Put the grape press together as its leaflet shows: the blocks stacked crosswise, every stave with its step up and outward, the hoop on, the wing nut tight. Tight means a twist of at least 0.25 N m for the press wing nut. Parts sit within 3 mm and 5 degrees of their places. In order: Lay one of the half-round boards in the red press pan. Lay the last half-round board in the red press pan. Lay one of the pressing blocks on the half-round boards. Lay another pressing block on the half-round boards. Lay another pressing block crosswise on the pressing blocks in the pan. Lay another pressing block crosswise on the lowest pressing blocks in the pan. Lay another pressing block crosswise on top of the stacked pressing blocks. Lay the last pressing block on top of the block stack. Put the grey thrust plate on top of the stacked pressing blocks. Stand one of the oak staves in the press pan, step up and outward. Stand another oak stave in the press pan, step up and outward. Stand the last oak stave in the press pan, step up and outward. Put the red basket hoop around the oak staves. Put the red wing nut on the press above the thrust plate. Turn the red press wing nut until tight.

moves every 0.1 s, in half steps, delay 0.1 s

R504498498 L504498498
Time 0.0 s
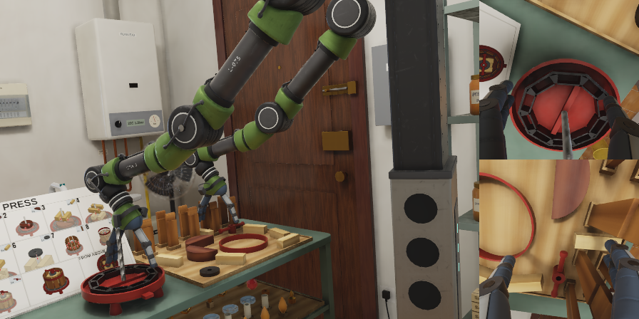C506 R475588624500600500412500548126t500425646i512574647m488574647e531502594 L422588527500600500588500452126t500575645i512426647m488426647e478502497

R504492498e494486504 L504492498e494486504
R502478498e494474504 L504478498e494474504
R502464498e494460504 L502464498e494460504
R504456498e492450504 L504456498e492450504
R504464498e492456504 L504464498e492454504
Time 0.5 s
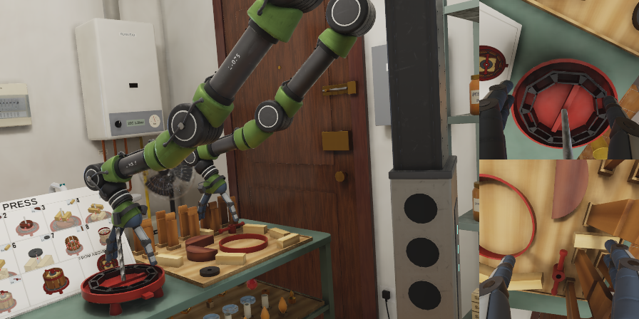C506 R475586624500600500412500548126t500425646i512574647m488574647e531500594 L422586527500600500588500452126t500575645i512426647m488426647e478500497

Re492468504 Le492468504
hold
R502494498
R502496498
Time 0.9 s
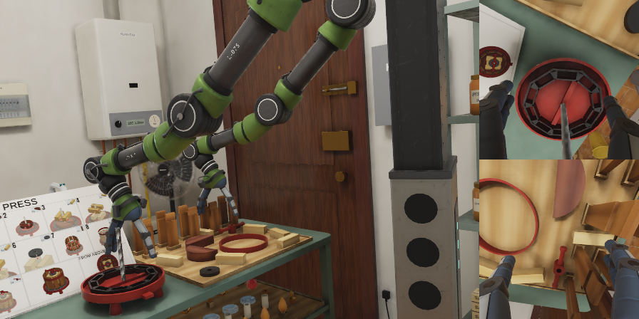C506 R475582624500600500412500548126t500425646i512574647m488574647e531495594 L422582527500600500588500452126t500575645i512426647m488426647e478495497

L502496498
hold
hold
R490500506508500514500 L488500506506496512500
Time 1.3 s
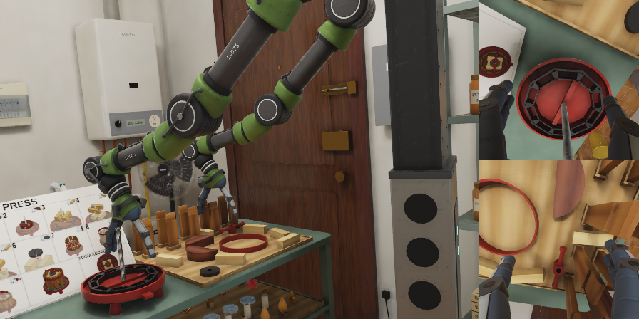C506 R475581624500600500412500548126t500425646i512574647m488574647e531495594 L422582527500600500588500452126t500575645i512426647m488426647e478495497

R478502511515500528500 L476502513513490524500
R484496509523500541500 L476496511519484535500
R500484500525500547500 L490484502525480541500
R518472493526500549500 L502474492527478545500
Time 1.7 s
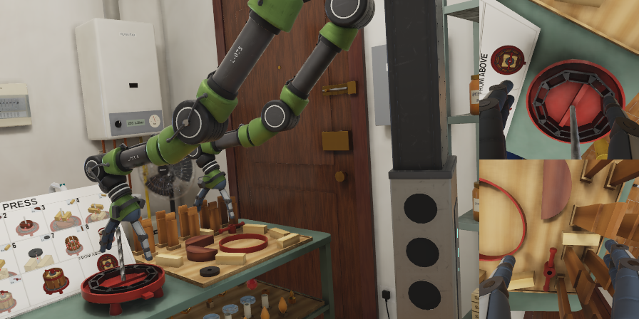C506 R472582626486599507413484548126t500425646i512574647m488574647e536501591 L418582529488599506589513457126t500575645i512426647m488426647e481499495

R551462476525502547500 L517460479529468543500
R587458459523502543500 L527446463529456539500
R620458442521504539500 L536440447531442529500
R648464427515504528500 L540446431530426513500
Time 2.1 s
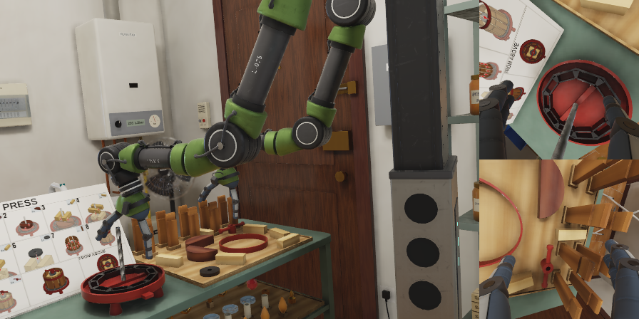C506 R479576623463591520421458544126t500425646i512574647m488574647e558515579 L419576526464592516590538478126t500575645i512426647m488426647e499513484

R667472419511504518500 L543458417528414499500
R677478414506506510500 L543474409527406483500
R681482414 L543486403523404475500
R681482412498506498500 L543496399521404467500
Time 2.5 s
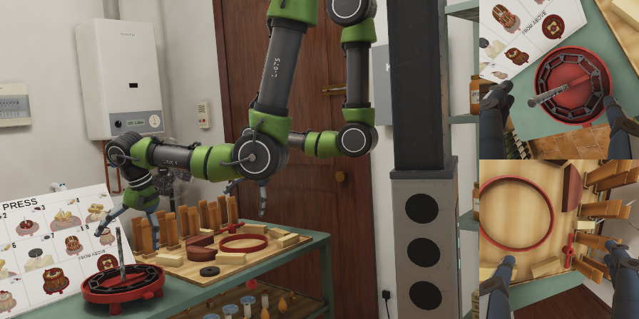C506 R507571609454584527428446543126t500425646i512574647m488574647e595522559 L426569512459591510588536532126t500575645i512426647m488426647e515520472

R679486416496506494500 L543502395517404463500
R669494419494506490500 L548506389515404458500
R650506429492504486500 L550506384513404460500
R616522444492502486500 L554508378513402468500
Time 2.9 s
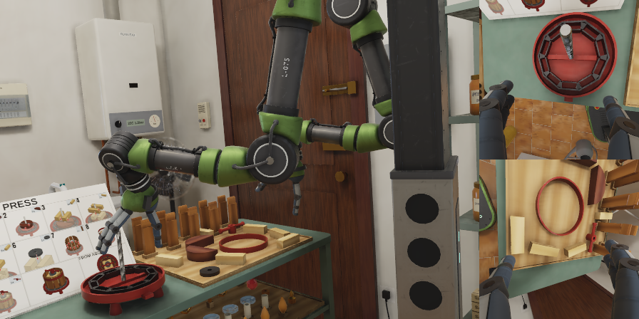C506 R534570596458587526427450547126t500425646i512574647m488574647e618516544 L434570494476597501564515575126t500575645i512426647m488426647e520521468

R579530462494502488500 L554510376511400480500
R545526479496500492500 L554520382506402492500
L549528394504410500500
R508506496498500498500 L539540421500430504500
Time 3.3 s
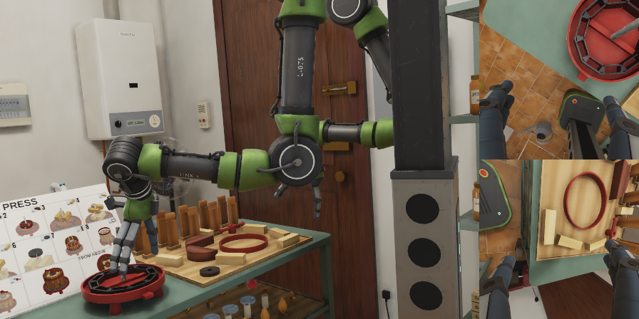C506 R544574591463590524424456548126t500425646i512574647m488574647e624513540 L442573475485599497518506598126t500575645i512426647m488426647e533522465

L526542449498450504500
L515532474498472504500
hold
hold
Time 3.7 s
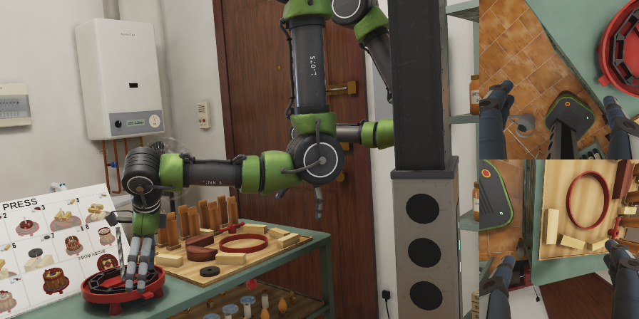C506 R544574591463590524424456549126t500425646i512574647m488574647e624513540 L445578469485599493496506600126t500575645i512426647m488426647e540522466

hold
hold
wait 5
B500500499
B500498492
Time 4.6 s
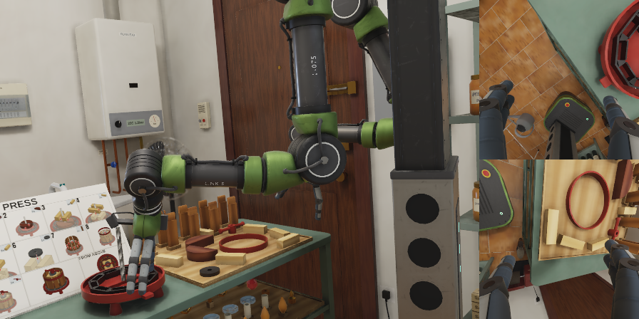C506 R544574591463590524424456549126t500425646i512574647m488574647e624513540 L445578469484598493496507600126t500575645i512426647m488426647e540522466

B500496480
B500493466
B500490453
B499487443
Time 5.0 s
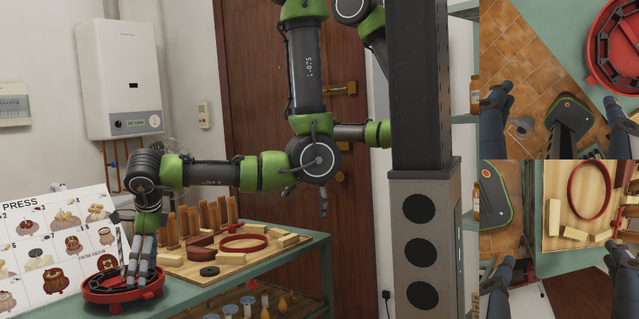C506 R551574594465590526428456554126t500425646i512574647m488574647e626513539 L443578480484599494503506600126t500575645i512426647m488426647e539522469

B499486434
R504500502 B499485427
B499484422
B499483420
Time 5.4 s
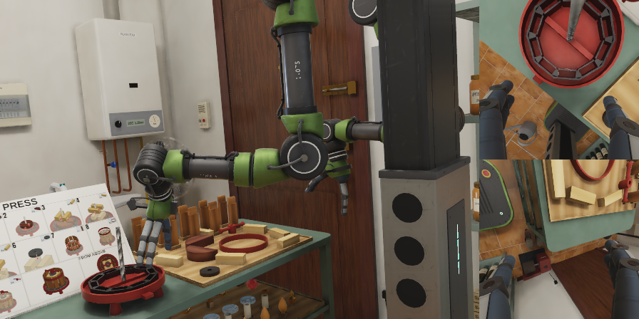C506 R576574605471590533442456568126t500425646i512574647m488574647e637513533 L446578516483599498525507597126t500575645i512426647m488426647e536522486

B499483420
B499483422
B499484427
B499486434
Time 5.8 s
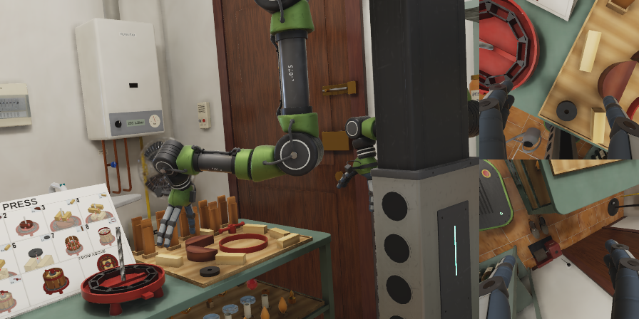C506 R602574609479590539458456580126t500425646i512574647m488574647e646513525 L456578552483599501546507589126t500575645i512426647m488426647e537522502

B499488443
B500490454
B500493467
B500496480
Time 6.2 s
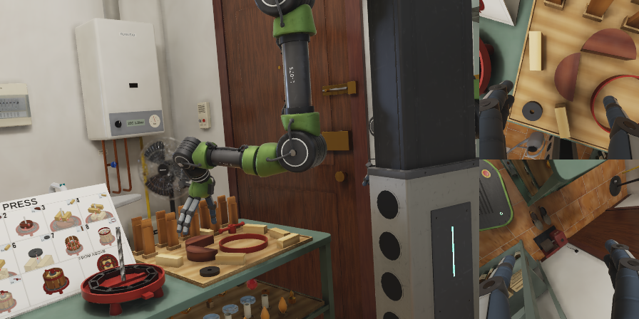C506 R618574608484590541469456584126t500425646i512574647m488574647e650513520 L465578571483598503557507582126t500575645i512426647m488426647e539522510

hold
hold
hold
hold
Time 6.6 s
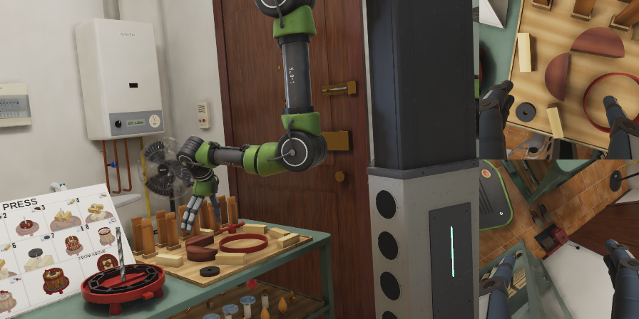C506 R620574608486590541471456585126t500425646i512574647m488574647e651513518 L467578574483598504559507581126t500575645i512426647m488426647e540522512

hold
hold
L500510496t500494500i500506500m500506500
L498524490500498500500t500488500i500512500m500512500
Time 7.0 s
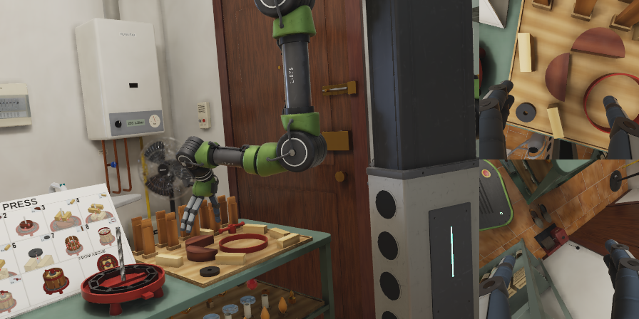C506 R620574608486590541471456585126t500425646i512574647m488574647e651513519 L467578574483598504559507581126t500574646i512428647m488428647e539522512

L496548486t500488500i500512500m500512500
L495566482500496500500t500489500i500511500m500511500
L496568486t500489500i500511500m500511500
L498558490t500489500i500511500m500511500
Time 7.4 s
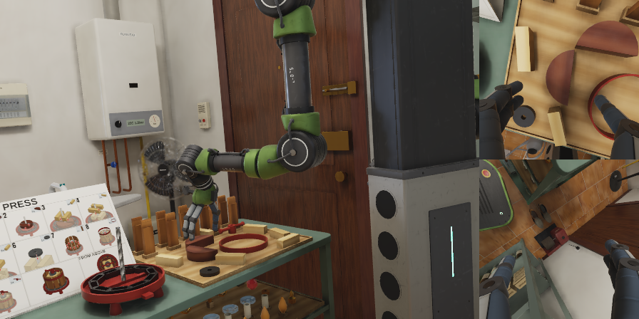C506 R620574608486590541471456585126t500425646i512574647m488574647e651513519 L466586572483599504558507582102t500560646i512441647m488441647e540522512

L500536494t500489500i500511500m500511500
L500518496t500489500i500511500m500511500
Lt500498500i500502500m500502500
Lt500486499i500511500m500511500
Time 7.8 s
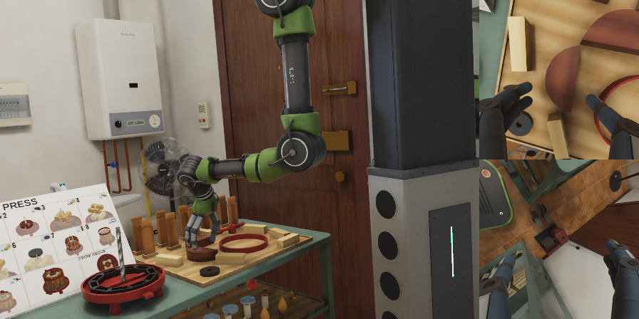C506 R620574608486590541471456585126t500425646i512574647m488574647e651513519 L466592571483599504557507582075t500547646i512455647m488455647e539522512

Lt500500499i500501500m500501500
Lt500486498i500511499m500511499
L502502500t500502500i500500499m500500499
L502508500i500499500m500499500
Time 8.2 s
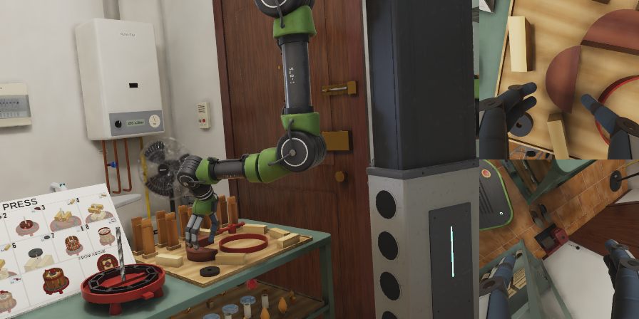C506 R620574608486590541471456585126t500425646i512574647m488574647e651513519 L466592571483599504557507582058t500537645i512462646m488462646e539522512

L500518500
L500528498498502500500t500502500
L500534498
L500532498
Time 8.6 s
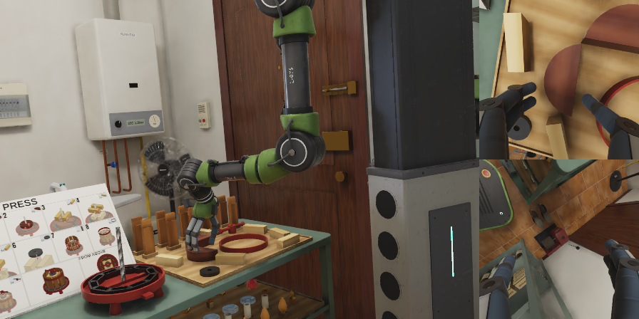C506 R620574608486590541471456585126t500425646i512574647m488574647e651513519 L466596571483599503558507581066t500542645i512459647m488459647e538522513

L500526500500500500500
L502516498
hold
L502504498
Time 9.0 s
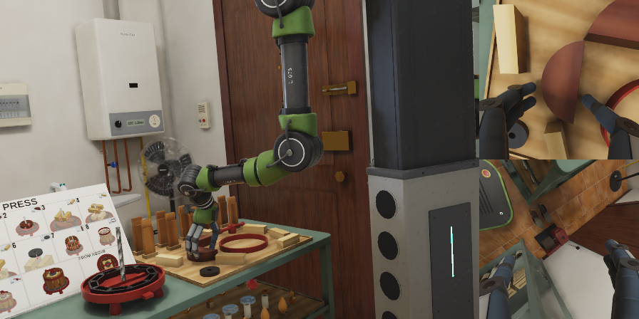C506 R620574608486590541471456585126t500425646i512574647m488574647e651513519 L466599571483599503558507581066t500542645i512459647m488459647e538522513

hold
hold
L500498500
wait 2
Lt500491500i500508500m500508500
Lt500488500i500512500m500512500
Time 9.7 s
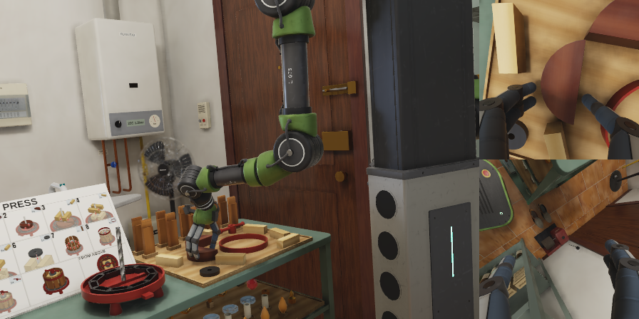C506 R620574608486590541471456585126t500425646i512574647m488574647e651513519 L466599571483599503558507581066t500542645i512459647m488459647e538522513

Lt500488500i500512500m500512500
hold
Lt500492498i500507498m500505498
Lt500480493i500517495m500513496
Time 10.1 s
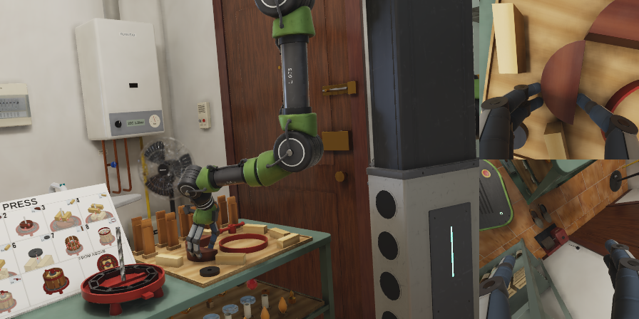C506 R620574608486590541471456585126t500425646i512574647m488574647e651513519 L466599571483599503558507581047t500532646i512467647m488470647e538522513

Lt500469488i500526492m500520493
Lt500471488i500528491m500519494
Lt500470488i500532490m500522493
hold
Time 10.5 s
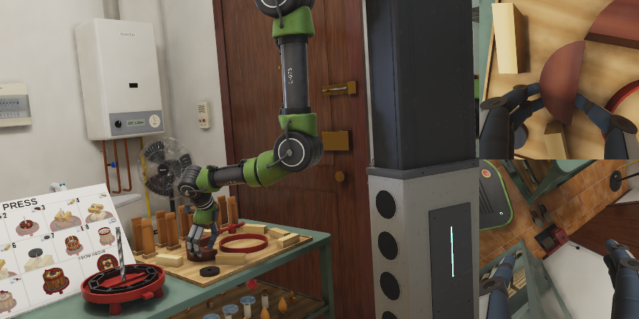C506 R620574608486590541471456585126t500425646i512574647m488574647e651513519 L466599571483599503558507581041t500528644i512466647m488474645e538522513

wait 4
L502486496500498500500
L502462490500492500500
L503436470500482500500
L502414440500472500500
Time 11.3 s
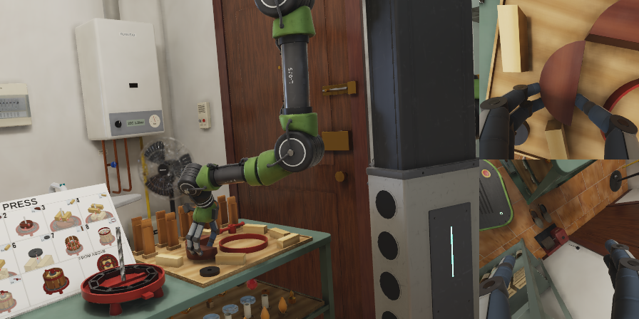C506 R620574608486590541471456585126t500425646i512574647m488574647e651513519 L466596570483599503556507583041t500528644i512466647m488474645e538522513

L503408406500460500500
L502410376500450500500
L499418358500440500500
L491424352498436498500
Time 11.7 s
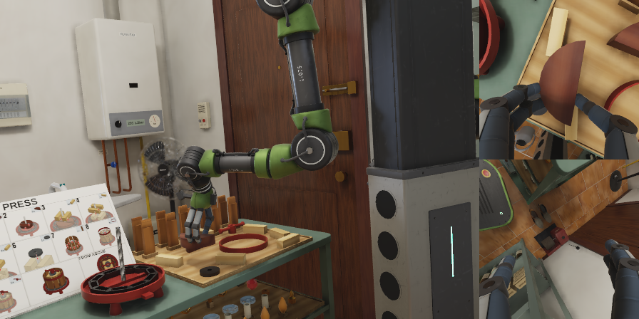C506 R620574608486590541471456585126t500425646i512574647m488574647e651513519 L466583556483599500537507593041t500528644i512466647m488474645e547522510

L477426353498432498500
L461426357498428500500
L440426364498426502500
L422426373498426502500
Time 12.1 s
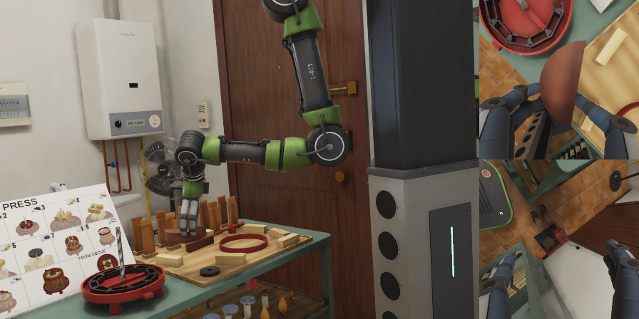C506 R620574608486590541471456585126t500425646i512574647m488574647e651513519 L461570530486599493496506600041t500528644i512467647m488474645e555520514

L402436385498426502500
L383456396498426504500
L379498418498430504500
L386552444498434500500
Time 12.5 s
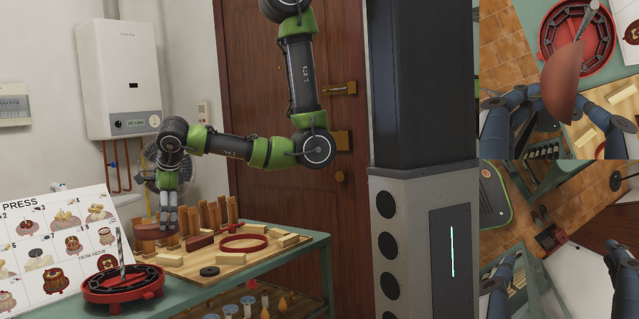C506 R620574608486590541471456585126t500425646i512574647m488574647e651513518 L447562515488599488462506592041t500528644i512467647m488474645e546522515

L407594471498442500500
L432614494500452500500
L456610507500464502500
L476590511500476502500
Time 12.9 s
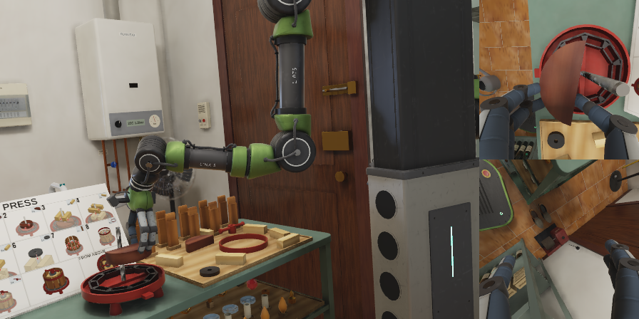C506 R620574608486590541471456585126t500425646i512574647m488574647e651513518 L431578510494599485434507575041t500528644i512467647m488474645e532522514

L488562510
L496534508500494502500
hold
hold
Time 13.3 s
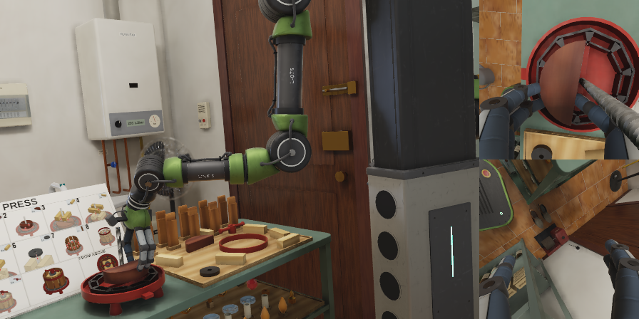C506 R620574608486590541471456585126t500425646i512574647m488574647e651513519 L430585512494599485430507571041t500528644i512467647m488474645e531522514

hold
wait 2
L498500502498498500500
L496504504496496500500
L492506506494494500500
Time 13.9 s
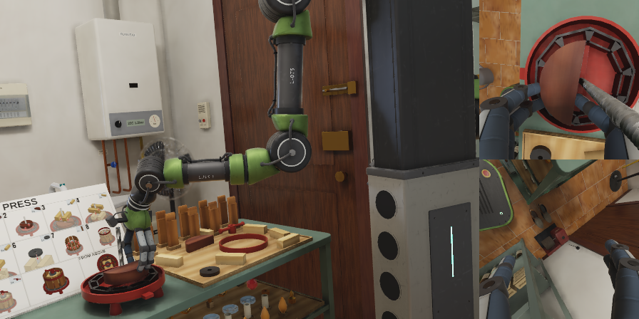C506 R620574608486590541471456585126t500425646i512574647m488574647e651513519 L430586512494599484430507571041t500528644i512467647m488474645e531522514

L494506506496494500500
L496508504
L500510502498496500500
L502512500
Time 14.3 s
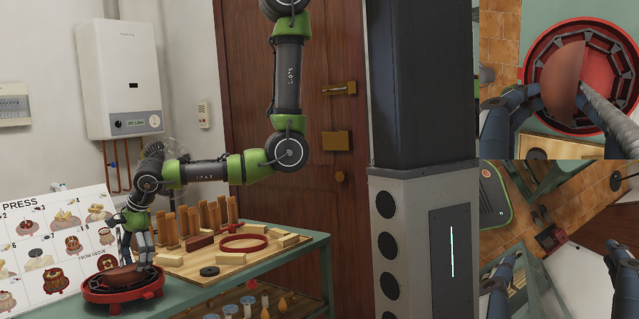C506 R620574608486590541471456585126t500425646i512574647m488574647e651513519 L428587513495598482428509569041t500528644i512467647m488474645e530522514

L504512498t500471489i500532489
L504514498500500500500
L502514498
L500514500
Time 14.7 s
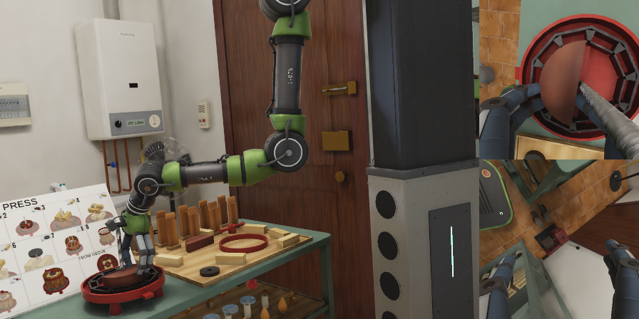C506 R620574608486590541471456585126t500425646i512574647m488574647e651513519 L429589513495598481427509568041t500529644i512467647m488474645e530522514

L500512500
hold
L502504500
L502498500
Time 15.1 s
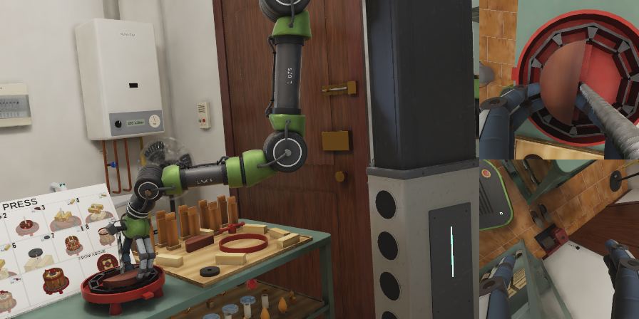C506 R620574608486590541471456585126t500425646i512574647m488574647e651513519 L428591513495598481427509568041t500529644i512467647m488474645e529522514

hold
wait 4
Lt500479494i500523494m500515496
Lt500494499i500507499m500505499
Lt500501500i500499500m500499500
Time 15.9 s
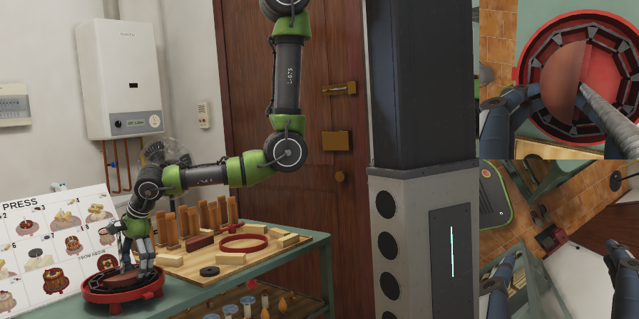C506 R620574608486590541471456585126t500425646i512574647m488574647e651513519 L428591513495598482427509568042t500530644i512467647m488474645e529522514

Lt500502500i500498500m500498500
Lt500502500i500497500m500497500
Lt500504500i500496500m500495500
Lt500507501i500494500m500490501
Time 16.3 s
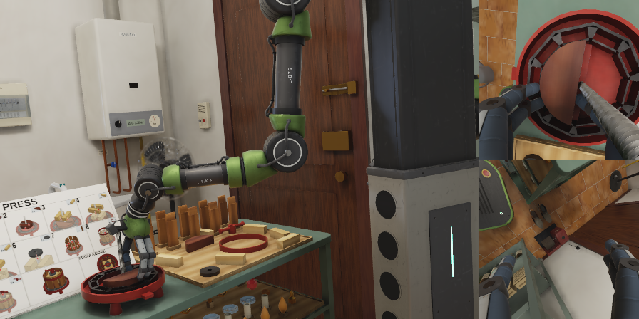C506 R620574608486590541471456585126t500425646i512574647m488574647e651513519 L428591513495598482427509568049t500533644i512463647m488471646e529522514

Li500497500
Li500501500
Lt500502500i500502500
L502496500
L502486500
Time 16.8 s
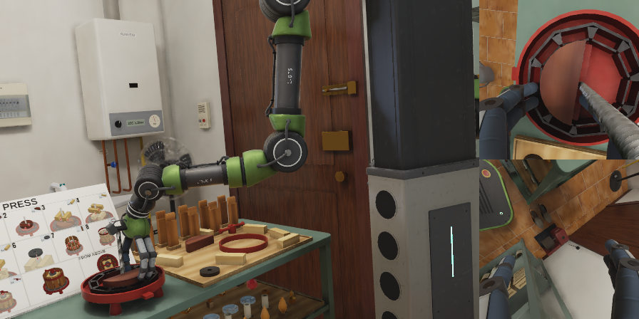C506 R620574608486590541471456585126t500425646i512574647m488574647e651513519 L428591513495598482427509568060t500539645i512461647m488462647e529522514

L502474500
L502468500
L502468500
L502478500
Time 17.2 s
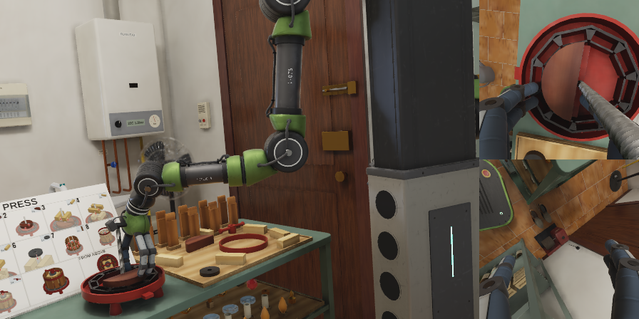C506 R620574608486590541471456585126t500425646i512574647m488574647e651513519 L428588513495598482427509568060t500539645i512462647m488462647e530522514

hold
hold
hold
L502494500500502500500t500501500i500499500m500499500
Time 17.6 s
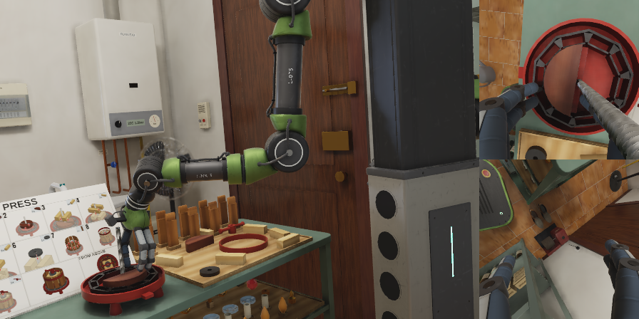C506 R620574608486590541471456585126t500425646i512574647m488574647e651513519 L428586513495598482427509568060t500539645i512462647m488462647e530522514

L506476510502506500500t500509500i500491500m500491500
L511458526502516498500t500518500i500483500m500482500
L524452565506530496500t500524500i500476500m500476500
L535462603508544494500t500526500i500476500m500474500
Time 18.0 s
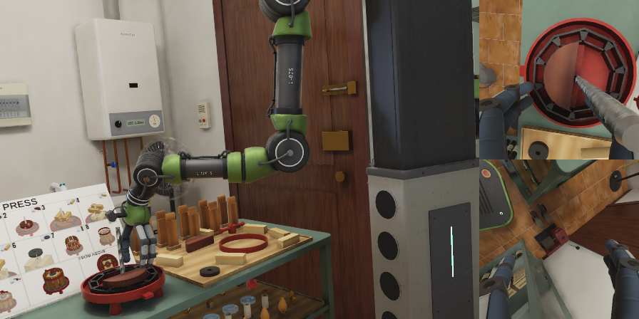C506 R620574608486590541471456585126t500425646i512574647m488574647e651513519 L430581516495598483432509573092t500556646i512446647m488446647e531522514

L546480634510558492500
L551496652510568490500i500490499m500490499
L555506660510576488500
L555512664512582486500t500501500m500499500
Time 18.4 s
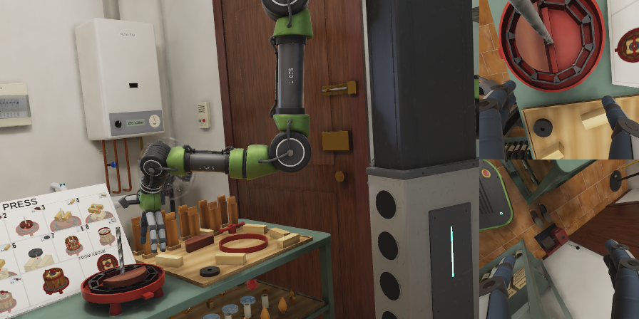C506 R620574608486590541471456585126t500425646i512574647m488574647e651513519 L436579535494599488455508589126t500573645i512429647m488428647e532522515

L555512664511586484500
L555512664511588482500
L555512664507588480500
L555512666505588480500
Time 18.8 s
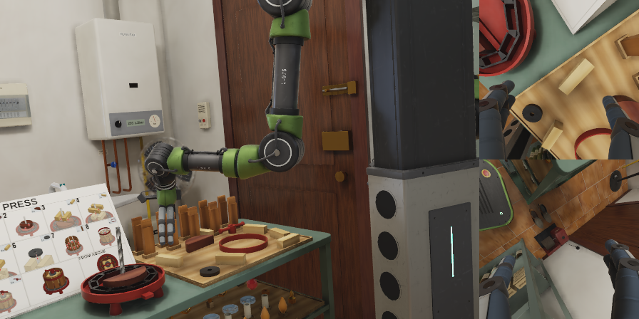C506 R620574608486590541471456585126t500425646i512574647m488574647e651513519 L444581561499600494500506600126t500574645i512428647m488427647e528522517

L555512666503584482500
L555512666503578482500
L551522656501570484500
L546532640500560486500
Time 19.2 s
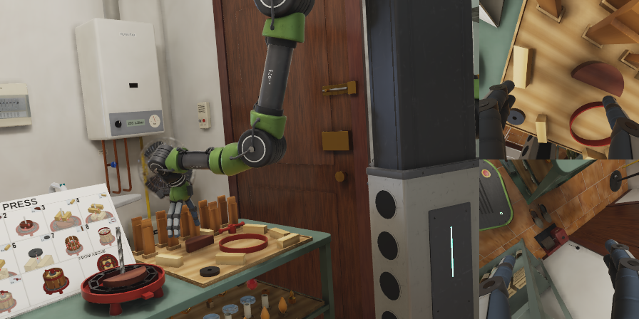C506 R620574608486590541471456585126t500425646i512574647m488574647e651513519 L453583587506600494544503590126t500574645i512428647m488427647e516519526

L535544601500544490500
L524548561500528494500
L513536526500514496500
hold
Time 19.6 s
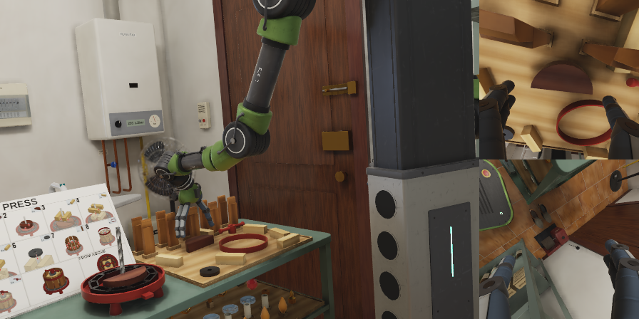C506 R620574608486590541471456585126t500425646i512574647m488574647e651513518 L458590602509599491564501577126t500574645i512428647m488427647e506514539

hold
hold
L502500500
hold
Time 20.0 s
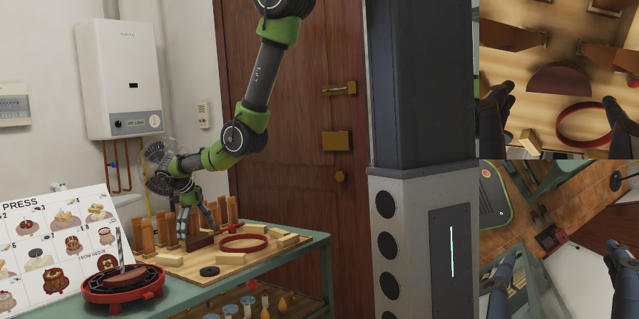C506 R620574608486590541471456585126t500425646i512574647m488574647e651513518 L458592603510599491565500576126t500574645i512428647m488427647e505513541

hold
L500508498
L500516498502502500500
L500526498
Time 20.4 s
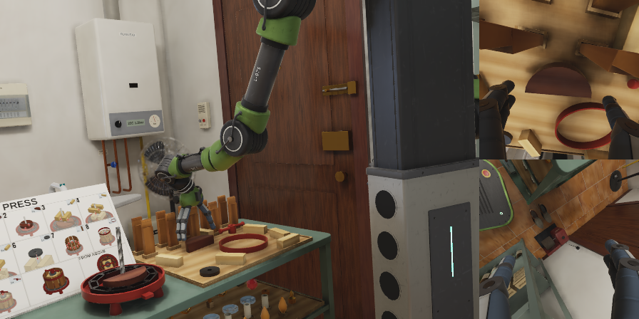C506 R620574608486590541471456585126t500425646i512574647m488574647e651513518 L458593603510599491565500576126t500574645i512428647m488427647e504513541

L500532500
L500530500
L500526500
hold
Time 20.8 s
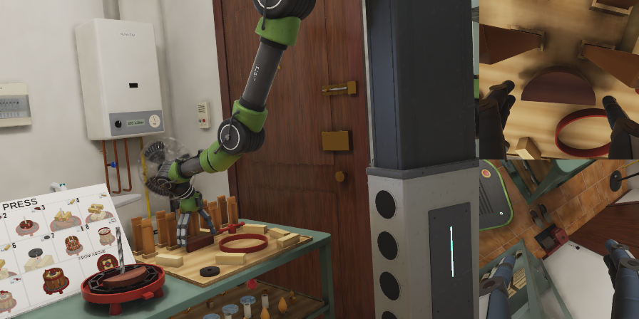C506 R620574608486590541471456585126t500425646i512574647m488574647e651513518 L458598603510599492566499575126t500574645i512428647m488427647e503512542

hold
L502500498
hold
hold
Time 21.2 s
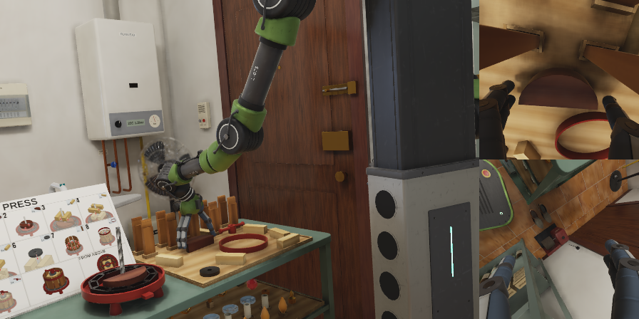C506 R620574608486590541471456585126t500425646i512574647m488574647e651513518 L458599603510599492566499575126t500574645i512428647m488427647e502511543

hold
Lt500496500i500504500m500504500
Lt500488500i500512500m500512500
Lt500488500i500512500
Lt500489500i500511500m500511500
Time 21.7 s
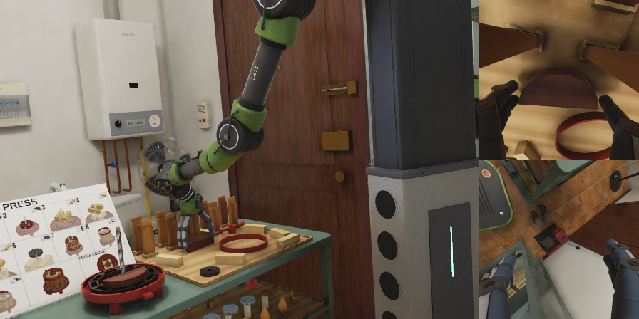C506 R620574608486590541471456585126t500425646i512574647m488574647e651513518 L458599603510599492566500575111t500565646i512438647m488436647e502511543

Lt500499501i500499500m500502501
Lt500493503i500502502m500508503
Lt500485503i500508502m500514503
Lt500483503i500511502m500516503
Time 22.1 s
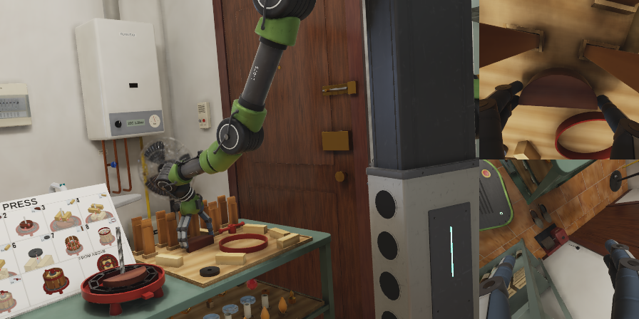C506 R620574608486590541471456585126t500425646i512574647m488574647e651513518 L458599603510599492566499575107t500563647i512442648m488435647e502511543

Lt500482502i500511501m500518503
Lm500519502
hold
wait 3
Lt500484501i500507500m500520502
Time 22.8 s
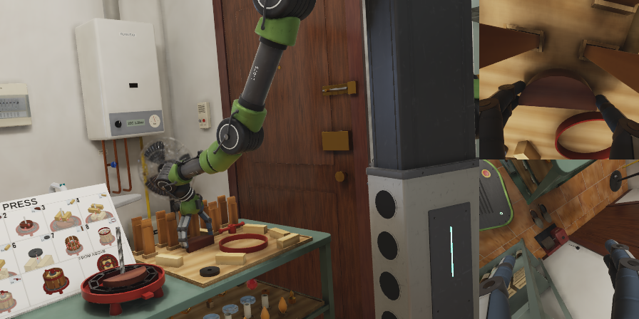C506 R620574608486590541471456585126t500425646i512574647m488574647e651513518 L458599603510599492566499575098t500558647i512448649m488437647e502511543

Lt500485500m500522502
hold
Lt500485500i500506500m500523502
L502494498
L498472494
L493448484
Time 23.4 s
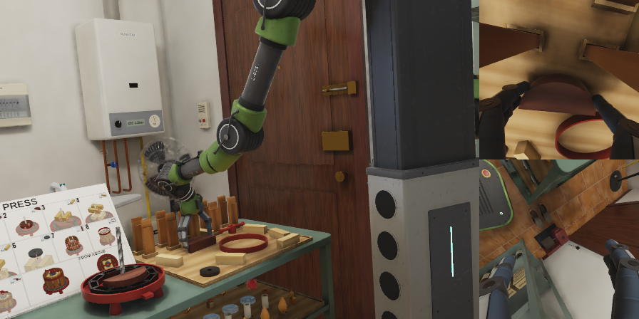C506 R620574608486590541471456585126t500425646i512574647m488574647e651513518 L458598603510599492566500575097t500557646i512449648m488438647e503511542

L475426455500502500500
L459418421
L440422388500504500500
L428434368
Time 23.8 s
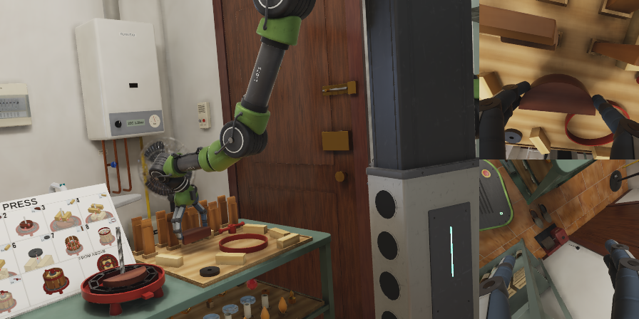C506 R620574608486590541471456585126t500425646i512574647m488574647e651513518 L452587594510599492567499575097t500557646i512449648m488438647e505514536

L420446357500502502500
L419452353500500506500
L419454351500494512500
L419454351501488520500
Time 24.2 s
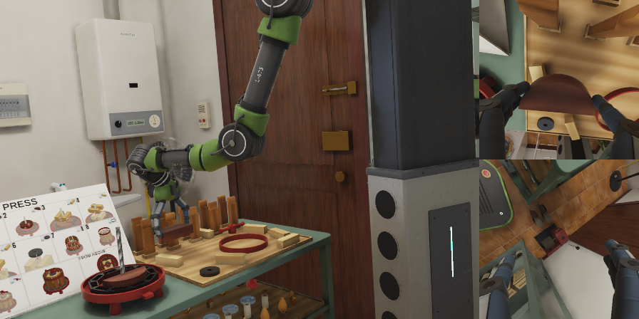C506 R620574608486590541471456585126t500425646i512574647m488574647e651513518 L439579572507599493567500575097t500557646i512449648m488438647e503515528

L421454351501484528500
L421456349499482532500
L423460349497484532500
L423468349493486528500
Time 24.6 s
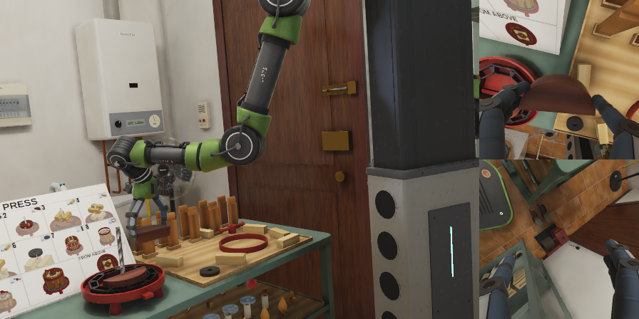C506 R620574608486590541471456585126t500425646i512574647m488574647e651513518 L426572549493600494559509580097t500557646i512450648m488438647e504517521

L429494350489492518500
L435522356488498504500
L452556382493512484500
L467574415497526468500
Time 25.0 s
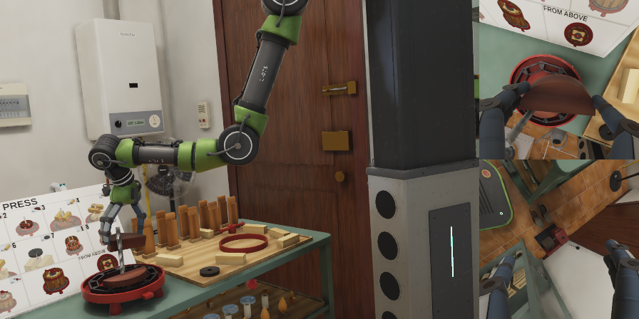C506 R620574608486590541471456585126t500425646i512574647m488574647e651513518 L416573528487599490556516582096t500557646i512450648m488438647e501516517

L488574448503532462500
L503558468505530466500
L511534482505522476500
hold
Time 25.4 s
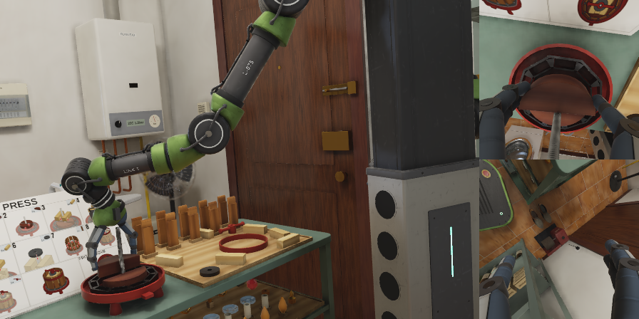C506 R620574608486590541471456585126t500425646i512574647m488574647e651513518 L413585520505600492571502571097t500557646i512450648m488438647e482505513

hold
hold
hold
hold
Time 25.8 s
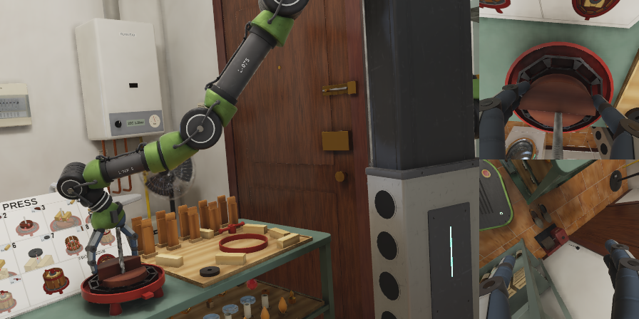C506 R620574608486590541471456585126t500425646i512574647m488574647e651513518 L414585520507599492573500569097t500558646i512450648m488438647e480503513

hold
L510504494500496498500
L508506494500492496500
L508510494500490496500
L508510496498490496500
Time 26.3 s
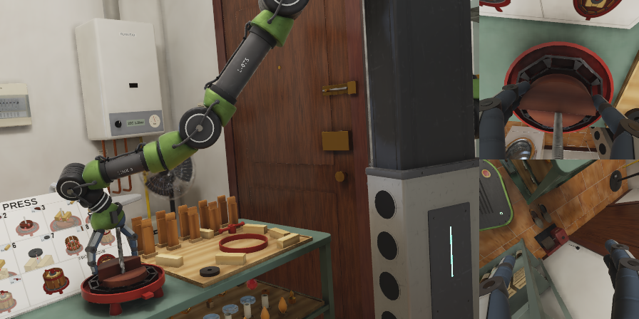C506 R620574608486590541471456585126t500425646i512574647m488574647e651513518 L413586520508599493571499571097t500558646i512450648m488438647e478502513

L508512496498492496500
L508514496
L508514496
L508514498
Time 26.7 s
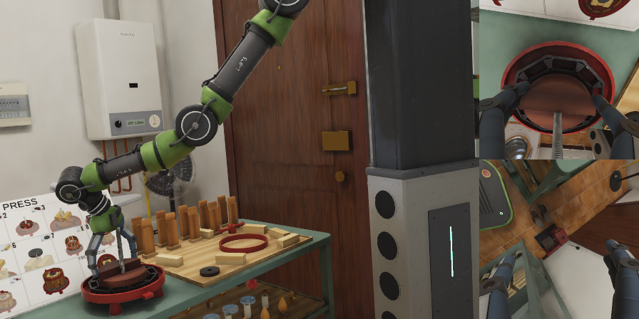C506 R620574608486590541471456585126t500425646i512574647m488574647e651513518 L413588520510599493568498573097t500558646i512450648m488438647e476501513

L506514498
L508516496
L508514496
L504496498500500500500t500484501i500504500m500523502
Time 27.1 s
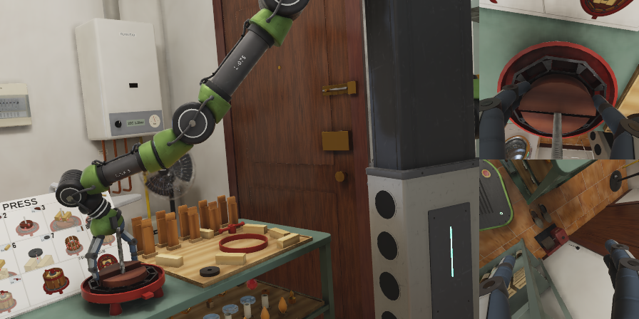C506 R620574608486590541471456585126t500425646i512574647m488574647e651513518 L413589520510599492568499573097t500558646i512450648m488438647e475500513

L504494498
hold
hold
hold
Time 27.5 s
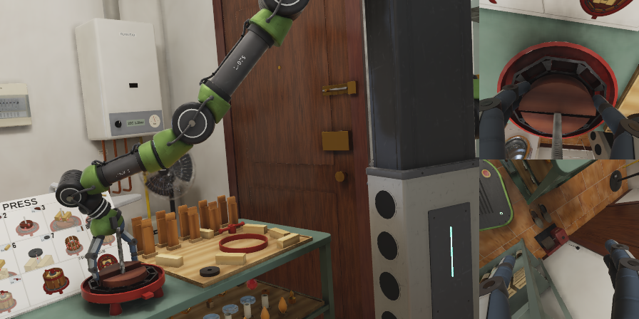C506 R620574608486590541471456585126t500425646i512574647m488574647e651513518 L413589520510599492569498573096t500558646i512450648m488438647e475500513

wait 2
L506498498
L506502496
L508506496
L508510496
L508510496
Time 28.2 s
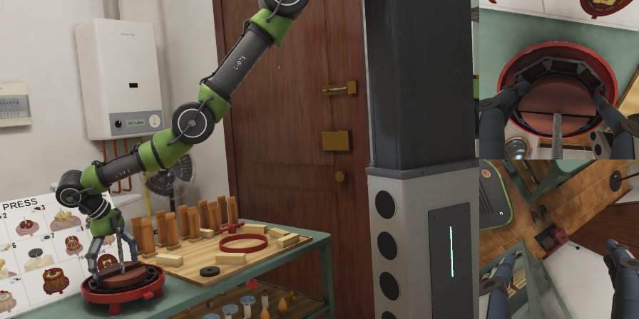C506 R620574608486590541471456585126t500425646i512574647m488574647e651513518 L413589520510599493569498573096t500558646i512450648m488438647e475500513

L504496498
hold
hold
hold
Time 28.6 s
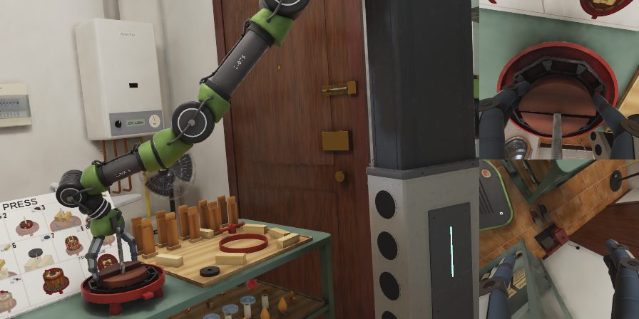C506 R620574608486590541471456585126t500425646i512574647m488574647e651513519 L413589520510599492569499573096t500558646i512450648m488438647e475500513

hold
hold
L506492496
L506490496
L506490496
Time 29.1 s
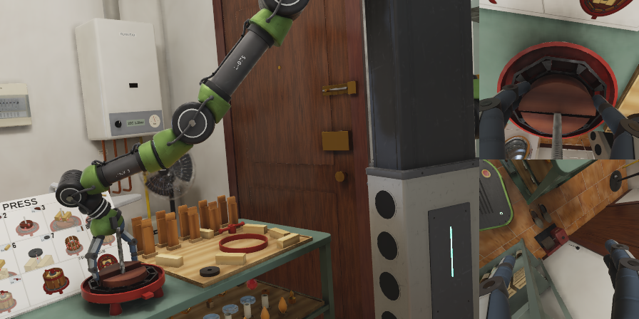C506 R620574608486590541471456585126t500425646i512574647m488574647e651513518 L413589520510599493569498573096t500558646i512450648m488438647e475500513

hold
L508494498
hold
hold
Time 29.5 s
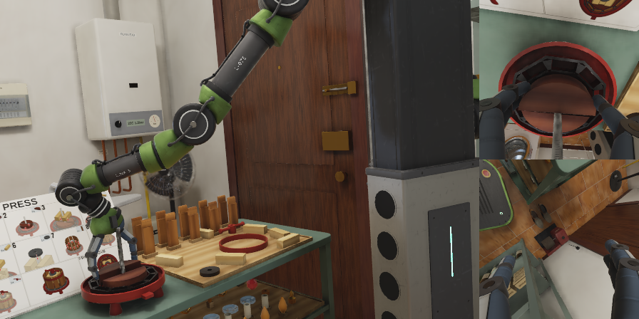C506 R620574608486590541471456585126t500425646i512574647m488574647e651513518 L413589520510599493569498573096t500558646i512450648m488438647e476500513

hold
L506496498t500485501i500503500
L504496500
L502496502498502500500
L502500504
L500504502
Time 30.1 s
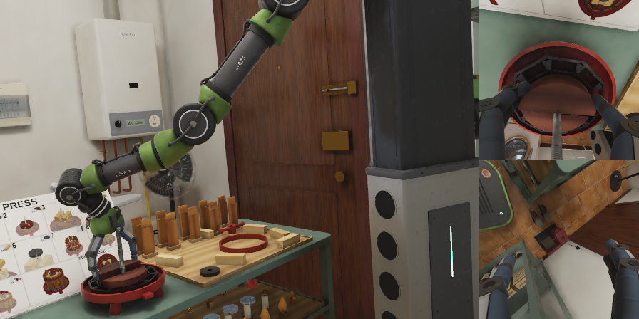C506 R620574608486590541471456585126t500425646i512574647m488574647e651513518 L413588520510599492569499572095t500557646i512451648m488439647e475500513

L504508500t500484501i500505500m500524501
L506510496t500487500i500505500m500518501
L506510496t500489500i500503499m500516501
L506510494t500492500i500499499m500514501
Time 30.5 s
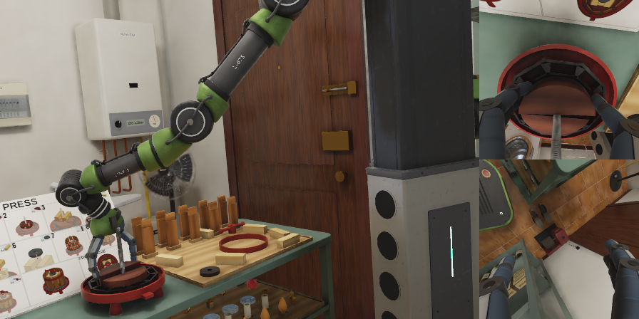C506 R620574608486590541471456585126t500425646i512574647m488574647e651513518 L413590520510599492569499572092t500556646i512453648m488440647e474499513

L504496498t500496501i500495500m500510501
hold
Lt500495501i500497500
hold
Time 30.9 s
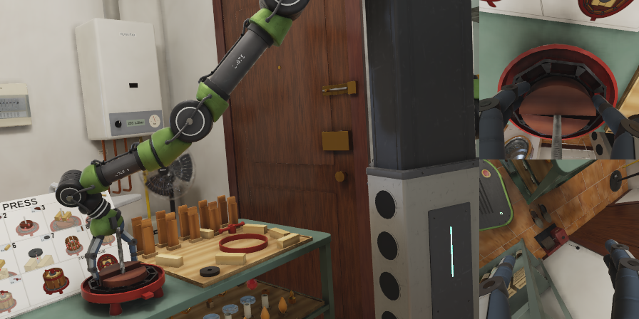C506 R620574608486590541471456585126t500425646i512574647m488574647e651513518 L413590520510599492569499572096t500557646i512449648m488440647e474499513

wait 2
Lm500511501
L506500496
L508504496
L508508496m500510501
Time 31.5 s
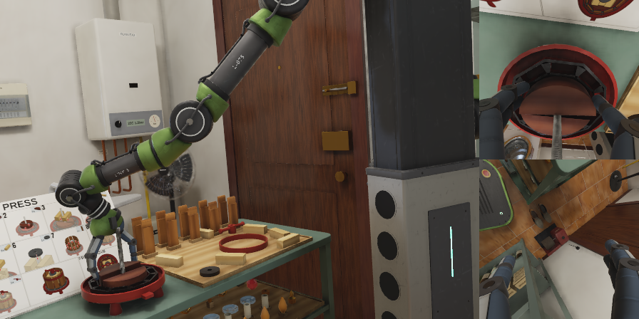C506 R620574608486590541471456585126t500425646i512574647m488574647e651513518 L413590520510599492569499572096t500558646i512449647m488440646e474499513

L508508496
Lt500495500m500509501
Lt500496500
Li500499500
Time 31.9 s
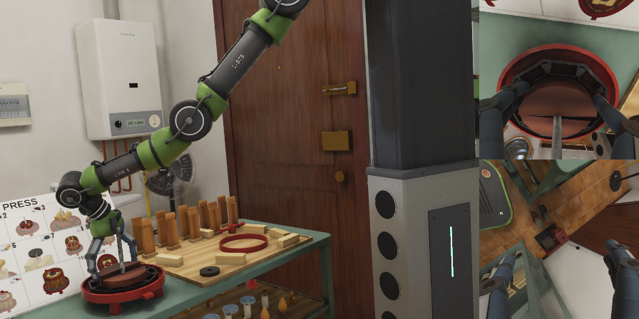C506 R620574608486590541471456585126t500425646i512574647m488574647e651513518 L413590520510599492570499572096t500558645i512449647m488440646e473498513

L502498498500500500500t500497501i500498500m500507501
L504496498t500497501
hold
L506498498
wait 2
L508494498500498498500t500495501m500508501
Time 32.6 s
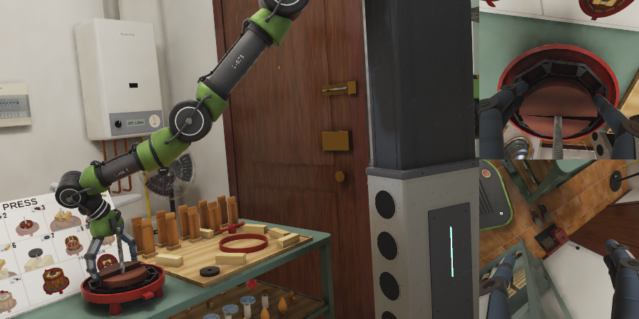C506 R620574608486590541471456585126t500425646i512574647m488574647e651513518 L413590520510599492570499572098t500559645i512447647m488441646e474498513

L508490498t500492501i500503500m500511502
Lt500492501
Lt500492500i500504500m500512501
Li500502500m500511501
Lt500494501i500501500
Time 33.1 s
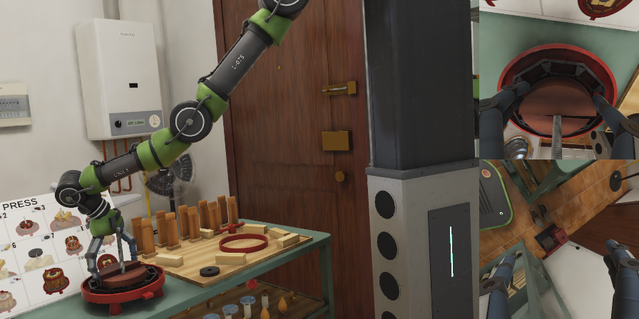C506 R620574608486590541471456585126t500425646i512574647m488574647e651513518 L413589520511599492569498572095t500557646i512450647m488440647e474499513

Lt500496501i500498500m500509501
Lt500498501i500497500m500508501
Li500496500m500506501
L504496498500504500500m500507501
L504496502500506500500t500494500i500501500m500511501
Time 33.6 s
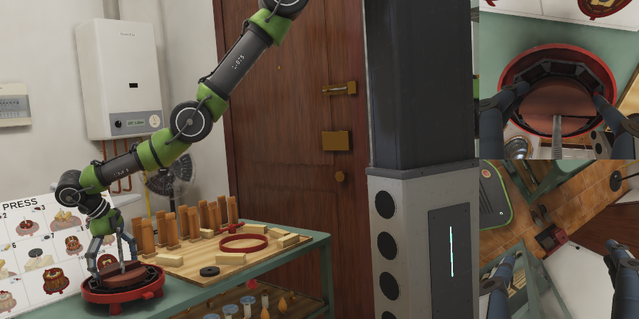C506 R620574608486590541471456585126t500425646i512574647m488574647e651513518 L413589520511599492569498572097t500558646i512448647m488440646e474499513

L502496504500510500500t500490501i500505500m500514501
L500498504500510502500t500488501i500506500m500515501
L500500504t500489501m500513501
L500504502t500493500i500501500m500511501
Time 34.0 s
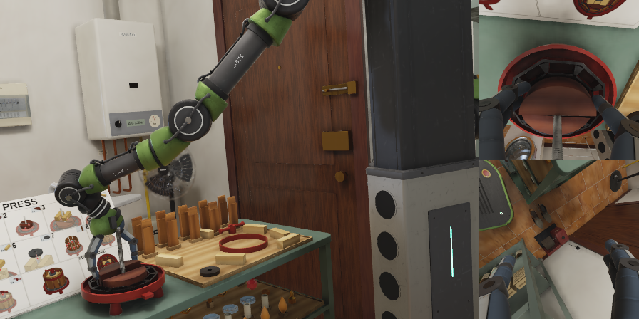C506 R620574608486590541471456585126t500425646i512574647m488574647e651513518 L413589521510599492573498568093t500556646i512452647m488441646e473498514

L502506500t500496500i500497500m500509501
L504508496t500498500i500496500m500507501
L508508496t500499501i500495500m500506501
L508510494m500505501
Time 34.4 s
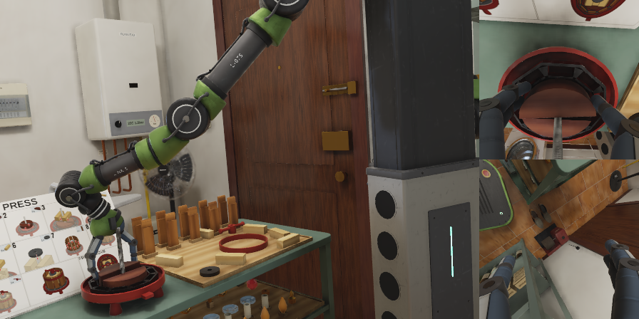C506 R620574608486590541471456585126t500425646i512574647m488574647e651513518 L412590521510599492574499568093t500556645i512450647m488442646e472497514

L504496500t500499500i500497499
L502492500m500504501
hold
Lt500499500
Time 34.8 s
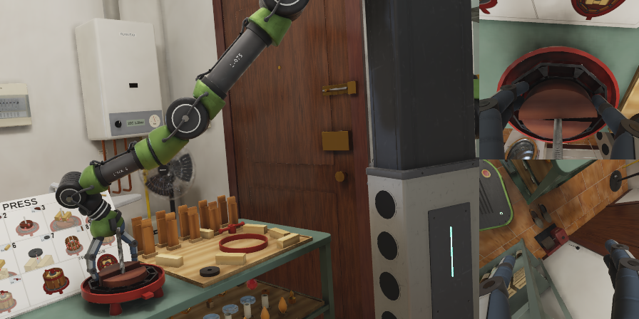C506 R620574608486590541471456585126t500425646i512574647m488574647e651513518 L413591521510599491574499568096t500557645i512447647m488441647e472497514

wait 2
L506498498
L506500496
L508504494i500499500m500503500
L508506494
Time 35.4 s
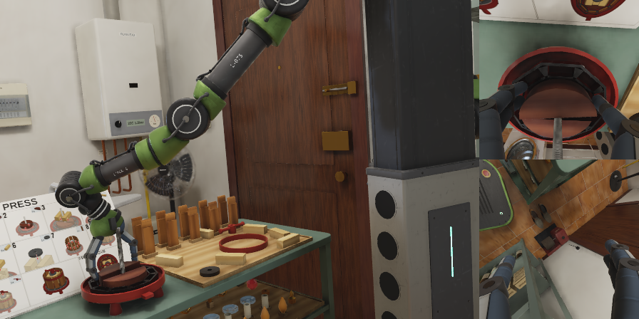C506 R620574608486590541471456585126t500425646i512574647m488574647e651513518 L412590521510599492574499568096t500557645i512446646m488442647e472497514

L508506494t500499500
L504496498
hold
hold
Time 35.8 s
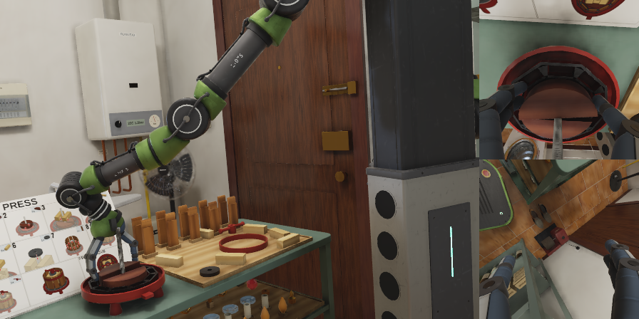C506 R620574608486590541471456585126t500425646i512574647m488574647e651513518 L413591521509599491574499568097t500558645i512446646m488441646e472497514

hold
hold
hold
hold
L506492498
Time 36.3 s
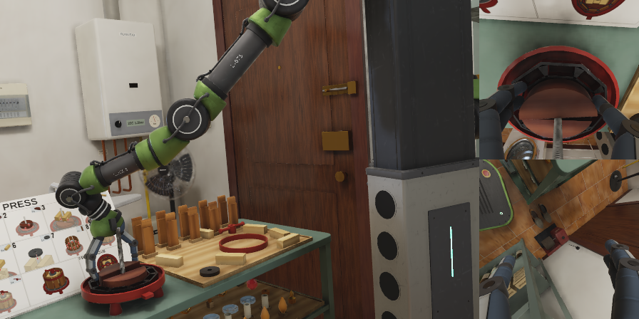C506 R620574608486590541471456585126t500425646i512574647m488574647e651513518 L413591521510599492574499568097t500558645i512445646m488441646e472497514

L504490498
L506490498
L504492498
hold
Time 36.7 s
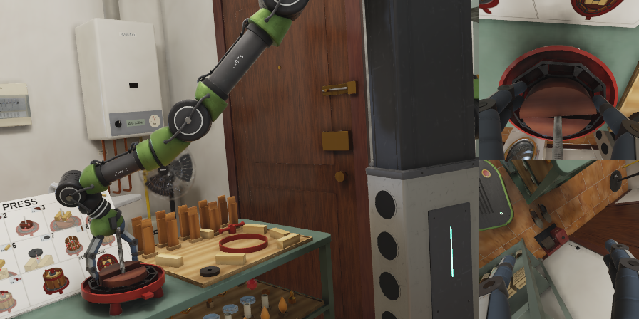C506 R620574608486590541471456585126t500425646i512574647m488574647e651513518 L413590521510599492574499568098t500558645i512445646m488441646e473498514

hold
Lt500499500m500503500
L504498496498500500500m500501500
L506498494t500501500i500499500m500499500
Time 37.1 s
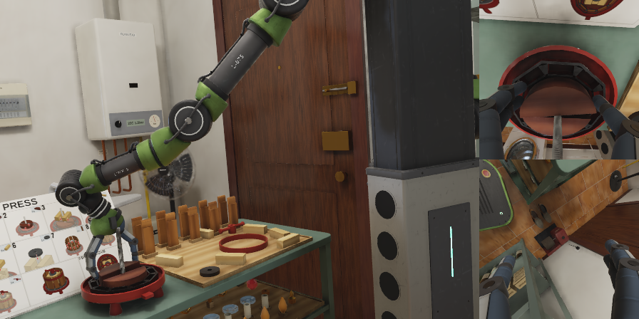C506 R620574608486590541471456585126t500425646i512574647m488574647e651513518 L413590521510599492574499568098t500558645i512445646m488441646e473498514

L510498490498498498500t500502500i500497500m500498500
L516498487496496498500t500503500i500496500m500497500
L518500485496494498500t500504500i500495500m500496500
L517500485496494498500t500512500i500487500m500490501
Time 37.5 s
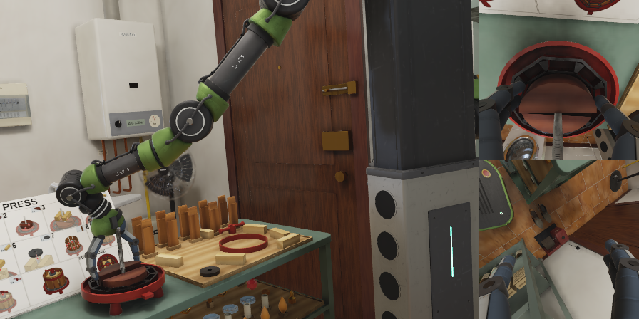C506 R620574608486590541471456585126t500425646i512574647m488574647e651513518 L414590519511599490572499569106t500562645i512442647m488436646e475500514

L514500486496496500500t500514500i500485500m500490501
Lt500513499m500490500
Lt500504500m500498500
Lt500499501
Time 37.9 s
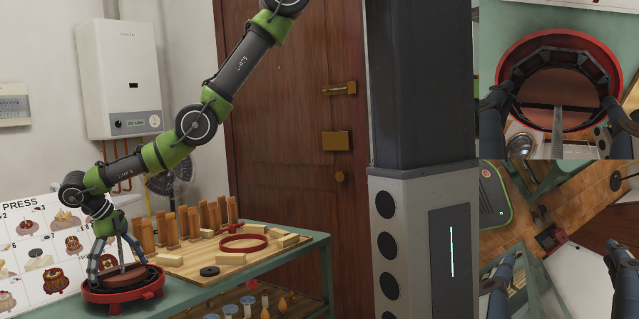C506 R620574608486590541471456585126t500425646i512574647m488574647e651513518 L416590518511599488571500570126t500577644i512427646m488424646e477501513

hold
Lm500501500
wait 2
L500496502500506498500
L498496504500512498500
L496496508500516498500
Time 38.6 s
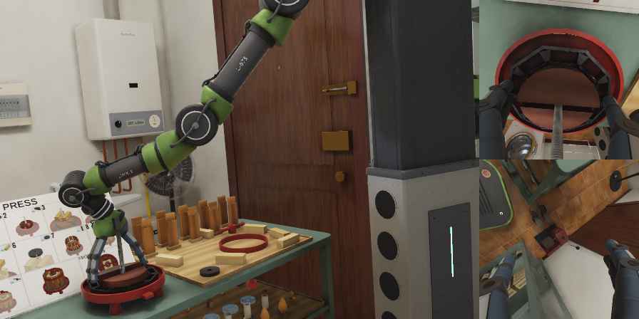C506 R620574608486590541471456585126t500425646i512574647m488574647e651513518 L416590518511599488572500569126t500575646i512427646m488426647e476500513

L498496506498516498500
L500496506
hold
hold
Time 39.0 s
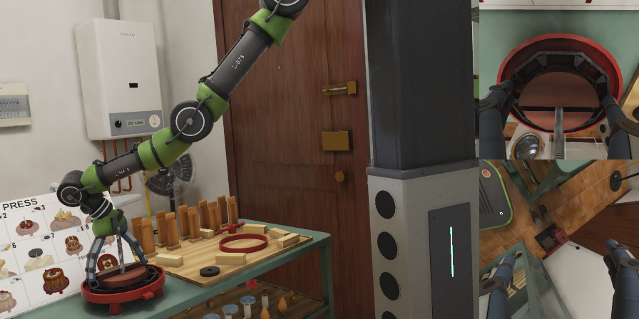C506 R620574608486590541471456585126t500425646i512574647m488574647e651513518 L415589519511598487577500564126t500575646i512427646m488426647e474498515

hold
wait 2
L502498498500502502500t500496500i500505500m500504500
L502500498t500488500i500512500m500512500
Lt500497501i500502501m500502501
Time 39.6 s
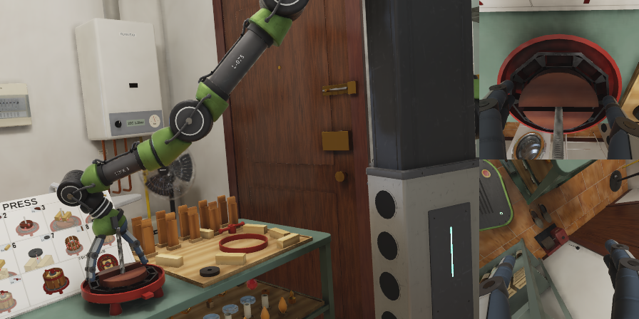C506 R620574608486590541471456585126t500425646i512574647m488574647e651513518 L415589519511598486578500563125t500572646i512430647m488429647e474499515

Lt500499500i500501500m500501500
Lt500501500
Lt500495500i500505500m500505500
Lt500499499i500501499m500501499
L502496500502500500500t500497499i500503499m500503499
L502498500t500501500i500499500m500501500
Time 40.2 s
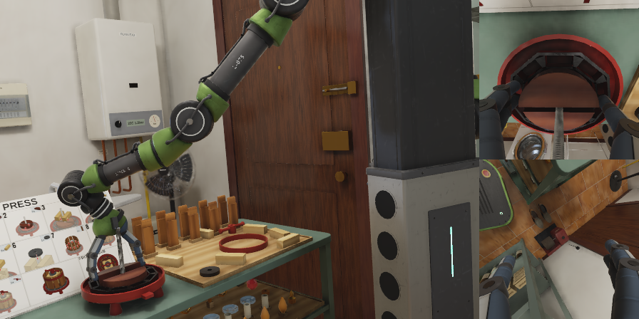C506 R620574608486590541471456585126t500425646i512574647m488574647e651513518 L415590519511598486578500562114t500567646i512436647m488435647e474499515

L504500498504500502500t500495501i500503501m500504501
L504502498t500491502i500506502m500507502
L506504496504500504500t500490502i500507501
L506506496i500506501m500509502
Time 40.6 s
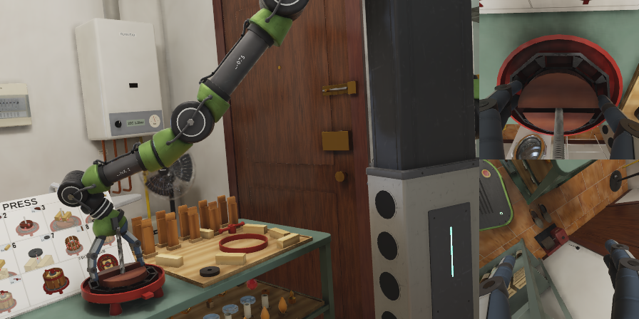C506 R620574608486590541471456585126t500425646i512574647m488574647e651513518 L415590519510599488578500562108t500564646i512441648m488435647e475499514

Lm500510502
L506506496502500502500i500503500m500511502
Lt500492501
hold
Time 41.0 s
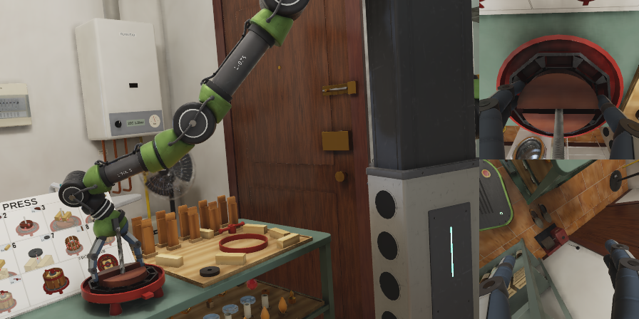C506 R620574608486590541471456585126t500425646i512574647m488574647e651513519 L415590519508599489578500563107t500563646i512442648m488435647e475500514

L506504496
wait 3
L506502496
L504502500
L504500502
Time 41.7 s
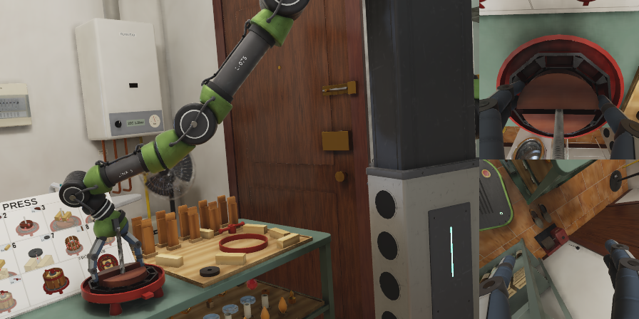C506 R620574608486590541471456585126t500425646i512574647m488574647e651513519 L415590519508599489578500562107t500563646i512442648m488435647e476501514

Lt500493502m500509502
hold
Li500501500
Li500502500
Lt500492501i500503500m500511501
Lm500511502
hold
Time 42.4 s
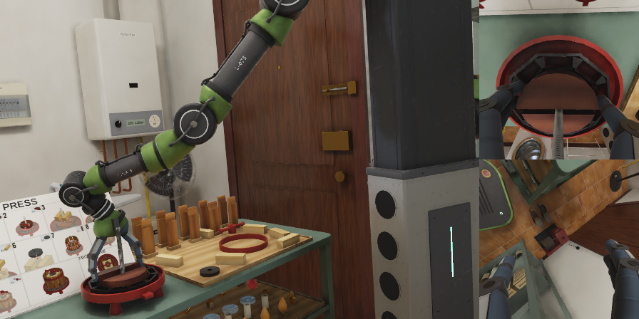C506 R620574608486590541471456585126t500425646i512574647m488574647e651513518 L415590519508599489578500563107t500563646i512442647m488435646e476500514

Lt500493501i500503501m500509502
L502498500t500494501i500502501m500508502
L502498502t500496501i500501501
L502498504i500501500m500507501
Lm500510502
Lt500494501i500503500m500511502
hold
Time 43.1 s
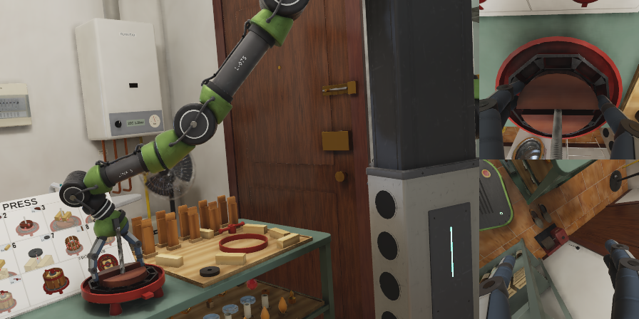C506 R620574608486590541471456585126t500425646i512574647m488574647e651513518 L415591520508599489578500563107t500563646i512442647m488435646e476501514

Lt500493501i500504501
Lt500494501i500503500m500509501
Lt500495501m500508501
Li500502500
Lt500496501i500500501m500507502
L504496500t500498500i500499500m500506501
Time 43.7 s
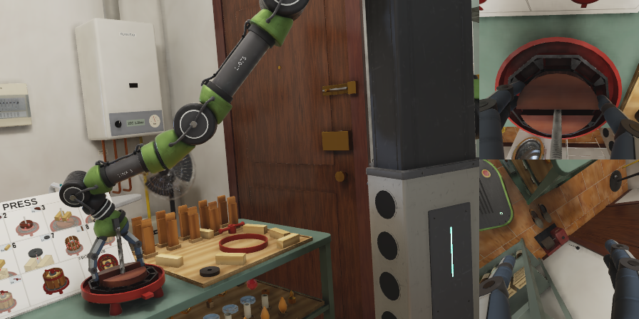C506 R620574608486590541471456585126t500425646i512574647m488574647e651513518 L415591520508599489578500563107t500563646i512442647m488435646e476501514

Li500499500m500505501
Lt500497501i500501500m500508502
Li500501500m500506501
Lt500497501i500499500
Lt500496501i500499500m500506501
Lt500495501i500501500m500507502
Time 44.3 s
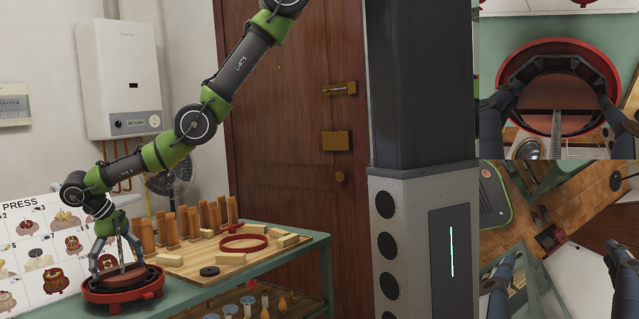C506 R620574608486590541471456585126t500425646i512574647m488574647e651513518 L415590520508599489578500563108t500564646i512442647m488435646e476501514

Lt500494501m500508502
Li500502500
L502500500
L502502498m500507501
L502504498t500496501
L502506496i500499500m500506501
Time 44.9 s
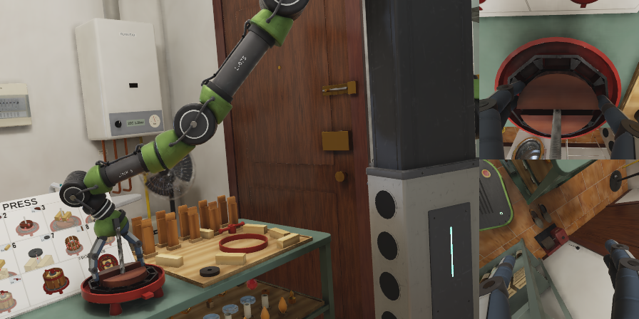C506 R620574608486590541471456585126t500425646i512574647m488574647e651513518 L415591520508599489578500563107t500563646i512443647m488435646e476501514

L502508496t500497501
L502498500t500497500i500498500m500505501
L502498500t500497500
hold
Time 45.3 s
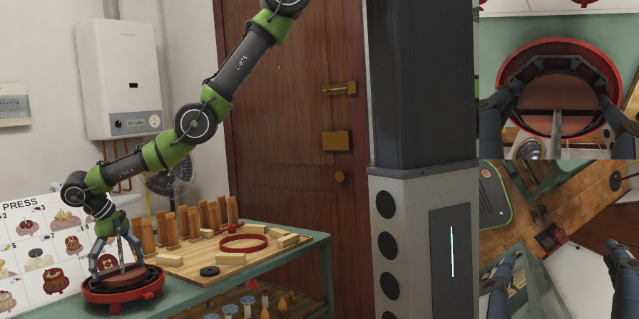C506 R620574608486590541471456585126t500425646i512574647m488574647e651513519 L415591520507599489578501562108t500564645i512442647m488435646e476501514

hold
hold
hold
Lt500498501m500504501
L502498500t500499500i500501500m500501500
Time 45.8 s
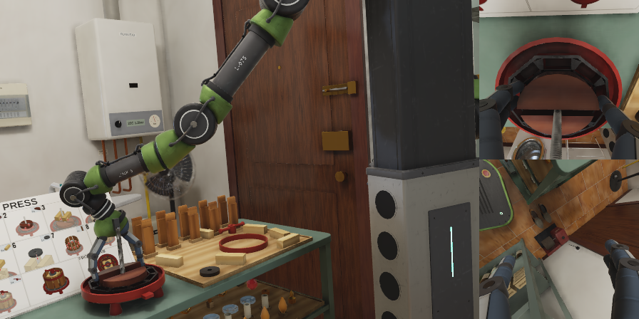C506 R620574608486590541471456585126t500425646i512574647m488574647e651513518 L415591520508599489578500562109t500564645i512441647m488435646e476500514

Lt500501500i500499500m500499500
Lt500502500i500498500m500498500
Lt500504500i500496500m500497500
Lt500505500i500495500m500495500
Lt500506500i500488499m500494500
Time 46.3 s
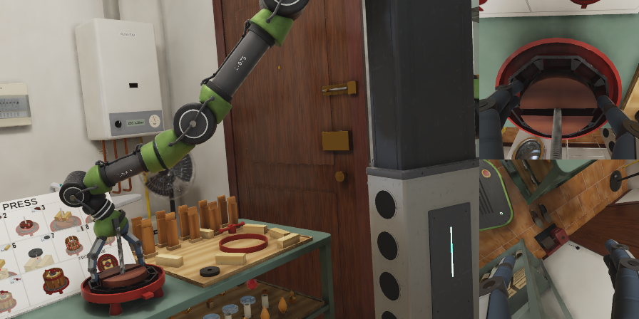C506 R620574608486590541471456585126t500425646i512574647m488574647e651513518 L415591520508599489578500563113t500567645i512440647m488433646e476500514

Li500488499m500497500
Li500493500m500500501
Li500499500
Lt500500501
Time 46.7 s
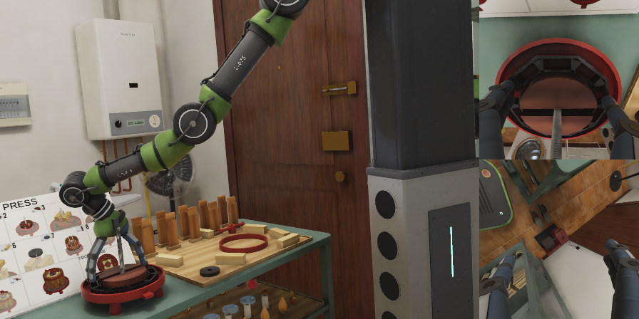C506 R620574608486590541471456585126t500425646i512574647m488574647e651513518 L415591520508599489578500563126t500573645i512428647m488428647e476500514

L502496500
L502494500
hold
L504494498
L504496498
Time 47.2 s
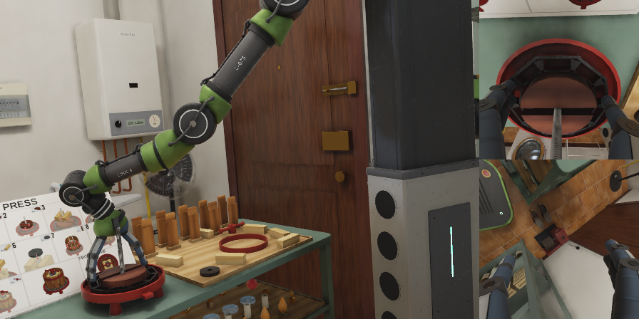C506 R620574608486590541471456585126t500425646i512574647m488574647e651513518 L415590520508599489578500563126t500573646i512429647m488429647e476500514

hold
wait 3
L502496500
L500488500
L500478500
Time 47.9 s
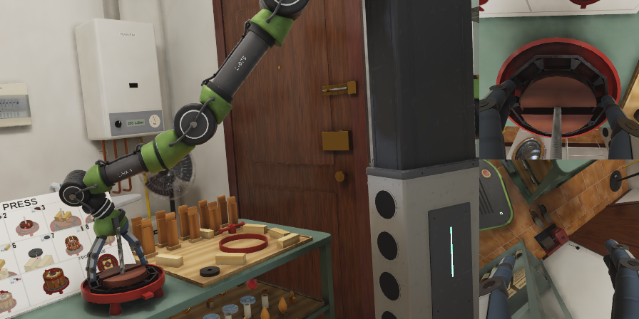C506 R620574608486590541471456585126t500425646i512574647m488574647e651513518 L415590520508599489578500563126t500573646i512429647m488429647e476501514

L502472500
L504472498
L506480498
hold
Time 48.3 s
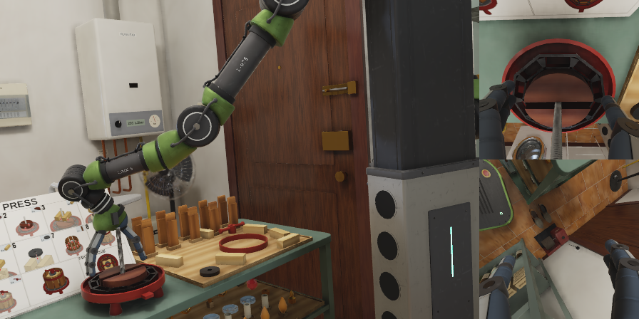C506 R620574608486590541471456585126t500425646i512574647m488574647e651513518 L415586520508599489578500562126t500573646i512429647m488429647e478502514

hold
L502496500
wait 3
L496484506498490512500t500497500i500504500m500504500
L490466512495480526500t500489500i500512500m500512500
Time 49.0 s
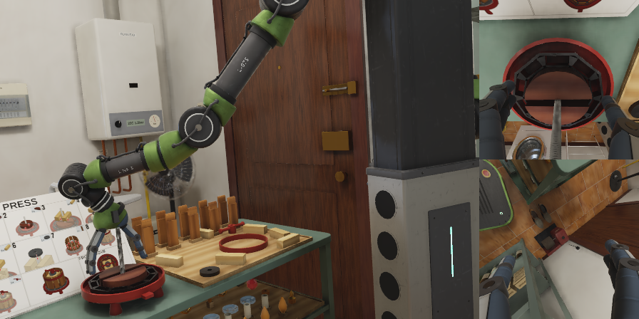C506 R620574608486590541471456585126t500425646i512574647m488574647e651513518 L415585520508599489578500563126t500572646i512429647m488429647e479503514

L489438518495470544500t500489500i500512500
L495414520496466554500t500490500i500511500m500511500
L517400535502472556500t500490500i500511500m500511500
L544396557508484550500t500490500i500511500m500511500
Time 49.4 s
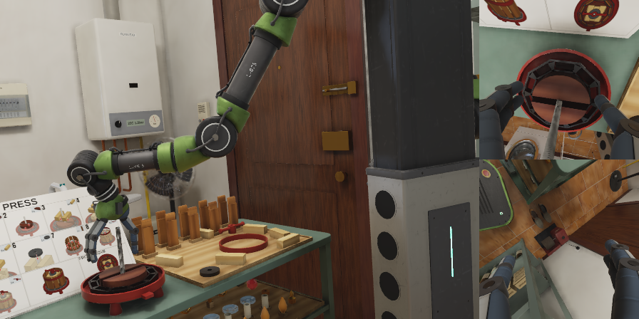C506 R620574608486590541471456585126t500425646i512574647m488574647e651513518 L412578522492599487568515572102t500561646i512442647m488441647e491511515

L579418581513498536500t500490500i500511500m500511500
L609450594515506520500t500490500i500511500m500511500
L631484598514512504500t500490500i500512500m500511500
L641508599512516494500t500490500i500512500m500512500
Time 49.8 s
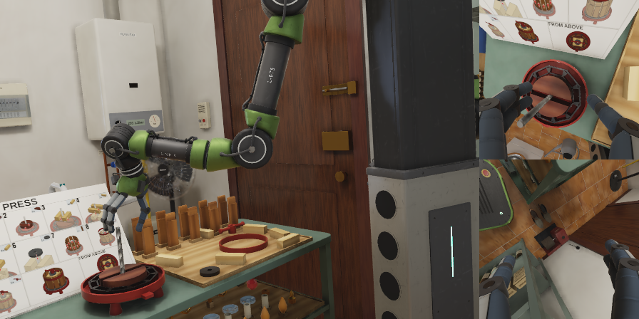C506 R620574608486590541471456585126t500425646i512574647m488574647e651513519 L424564535470595492560525576074t500547646i512456647m488456647e517520517

L645520597508518488500t500489500i500512500m500512500
L647524595507520482500t500489500i500505500m500505500
L647526593507522480500t500495500i500505500m500505500
L647526593505524476500t500494500i500503500m500504500
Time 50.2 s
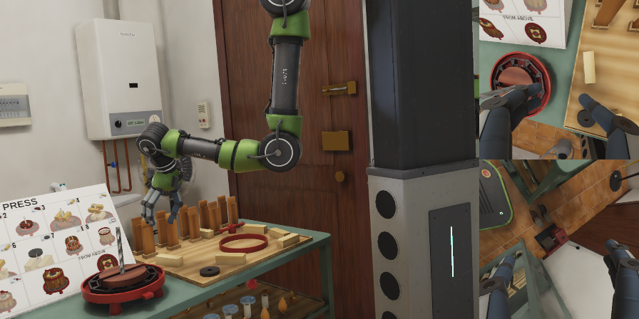C506 R620574608486590541471456585126t500425646i512574647m488574647e651513519 L446567550475597499568518571050t500534646i512468647m488467647e532522516

L647528593505526476500t500496498i500504499m500504499
L645528595503526474500t500490497i500508498m500508498
L647528595503526478500t500499500i500501500m500501500
L647528595503522484500
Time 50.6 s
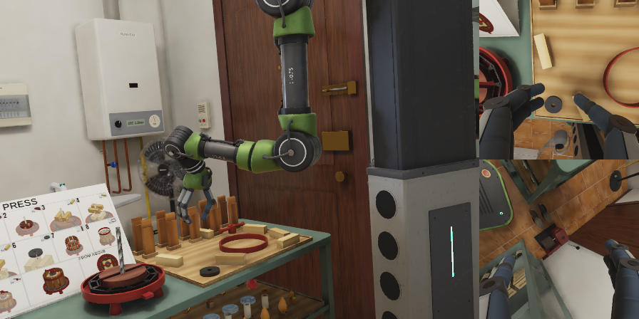C506 R620574608486590541471456585126t500425646i512574647m488574647e651513519 L469572565487599503578508562036t500527644i512474646m488473646e539522513

L649528593504516490500
L649528593506512498500
L649528593508508502500
L649530593508506506500
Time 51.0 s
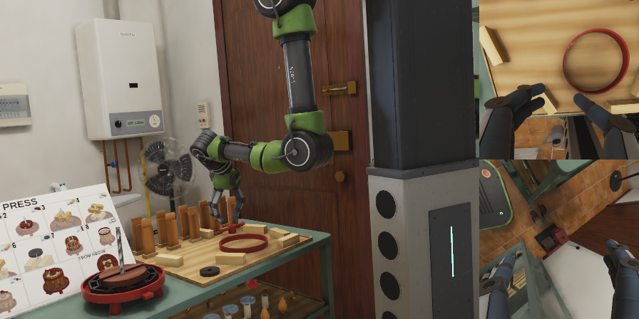C506 R620574608486590541471456585126t500425646i512574647m488574647e651513519 L489575578492600504583504555041t500530646i512472647m488472647e543522508

L649530593508504506500
L649530595508502506500
L641536591510502504500
L631544584510504502500
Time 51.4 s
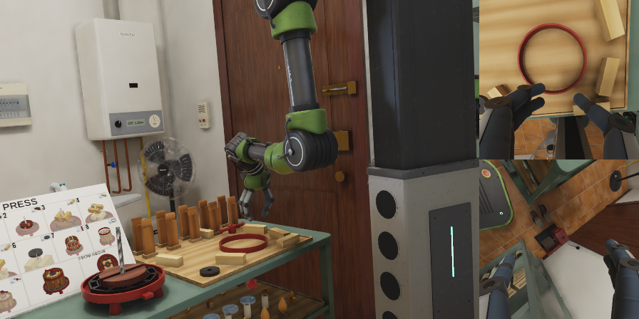C506 R620574608486590541471456585126t500425646i512574647m488574647e651513519 L515581594488599508585507553041t500530646i512472647m488472647e541521502

L604552565510504500500
L571558544
L539550523
L518534511
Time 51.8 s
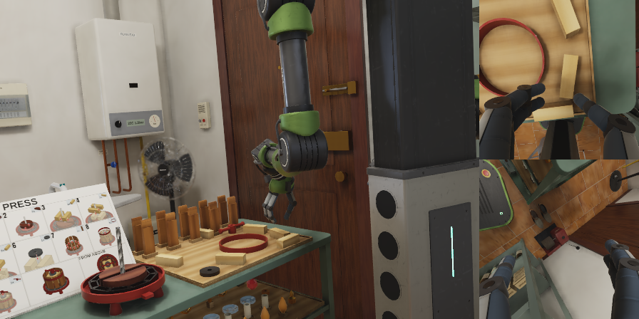C506 R620574608486590541471456585126t500425646i512574647m488574647e651513519 L530589604487598512586506552041t500530646i512472647m488472647e538522505

hold
hold
hold
hold
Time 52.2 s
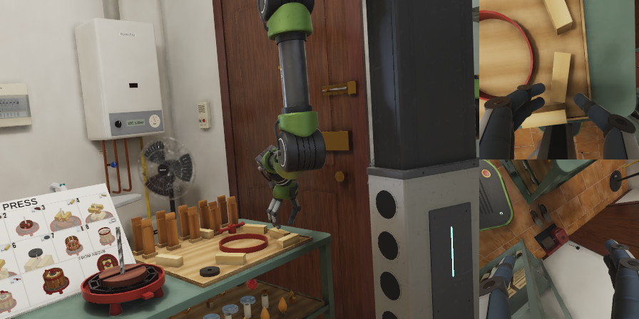C506 R620574608486590541471456585126t500425646i512574647m488574647e651513519 L532592605487598513586505551041t500530646i512472647m488472647e538522505

hold
hold
L498500498
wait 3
L500502500
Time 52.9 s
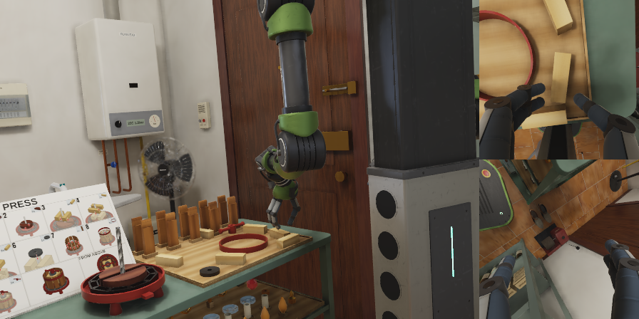C506 R620574608486590541471456585126t500425646i512574647m488574647e651513519 L532592605487598513586504551041t500530646i512472647m488472647e538522505

L500510500
L500520500500502502500
L500532498
L500540498
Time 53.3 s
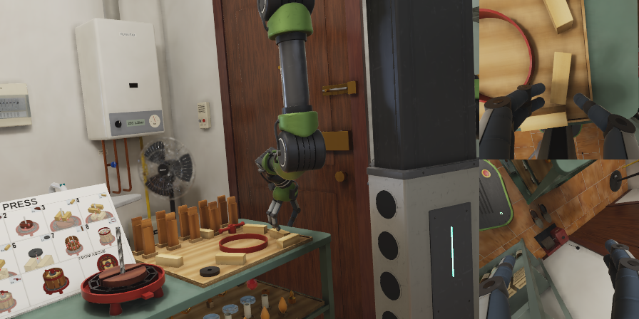C506 R620574608486590541471456585126t500425646i512574647m488574647e651513519 L532594605487598513586505551041t500530646i512472647m488472647e538522505

L500540496
L500532498
L500520498
hold
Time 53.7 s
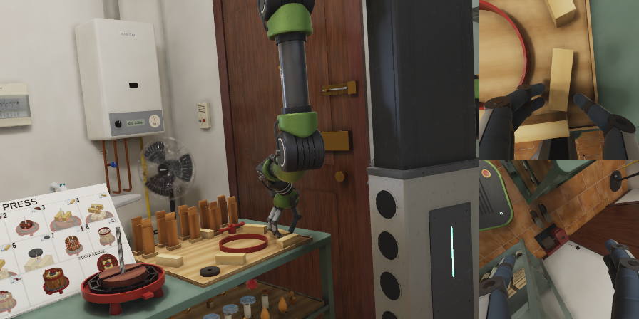C506 R620574608486590541471456585126t500425646i512574647m488574647e651513519 L531600605487598513586505551041t500530646i512472647m488472647e537522507

hold
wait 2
Lt500491500i500508500m500509500
Lt500487500i500512500m500512500
Lt500487500i500512500m500513500
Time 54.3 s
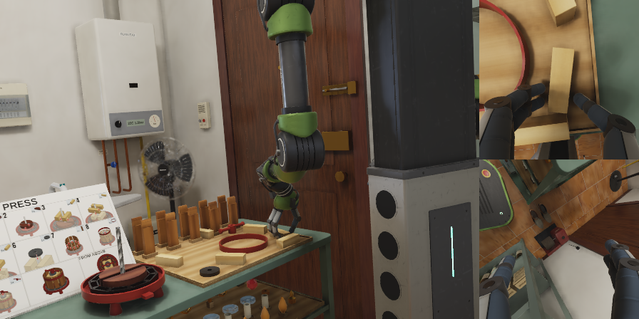C506 R620574608486590541471456585126t500425646i512574647m488574647e651513519 L531600605486598513586505551038t500528646i512473647m488473647e537522507

Lt500496499i500503499m500503499
Lt500486494i500510496m500511496
Lt500474487i500519492m500520491
Lt500469483i500524490m500525489
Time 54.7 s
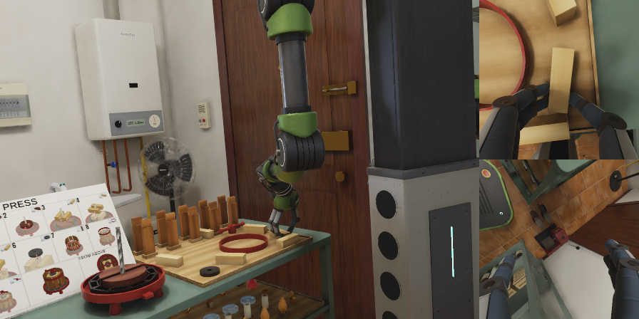C506 R620574608486590541471456585126t500425646i512574647m488574647e651513519 L531600605486598513586505551023t500520645i512480647m488480647e537522507

Lt500471484i500525489
Lt500471484i500526489m500527488
Lt500471485
L496482498500504500500
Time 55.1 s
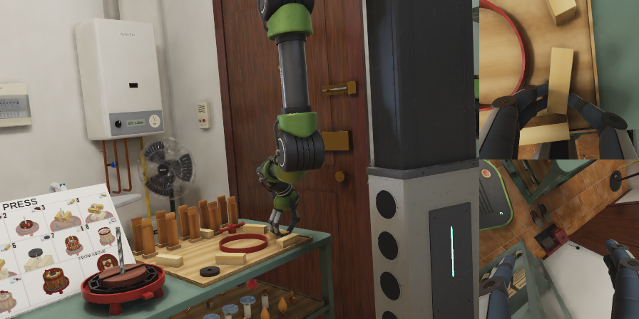C506 R620574608486590541471456585126t500425646i512574647m488574647e651513519 L531600605486598513586505551021t500518644i512480646m488480647e537522507

L490454498500512500500
L464428495500526500500
L426416488500542500500
L387424478500558502500
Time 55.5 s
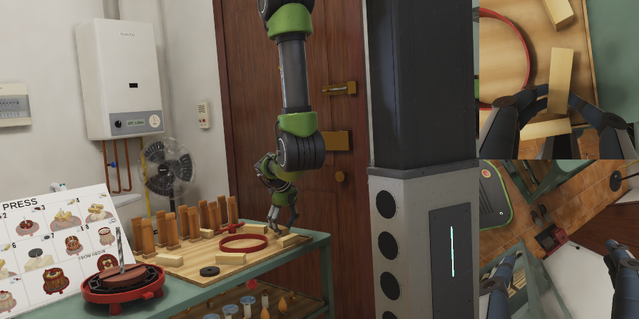C506 R620574608486590541471456585126t500425646i512574647m488574647e651513519 L530595605487598513589505546021t500518644i512480646m488480647e538522506

L355440471500574500500
L337458467502582506500
L327472464508584514500
L329480459515582526500
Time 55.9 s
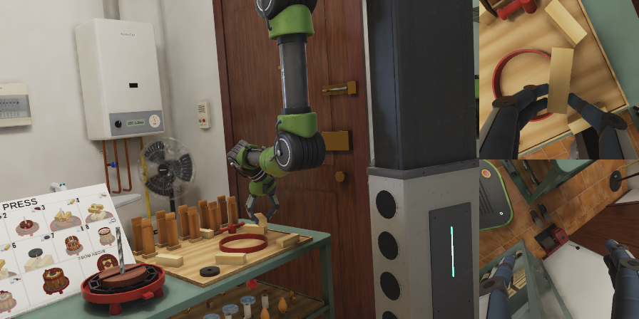C506 R620574608485590541471456585126t500425646i512574647m488574647e651513518 L510585602492598518599506513021t500518644i512480646m488480647e537522513

L335484453521580543500
L348486447520584551500
L360486442516588555500
L374486438506592552500
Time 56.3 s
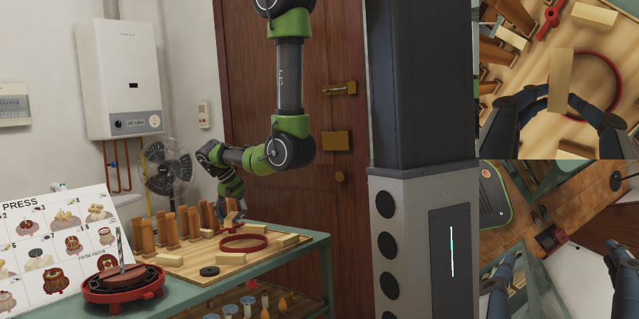C506 R620574608486590541471456585126t500425646i512574647m488574647e651513518 L481582595484592535590528466021t500518644i512480646m488480647e533522518

L384488434496596548500
L392488431485598540500
L398488427475600531500
L403488419467600521500
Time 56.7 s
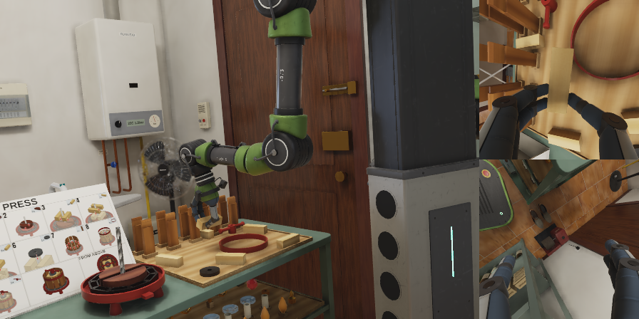C506 R620574608486590541471456585126t500425646i512574647m488574647e651513518 L465580587482588544558546433021t500518644i512480646m488480647e531522519

L405486411460598511500
L405486399452594498500
L406484385444590484500
L406484371445584476500t500472486i500527488
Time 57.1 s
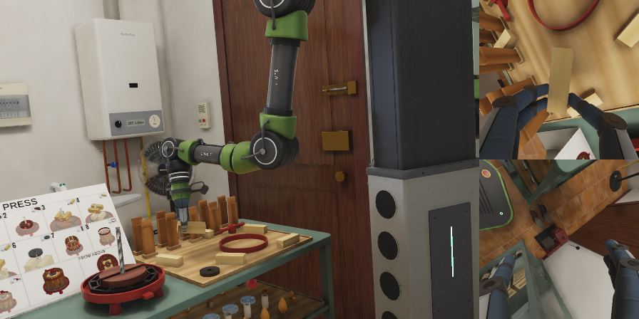C506 R620574608486590541471456585126t500425646i512574647m488574647e651513518 L448578572498595530506530405021t500518644i512480646m488480647e518520525

L408482357453578474500
L413482349465576479500
L415482341480578489500
L421490345490578496500
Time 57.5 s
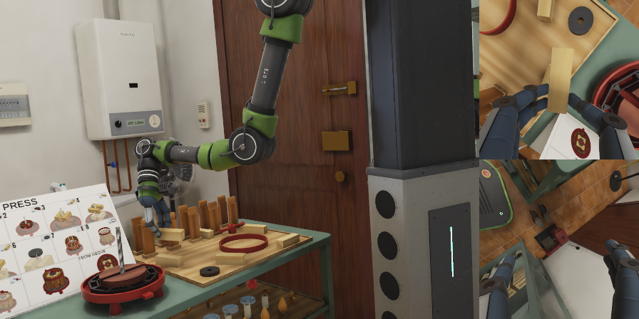C506 R620574608486590541471456585126t500425646i512574647m488574647e651513518 L434576550518598504467510406021t500518644i512480646m488480647e507517527

L427502356494572502500
L440520384496558504500
L457534419498542504500
L473536453498526504500
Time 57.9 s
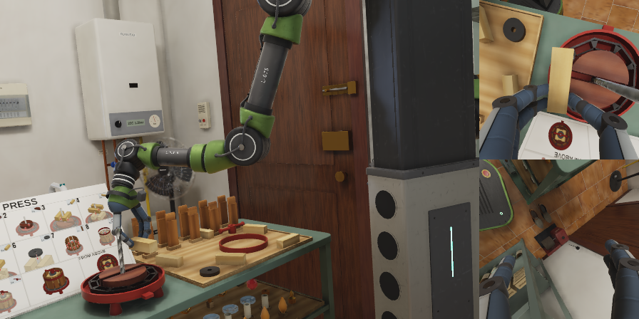C506 R620574608486590541471456585126t500425646i512574647m488574647e651513518 L423577528519598494436508424021t500518644i512480646m488480647e506517522

L487526478
hold
hold
hold
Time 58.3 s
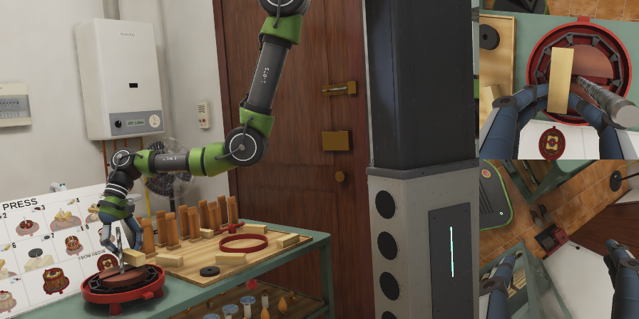C506 R620574608486590541471456585126t500425646i512574647m488574647e651513519 L420581524517598492429507430021t500518644i512480646m488480647e506517521

hold
L502498500
hold
hold
hold
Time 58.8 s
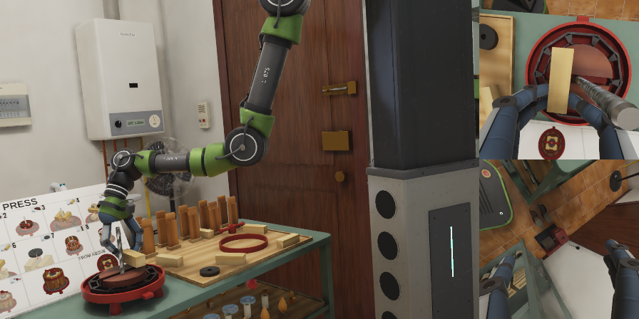C506 R620574608486590541471456585126t500425646i512574647m488574647e651513519 L420581524517598492429507430021t500518644i512480646m488480647e507517521

hold
L502500496
L502504494500502500500
L500506492
L500508494
L500510496
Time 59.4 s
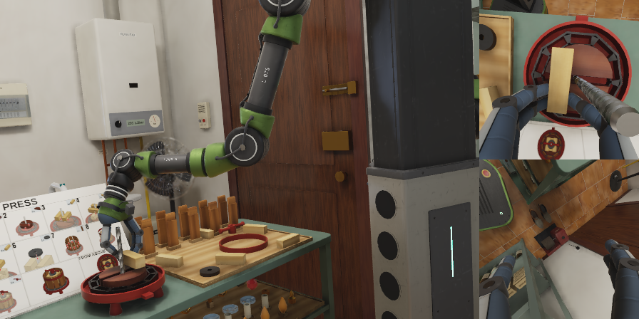C506 R620574608486590541471456585126t500425646i512574647m488574647e651513519 L419582524517598492429507430021t500518644i512480646m488480647e506517521

L502512498t500473487m500528487
L502512498
L502510500
hold
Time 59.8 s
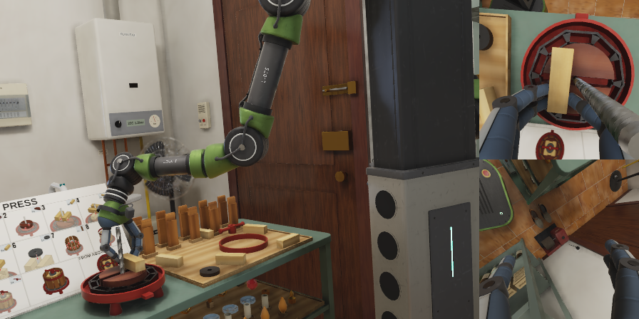C506 R620574608486590541471456585126t500425646i512574647m488574647e651513519 L419585523517598492429507430021t500518644i512480646m488480647e506517521

hold
hold
hold
Lt500486495i500514495m500515495
Lt500499500i500501500m500501500
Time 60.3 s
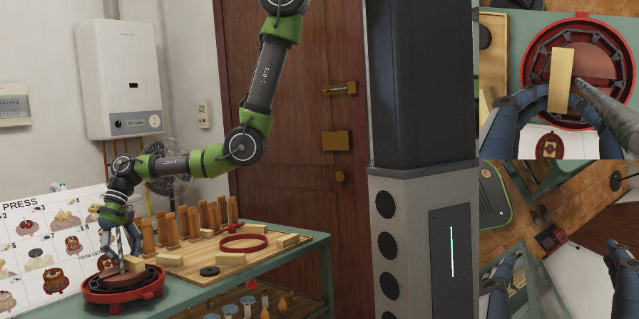C506 R620574608486590541471456585126t500425646i512574647m488574647e651513519 L419585524517598492429507430022t500519645i512480646m488480647e506517521

Lt500501500i500499500m500499500
Lt500502500i500497500m500497500
Lt500503500i500496500m500496500
Lt500504500i500496500m500495500
Lt500504500m500497500
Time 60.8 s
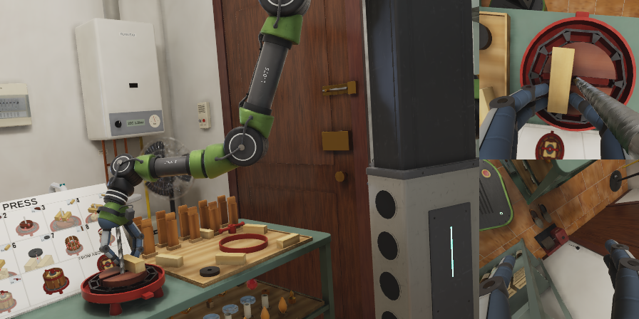C506 R620574608486590541471456585126t500425646i512574647m488574647e651513519 L419585524517598492429507430031t500523645i512476647m488476647e506517521

Lt500503500
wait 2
L502490498
L502478498
L502466498
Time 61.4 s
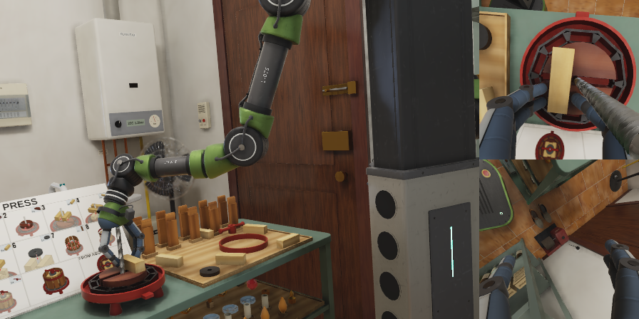C506 R620574608486590541471456585126t500425646i512574647m488574647e651513519 L419585524517598492429507430035t500526645i512474647m488474647e506517521

L504462500
L504468500
hold
hold
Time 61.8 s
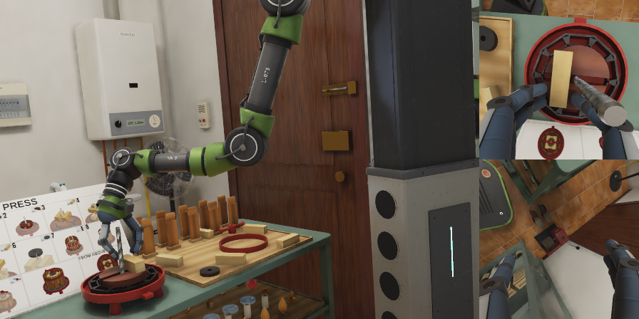C506 R620574608486590541471456585126t500425646i512574647m488574647e651513519 L420580524517598492429506430035t500526645i512474647m488474647e507517521

hold
hold
L502472500500504500500t500505501i500496500m500496500
L504442502500510498500t500513501i500488500m500487500
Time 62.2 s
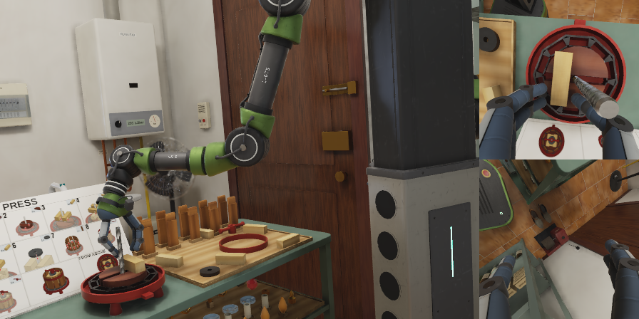C506 R620574608486590541471456585126t500425646i512574647m488574647e651513519 L420579524517598492428507430037t500527645i512473647m488474647e507517521

L514400506500522496500t500521500i500480500m500480500
L532374515498532494500t500525500i500475500m500475500
L565378532496542494500t500522499i500477499m500477499
L598406551494548494500i500485499m500485499
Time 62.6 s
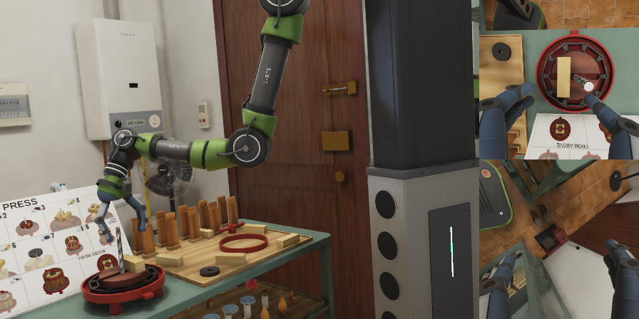C506 R620574608486590541471456585126t500425646i512574647m488574647e651513519 L422565525518598490421508439081t500550646i512452647m488452648e509518521

L628460566492554494500
L642510573492558494500i500497500
L648548575492562494500t500501500
L648568575492564494500
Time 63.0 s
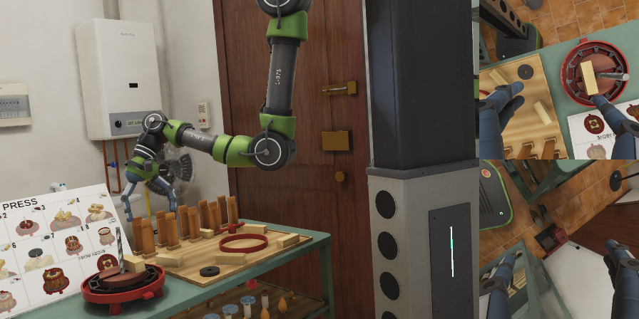C506 R620574608486590541471456585126t500425646i512574647m488574647e651513519 L440558535516597481407508464102t500560645i512441646m488441647e523521520

L646576575492562496500
L646580573492560496500
L646580573492558498500
L644582573492556498500
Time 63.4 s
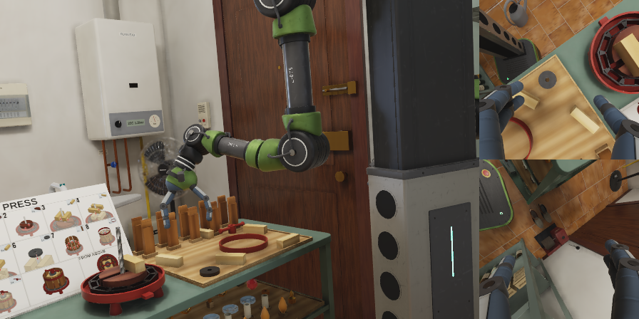C506 R620574608486590541471456585126t500425646i512574647m488574647e651513519 L463570546510595471400509496102t500560645i512440646m488441647e540522511

L634588566494550498500
L616592558496542498500
L583588541498530498500
L551576526498520498500
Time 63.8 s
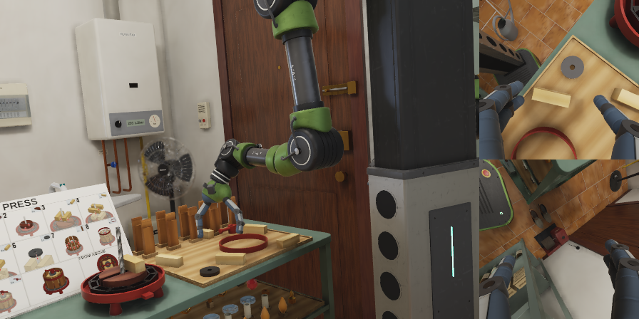C506 R620574608486590541471456585126t500425646i512574647m488574647e651513519 L484585557501594465403510524102t500560645i512440646m488441647e545521499

L526552511
hold
L504512500
hold
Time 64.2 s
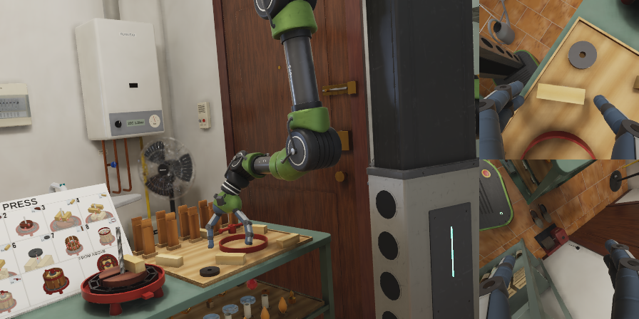C506 R620574608486590541471456585126t500425646i512574647m488574647e651513519 L487591559500593464405510528102t500560645i512440646m488441647e544521499

hold
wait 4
L498500500
hold
hold
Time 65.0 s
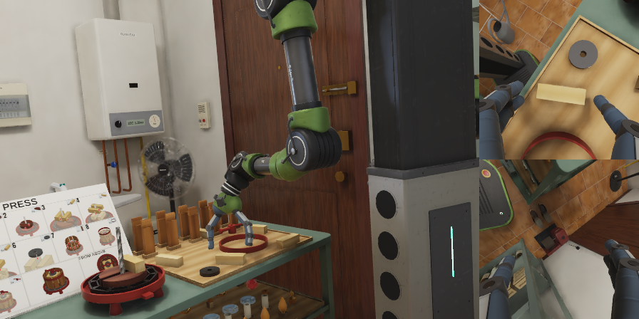C506 R620574608486590541471456585126t500425646i512574647m488574647e651513519 L487591559500594465405510528102t500560645i512440646m488441647e544521499

hold
hold
L502510498
L502524498500502502500
L502538498
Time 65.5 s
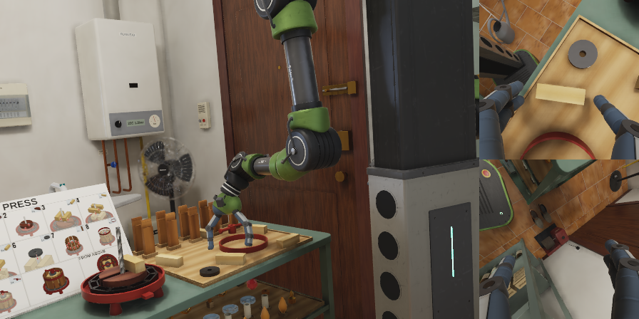C506 R620574608486590541471456585126t500425646i512574647m488574647e651513519 L487593559500594465405510528102t500560645i512440646m488441647e544521499

L502548498
L500544498
L500538498
L500524498
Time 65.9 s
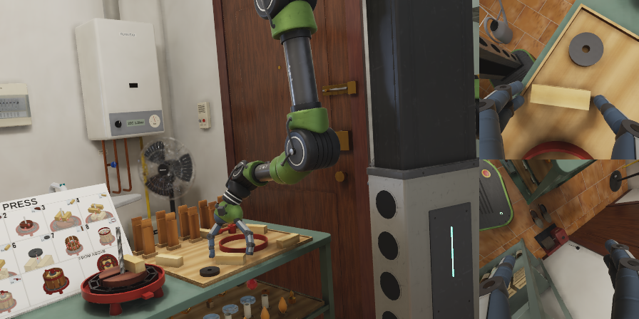C506 R620574608486590541471456585126t500425646i512574647m488574647e651513519 L487600558499593464405510529102t500560645i512440646m488441647e544521500

hold
hold
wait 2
Lt500491500i500509500m500509500
Lt500487500i500512500m500512500
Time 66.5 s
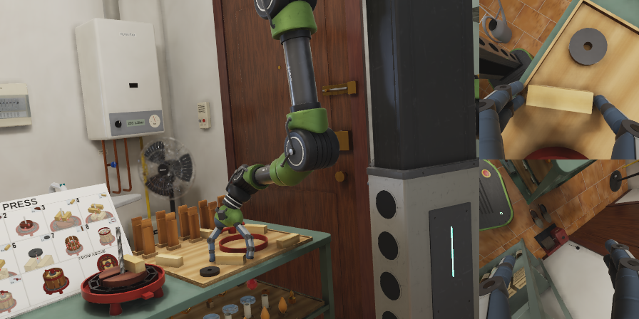C506 R620574608486590541471456585126t500425646i512574647m488574647e651513519 L487601558499594465405510529102t500560645i512440646m488441647e543521501

Lt500487500i500512500m500512500
Lt500497500i500502500m500502500
Lt500485500i500511500m500511500
Lt500471497i500521499m500521499
Lt500464494i500528498m500528498
hold
Lt500464493i500532497m500532497
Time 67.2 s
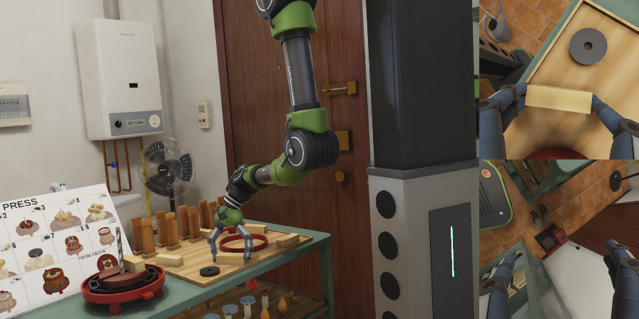C506 R620574608486590541471456585126t500425646i512574647m488574647e651513519 L487601558499594465405510529082t500549645i512450646m488450646e543521501

Lm500532496
L498484500500496500500t500464493
L494458498500490500500
L478428487502476498500
L457402469500460498500
L432390450500442500500
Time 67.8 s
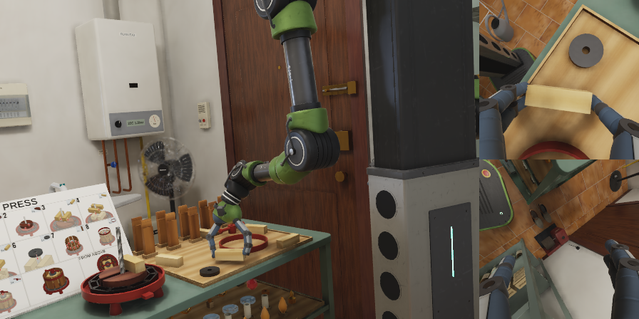C506 R620574608486590541471456585126t500425646i512574647m488574647e651513519 L486597558501594465404510525082t500549645i512450646m488450646e544521501

L408392435498428500500
L392400423498418500500
L381408414498412498500
L375414410498406498500
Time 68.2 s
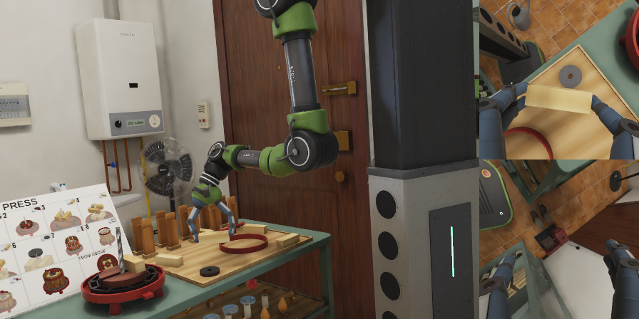C506 R620574608486590541471456585126t500425646i512574647m488574647e651513519 L474580550513594468401510491082t500549645i512450646m488450646e543522507

L375416408496402498500
L375418406498400500500
L375418406498398502500
L377418404502404510500
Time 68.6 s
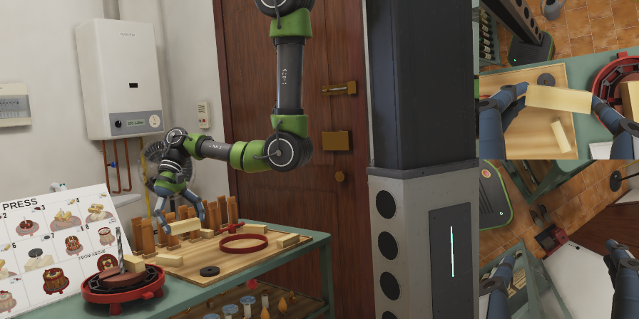C506 R620574608486590541471456585126t500425646i512574647m488574647e651513518 L455567537528593479419512443082t500549645i512450646m488450646e529522518

L377416404505414522500
L379416404507424532500
L383416404509432542500
L383434406511432540500
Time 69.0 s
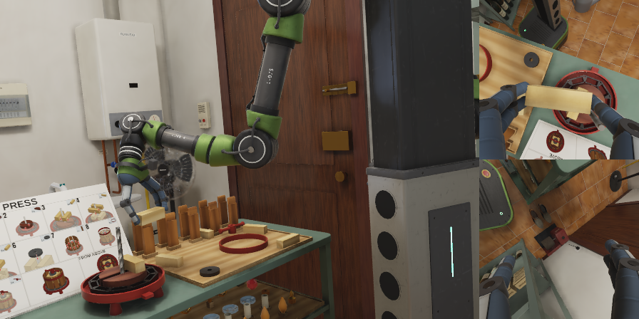C506 R620574608486590541471456585126t500425646i512574647m488574647e651513518 L433553521524597498458508409082t500549645i512450646m488450646e507517520

L383466408515430532500
L394512423520436509500
L422560445525452481500
L451590468529468457500
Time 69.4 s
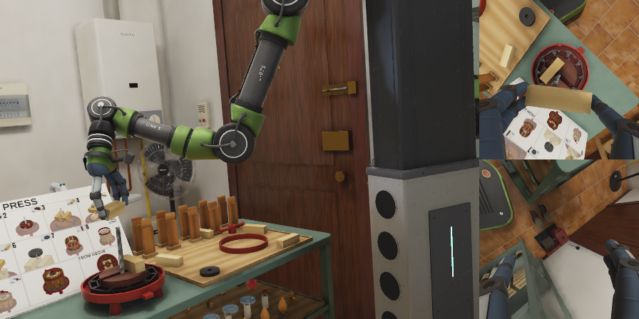C506 R620574608486590541471456585126t500425646i512574647m488574647e651513518 L414549508509599512492513401081t500549645i512450646m488450646e492511515

L478592487528472451500
L494578498522468451500
L504566502515462454500
L510560504503448462500
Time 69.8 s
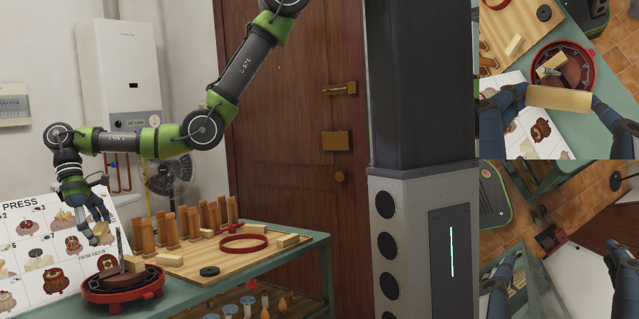C506 R620574608486590541471456585126t500425646i512574647m488574647e651513518 L410562506528592527511525404081t500549645i512450646m488450646e479503512

L512562506491430472500
L514566508476420485500
L514568508468420497500
L518562509470434505500
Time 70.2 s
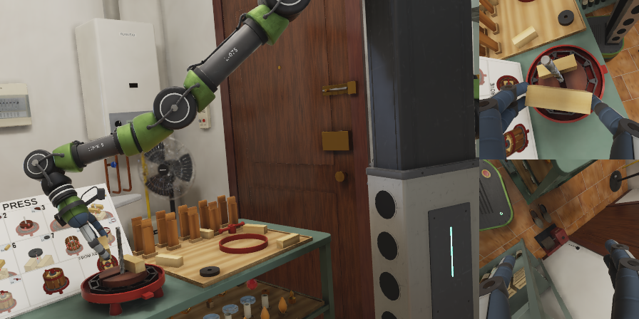C506 R620574608486590541471456585126t500425646i512574647m488574647e651513518 L411572507534587537545519413081t500549645i512450646m488450646e464489508

L522552509476450509500
L520536509486470510500
hold
hold
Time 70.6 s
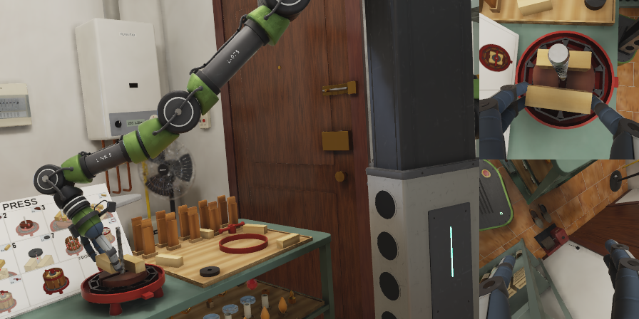C506 R620574608486590541471456585126t500425646i512574647m488574647e651513518 L413582509519593532571510430081t500549645i512450646m488450646e470495509

hold
hold
hold
hold
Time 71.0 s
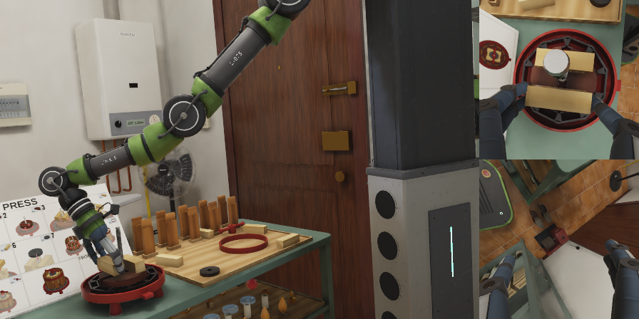C506 R620574608486590541471456585126t500425646i512574647m488574647e651513519 L413583509518593532571510431081t500549645i512450646m488450646e470495509

hold
L506496500
hold
hold
hold
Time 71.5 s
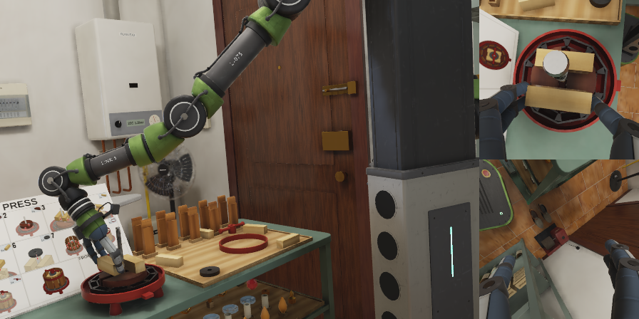C506 R620574608486590541471456585126t500425646i512574647m488574647e651513518 L414582509518593532571510431081t500549645i512450646m488450646e471496509

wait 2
L504500498498500500500
L506504500
L508506500496500500500
L508506500
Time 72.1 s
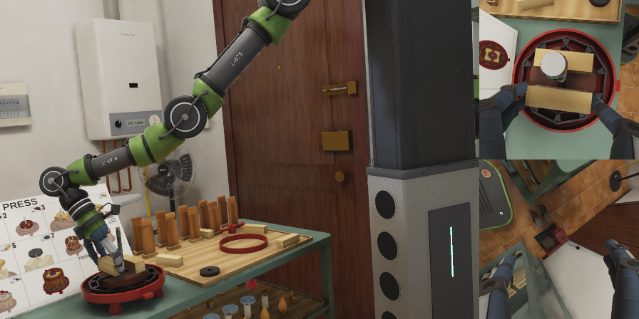C506 R620574608486590541471456585126t500425646i512574647m488574647e651513518 L414583509518593531571509431081t500549645i512450646m488450646e471496509

L506508500
L504510500
L504510500
L504510500
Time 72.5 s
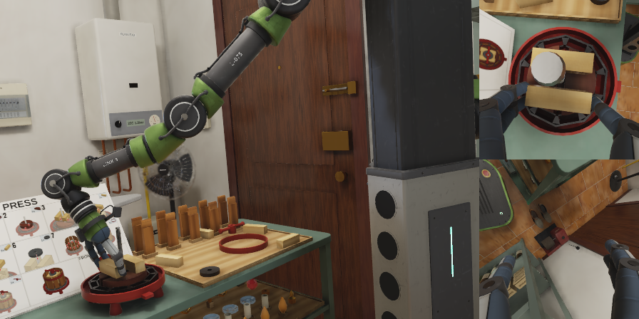C506 R620574608486590541471456585126t500425646i512574647m488574647e651513518 L414585509518594530571508430081t500549645i512450646m488450646e470495510

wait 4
Lt500477498i500519499m500519499
Lt500496500i500503500m500503500
Lt500501500i500499500m500499500
Lt500502500i500498500m500498500
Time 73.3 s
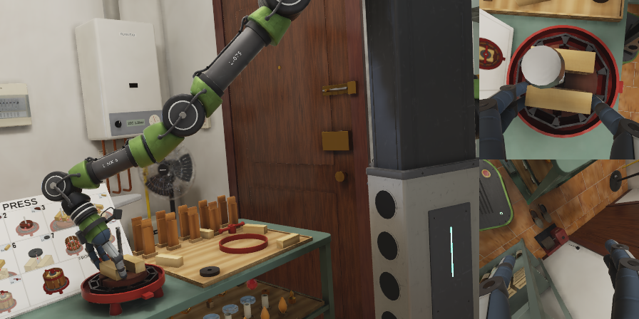C506 R620574608486590541471456585126t500425646i512574647m488574647e651513518 L415586509518594530571509430086t500551645i512447646m488448646e470495510

Lt500503500i500497500m500497500
Lt500507500i500495500m500495500
Lt500510500i500492500m500492500
Lt500507500i500495500m500495500
Li500498500
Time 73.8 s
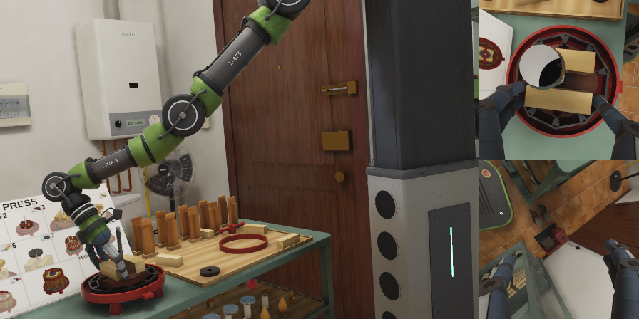C506 R620574608486590541471456585126t500425646i512574647m488574647e651513518 L415586509518594530571509430102t500560645i512441646m488441646e470495510

hold
L500488498
L492466496502504496500
L488446494510514492500
L486432492524536489500
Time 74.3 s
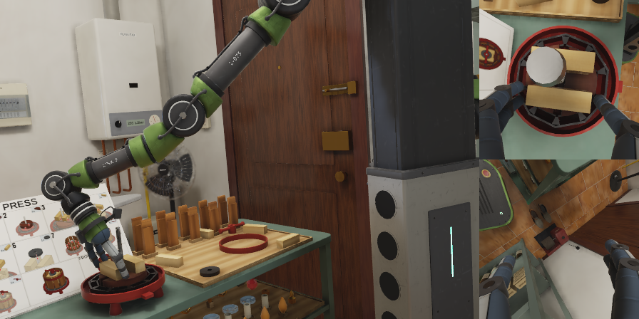C506 R620574608486590541471456585126t500425646i512574647m488574647e651513518 L414585509519594530571508430102t500560645i512441646m488441646e470495510

L496434496536560489500
L510442510546578493500
L523458525542580501500
L533474537530568513500
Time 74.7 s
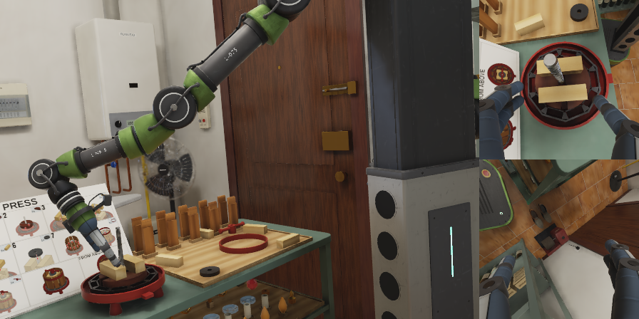C506 R620574608486590541471456585126t500425646i512574647m488574647e651513518 L413575509532587538552517416102t500560645i512441646m488441646e465490509

L537484541515554524500
L539490543507542534500
L548496554495522544500
L558500568482500553500
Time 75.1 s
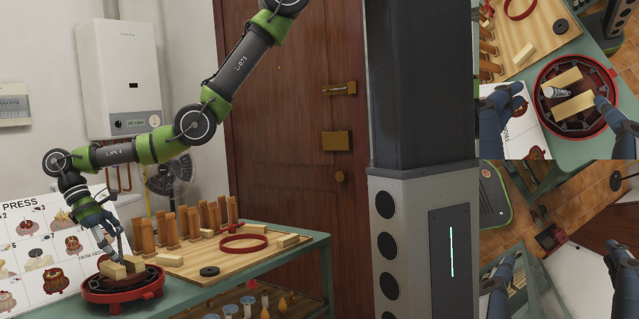C506 R620574608486590541471456585126t500425646i512574647m488574647e651513518 L418572516535586536516532407102t500560645i512441646m488441646e484506514

L573502584474490555500
L589504607472500547500
L600506625475524529500
L604510637478548511500
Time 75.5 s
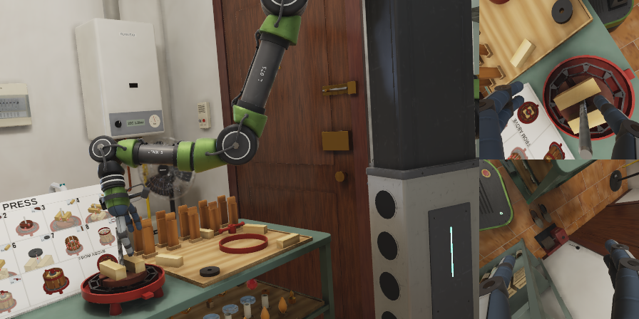C506 R620574608486590541471456585126t500425646i512574647m488574647e651513519 L427572526512596526510525404102t500560645i512441646m488441646e504517518

L603514643478566497500
L603516643478574491500
L603516643480578489500
L605516643482582493500
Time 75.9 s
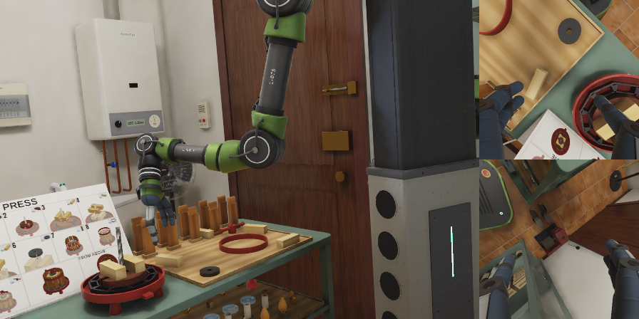C506 R620574608486590541471456585126t500425646i512574647m488574647e651513519 L445575551515599508475511404102t500560645i512441646m488441646e518520524

L607514643488586498500
L610514642494592504500
L610512640502598508500
L610514640508600510500
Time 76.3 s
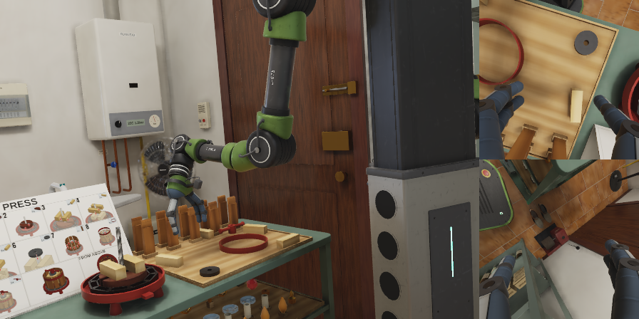C506 R620574608486590541471456585126t500425646i512574647m488574647e651513519 L459577570516598494439505421102t500560645i512441646m488441646e523520527

L608514639512600508500
L608514639514598506500
L608514639514596504500
L608516639514592504500
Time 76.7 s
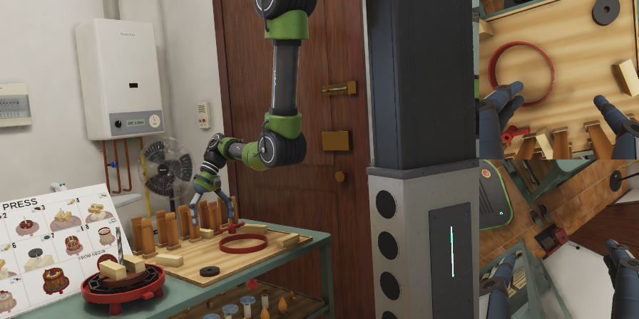C506 R620574608486590541471456585126t500425646i512574647m488574647e651513519 L476579592507599490407503464102t500560645i512441646m488441646e529521528

L608514639514588502500
L608514639512584500500
L604518637512578500500
L596528629512568498500
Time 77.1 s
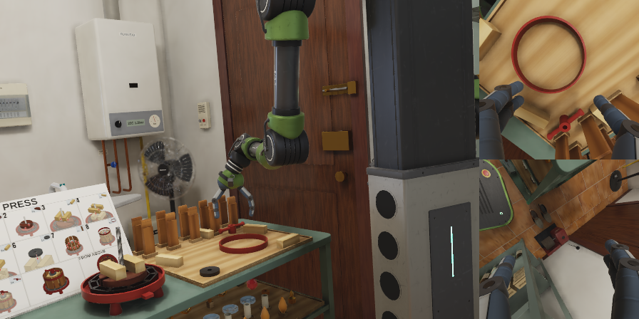C506 R620574608486590541471456585126t500425646i512574647m488574647e651513519 L494582617501600495402502518102t500560645i512441646m488441646e532520534

L581540609512556498500
L558550576510542498500
L533548543508526498500
L515534518504514498500
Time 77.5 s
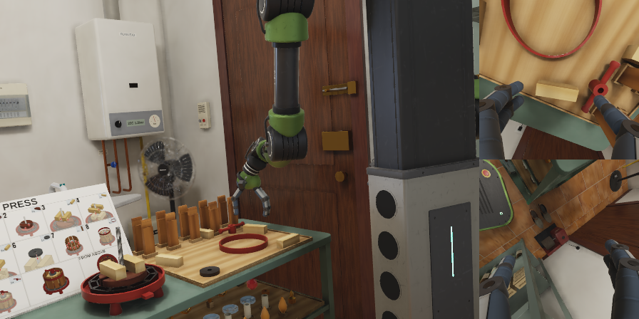C506 R620574608486590541471456585126t500425646i512574647m488574647e651513518 L507588633500600499411500546102t500560645i512441646m488441646e533518541

hold
hold
hold
hold
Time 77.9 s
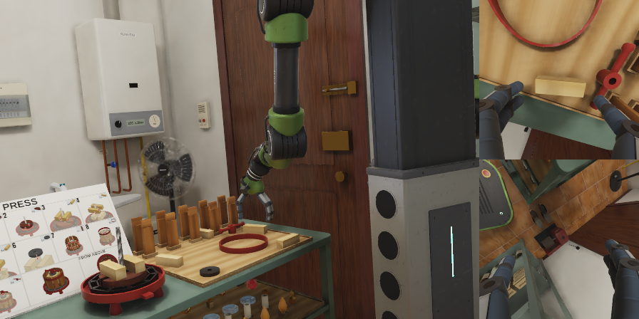C506 R620574608486590541471456585126t500425646i512574647m488574647e651513518 L508592635500600500413500550102t500560645i512441646m488441646e533518542

hold
hold
L496500498
hold
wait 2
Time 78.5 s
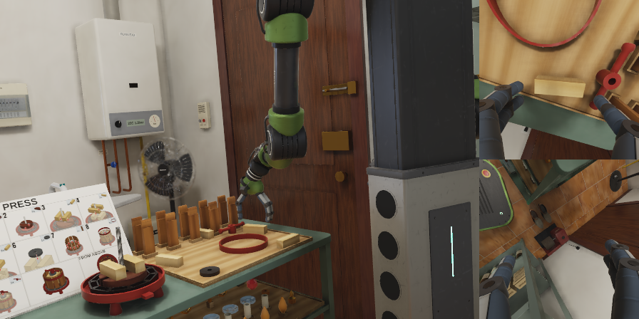C506 R620574608486590541471456585126t500425646i512574647m488574647e651513518 L507592635500600500413500550102t500560645i512441646m488441646e533518542

hold
L500508498
L500520498
L500534498
L500540498
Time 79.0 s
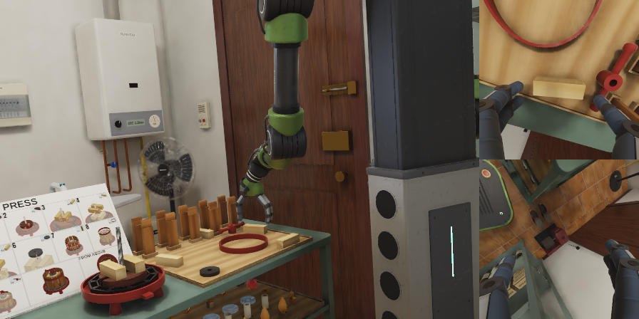C506 R620574608486590541471456585126t500425646i512574647m488574647e651513518 L507594635500600500413500550102t500560645i512441646m488441646e533518543

L500538498
L500532496
L500520496
hold
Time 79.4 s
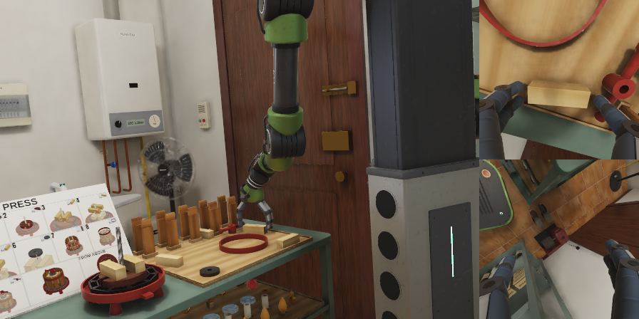C506 R620574608486590541471456585126t500425646i512574647m488574647e651513518 L507600635500600500413500550102t500560645i512441646m488441646e533517544

hold
hold
Lt500494500i500505500m500505500
Lt500487500i500513500m500513500
Lt500487500i500513500m500513500
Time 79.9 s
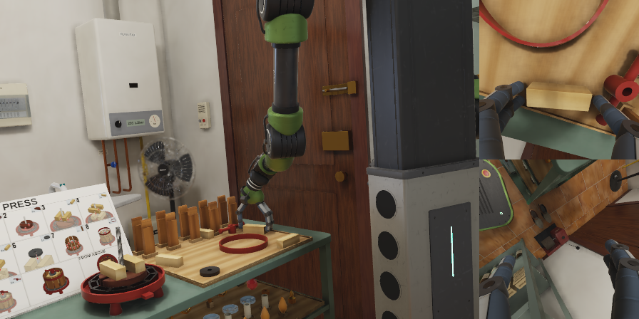C506 R620574608486590541471456585126t500425646i512574647m488574647e651513518 L507600635500600500413500550097t500557645i512443646m488443646e533517544

Lt500493500i500505500m500505500
Lt500490501i500506501m500506501
Lt500476498i500517500m500517500
Lt500464494i500528498m500528498
Lt500465493i500529497m500529497
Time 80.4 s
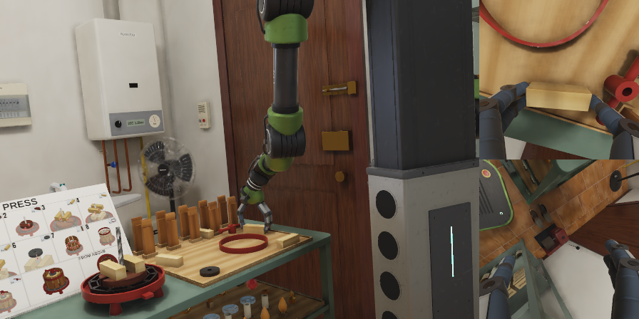C506 R620574608486590541471456585126t500425646i512574647m488574647e651513518 L507601634500600500413500550081t500548645i512449646m488449646e533517544

Lt500464492i500532496m500532496
Lt500464493
L500494498
L498468496502496500500
L490436490502492500500
L469410465502484498500
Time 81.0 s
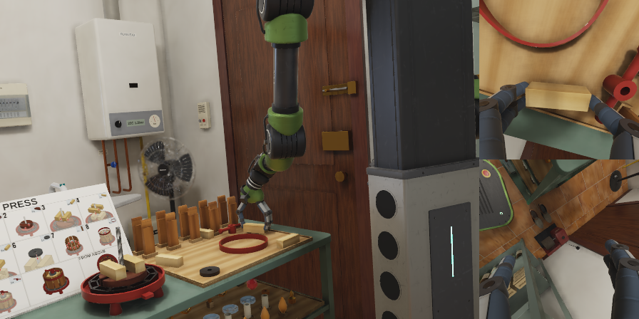C506 R620574608486590541471456585126t500425646i512574647m488574647e651513518 L507597634500600501413500549081t500548645i512449646m488449646e533518543

L446398436500478498500
L423410404500470498500
L406428383498466500500
L396452369498462500500
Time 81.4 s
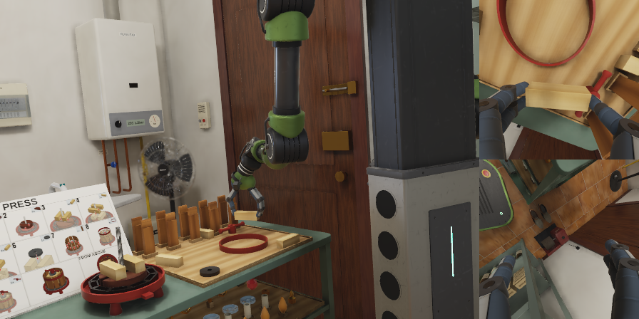C506 R620574608486590541471456585126t500425646i512574647m488574647e651513518 L499584625501600502408501538081t500548645i512449646m488449646e532520535

L390466362498458500500
L386476358498456500500
L386478358498454500500
L386480358498452502500
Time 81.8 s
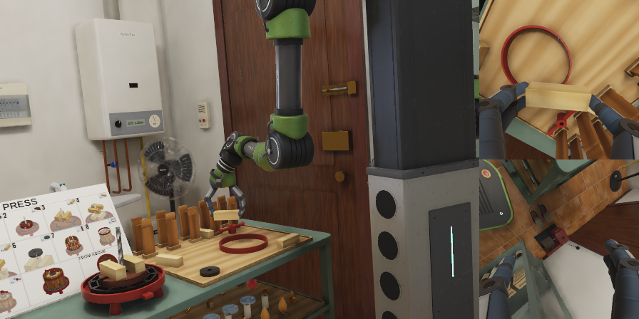C506 R620574608486590541471456585126t500425646i512574647m488574647e651513519 L481578604502600501401501517081t500548645i512449646m488449646e533522523

L386480358498450502500
L386482358498450502500
L386482358498450500500
L386482358498450500500
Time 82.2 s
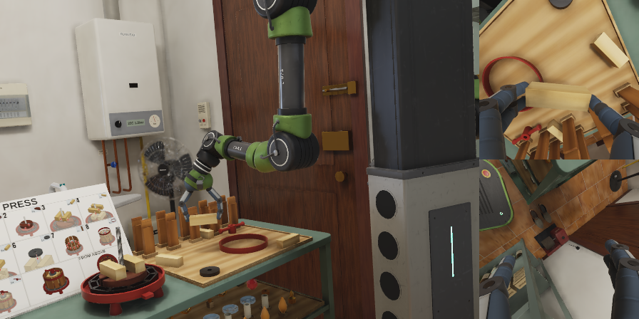C506 R620574608486590541471456585126t500425646i512574647m488574647e651513519 L464575583501600502400502491081t500548645i512449646m488449646e534522517

L386480358498450502500
L386480358498450502500
L386480358498452502500
L386480358498454502500
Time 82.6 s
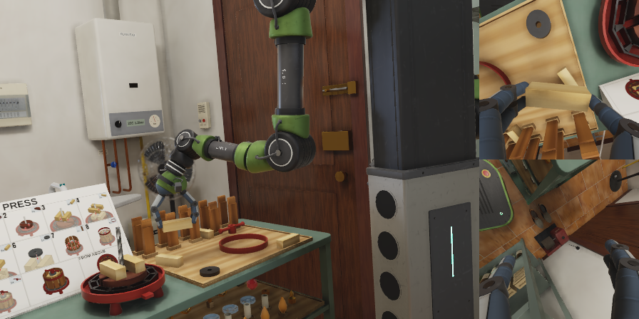C506 R620574608486590541471456585126t500425646i512574647m488574647e651513518 L444572558501600502408502462081t500548645i512449646m488449646e531522517

L384480358498456502500
L386482358498458500500
L386482360498460500500
L396494367498466500500
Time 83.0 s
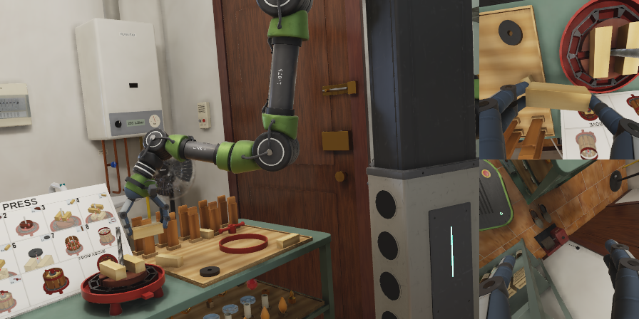C506 R620574608486590541471456585126t500425646i512574647m488574647e651513518 L426569537501600502419502442081t500548645i512449646m488449646e521521519

L412508379498472502500
L441526408498480502500
L468536439498486502500
L489530470
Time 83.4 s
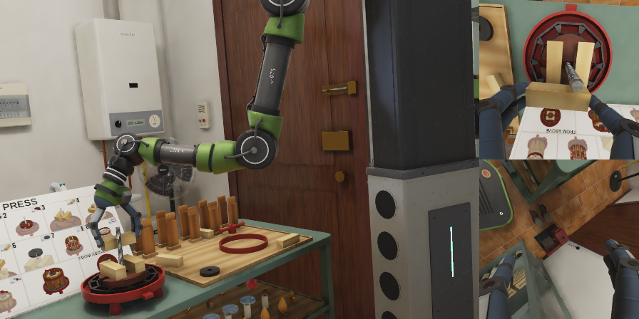C506 R620574608486590541471456585126t500425646i512574647m488574647e651513518 L415571522501600502427502432081t500548645i512449646m488449646e513519519

L498518486
hold
hold
hold
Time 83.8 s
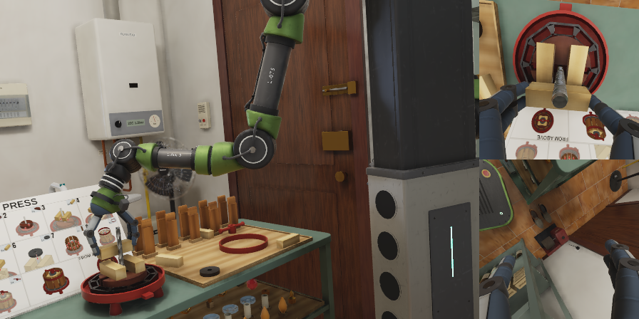C506 R620574608486590541471456585126t500425646i512574647m488574647e651513519 L414575520501600501428501430081t500548645i512449646m488449646e511519518

hold
hold
L504498500
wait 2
L506498498
L506500496
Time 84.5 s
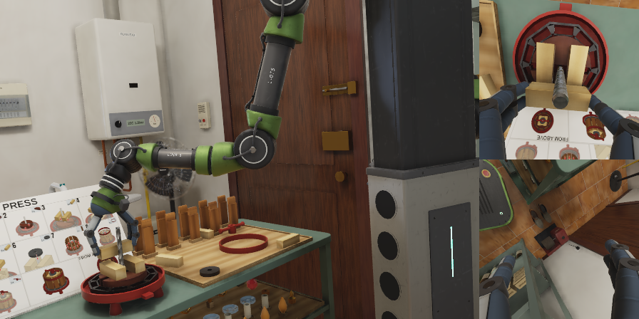C506 R620574608486590541471456585126t500425646i512574647m488574647e651513519 L414575520501600501428501431081t500548645i512449646m488449646e511519518

L508502496500500502500
L508504494
L508506496
L506508496
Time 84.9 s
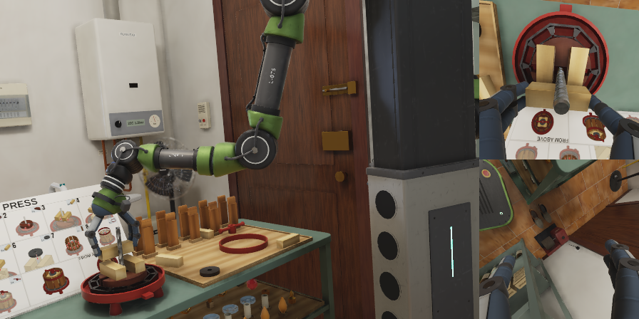C506 R620574608486590541471456585126t500425646i512574647m488574647e651513519 L415576519500600501428501430081t500548645i512449646m488449646e513519518

L504510498
L502512498
L502510500
hold
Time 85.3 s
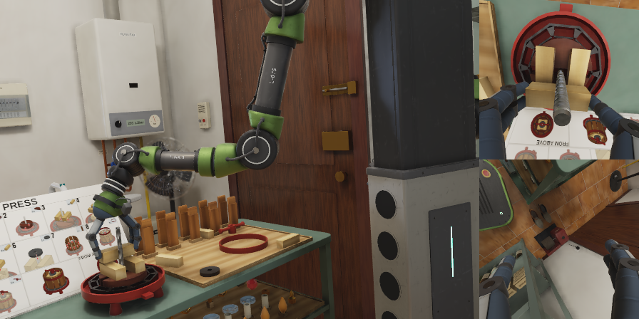C506 R620574608486590541471456585126t500425646i512574647m488574647e651513519 L415578519500600501428501431081t500548645i512449646m488449646e513519518

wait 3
Lt500482499i500516500m500516500
Lt500501500i500500501m500500501
Lt500501500i500499500m500499500
L502498498t500502500i500498500m500498500
Lt500503500i500497500m500497500
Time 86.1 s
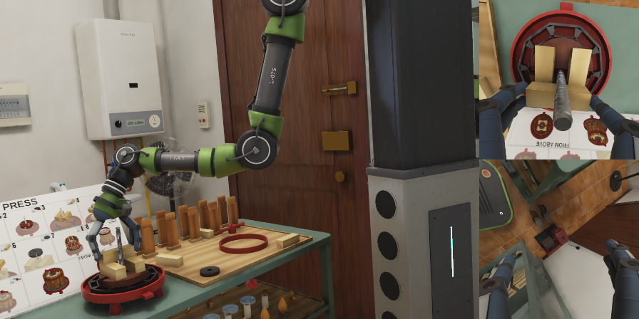C506 R620574608486590541471456585126t500425646i512574647m488574647e651513519 L415578519500600501428501431086t500550645i512447647m488447647e513519518

Lt500510500i500492500m500492500
Lt500512500i500491500m500491500
Lt500508501i500495500m500495500
Li500499500m500499500
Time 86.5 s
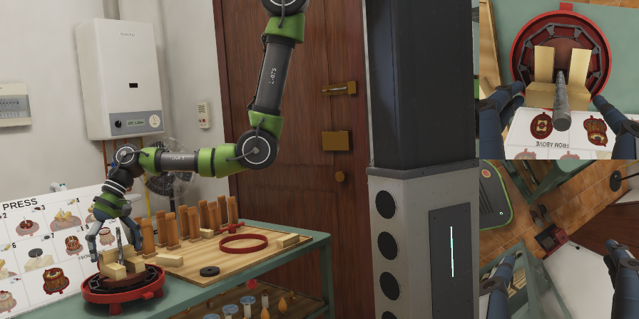C506 R620574608486590541471456585126t500425646i512574647m488574647e651513519 L415578519500600501428501431105t500562645i512439647m488439647e513519518

hold
L502484500t500499500
L502458502502502500500
L511436526502512498500m500501500
L526424565502524498500
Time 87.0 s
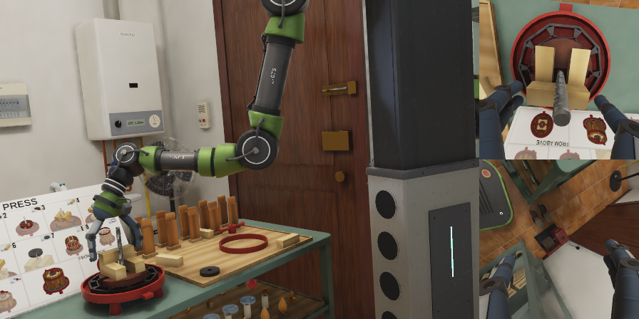C506 R620574608486590541471456585126t500425646i512574647m488574647e651513519 L415576519500600501428501431105t500561646i512439647m488439647e513519518

L543434605502538496500
L554452638502548496500
L561470656502554494500
L565482664504560494500
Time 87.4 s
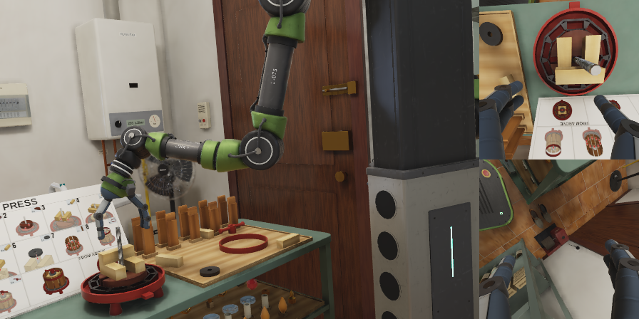C506 R620574608486590541471456585126t500425646i512574647m488574647e651513519 L420566532501600502418502443104t500561646i512439647m488440647e516520519

L565486666504564494500
L565490666504570494500
L565490668502572494500
L565490668502574494500
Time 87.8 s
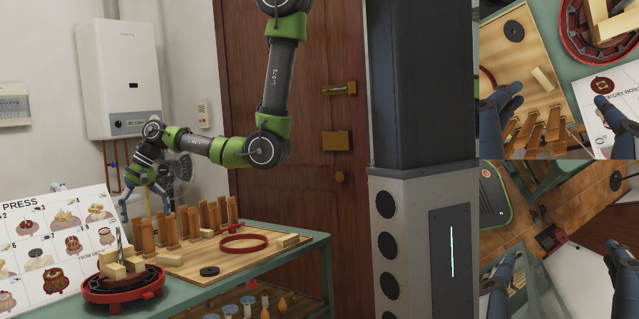C506 R620574608486590541471456585126t500425646i512574647m488574647e651513519 L429563558505600502404505474104t500561646i512439647m488440647e520520523

L565490668502574492500
L565488668502574492500
L565488668500572492500
L563488670500570494500
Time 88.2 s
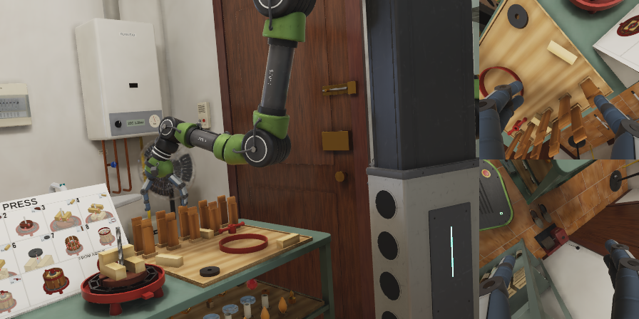C506 R620574608486590541471456585126t500425646i512574647m488574647e651513519 L440562584509600499401509513104t500561646i512439647m488440647e518519529

L565488670500568494500
L565488670500564496500
L563494664500558496500
L559504654500552496500
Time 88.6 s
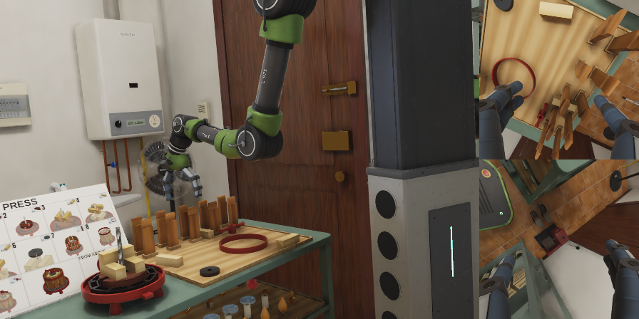C506 R620574608486590541471456585126t500425646i512574647m488574647e651513518 L451560614511599493415513552104t500561646i512439647m488440647e513515544

L550522626500540496500
L535538587500528498500
L521540547500518498500
L509528518
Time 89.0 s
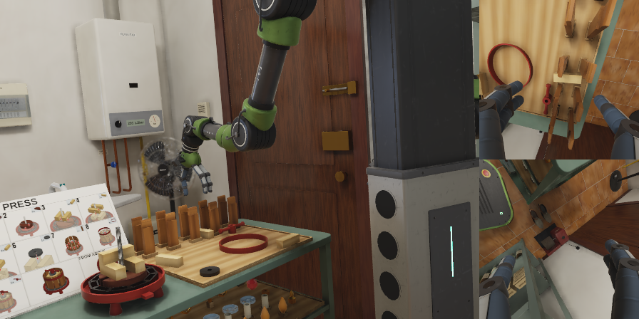C506 R620574608486590541471456585126t500425646i512574647m488574647e651513518 L458563632511599490428515568104t500561646i512439647m488440647e511510553

L504514504502504500500
L502504500
hold
hold
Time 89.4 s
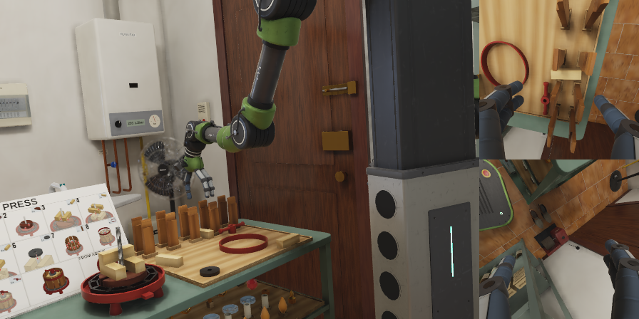C506 R620574608486590541471456585126t500425646i512574647m488574647e651513518 L459567634511599490431515571104t500561646i512439647m488440647e511510554

L500512500
L500528500
L500550498
L502568498
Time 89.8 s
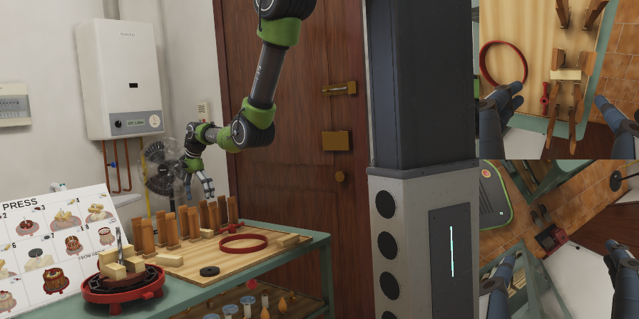C506 R620574608486590541471456585126t500425646i512574647m488574647e651513518 L459568635511599490431515571104t500561646i512439647m488440647e511509554

L502580498
L502588498
L502590498
L502590498
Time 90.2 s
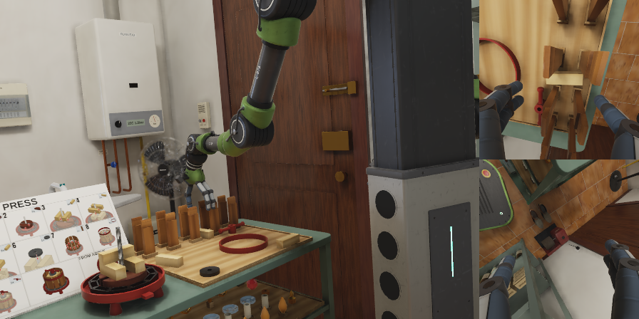C506 R620574608486590541471456585126t500425646i512574647m488574647e651513518 L459582635511599490431515571104t500561646i512439647m488440647e510508556

L500586498500498502500
L500578498
L502566498
L502550498
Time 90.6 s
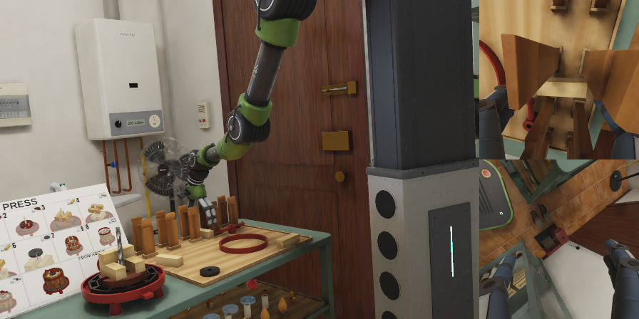C506 R620574608486590541471456585126t500425646i512574647m488574647e651513518 L459594635511599489430515570104t500561646i512439647m488440647e508506560

L502530498
hold
hold
hold
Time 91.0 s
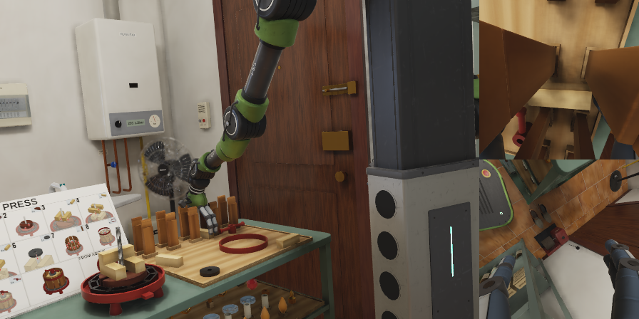C506 R620574608486590541471456585126t500425646i512574647m488574647e651513518 L459601635510599490430515570103t500560646i512439647m488440647e506503563

Lt500502500
hold
Lt500497500i500503500m500503500
Lt500490500i500511500m500511500
Lt500489500i500511500m500511500
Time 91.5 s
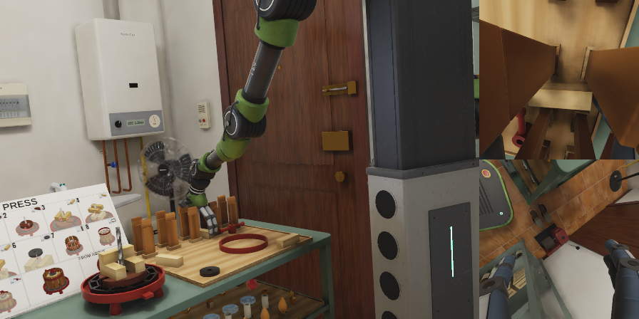C506 R620574608486590541471456585126t500425646i512574647m488574647e651513518 L459601635510599490430514570100t500558646i512441647m488442647e506503563

Lt500489500i500511500m500511500
Lt500496500i500503500m500502500
Lt500483499i500514500m500512500
Lt500469496i500524499m500522499
Lt500465494i500528498m500526498
Lt500463493i500532497m500530497
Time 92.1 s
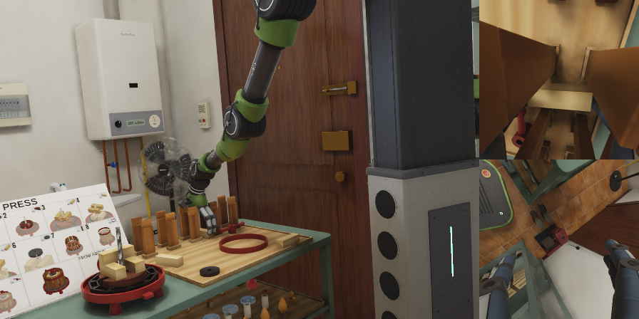C506 R620574608486590541471456585126t500425646i512574647m488574647e651513518 L459601635510599490430515570083t500549645i512448647m488450647e506503563

hold
Lm500531496
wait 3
L502494498
L502468500
L502436500502500500500
L502394498
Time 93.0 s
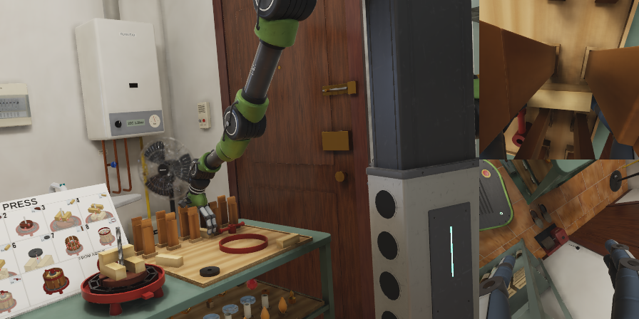C506 R620574608486590541471456585126t500425646i512574647m488574647e651513518 L459600635510599490430515570082t500549645i512448647m488450647e506503562

L504362496
L502340494500498498500
L500334486500496498500
L492352452498488498500
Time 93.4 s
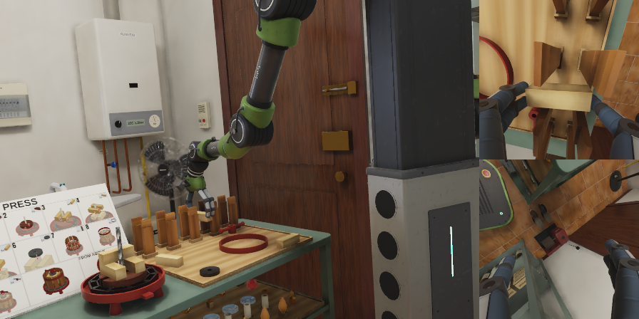C506 R620574608486590541471456585126t500425646i512574647m488574647e651513518 L459582635510599491430513570082t500549645i512448647m488450647e511509555

L481378411498478498500
L472418369498468498500
L467446343498462498500
L465468329498456500500
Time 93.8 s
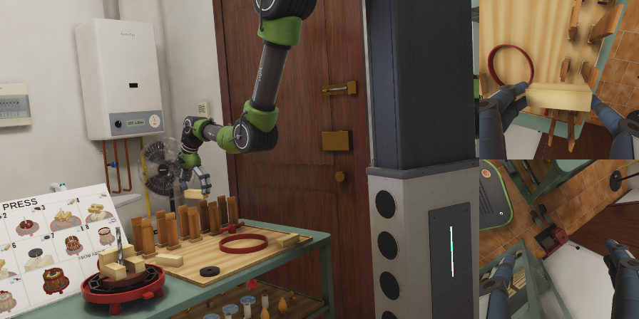C506 R620574608486590541471456585126t500425646i512574647m488574647e651513518 L456560622512599493422514561082t500549645i512448647m488450647e514515544

L464476325498452500500
L464480325498450500500
L461480327498448498500
L463482327498446498500
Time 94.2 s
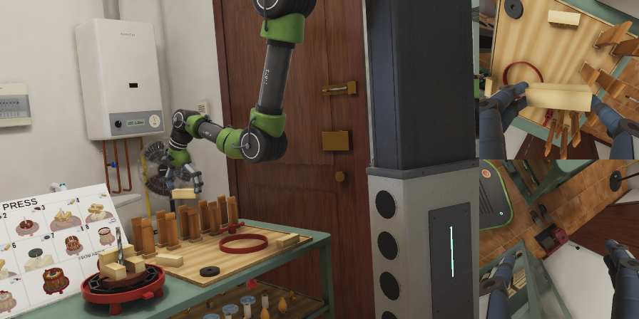C506 R620574608486590541471456585126t500425646i512574647m488574647e651513518 L450556598513599495411514543082t500549645i512448647m488450647e518518533

L464482325498444498500
L464482325498442500500
L462482323498442500500
L464482323498442500500
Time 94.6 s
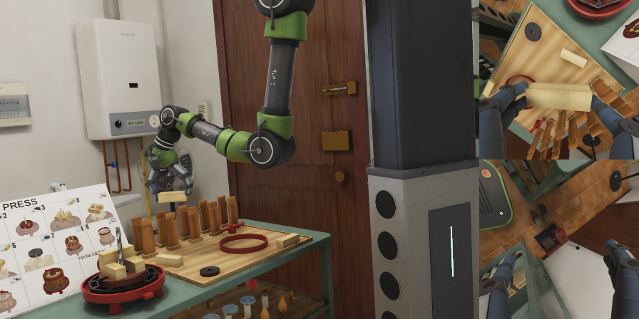C506 R620574608486590541471456585126t500425646i512574647m488574647e651513519 L444553572515599500402515515082t500549645i512448647m488450647e522521524

L464482325496444500500
L464482325496444500500
L462482325496444500500
L462492325498446500500
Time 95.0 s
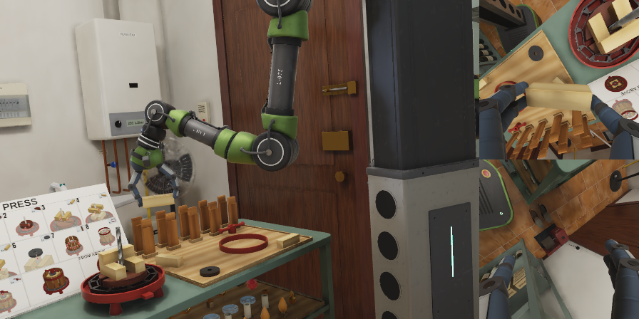C506 R620574608486590541471456585126t500425646i512574647m488574647e651513519 L438551545515599504402515485082t500549645i512448647m488450647e524521519

L457508329498448500500
L455546346498452500500
L452582372498456500500
L457610415498462500500
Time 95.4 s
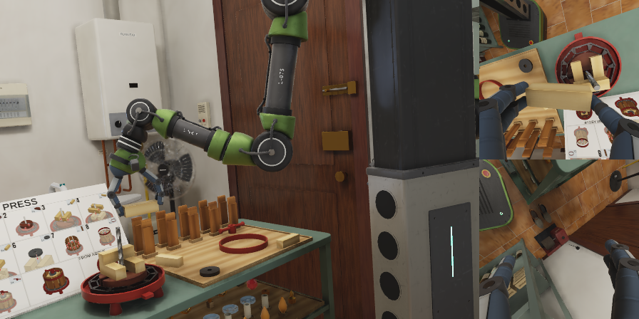C506 R620574608486590541471456585126t500425646i512574647m488574647e651513519 L431552517513599508412516456082t500549645i512448647m488450647e520521515

L465622453498468500500
L475608483498476500500
L484586499498484502500
L492552504
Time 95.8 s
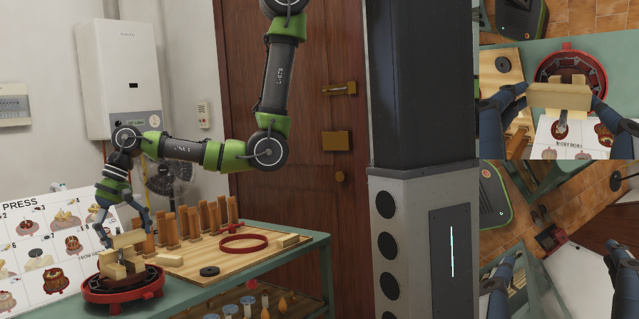C506 R620574608486590541471456585126t500425646i512574647m488574647e651513518 L425568509513599510420516442082t500549645i512448647m488450647e518521514

L498526502
hold
hold
hold
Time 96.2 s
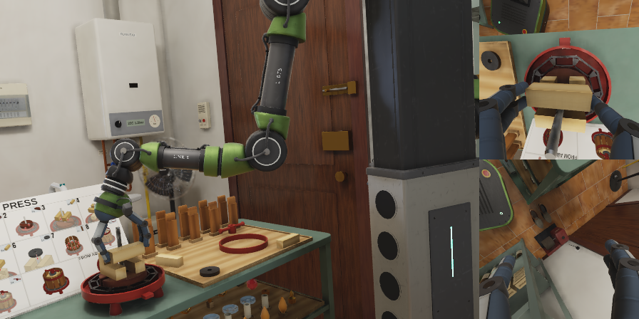C506 R620574608486590541471456585126t500425646i512574647m488574647e651513519 L424575509512599509422515439082t500549645i512448647m488450647e517520514

hold
L502500500500498500500
L500502502500498502500
L500506502500496502500
L500506502500496504500
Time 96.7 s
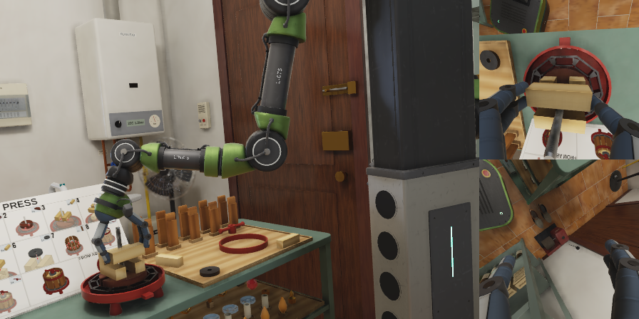C506 R620574608486590541471456585126t500425646i512574647m488574647e651513519 L424576509511599510422515439082t500549645i512448647m488450647e518520514

L500508500
L500510500
L502512500
L502512500
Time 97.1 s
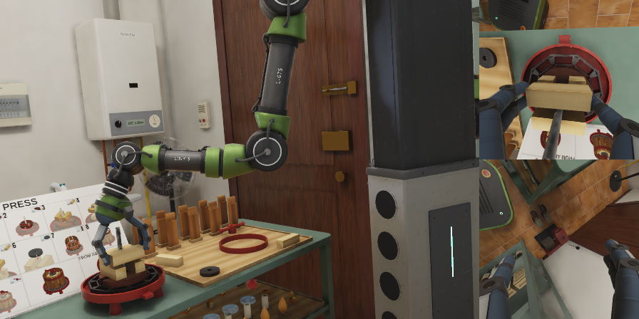C506 R620574608486590541471456585126t500425646i512574647m488574647e651513519 L423577509510599510423514437082t500549645i512448647m488450647e518520514

L502510500
hold
hold
hold
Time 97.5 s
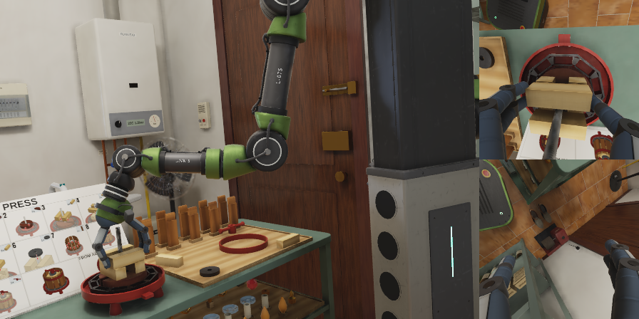C506 R620574608486590541471456585126t500425646i512574647m488574647e651513519 L423579510510599510423514438082t500549645i512448647m488450647e518521514

Lt500473496i500525498m500523498
Lt500491500i500508500m500508500
Lt500501500i500499500m500499500
Lt500502500i500498500m500498500
Lt500503500i500497500m500497500
Lt500503500i500496500m500496500
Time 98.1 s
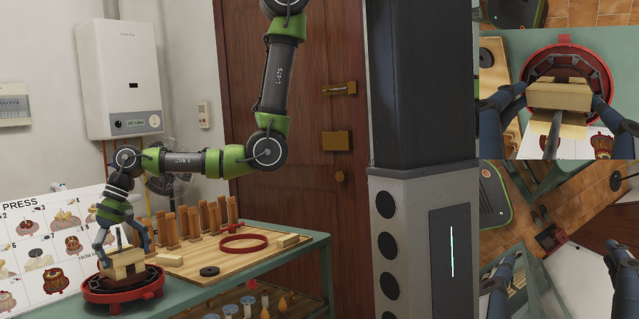C506 R620574608486590541471456585126t500425646i512574647m488574647e651513519 L423579510510599510423514437089t500552645i512445646m488447647e518520514

Lt500510500i500492500m500492500
Lt500508500i500495500m500494500
Lt500505500i500499500m500497500
hold
L502494500
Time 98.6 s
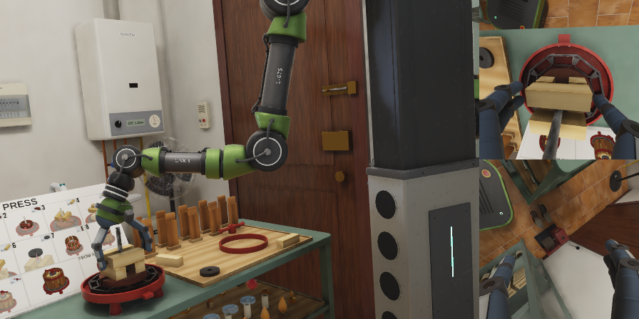C506 R620574608486590541471456585126t500425646i512574647m488574647e651513519 L423579510510599510423514437102t500560645i512440646m488441647e518521514

L502474500
L506448504500496500500
L531430521502478498500
L563428544500456498500
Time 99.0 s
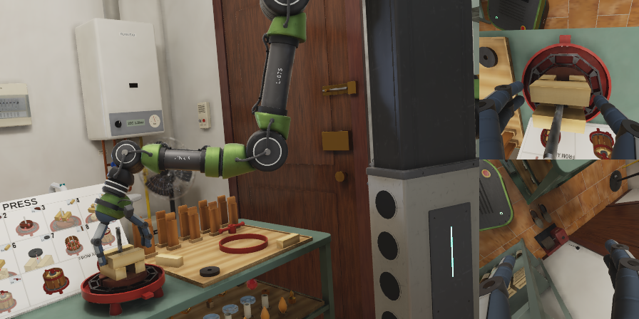C506 R620574608486590541471456585126t500425646i512574647m488574647e651513519 L424574510510599510424514437102t500560645i512441646m488441647e518521514

L598452569498432498500
L619480586496416500500
L631504594496404502500
L633516594498400506500
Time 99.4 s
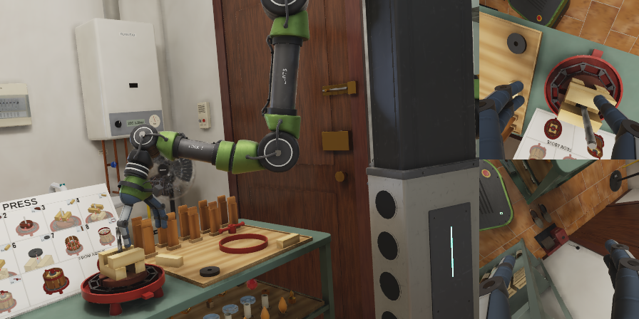C506 R620574608486590541471456585126t500425646i512574647m488574647e651513519 L438568520506599512450513414102t500560645i512441646m488441647e526522516

L631520592510400512500
L629522588521408517500
L629524584538428505500
L629524584550450490500
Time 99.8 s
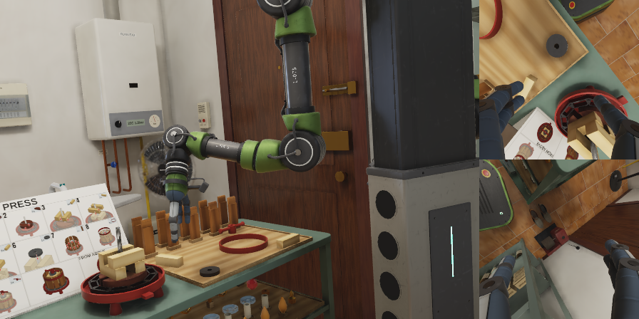C506 R620574608486590541471456585126t500425646i512574647m488574647e651513519 L457571535491598517498517401102t500560645i512441646m488441647e540522513

L615524582551464484500
L594522577540466485500
L556520568526450495500
L522516559516428503500
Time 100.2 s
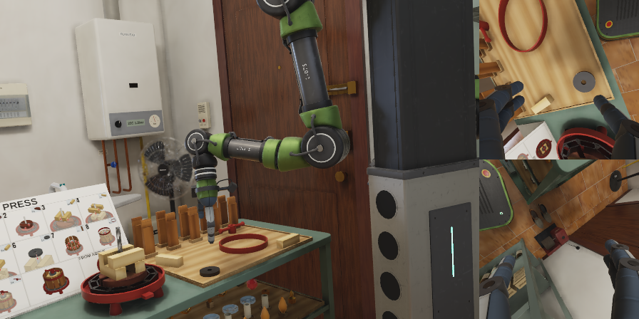C506 R620574608486590541471456585126t500425646i512574647m488574647e651513519 L476574549489592539524540412102t500560645i512441646m488441647e554520505

L502512548508410508500
L495508540504402510500
L503504530502398508500
L511502520500396506500
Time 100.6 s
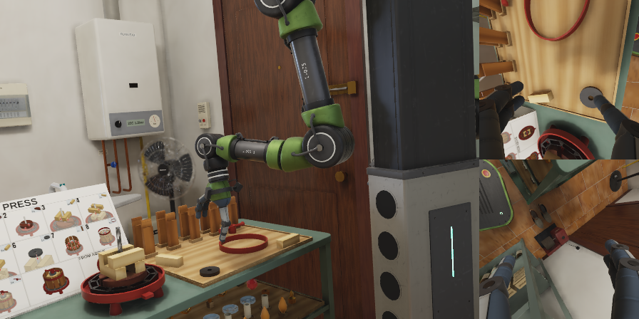C506 R620574608486590541471456585126t500425646i512574647m488574647e651513519 L475576556467589530561545435102t500560645i512441646m488441647e554520502

L522502513498396504500
L530502505494396502500
L542502497490398502500
L554500496488402500500
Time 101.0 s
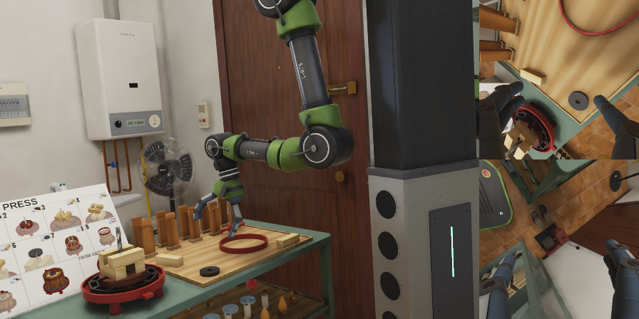C506 R620574608486590541471456585126t500425646i512574647m488574647e651513519 L479576557455589505586545476102t500560645i512441646m488441647e552520500

L576502510488420498500
L593504531494444490500
L608510555511470468500
L618514572530486445500
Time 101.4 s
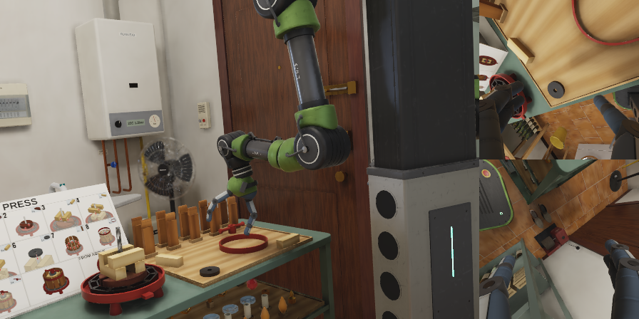C506 R620574608486590541471456585126t500425646i512574647m488574647e651513519 L490577559458590486590543505102t500560645i512441646m488441647e549520498

L623518584536480435500
L627520592534464437500
L631522598522440453500
L631524598513422470500
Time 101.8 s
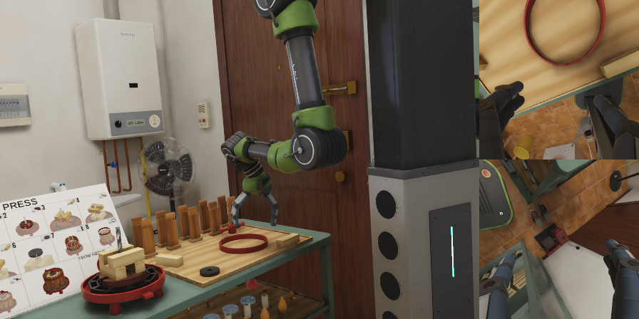C506 R620574608486590541471456585126t500425646i512574647m488574647e651513519 L512581575491600498596509527102t500560645i512441646m488441647e546520498

L627532592507416482500
L615544582506422488500
L584552559506440492500
L551556536506460494500
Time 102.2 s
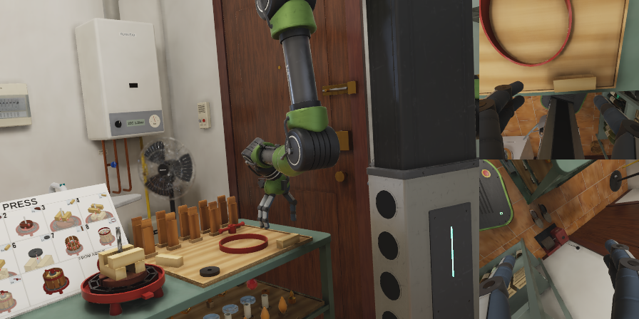C506 R620574608486590541471456585126t500425646i512574647m488574647e651513519 L529586587499600498580502561102t500560645i512441646m488441647e543520496

L523542517506478498500
hold
L502510500502496500500
L500502498
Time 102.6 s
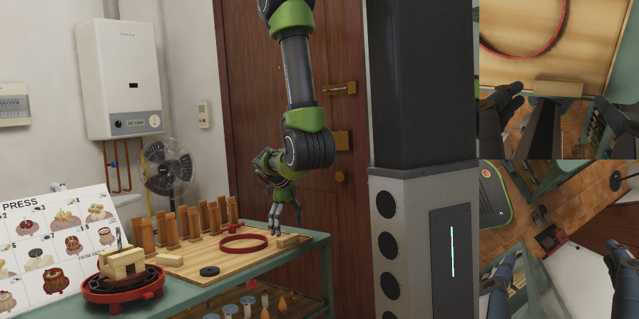C506 R620574608486590541471456585126t500425646i512574647m488574647e651513519 L534592590500600500571500571102t500560645i512441646m488441647e541520495

hold
hold
L500510500
L500522500
L498534500
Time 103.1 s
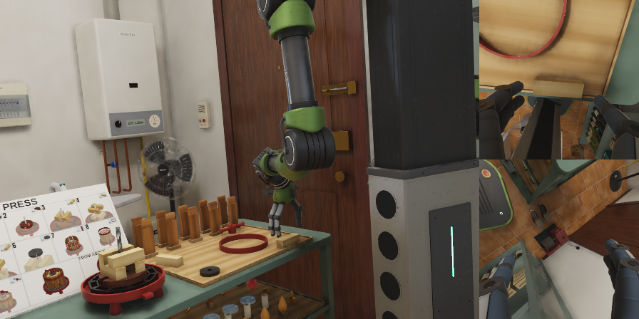C506 R620574608486590541471456585126t500425646i512574647m488574647e651513519 L534593590500600500571500571102t500560645i512441646m488441647e541520495

L498542500
L498540498
L500532500
L500520498
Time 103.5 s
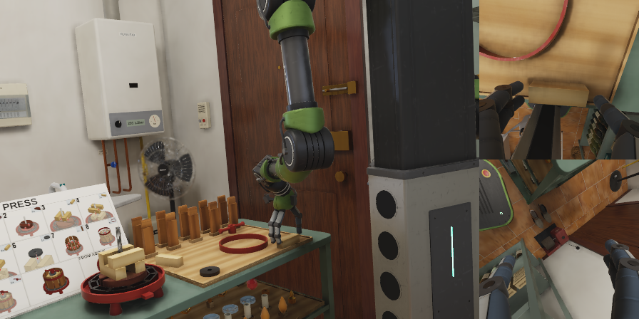C506 R620574608486590541471456585126t500425646i512574647m488574647e651513519 L533599590500600500571500571102t500560645i512441646m488441647e540521497

hold
hold
hold
hold
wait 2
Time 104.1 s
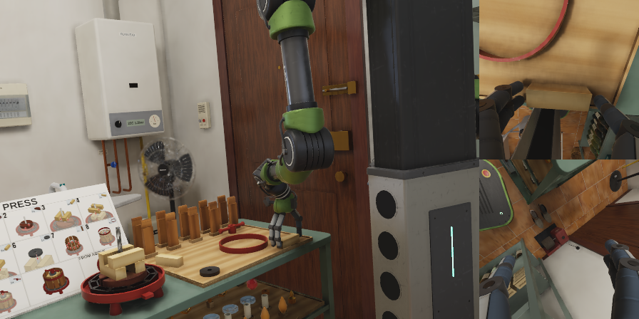C506 R620574608486590541471456585126t500425646i512574647m488574647e651513519 L533601590500600500571500571102t500560645i512441646m488441647e540521497

L500500500
hold
L498500500
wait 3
Lt500495500i500505500m500504500
Lt500487500i500512500m500512500
Lt500487500i500512500m500512500
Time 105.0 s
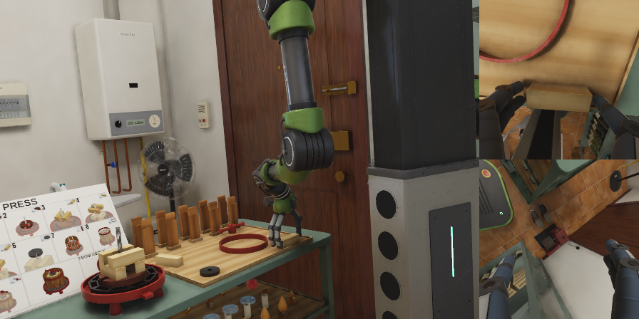C506 R620574608486590541471456585126t500425646i512574647m488574647e651513519 L533601590500600500571500571092t500555645i512446646m488445647e540521497

Lt500489500i500512500m500512500
Lt500492501i500506501m500505501
Lt500478499i500516500m500515500
Lt500465494i500526498m500525498
Lt500464494i500528498m500527498
Lt500463492i500531496m500530496
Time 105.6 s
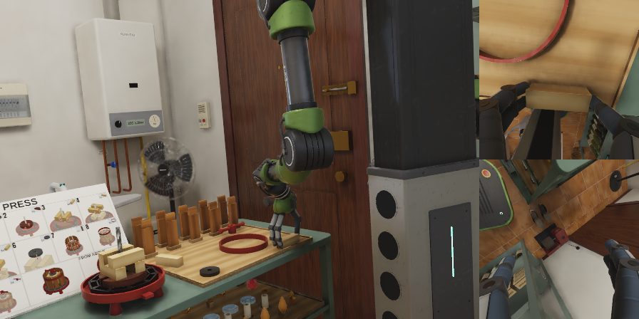C506 R620574608486590541471456585126t500425646i512574647m488574647e651513519 L533601590500600500571500571081t500548645i512450647m488450647e540521497

Lt500464493m500531496
L500494498500498500500
L498470498500496500500
L492438496498492498500
L473404483492484496500
L447386468486474494500
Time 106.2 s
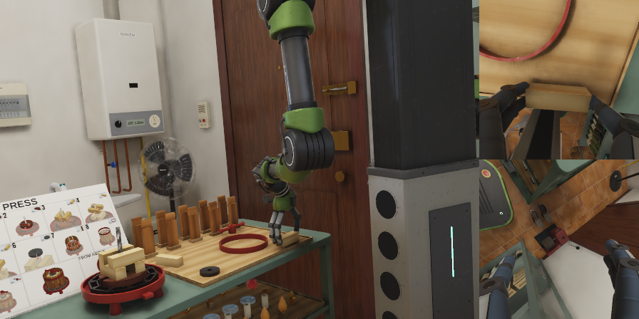C506 R620574608486590541471456585126t500425646i512574647m488574647e651513519 L532596590501600500569499573081t500548645i512450647m488450647e541520496

L414390445480466491500
L388408428478458489500
L369432414480452489500
L359450405486448492500
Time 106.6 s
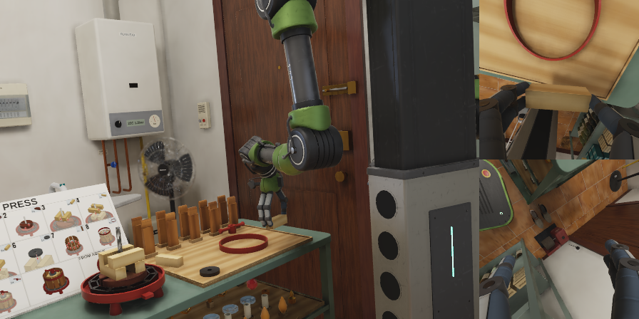C506 R620574608486590541471456585126t500425646i512574647m488574647e651513519 L519579582507599492555503584081t500548645i512450647m488450647e547520496

L353464401492444496500
L353470399498440500500
L353472399504434506500
L353472399506430512500
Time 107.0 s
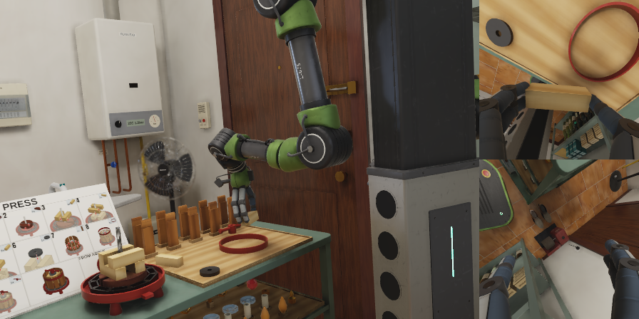C506 R620574608486590541471456585126t500425646i512574647m488574647e651513518 L497573567513599492527505596081t500548645i512450647m488450647e553520502

L353472397507428520500
L353472397507428524500
L353474397503430522500
L353474397501432516500
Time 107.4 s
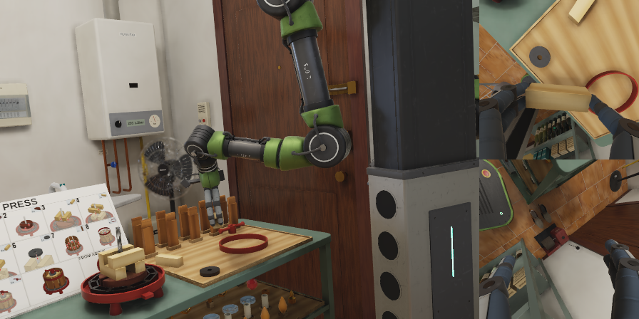C506 R620574608486590541471456585126t500425646i512574647m488574647e651513518 L474569552506600500489500599081t500548645i512450647m488450647e554521509

L351474399500436510500
L351474399498440504500
L351474401498444500500
L353476401498448500500
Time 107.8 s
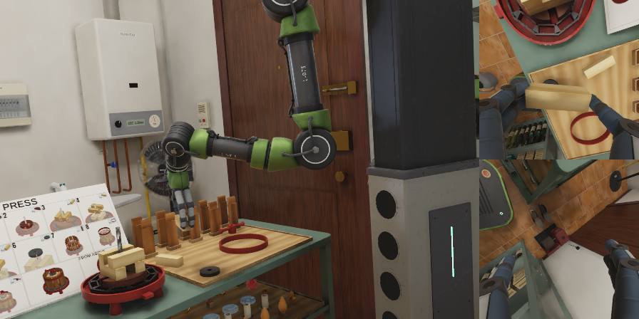C506 R620574608486590541471456585126t500425646i512574647m488574647e651513518 L451565537501600502456499590081t500548645i512450647m488450647e541522514

L363488408498454500500
L379502416498460502500
L410522435498470504500
L443532458498480504500
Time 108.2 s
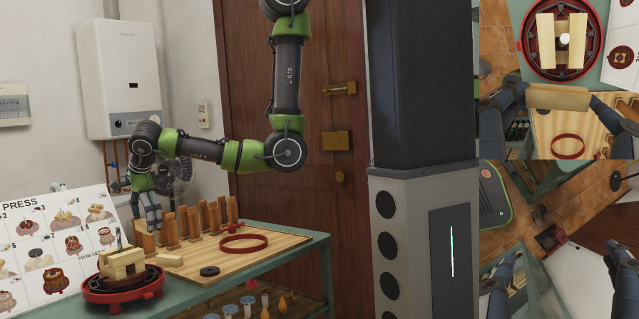C506 R620574608486590541471456585126t500425646i512574647m488574647e651513519 L430564523502600502435500576081t500548645i512450647m488450647e524522513

L473528477
hold
hold
hold
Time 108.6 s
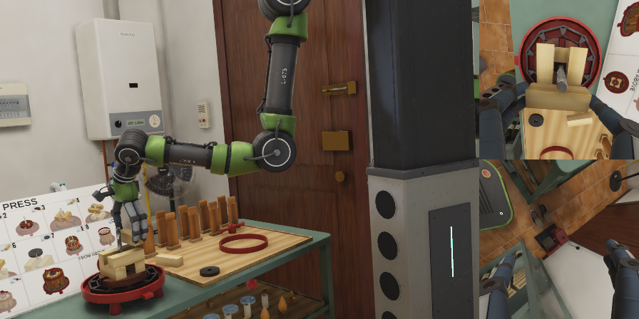C506 R620574608486590541471456585126t500425646i512574647m488574647e651513519 L424568519500600501430499572081t500548645i512450647m488450647e522521513

hold
hold
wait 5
L500502500
L498504500498500500500
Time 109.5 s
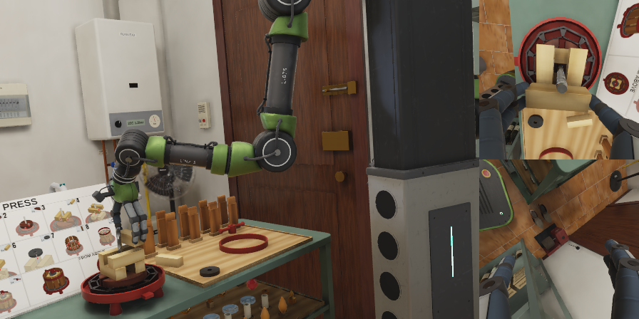C506 R620574608486590541471456585126t500425646i512574647m488574647e651513519 L424568519500600501430499572081t500548645i512450647m488450647e522521513

L498506500
L498506500
L500508500
L500510500
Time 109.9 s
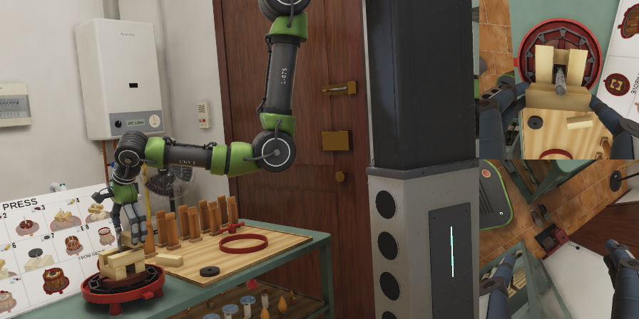C506 R620574608486590541471456585126t500425646i512574647m488574647e651513519 L424569519500600500430500572081t500548645i512450647m488450647e522521513

L502512500
L502510498
hold
hold
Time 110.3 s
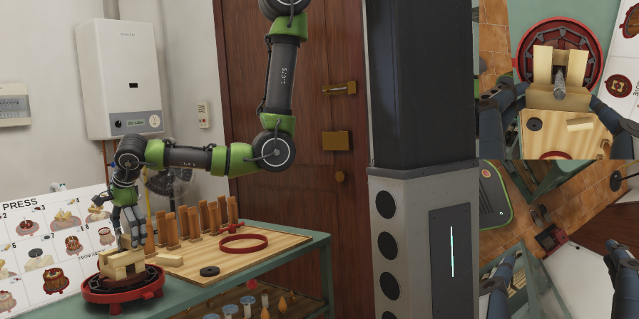C506 R620574608486590541471456585126t500425646i512574647m488574647e651513519 L424571519500600500430500572081t500548645i512450647m488450647e522521513

L502500500
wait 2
Lt500481499i500516500m500516500
Lt500501500i500500501m500500501
Lt500501500i500499500m500499500
Lt500502500i500498500m500498500
Lt500503500i500497500m500497500
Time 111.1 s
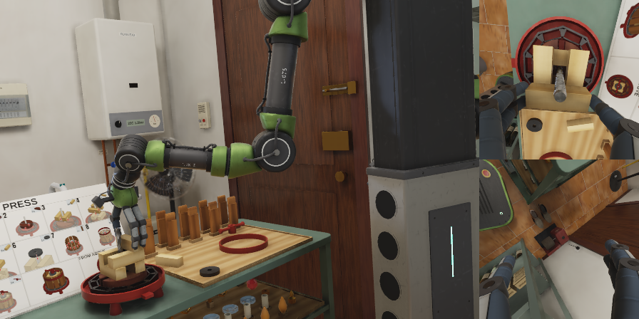C506 R620574608486590541471456585126t500425646i512574647m488574647e651513519 L424571519500600500430500572087t500551645i512447647m488447647e522521513

Lt500510500i500492500m500492500
Lt500510500i500492500m500492500
Lt500507500i500496499m500496499
Lt500502500
Li500501500m500501500
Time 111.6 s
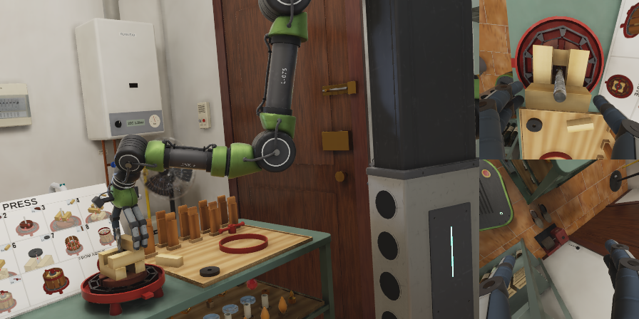C506 R620574608486590541471456585126t500425646i512574647m488574647e651513519 L424571519500600500430500572103t500561645i512440646m488441647e522521513

L502486500
L502464500
L507450518504498496500
L516448549506494494500
L529472583508490490500
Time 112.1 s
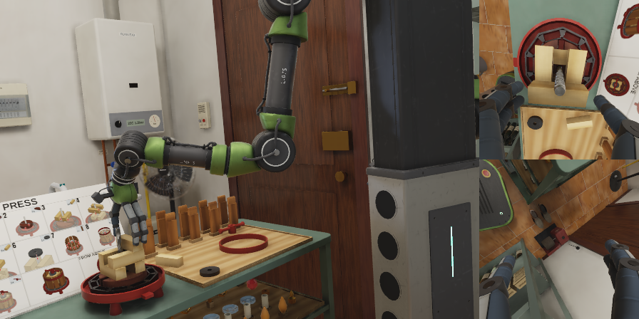C506 R620574608486590541471456585126t500425646i512574647m488574647e651513519 L424567520501600501430500572102t500561645i512441647m488441647e521521513

L539510609508484490500
L544542623508480490500
L546564630508476490500
L548572630510476492500
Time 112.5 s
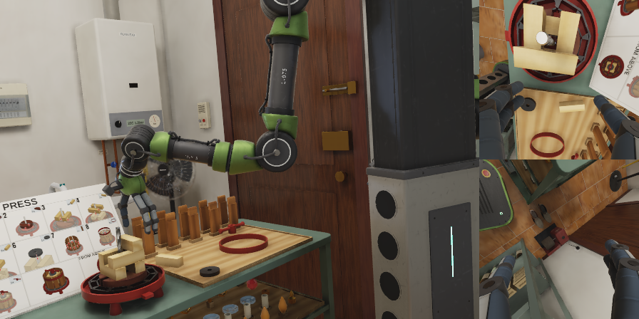C506 R620574608486590541471456585126t500425646i512574647m488574647e651513519 L429568537506600505424501565102t500561645i512441647m488441647e526522515

L546576628512476494500
L544580617514480496500
L537584603512484496500
L528582577510488496500
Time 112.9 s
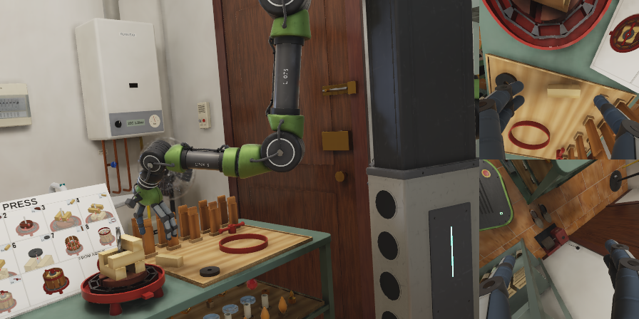C506 R620574608486590541471456585126t500425646i512574647m488574647e651513519 L436580557509599512417501556102t500560645i512441647m488441647e529522516

L518574551506490498500
L511554526
L506532510502496500500
hold
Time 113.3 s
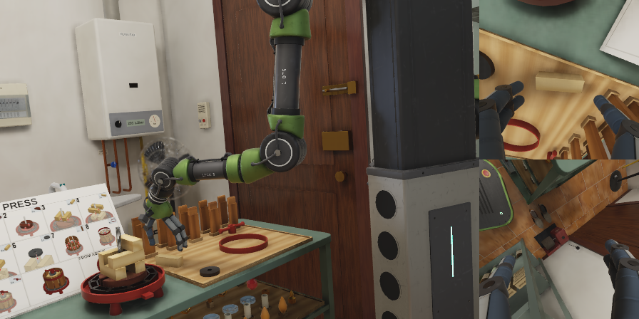C506 R620574608486590541471456585126t500425646i512574647m488574647e651513519 L439591565509598515414500551102t500560645i512441647m488441647e529522517

hold
hold
hold
L502508498
L502518498500500502500
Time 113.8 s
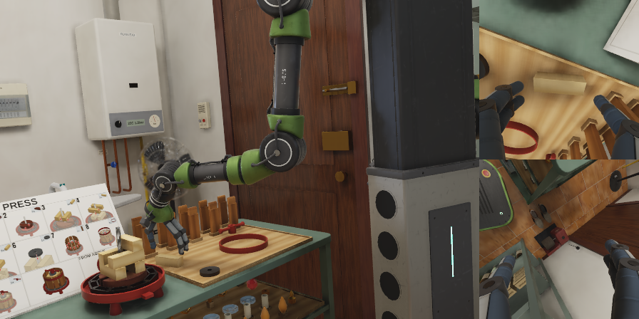C506 R620574608486590541471456585126t500425646i512574647m488574647e651513519 L439592565509598516414500551102t500560645i512441647m488441647e529522517

L500532498
L500538498
L500538500
L502532498
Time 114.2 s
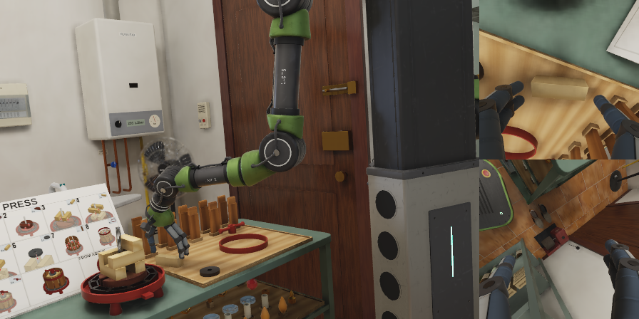C506 R620574608486590541471456585126t500425646i512574647m488574647e651513519 L439596565509598516414500551102t500560645i512441647m488441647e528522517

hold
hold
hold
L502500500
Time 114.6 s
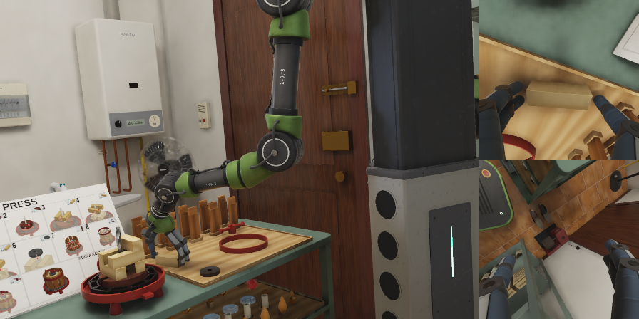C506 R620574608486590541471456585126t500425646i512574647m488574647e651513519 L439600565509598516414500551102t500560645i512441647m488441647e527522518

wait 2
Lt500495500i500504500m500503500
Lt500487500i500512500m500511500
Lt500487500i500512500m500511500
Lt500488500i500512500m500511500
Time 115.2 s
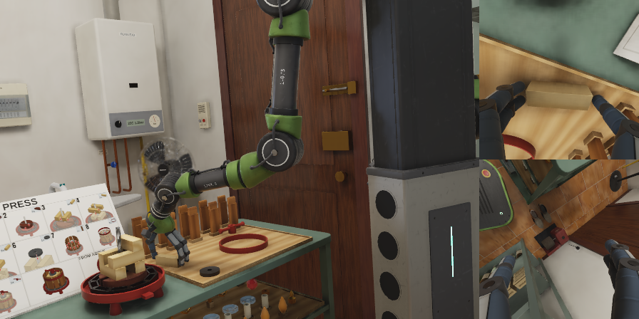C506 R620574608486590541471456585126t500425646i512574647m488574647e651513519 L439601565509598516414500551088t500552645i512448647m488447647e527522518

Lt500494500i500504500m500503500
Lt500481499i500514500m500513500
Lt500467495i500525498m500523498
Lt500463493i500529497m500528497
Lt500463492i500532496m500530496
hold
L502494498t500464493m500531497
L500470496
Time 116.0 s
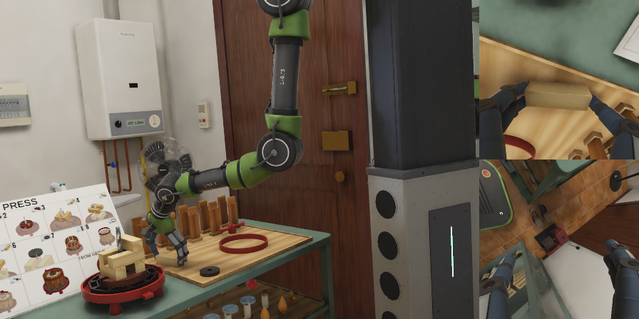C506 R620574608486590541471456585126t500425646i512574647m488574647e651513519 L439601565509598516414500551081t500548645i512449646m488449647e527522518

L498438492502502500500
L491400478502506500500
L481372457502508498500
L466360431500512498500
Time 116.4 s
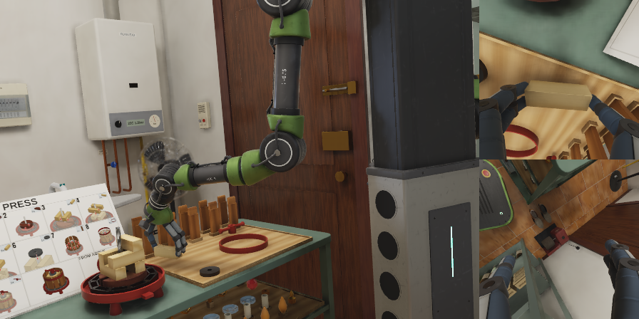C506 R620574608486590541471456585126t500425646i512574647m488574647e651513519 L438588563509598516415499553081t500548645i512449646m488449647e529522517

L455362407500512498500
L446374388500514500500
L438386374500516500500
L434396366500516500500
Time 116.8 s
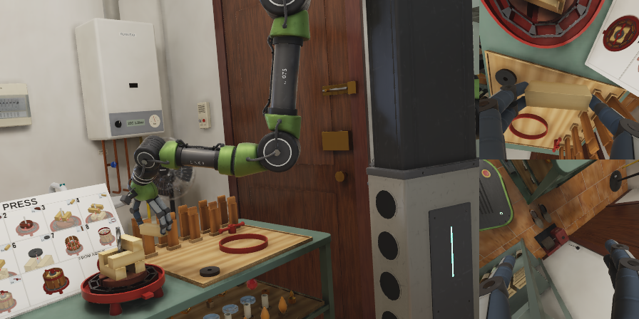C506 R620574608486590541471456585126t500425646i512574647m488574647e651513519 L431570550510598516418499557081t500548645i512449646m488449647e526522516

L432400362498516500500
L432404358498516500500
L432412358498516500500
L436448358500516500500
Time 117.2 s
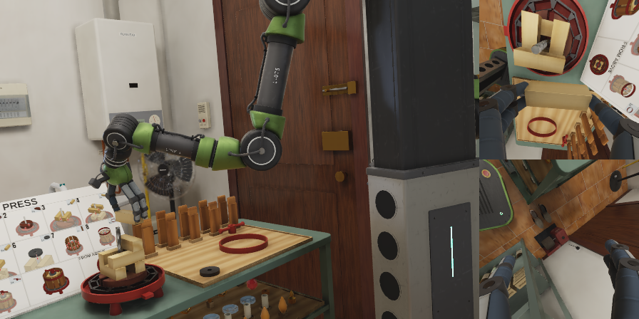C506 R620574608486590541471456585126t500425646i512574647m488574647e651513518 L419553526511598515424499565081t500548645i512449646m488449647e510519512

L446492366500514500500
L469550403500512498500
L490588446500510500500
L507596484
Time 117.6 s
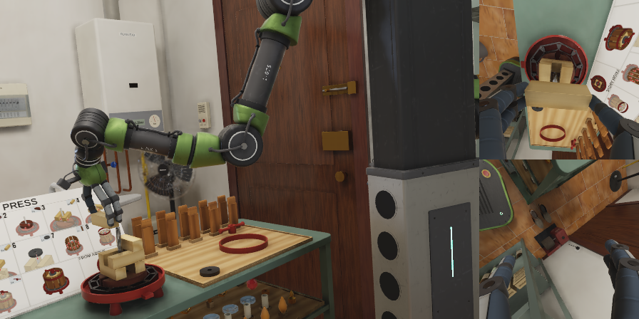C506 R620574608486590541471456585126t500425646i512574647m488574647e651513518 L412557509513598514429499570081t500548645i512449646m488449647e501515507

L514580500498504502500
L512550506
L508526504
hold
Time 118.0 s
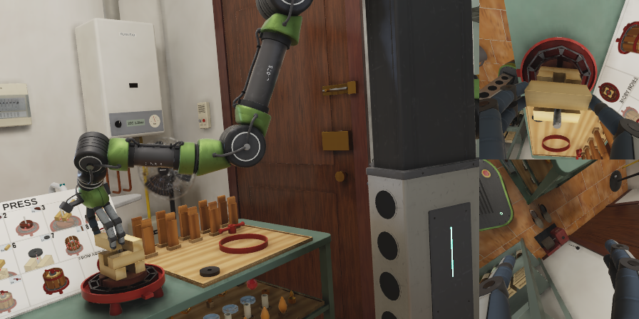C506 R620574608486590541471456585126t500425646i512574647m488574647e651513518 L414567509513598514430499572081t500548645i512449646m488449647e503516507

hold
hold
hold
hold
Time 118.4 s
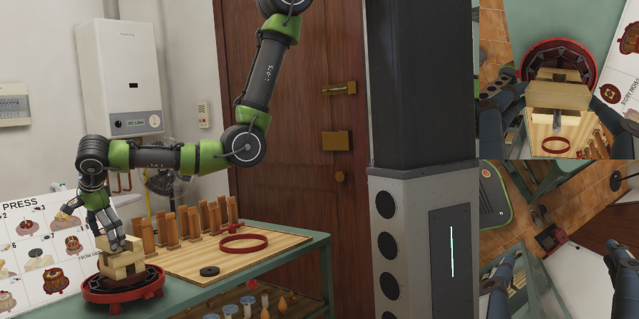C506 R620574608486590541471456585126t500425646i512574647m488574647e651513519 L413568509513598513430499572081t500548645i512449646m488449647e503516507

L504498502
L504502504
L504504504498500498500
L504506504
L504508502
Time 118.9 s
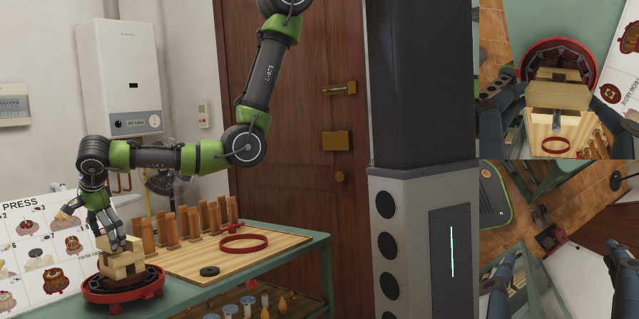C506 R620574608486590541471456585126t500425646i512574647m488574647e651513519 L414569509513598513430500572081t500548645i512449646m488449647e503516507

L504510502
L504510502
L502510500
L502506500
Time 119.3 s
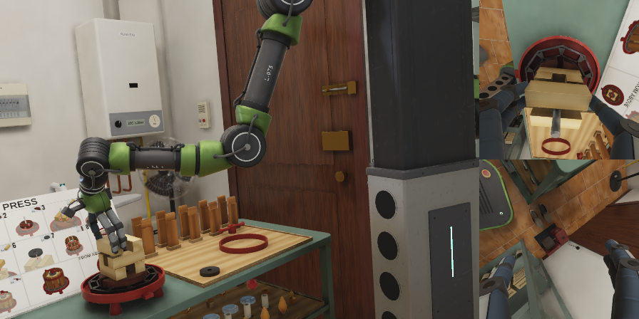C506 R620574608486590541471456585126t500425646i512574647m488574647e651513519 L414570510514598512430501572081t500548645i512449646m488449647e503516507

hold
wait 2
Lt500481499i500516500m500516500
Lt500499500i500500501m500500501
Lt500501500i500499500m500499500
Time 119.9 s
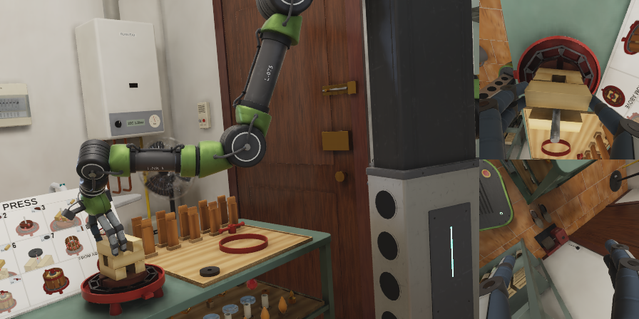C506 R620574608486590541471456585126t500425646i512574647m488574647e651513519 L414571510514598512430501572082t500548645i512449646m488449647e503516507

Lt500503500i500498500m500498500
Lt500503500i500497500m500497500
Lt500508500i500494500m500494500
Li500495500m500495500
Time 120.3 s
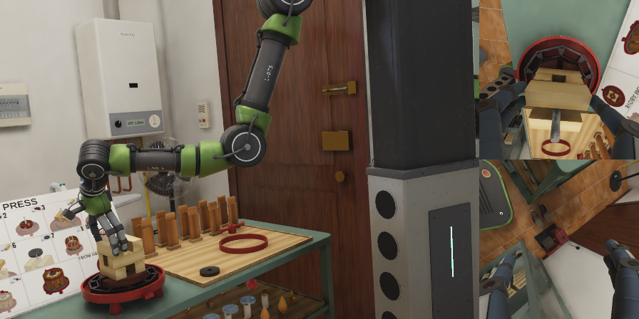C506 R620574608486590541471456585126t500425646i512574647m488574647e651513519 L414571510514598512430501572091t500553645i512445647m488444647e503516507

Lt500504501i500499500m500499500
hold
Li500502500m500502500
L504490500
L504472500
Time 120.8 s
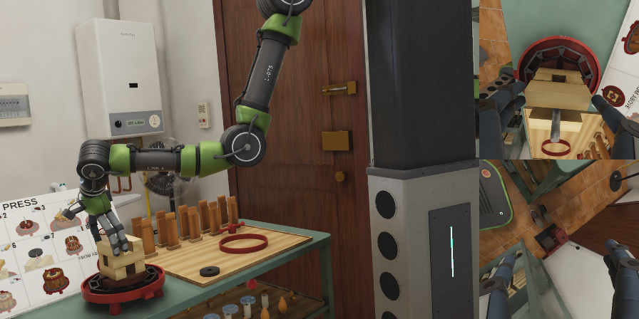C506 R620574608486590541471456585126t500425646i512574647m488574647e651513519 L414571510514598512430501572097t500557646i512443647m488443647e503516507

L502456500
L502450500
L502458500
L502472500
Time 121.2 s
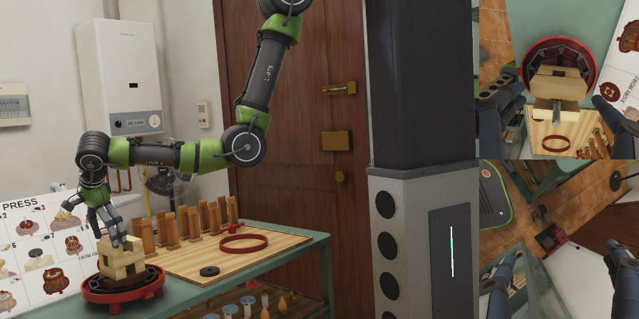C506 R620574608486590541471456585126t500425646i512574647m488574647e651513519 L414565510514598512430501572096t500557646i512444647m488444647e503516507

hold
hold
hold
hold
L512480504500508500500t500492500i500508500m500507500
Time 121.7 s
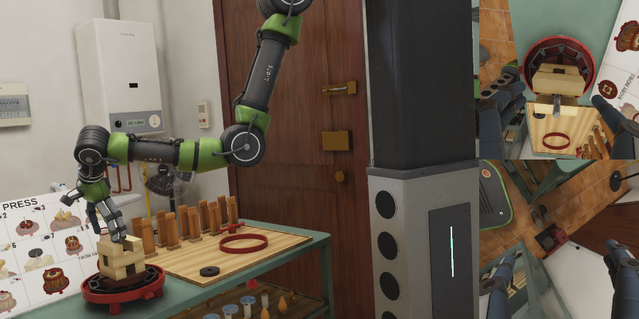C506 R620574608486590541471456585126t500425646i512574647m488574647e651513519 L414563510514598512430501572096t500557646i512444647m488444647e503516507

L528468511500518502500t500489500i500511500m500511500
L559472526496536504500t500489500i500511500m500511500
L593492541494554508500t500497500i500503500m500502500
L620518552492572510500t500485498i500512499m500511499
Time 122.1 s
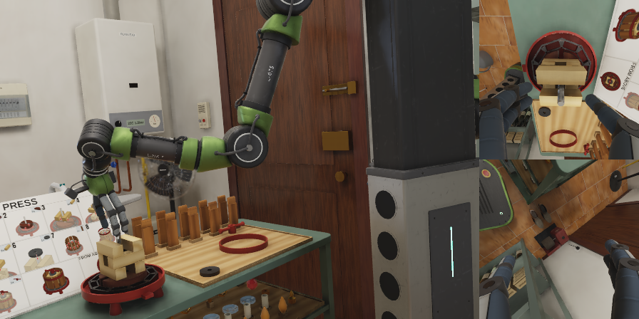C506 R620574608486590541471456585126t500425646i512574647m488574647e651513519 L418560512514599510439501579075t500547646i512454647m488454647e505517508

L632536558494584514500t500497500i500503500m500502500
L636546558495592516500t500486498i500512499m500512499
L636552558497592516500t500505500i500497500m500498500
L626560554498584514500
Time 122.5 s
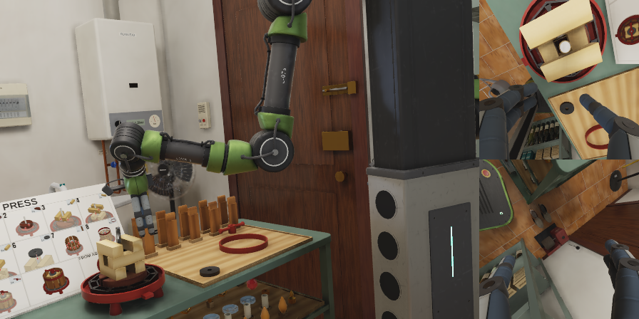C506 R620574608486590541471456585126t500425646i512574647m488574647e651513519 L438565520508600501479501598057t500536645i512463646m488461646e520521512

L611564548500572512500
L581564535500554508500
L551556522502538506500
L526540509
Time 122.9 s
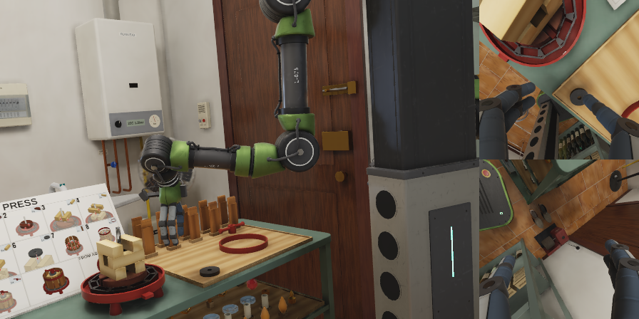C506 R620574608486590541471456585126t500425646i512574647m488574647e651513519 L455576528501600498519502598069t500544645i512457646m488457647e538522514

hold
L504508500500504500500
hold
L502500500
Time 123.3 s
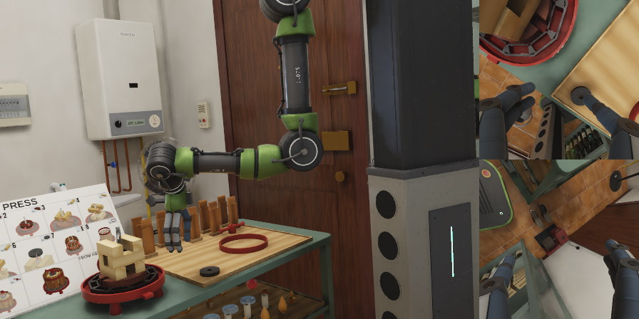C506 R620574608486590541471456585126t500425646i512574647m488574647e651513519 L456579528500600498523502597070t500544645i512457646m488457647e539522514

hold
B500499500
B503491501
B509476502
B515462504
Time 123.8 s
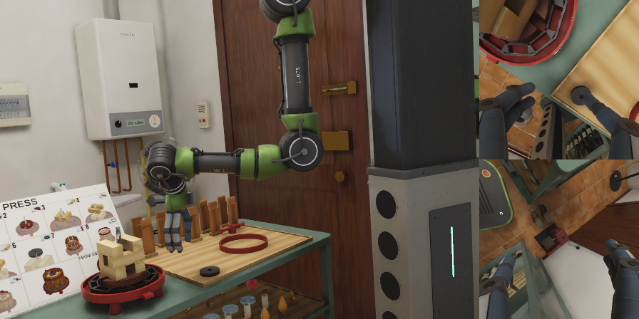C506 R621574608486590541471456585126t500425646i512574647m488574647e652513519 L457579528500600498523501597070t500544645i512457646m488457647e539522515

B517456504
B516458504
B512468503
hold
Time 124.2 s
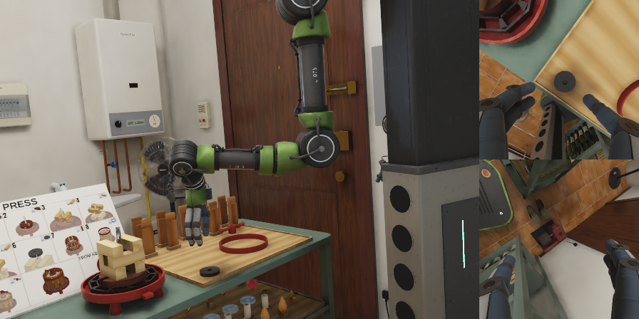C506 R635575624485590541470456585126t500425646i512574647m488574647e667513535 L473578542500600498522502597070t500544645i512457646m488457647e555522529

hold
hold
hold
hold
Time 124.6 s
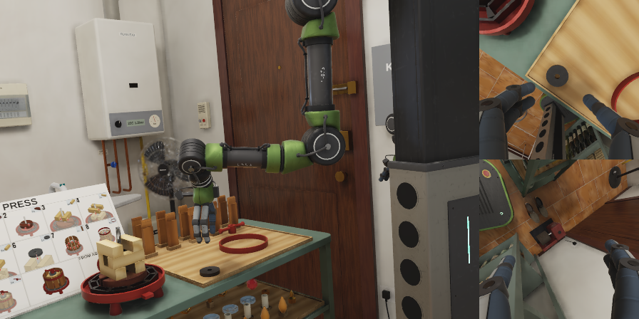C506 R634574623485590541469456584126t500425646i512574647m488574647e668513535 L471579541500600499522501598070t500544645i512457646m488457647e554522529

hold
hold
hold
hold
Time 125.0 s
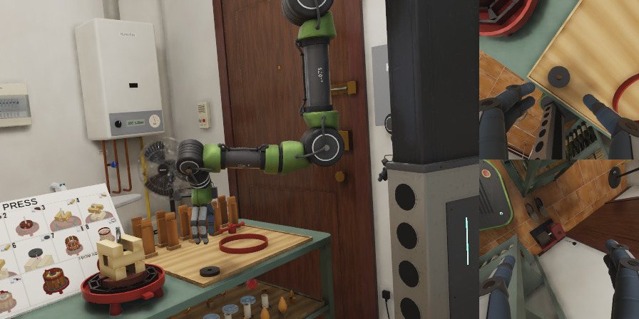C506 R636575624485590541470456585126t500425646i512574647m488574647e667513535 L473578542500600498522502598070t500544645i512457646m488457647e555522529

hold
hold
hold
hold
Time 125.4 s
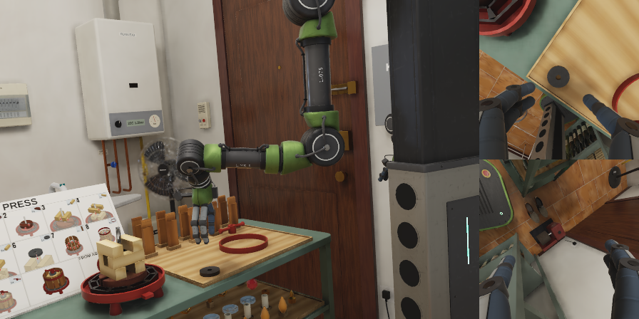C506 R635574624485590541469456585126t500425646i512574647m488574647e667513535 L472579541500600498522502598070t500544645i512457646m488457647e555522529

hold
L504520500
L502546500
L502574498
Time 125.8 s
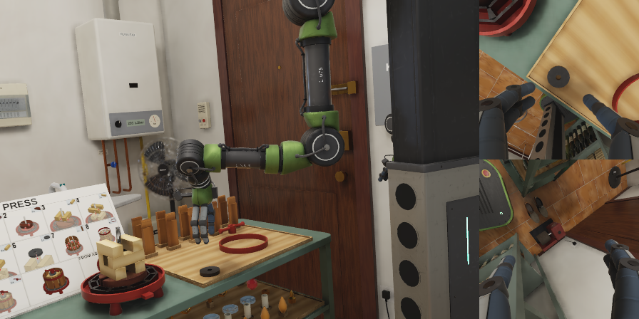C506 R635574624485590541469456585126t500425646i512574647m488574647e667513535 L473580542500600498522502598070t500544645i512457646m488457647e555522529

L502590498500498502500
L502584498
L502570498
L502544500
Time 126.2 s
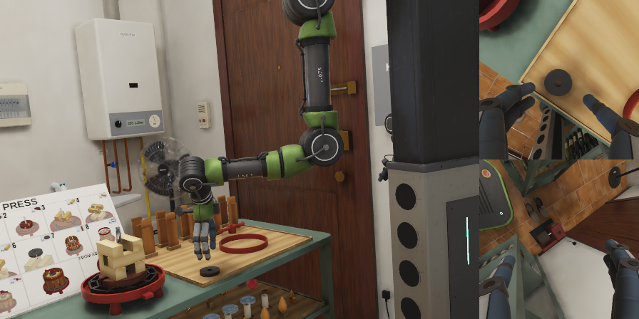C506 R635574624485590541469456585126t500425646i512574647m488574647e667513535 L473593542500600498521502598070t500544645i512457646m488457647e554522529

hold
hold
hold
hold
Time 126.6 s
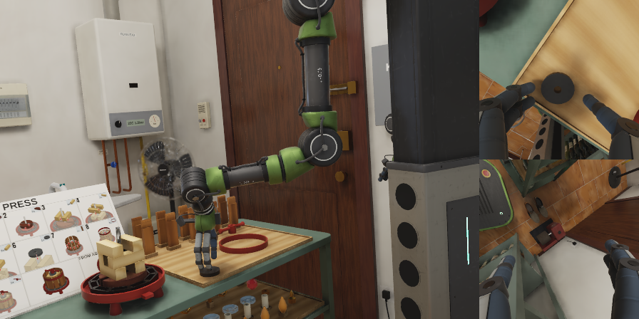C506 R635574624485590541469456585126t500425646i512574647m488574647e667513535 L473597542499600498521502598070t500544645i512457646m488457647e553522529

L500508498
L500518498
L500530498
L500536498
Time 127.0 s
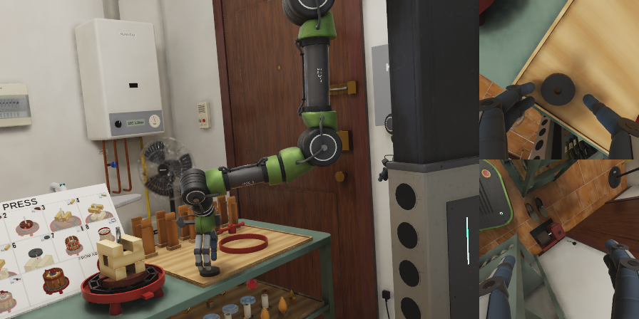C506 R635574624485590541469456585126t500425646i512574647m488574647e667513535 L473599541499600498521502598070t500544645i512457646m488457647e553522529

L500534498
L500530498
hold
L502514498498500500500t500500501
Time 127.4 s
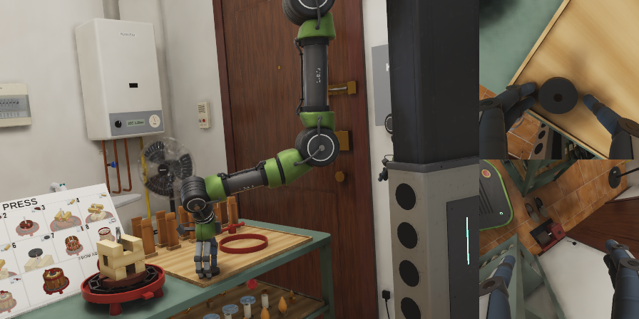C506 R635574624485590541469456585126t500425646i512574647m488574647e667513535 L472603541499600499521501598070t500544645i512457646m488457646e551522529

hold
hold
hold
L502514500498498498500t500494500i500505500m500505500
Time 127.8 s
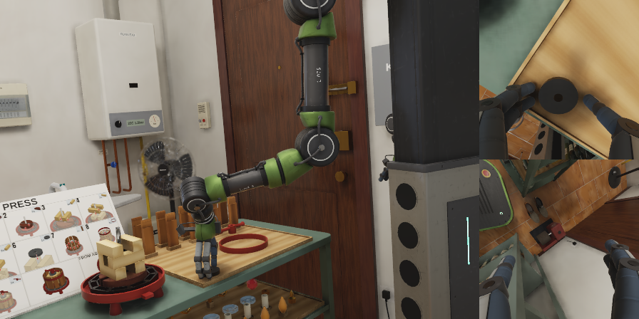C506 R635574624485590541470456585126t500425646i512574647m488574647e667513535 L472603541499600499521501598070t500544645i512457646m488457646e551522529

L502514500500498498500
hold
L502514500500500500500t500494501m500505501
Li500505501
Li500500501m500500501
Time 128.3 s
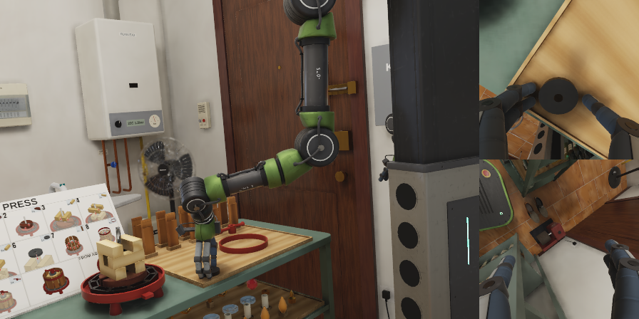C506 R635574624485590541470456585126t500425646i512574647m488574647e667513535 L472603541500600499521501598067t500542645i512459646m488458646e551522529

L502514498t500495500i500499500
hold
Lt500495500
hold
Lt500496500i500503500m500503500
Lt500490499i500508500m500508500
Lt500484498i500512499m500512499
Lt500483498i500513499m500513499
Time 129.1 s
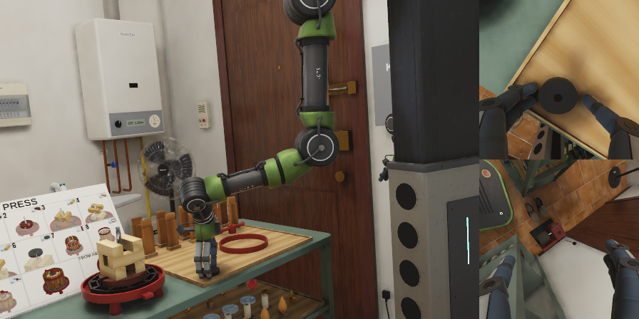C506 R635574624485590541470456585126t500425646i512574647m488574647e667513535 L472603541499600499521501598065t500541645i512460646m488458646e551522529

L502508500t500485498i500513499m500514499
L504478502500498500500t500486497i500514498m500511499
L502442500500494500500i500515498
L490398496500484500500
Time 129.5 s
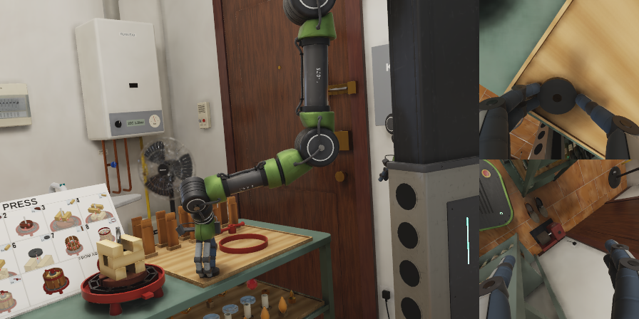C506 R635574624485590541469456585126t500425646i512574647m488574647e667513535 L472603541500600499520501598050t500532644i512465646m488465646e552522529

L474366487500476500500
L453352474500466500500
L433354464500460500500
L408368451500456500500
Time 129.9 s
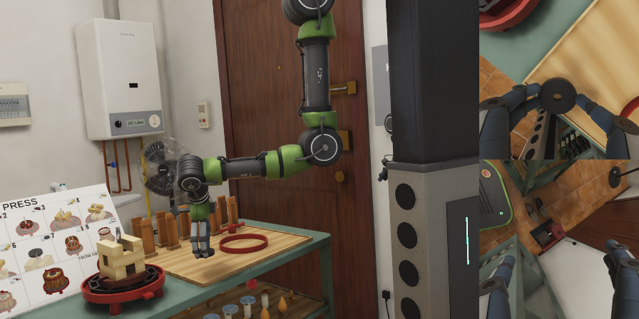C506 R635574624485590541469456585126t500425646i512574647m488574647e667513535 L469586540499600499510501599050t500532644i512466646m488465646e553522529

L388386442500454500500
L374404434500452500500
L366416430500450500500
L362422428500452500500
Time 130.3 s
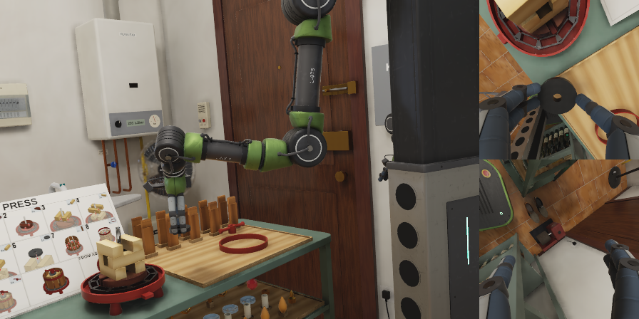C506 R635574624485590541469456585126t500425646i512574647m488574647e667513535 L453567532500600499485501599050t500532644i512466646m488465646e540522527

L364426428500454500500
L370438432500462502500
L384458438500468502500
L415488455500476502500
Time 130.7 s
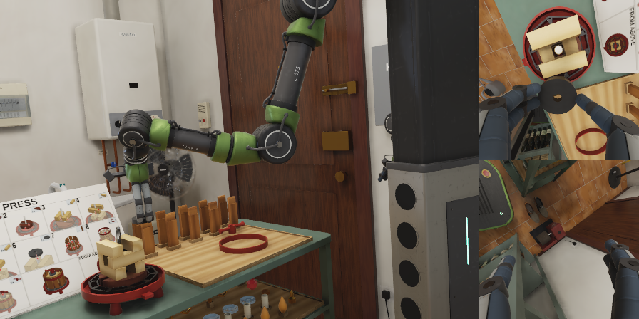C506 R635574624485590541469456585126t500425646i512574647m488574647e667513535 L429555519501600500459501591050t500532644i512466646m488465646e516515521

L447512472
L476518487498492502500
hold
L500504498
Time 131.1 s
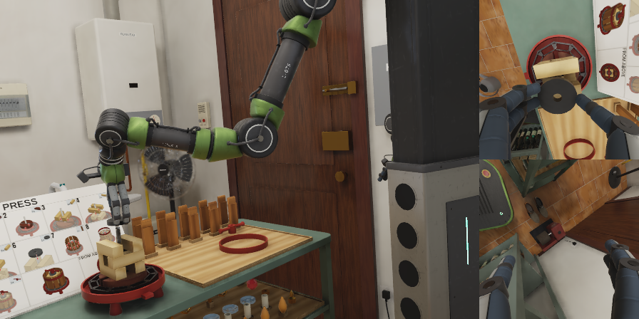C506 R635574624485590541469456585126t500425646i512574647m488574647e667513535 L420556515501600500452501588050t500532644i512466646m488465646e511512519

hold
hold
hold
hold
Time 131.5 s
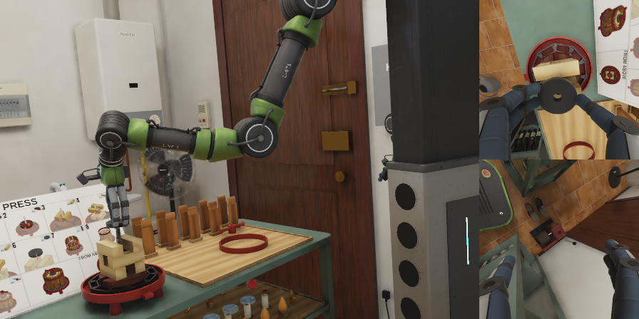C506 R635574624485590541469456585126t500425646i512574647m488574647e667513535 L419557515500600499451501587050t500532644i512466646m488465646e511512519

L502500500
L500502502502500500500
L500506502
L500508500
L502510500500500500500
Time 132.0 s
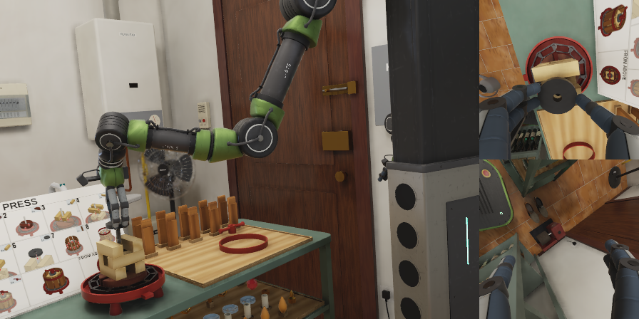C506 R635574624485590541469456585126t500425646i512574647m488574647e667513535 L419558515500600499451500587050t500532644i512466646m488465646e511512519

L502510500
L502510500
L502510500
L502510500
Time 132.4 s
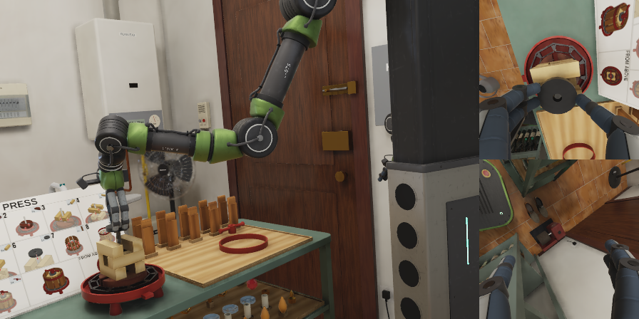C506 R635574624485590541469456585126t500425646i512574647m488574647e667513535 L419560515500600499451501587050t500532644i512466646m488465646e511512519

L504512500
L504512500
L504512500
L502510500
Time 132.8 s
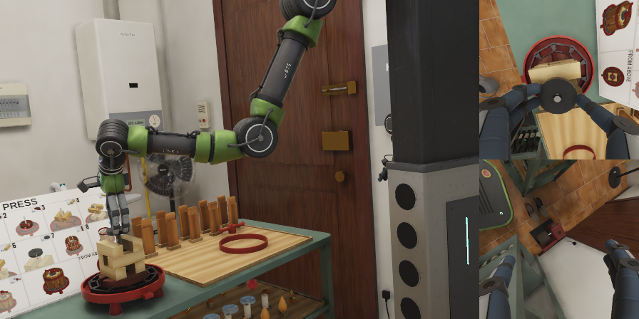C506 R635574624485590541469456585126t500425646i512574647m488574647e667513535 L419562515500600499451501587050t500532644i512466646m488465646e511512519

L502510500
L502510500
L502512500
L502512500
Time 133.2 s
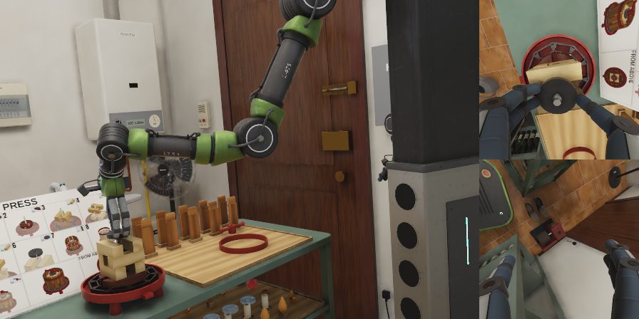C506 R635574624485590541469456585126t500425646i512574647m488574647e667513535 L419564515500600499451501587050t500532644i512466646m488465646e511512519

L502510500
L502506500
hold
hold
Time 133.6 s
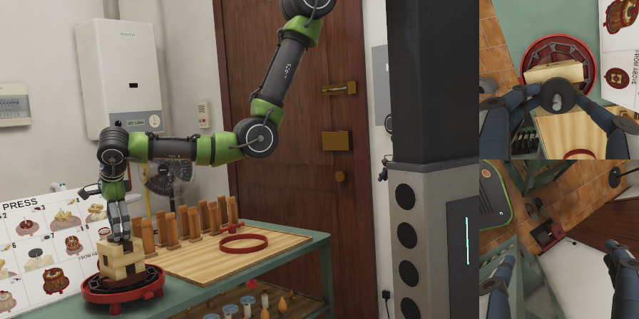C506 R635574624485590541469456585126t500425646i512574647m488574647e667513535 L419566515500600499451501587050t500532644i512466646m488465646e511512519

hold
hold
L504498498t500493499i500507499m500505500
Lt500501500i500501500m500501500
Lt500502500i500499500m500499500
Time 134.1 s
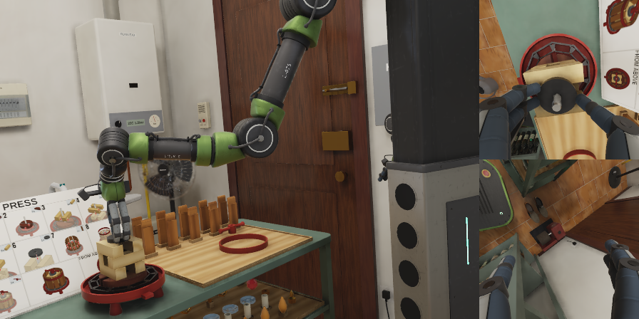C506 R635574624485590541469456585126t500425646i512574647m488574647e667513535 L419566515500600499451501587051t500533644i512465646m488465646e512512519

Lt500502500i500497500m500497500
Lt500503500i500496500m500496500
Lt500505500i500496500m500496500
Lt500505501
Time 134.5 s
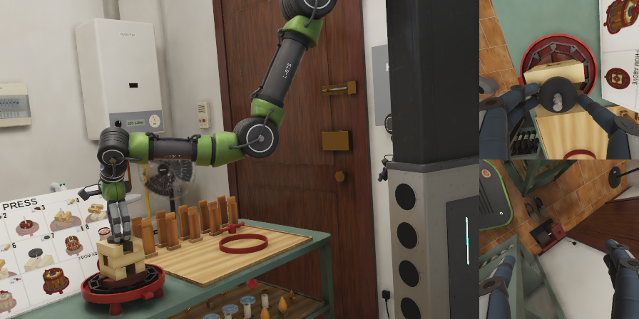C506 R635574624485590541469456585126t500425646i512574647m488574647e667513535 L419566515500600499451501587058t500537644i512462646m488462646e512512519

hold
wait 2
L502492500
L502484500
L502476500
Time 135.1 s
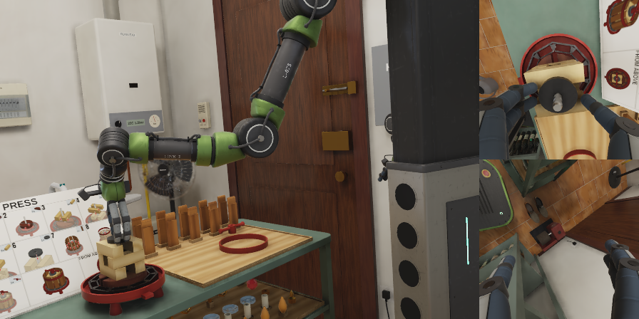C506 R635574624485590541469456585126t500425646i512574647m488574647e667513535 L419566515500600499451501587063t500541645i512460646m488460646e512512519

L502472500
L502476500
hold
hold
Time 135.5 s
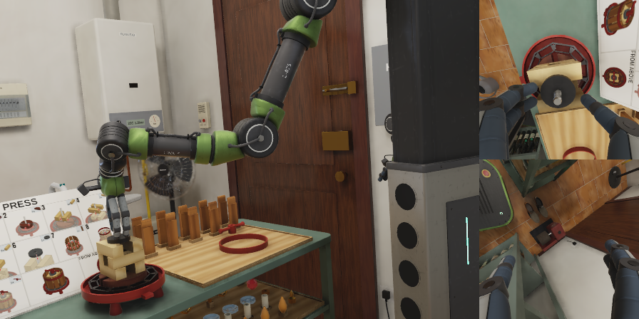C506 R635574624485590541469456585126t500425646i512574647m488574647e667513535 L419563515500600499451501587063t500541645i512460646m488460646e511512519

hold
hold
L504476510t500496500i500504500m500504500
L505456526500498500500t500488500i500512500m500512500
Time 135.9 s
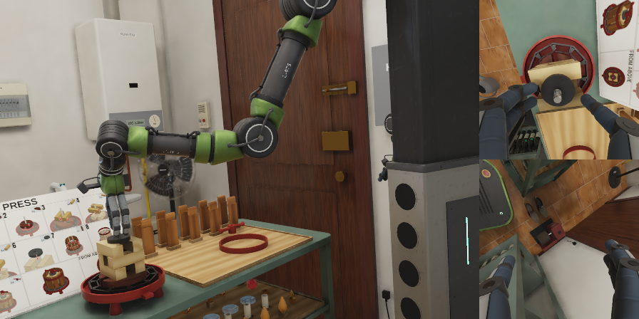C506 R635574624485590541469456585126t500425646i512574647m488574647e667513535 L419561515500600499451501587062t500540645i512461646m488461646e511512519

L508450564498496500500t500488500i500512500
L511460602498492500500t500488500i500512500m500512500
L512478636498492498500t500489500i500512500m500512500
L513494654498490498500t500496499i500503499m500503499
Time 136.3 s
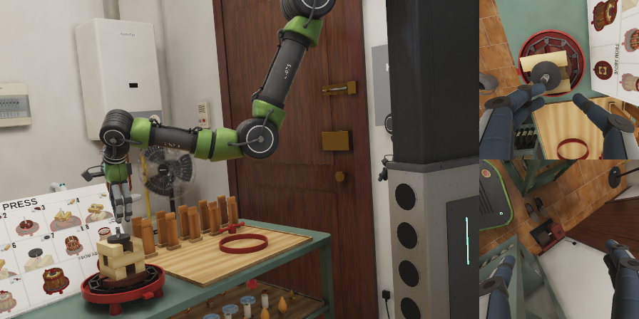C506 R635574624485590541469456585126t500425646i512574647m488574647e667513535 L420555528500600498449502586033t500525645i512475647m488475646e513514524

L513504662498488498500t500498500i500502500m500502500
L513510664498488498500t500497500i500502500m500502500
L513510664498486500500t500491498i500507499m500507499
L513508664500486500500t500500501i500501500m500501500
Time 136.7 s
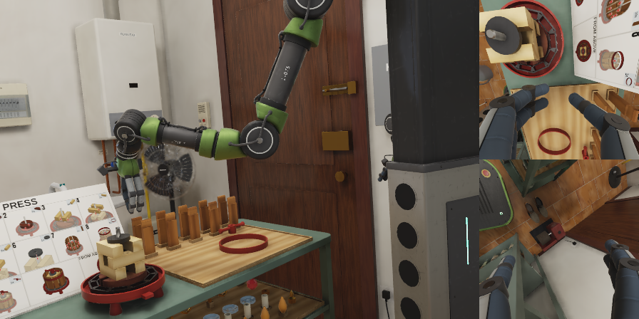C506 R635574624485590541469456585126t500425646i512574647m488574647e667513535 L421556550502600497444504583026t500522645i512478646m488478646e515514530

L513508664500486500500t500495499i500504499m500504499
L513508664500486500500t500502501i500500501m500500501
L515510665498488498500
L513510664498488498500
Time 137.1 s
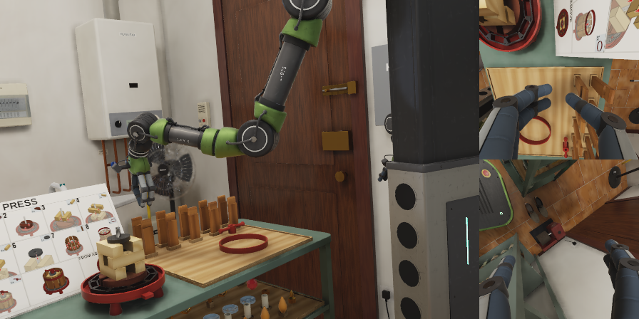C506 R635574624485590541469456585126t500425646i512574647m488574647e667513535 L423558579503600496437505578021t500519645i512481647m488481646e514513541

L513510664498488500500
L513512662500488500500
L513522650500490500500
L512532630500492500500
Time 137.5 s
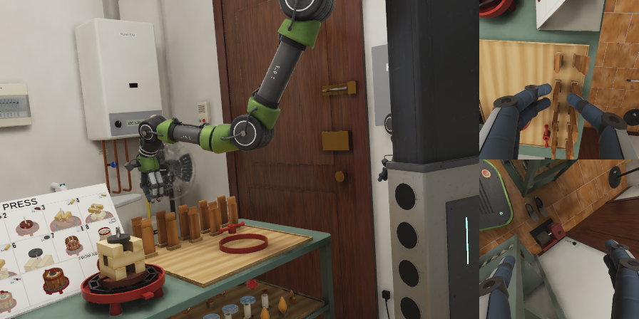C506 R635574624485590541469456585126t500425646i512574647m488574647e667513535 L425560605505600495432507573022t500520645i512481647m488481647e510509553

L511544592500494500500
L508546556
L505534526
L504520508
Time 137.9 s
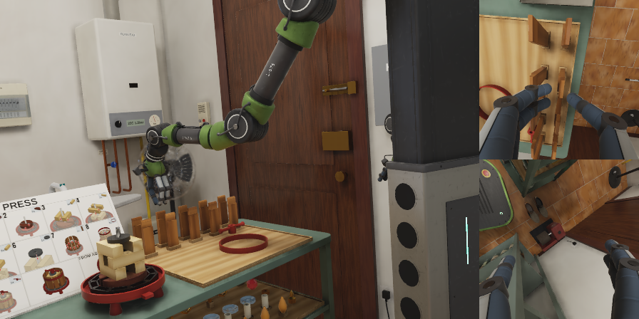C506 R635574624485590541469456585126t500425646i512574647m488574647e667513535 L426567616505600494431508572022t500520645i512481647m488481647e507505559

hold
L502500498
hold
hold
hold
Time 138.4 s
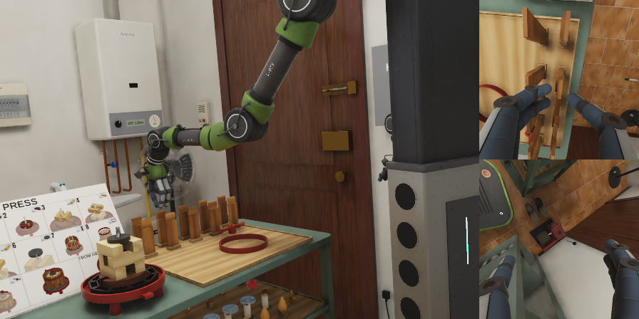C506 R635574624485590541469456585126t500425646i512574647m488574647e667513535 L426569617505600495430507572022t500520645i512481647m488481647e507505559

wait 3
L502506496
L502516496500502500500
L502528496
L502534496
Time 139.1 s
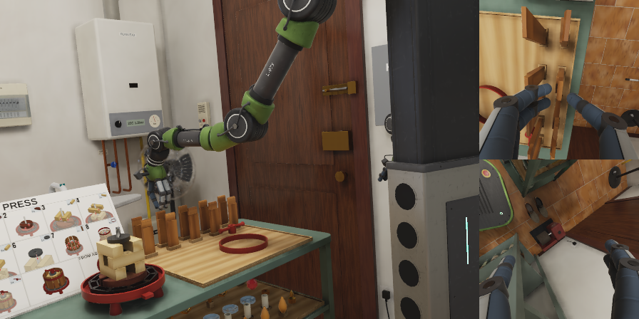C506 R635574624485590541469456585126t500425646i512574647m488574647e667513535 L426571617505600495431507572022t500520645i512481647m488481647e507505559

L502532496
L502526496
hold
L502506498
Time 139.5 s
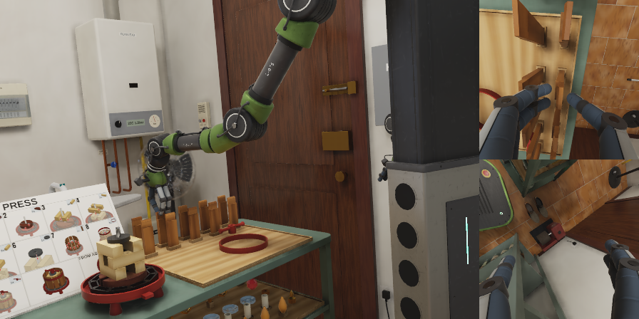C506 R635574624485590541469456585126t500425646i512574647m488574647e667513535 L426575616505600495431507572022t500520645i512481647m488481647e507505559

hold
hold
hold
Lt500496500i500505500m500504500
Lt500495500m500505500
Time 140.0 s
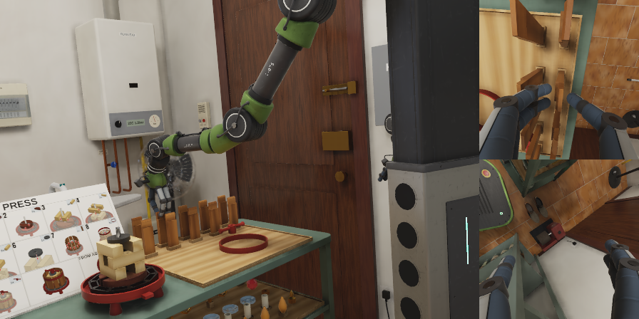C506 R635574624485590541469456585126t500425646i512574647m488574647e667513535 L426576616505600495431507572021t500519645i512482647m488481647e506504559

Lt500495500i500506500m500505500
Lt500495500i500506500m500505500
Lt500495500i500506500m500505500
Lt500495500i500506500m500505500
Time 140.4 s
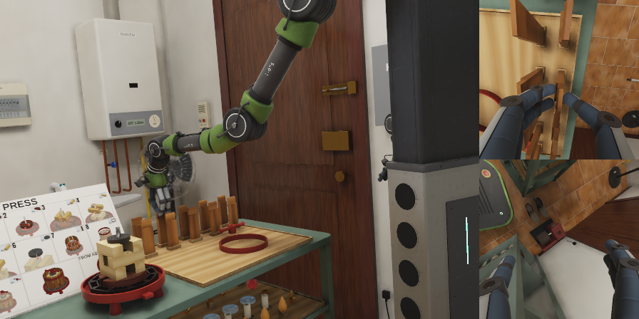C506 R635574624485590541469456585126t500425646i512574647m488574647e667513535 L426576616505600495431507572008t500513646i512488647m488487647e506505559

Lt500497500i500501500m500505500
Lt500494498i500505498m500504498
Lt500483491i500515493m500513494
Lt500473483i500523488m500521489
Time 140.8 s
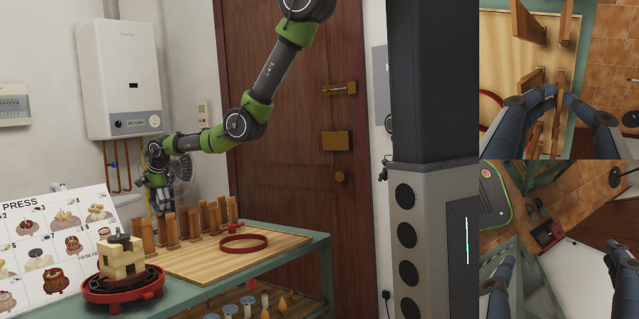C506 R635574624485590541469456585126t500425646i512574647m488574647e667513535 L426576616505600495431507572004t500511645i512490647m488490647e506505559

Lt500470481i500526486m500524487
Lt500472482
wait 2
L502492500
L502470500
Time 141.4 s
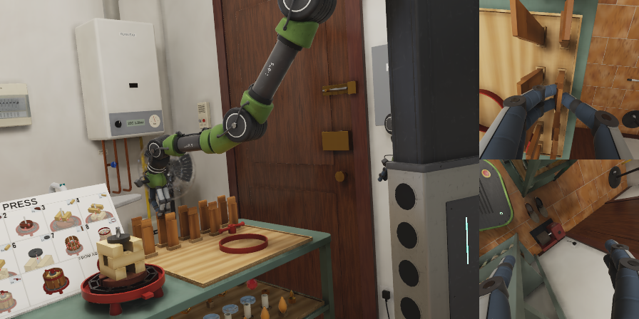C506 R635574624485590541469456585126t500425646i512574647m488574647e667513535 L426576616505600495431507572002t500509644i512490647m488490646e506504559

L504440500
L504402492502498500500
L507370482
L509354458
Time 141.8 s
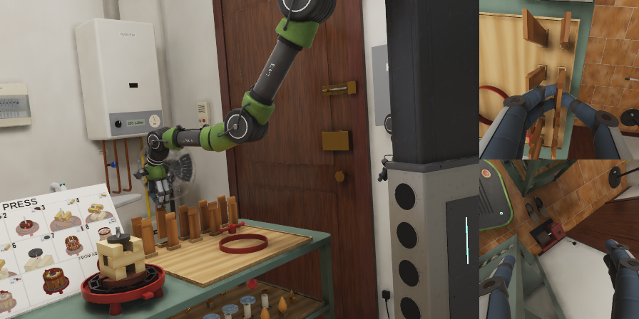C506 R635574624485590541469456585126t500425646i512574647m488574647e667513535 L426564616505600496431506572002t500509644i512490647m488490646e508506558

L514352434502496500500
L519374401502492498500
L524402373500486498500
L527442349498480498500
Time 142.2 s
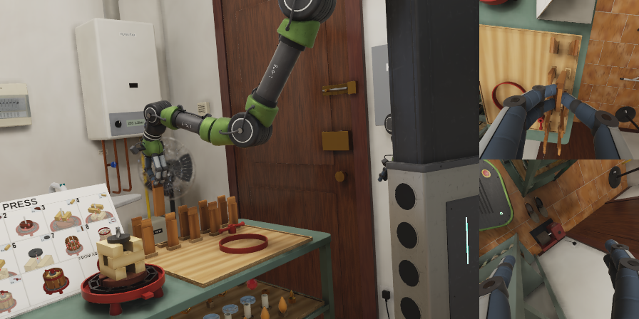C506 R635574624485590541469456585126t500425646i512574647m488574647e667513535 L427545606504600497429505570002t500509644i512490647m488490646e510508554

L529472335496476498500
L529496329496472496500t500473484i500526486m500525487
L532506327496470496500
L532512327496468496500
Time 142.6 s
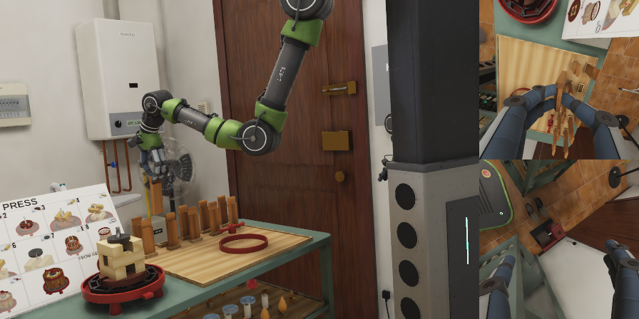C506 R635574624485590541469456585126t500425646i512574647m488574647e667513535 L431540581506600497421506560002t500509644i512490647m488490646e516514544

L532514327496466498500
L530514327496462496500
L530514327498462496500
L528514327498462496500
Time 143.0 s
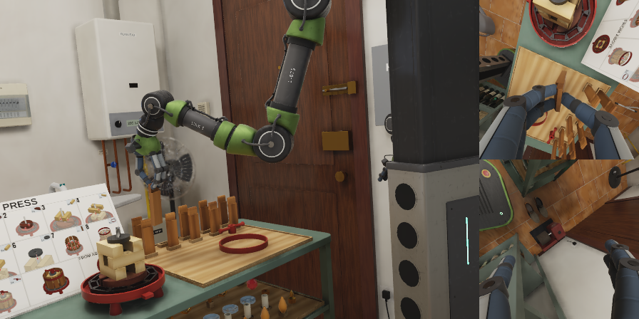C506 R635574624485590541469456585126t500425646i512574647m488574647e667513535 L436543551508600497410509542002t500509644i512490647m488490646e526518533

L528520327498464498500
L525532331496468498500
L521548341496474500500
L510568368496480500500
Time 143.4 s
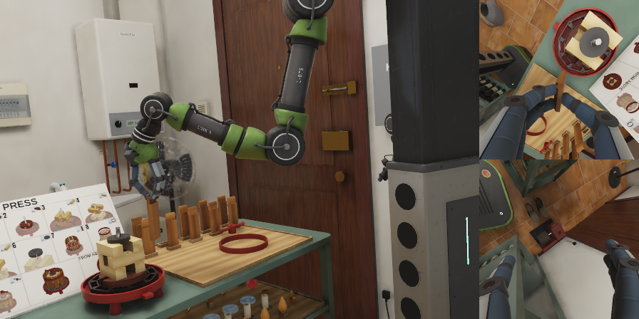C506 R635574624485590541469456585126t500425646i512574647m488574647e667513535 L439547525510599498404510525002t500509644i512490647m488490646e531520527

L501584400498484500500
L494582440498488498500
L491570468t500474484i500527485
L492544488498496500500
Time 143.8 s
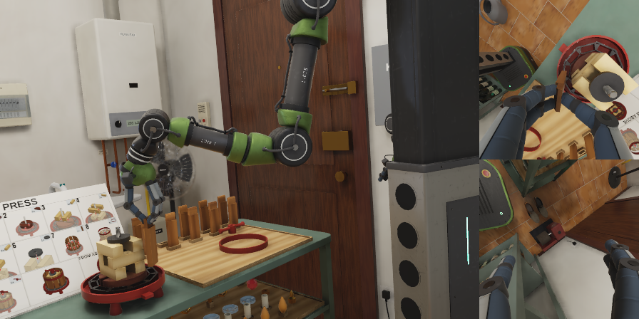C506 R635574624485590541469456585126t500425646i512574647m488574647e667513535 L439558512511599499402511518002t500509644i512490647m488490646e533520525

L496522496
hold
hold
hold
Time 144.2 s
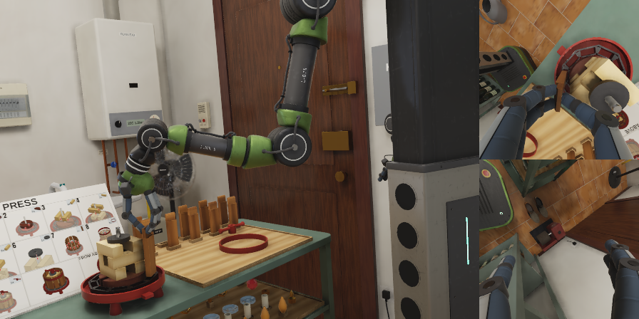C506 R635574624485590541469456585126t500425646i512574647m488574647e667513535 L438563511511599498402511517002t500509644i512490647m488490646e533520525

L502498500
L498500500498500500500
L494502502498498498500
L492502502496498496500
L492502502
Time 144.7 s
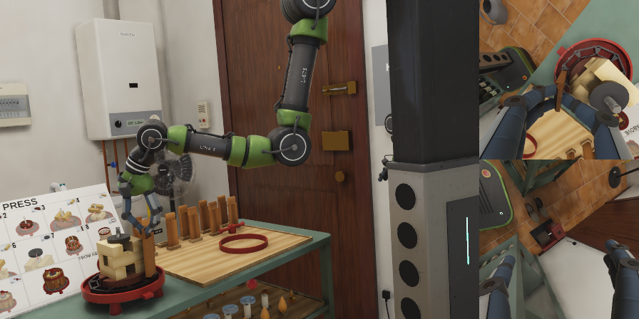C506 R635574624485590541469456585126t500425646i512574647m488574647e667513535 L437563511512599497402512516002t500509644i512490647m488490646e532520525

L496504502
L498508502
L500508500
L502508500
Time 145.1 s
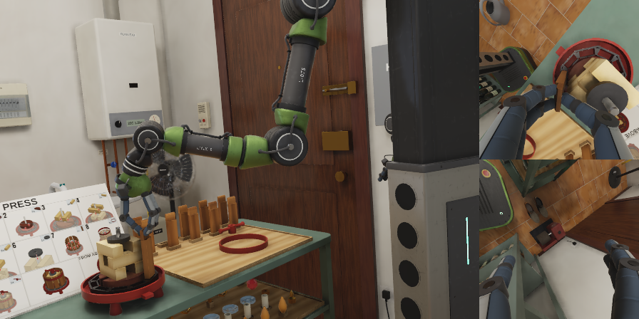C506 R635574624485590541469456585126t500425646i512574647m488574647e667513535 L436564512513599496402513516002t500509644i512490647m488490646e530520525

L502508500t500474485m500525486
L502510500
hold
hold
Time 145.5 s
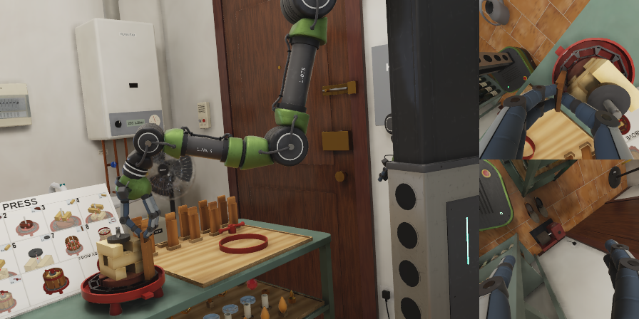C506 R635574624485590541469456585126t500425646i512574647m488574647e667513535 L436566512513599496402513516002t500509644i512490647m488490646e531520525

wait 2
Lt500480490i500521489m500520490
Lt500493497i500508497m500507497
Lt500501500i500499500m500499500
Lt500502500i500498500m500498500
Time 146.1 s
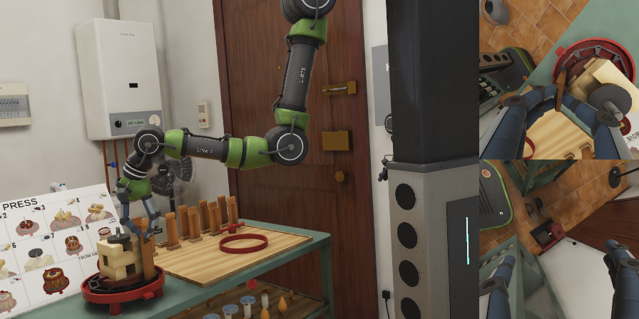C506 R635574624485590541469456585126t500425646i512574647m488574647e667513535 L436566512513599496402513516004t500511644i512490647m488489647e531520525

Lt500502500i500497500m500497500
hold
hold
Lt500501500i500498500
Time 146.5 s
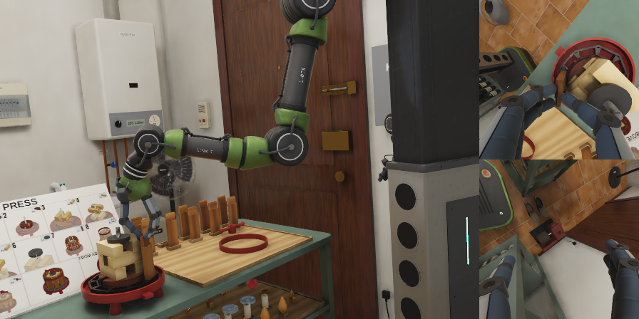C506 R635574624485590541469456585126t500425646i512574647m488574647e667513535 L436566512513599496402513516009t500513645i512487647m488486647e531520525

L504494500t500502501
L504470502
L504446512500502500500
L502432552502510502500t500501500
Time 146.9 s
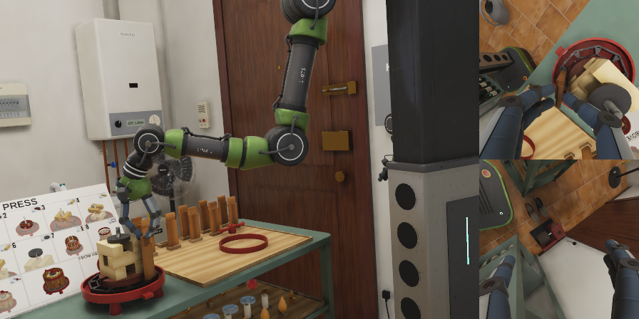C506 R635574624485590541469456585126t500425646i512574647m488574647e667513535 L436564512513599496402513516012t500515645i512485647m488486647e531520525

L503438596502518502500
L502460638502524504500
L503484662502528504500
L503500672504532506500
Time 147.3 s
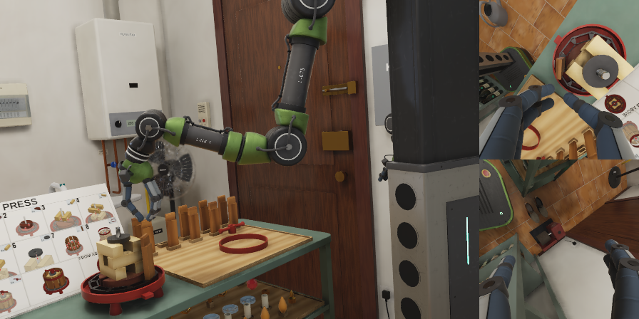C506 R635574624485590541469456585126t500425646i512574647m488574647e667513535 L436556526511599496404512525012t500515645i512485647m488486647e531520529

L502508676504534508500
L502510676506536508500
L502512676506538508500
L502510678506538506500
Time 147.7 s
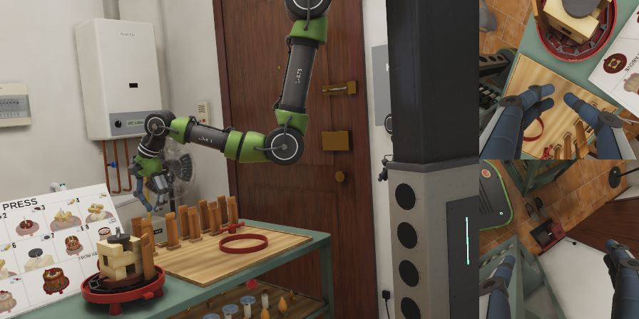C506 R635574624485590541469456585126t500425646i512574647m488574647e667513535 L436557550507600495409508540012t500515645i512485647m488486647e531520532

L502512678506538506500
L500510678506536506500
L502514676506534506500
L501520666506530504500
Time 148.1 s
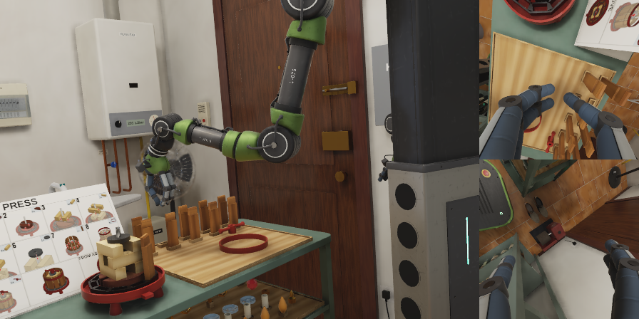C506 R635574624485590541469456585126t500425646i512574647m488574647e667513535 L436559578503600496418505558012t500515645i512485647m488486647e528518539

L501532648508526504500
L503544608506518504500
L502550566506512502500
L501538530504506502500
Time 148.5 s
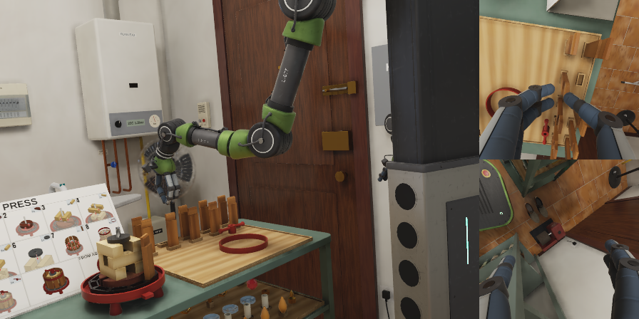C506 R635574624485590541469456585126t500425646i512574647m488574647e667513535 L436564604500600499429501570013t500515645i512485647m488486647e522515548

L502522510
hold
hold
hold
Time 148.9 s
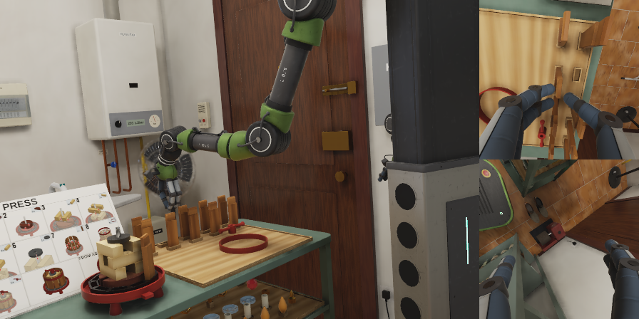C506 R635574624485590541469456585126t500425646i512574647m488574647e667513535 L436568607500600500430500571013t500515645i512485647m488486647e522515548

L502508498t500504500i500497499m500496500
L502518498t500505500i500496499m500495500
L500530496i500496500
L500534496
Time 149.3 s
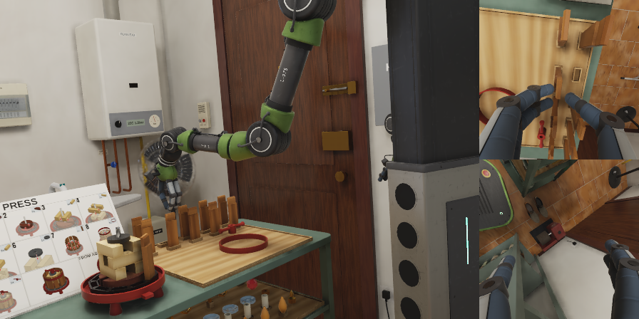C506 R635574624485590541469456585126t500425646i512574647m488574647e667513535 L436570607500600500430500571019t500519645i512483646m488483647e522515548

L500532496
L502526498
L502516498
hold
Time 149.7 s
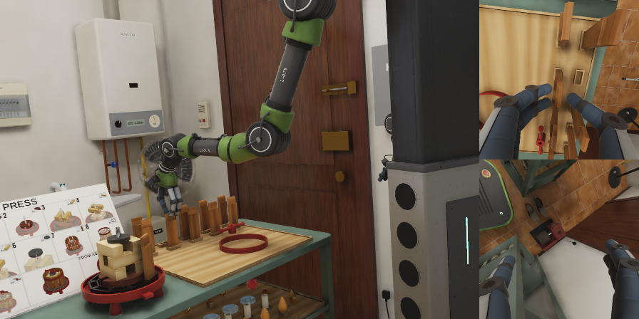C506 R635574624485590541469456585126t500425646i512574647m488574647e667513535 L436575606500600500430500571022t500520645i512481647m488481647e522515548

hold
hold
hold
L502498500t500495500i500505500m500505500
hold
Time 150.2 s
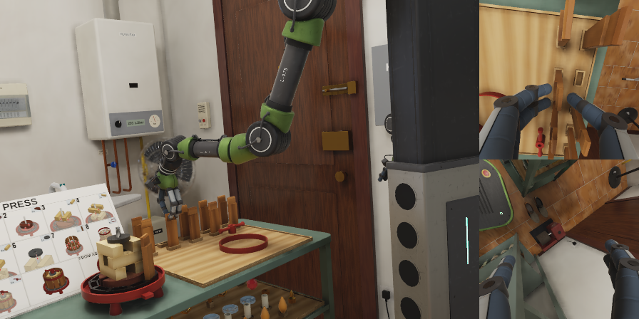C506 R635574624485590541469456585126t500425646i512574647m488574647e667513535 L436576606500600500430500571022t500520645i512481647m488481647e522515548

Lt500495500i500506500m500505500
Lt500495500i500506500m500506500
Lt500495500i500506500m500505500
Lt500495500i500506500m500506500
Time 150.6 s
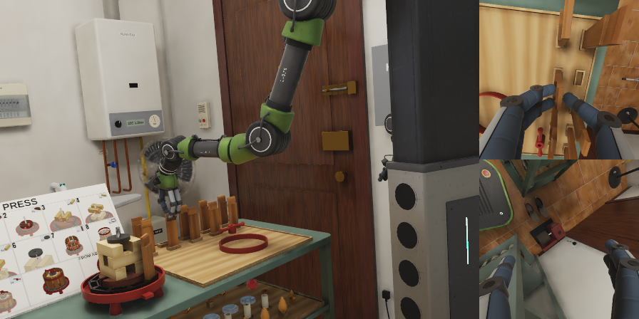C506 R635574624485590541469456585126t500425646i512574647m488574647e667513535 L436576606500600500430500571007t500513646i512489647m488488647e522515548

Lt500501500i500501500m500503500
Lt500489495i500509496m500509496
Lt500477487i500518491m500517491
Lt500469480i500524486m500524486
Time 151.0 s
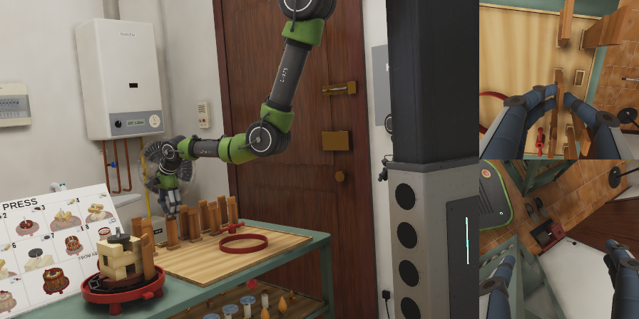C506 R635574624485590541469456585126t500425646i512574647m488574647e667513535 L436576606500600500430500571003t500511645i512491647m488491647e522515548

Lt500471482
Li500524487
Lm500523488
hold
L502482498
L502454498
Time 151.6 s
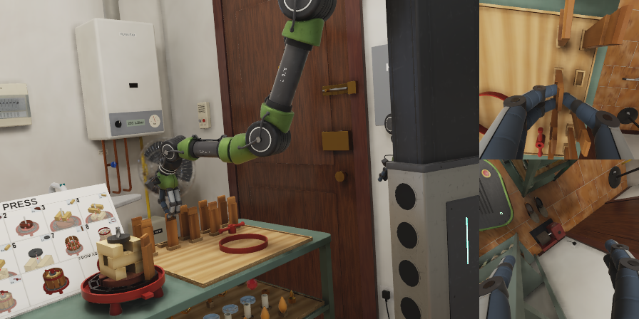C506 R635574624485590541469456585126t500425646i512574647m488574647e667513535 L436576606500600500430500571002t500511644i512491646m488491646e522515548

L505424478
L506402442500500500500
L507400400
L508408364498500498500
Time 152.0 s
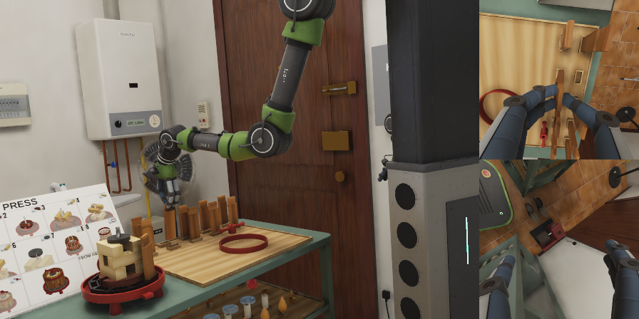C506 R635574624485590541469456585126t500425646i512574647m488574647e667513535 L436565602500600500430500571002t500510644i512491646m488491646e523516547

L509422342
L509432332
L509438328496500496500
L510438326
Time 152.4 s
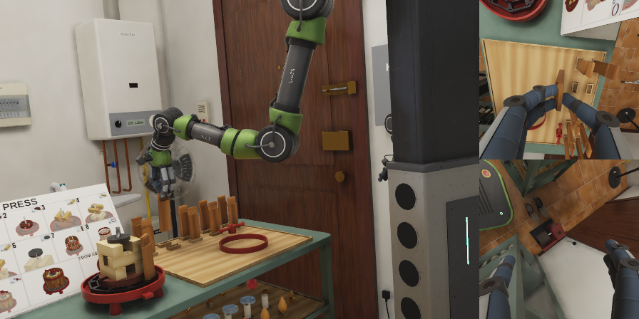C506 R635574624485590541469456585126t500425646i512574647m488574647e667513535 L437552575500600500430500571002t500510644i512491646m488491646e528519537

L508438326496500496500
L510438326
L510438326496502496500
L510438326
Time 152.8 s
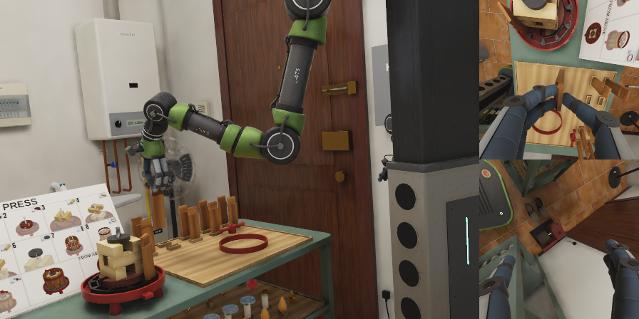C506 R635574624485590541469456585126t500425646i512574647m488574647e667513535 L438543552502600499430502571002t500510644i512491646m488491646e529519532

L508438324
L508440324496500498500
L504454324496500498500t500473484m500524487
L502482326494500496500
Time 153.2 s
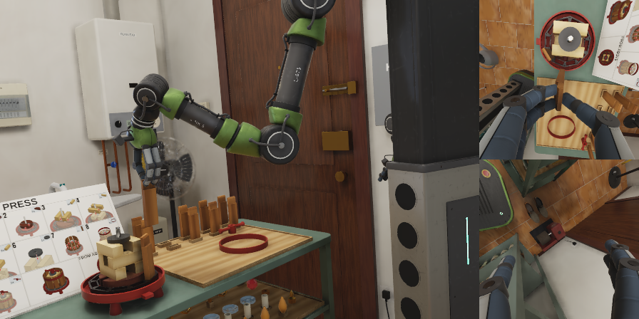C506 R635574624485590541469456585126t500425646i512574647m488574647e667513535 L438533521503600497430504571002t500510644i512491646m488491646e524518524

L493530348
L484584385
L478624431
L477642471496500498500
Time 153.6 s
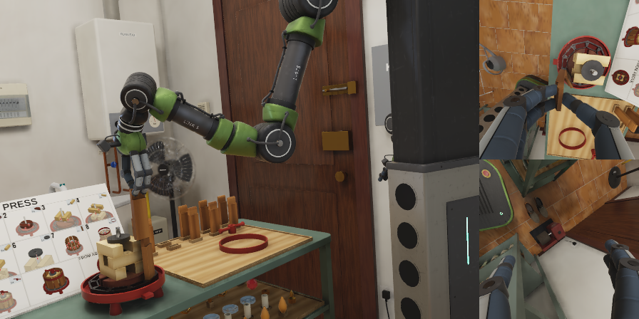C506 R635574624485590541469456585126t500425646i512574647m488574647e667513535 L436542501505600496430506571002t500510644i512491646m488491646e521516518

L480632495
L484606507
L490572510
hold
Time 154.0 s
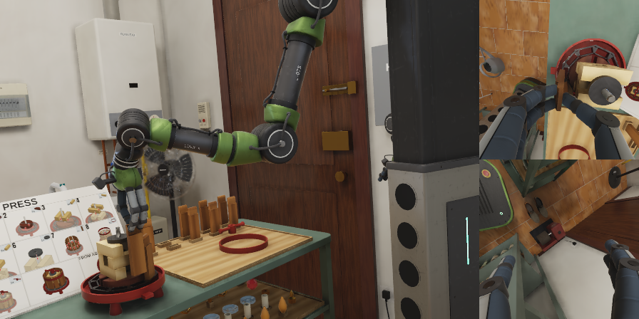C506 R635574624485590541469456585126t500425646i512574647m488574647e667513535 L433560501506600495430508571002t500510644i512491646m488491646e523517519

L500516504
hold
hold
hold
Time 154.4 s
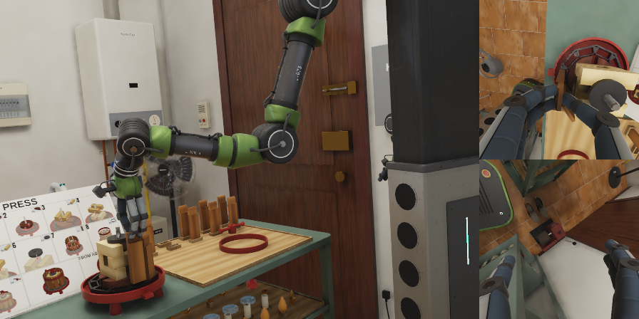C506 R635574624485590541469456585126t500425646i512574647m488574647e667513535 L433563501505600495430508571002t500510644i512491646m488491646e523517519

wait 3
L502498502
hold
hold
L502498502
L500500504
hold
L498502504
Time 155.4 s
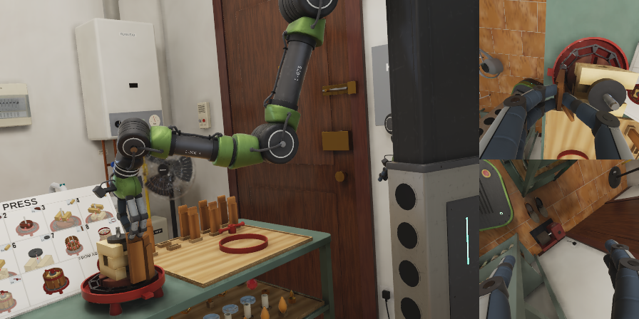C506 R635574624485590541469456585126t500425646i512574647m488574647e667513535 L432563502505600495430508571002t500510644i512491646m488491646e523517519

L498504504500498500500
L498508504
L500510502
L502512500
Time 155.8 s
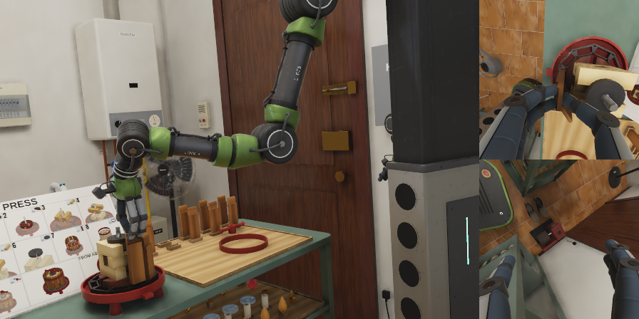C506 R635574624485590541469456585126t500425646i512574647m488574647e667513535 L432564502506600495430508571002t500510644i512491646m488491646e523517519

L502512500t500474485i500525486m500525486
L504514500
L502498500
hold
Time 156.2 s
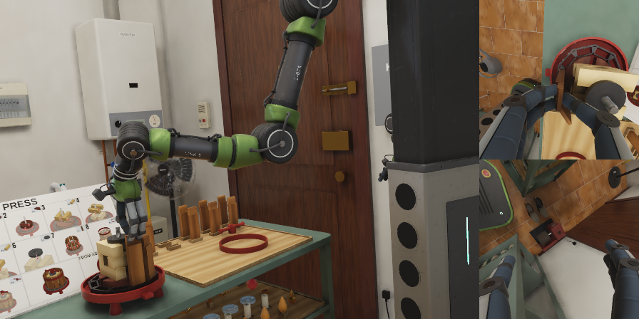C506 R635574624485590541469456585126t500425646i512574647m488574647e667513535 L432564502505600495430507571002t500510644i512491646m488491646e522517519

L502498500
hold
hold
hold
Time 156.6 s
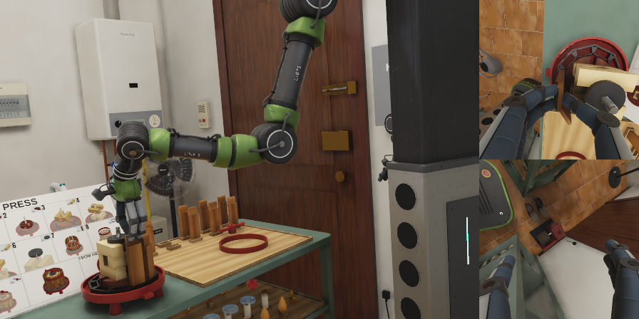C506 R635574624485590541469456585126t500425646i512574647m488574647e667513535 L431564502506600495430508571002t500510644i512491646m488491646e523517519

L506494498
L506488496
L508488494
L508490492
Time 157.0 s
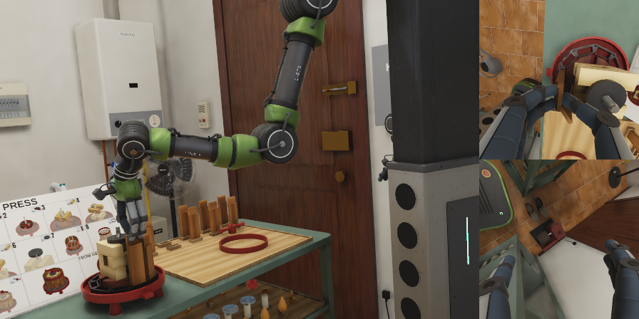C506 R635574624485590541469456585126t500425646i512574647m488574647e667513535 L432564502506600495430508571002t500510644i512491646m488491646e523517519

hold
hold
L504496500
hold
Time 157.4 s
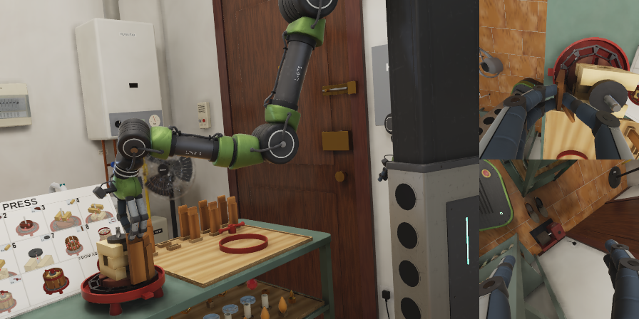C506 R635574624485590541469456585126t500425646i512574647m488574647e667513535 L433563501505600495430508571002t500510644i512491646m488491646e523517519

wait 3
L500498502500502500500
L498500504
L494500506
L496502504
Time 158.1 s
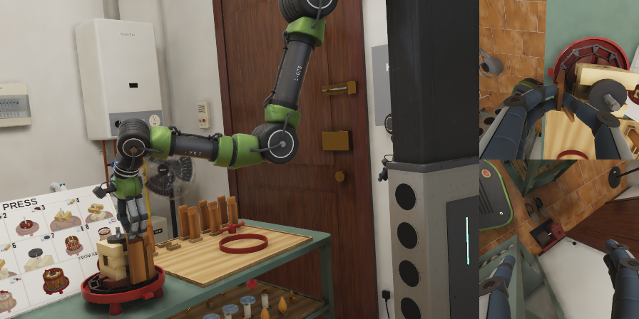C506 R635574624485590541469456585126t500425646i512574647m488574647e667513535 L432563501506600495430508571002t500510644i512491646m488491646e523517519

L498506502
L500510500
L502512500
L502512500
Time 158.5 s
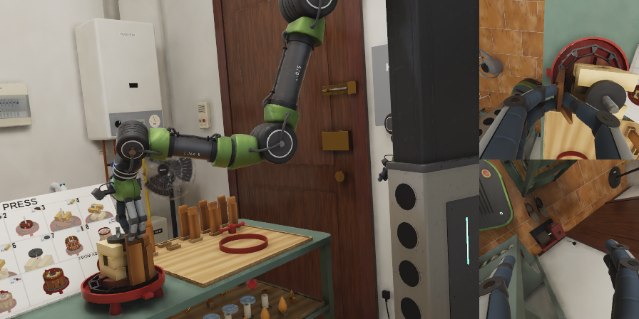C506 R635574624485590541469456585126t500425646i512574647m488574647e667513535 L432565502506600495430508571002t500510644i512491646m488491646e522517519

L502512500
L502514500
L502514500
L502512500
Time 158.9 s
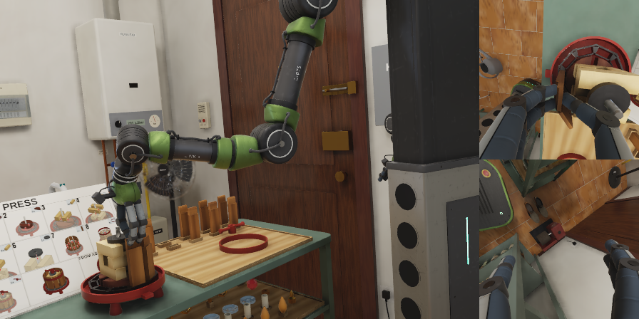C506 R635574624485590541469456585126t500425646i512574647m488574647e667513535 L431567502506600495430508571002t500510644i512491646m488491646e522517519

hold
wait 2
L504498500
Lt500474486m500525485
hold
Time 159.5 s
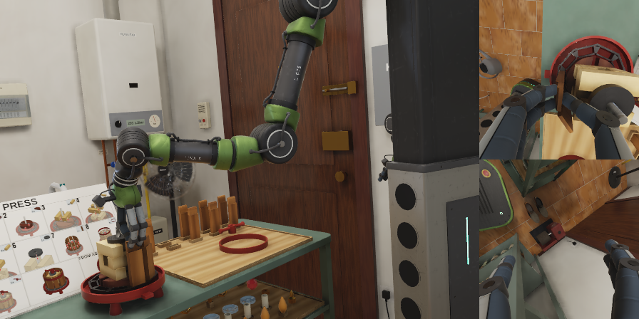C506 R635574624485590541469456585126t500425646i512574647m488574647e667513535 L432568502506600495430508571002t500510644i512491646m488491646e523517519

hold
Lt500480490i500519490m500520490
Lt500493497i500507497m500507497
Lt500501500i500499500m500499500
Lt500502500i500498500m500498500
Lt500502500i500498500m500498500
hold
L502494500
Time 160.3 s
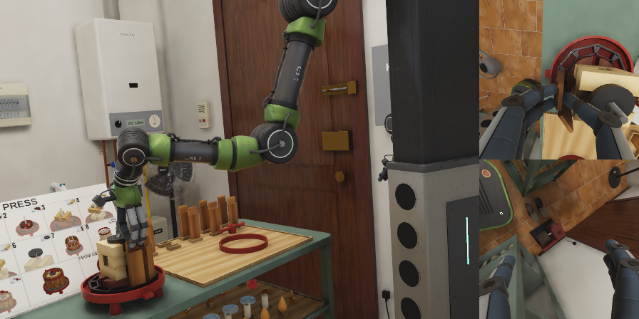C506 R635574624485590541469456585126t500425646i512574647m488574647e667513535 L432568502506600495430508571008t500514644i512488647m488488647e523517519

L502474502
L502450510
L495436544500500502500i500499500m500499500
L485438584498500502500i500498500m500498500
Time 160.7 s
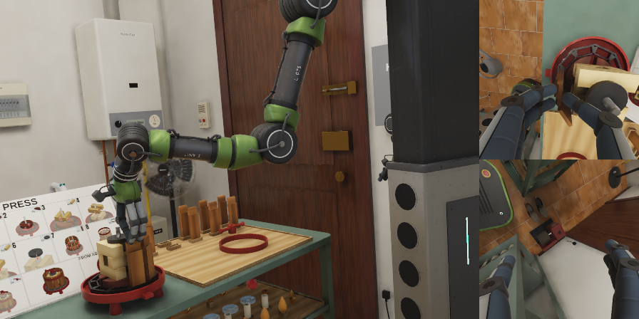C506 R635574624485590541469456585126t500425646i512574647m488574647e667513535 L431564502505600495430508571009t500514644i512488647m488488647e522517519

L476458623498502504500t500501501i500498500
L469478647498502506500
L467494659500500506500t500501501m500499500
L467500663500500508500
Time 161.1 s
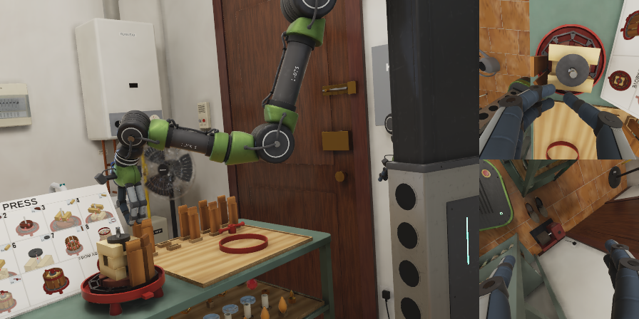C506 R635574624485590541469456585126t500425646i512574647m488574647e667513535 L427558520503600493431507572011t500515645i512486647m488486647e522517523

L467504663500500508500
L467504663500500508500
L467506663500500508500
L465504665500500510500
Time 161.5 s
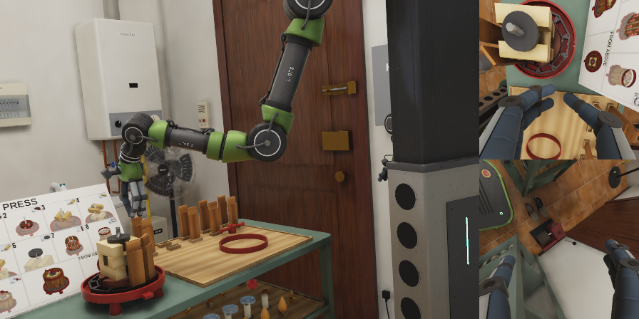C506 R635574624485590541469456585126t500425646i512574647m488574647e667513535 L421559549499600492430505571012t500515646i512486647m488486647e518516532

L465504665
L467504665500502510500
L467504663
L467506661500502508500
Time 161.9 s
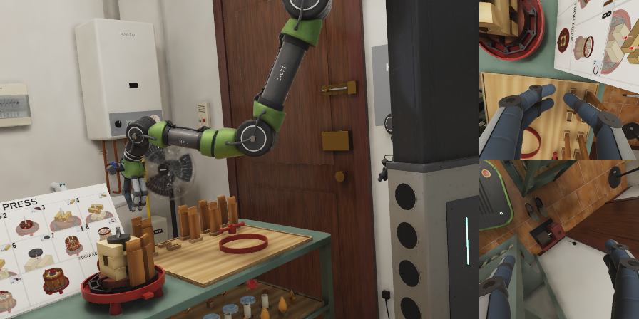C506 R635574624485590541469456585126t500425646i512574647m488574647e667513535 L415560575495600491430503572012t500515646i512486647m488486647e512512542

L469516651500500508500
L474528633
L483540596
L490544558502500504500
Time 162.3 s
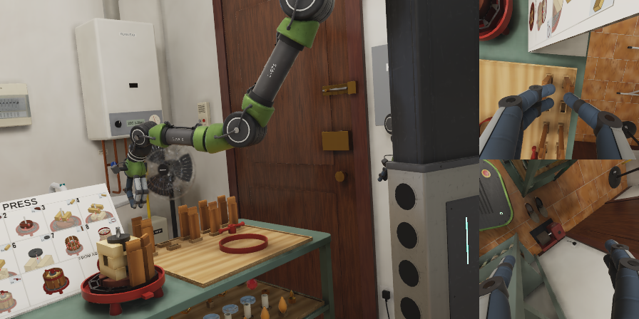C506 R635574624485590541469456585126t500425646i512574647m488574647e667513535 L410564597493599491430501572012t500515646i512486647m488486647e505506552

L497536524
hold
L502506500
hold
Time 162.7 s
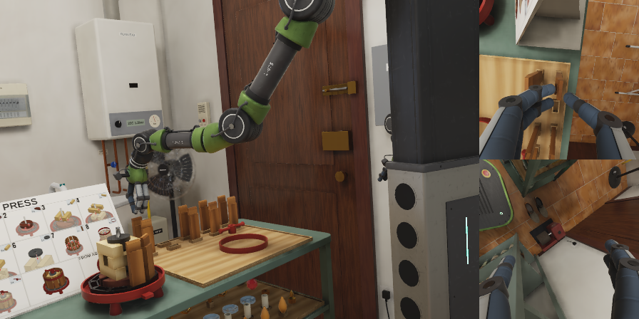C506 R635574624485590541469456585126t500425646i512574647m488574647e667513535 L409568600491599491430500572012t500515646i512486647m488486647e503505554

hold
hold
L502508498t500505500i500495500m500495500
L502516498
L500528498
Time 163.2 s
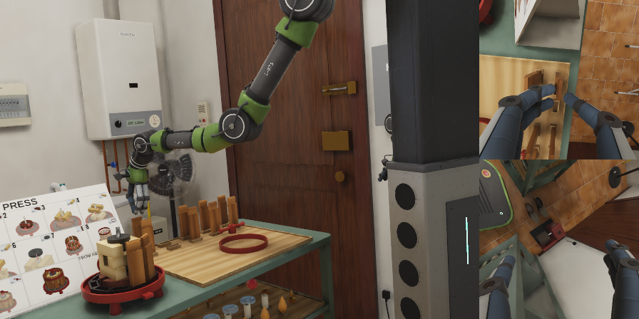C506 R635574624485590541469456585126t500425646i512574647m488574647e667513535 L409569601491599492430500572016t500517646i512484647m488484647e503505554

L500534498t500502500
L500532498
L500526498
L502516498
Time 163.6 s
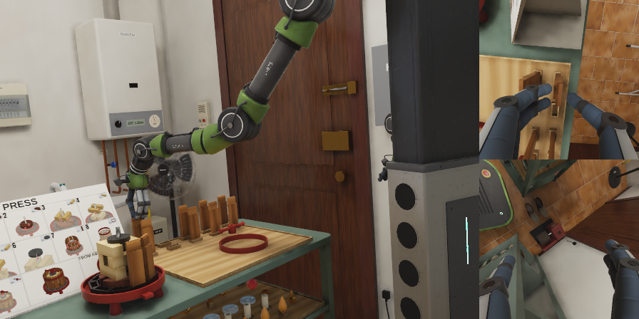C506 R635574624485590541469456585126t500425646i512574647m488574647e667513535 L409574600491599492430500572022t500520646i512481647m488481647e502504554

hold
hold
hold
hold
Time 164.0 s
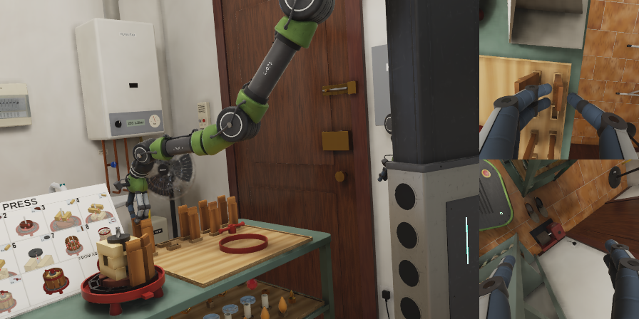C506 R635574624485590541469456585126t500425646i512574647m488574647e667513535 L409576600491599492430500572022t500520646i512481647m488481647e502504554

hold
L502498498
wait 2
Lt500495500i500505500m500505500
hold
Lt500494500i500505500m500505500
Lt500494500i500506500m500505500
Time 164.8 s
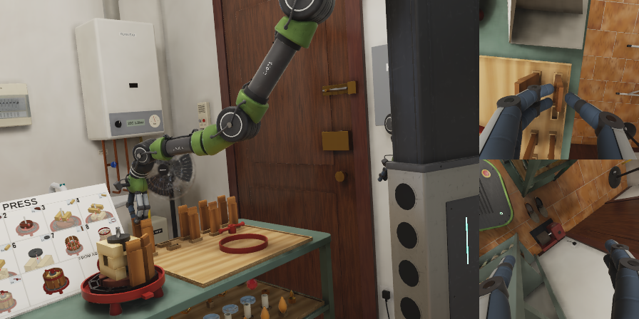C506 R635574624485590541469456585126t500425646i512574647m488574647e667513535 L409576600491599492430500572014t500516646i512485647m488485647e502504554

Lt500494500i500505500m500505500
Lt500494500i500506500m500505500
Lt500499500i500501500m500503500
Lt500488494i500510496m500509496
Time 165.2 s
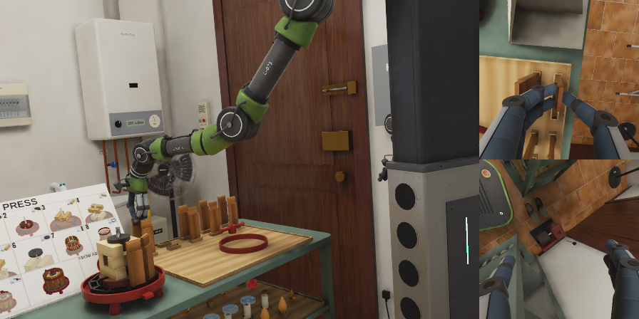C506 R635574624485590541469456585126t500425646i512574647m488574647e667513535 L409576600491599492430500572006t500512647i512489648m488488647e502504554

Lt500477487i500518491m500518491
Lt500469480i500525486m500525487
Lt500471481m500524487
Li500525487
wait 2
L504482498
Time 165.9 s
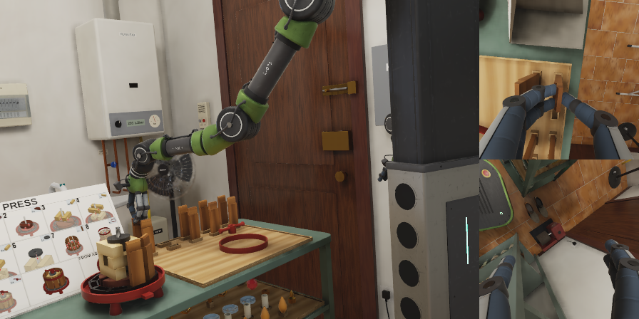C506 R635574624485590541469456585126t500425646i512574647m488574647e667513535 L409576600492599491430500572002t500509644i512490647m488490646e502504554

L506456500
L508418498500504500500
L508380494500506500500
L509352480498510500500
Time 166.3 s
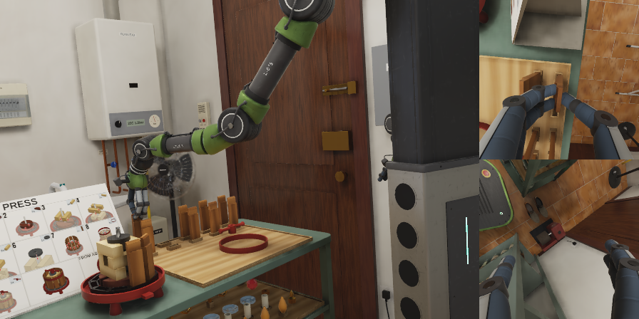C506 R635574624485590541469456585126t500425646i512574647m488574647e667513535 L409569600491599492431500572002t500509644i512490647m488489646e504505553

L507336464498514498500
L512336438498516498500
L515348412498518498500
L520372383498518498500
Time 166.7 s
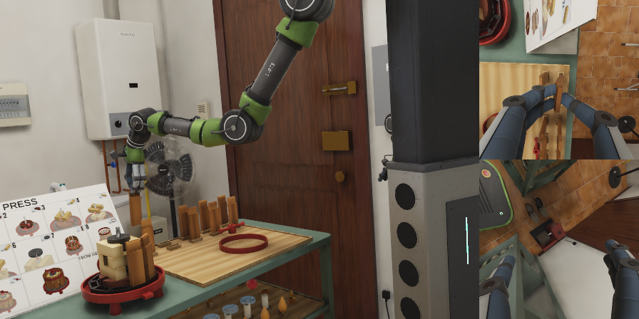C506 R635574624485590541469456585126t500425646i512574647m488574647e667513535 L410548596491599492435500576002t500509644i512490647m488489646e504506551

L521402357498520498500t500473484i500526486m500525487
L523432339496520496500
L526456327496522496500
L526468323496522496500
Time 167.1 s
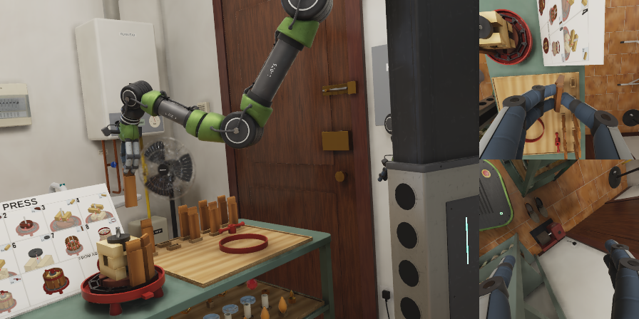C506 R635574624485590541469456585126t500425646i512574647m488574647e667513535 L413530573490599492445502583002t500509644i512490647m488489646e505509541

L526474319498522496500
L526476319498524498500
L526476319498524498500
L528478319496522500500
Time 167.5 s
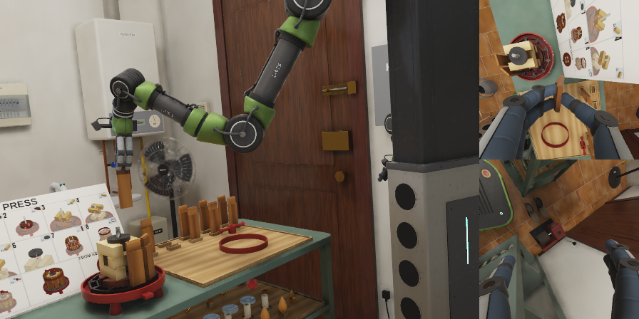C506 R635574624485590541469456585126t500425646i512574647m488574647e667513535 L416526545491599492455503589002t500509644i512490647m488489646e506510530

L530478321496520502500
L534482321496516506500
L538490323496510512500
L535520335496508510500
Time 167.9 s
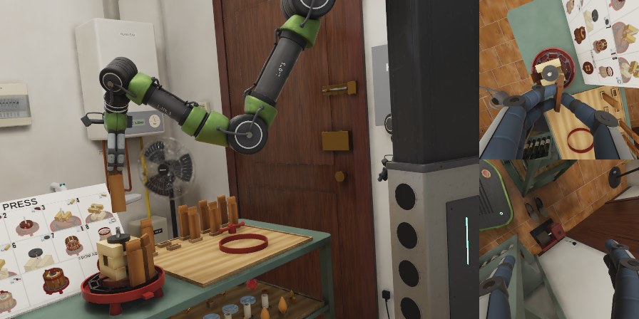C506 R635574624485590541469456585126t500425646i512574647m488574647e667513535 L419523521489599491464504593002t500509644i512490647m488489646e506510521

L527562357494512504500
L515606392494520494500
L504642434496526488500
L497656472498526488500
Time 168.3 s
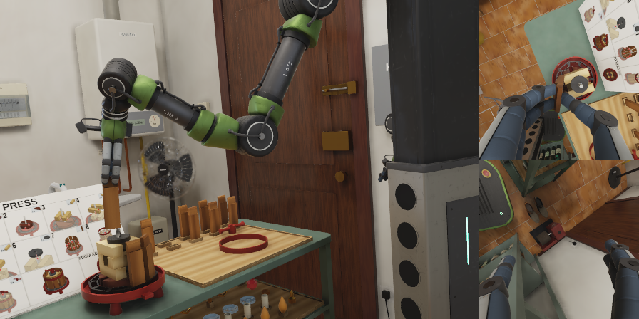C506 R635574624485590541469456585126t500425646i512574647m488574647e667513535 L424533495486598490472506596002t500509644i512490647m488489646e511511512

L496654500498522492500
L498632514498516496500
L501602518
L502566514
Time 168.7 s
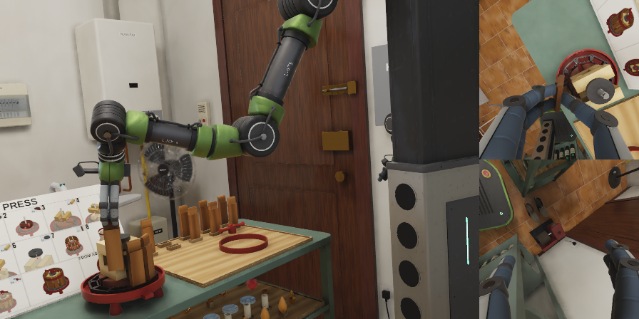C506 R635574624485590541469456585126t500425646i512574647m488574647e667513535 L422557494490599491484507598002t500509644i512490647m488489646e511511513

hold
L502514504i500527485m500526486
hold
hold
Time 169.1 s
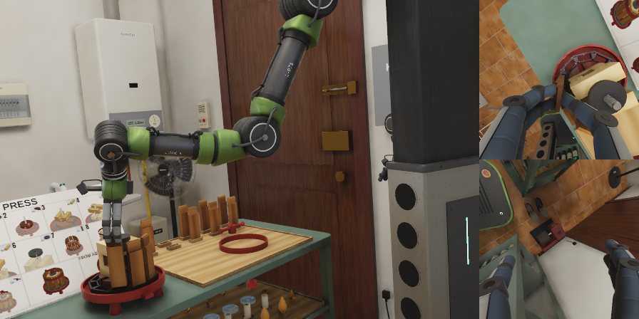C506 R635574624485590541469456585126t500425646i512574647m488574647e667513535 L422563496489599491485507599002t500509644i512490647m488489646e512512514

hold
hold
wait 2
L502498504498500500500t500474485
L500500506
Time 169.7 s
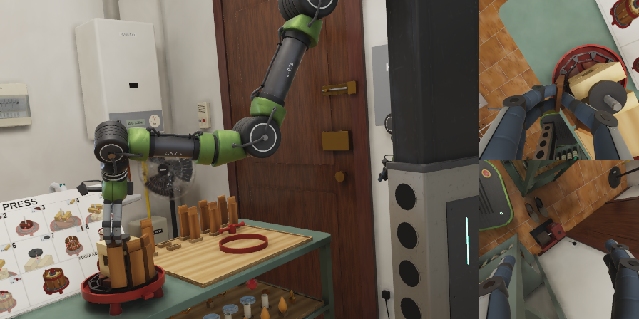C506 R635574624485590541469456585126t500425646i512574647m488574647e667513535 L422563496489599491485508599002t500509644i512490647m488490646e512512514

L500500510496498500500
L500502510496498502500
L500504508
L500506504
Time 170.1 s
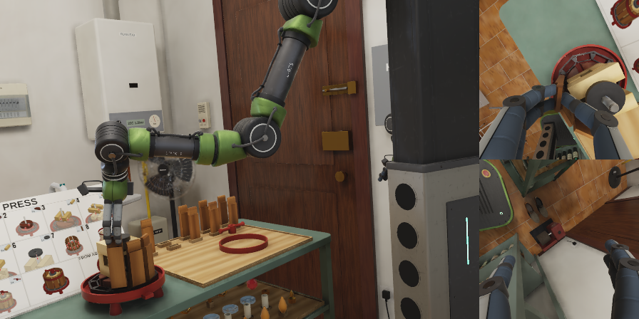C506 R635574624485590541469456585126t500425646i512574647m488574647e667513535 L422564497489599489484510598002t500509644i512490647m488490646e512512515

L502506502
L502508500
L502508500
L502508500
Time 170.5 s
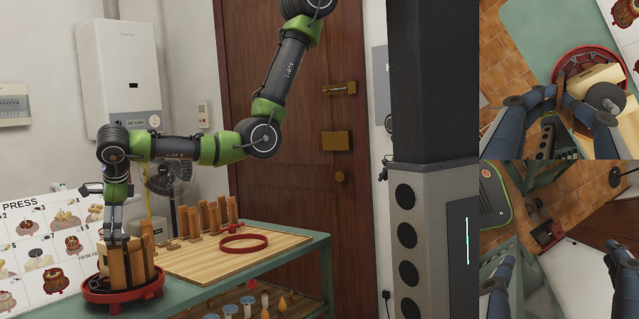C506 R635574624485590541469456585126t500425646i512574647m488574647e667513535 L422565497489599488484510598002t500509644i512490647m488490646e513512515

L502506500
hold
hold
hold
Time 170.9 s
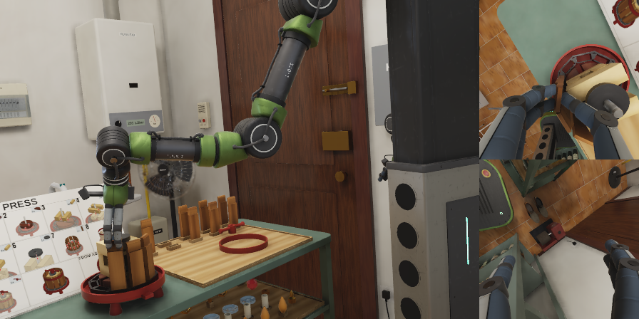C506 R635574624485590541469456585126t500425646i512574647m488574647e667513535 L422566497489599488484510598002t500509644i512490647m488490646e513512515

Lt500480490i500521489m500520490
Lt500493497i500508497m500507497
Lt500501500i500499500m500499500
Lt500502500i500498500m500498500
Lt500502500i500497500m500497500
hold
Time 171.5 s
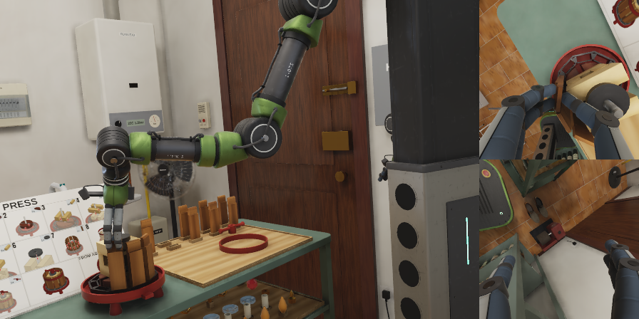C506 R635574624485590541469456585126t500425646i512574647m488574647e667513535 L422566497489599488484510598007t500512645i512487647m488487647e513512515

hold
Lt500501500i500499500
L502494500t500502501
L504472500
L506448508500498498500t500502501
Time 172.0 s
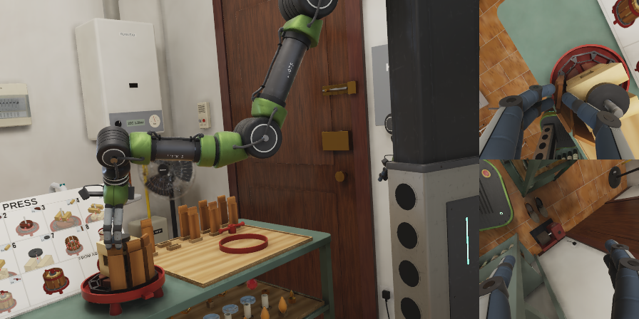C506 R635574624485590541469456585126t500425646i512574647m488574647e667513535 L422566497489599488484510598010t500513645i512486647m488486647e513512515

L515434540502496496500
L523434581504492490500t500501500
L532454621506486488500
L537476645507482484500
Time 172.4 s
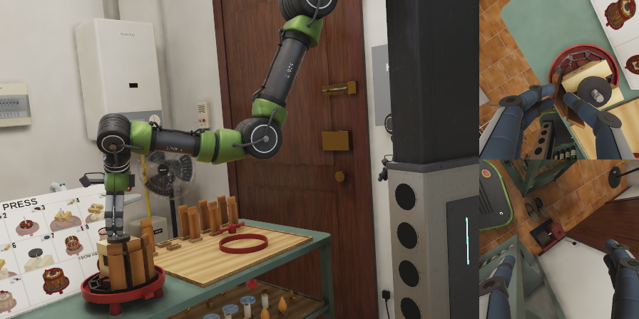C506 R635574624485590541469456585126t500425646i512574647m488574647e667513535 L424557504492599489482509598012t500515646i512486647m488486647e514514518

L539494659507478484500
L541502663509476484500
L541504663509474484500
L541506661511474482500
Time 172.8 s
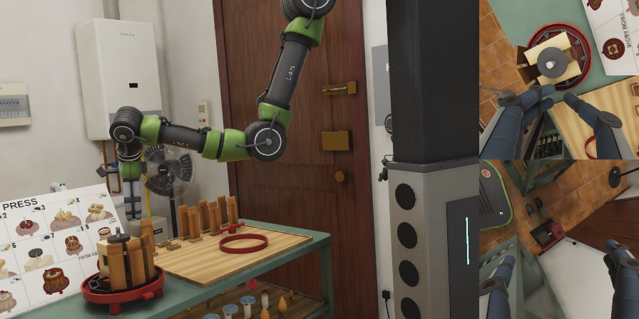C506 R635574624485590541469456585126t500425646i512574647m488574647e667513535 L430556529501600492471508595012t500515646i512486647m488486647e519516526

L541506661513474482500
L543506663515474482500
L543506663515474482500
L543506663515472482500
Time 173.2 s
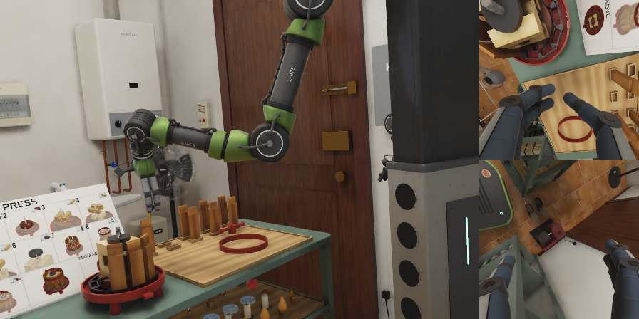C506 R635574624485590541469456585126t500425646i512574647m488574647e667513535 L435557551510599498460506591012t500515646i512486647m488486647e521517531

L541508663517472483500
L541508661517472485500
L541506661517474485500
L543506661516476487500
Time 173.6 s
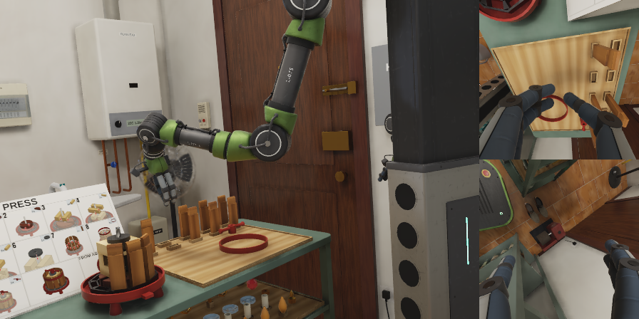C506 R635574624485590541469456585126t500425646i512574647m488574647e667513535 L443558580520598509446504584012t500515646i512486647m488486647e523517538

L543506661516480489500
L543508659518482491500
L539518649516484493500
L536530633514486492500
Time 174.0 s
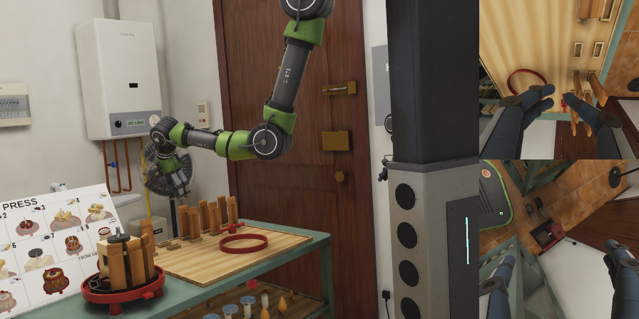C506 R635574624485590541469456585126t500425646i512574647m488574647e667513535 L448559603525595518438502578012t500515646i512486647m488486647e523517543

L527542597510486494500
L518548559506488496500
L509538526
hold
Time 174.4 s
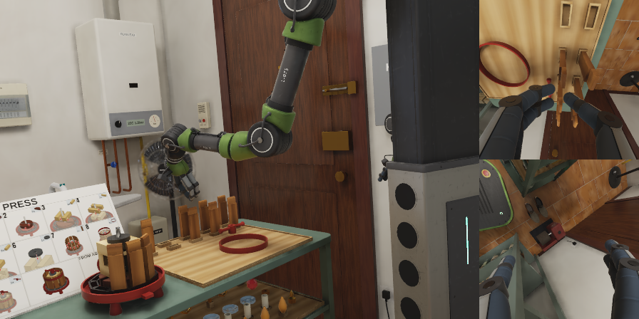C506 R635574624485590541469456585126t500425646i512574647m488574647e667513535 L453566622527593525431500573012t500515646i512486647m488486647e523516548

L502506500500498500500
hold
hold
L502498500
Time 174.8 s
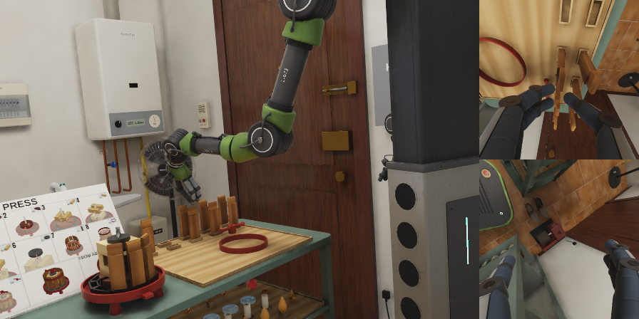C506 R635574624485590541469456585126t500425646i512574647m488574647e667513535 L453568622527593526430500572012t500515646i512486647m488486647e523516548

L502500500t500504500i500497500m500497500
L502510500t500505500i500495500m500495500
L500522498
L500534500
L498542500
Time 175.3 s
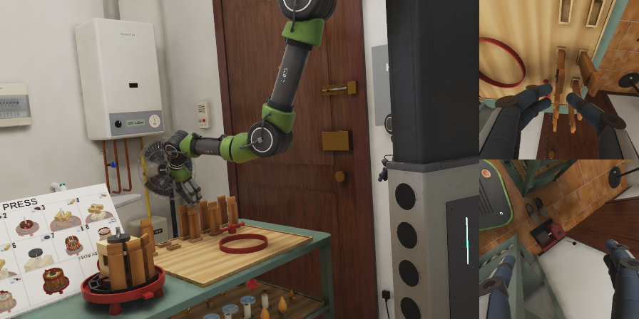C506 R635574624485590541469456585126t500425646i512574647m488574647e667513535 L453571622527593526430500572022t500520646i512481647m488481647e523515548

L498540500
L500534500
L500520498
L502510498
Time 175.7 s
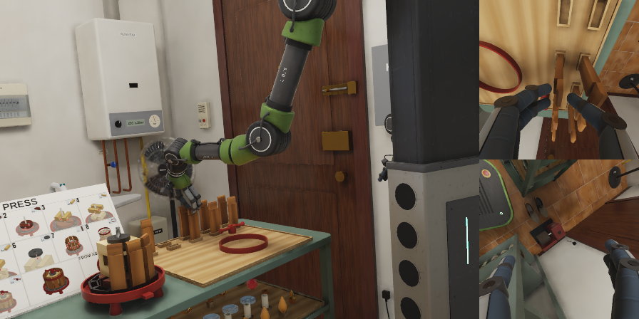C506 R635574624485590541469456585126t500425646i512574647m488574647e667513535 L453577623527593526430501572022t500520646i512481647m488481647e522515549

hold
hold
hold
Lt500495500i500506500m500505500
Lt500494500
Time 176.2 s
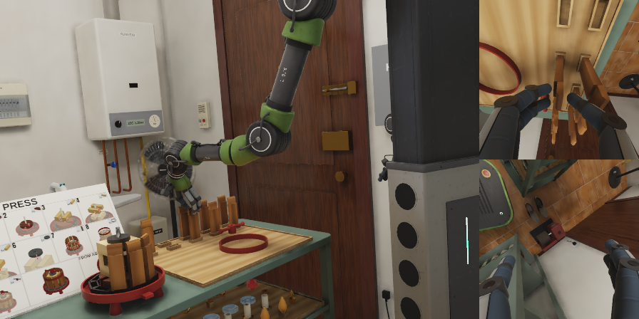C506 R635574624485590541469456585126t500425646i512574647m488574647e667513535 L453577622527593526430500572022t500520646i512481647m488481647e522515549

Lt500494500i500506500m500506500
Lt500494500i500507500m500506500
Lt500494500i500506500m500506500
Lt500494500i500507500m500506500
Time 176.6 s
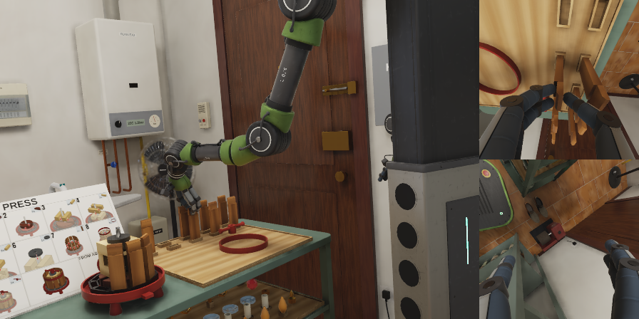C506 R635574624485590541469456585126t500425646i512574647m488574647e667513535 L453577622527593526430500572007t500513646i512488647m488488647e522515549

Lt500498499i500503499m500502499
Lt500487493i500512494m500510495
Lt500475485i500520489m500519490
Lt500468480i500526486m500524487
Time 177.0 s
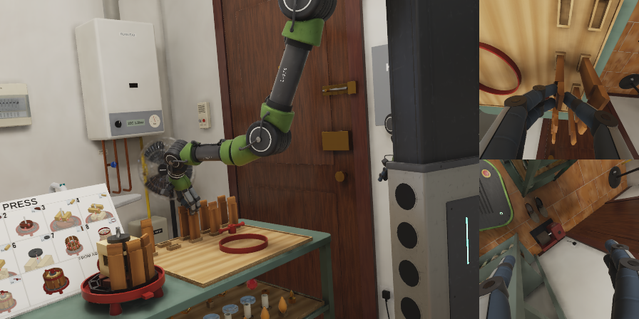C506 R635574624485590541469456585126t500425646i512574647m488574647e667513535 L453577622527593526430500572005t500512646i512490648m488489647e522515549

L502492500t500470481i500527486
L502472498502504500500i500527485
L502446492502512500500
L487426466500534500500
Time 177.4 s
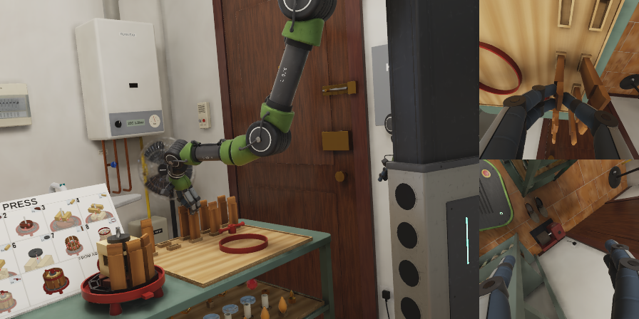C506 R635574624485590541469456585126t500425646i512574647m488574647e667513535 L453576622528593525431501572003t500510645i512489647m488490646e522515549

L470420437496558502500
L453436406496582500500
L445456392498596500500t500473483m500525487
L442472388500602498500
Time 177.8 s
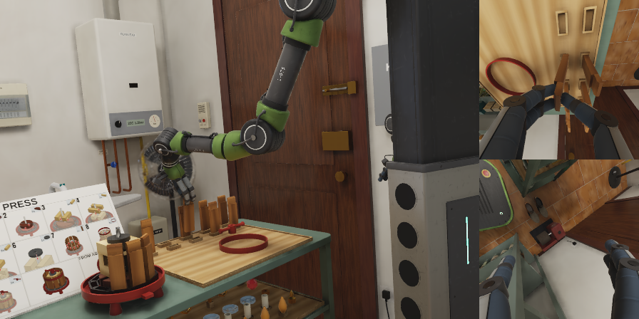C506 R635574624485590541469456585126t500425646i512574647m488574647e667513535 L449565613533593514456502590002t500509644i512490647m488489646e512511549

L441482390500606496500
L445486396500606496500
L447486400498606494500
L447486400492604494500
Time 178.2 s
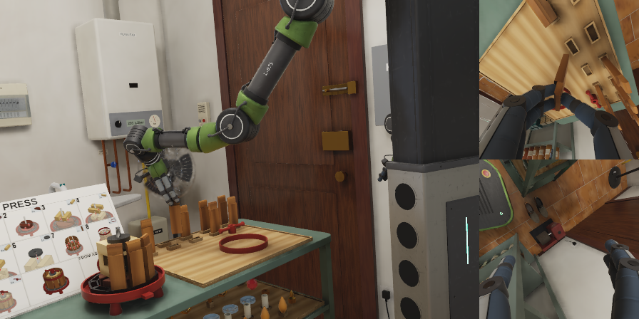C506 R635574624485590541469456585126t500425646i512574647m488574647e667513535 L439563596537593494510503599002t500509644i512490647m488489647e495500551

L445486400480598495500
L455490411458586503500
L466494425440572514500
L484502447427564526500
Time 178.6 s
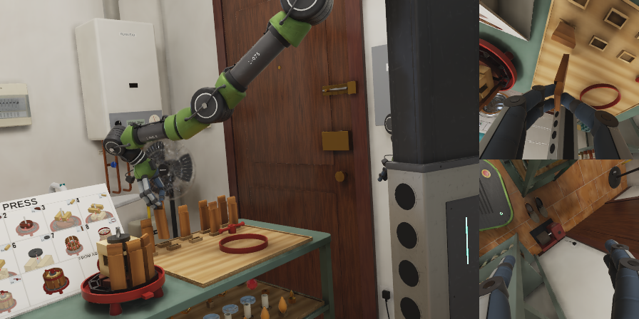C506 R635574624485590541469456585126t500425646i512574647m488574647e667513535 L431562582530591470554510584002t500509644i512490647m488489647e484487554

L499508464423560534500
L513514472435554544500t500474484i500528484m500525486
L521518473448548550500
L525518465466550551500
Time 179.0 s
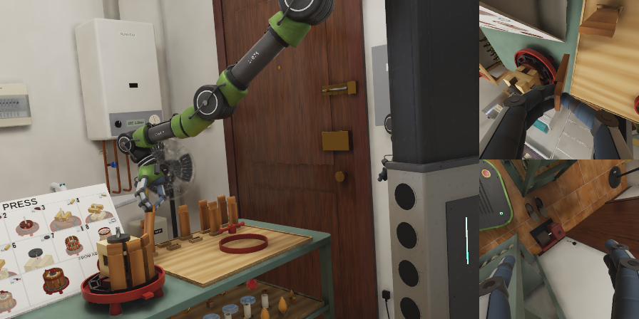C506 R635574624485590541469456585126t500425646i512574647m488574647e667513535 L428563574501574433573545552002t500509644i512490647m488489647e488488563

L526510449485558544500
L524502433499570532500
L517490418508582514500
L507484412510590498500
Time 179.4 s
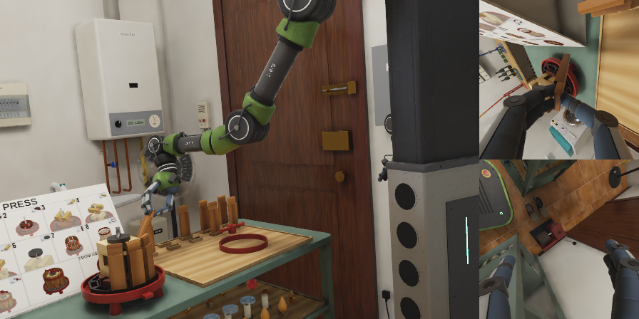C506 R635574624485590541469456585126t500425646i512574647m488574647e667513535 L430565567464562431570567524002t500509644i512490647m488489647e511508555

L493480410507596484500
L479480411499598474500
L465478415491598468500
L453478416485594462500t500474486m500526486
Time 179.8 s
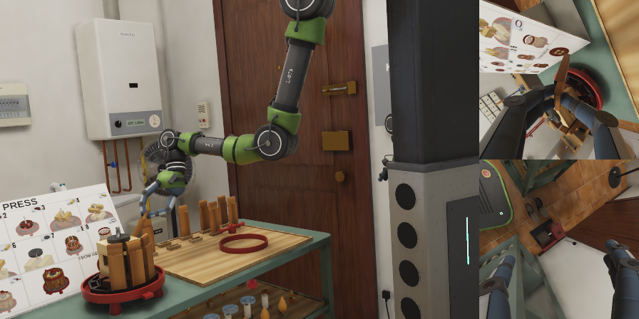C506 R635574624485590541469456585126t500425646i512574647m488574647e667513535 L429563554439567459576564490002t500509644i512490647m488489647e527518541

L441476416477590455500
L429476416472584449500
L417486413468568443500
L411500413468550439500
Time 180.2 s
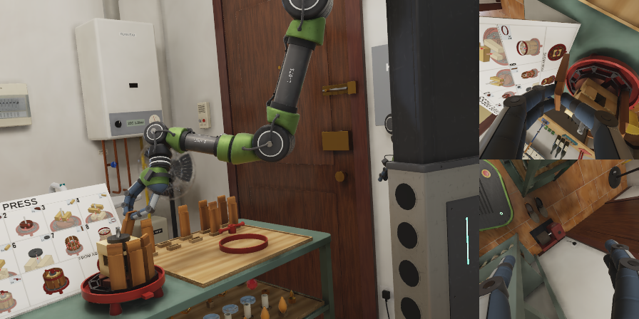C506 R635574624485590541469456585126t500425646i512574647m488574647e667513535 L418559540443580484571539442002t500509644i512490647m488489647e518516537

L428516428474528445500
L454530448481514455500
L481526471489504472500
hold
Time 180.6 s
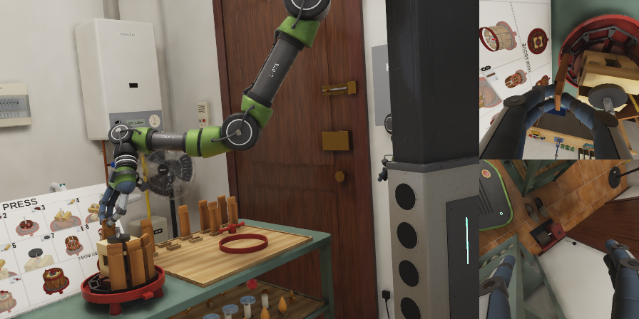C506 R635574624485590541469456585126t500425646i512574647m488574647e667513535 L407563529465592481567510427002t500509644i512490647m488490647e499505538

L502502496
hold
hold
hold
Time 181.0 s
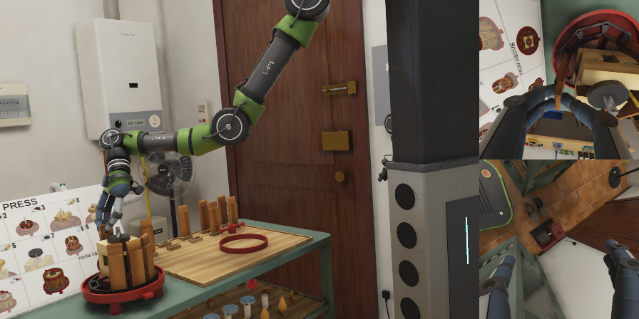C506 R635574624485590541469456585126t500425646i512574647m488574647e667513535 L407564528469593479567506426002t500509644i512490647m488490647e498504538

hold
hold
L504498498502500502500
L504498494506502506500
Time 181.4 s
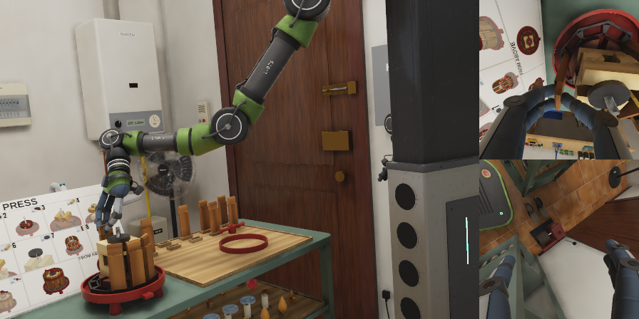C506 R635574624485590541469456585126t500425646i512574647m488574647e667513535 L407564528469593479567506426002t500509644i512490647m488490647e498504538

L506500490508502508500t500475486i500529483m500526485
L504500488510502510500
L504502488510502510500
L504504492
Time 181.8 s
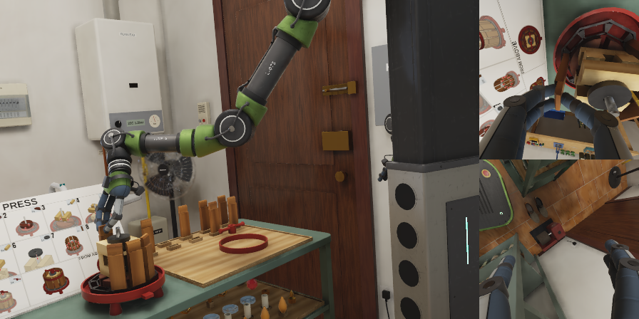C506 R635574624485590541469456585126t500425646i512574647m488574647e667513535 L407564527465592483566512426002t500509644i512490647m488490647e501507537

L504506496
L504508498
L502510500
L502510500
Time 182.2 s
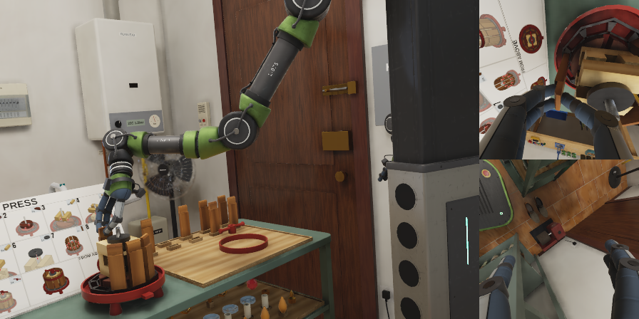C506 R635574624485590541469456585126t500425646i512574647m488574647e667513535 L407566527462591485566515426002t500509644i512490647m488490646e502508536

L502508500
hold
hold
hold
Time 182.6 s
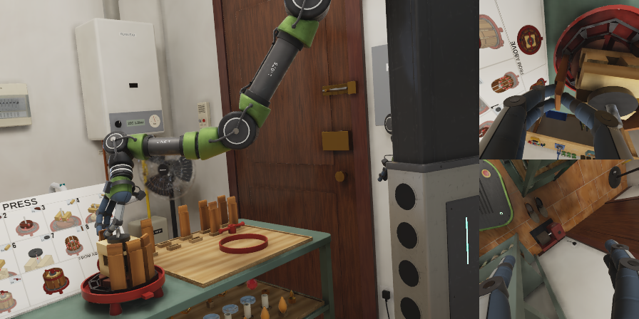C506 R635574624485590541469456585126t500425646i512574647m488574647e667513535 L407567527462591485566515426002t500509644i512490647m488490646e502507536

Lt500480490i500524487m500522489
Lt500492497i500510496m500509497
Lt500501500i500499500m500499500
Lt500502500i500498500m500498500
Lt500503500i500497500m500497500
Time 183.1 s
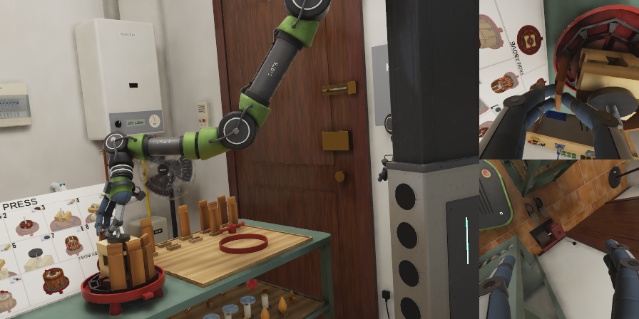C506 R635574624485590541469456585126t500425646i512574647m488574647e667513535 L407567527462591485566515426004t500510645i512489647m488489647e502507536

Lm500498499
hold
Li500498500
L504494498t500501500i500499499
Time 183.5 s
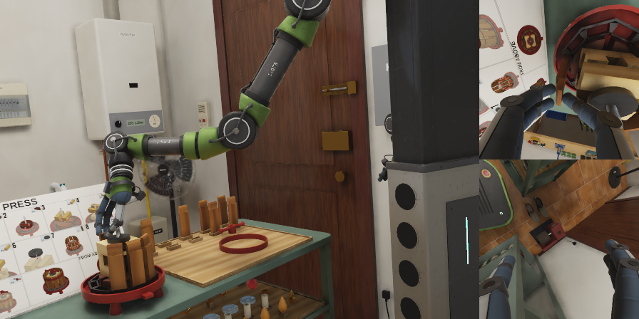C506 R635574624485590541469456585126t500425646i512574647m488574647e667513535 L407567527462591485566515426010t500513645i512486647m488486646e502507536

L504476498t500502500
L506452502500502500500
L511434526504510506500t500501501
L518426561510518510500
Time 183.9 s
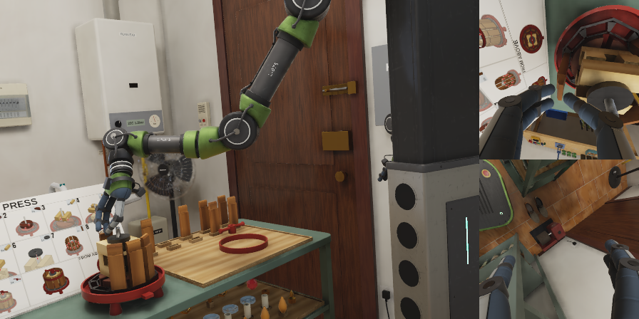C506 R635574624485590541469456585126t500425646i512574647m488574647e667513535 L407562527462591486565516425012t500515645i512486647m488486646e503508536

L525446599516522513500
L530472629520520511500
L533496645524518509500
L533510653528514505500
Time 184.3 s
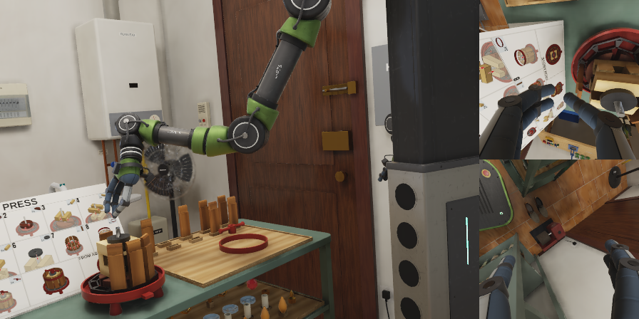C506 R635574624485590541469456585126t500425646i512574647m488574647e667513535 L411556545455589499555526421013t500515646i512485647m488486646e510511540

L533516655532512499500
L531518655534510495500
L529520655532508487500
L527524651529504481500
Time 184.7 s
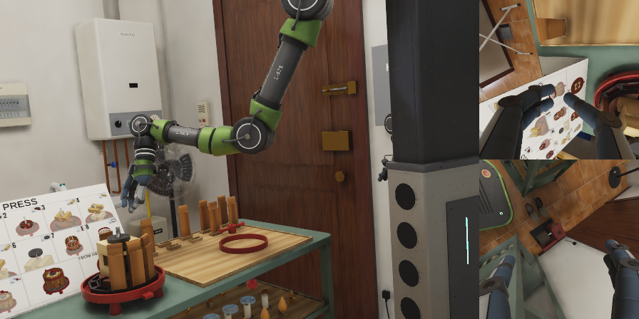C506 R635574624485590541469456585126t500425646i512574647m488574647e667513535 L416559570457589516551539423013t500515646i512485647m488486646e511511544

L518534625515496466500
L507542594499488454500
L504540558490484450500
L509534534485484456500
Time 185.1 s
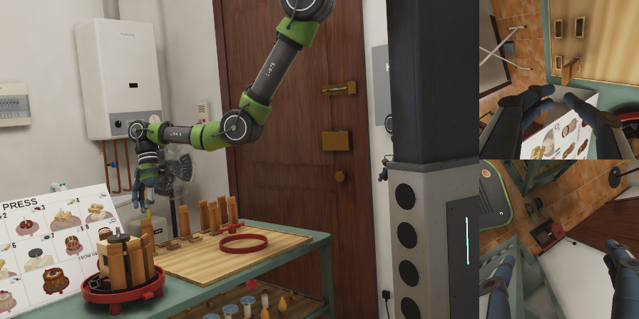C506 R635574624485590541469456585126t500425646i512574647m488574647e667513535 L418565588475595518562530427013t500515646i512485647m488485646e499502554

L512520514489488470500
hold
L510500498498498492500
hold
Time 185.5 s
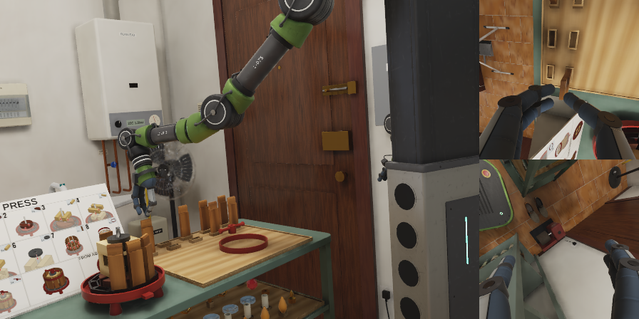C506 R635574624485590541469456585126t500425646i512574647m488574647e667513535 L419568590487598512568518429013t500515646i512485647m488485646e491494558

hold
hold
hold
hold
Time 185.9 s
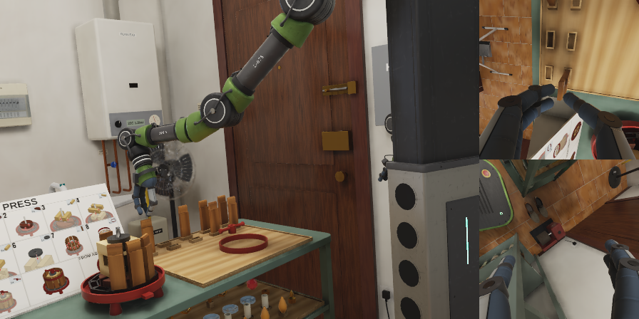C506 R635574624485590541469456585126t500425646i512574647m488574647e667513535 L420568589488598513568517429013t500515646i512485647m488485646e491493558

L502506498t500505500i500495500m500495500
L502516498
L500526498
L498532500
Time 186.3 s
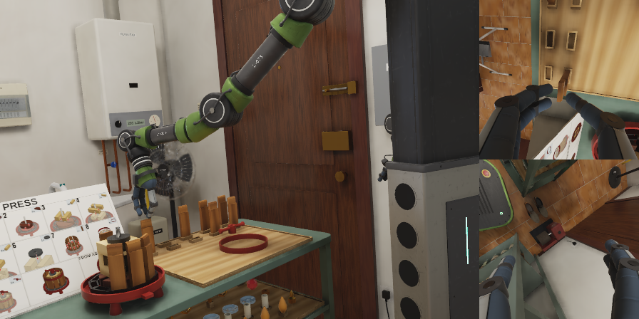C506 R635574624485590541469456585126t500425646i512574647m488574647e667513535 L420570589488598513568517429020t500519646i512482647m488482646e491493558

L498530500
L500526500
hold
hold
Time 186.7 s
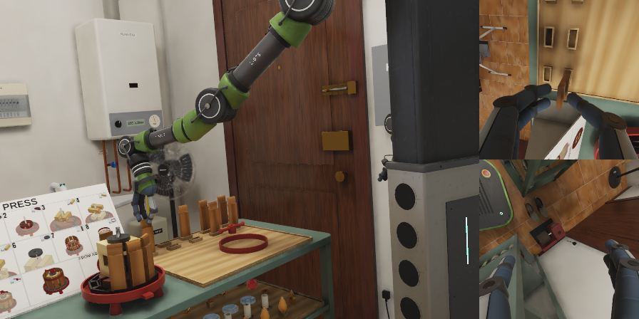C506 R635574624485590541469456585126t500425646i512574647m488574647e667513535 L419575590488599513569517429022t500520646i512481647m488481646e488489560

L504500498
hold
hold
Lt500494500i500505500m500504500
hold
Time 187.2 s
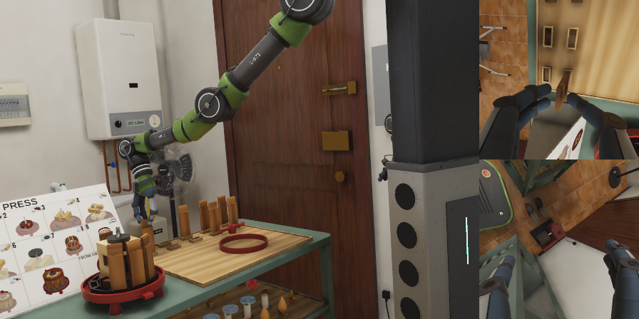C506 R635574624485590541469456585126t500425646i512574647m488574647e667513535 L419576589488598513568517429022t500520646i512481647m488481646e487489560

Lt500494500i500505500m500504500
Lt500494500i500505500m500504500
Lt500494500i500505500m500504500
Lt500494500i500505500m500504500
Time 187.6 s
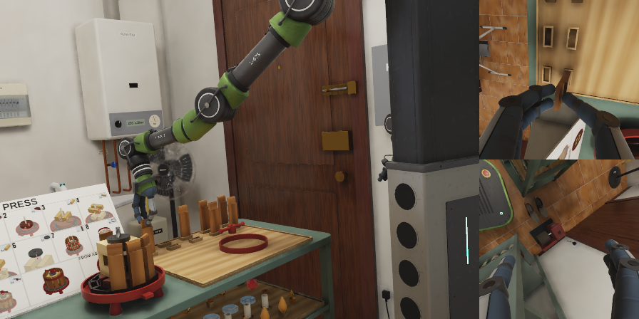C506 R635574624485590541469456585126t500425646i512574647m488574647e667513535 L419576590488598513568517429009t500512646i512487647m488486646e487489560

Lt500499499i500501499m500505500
Lt500493496i500506497m500505498
Lt500481490i500515493m500513494
Lt500471482i500523489m500520489
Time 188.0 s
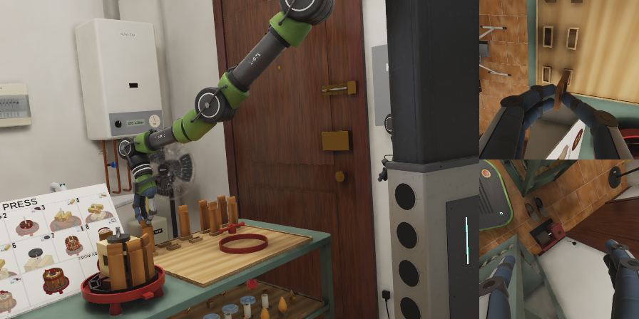C506 R635574624485590541469456585126t500425646i512574647m488574647e667513535 L419576589488598513568517429004t500510645i512488646m488488646e487489560

Lt500470481i500524488m500523488
Li500525488
hold
hold
L500484500498500500500
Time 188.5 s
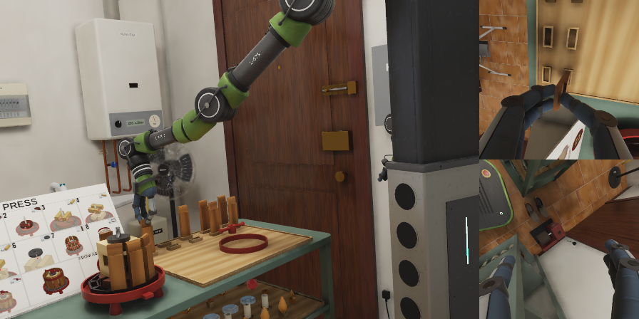C506 R635574624485590541469456585126t500425646i512574647m488574647e667513535 L419576589488598513568517429002t500508644i512489646m488488646e487489560

L496462502498504496500
L490440498504516488500
L482426487517538479500
L481426473529558475500
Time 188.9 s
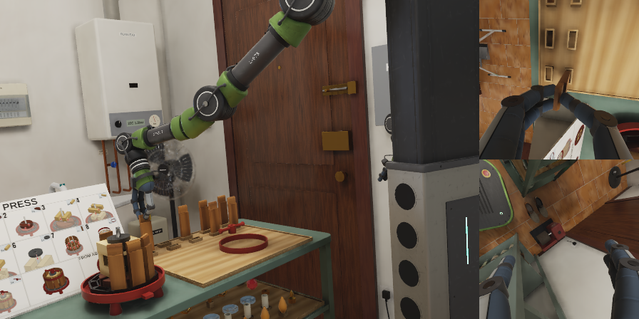C506 R635574624485590541469456585126t500425646i512574647m488574647e667513535 L418570590492599514566516426002t500508644i512489646m488488646e486488560

L483430463541574477500
L489436460544578489500
L497438458544574507500
L509442460539566523500t500472483i500525487
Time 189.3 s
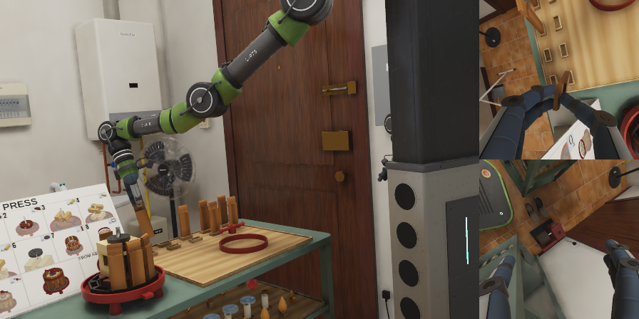C506 R635574624485590541469456585126t500425646i512574647m488574647e667513535 L415560585511594533537527411002t500508644i512489646m488488646e482485555

L523440465527546539500
L535438469514526550500
L543434469502510558500
L541422455488498564500
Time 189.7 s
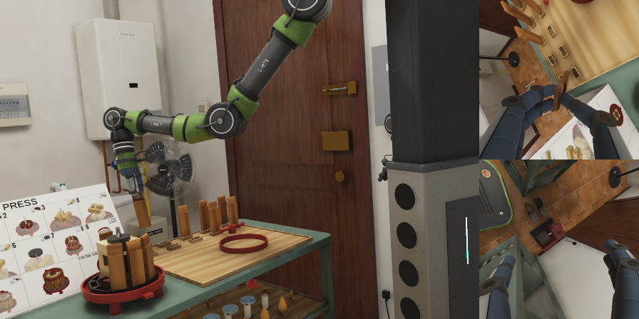C506 R635574624485590541469456585126t500425646i512574647m488574647e667513535 L418550579499590544505544410002t500508644i512489646m488488646e500504545

L532410437474494561500
L501412408463508539500
L468426385456528509500
L436448368457540479500
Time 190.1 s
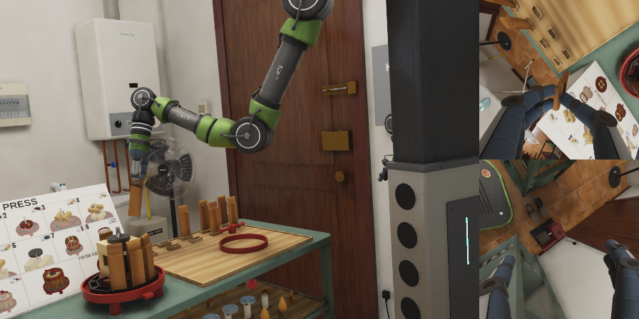C506 R635574624485590541469456585126t500425646i512574647m488574647e667513535 L419537567477593530492529405002t500508644i512489646m488488646e510511543

L420468357465544461500
L421480349475548461500
L433486344485556470500
L447488338493566484500
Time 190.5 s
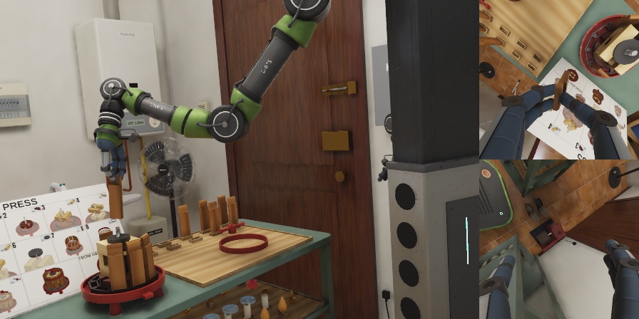C506 R634574624485590541469456585126t500425646i512574647m488574647e667513535 L407533545502598517472517406002t500508644i512489646m488488646e493500538

L457492335496574494500
L465510337498576502500
L473536345498576504500
L484576369498572504500
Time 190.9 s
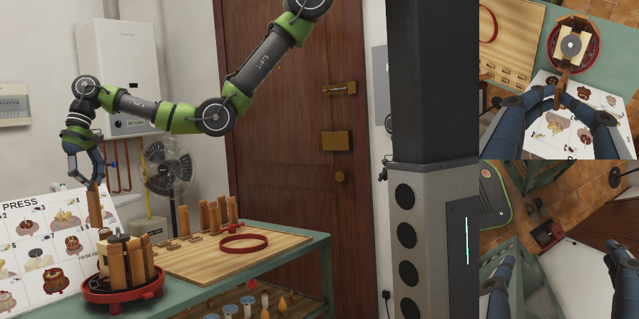C506 R635574624485590541469456585126t500425646i512574647m488574647e667513535 L401534519512598513438518424002t500508644i512489646m488488646e489497527

L495608398500566504500
L510628436500558504500t500473484m500524488
L519628467500546504500
L522606491500534504500
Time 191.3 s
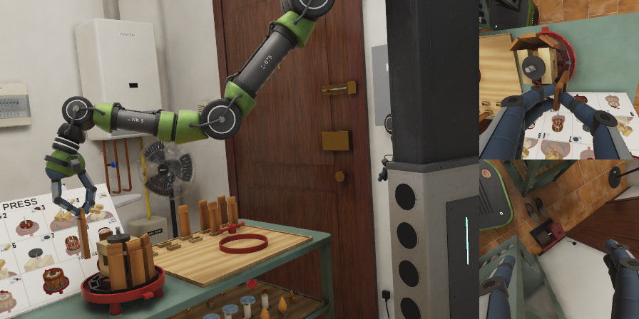C506 R635574624485590541469456585126t500425646i512574647m488574647e667513535 L400552506515599508416517448002t500508644i512489646m488489646e492500521

L520580501500522502500
L514548504
hold
hold
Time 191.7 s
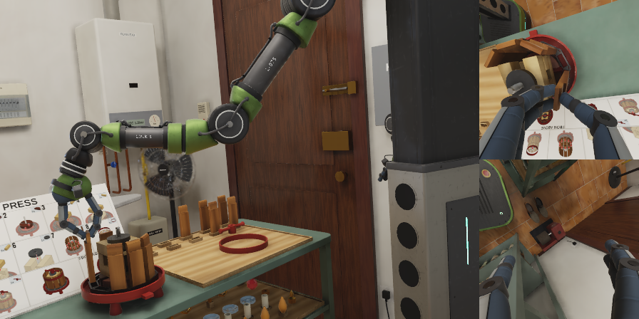C506 R635574624485590541469456585126t500425646i512574647m488574647e667513535 L402562506515599507412517456002t500508644i512489646m488489646e495503521

hold
hold
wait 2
L504500500500498502500
L506502502500494504500
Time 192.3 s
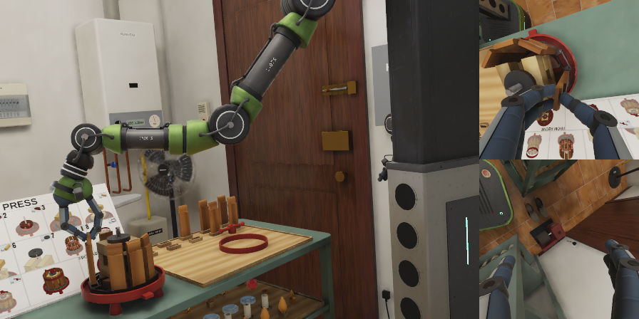C506 R635574624485590541469456585126t500425646i512574647m488574647e667513535 L402563506515599507411516456002t500508644i512489646m488489646e495503521

L506506502
L506508502
L504510500
L504510500
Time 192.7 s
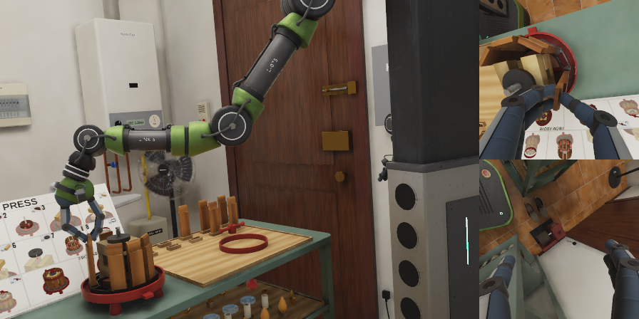C506 R635574624485590541469456585126t500425646i512574647m488574647e667513535 L403564506513599507412515454002t500508644i512489646m488489646e497504522

L504510498
L504514500
L502498500
Lt500474485i500526486m500524487
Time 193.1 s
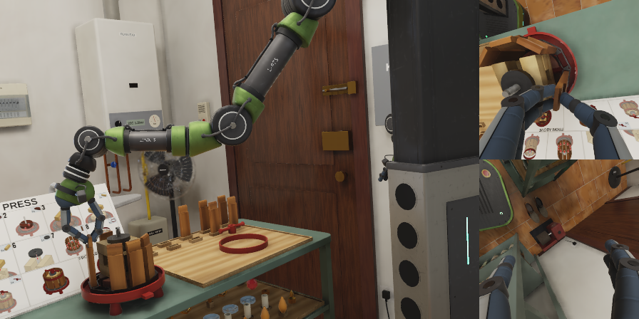C506 R635574624485590541470456585126t500425646i512574647m488574647e667513535 L403564506513599507412515454002t500508644i512489646m488488646e496504522

hold
hold
hold
hold
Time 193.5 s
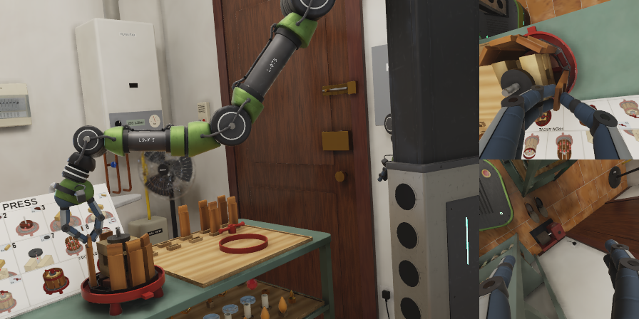C506 R635574624485590541469456585126t500425646i512574647m488574647e667513535 L402564506513599507412515454002t500508644i512489646m488489646e496504522

L506494498
L504490498
L500488496
L498490496
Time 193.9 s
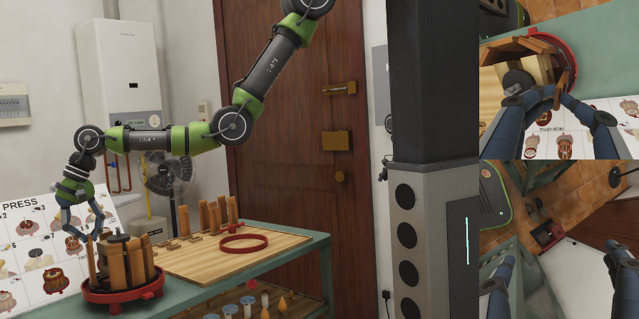C506 R635574624485590541469456585126t500425646i512574647m488574647e667513535 L403563506513599507412515454002t500508644i512489646m488489646e497504522

L498492496
hold
hold
hold
hold
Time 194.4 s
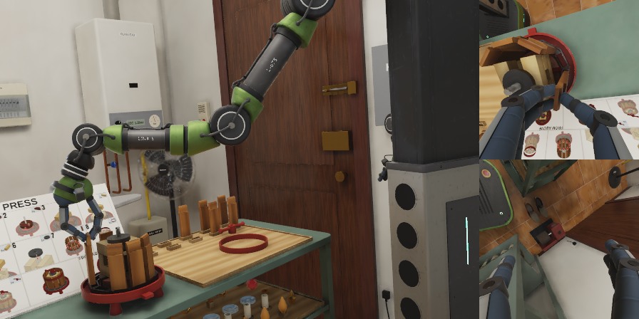C506 R635574624485590541469456585126t500425646i512574647m488574647e667513535 L402563506513599507412515454002t500508644i512489646m488489646e496503521

L506498502498500500500
L508498502
L508502502
L506506500
L504508500
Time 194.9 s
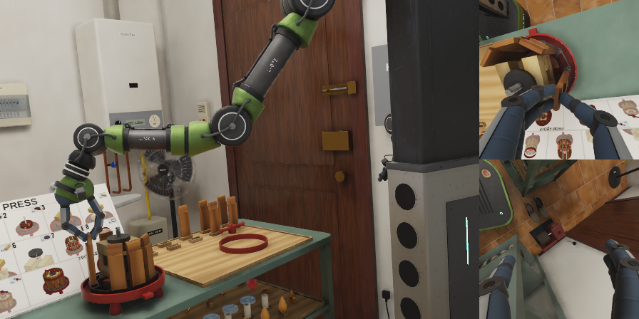C506 R635574624485590541469456585126t500425646i512574647m488574647e667513535 L403563506513599506412515454002t500508644i512489646m488489646e497504522

L504510500
L502510500
L502512500
L502512500
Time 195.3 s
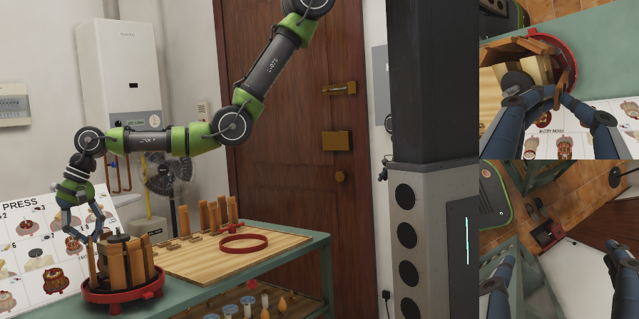C506 R635574624485590541469456585126t500425646i512574647m488574647e667513535 L403565506514599506412515454002t500508644i512489646m488489646e497504522

L502510500
L504510500
L504510498
hold
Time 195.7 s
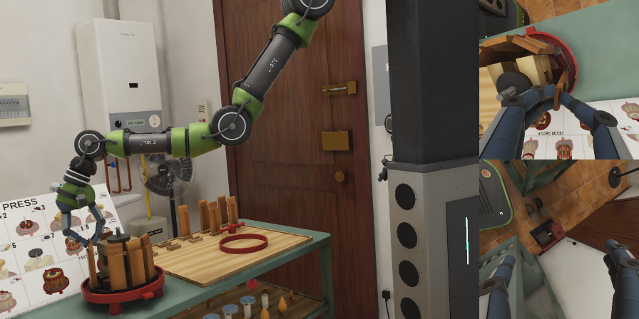C506 R635574624485590541469456585126t500425646i512574647m488574647e667513535 L403567506513599506412515454002t500508644i512489646m488489646e497504522

hold
Lt500475486m500525486
L502498500
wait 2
Lt500486494i500514494m500513494
Lt500499500i500501500m500501500
Lt500501500i500499500m500499500
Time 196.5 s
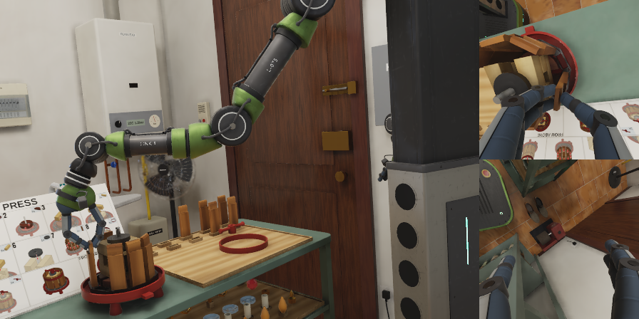C506 R635574624485590541469456585126t500425646i512574647m488574647e667513535 L403568506513599506412515454003t500509645i512489646m488489646e497504522

Lt500502500i500497500m500498500
Lt500502499m500498499
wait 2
Lt500502500m500501500
L504484500t500503501m500501501
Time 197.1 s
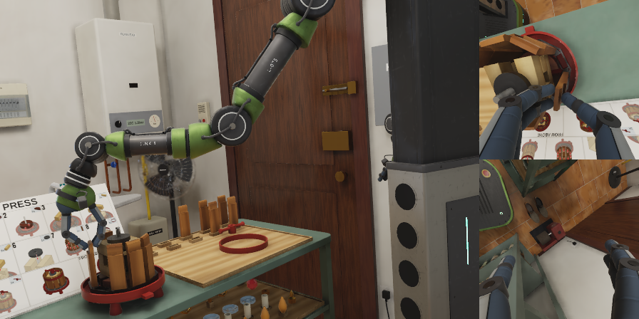C506 R635574624485590541469456585126t500425646i512574647m488574647e667513535 L403568506513599506412515454009t500512644i512486647m488485645e497504522

L506458502500502500500m500500501
L517438525498506500500
L534432563498512500500
L553444606498520500500t500501500
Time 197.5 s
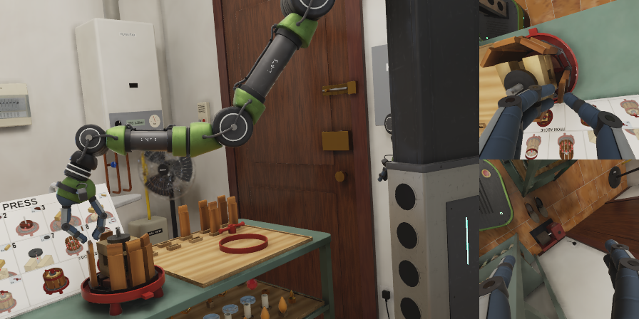C506 R635574624485590541469456585126t500425646i512574647m488574647e667513535 L405561509513599505411514456012t500515645i512486647m488486646e499506523

L566466636500524500500
L573484652500528500500
L575498658500532500500
L575502660500534502500
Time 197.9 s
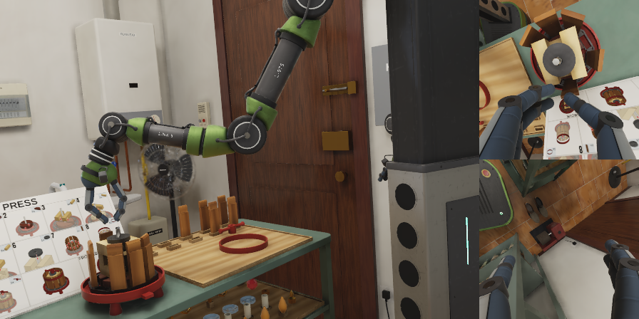C506 R635574624485590541469456585126t500425646i512574647m488574647e667513535 L415557531513599503406513469013t500516645i512486647m488486646e510512531

L575504660502536502500
L575504658502538502500
L577504659502540500500
L577504661502540500500
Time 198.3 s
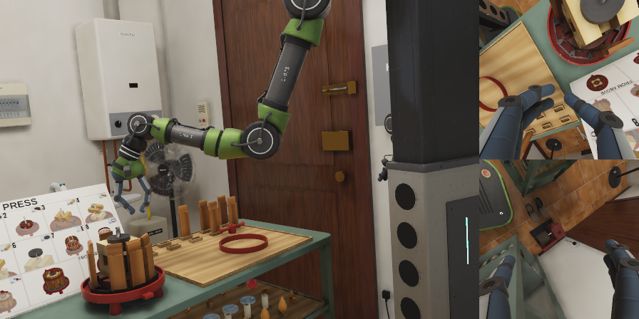C506 R635574624485590541469456585126t500425646i512574647m488574647e667513535 L425558553512599500402512486013t500516645i512486647m488486646e517515536

L577504661502540502500
L577504661502542502500
L577504659502542502500
L575502660502542502500
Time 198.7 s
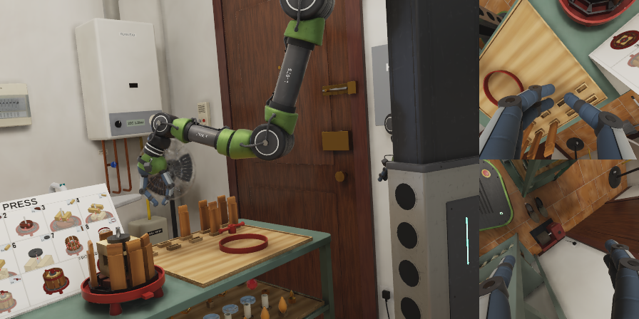C506 R635574624485590541469456585126t500425646i512574647m488574647e667513535 L438559581511599497401511511013t500516645i512486647m488486646e525517543

L575502658502542502500
L575504660502542502500
L575504658502542502500
L575504660504540500500
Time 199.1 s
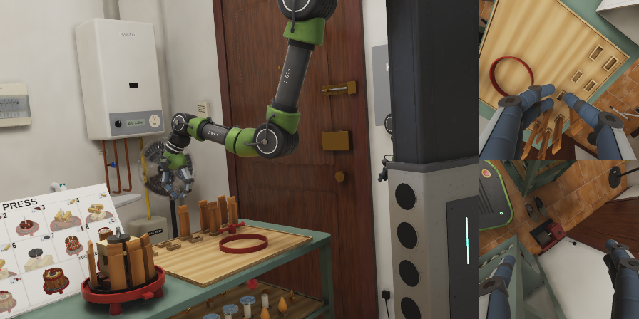C506 R635574624485590541469456585126t500425646i512574647m488574647e667513535 L449560607509599495406510533013t500516645i512486647m488486646e527516550

L577504659504538500500
L577502659504538500500
L577502659504536502500
L575502658504536502500
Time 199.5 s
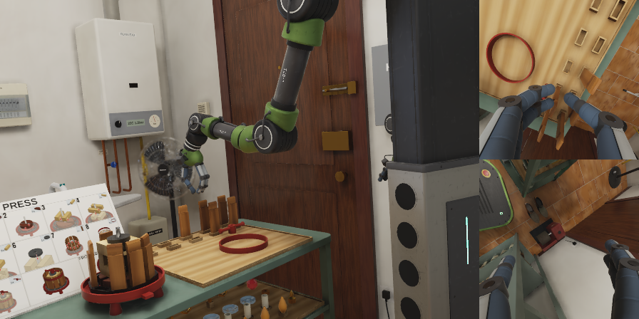C506 R635574624485590541469456585126t500425646i512574647m488574647e667513535 L461560632507600494415509552013t500516645i512486647m488486646e527513560

L575504658502532502500
L573510652502530500500
L567520644502526500500
L556532616504522500500
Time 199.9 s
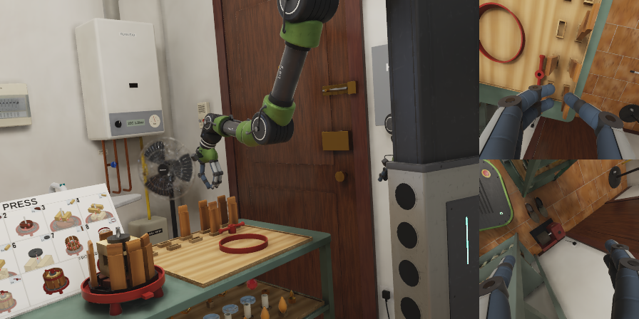C506 R635574624485590541469456585126t500425646i512574647m488574647e667513535 L472562656506600493425509566013t500516645i512486647m488486646e526507574

L539544579504516500500
L523542541
L510530514
hold
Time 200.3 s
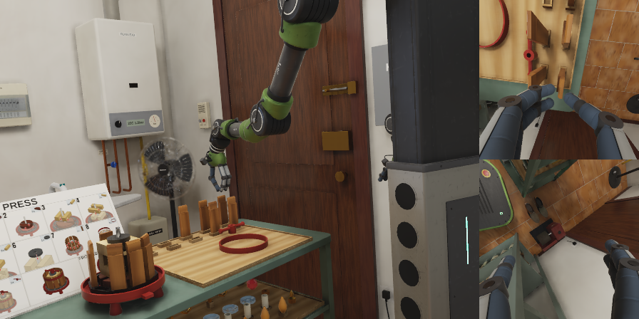C506 R635574624485590541469456585126t500425646i512574647m488574647e667513535 L477569667505600494430508571013t500516645i512486647m488486646e526502581

L500504498
hold
hold
hold
hold
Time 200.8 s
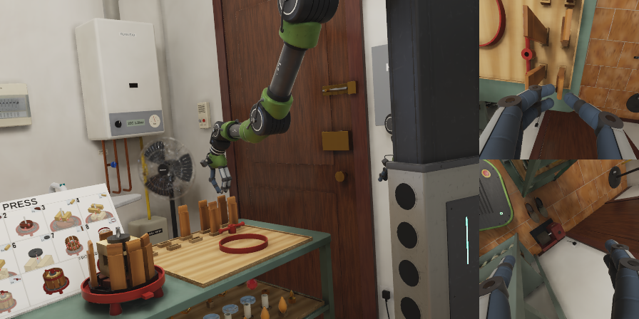C506 R635574624485590541469456585126t500425646i512574647m488574647e667513535 L477569667506600495430508571013t500516645i512486647m488486646e526502581

hold
L500498498
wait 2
L500508496500502502500t500505500i500495500m500495500
L500518496
L500528496
L500530496
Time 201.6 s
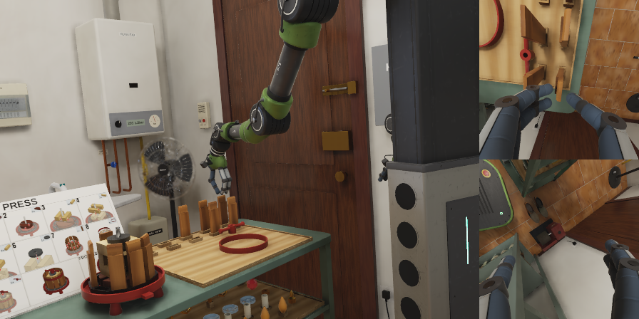C506 R635574624485590541469456585126t500425646i512574647m488574647e667513535 L477571667505600495430507571021t500520645i512482647m488482646e526502581

L500528496
L500524496
hold
hold
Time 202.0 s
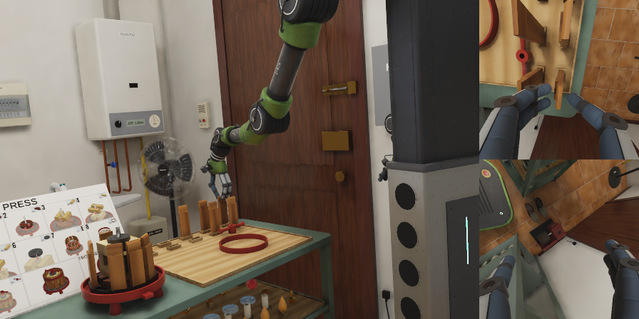C506 R635574624485590541469456585126t500425646i512574647m488574647e667513535 L477576666505600495430507571023t500521645i512481647m488481646e525502581

hold
hold
Lt500496500i500504500m500504500
Li500505500
Lt500496500i500505500m500504500
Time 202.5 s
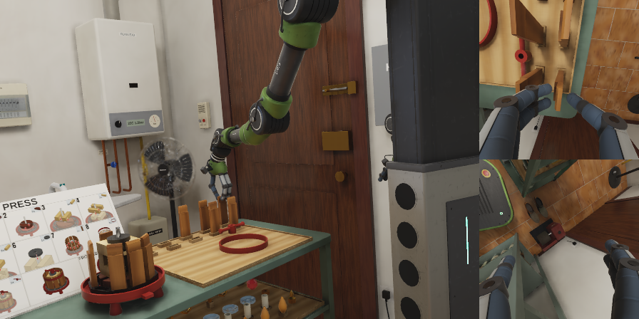C506 R635574624485590541469456585126t500425646i512574647m488574647e667513535 L477576666505600495430507571017t500518645i512483647m488483646e525502581

Lt500495500i500505500m500505500
Li500505500
Lt500495500i500505500m500505500
Lt500495500i500505500m500505500
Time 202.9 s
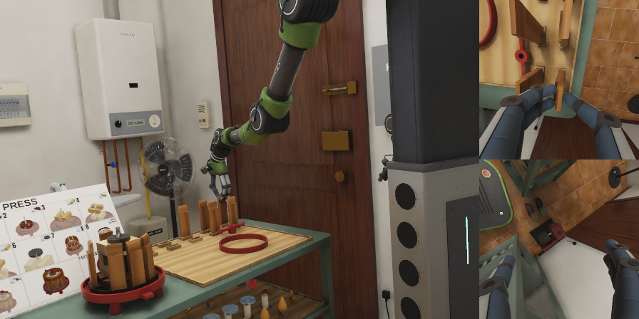C506 R635574624485590541469456585126t500425646i512574647m488574647e667513535 L477576666505600495430507571008t500513645i512489647m488488647e525502581

Lt500500501i500506500m500505500
Lt500494497i500505498m500504498
Lt500482490i500513493m500513493
Lt500471482i500521488m500520489
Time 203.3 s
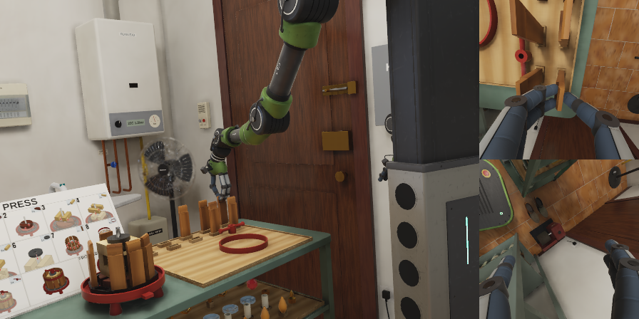C506 R635574624485590541469456585126t500425646i512574647m488574647e667513535 L477576666505600495430507571004t500512645i512491647m488490646e525502581

Lt500471482i500523487m500523488
Li500524487
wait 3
L500494498
L500472500500498500500
L500444500500494500500
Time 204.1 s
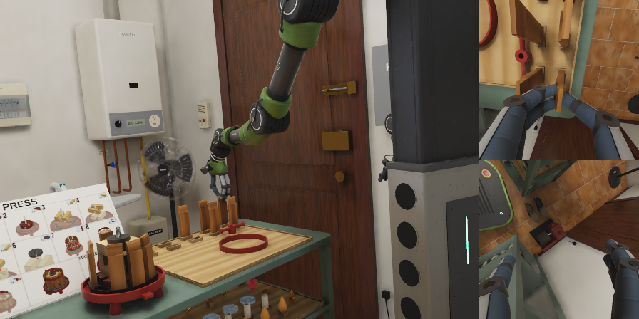C506 R635574624485590541469456585126t500425646i512574647m488574647e667513535 L477576666505600495430507571002t500510644i512491646m488490646e525502581

L498402494500480500500
L495368484498466500500
L485348462498452500500
L474348437498442498500
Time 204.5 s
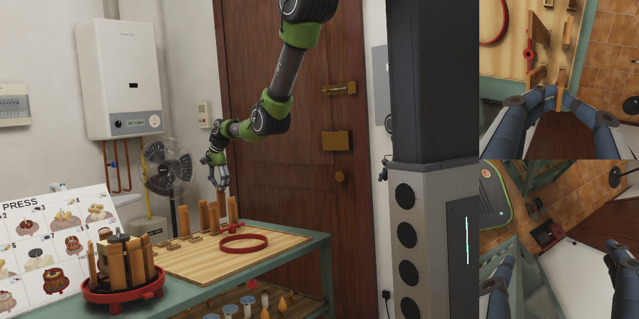C506 R635574624485590541469456585126t500425646i512574647m488574647e667513535 L476564666505600495425507566002t500510644i512491646m488490646e526503580

L457374401500434498500
L444410372498428498500
L435452348498422498500
L429484338498418498500
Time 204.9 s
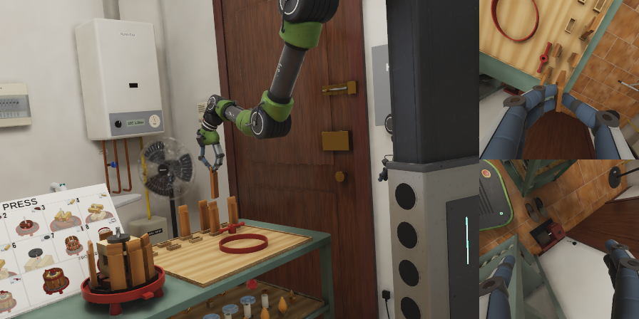C506 R635574624485590541469456585126t500425646i512574647m488574647e667513535 L469542651507600498406508533002t500510644i512491646m488490646e525507573

L427506334498414498500
L427518332498412498500
L429522332498410500500
L429522332498408500500
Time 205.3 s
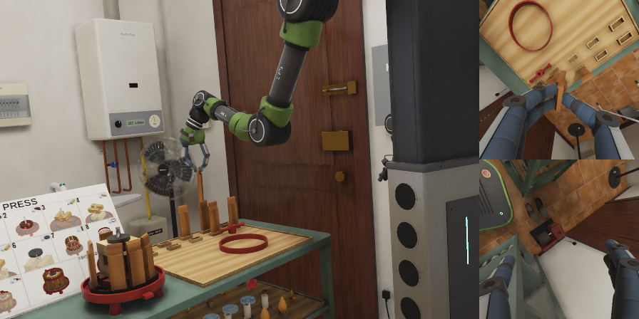C506 R635574624485590541469456585126t500425646i512574647m488574647e667513535 L459542629509600501401509494002t500510644i512491646m488490646e524510565

L429522334498408500500t500474484
L427522332498408498500
L427522332498410500500
L427522332498410500500
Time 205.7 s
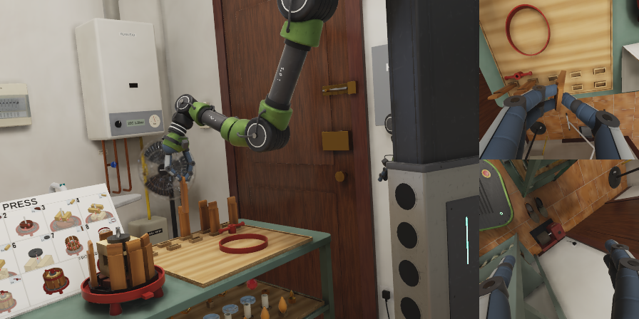C506 R635574624485590541469456585126t500425646i512574647m488574647e667513535 L446546600508600506419510443002t500510644i512491646m488490646e520513554

L429522334498412500500
L431522334500414500500
L431522334500418500500
L431520334500422500500
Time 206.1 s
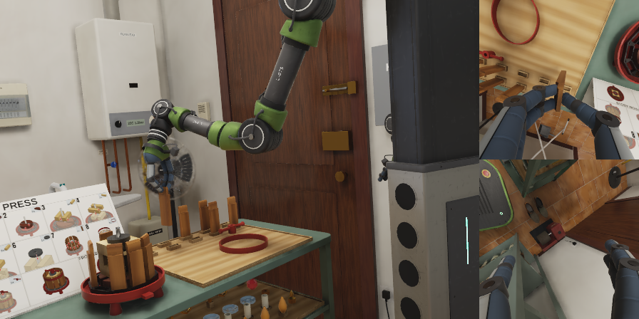C506 R635574624485590541469456585126t500425646i512574647m488574647e667513535 L436550578506599508449510415002t500510644i512491646m488490646e516513549

L429520336500426500500
L431522338500430500500
L439530348500438500500
L450540366498448502500
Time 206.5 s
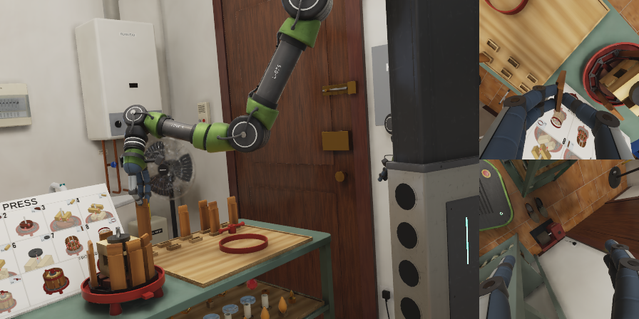C506 R635574624485590541469456585126t500425646i512574647m488574647e667513535 L423554549502599511492511401002t500510644i512491646m488490646e505509539

L467548401498462502500
L484548435498476502500t500474485i500525486m500524487
L495534466
hold
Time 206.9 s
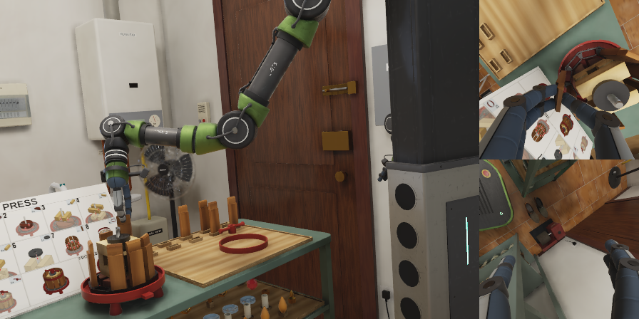C506 R635574624485590541469456585126t500425646i512574647m488574647e667513535 L417562534499599511513511401002t500510644i512491646m488490646e501507535

L502504494500498500500
hold
hold
L502498500
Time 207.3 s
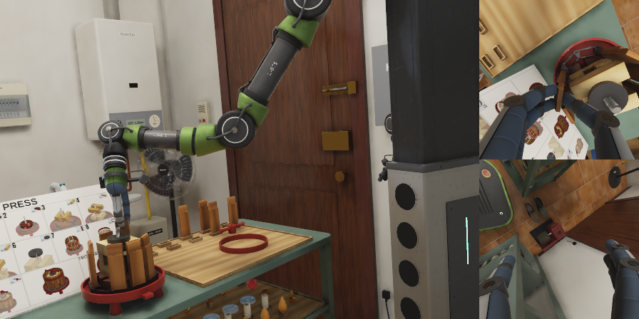C506 R635574624485590541469456585126t500425646i512574647m488574647e667513535 L417563533499599510514510402002t500510644i512491646m488490646e501507535

hold
L502498498500498502500
L504500494
L504500492502496500500
L504502492502496500500
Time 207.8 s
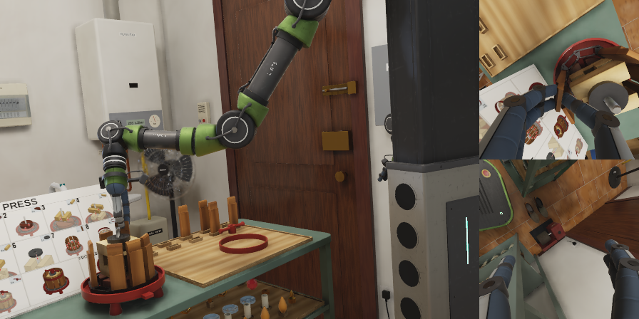C506 R635574624485590541469456585126t500425646i512574647m488574647e667513535 L417563533499599510515510402002t500510644i512491646m488490646e501507535

L502502494502496500500
L502506496
L502506498
L504508498
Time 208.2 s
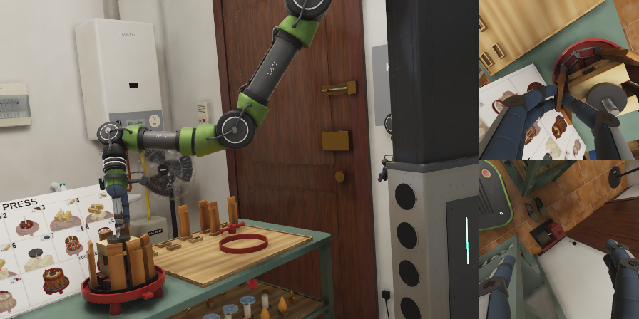C506 R635574624485590541469456585126t500425646i512574647m488574647e667513535 L417564532498599511517511402002t500510644i512491646m488490646e501507534

L504508498
L504508498
L502506498
hold
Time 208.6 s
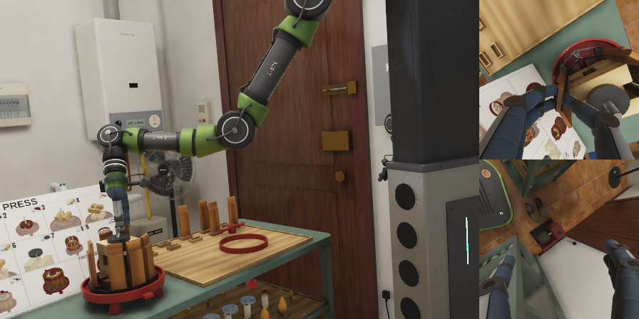C506 R635574624485590541469456585126t500425646i512574647m488574647e667513535 L417566532498599511517511402002t500510644i512491646m488490646e501507534

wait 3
Lt500475486i500525485
hold
L506496500
hold
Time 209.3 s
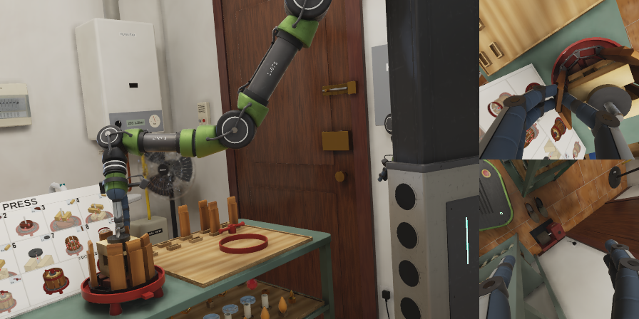C506 R635574624485590541469456585126t500425646i512574647m488574647e667513535 L417566532498599511517511402002t500510644i512491646m488490646e501507534

hold
hold
hold
Lt500487494i500513494m500513494
Lt500501500i500501500m500501500
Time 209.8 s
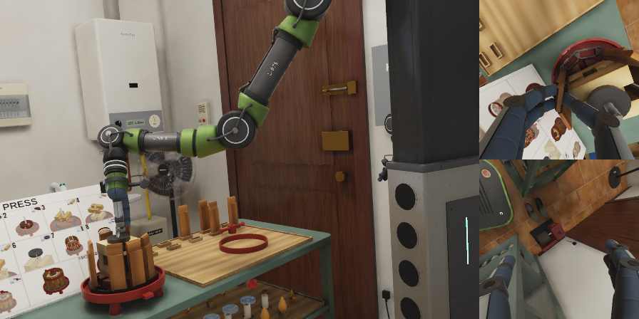C506 R635574624485590541469456585126t500425646i512574647m488574647e667513535 L417566532498599511517511402003t500510644i512491646m488490646e501507534

Lt500501500i500499500m500499500
Lt500502500i500498500m500497500
hold
hold
L504484500i500498500
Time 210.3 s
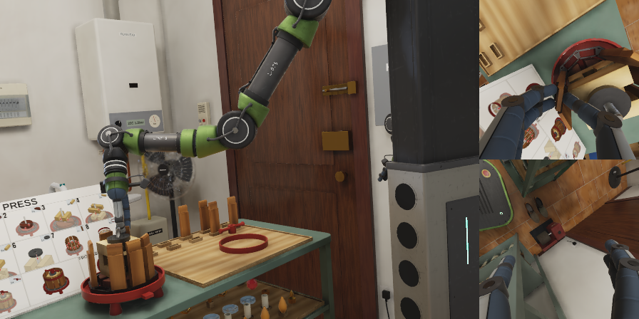C506 R635574624485590541469456585126t500425646i512574647m488574647e667513535 L417566532498599511517511402008t500513644i512488647m488487646e501507534

L504458504500498500500m500499500
L511440528502500506500t500501501i500498500
L522434569505504516500t500502501i500498500m500499500
L536450611511504524500
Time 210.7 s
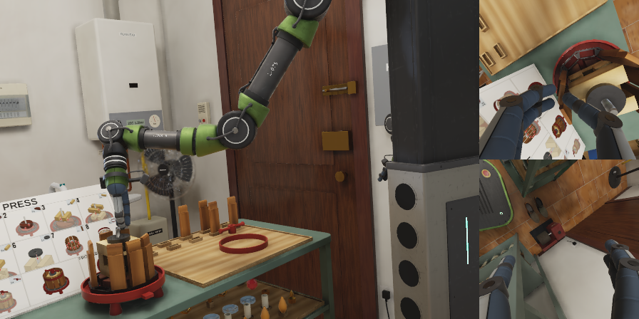C506 R635574624485590541469456585126t500425646i512574647m488574647e667513535 L417562533498599511517512402010t500514644i512487647m488487646e501507534

L545470644517498529500
L549490660521492529500
L549504668527484527500
L549510668529478523500
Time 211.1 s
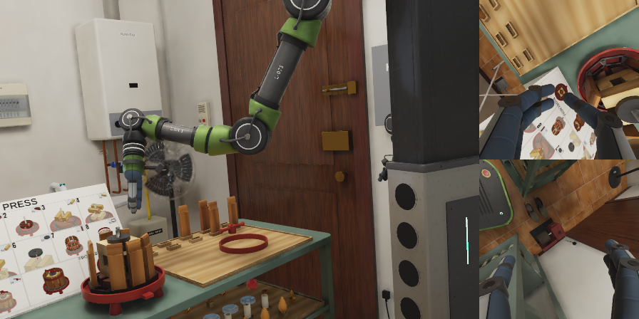C506 R635574624485590541469456585126t500425646i512574647m488574647e667513535 L423556552484597518515521403012t500515645i512485647m488486646e512512539

L549512668533474519500
L549510668536468513500
L549510668536466507500
L547510670534462501500
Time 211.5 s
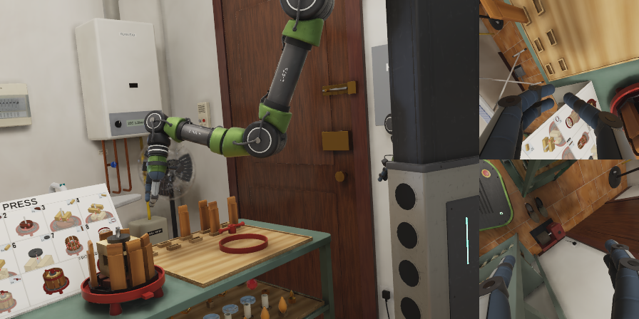C506 R635574624485590541469456585126t500425646i512574647m488574647e667513535 L430558582468589531526540412012t500515645i512485647m488486646e521515545

L547510670530460497500
L547510672526460491500
L547510672520462487500
L539516657509466478500
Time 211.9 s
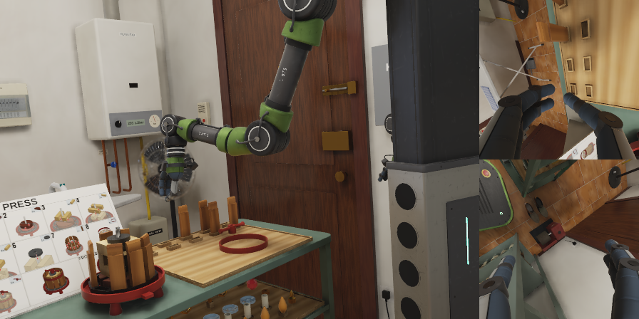C506 R635574624485590541469456585126t500425646i512574647m488574647e667513535 L437559609462585538544552427012t500515645i512485647m488486646e520513553

L528528633493474470500
L517538605479480463500
L512540570473486463500
L513534538473490467500
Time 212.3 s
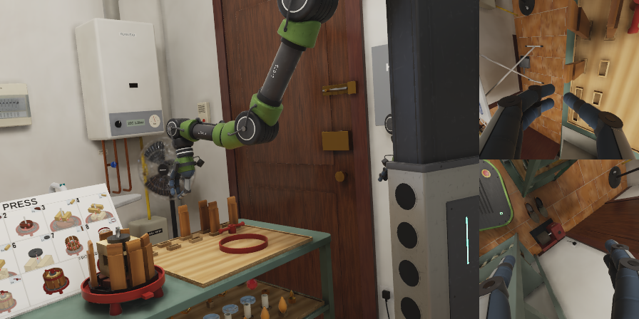C506 R635574624485590541469456585126t500425646i512574647m488574647e667513535 L442565630471591529561541433012t500515645i512485647m488486646e509501569

L512520514481494477500
hold
L508500498496500494500
hold
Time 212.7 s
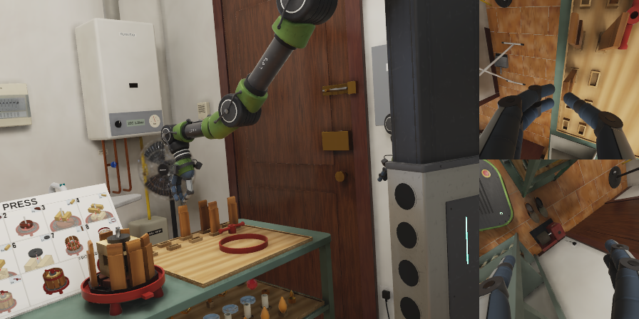C506 R635574624485590541469456585126t500425646i512574647m488574647e667513535 L443569633481597518568526431012t500515645i512485647m488486646e503493576

hold
hold
L500508498500502500500t500505500i500496500m500495500
L500516498500506500500t500506500i500495500m500494500
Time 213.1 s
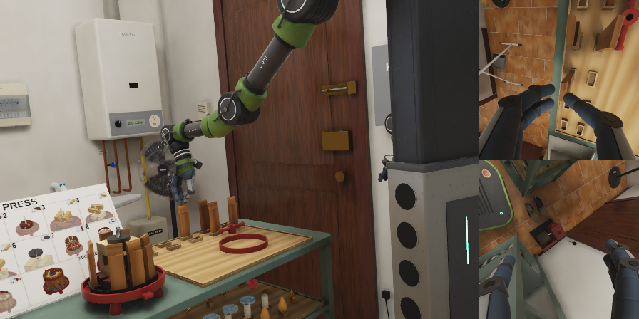C506 R635574624485590541469456585126t500425646i512574647m488574647e667513535 L444569633482597518568525431012t500515645i512485647m488486646e503492577

L500528496
L500532496
L500532496
L500524496
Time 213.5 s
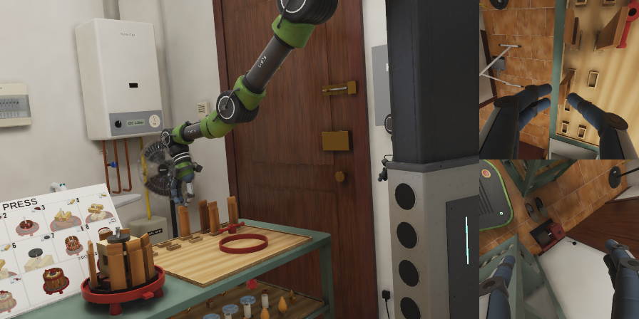C506 R635574624485590541469456585126t500425646i512574647m488574647e667513535 L443572633483597518566525429023t500521645i512481647m488481646e502491578

L502516496
hold
hold
hold
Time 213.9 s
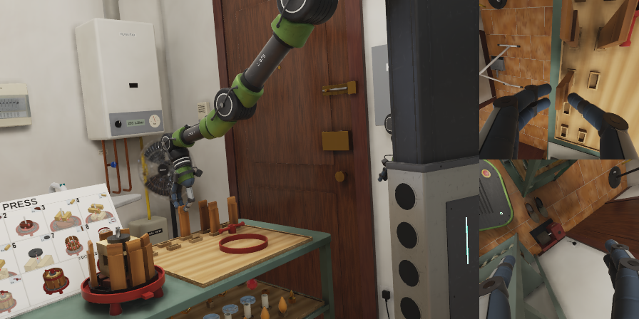C506 R635574624485590541469456585126t500425646i512574647m488574647e667513535 L443576633483597518566525429023t500521645i512481647m488480646e500489579

hold
Lt500496500i500505500m500504500
hold
Lt500496500i500505500m500504500
Lt500496500i500505500m500504500
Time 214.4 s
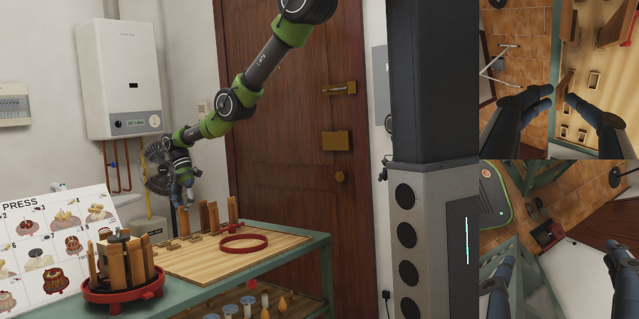C506 R635574624485590541469456585126t500425646i512574647m488574647e667513535 L443576633483597518566525429016t500517645i512485647m488484646e500489579

Lt500496500i500505500m500504500
Lt500496500i500505500m500504500
Lt500496500i500505500m500504500
Lt500496500i500506500m500504500
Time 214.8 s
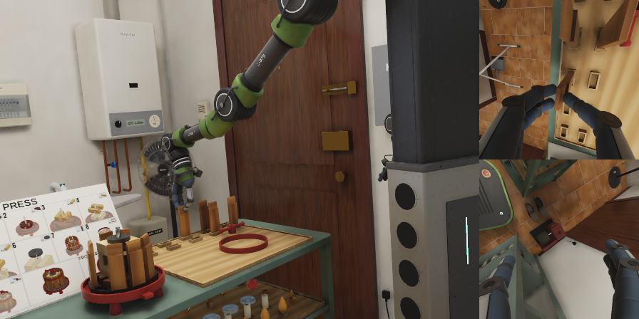C506 R635574624485590541469456585126t500425646i512574647m488574647e667513535 L443576633483597518566525429007t500513646i512490647m488488646e500489579

Lt500501500i500500499m500504500
Lt500494497i500506497m500504498
Lt500482491i500515493m500512494
Lt500471483i500523488m500520489
L502484498502500502500t500470482i500524487m500522489
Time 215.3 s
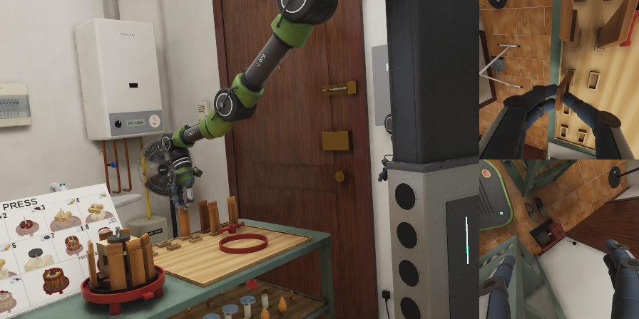C506 R635574624485590541469456585126t500425646i512574647m488574647e667513535 L443576633483597518566525429004t500512645i512491646m488490646e500489579

L504462496504502504500t500472483m500522489
L506450488510504510500i500525487
L511448472515506518500
L517456457523508525500
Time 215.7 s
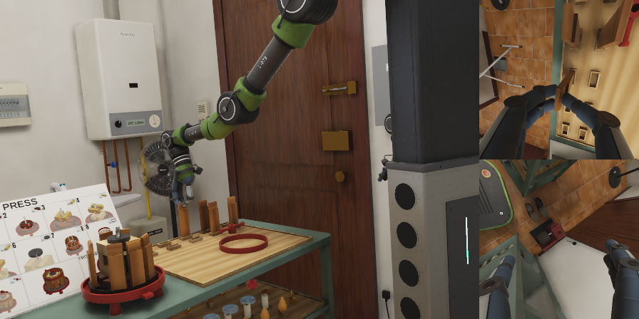C506 R635574624485590541469456585126t500425646i512574647m488574647e667513535 L443572633481596520565528429003t500510644i512491646m488490646e503494576

L520460445527510529500
L514458422525514533500
L505450392519520533500
L492446364511528532500
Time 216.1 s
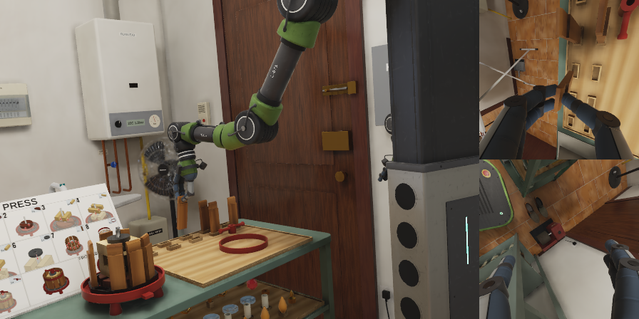C506 R635574624485590541469456585126t500425646i512574647m488574647e667513535 L445566626470589533557545431002t500510644i512491646m488490646e516509561

L481444343501532528500
L473446335493536524500
L467446335485538520500
L463444337480540515500
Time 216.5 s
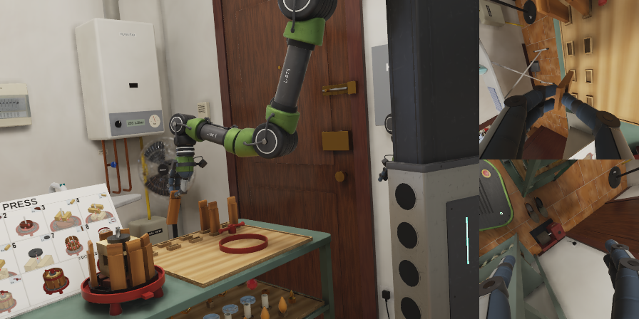C506 R635574624485590541469456585126t500425646i512574647m488574647e667513535 L441556601462582543534555424002t500510644i512491646m488490646e528518544

L461442337474542513500
L459442339470542509500
L455440338466540505500
L451440340466538499500
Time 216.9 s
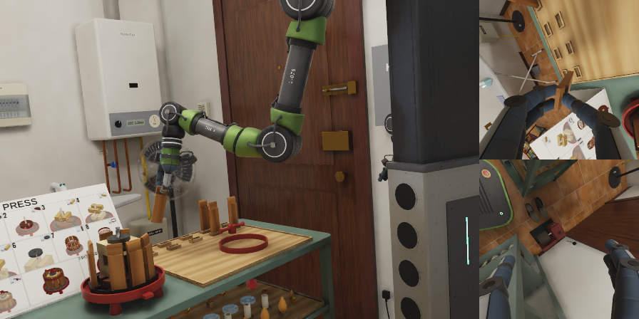C506 R635574624485590541469456585126t500425646i512574647m488574647e667513535 L435547576466585540512547412002t500510644i512491646m488490646e527518538

L449438340466536493500
L447438342466534489500
L443438342468534485500
L441438344473530481500
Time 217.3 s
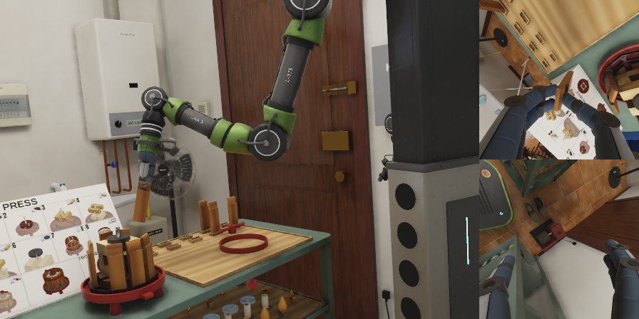C506 R635574624485590541469456585126t500425646i512574647m488574647e667513535 L428539554475591532497532405002t500510644i512491646m488490646e520516536

L439440344479528475500t500474484i500525486m500523488
L441442344485524474500
L441442342489520472500
L445450340493518476500
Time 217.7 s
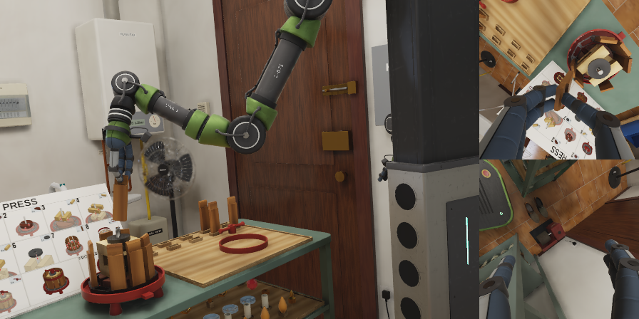C506 R635574624485590541469456585126t500425646i512574647m488574647e667513535 L417530527493597523483521404002t500510644i512491646m488490646e500507529

L449462338495518482500
L459498349496522490500
L472550371498526494500
L487602408498528498500
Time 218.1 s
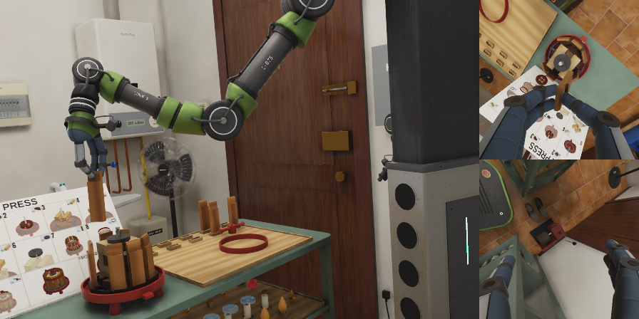C506 R635574624485590541469456585126t500425646i512574647m488574647e667513535 L410525505505598521477521405002t500510644i512491646m488490646e491499521

L500640448500528500500
L509654482500526502500
L514652506500524504500
L515630518498518504500
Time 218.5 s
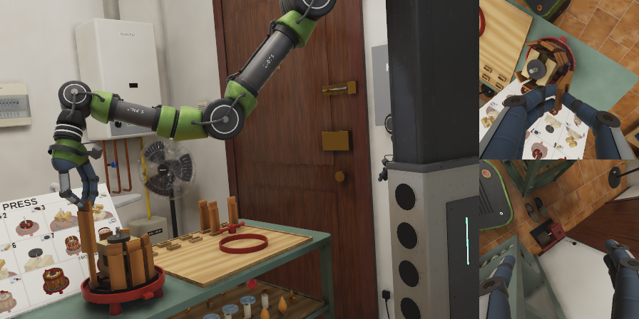C506 R635574624485590541469456585126t500425646i512574647m488574647e667513535 L408543493510598520463522410002t500510644i512491646m488490646e492500516

L515602520498512504500
L511568516498508502500t500474486
L508536510500504502500
hold
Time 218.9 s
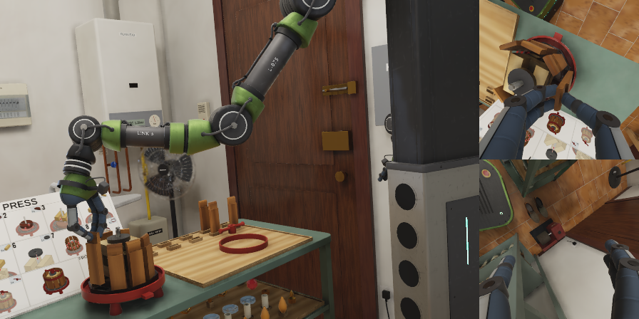C506 R635574624485590541469456585126t500425646i512574647m488574647e667513535 L410562496510598518455521413002t500510644i512491646m488490646e497504518

hold
hold
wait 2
L504500504500498500500
L506500508500496500500
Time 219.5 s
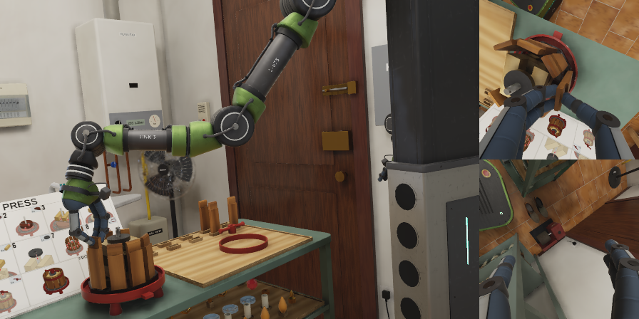C506 R635574624485590541469456585126t500425646i512574647m488574647e667513535 L410563496510598518455521413002t500510644i512491646m488490646e498504518

L508502510502494500500
L508502512502494502500
L506504508
L504508506
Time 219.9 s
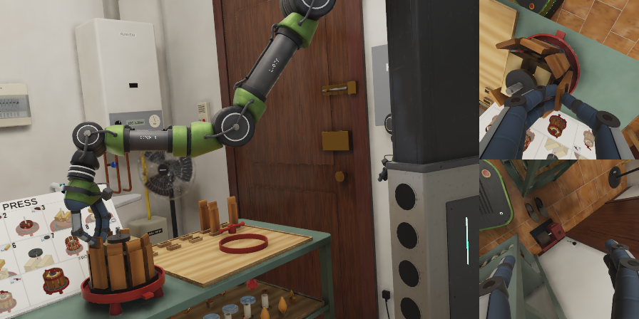C506 R635574624485590541469456585126t500425646i512574647m488574647e667513535 L411563498509598519457521412002t500510644i512491646m488490646e498505519

L504510502500498500500
L504510500
L502510500
L502510500
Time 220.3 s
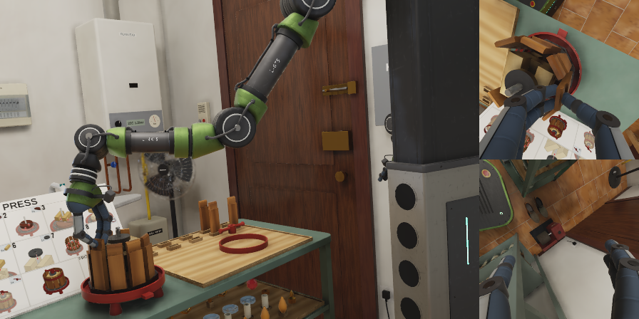C506 R635574624485590541469456585126t500425646i512574647m488574647e667513535 L411565499509598519458521412002t500510644i512491646m488490646e499505519

L502510500
L502510500
hold
hold
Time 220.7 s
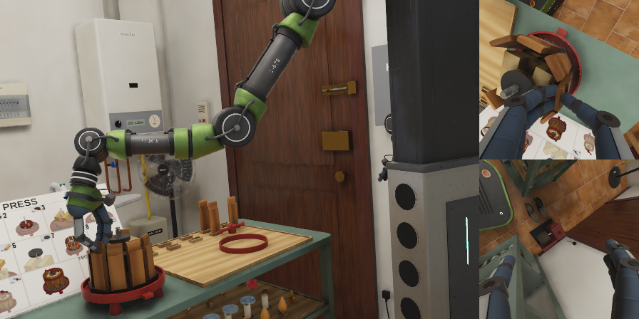C506 R635574624485590541469456585126t500425646i512574647m488574647e667513535 L411567499509598519458521412002t500510644i512491646m488490646e498505519

hold
hold
Lt500487494i500514494m500512494
Lt500500499i500501500m500501500
Lt500501500i500499500m500499500
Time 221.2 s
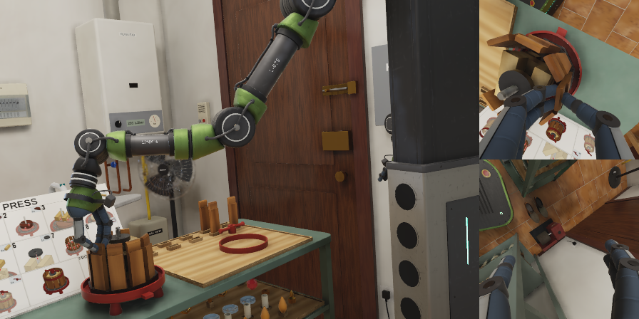C506 R635574624485590541469456585126t500425646i512574647m488574647e667513535 L411568499509598519458521412003t500511644i512491646m488490646e498505519

Lt500502500i500497500m500497500
hold
hold
L504484500
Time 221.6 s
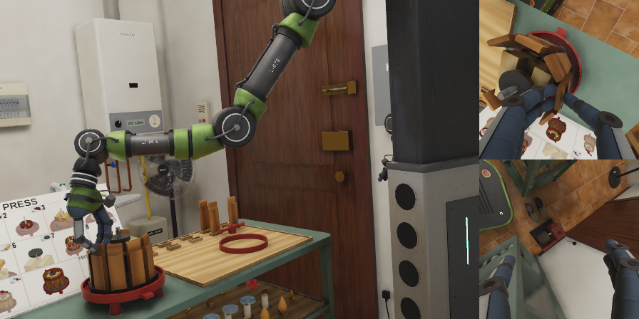C506 R635574624485590541469456585126t500425646i512574647m488574647e667513535 L411568499509598519458521412009t500514644i512488647m488488646e498505519

L506456502500502500500
L515432524498510500500i500497500m500499500
L530418563498522500500t500501501
L547430604496536500500t500502501m500498501
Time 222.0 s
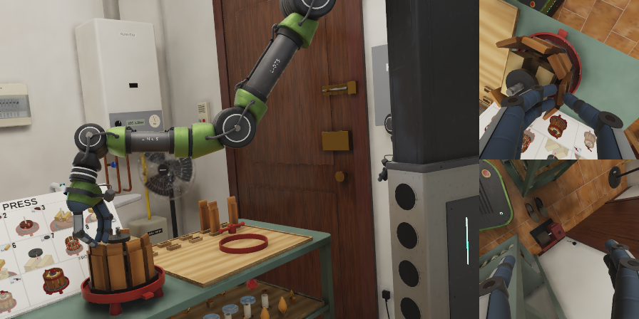C506 R635574624485590541469456585126t500425646i512574647m488574647e667513535 L412561500509598519456521413010t500514644i512487647m488487646e500506521

L560454638496546502500
L569480658496554502500
L573498666496558504500
L573506668496562504500
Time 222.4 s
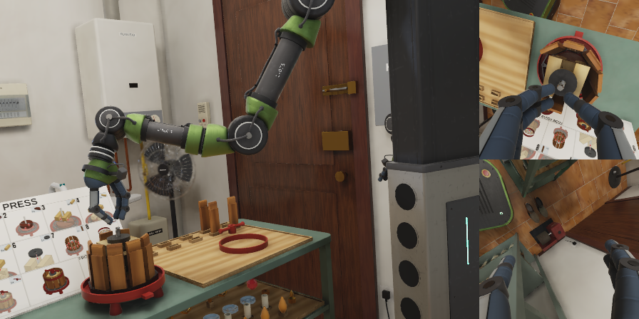C506 R635574624485590541469456585126t500425646i512574647m488574647e667513535 L420554521512598513436518425013t500515645i512485647m488485647e512513529

L571508668496566506500
L571508668498568506500
L573508668498572506500
L573508666498572506500
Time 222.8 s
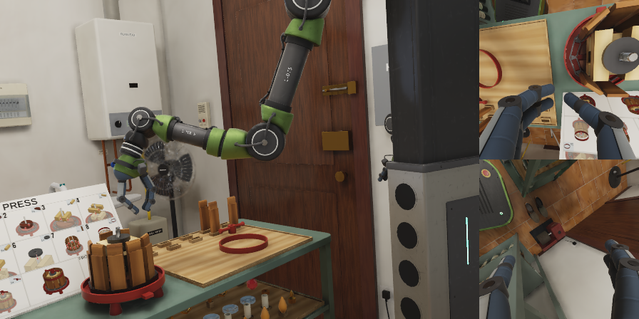C506 R635574624485590541469456585126t500425646i512574647m488574647e667513535 L431556547512599506413514452013t500516645i512485647m488485647e523517536

L575508666500574506500
L573508666500574508500
L575510666502574508500
L573510668502574508500
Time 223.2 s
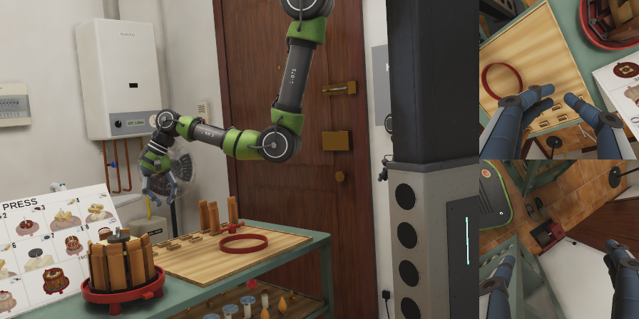C506 R635574624485590541469456585126t500425646i512574647m488574647e667513535 L441557570510599500402510485013t500516645i512485647m488485647e530519539

L573510668504572506500
L571508668504570506500
L571508666504568506500
L571508666504564506500
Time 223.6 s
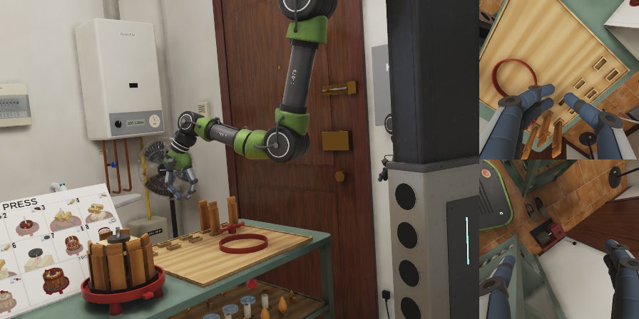C506 R635574624485590541469456585126t500425646i512574647m488574647e667513535 L453559599505600497404506528013t500516645i512485647m488485647e534519544

L573510666502560506500
L571514662504554504500
L565524652506548504500
L554536624508538502500
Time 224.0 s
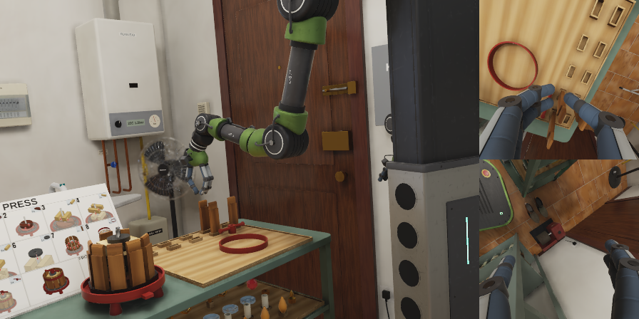C506 R635574624485590541469456585126t500425646i512574647m488574647e667513535 L464561625501600496418503557013t500516645i512485647m488485647e533517553

L537548583506528500500
L521546547504518500500
hold
hold
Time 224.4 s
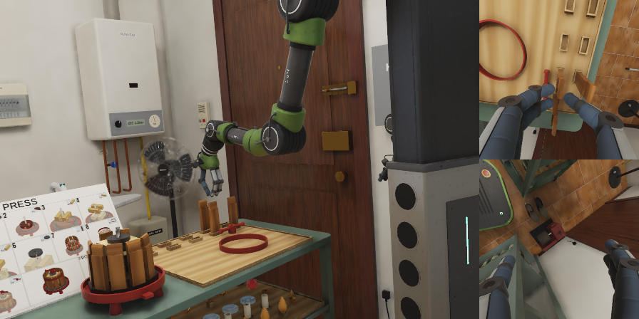C506 R635574624485590541469456585126t500425646i512574647m488574647e667513535 L470568639500600498428501570013t500516645i512485647m488485647e533516557

L500504500502502500500
hold
hold
L502498498
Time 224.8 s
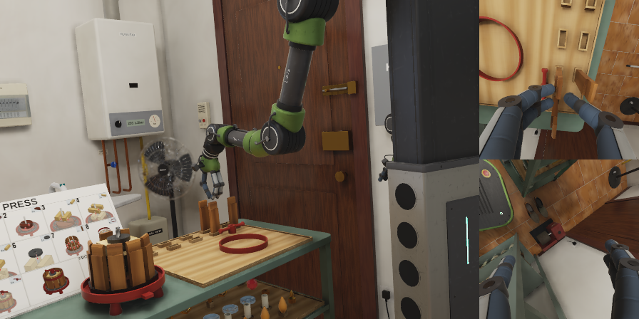C506 R635574624485590541469456585126t500425646i512574647m488574647e667513535 L470569640500600499429501571013t500516645i512485647m488485647e533516557

L502502498t500505501i500496500m500495500
L502510498
L500520496502500502500t500504500i500496500
L500528496
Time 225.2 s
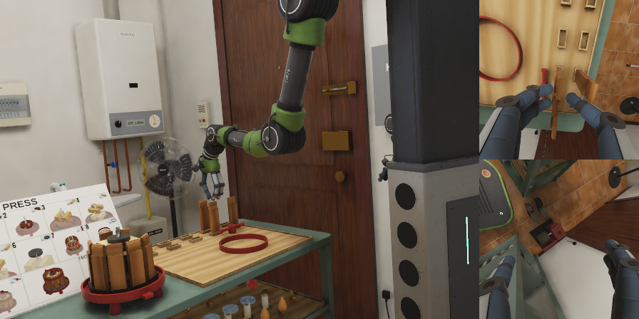C506 R635574624485590541469456585126t500425646i512574647m488574647e667513535 L470570640500600499429501571020t500519646i512482647m488481647e533516557

L500530496
L500526496
L500520496
hold
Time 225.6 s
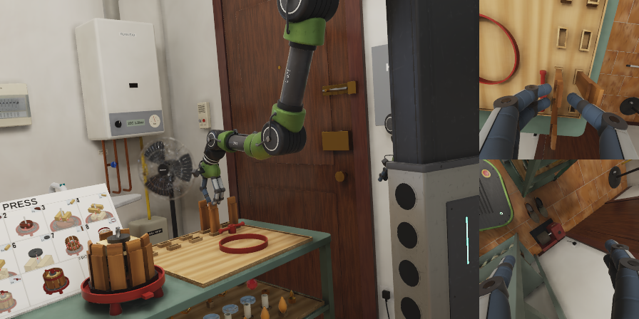C506 R635574624485590541469456585126t500425646i512574647m488574647e667513535 L470575639500600500429500571023t500520645i512481647m488480647e533516556

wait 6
L500500498
hold
hold
hold
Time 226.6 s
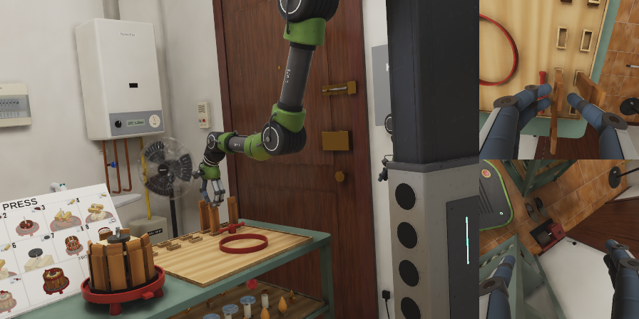C506 R635574624485590541469456585126t500425646i512574647m488574647e667513535 L470576639500600500429500571023t500520645i512481647m488480647e533516556

Lt500496500i500505500m500505500
Lt500495500
Li500506500m500506500
Lt500495500i500506500m500506500
Lt500495500i500506500m500506500
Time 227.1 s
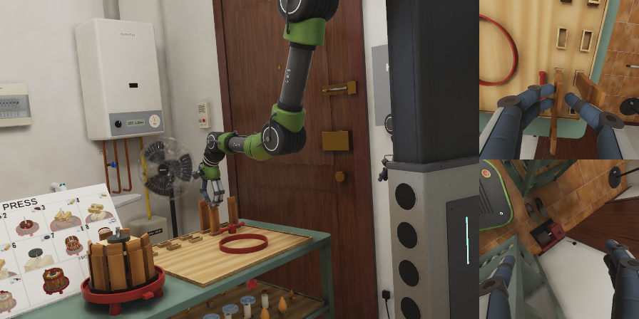C506 R635574624485590541469456585126t500425646i512574647m488574647e667513535 L470576639499600500429500571014t500516645i512485647m488485647e533516556

Lt500495500i500506500m500506500
Lt500498500i500506500m500506500
Lt500494497i500505497m500505497
Lt500482491i500514493m500514493
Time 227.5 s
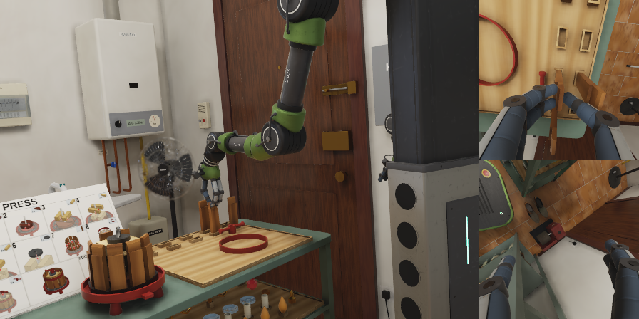C506 R635574624485590541469456585126t500425646i512574647m488574647e667513535 L470576639499600500429500571006t500513646i512491648m488490648e533516556

Lt500471483i500521488m500521488
Lt500470481i500523487m500523487
Lt500471482i500524487m500524487
hold
hold
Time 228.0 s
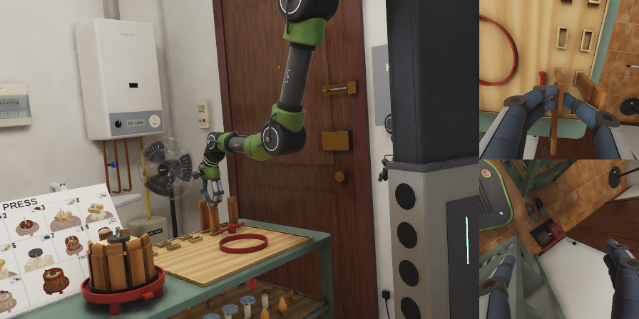C506 R635574624485590541469456585126t500425646i512574647m488574647e667513535 L470576639500600500429500571002t500511644i512491646m488491646e533516556

L502494500
L504474500500496500500
L502450496500490500500
L489428466498480500500
L474422427496466500500
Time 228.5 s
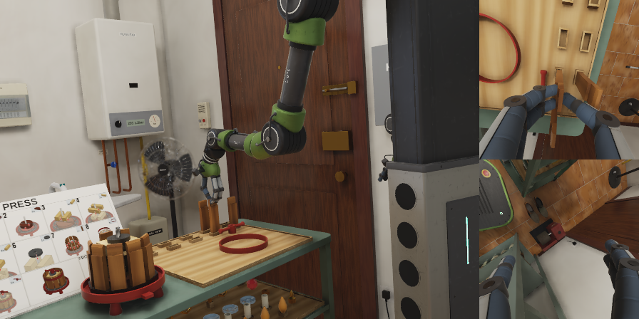C506 R635574624485590541469456585126t500425646i512574647m488574647e667513535 L470570638500600500426500568002t500510644i512491646m488491646e533516556

L458436385496452498500
L448456358498440498500
L443472344498430496500
L441482338500424496500
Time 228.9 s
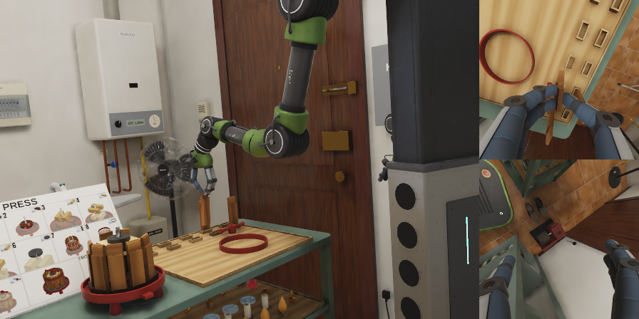C506 R635574624485590541469456585126t500425646i512574647m488574647e667513535 L464562623501600499412501548002t500510644i512491646m488491646e534518551

L439486336498418498500
L439488336498414498500
L441488336498410498500
L441488334498410498500
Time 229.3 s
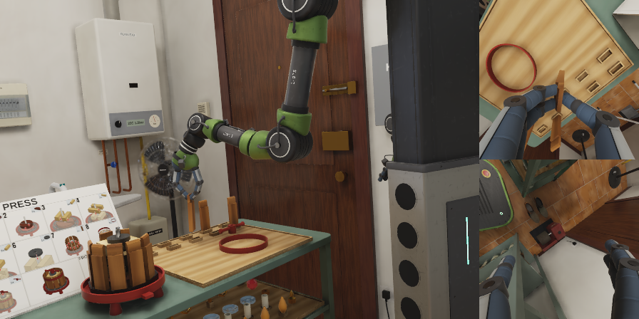C506 R635574624485590541469456585126t500425646i512574647m488574647e667513535 L454560598503600500400503507002t500510644i512491646m488491646e535520543

L441486334498410498500
L441488332498410496500
L439486334500412496500t500473484
L439488334500414496500
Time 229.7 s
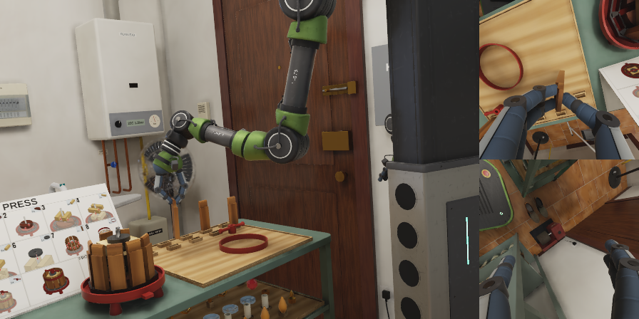C506 R635574624485590541469456585126t500425646i512574647m488574647e667513535 L443558569505600502411505454002t500510644i512491646m488491646e532520539

L439488334500418496500
L441490336500424498500
L447502348500434500500
L454516366500446500500
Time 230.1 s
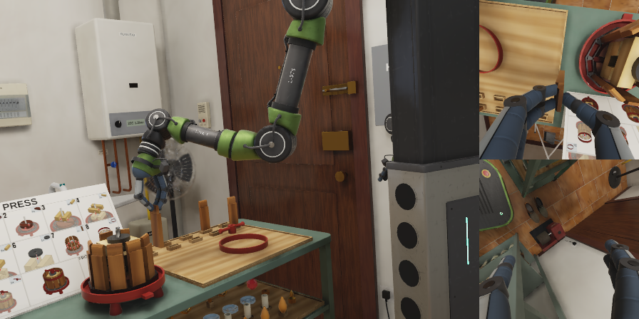C506 R635574624485590541469456585126t500425646i512574647m488574647e667513535 L433557544505600506438508422002t500510644i512491646m488491646e524518536

L467530401498460500500
L480538435498474500500
L491528468
L498516486
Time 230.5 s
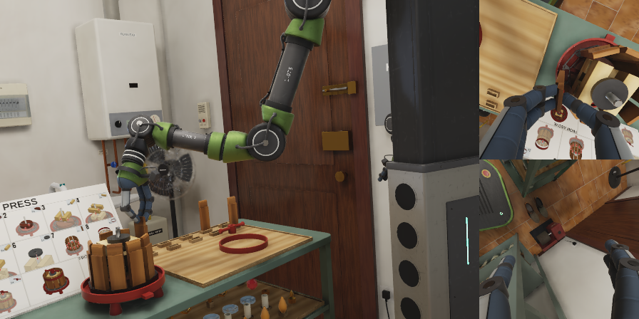C506 R635574624485590541469456585126t500425646i512574647m488574647e667513535 L429562531504600506453508412002t500510644i512491646m488491646e520516533

L500504496
L502500498
hold
hold
L502498498500498500500
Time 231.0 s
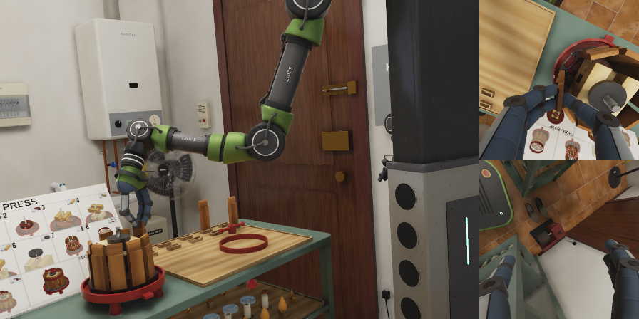C506 R635574624485590541469456585126t500425646i512574647m488574647e667513535 L428563531504600506453507412002t500510644i512491646m488491646e519516533

L500500496
L500500494502496500500
L498500492
L500502492502496500500
L500506496
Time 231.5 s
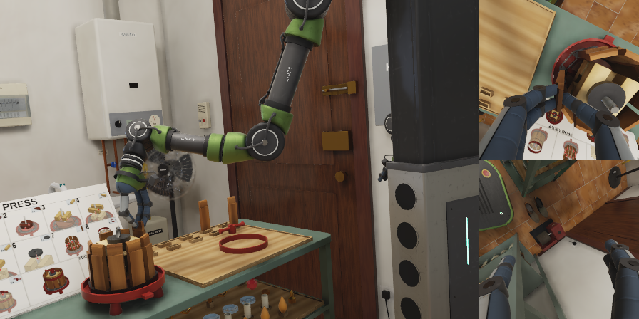C506 R635574624485590541469456585126t500425646i512574647m488574647e667513535 L428563530504600507455508411002t500510644i512491646m488491646e519516533

L502510498
L502510500
L502510500
L502510500
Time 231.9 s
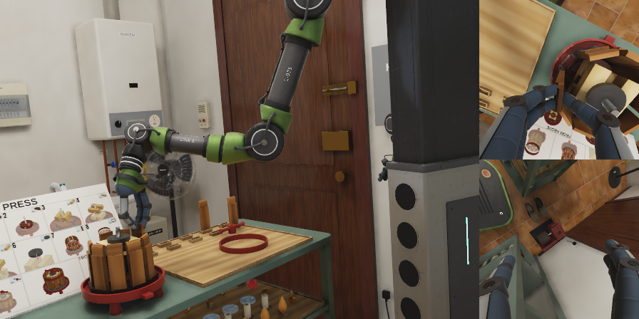C506 R635574624485590541469456585126t500425646i512574647m488574647e667513535 L428565530504600507456508411002t500510644i512491646m488491646e519516533

L502512498
L502512498
L504510498
hold
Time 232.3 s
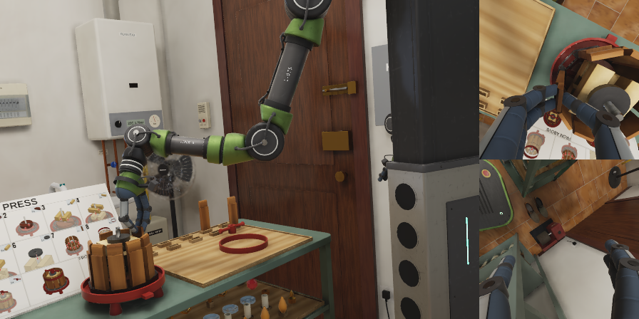C506 R635574624485590541469456585126t500425646i512574647m488574647e667513535 L427567530504600507456508411002t500510644i512491646m488491646e519516533

hold
hold
L502498500t500473485i500525486
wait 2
Lt500486493i500513494m500513494
Lt500500499i500501500m500501500
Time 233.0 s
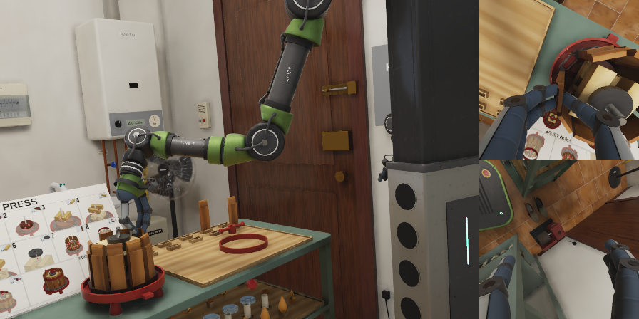C506 R635574624485590541469456585126t500425646i512574647m488574647e667513535 L428568530504600507456508411003t500511644i512491646m488491646e519516533

Lt500501500i500499500m500499500
Lt500502500i500497500m500497500
hold
hold
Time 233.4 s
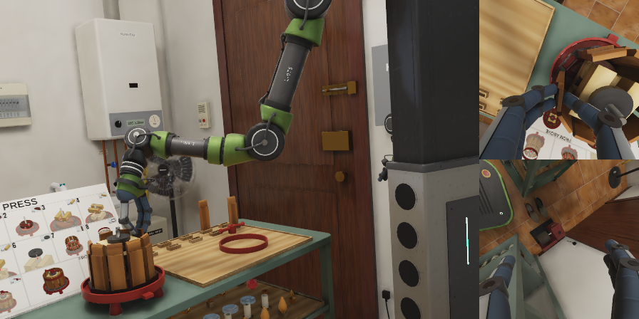C506 R635574624485590541469456585126t500425646i512574647m488574647e667513535 L428568530504600507456508411008t500514644i512489647m488488647e519516533

L504484500500502500500
L506458504500504500500
L519440529498512500500i500498500m500498500
L538434569498526500500t500501501
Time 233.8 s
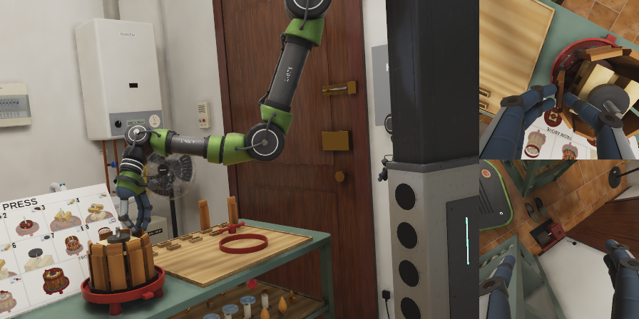C506 R635574624485590541469456585126t500425646i512574647m488574647e667513535 L428565530504600507455508411009t500514644i512488647m488488647e519516533

L557450610498540500500
L570470640498552500500t500501501i500499500
L575488656498560502500
L577500661500566502500t500501500
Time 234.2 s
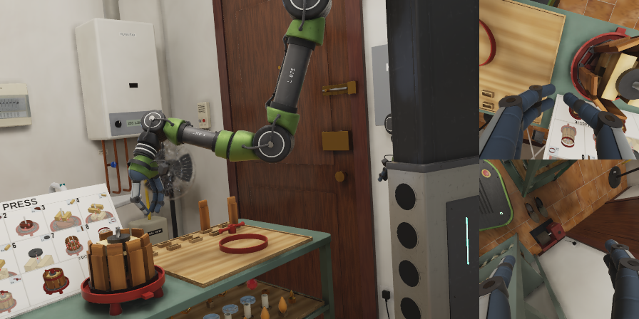C506 R635574624485590541469456585126t500425646i512574647m488574647e667513535 L436557547505600504437506422012t500515645i512486647m488486647e525518536

L579504663500570502500
L579506663500574502500
L579506663500576502500
L579506663502580502500
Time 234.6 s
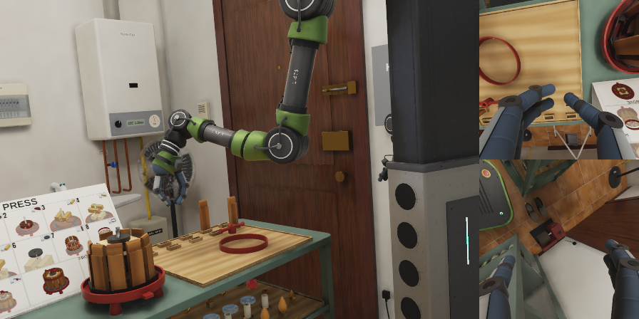C506 R635574624485590541469456585126t500425646i512574647m488574647e667513535 L449558575504600501410504456013t500516645i512486647m488486647e535520539

L579506663502580502500
L579504665502582502500
L579506665502580502500
L577506665502580502500
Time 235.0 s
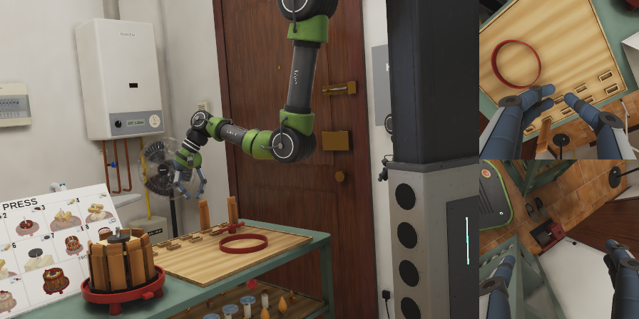C506 R635574624485590541469456585126t500425646i512574647m488574647e667513535 L460559598503600499400503493013t500516645i512486647m488486647e538520542

L577506665504578502500
L577506663504576502500
L579504665504574500500
L579504663504568500500
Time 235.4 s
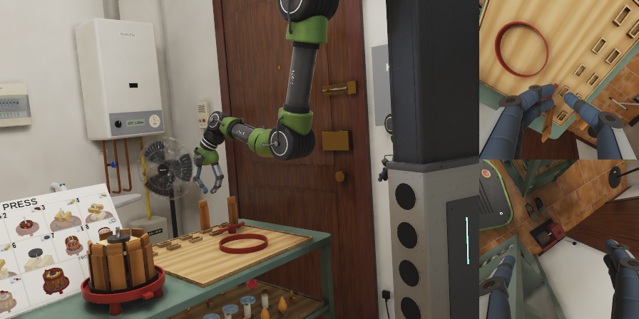C506 R635574624485590541469456585126t500425646i512574647m488574647e667513535 L472560623501600498406502534013t500516645i512486647m488486647e538519548

L575510658504562500500
L571520650504556500500
L558534622504544500500
L539546583504532500500
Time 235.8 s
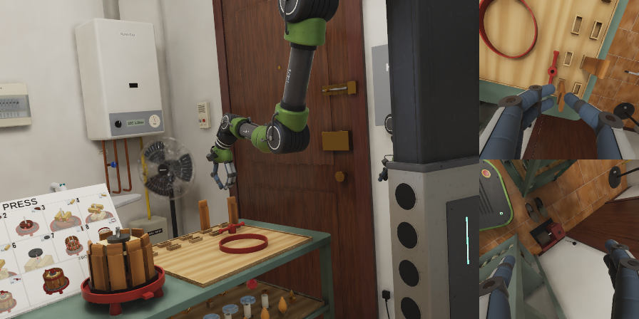C506 R635574624485590541469456585126t500425646i512574647m488574647e667513535 L485563650500600498425501566013t500516645i512486647m488486647e536515562

L523544545504520500500
L509532518
L502514506502504500500
L500504500
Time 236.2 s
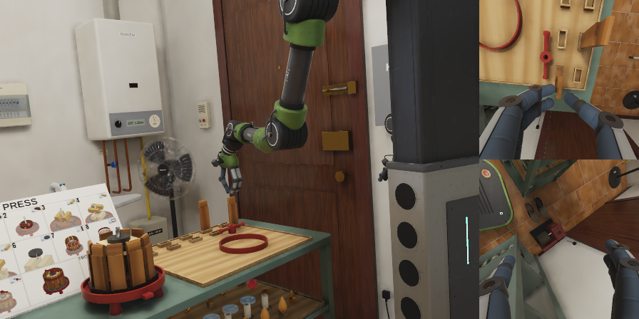C506 R635574624485590541469456585126t500425646i512574647m488574647e667513535 L487569656500600499430501572013t500516645i512486647m488486647e536513565

hold
hold
L500508498t500504500i500495500m500495500
L500516498502500500500t500505500
L500526496
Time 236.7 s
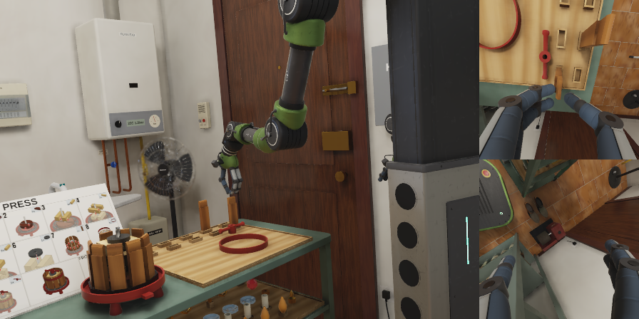C506 R635574624485590541469456585126t500425646i512574647m488574647e667513535 L487570656500600499430501572017t500518645i512484647m488484647e536513565

L500530496
L500528496
L500524496
hold
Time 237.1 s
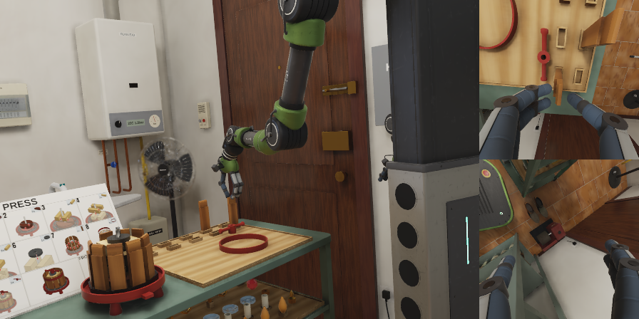C506 R635574624485590541469456585126t500425646i512574647m488574647e667513535 L487574656500600500431500572022t500521645i512481647m488481647e536514565

hold
hold
hold
Lt500496500i500504500m500504500
Li500505500m500505500
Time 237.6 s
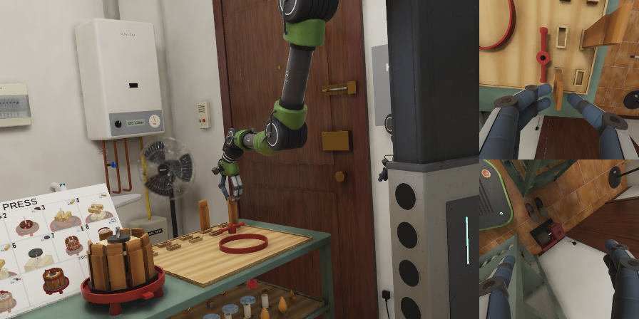C506 R635574624485590541469456585126t500425646i512574647m488574647e667513535 L487576656500600500430500572023t500521645i512481647m488481647e536514565

Lt500495500i500505500m500505500
Lt500495500i500505500m500505500
Lt500495500i500505500m500505500
Lt500495500i500505500m500505500
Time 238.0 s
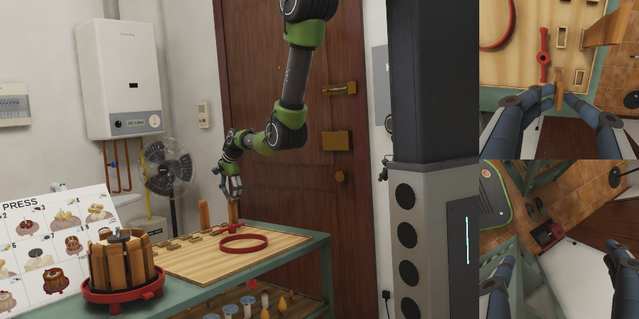C506 R635574624485590541469456585126t500425646i512574647m488574647e667513535 L487576656500600500430500572010t500514645i512487647m488487647e536514565

Lt500495500i500506500m500505500
Lt500499499i500501499m500501499
Lt500488494i500510495m500510495
Lt500477487i500518491m500518491
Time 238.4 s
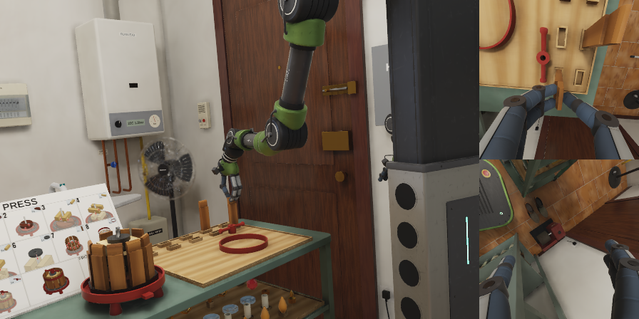C506 R635574624485590541469456585126t500425646i512574647m488574647e667513535 L487576656500600500430500572006t500513646i512489647m488489647e536514565

Lt500470481i500524487m500524487
Lt500472482
Lt500473483
hold
L500494500
L500474500500498500500
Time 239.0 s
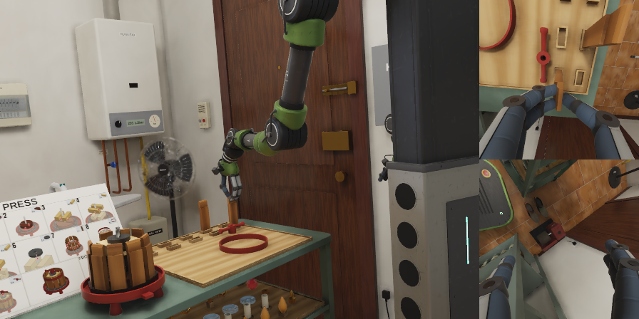C506 R635574624485590541469456585126t500425646i512574647m488574647e667513535 L487576656500600500430500572002t500510644i512490646m488490646e536514565

L500450494
L489430466500490500500
L476424427498482500500
L462438385498472498500
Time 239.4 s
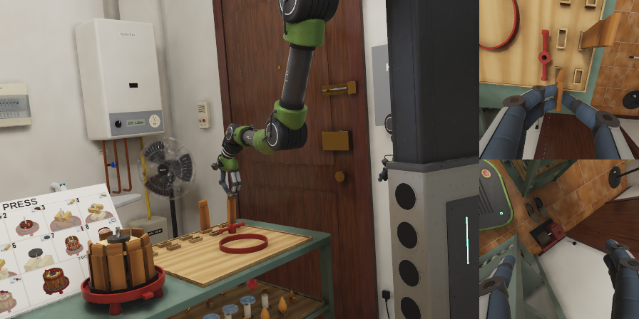C506 R635574624485590541469456585126t500425646i512574647m488574647e667513535 L487570655500600500429500571002t500510643i512490646m488490646e536514564

L452458358498468498500
L445476342498462498500
L443484338498460498500
L443488336496456498500
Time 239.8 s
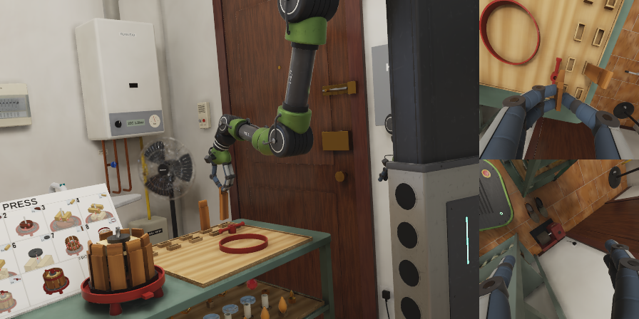C506 R635574624485590541469456585126t500425646i512574647m488574647e667513535 L479562633501600500418501557002t500510643i512490646m488490646e539519549

L443490336496454498500
L445490336496452498500
L443490336498452498500t500474485i500524487
L443488334498450498500
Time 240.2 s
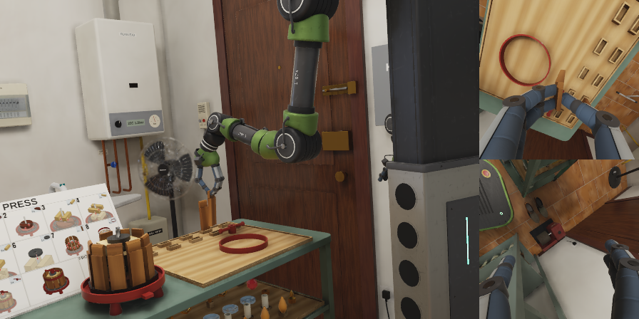C506 R635574624485590541469456585126t500425646i512574647m488574647e667513535 L470561611503600499407503538002t500510643i512490646m488490646e541521541

L443490334498450498500
L445490334498450498500
L443490336498450498500
L443490336498450498500
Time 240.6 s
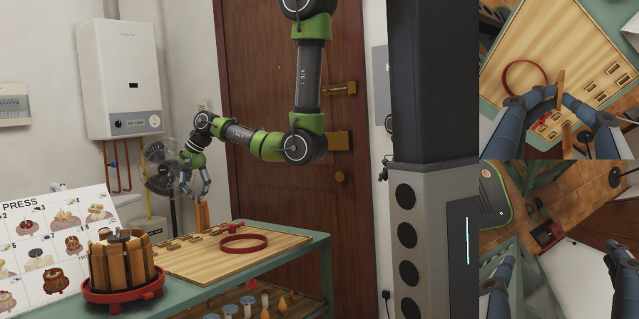C506 R635574624485590541469456585126t500425646i512574647m488574647e667513535 L461559586505600500401504512002t500510643i512490646m488490646e545522534

L443490336498452498500
L443490336498454498500
L443490334498456498500
L443490334498458498500
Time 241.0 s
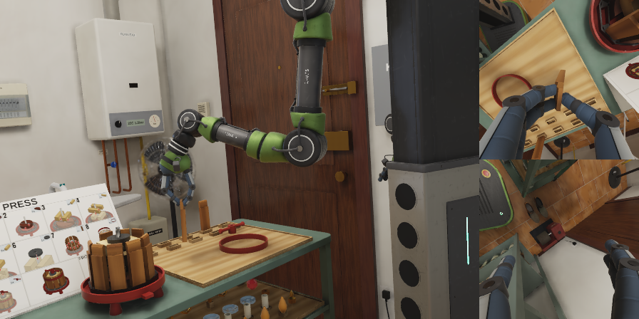C506 R635574624485590541469456585126t500425646i512574647m488574647e667513535 L451557557506600502402506483002t500510643i512490646m488490646e544522532

L443492338498460498500
L447504352498466498500
L450518372498472500500
L463534407498480500500
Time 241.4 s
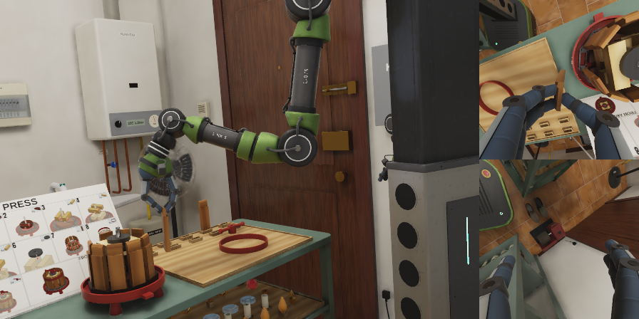C506 R635574624485590541469456585126t500425646i512574647m488574647e667513535 L442557533507600503408508463002t500510643i512490646m488490646e537521530

L474540441498486500500
L487530472
L494516488
hold
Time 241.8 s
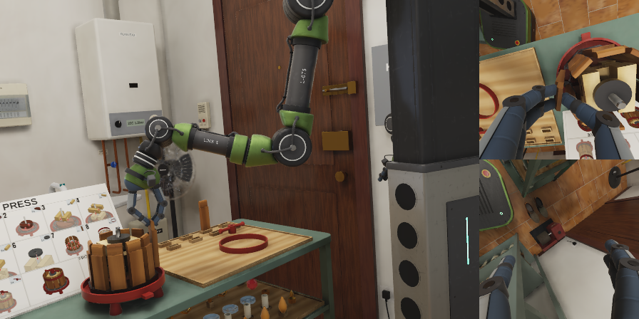C506 R635574624485590541469456585126t500425646i512574647m488574647e667513535 L438562524507600503411508456002t500510643i512490646m488490646e535521529

hold
hold
hold
L498500498
L494500498
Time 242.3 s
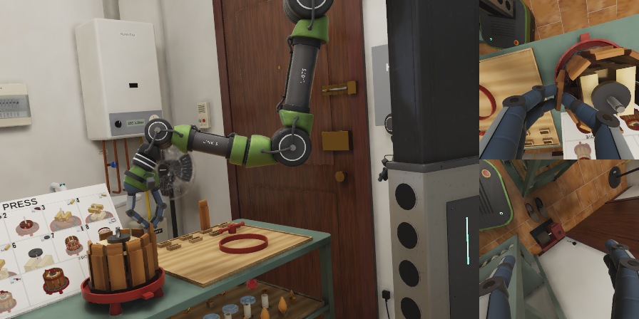C506 R635574624485590541469456585126t500425646i512574647m488574647e667513535 L438563523507600503411508456002t500510643i512490646m488490646e534521529

L490500496502500500500
L490500496502500498500t500475486i500525486m500524487
L490502494
L490502494502500498500
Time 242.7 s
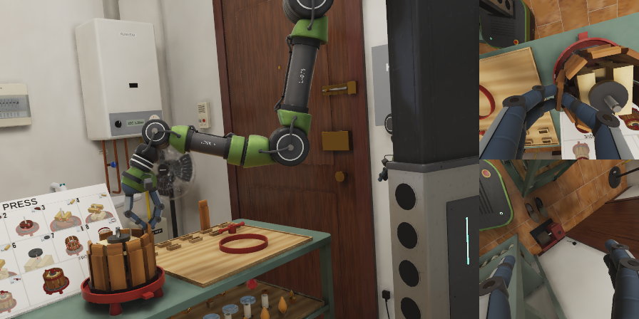C506 R635574624485590541469456585126t500425646i512574647m488574647e667513535 L436563523508600504411509456002t500510644i512490646m488490646e533520529

L494504494
L498506496
L502510498
L502510500
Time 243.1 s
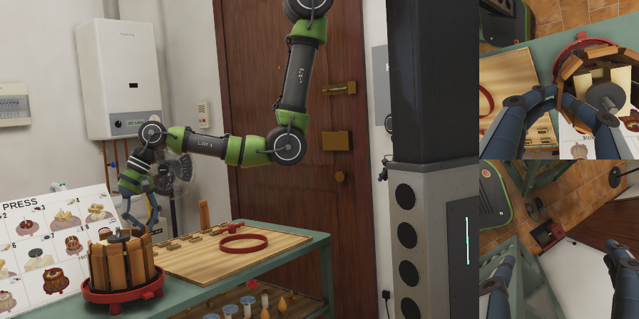C506 R635574624485590541469456585126t500425646i512574647m488574647e667513535 L435564522508600504411510456002t500510644i512490646m488490646e531520529

L502510500
L502510500
L502512500
L502512500
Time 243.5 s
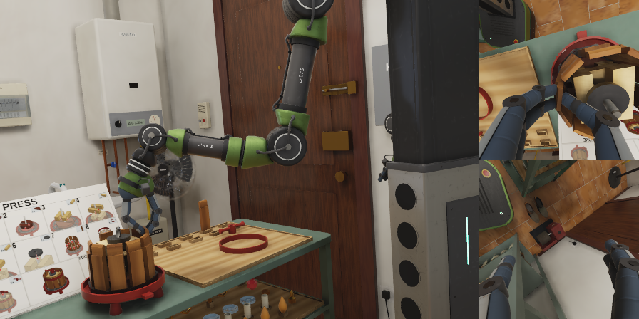C506 R635574624485590541469456585126t500425646i512574647m488574647e667513535 L435566522508600505411510456002t500510644i512490646m488490646e531520529

hold
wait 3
Lt500487494i500513494m500513494
Lt500501500i500501500m500501500
Lt500501500i500499500m500499500
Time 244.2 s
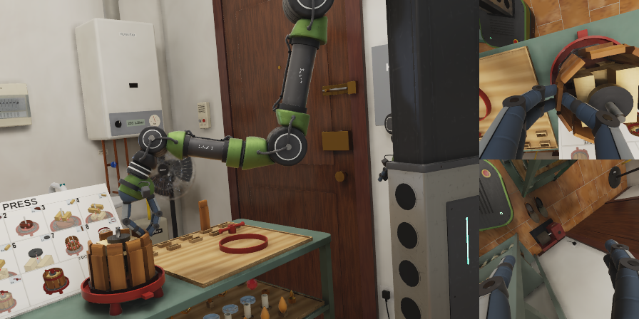C506 R635574624485590541469456585126t500425646i512574647m488574647e667513535 L435568522508600504411510456003t500510644i512490646m488490646e532520529

Lt500501500i500498500m500498500
hold
hold
L504484502500498500500
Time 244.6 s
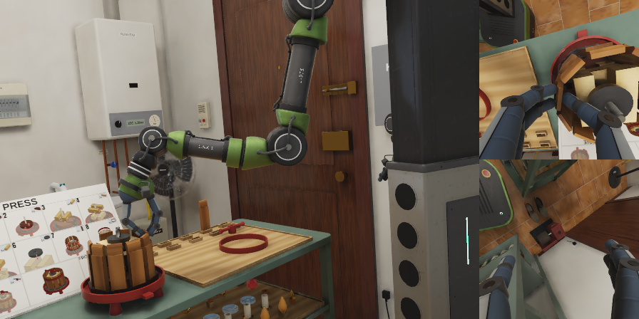C506 R635574624485590541469456585126t500425646i512574647m488574647e667513535 L435568522508600504411509456008t500513644i512488647m488488646e532520529

L506460504500496500500t500500499
L509440528500488498500
L516434569502476496500t500501500i500499500m500499500
L524448611504460494500t500502501i500498500m500498500
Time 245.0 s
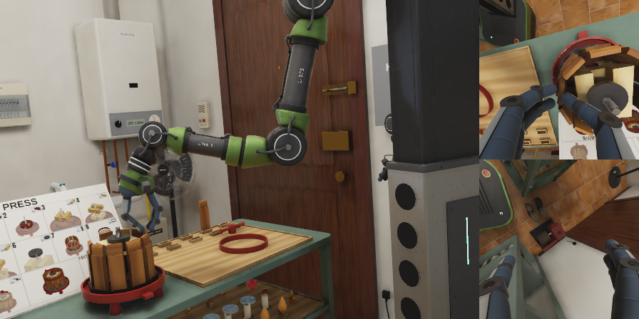C506 R635574624485590541469456585126t500425646i512574647m488574647e667513535 L435562524508600505412510453007t500512643i512488646m488488646e531520529

L529470643502448494500t500502502
L533488661502438494500
L535498667502432496500t500501501
L535502669504426498500
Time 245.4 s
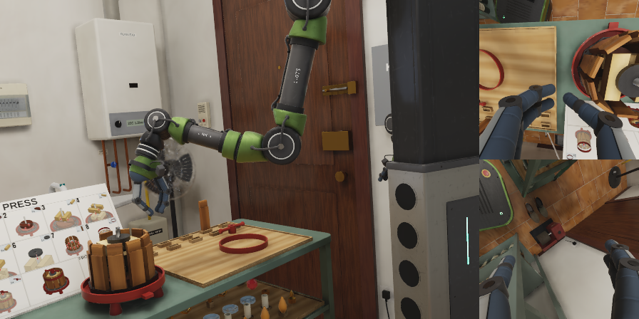C506 R635574624485590541469456585126t500425646i512574647m488574647e667513535 L440557546509599509429513431011t500515645i512486646m488486646e528519535

L537504669506424498500t500501500
L537504669514428504500
L539504667524434513500
L539506665533438519500
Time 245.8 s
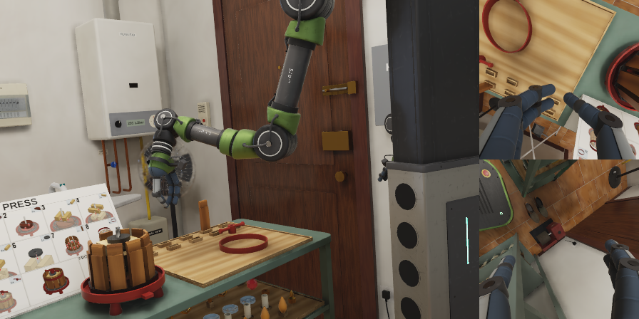C506 R635574624485590541469456585126t500425646i512574647m488574647e667513535 L444558569505599514457515411012t500515645i512486646m488486646e526518541

L541506665541436521500
L541506665547434518500
L541506665550428512500
L539506665548424502500
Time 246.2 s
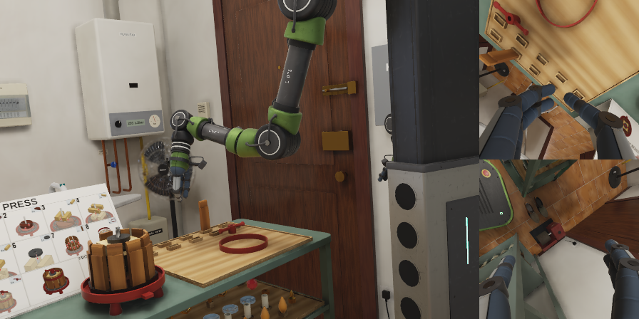C506 R635574624485590541469456585126t500425646i512574647m488574647e667513535 L450559596487594531487529405013t500516645i512486646m488486646e528518546

L537506667544420493500
L537506669538418485500
L537506671529418479500
L531512657513428474500
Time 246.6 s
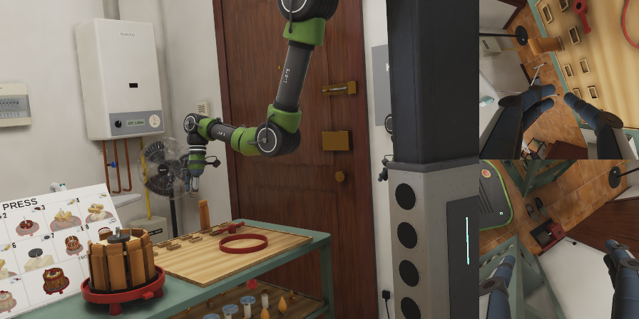C506 R635574624485590541469456585126t500425646i512574647m488574647e667513535 L456560626469585543530552420013t500516645i512486646m488486646e527514556

L522522631493444468500
L513532604477462465500
L508536568471476465500
L509534540471486469500
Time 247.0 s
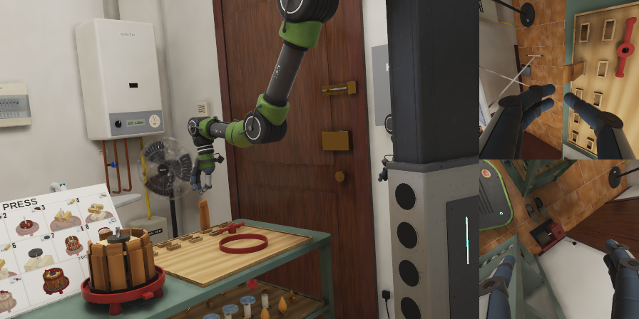C506 R635574624485590541469456585126t500425646i512574647m488574647e667513535 L459565647472591530560542432013t500516645i512486646m488486646e516501576

L510522514479492477500
L508510502
L506502496494498494500
hold
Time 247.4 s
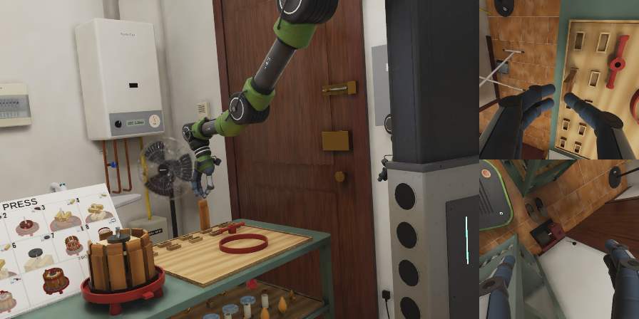C506 R635574624485590541469456585126t500425646i512574647m488574647e667513535 L460569650482597519568526431013t500516645i512486646m488486646e510491584

hold
hold
L500506498500504502500t500504500i500496500m500496500
L500516498502506502500t500505500i500494500m500494500
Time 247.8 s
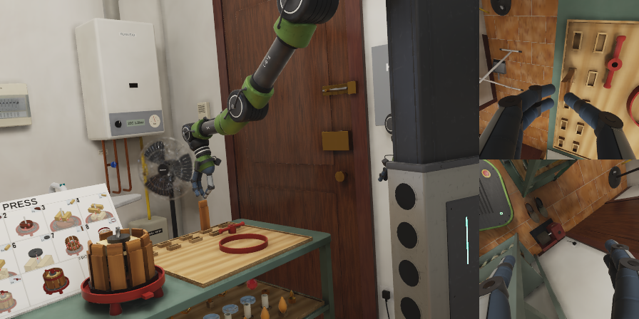C506 R635574624485590541469456585126t500425646i512574647m488574647e667513535 L460569650482597518568525431013t500516645i512486646m488486646e510491585

L502528498502506502500i500495500
L502532496
L502530496
L502524496500502500500
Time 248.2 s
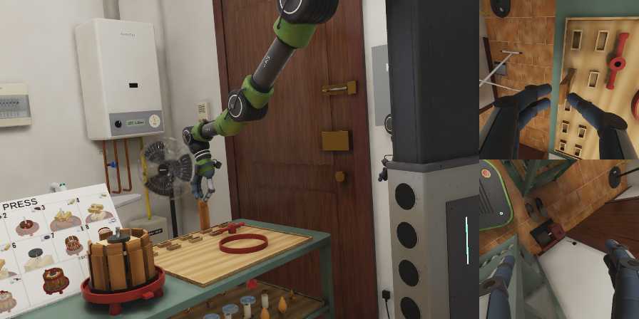C506 R635574624485590541469456585126t500425646i512574647m488574647e667513535 L460573650482597519566526430023t500520645i512481647m488480646e509490586

L500516498
hold
hold
hold
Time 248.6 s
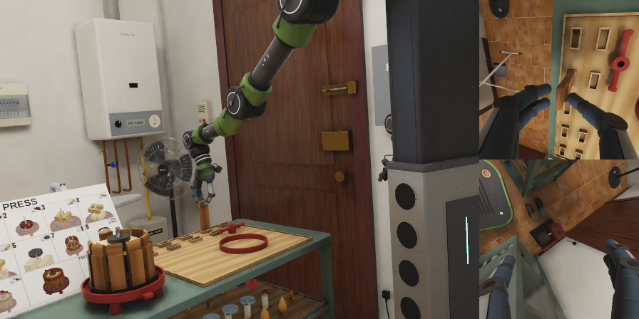C506 R635574624485590541469456585126t500425646i512574647m488574647e667513535 L460576650482597519566526429023t500521645i512480647m488480646e508488587

hold
Lt500496500i500504500m500504500
Lt500495500i500505500
Lt500495500i500505500m500505500
Lt500495500i500505500m500505500
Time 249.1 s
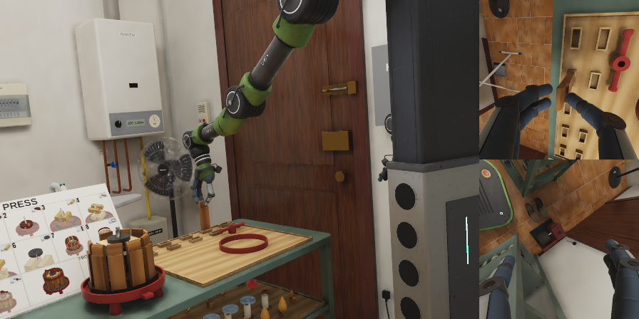C506 R635574624485590541469456585126t500425646i512574647m488574647e667513535 L460576650482597519566526429018t500518645i512483647m488482646e508488587

Lt500495500i500505500m500505500
Lt500495500i500505500m500505500
Lt500495500i500505500m500505500
Lt500499500i500501500m500501500
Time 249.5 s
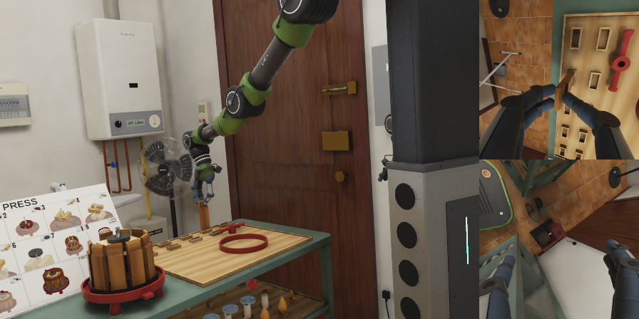C506 R635574624485590541469456585126t500425646i512574647m488574647e667513535 L460576650482597519566526429007t500512646i512488647m488488647e508488587

Lt500488494i500509496m500509496
Lt500477487i500518491m500517492
Lt500470480i500525486m500524487
Lt500472482
hold
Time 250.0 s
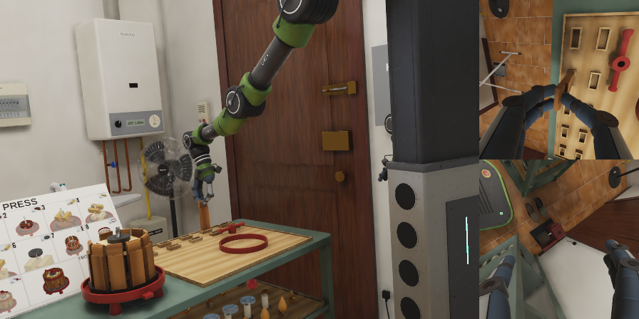C506 R635574624485590541469456585126t500425646i512574647m488574647e667513535 L460576650482597519566526429003t500509644i512489646m488489646e508487587

Li500525487
L502494498
L502474498500496502500
L502454496502494504500
L505446484510486510500
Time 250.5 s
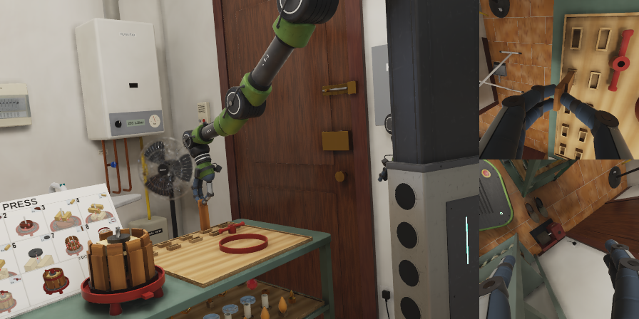C506 R635574624485590541469456585126t500425646i512574647m488574647e667513535 L460575650482597519566526430002t500509644i512489646m488489646e508488587

L507452470519480517500
L511460456525474523500
L508462444529468525500
L493458416529452521500
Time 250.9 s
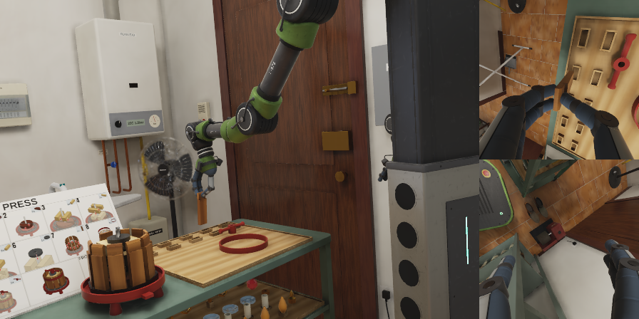C506 R635574624485590541469456585126t500425646i512574647m488574647e667513535 L460566645469591526571540442002t500509644i512490646m488489646e519505572

L472454385529432517500
L452454364526414507500
L440454358522402499500
L434456364518398491500
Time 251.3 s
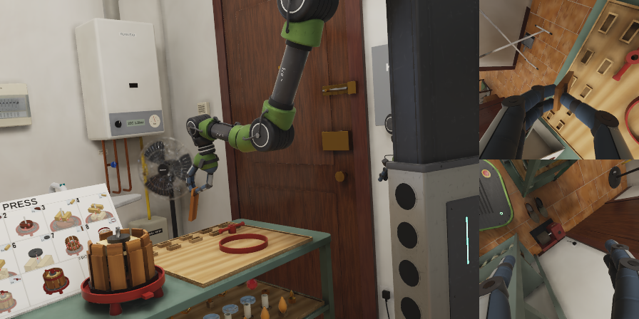C506 R635574624485590541469456585126t500425646i512574647m488574647e667513535 L454559626453585523584551481002t500509644i512490646m488489646e525514556

L432458370514396486500t500474484m500524487
L430460378513396482500
L428460382511396478500
L424458384509396474500
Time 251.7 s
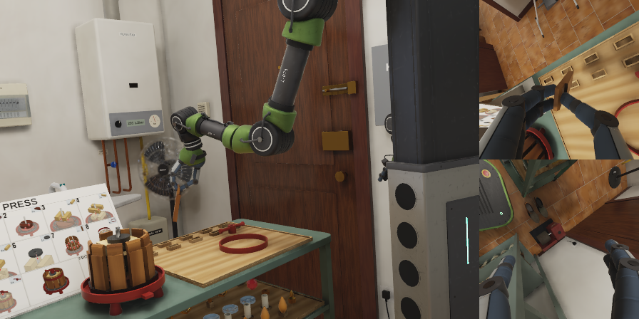C506 R635574624485590541469456585126t500425646i512574647m488574647e667513535 L443553606454589503584543533002t500509644i512490646m488489646e523515550

L420458381507396472500
L414458377505398470500
L410458375503398468500
L406456369501400468500
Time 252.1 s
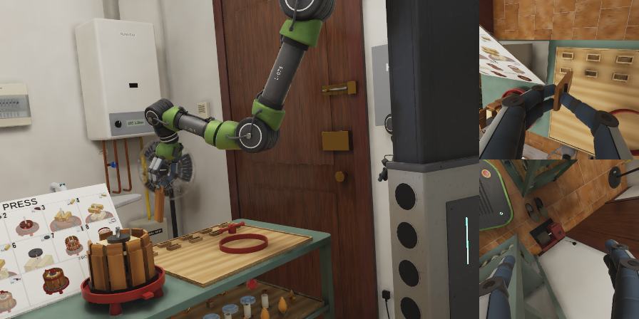C506 R635574624485590541469456585126t500425646i512574647m488574647e667513535 L431548590469594486563531571002t500509644i512490646m488489646e514512549

L406456365501398472500
L414458365501398480500
L422458367502396488500
L430460370502394496500
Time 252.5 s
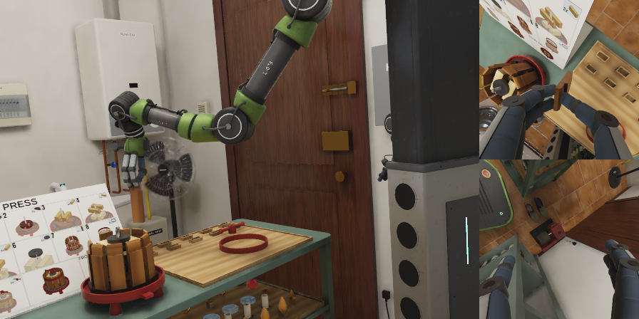C506 R635574624485590541469456585126t500425646i512574647m488574647e667513535 L415541567497597477513524596002t500509644i512490646m488489646e497503543

L434460368502394500500
L434462366500394502500
L432466362500394504500
L434482358500394504500
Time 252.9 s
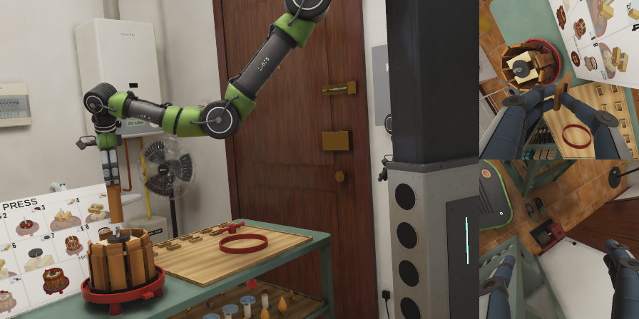C506 R635574624485590541469456585126t500425646i512574647m488574647e667513535 L405536546511597480458523588002t500509644i512490646m488489646e490498534

L441506354500394504500
L458552365500396504500
L478594383500402504500
L501624416498412504500t500474485i500526486m500525487
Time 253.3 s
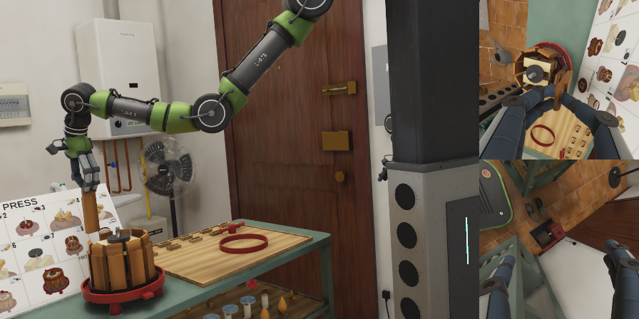C506 R635574624485590541469456585126t500425646i512574647m488574647e667513535 L397539527519597487421522557002t500509644i512490646m488489646e486495528

L516632444498426504500
L523614471498446504500
L522590487500464502500
L516554497
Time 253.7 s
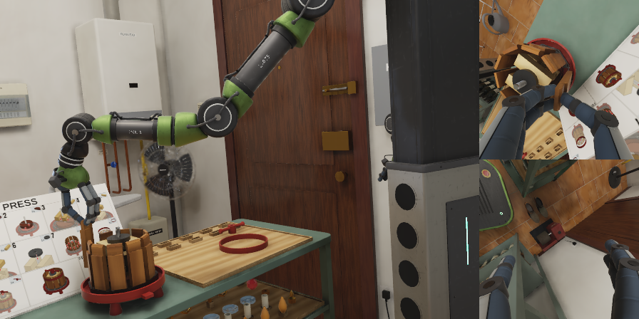C506 R635574624485590541469456585126t500425646i512574647m488574647e667513535 L398559518521598496404521520002t500509644i512490646m488489646e490498524

hold
hold
hold
hold
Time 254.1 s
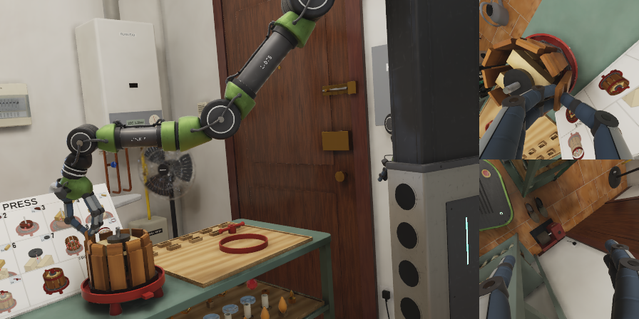C506 R635574624485590541469456585126t500425646i512574647m488574647e667513535 L399563518521598496404521517002t500509644i512490646m488489646e491499524

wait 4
L504496500t500475486
hold
hold
hold
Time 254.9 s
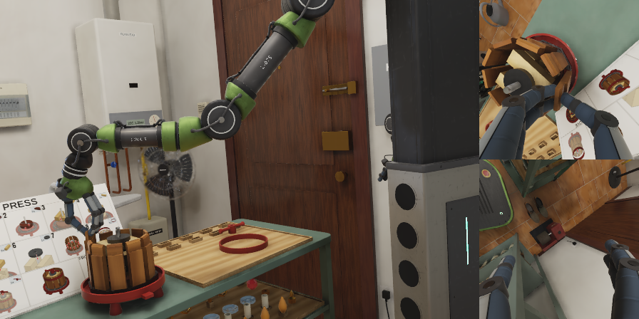C506 R635574624485590541469456585126t500425646i512574647m488574647e667513535 L399563518521598496404521517002t500509644i512490646m488489646e491499524

hold
L506498498500498502500
L510500498
L514500496498498502500
L516502497
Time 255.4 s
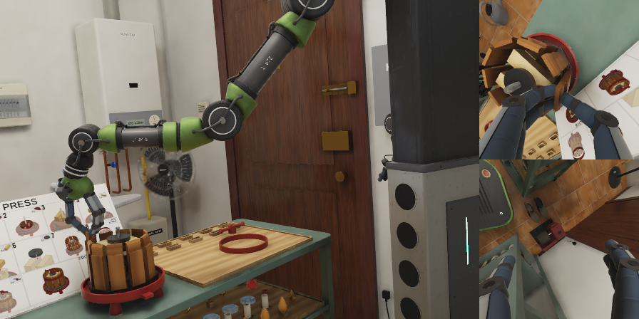C506 R635574624485590541469456585126t500425646i512574647m488574647e667513535 L400563518520598496403521516002t500509644i512490646m488490646e492500524

L514504496
L508508498
L504510498
L502512500
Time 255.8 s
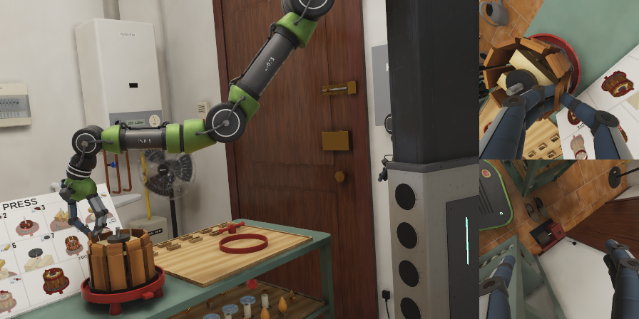C506 R635574624485590541469456585126t500425646i512574647m488574647e667513535 L402565518520598496403521516002t500509644i512490646m488490646e494502524

L502512500
L502512500
hold
hold
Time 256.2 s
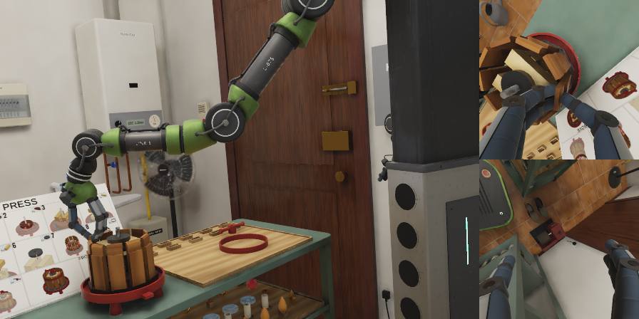C506 R635574624485590541469456585126t500425646i512574647m488574647e667513535 L401567518520598496403521516002t500509644i512490646m488490646e493501524

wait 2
Lt500487494i500514494m500513494
Lt500501500i500501500m500501500
Lt500501500i500499500m500499500
Lt500502500i500497500m500497500
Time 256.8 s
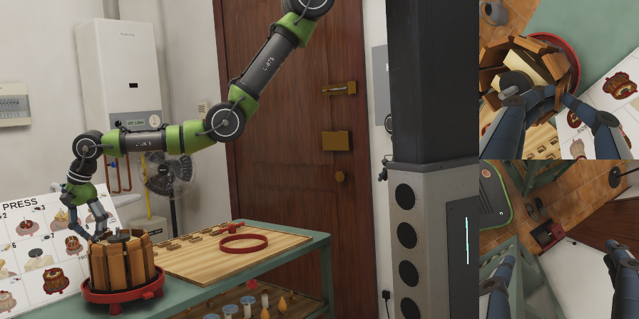C506 R635574624485590541469456585126t500425646i512574647m488574647e667513535 L401567518520598496403521516005t500511645i512489647m488489646e493501524

Lt500502500i500496500m500496500
Lt500504500i500495500m500496500
Lt500505500
Lm500498500
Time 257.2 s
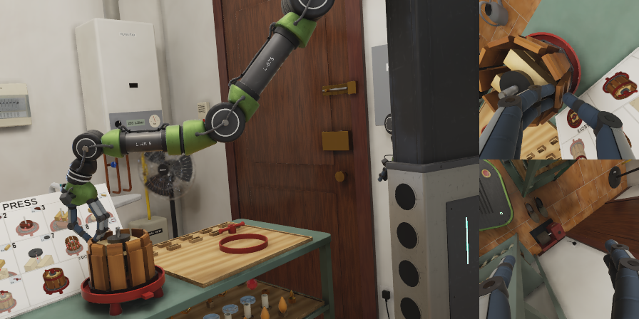C506 R635574624485590541469456585126t500425646i512574647m488574647e667513535 L401567518520598496403521516014t500515645i512484647m488484647e493501524

Lt500503501
hold
L504484500
L506460500500502500500
L526444515500512502500
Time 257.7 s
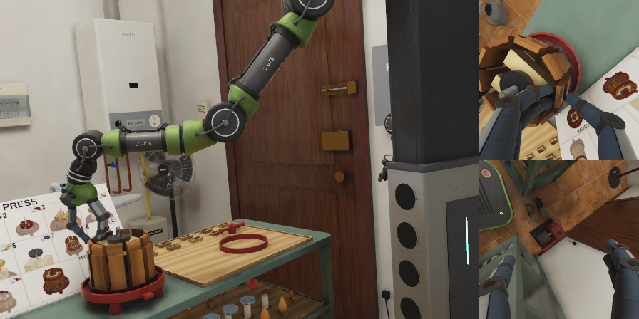C506 R635574624485590541469456585126t500425646i512574647m488574647e667513535 L401566518520598496403521516018t500518646i512483647m488483647e494502524

L557440540500526506500
L592460565502542508500
L617486584504556510500
L631510592508568512500
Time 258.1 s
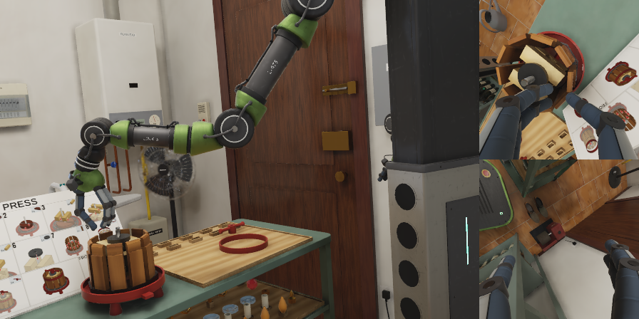C506 R635574624485590541469456585126t500425646i512574647m488574647e667513535 L410558524516598493406517529018t500519646i512483647m488483647e506510527

L637526596510576512500
L639532598512582512500
L639534598514586512500
L639534598516590511500
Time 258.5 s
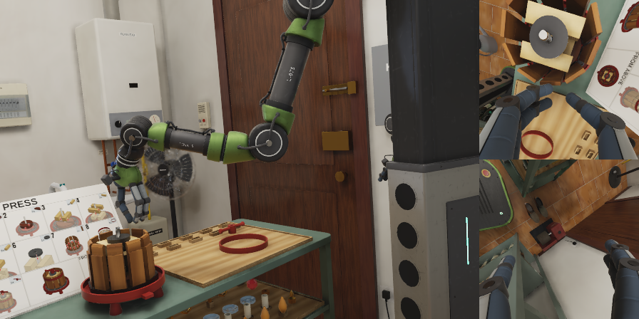C506 R635574624485590541469456585126t500425646i512574647m488574647e667513535 L430562539506600493424509565018t500519646i512483647m488483647e528519530

L639534596518592509500
L637536598520592507500
L637536598522592505500
L635538598522592503500
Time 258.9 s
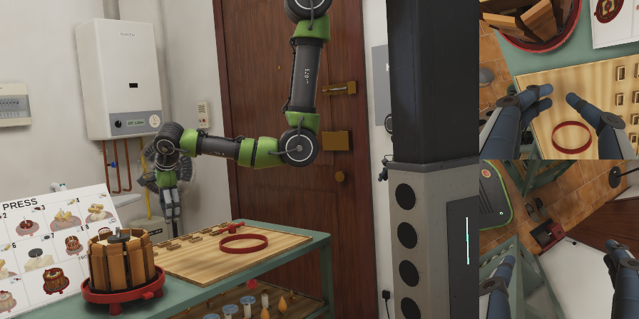C506 R635574624485590541469456585126t500425646i512574647m488574647e667513535 L451567554499600500463500593018t500519646i512483647m488483647e545522530

L635540596522590501500
L631548594522586499500
L627562592520580497500
L611580582518572495500
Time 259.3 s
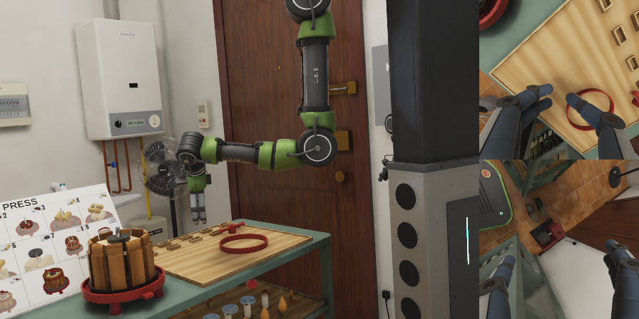C506 R635574624485590541469456585126t500425646i512574647m488574647e667513535 L472574569501599511510489599018t500519646i512483647m488483647e555522528

L592598565516564493500
L565600546512550494500
L539590527508536494500
L520566513
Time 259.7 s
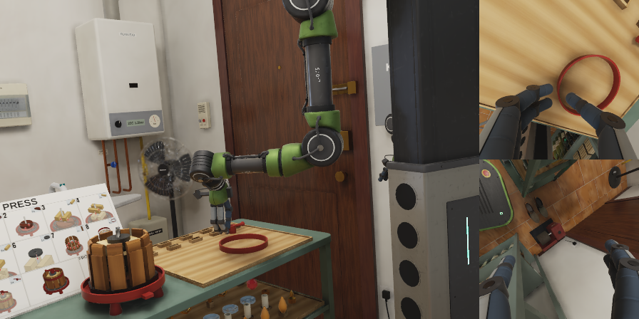C506 R635574624485590541469456585126t500425646i512574647m488574647e667513535 L486588579508598517542482589018t500519646i512483647m488483647e554522528

L508538504504510498500
hold
hold
L502502498
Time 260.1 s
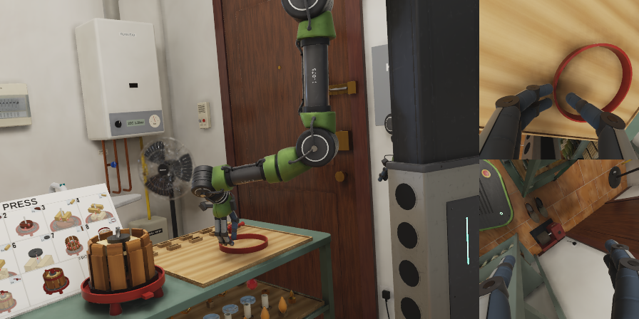C506 R635574624485590541469456585126t500425646i512574647m488574647e667513535 L487595580510598518547480586018t500519646i512483647m488483647e552522529

L502500498
hold
hold
hold
L500500498
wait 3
L498508500500502500500
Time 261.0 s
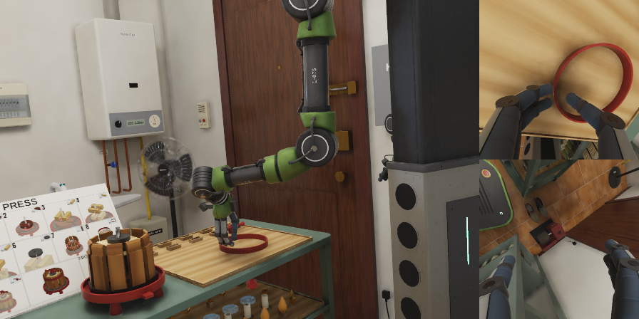C506 R635574624485590541469456585126t500425646i512574647m488574647e667513535 L487595580510598518547479586018t500519646i512483647m488483647e552522529

L496518500500506500500
L494528500
L496534500
L498532500
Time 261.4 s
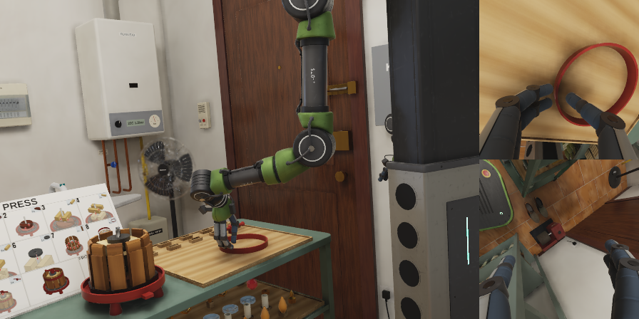C506 R635574624485590541469456585126t500425646i512574647m488574647e667513535 L486599580511598518549479584018t500519646i512483647m488483647e550522530

L500528500
hold
hold
hold
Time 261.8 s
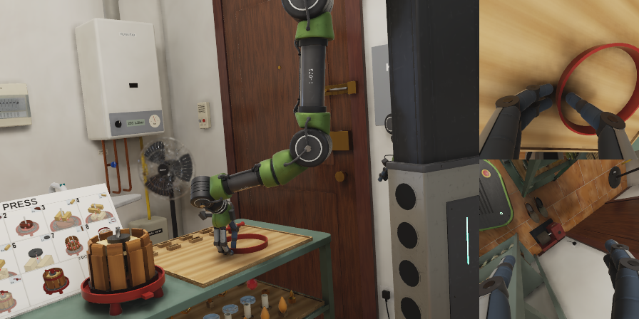C506 R635574624485590541469456585126t500425646i512574647m488574647e667513535 L486602580511598518549479584018t500519646i512483647m488483647e548522530

hold
Lt500495500i500504500m500504500
Li500505500m500505500
Lt500494500i500505500m500505500
Lt500494500i500505500m500505500
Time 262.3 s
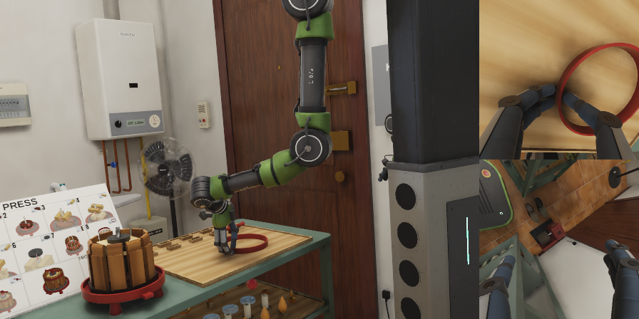C506 R635574624485590541469456585126t500425646i512574647m488574647e667513535 L486602580511598518549479584011t500514646i512487647m488487647e548522530

Lt500494500i500505500m500505500
Lt500494500i500505500m500505500
Lt500495500i500505500m500505500
Lt500494497i500504498m500504498
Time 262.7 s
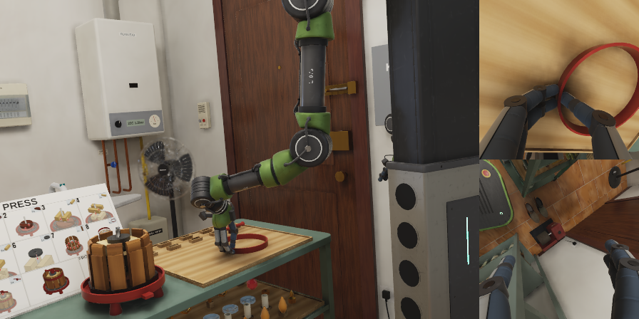C506 R635574624485590541469456585126t500425646i512574647m488574647e667513535 L486602580511598518549479584000t500508646i512492647m488492647e548522530

L500500498t500483490i500513493m500513493
Lt500473482i500521488m500521488
Lt500471480i500523487m500523487
Lt500472481
L502492500
L502470500
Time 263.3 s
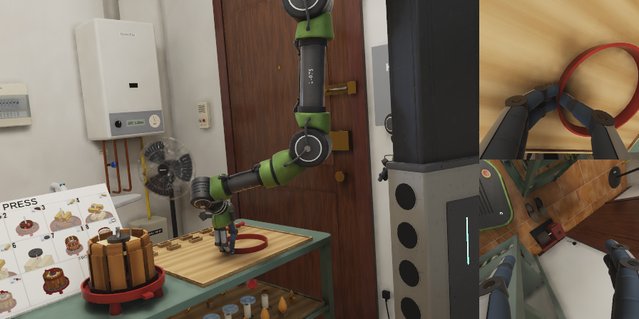C506 R635574624485590541469456585126t500425646i512574647m488574647e667513535 L486603580511598517549479584000t500506644i512493646m488493646e548522530

L502440498500496500500
L496400490500482500500
L487370474500466500500
L470356447502450500500
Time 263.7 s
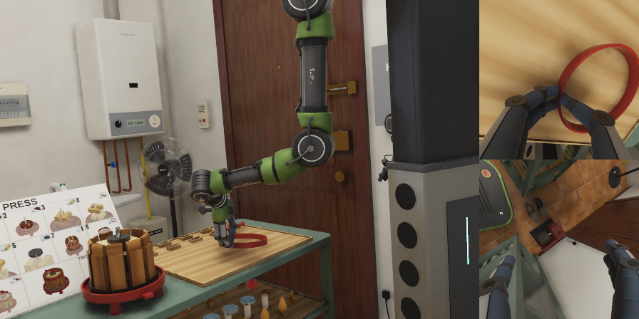C506 R635574624485590541469456585126t500425646i512574647m488574647e667513535 L485593580510598517546480587000t500506645i512493646m488493646e553522529

L455362421502440498500
L439382396502430498500
L428402378502424500500
L418420367502418500500
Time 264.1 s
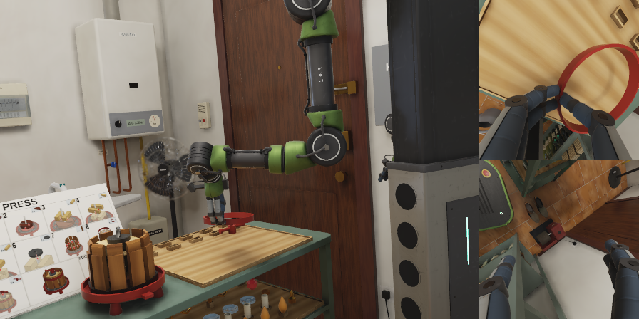C506 R635574624485590541469456585126t500425646i512574647m488574647e667513535 L479575570505598520521480596000t500506645i512493646m488493646e558522528

L414430361502414500500
L412438357502412500500
L411440355502412502500
L411442355500414502500
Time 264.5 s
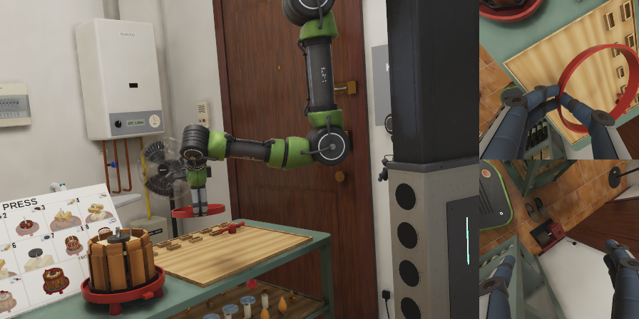C506 R635574624485590541469456585126t500425646i512574647m488574647e667513535 L466563550496598521477479595000t500506645i512493646m488493646e558522529

L411442355500416502500
L411442355500418502500
L410448357500424504500
L416470365500432504500
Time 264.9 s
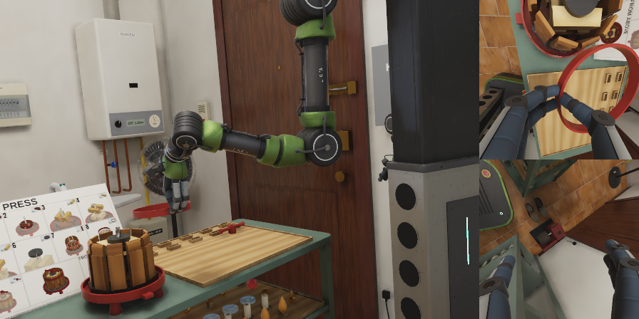C506 R635574624485590541469456585126t500425646i512574647m488574647e667513535 L452554527487598517437479575000t500506645i512493646m488493646e551522528

L426496382498444504500
L447524414498460502500
L468538447498474502500
L487532476500486502500
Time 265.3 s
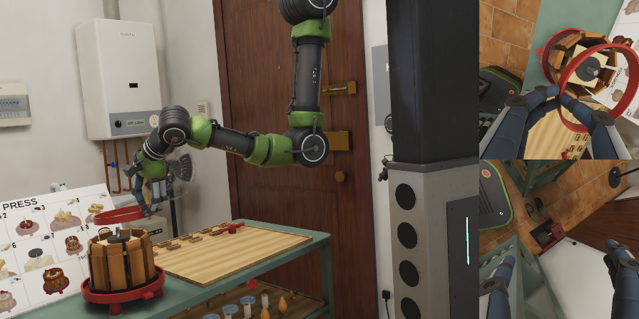C506 R635574624485590541469456585126t500425646i512574647m488574647e667513535 L439553507482598511416478549000t500506645i512493646m488493646e541522524

L496520490
hold
hold
L502498500
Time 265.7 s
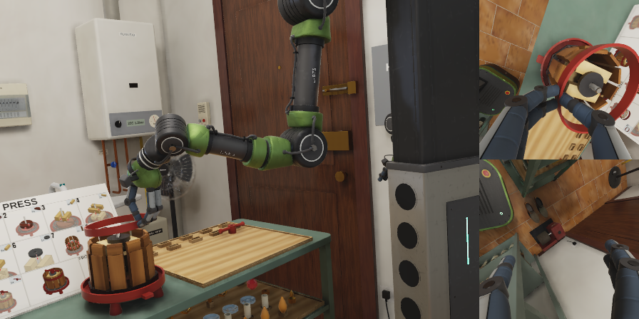C506 R635574624485590541469456585126t500425646i512574647m488574647e667513535 L437556505481598510414478546000t500506645i512493646m488493646e541522524

hold
hold
L500498500500498500500
L500498502498496498500
L498500502498496496500
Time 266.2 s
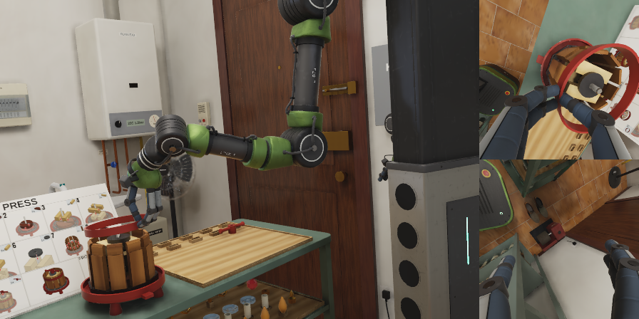C506 R635574624485590541469456585126t500425646i512574647m488574647e667513535 L437557505481598510413479545000t500506645i512493646m488493646e541522524

L498500502498496494500
L500504500
L500508500
L502510500
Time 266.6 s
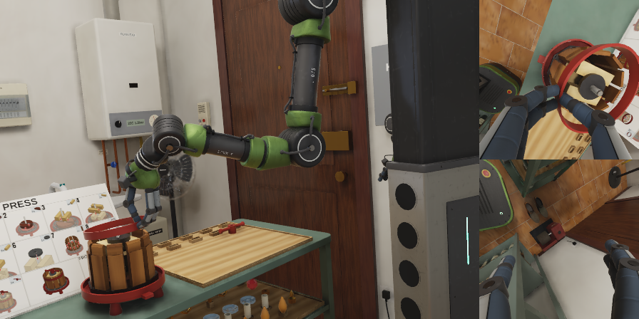C506 R635574624485590541469456585126t500425646i512574647m488574647e667513535 L437557505484598508412482544000t500506645i512493646m488493646e540521524

L502512500
L504512500
L504512500
L504512500
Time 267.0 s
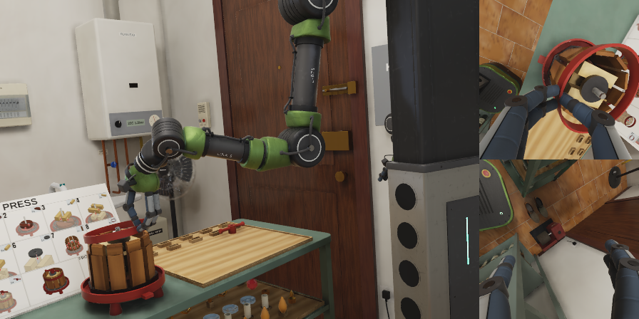C506 R635574624485590541469456585126t500425646i512574647m488574647e667513535 L437560505485598508412483544000t500506645i512493646m488493646e540521524

L502512500
L502512500
L502512500
L502512500
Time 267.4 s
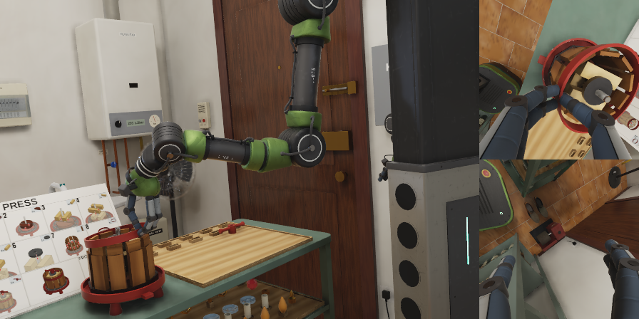C506 R635574624485590541469456585126t500425646i512574647m488574647e667513535 L437562505485598508412483544000t500506645i512493646m488493646e541521524

L502510500
L502506500
hold
hold
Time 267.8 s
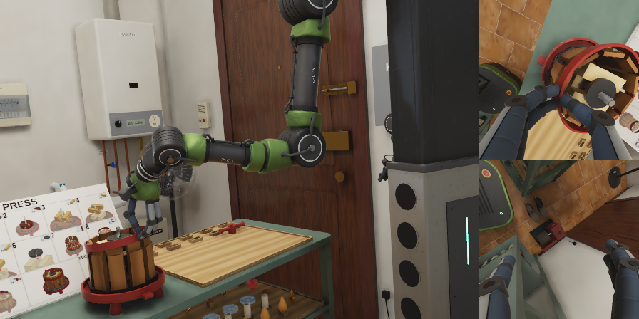C506 R635574624485590541469456585126t500425646i512574647m488574647e667513535 L437564505485598508412483544000t500506645i512493646m488493646e541521524

hold
L504500500500500500500t500485492i500512495m500512495
Lt500499500i500501500m500501500
Lt500501500i500498500m500499500
Lt500502500i500497500m500497500
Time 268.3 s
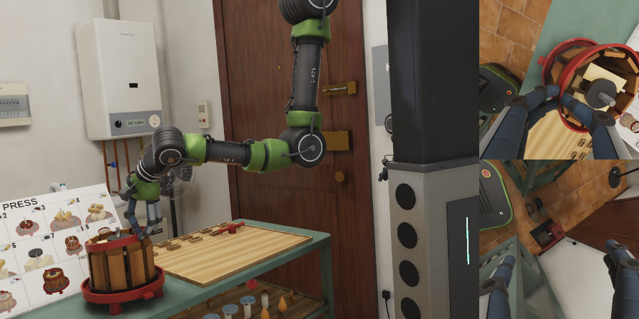C506 R635574624485590541469456585126t500425646i512574647m488574647e667513535 L437564505485598508412483544000t500508645i512493646m488493646e541521524

Lt500503499i500496499m500496499
Lt500509500i500492500m500492500
Lt500520500i500484501m500484501
Lt500520500i500482501m500482501
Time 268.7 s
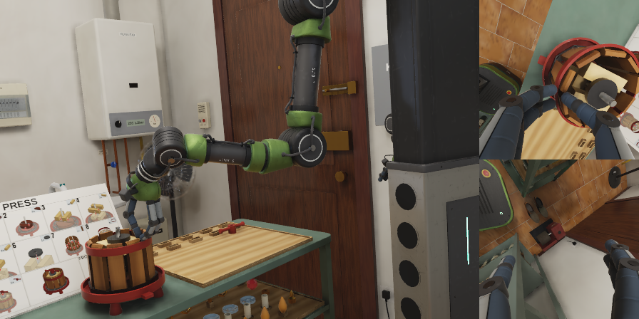C506 R635574624485590541469456585126t500425646i512574647m488574647e667513535 L437564505485598508412483544017t500518645i512484646m488484646e541522524

hold
Lt500506500
Li500497500m500497500
hold
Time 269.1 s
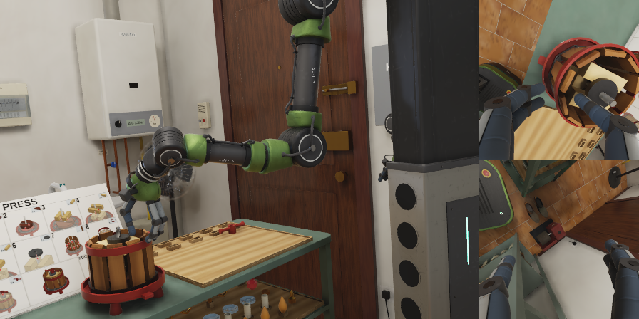C506 R635574624485590541469456585126t500425646i512574647m488574647e667513535 L437564505485598508412483544043t500531645i512471647m488471647e541521524

L502484502500502500500
L504458504498506500500
L513442530498522498500
L528444573496544494500
L542468615494568492500
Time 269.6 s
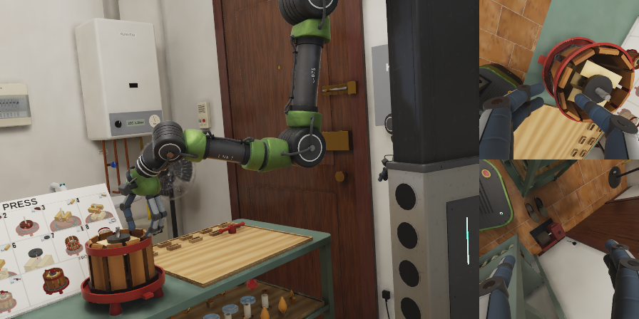C506 R635574624485590541469456585126t500425646i512574647m488574647e667513535 L438559507485599508414483549044t500531645i512470647m488470647e540521524

L551496646492586490500
L557518656490598492500
L557530656490604492500
L555534652490608494500
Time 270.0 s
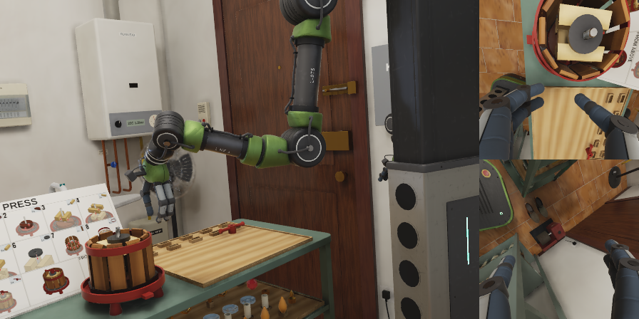C506 R635574624485590541469456585126t500425646i512574647m488574647e667513535 L445558529494600508443490582044t500531645i512470647m488470647e542522527

L553532646490610494500
L552530640490610496500
L552530636488610498500
L552530636488608502500
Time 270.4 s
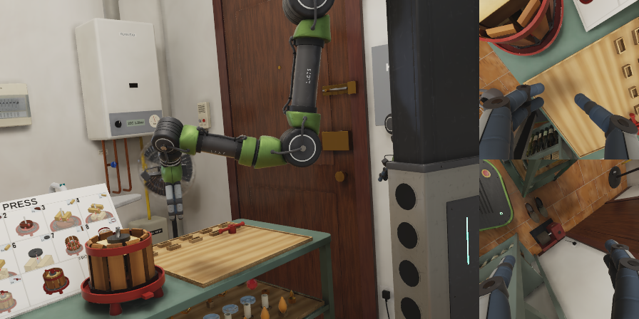C506 R635574624485590541469456585126t500425646i512574647m488574647e667513535 L454563551500600503498497600044t500531645i512470647m488470647e539521530

L552530636488608508500
L554530638489606516500
L556532640489606522500
L558532638491604528500
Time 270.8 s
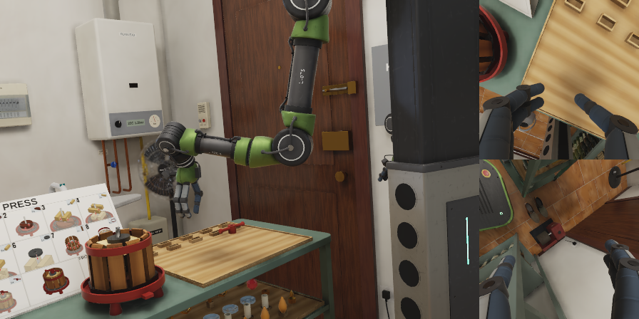C506 R635574624485590541469456585126t500425646i512574647m488574647e667513535 L461568572495600496553506584044t500531645i512470647m488470647e537521534

L558532636493604530500
L558530634495604530500
L556530632495604528500
L554530634495606526500
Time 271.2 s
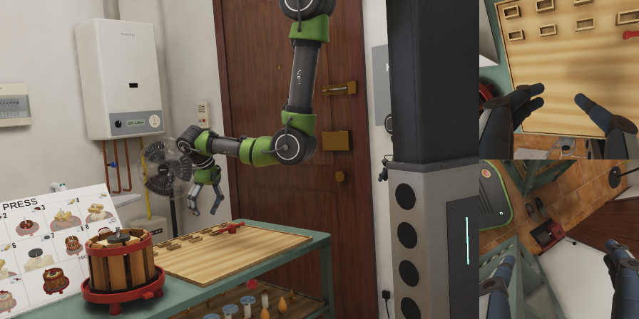C506 R635574624485590541469456585126t500425646i512574647m488574647e667513535 L470573594477597499588521542044t500531645i512470647m488470647e538521539

L554530634495606522500
L556532638493606518500
L557532644492606512500
L555540646488604504500
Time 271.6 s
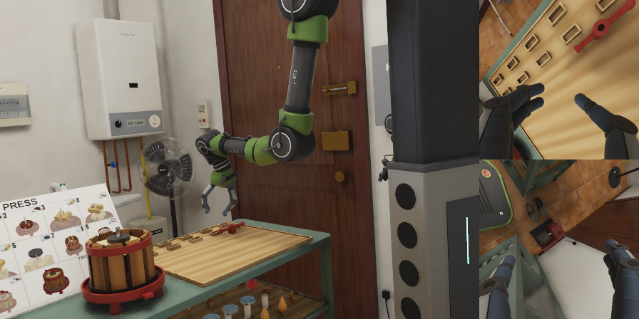C506 R635574624485590541469456585126t500425646i512574647m488574647e667513535 L477578615469594512594533488044t500531645i512470647m488470647e536519548

L552548640482598495500
L542556613482582489500
L532558575486560492500
L519548539492536494500
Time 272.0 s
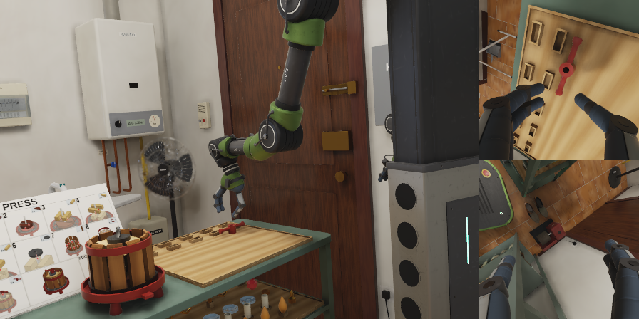C506 R635574624485590541469456585126t500425646i512574647m488574647e667513535 L485586637478596518575528441044t500531645i512470647m488470647e529511567

L510530512
hold
L502502498
hold
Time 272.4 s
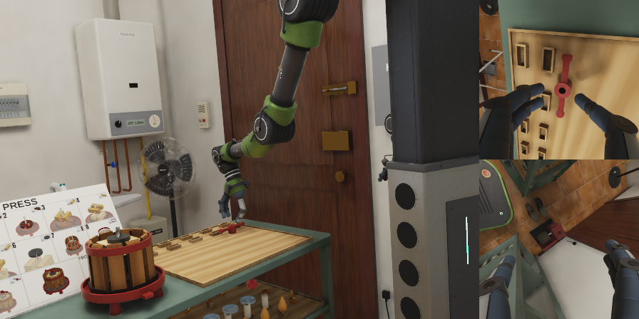C506 R635574624485590541469456585126t500425646i512574647m488574647e667513535 L487591640482597517569525432044t500531645i512470647m488470647e528509571

hold
hold
hold
L500510498
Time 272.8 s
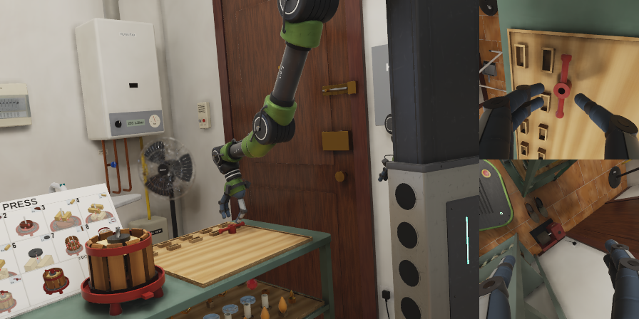C506 R635574624485590541469456585126t500425646i512574647m488574647e667513535 L487592640482597518569525432044t500531645i512470647m488470647e527509571

L500522496502502500500
L500538498
L500544498
L500542498
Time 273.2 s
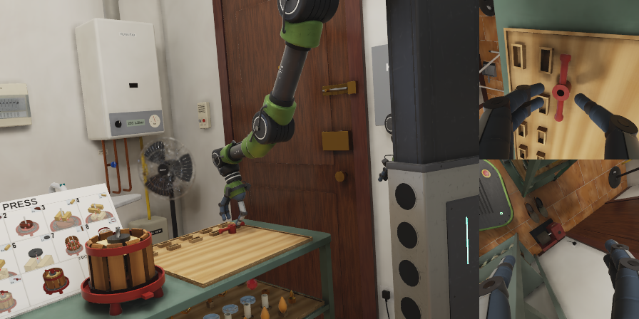C506 R635574624485590541469456585126t500425646i512574647m488574647e667513535 L487595640482597518568526432044t500531645i512470647m488470647e527508572

L500534498
hold
L500510498
hold
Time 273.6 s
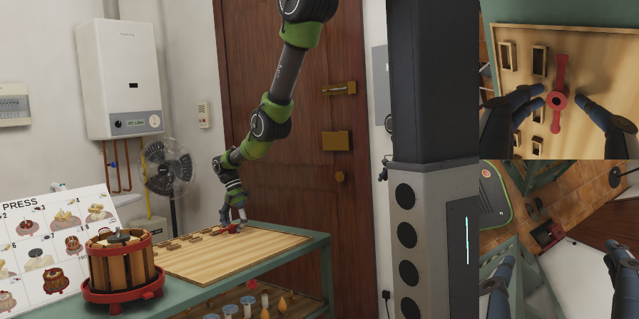C506 R635574624485590541469456585126t500425646i512574647m488574647e667513535 L487601640482597518568526432044t500531645i512470647m488470647e525506574

hold
hold
Lt500500501
Lt500497501i500504500m500504500
Lt500489500i500512500m500512500
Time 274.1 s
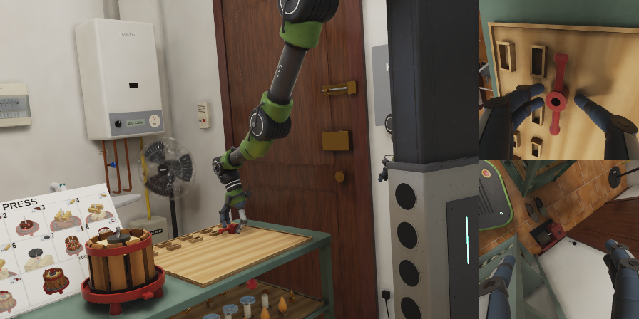C506 R635574624485590541469456585126t500425646i512574647m488574647e667513535 L487601640482597518568526432043t500531645i512470647m488470647e525506575

Lt500488500i500512500m500512500
Lt500488500i500512500m500512500
Lt500497499i500502499m500503499
Lt500486494i500509496m500510496
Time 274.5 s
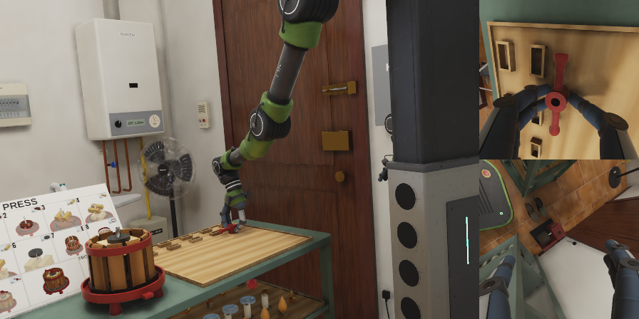C506 R635574624485590541469456585126t500425646i512574647m488574647e667513535 L487601640482597518568526432023t500521646i512481647m488481647e525506575

Lt500474486i500518491m500519491
Lt500470484i500523490m500523490
Lt500472485m500523490
Lt500472485i500524490m500525489
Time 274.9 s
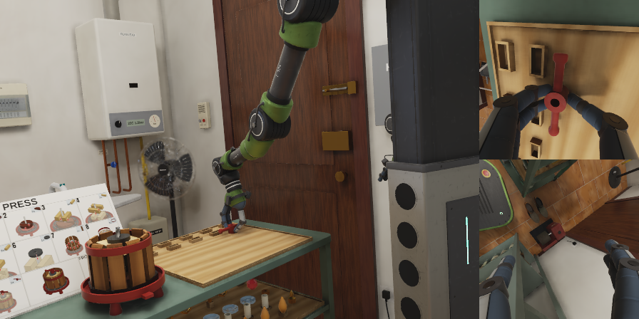C506 R635574624485590541469456585126t500425646i512574647m488574647e667513535 L486602640482597518568526432020t500519644i512482646m488482646e525506575

L502492498
L502472498500502500500
L500446496502508502500
L496416488508514506500
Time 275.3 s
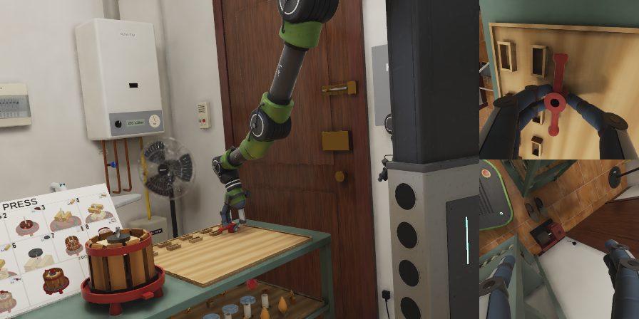C506 R635574624485590541469456585126t500425646i512574647m488574647e667513535 L486599640482597519567526431020t500518644i512482646m488482646e526507573

L491392474516520513500
L480380449523528519500
L466376423531536527500
L453388396527544531500
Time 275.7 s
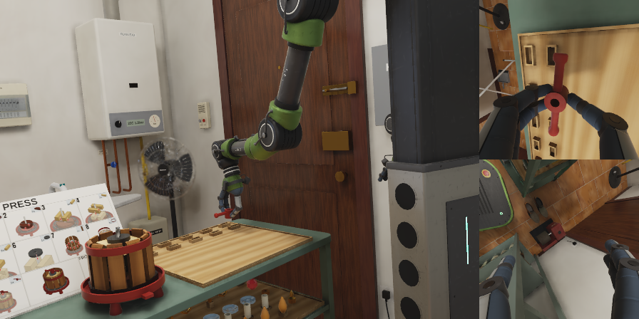C506 R635574624485590541469456585126t500425646i512574647m488574647e667513535 L483582635478592532555539426020t500518644i512482646m488482646e533516558

L440408374519550531500
L432430362503554526500
L425448354491558522500
L423458351482558515500
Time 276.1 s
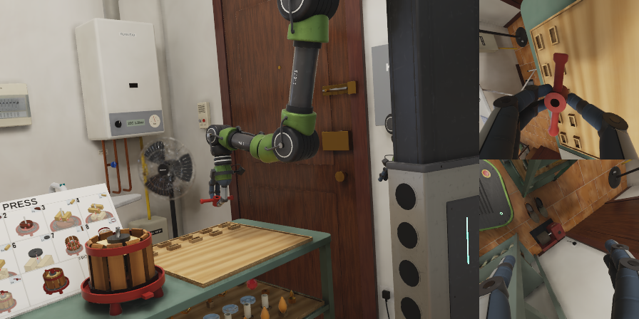C506 R635574624485590541469456585126t500425646i512574647m488574647e667513535 L473569615476586545526550418019t500518644i512482646m488482646e540521542

L421462349476558511500
L419464349472556505500
L419464347470554499500
L419464347470550491500
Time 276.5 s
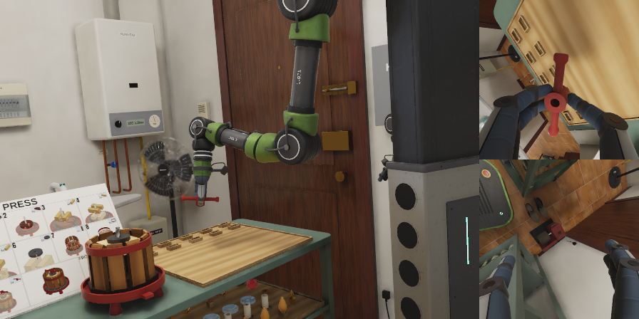C506 R635574624485590541469456585126t500425646i512574647m488574647e667513535 L462564595484590541500541409019t500518644i512482646m488482646e540521538

L419464347470548485500
L417464349475544483500
L417466349479544481500
L417464347484544485500
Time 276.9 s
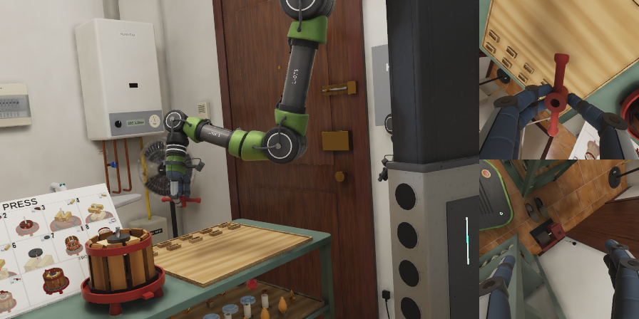C506 R635574624485590541469456585126t500425646i512574647m488574647e667513535 L450559572500595530479529407019t500518644i512482646m488482646e532520538

L419464347490546490500
L421464345494548496500
L421464345498548498500
L421464347500548500500
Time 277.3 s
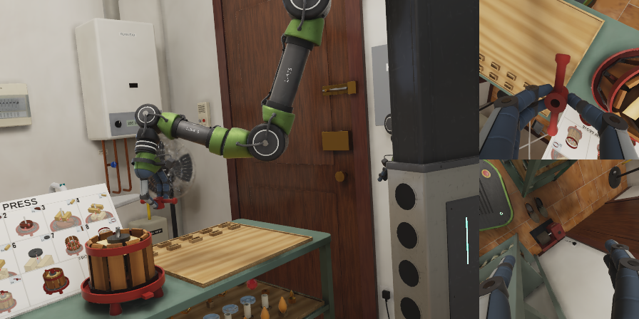C506 R635574624485590541469456585126t500425646i512574647m488574647e667513535 L436553545514596523455527415019t500518644i512483646m488481646e519516534

L421464347500546502500
L427472356500540502500
L434488368498534504500
L449508396498524504500t500473486m500526488
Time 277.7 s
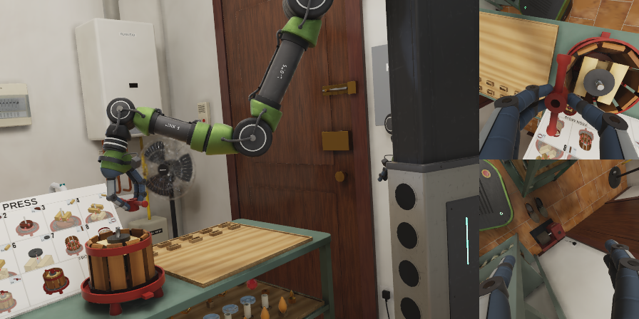C506 R635574624485590541469456585126t500425646i512574647m488574647e667513535 L425549525519596520439527426019t500518644i512483646m488481646e510512529

L468526431498518504500
L485528464
hold
L500506496
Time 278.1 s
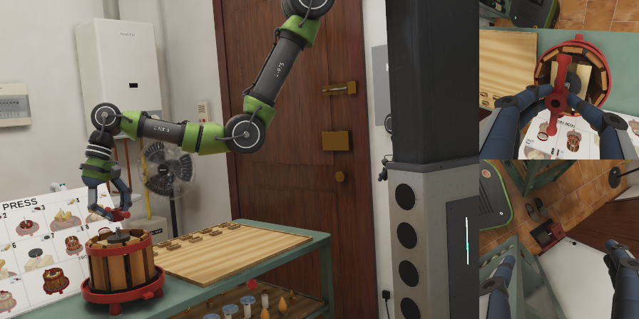C506 R635574624485590541469456585126t500425646i512574647m488574647e667513535 L419553514519597518431526432019t500518644i512483646m488482646e505510525

hold
hold
hold
L502500498500500502500
L502502498500500504500
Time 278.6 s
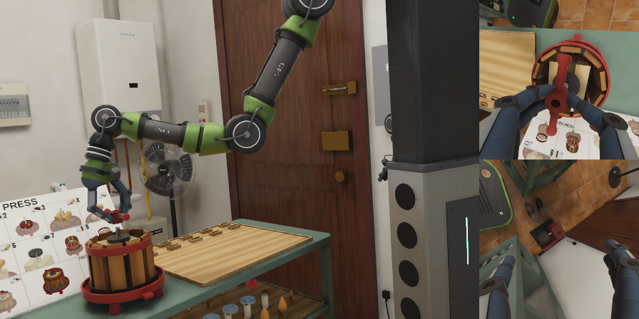C506 R635574624485590541469456585126t500425646i512574647m488574647e667513535 L419554514519597517431526432019t500518644i512483646m488482646e505510524

L504506496500500506500
L504508496500500508500
L506508496
L504510498
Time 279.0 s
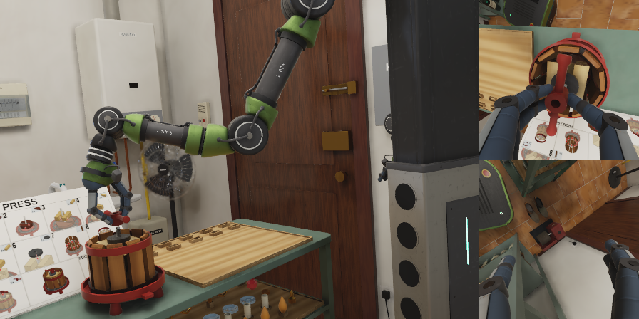C506 R635574624485590541469456585126t500425646i512574647m488574647e667513535 L419555513516597517430523432019t500518644i512483646m488482646e507510524

L502508498
L502510500
L502510500
L502510500
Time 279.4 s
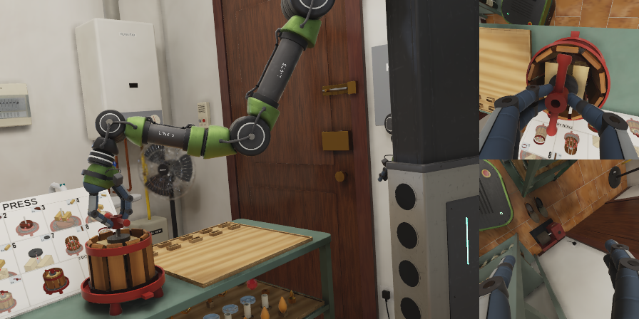C506 R635574624485590541469456585126t500425646i512574647m488574647e667513535 L419557513515597517430523432019t500518644i512483646m488482646e508511524

L504510500
L504510500
L504508500
hold
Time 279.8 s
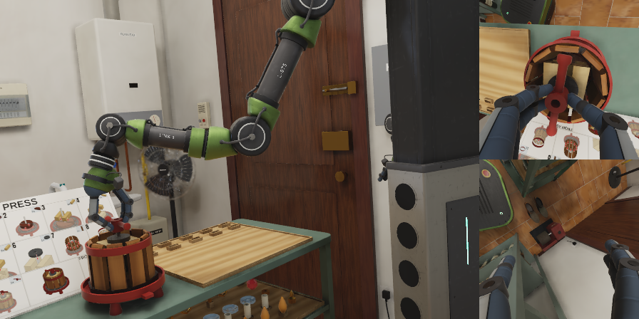C506 R635574624485590541469456585126t500425646i512574647m488574647e667513535 L419559513515597517430523432019t500518644i512483646m488482646e508511524

hold
Lt500473487m500527487
hold
hold
L504494502t500481492i500516494m500519492
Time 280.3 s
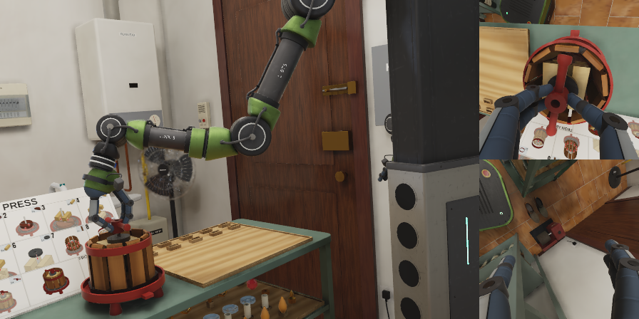C506 R635574624485590541469456585126t500425646i512574647m488574647e667513535 L419560513515597517430522432019t500518644i512483646m488481646e509511525

L504490504500500500500t500494498i500505498m500506498
L504488504t500501500i500499500m500499500
L504488504500500498500t500501500i500498500m500498500
L504488502t500502500i500497500m500497500
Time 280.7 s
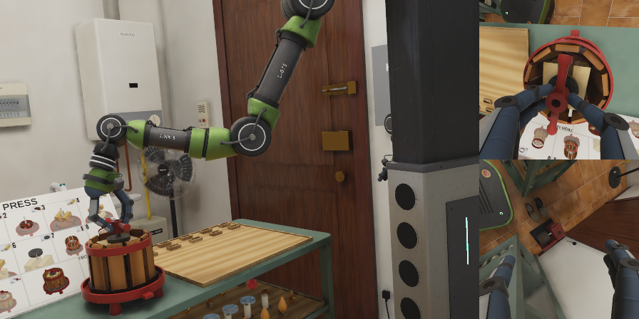C506 R635574624485590541469456585126t500425646i512574647m488574647e667513535 L419559514515597517430522432023t500521644i512482646m488480647e509511525

L504490500t500503500i500495500m500495500
L502492500500500498500t500513500i500486500m500486500
L500492500500500498500t500525500i500478501m500479500
L498492502t500529500i500473501m500474500
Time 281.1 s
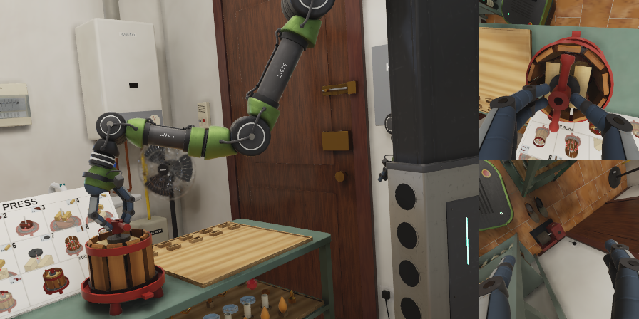C506 R635574624485590541469456585126t500425646i512574647m488574647e667513535 L419558514516597517430523432034t500527645i512476646m488475647e508511525

L498492504500500498500t500528500i500471500m500473500
L499490516500500498500t500523501i500474500m500475500
L503490532t500521500i500475499m500475499
L508488558t500514500i500483499
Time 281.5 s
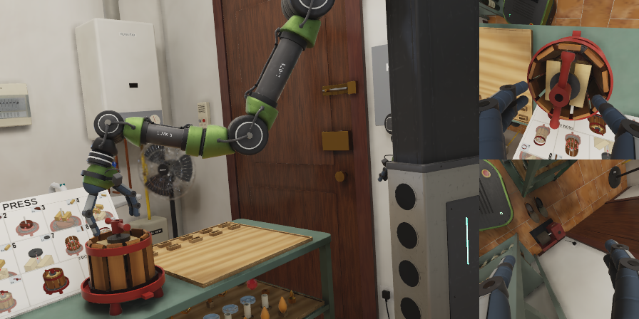C506 R635574624485590541469456585126t500425646i512574647m488574647e667513535 L419557515517597517431524432108t500565646i512439647m488439647e507510525

L512488578
L521490595
L533492601
L563496594
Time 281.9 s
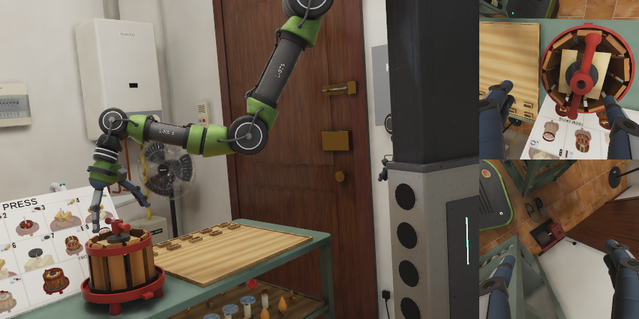C506 R635574624485590541469456585126t500425646i512574647m488574647e667513535 L420555527517597516431524432126t500575646i512426646m488426646e509512530

L594498573
L617500528
L623498480
L598498427
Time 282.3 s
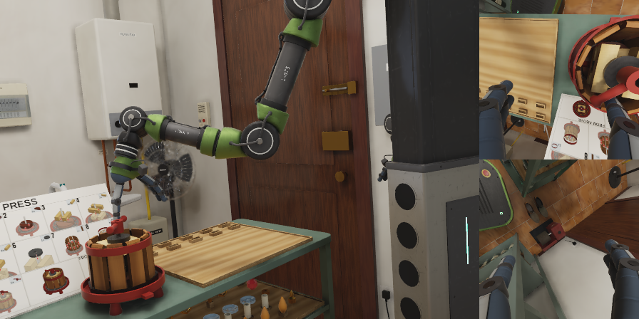C506 R635574624485590541469456585126t500425646i512574647m488574647e667513535 L431555538517597516430523432126t500577645i512426646m488426646e518516532

L559498392t500498500
L502500382t500498500
L449502390t500499500
L404500429
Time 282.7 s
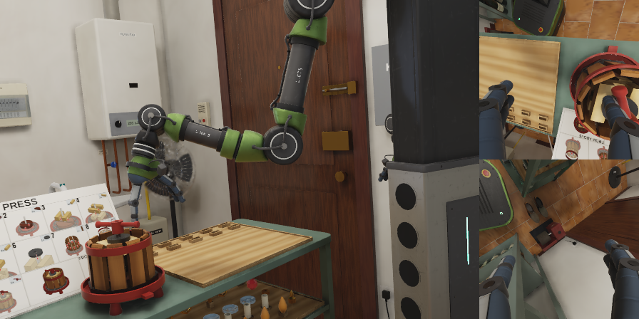C506 R635574624485590541469456585126t500425646i512574647m488574647e667513535 L442555523517597517430524432126t500573646i512426646m488426646e526519528

L383500476t500502499
L389500534t500503499
L413500581
L464498613
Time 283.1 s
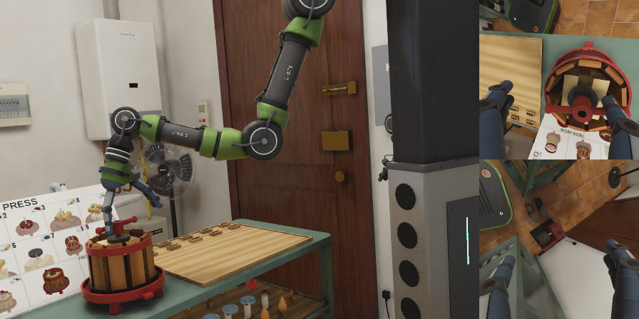C506 R635574624485590541469456585126t500425646i512574647m488574647e667513535 L427556517518597517431525432126t500573646i512426646m488426646e514514526

L518498621t500502500
L573498598
L608500559
L622500502t500498501
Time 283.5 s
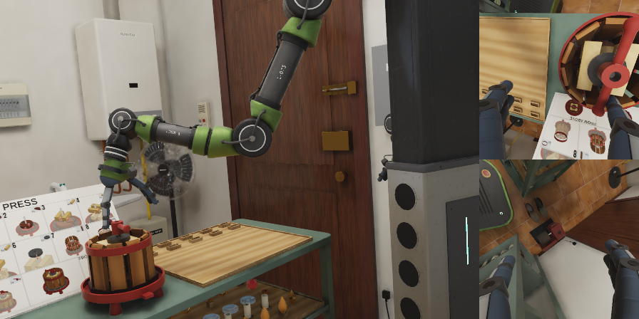C506 R635574624485590541469456585126t500425646i512574647m488574647e667513535 L427556536517597516431524432126t500578644i512426646m488426646e516515532

L614500452t500496501
L575500406t500496501
L530500381t500497501
L470498385
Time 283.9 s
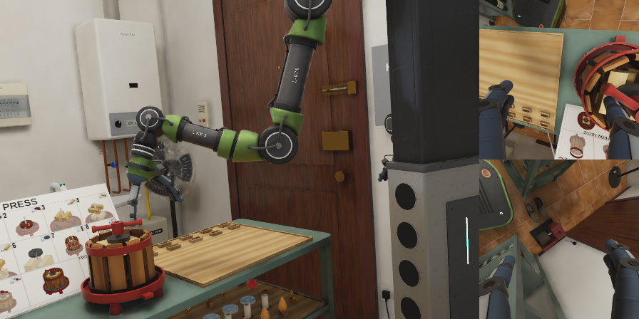C506 R635574624485590541469456585126t500425646i512574647m488574647e667513535 L443556529517597517430524432126t500574646i512426646m488426646e529519529

L423500408
L391500457
L382500508t500502499
L402500563t500503499
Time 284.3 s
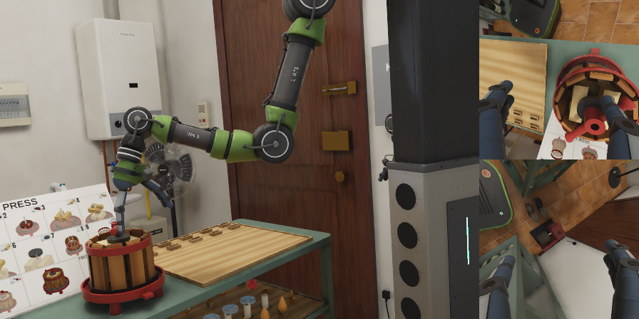C506 R635574624485590541469456585126t500425646i512574647m488574647e667513535 L434556516518597517431525432126t500572647i512426646m488426646e520517526

L439498602t500503499
L496498618t500503499
L548498614
L596500577
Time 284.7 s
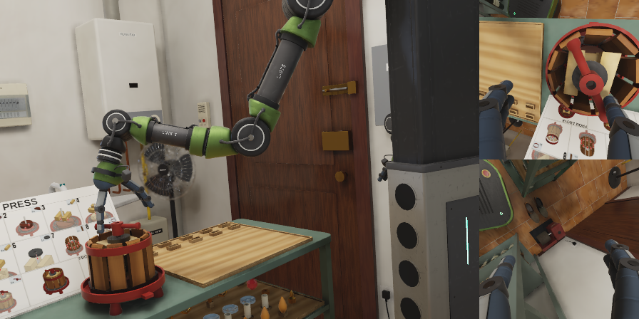C506 R635574624485590541469456585126t500425646i512574647m488574647e667513535 L421556528518597517431524432126t500576645i512426646m488426646e509512530

L619498532
L619498472t500498500
L596498423t500498501
L548500389t500498501
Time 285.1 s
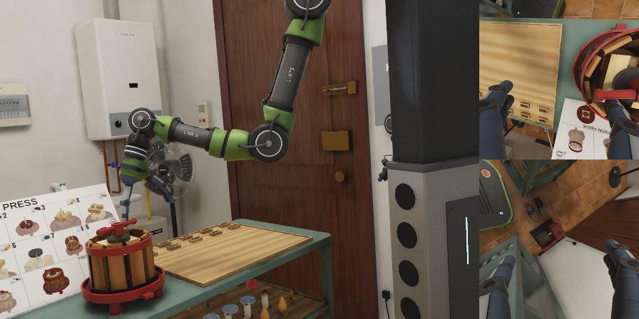C506 R635574624485590541469456585126t500425646i512574647m488574647e667513535 L439557535517597516430523432126t500577645i512426646m488426646e527519531

L498500378t500498501
L441500396
L402500431
L382500486
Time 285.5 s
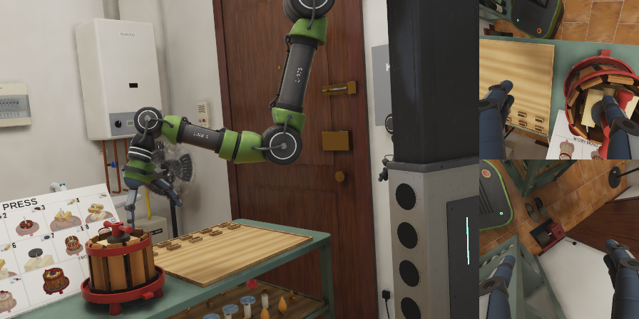C506 R635574624485590541469456585126t500425646i512574647m488574647e667513535 L438557518517597517431524432126t500573646i512426646m488426646e522517526

L389500540t500502499
L423500588
L468498617t500503499
L528498617
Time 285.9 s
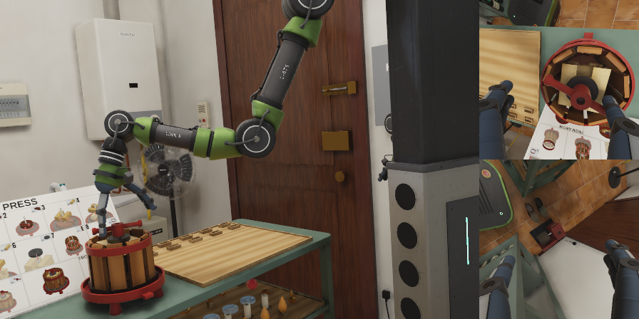C506 R635574624485590541469456585126t500425646i512574647m488574647e667513535 L423557521518597517431525432126t500574646i512426646m488426646e510512527

L575498598
L612500550
L622500506t500498501
L595500483t500497501
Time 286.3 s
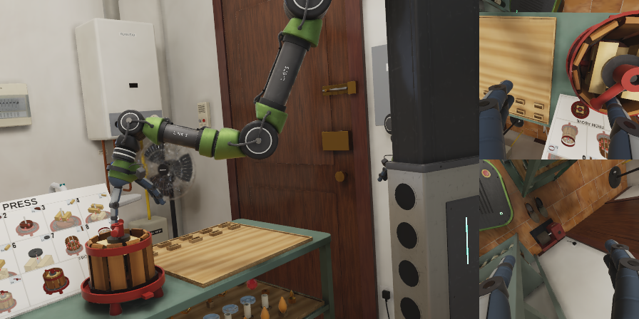C506 R635574624485590541469456585126t500425646i512574647m488574647e667513535 L432557538517597516431523432126t500578644i512426646m488426646e522517532

L557498482t500497501
hold
hold
hold
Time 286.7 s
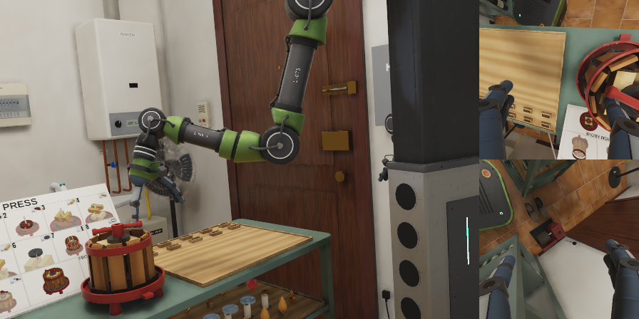C506 R635574624485590541469456585126t500425646i512574647m488574647e667513535 L441557535517597517430524432126t500575645i512426646m488426646e528519531

hold
hold
hold
L504498498
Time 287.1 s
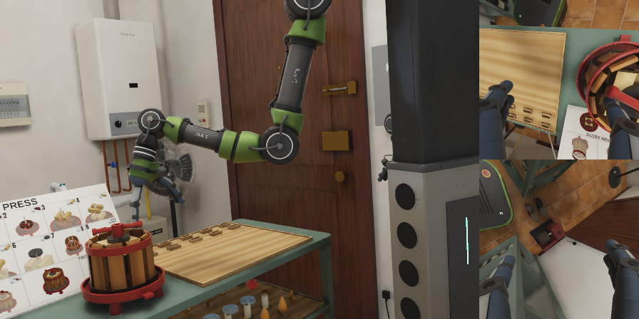C506 R635574624485590541469456585126t500425646i512574647m488574647e667513535 L441557535517597517431524432126t500575645i512426646m488426646e528519531

L506498498
hold
hold
L504498500
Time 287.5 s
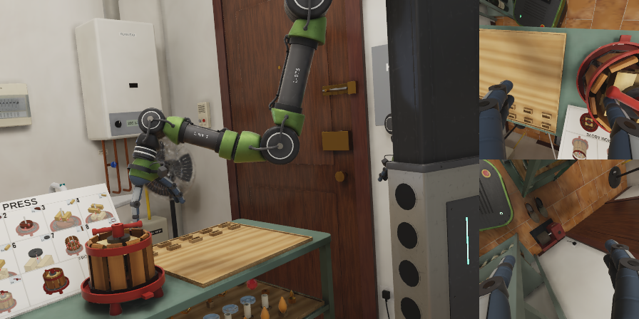C506 R635574624485590541469456585126t500425646i512574647m488574647e667513535 L442557535517597517431524432126t500575645i512426646m488426646e528519531

hold
hold
L515498458
L521498417
L498498386
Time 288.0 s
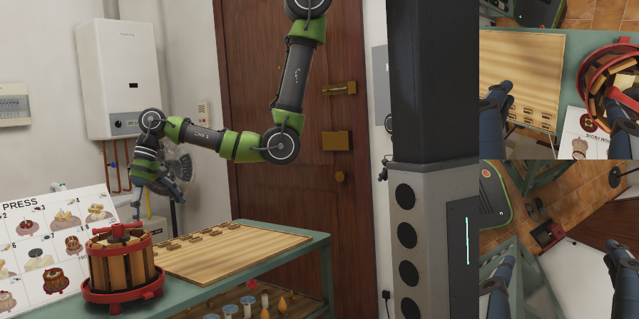C506 R635574624485590541469456585126t500425646i512574647m488574647e667513535 L443557531518597517430524432126t500574646i512426646m488426646e529519530

L462498383
L417498415
L387500458
L383500518t500502499
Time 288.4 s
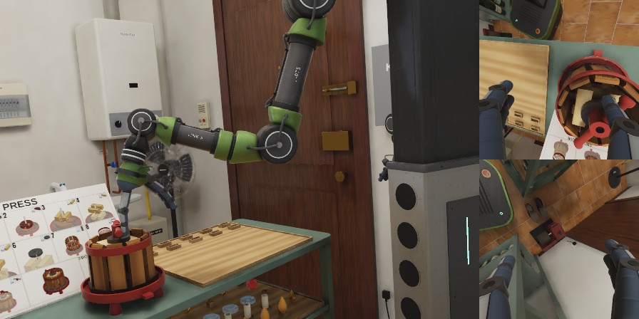C506 R635574624485590541469456585126t500425646i512574647m488574647e667513535 L436557517518597517431525432126t500573646i512426646m488426646e525518527

L400500567
L441500596t500503499
L481498603
L517496591t500501500
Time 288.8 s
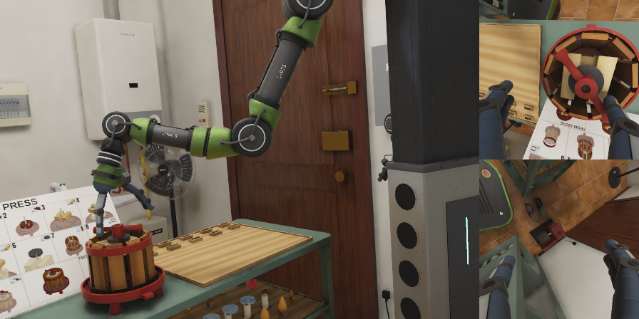C506 R635574624485590541469456585126t500425646i512574647m488574647e667513535 L421558526518597517431524432126t500576645i512426646m488426646e510512528

L534496571
L533498543t500498501
hold
Lt500497501
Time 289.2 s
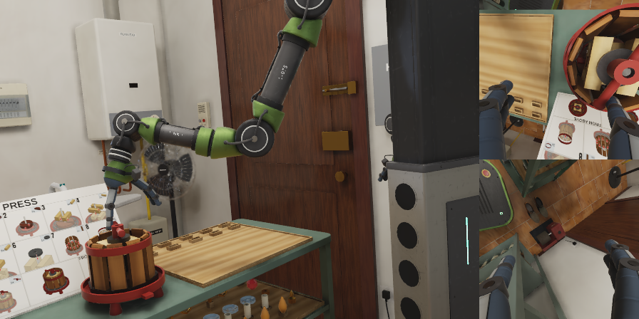C506 R635574624485590541469456585126t500425646i512574647m488574647e667513535 L425558537517597516431524432126t500578644i512426646m488426646e512513532

Lt500496502
Lt500495502
Lt500494502
L506498502t500494502
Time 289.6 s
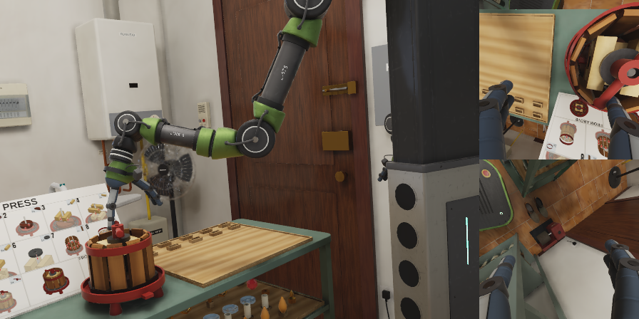C506 R635574624485590541469456585126t500425646i512574647m488574647e667513535 L425558537517597516431524432126t500577645i512426646m488426646e513514532

L516498507t500494502
L526498511
L538498513t500495502
L542498513t500495503
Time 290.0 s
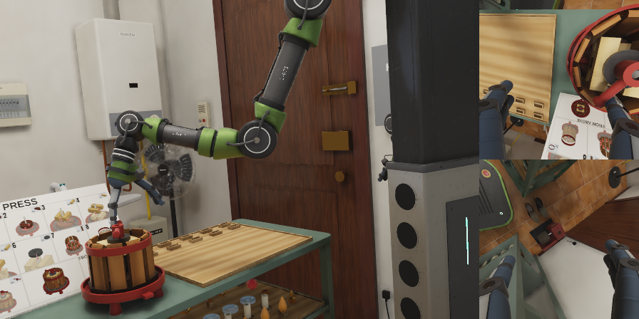C506 R635574624485590541469456585126t500425646i512574647m488574647e667513535 L427558538517597516431524432126t500577644i512426646m488426646e514514533

L536498509t500494503
Lt500491504
Lt500488505
Lt500487505
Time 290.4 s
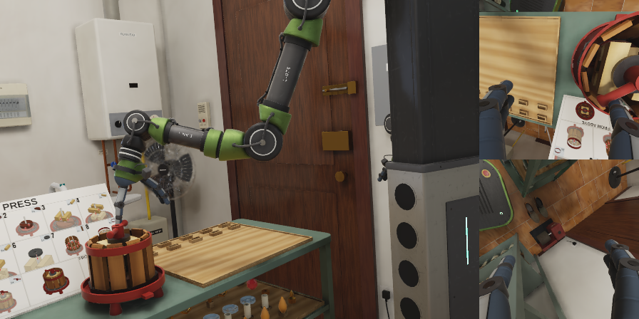C506 R635574624485590541469456585126t500425646i512574647m488574647e667513535 L430558539517597516430523433126t500581643i512426646m488426646e518516533

Lt500486506
Lt500485506
L510498500t500484506
L500494498t500483506
L488486498500498500500t500483507
L486466498t500483506
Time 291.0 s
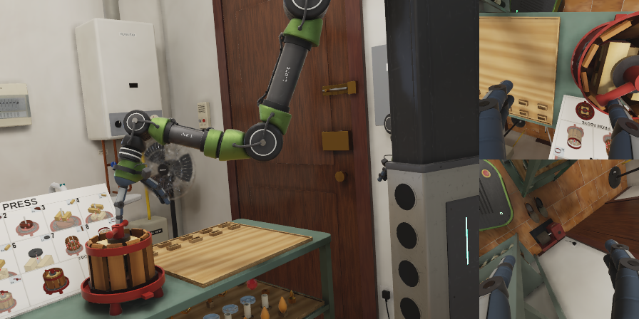C506 R635574624485590541469456585126t500425646i512574647m488574647e667513535 L430558539517597516430523433126t500577644i512426646m488426646e517516533

L492444496t500486505
L516422497
L544412493500500498500t500494502
L576416490t500507497
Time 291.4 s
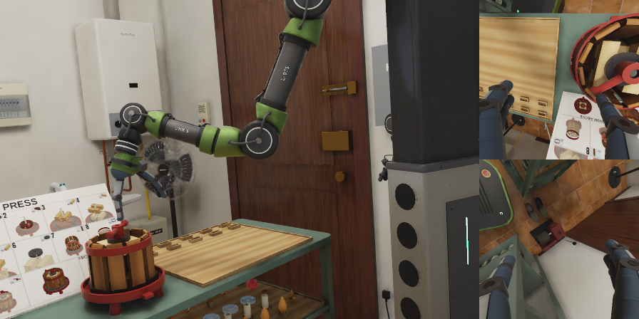C506 R635574624485590541469456585126t500425646i512574647m488574647e667513535 L429551539516597516430523432121t500564650i512426646m488426646e515515533

L598426489t500512496
L610438490t500511496
L610448492
L594460493500500498500
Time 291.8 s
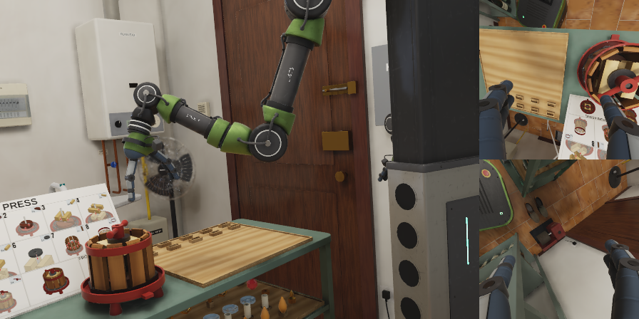C506 R635574624485590541469456585126t500425646i512574647m488574647e667513535 L443538537516597516430523432126t500573646i512426646m488426646e525518532

L572470494
L544482495
L524490497
L510496498
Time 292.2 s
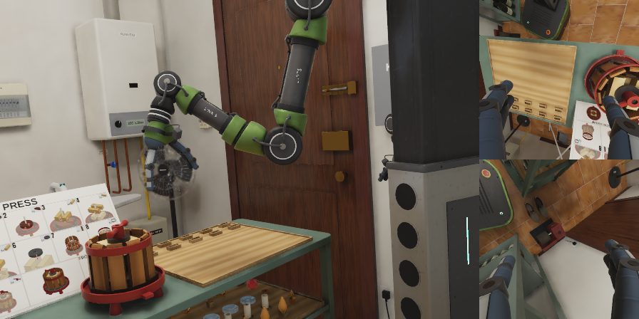C506 R635574624485590541469456585126t500425646i512574647m488574647e667513535 L454533536517597516430523432126t500575646i512426646m488426646e531520531

hold
hold
hold
hold
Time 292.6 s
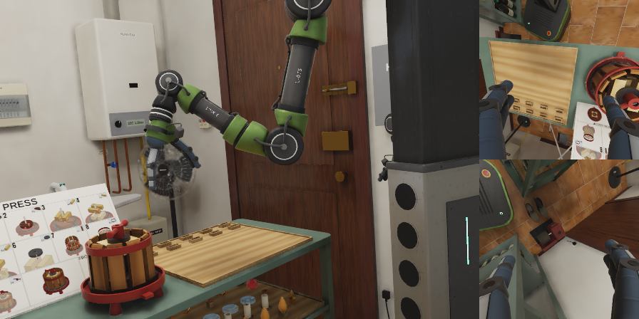C506 R635574624485590541469456585126t500425646i512574647m488574647e667513535 L455533536517597516430524432126t500575646i512426646m488426646e531520531

hold
hold
hold
hold
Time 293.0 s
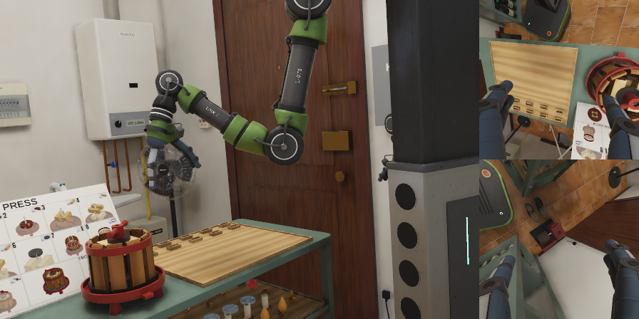C506 R635574624485590541469456585126t500425646i512574647m488574647e667513535 L455533536517597516430524432126t500575646i512426646m488426646e531520531

hold
hold
hold
hold
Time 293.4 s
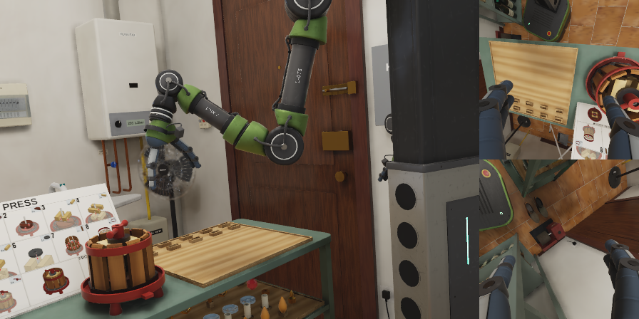C506 R635574624485590541469456585126t500425646i512574647m488574647e667513535 L455533536517597516430524432126t500575646i512426646m488426646e531520531

done
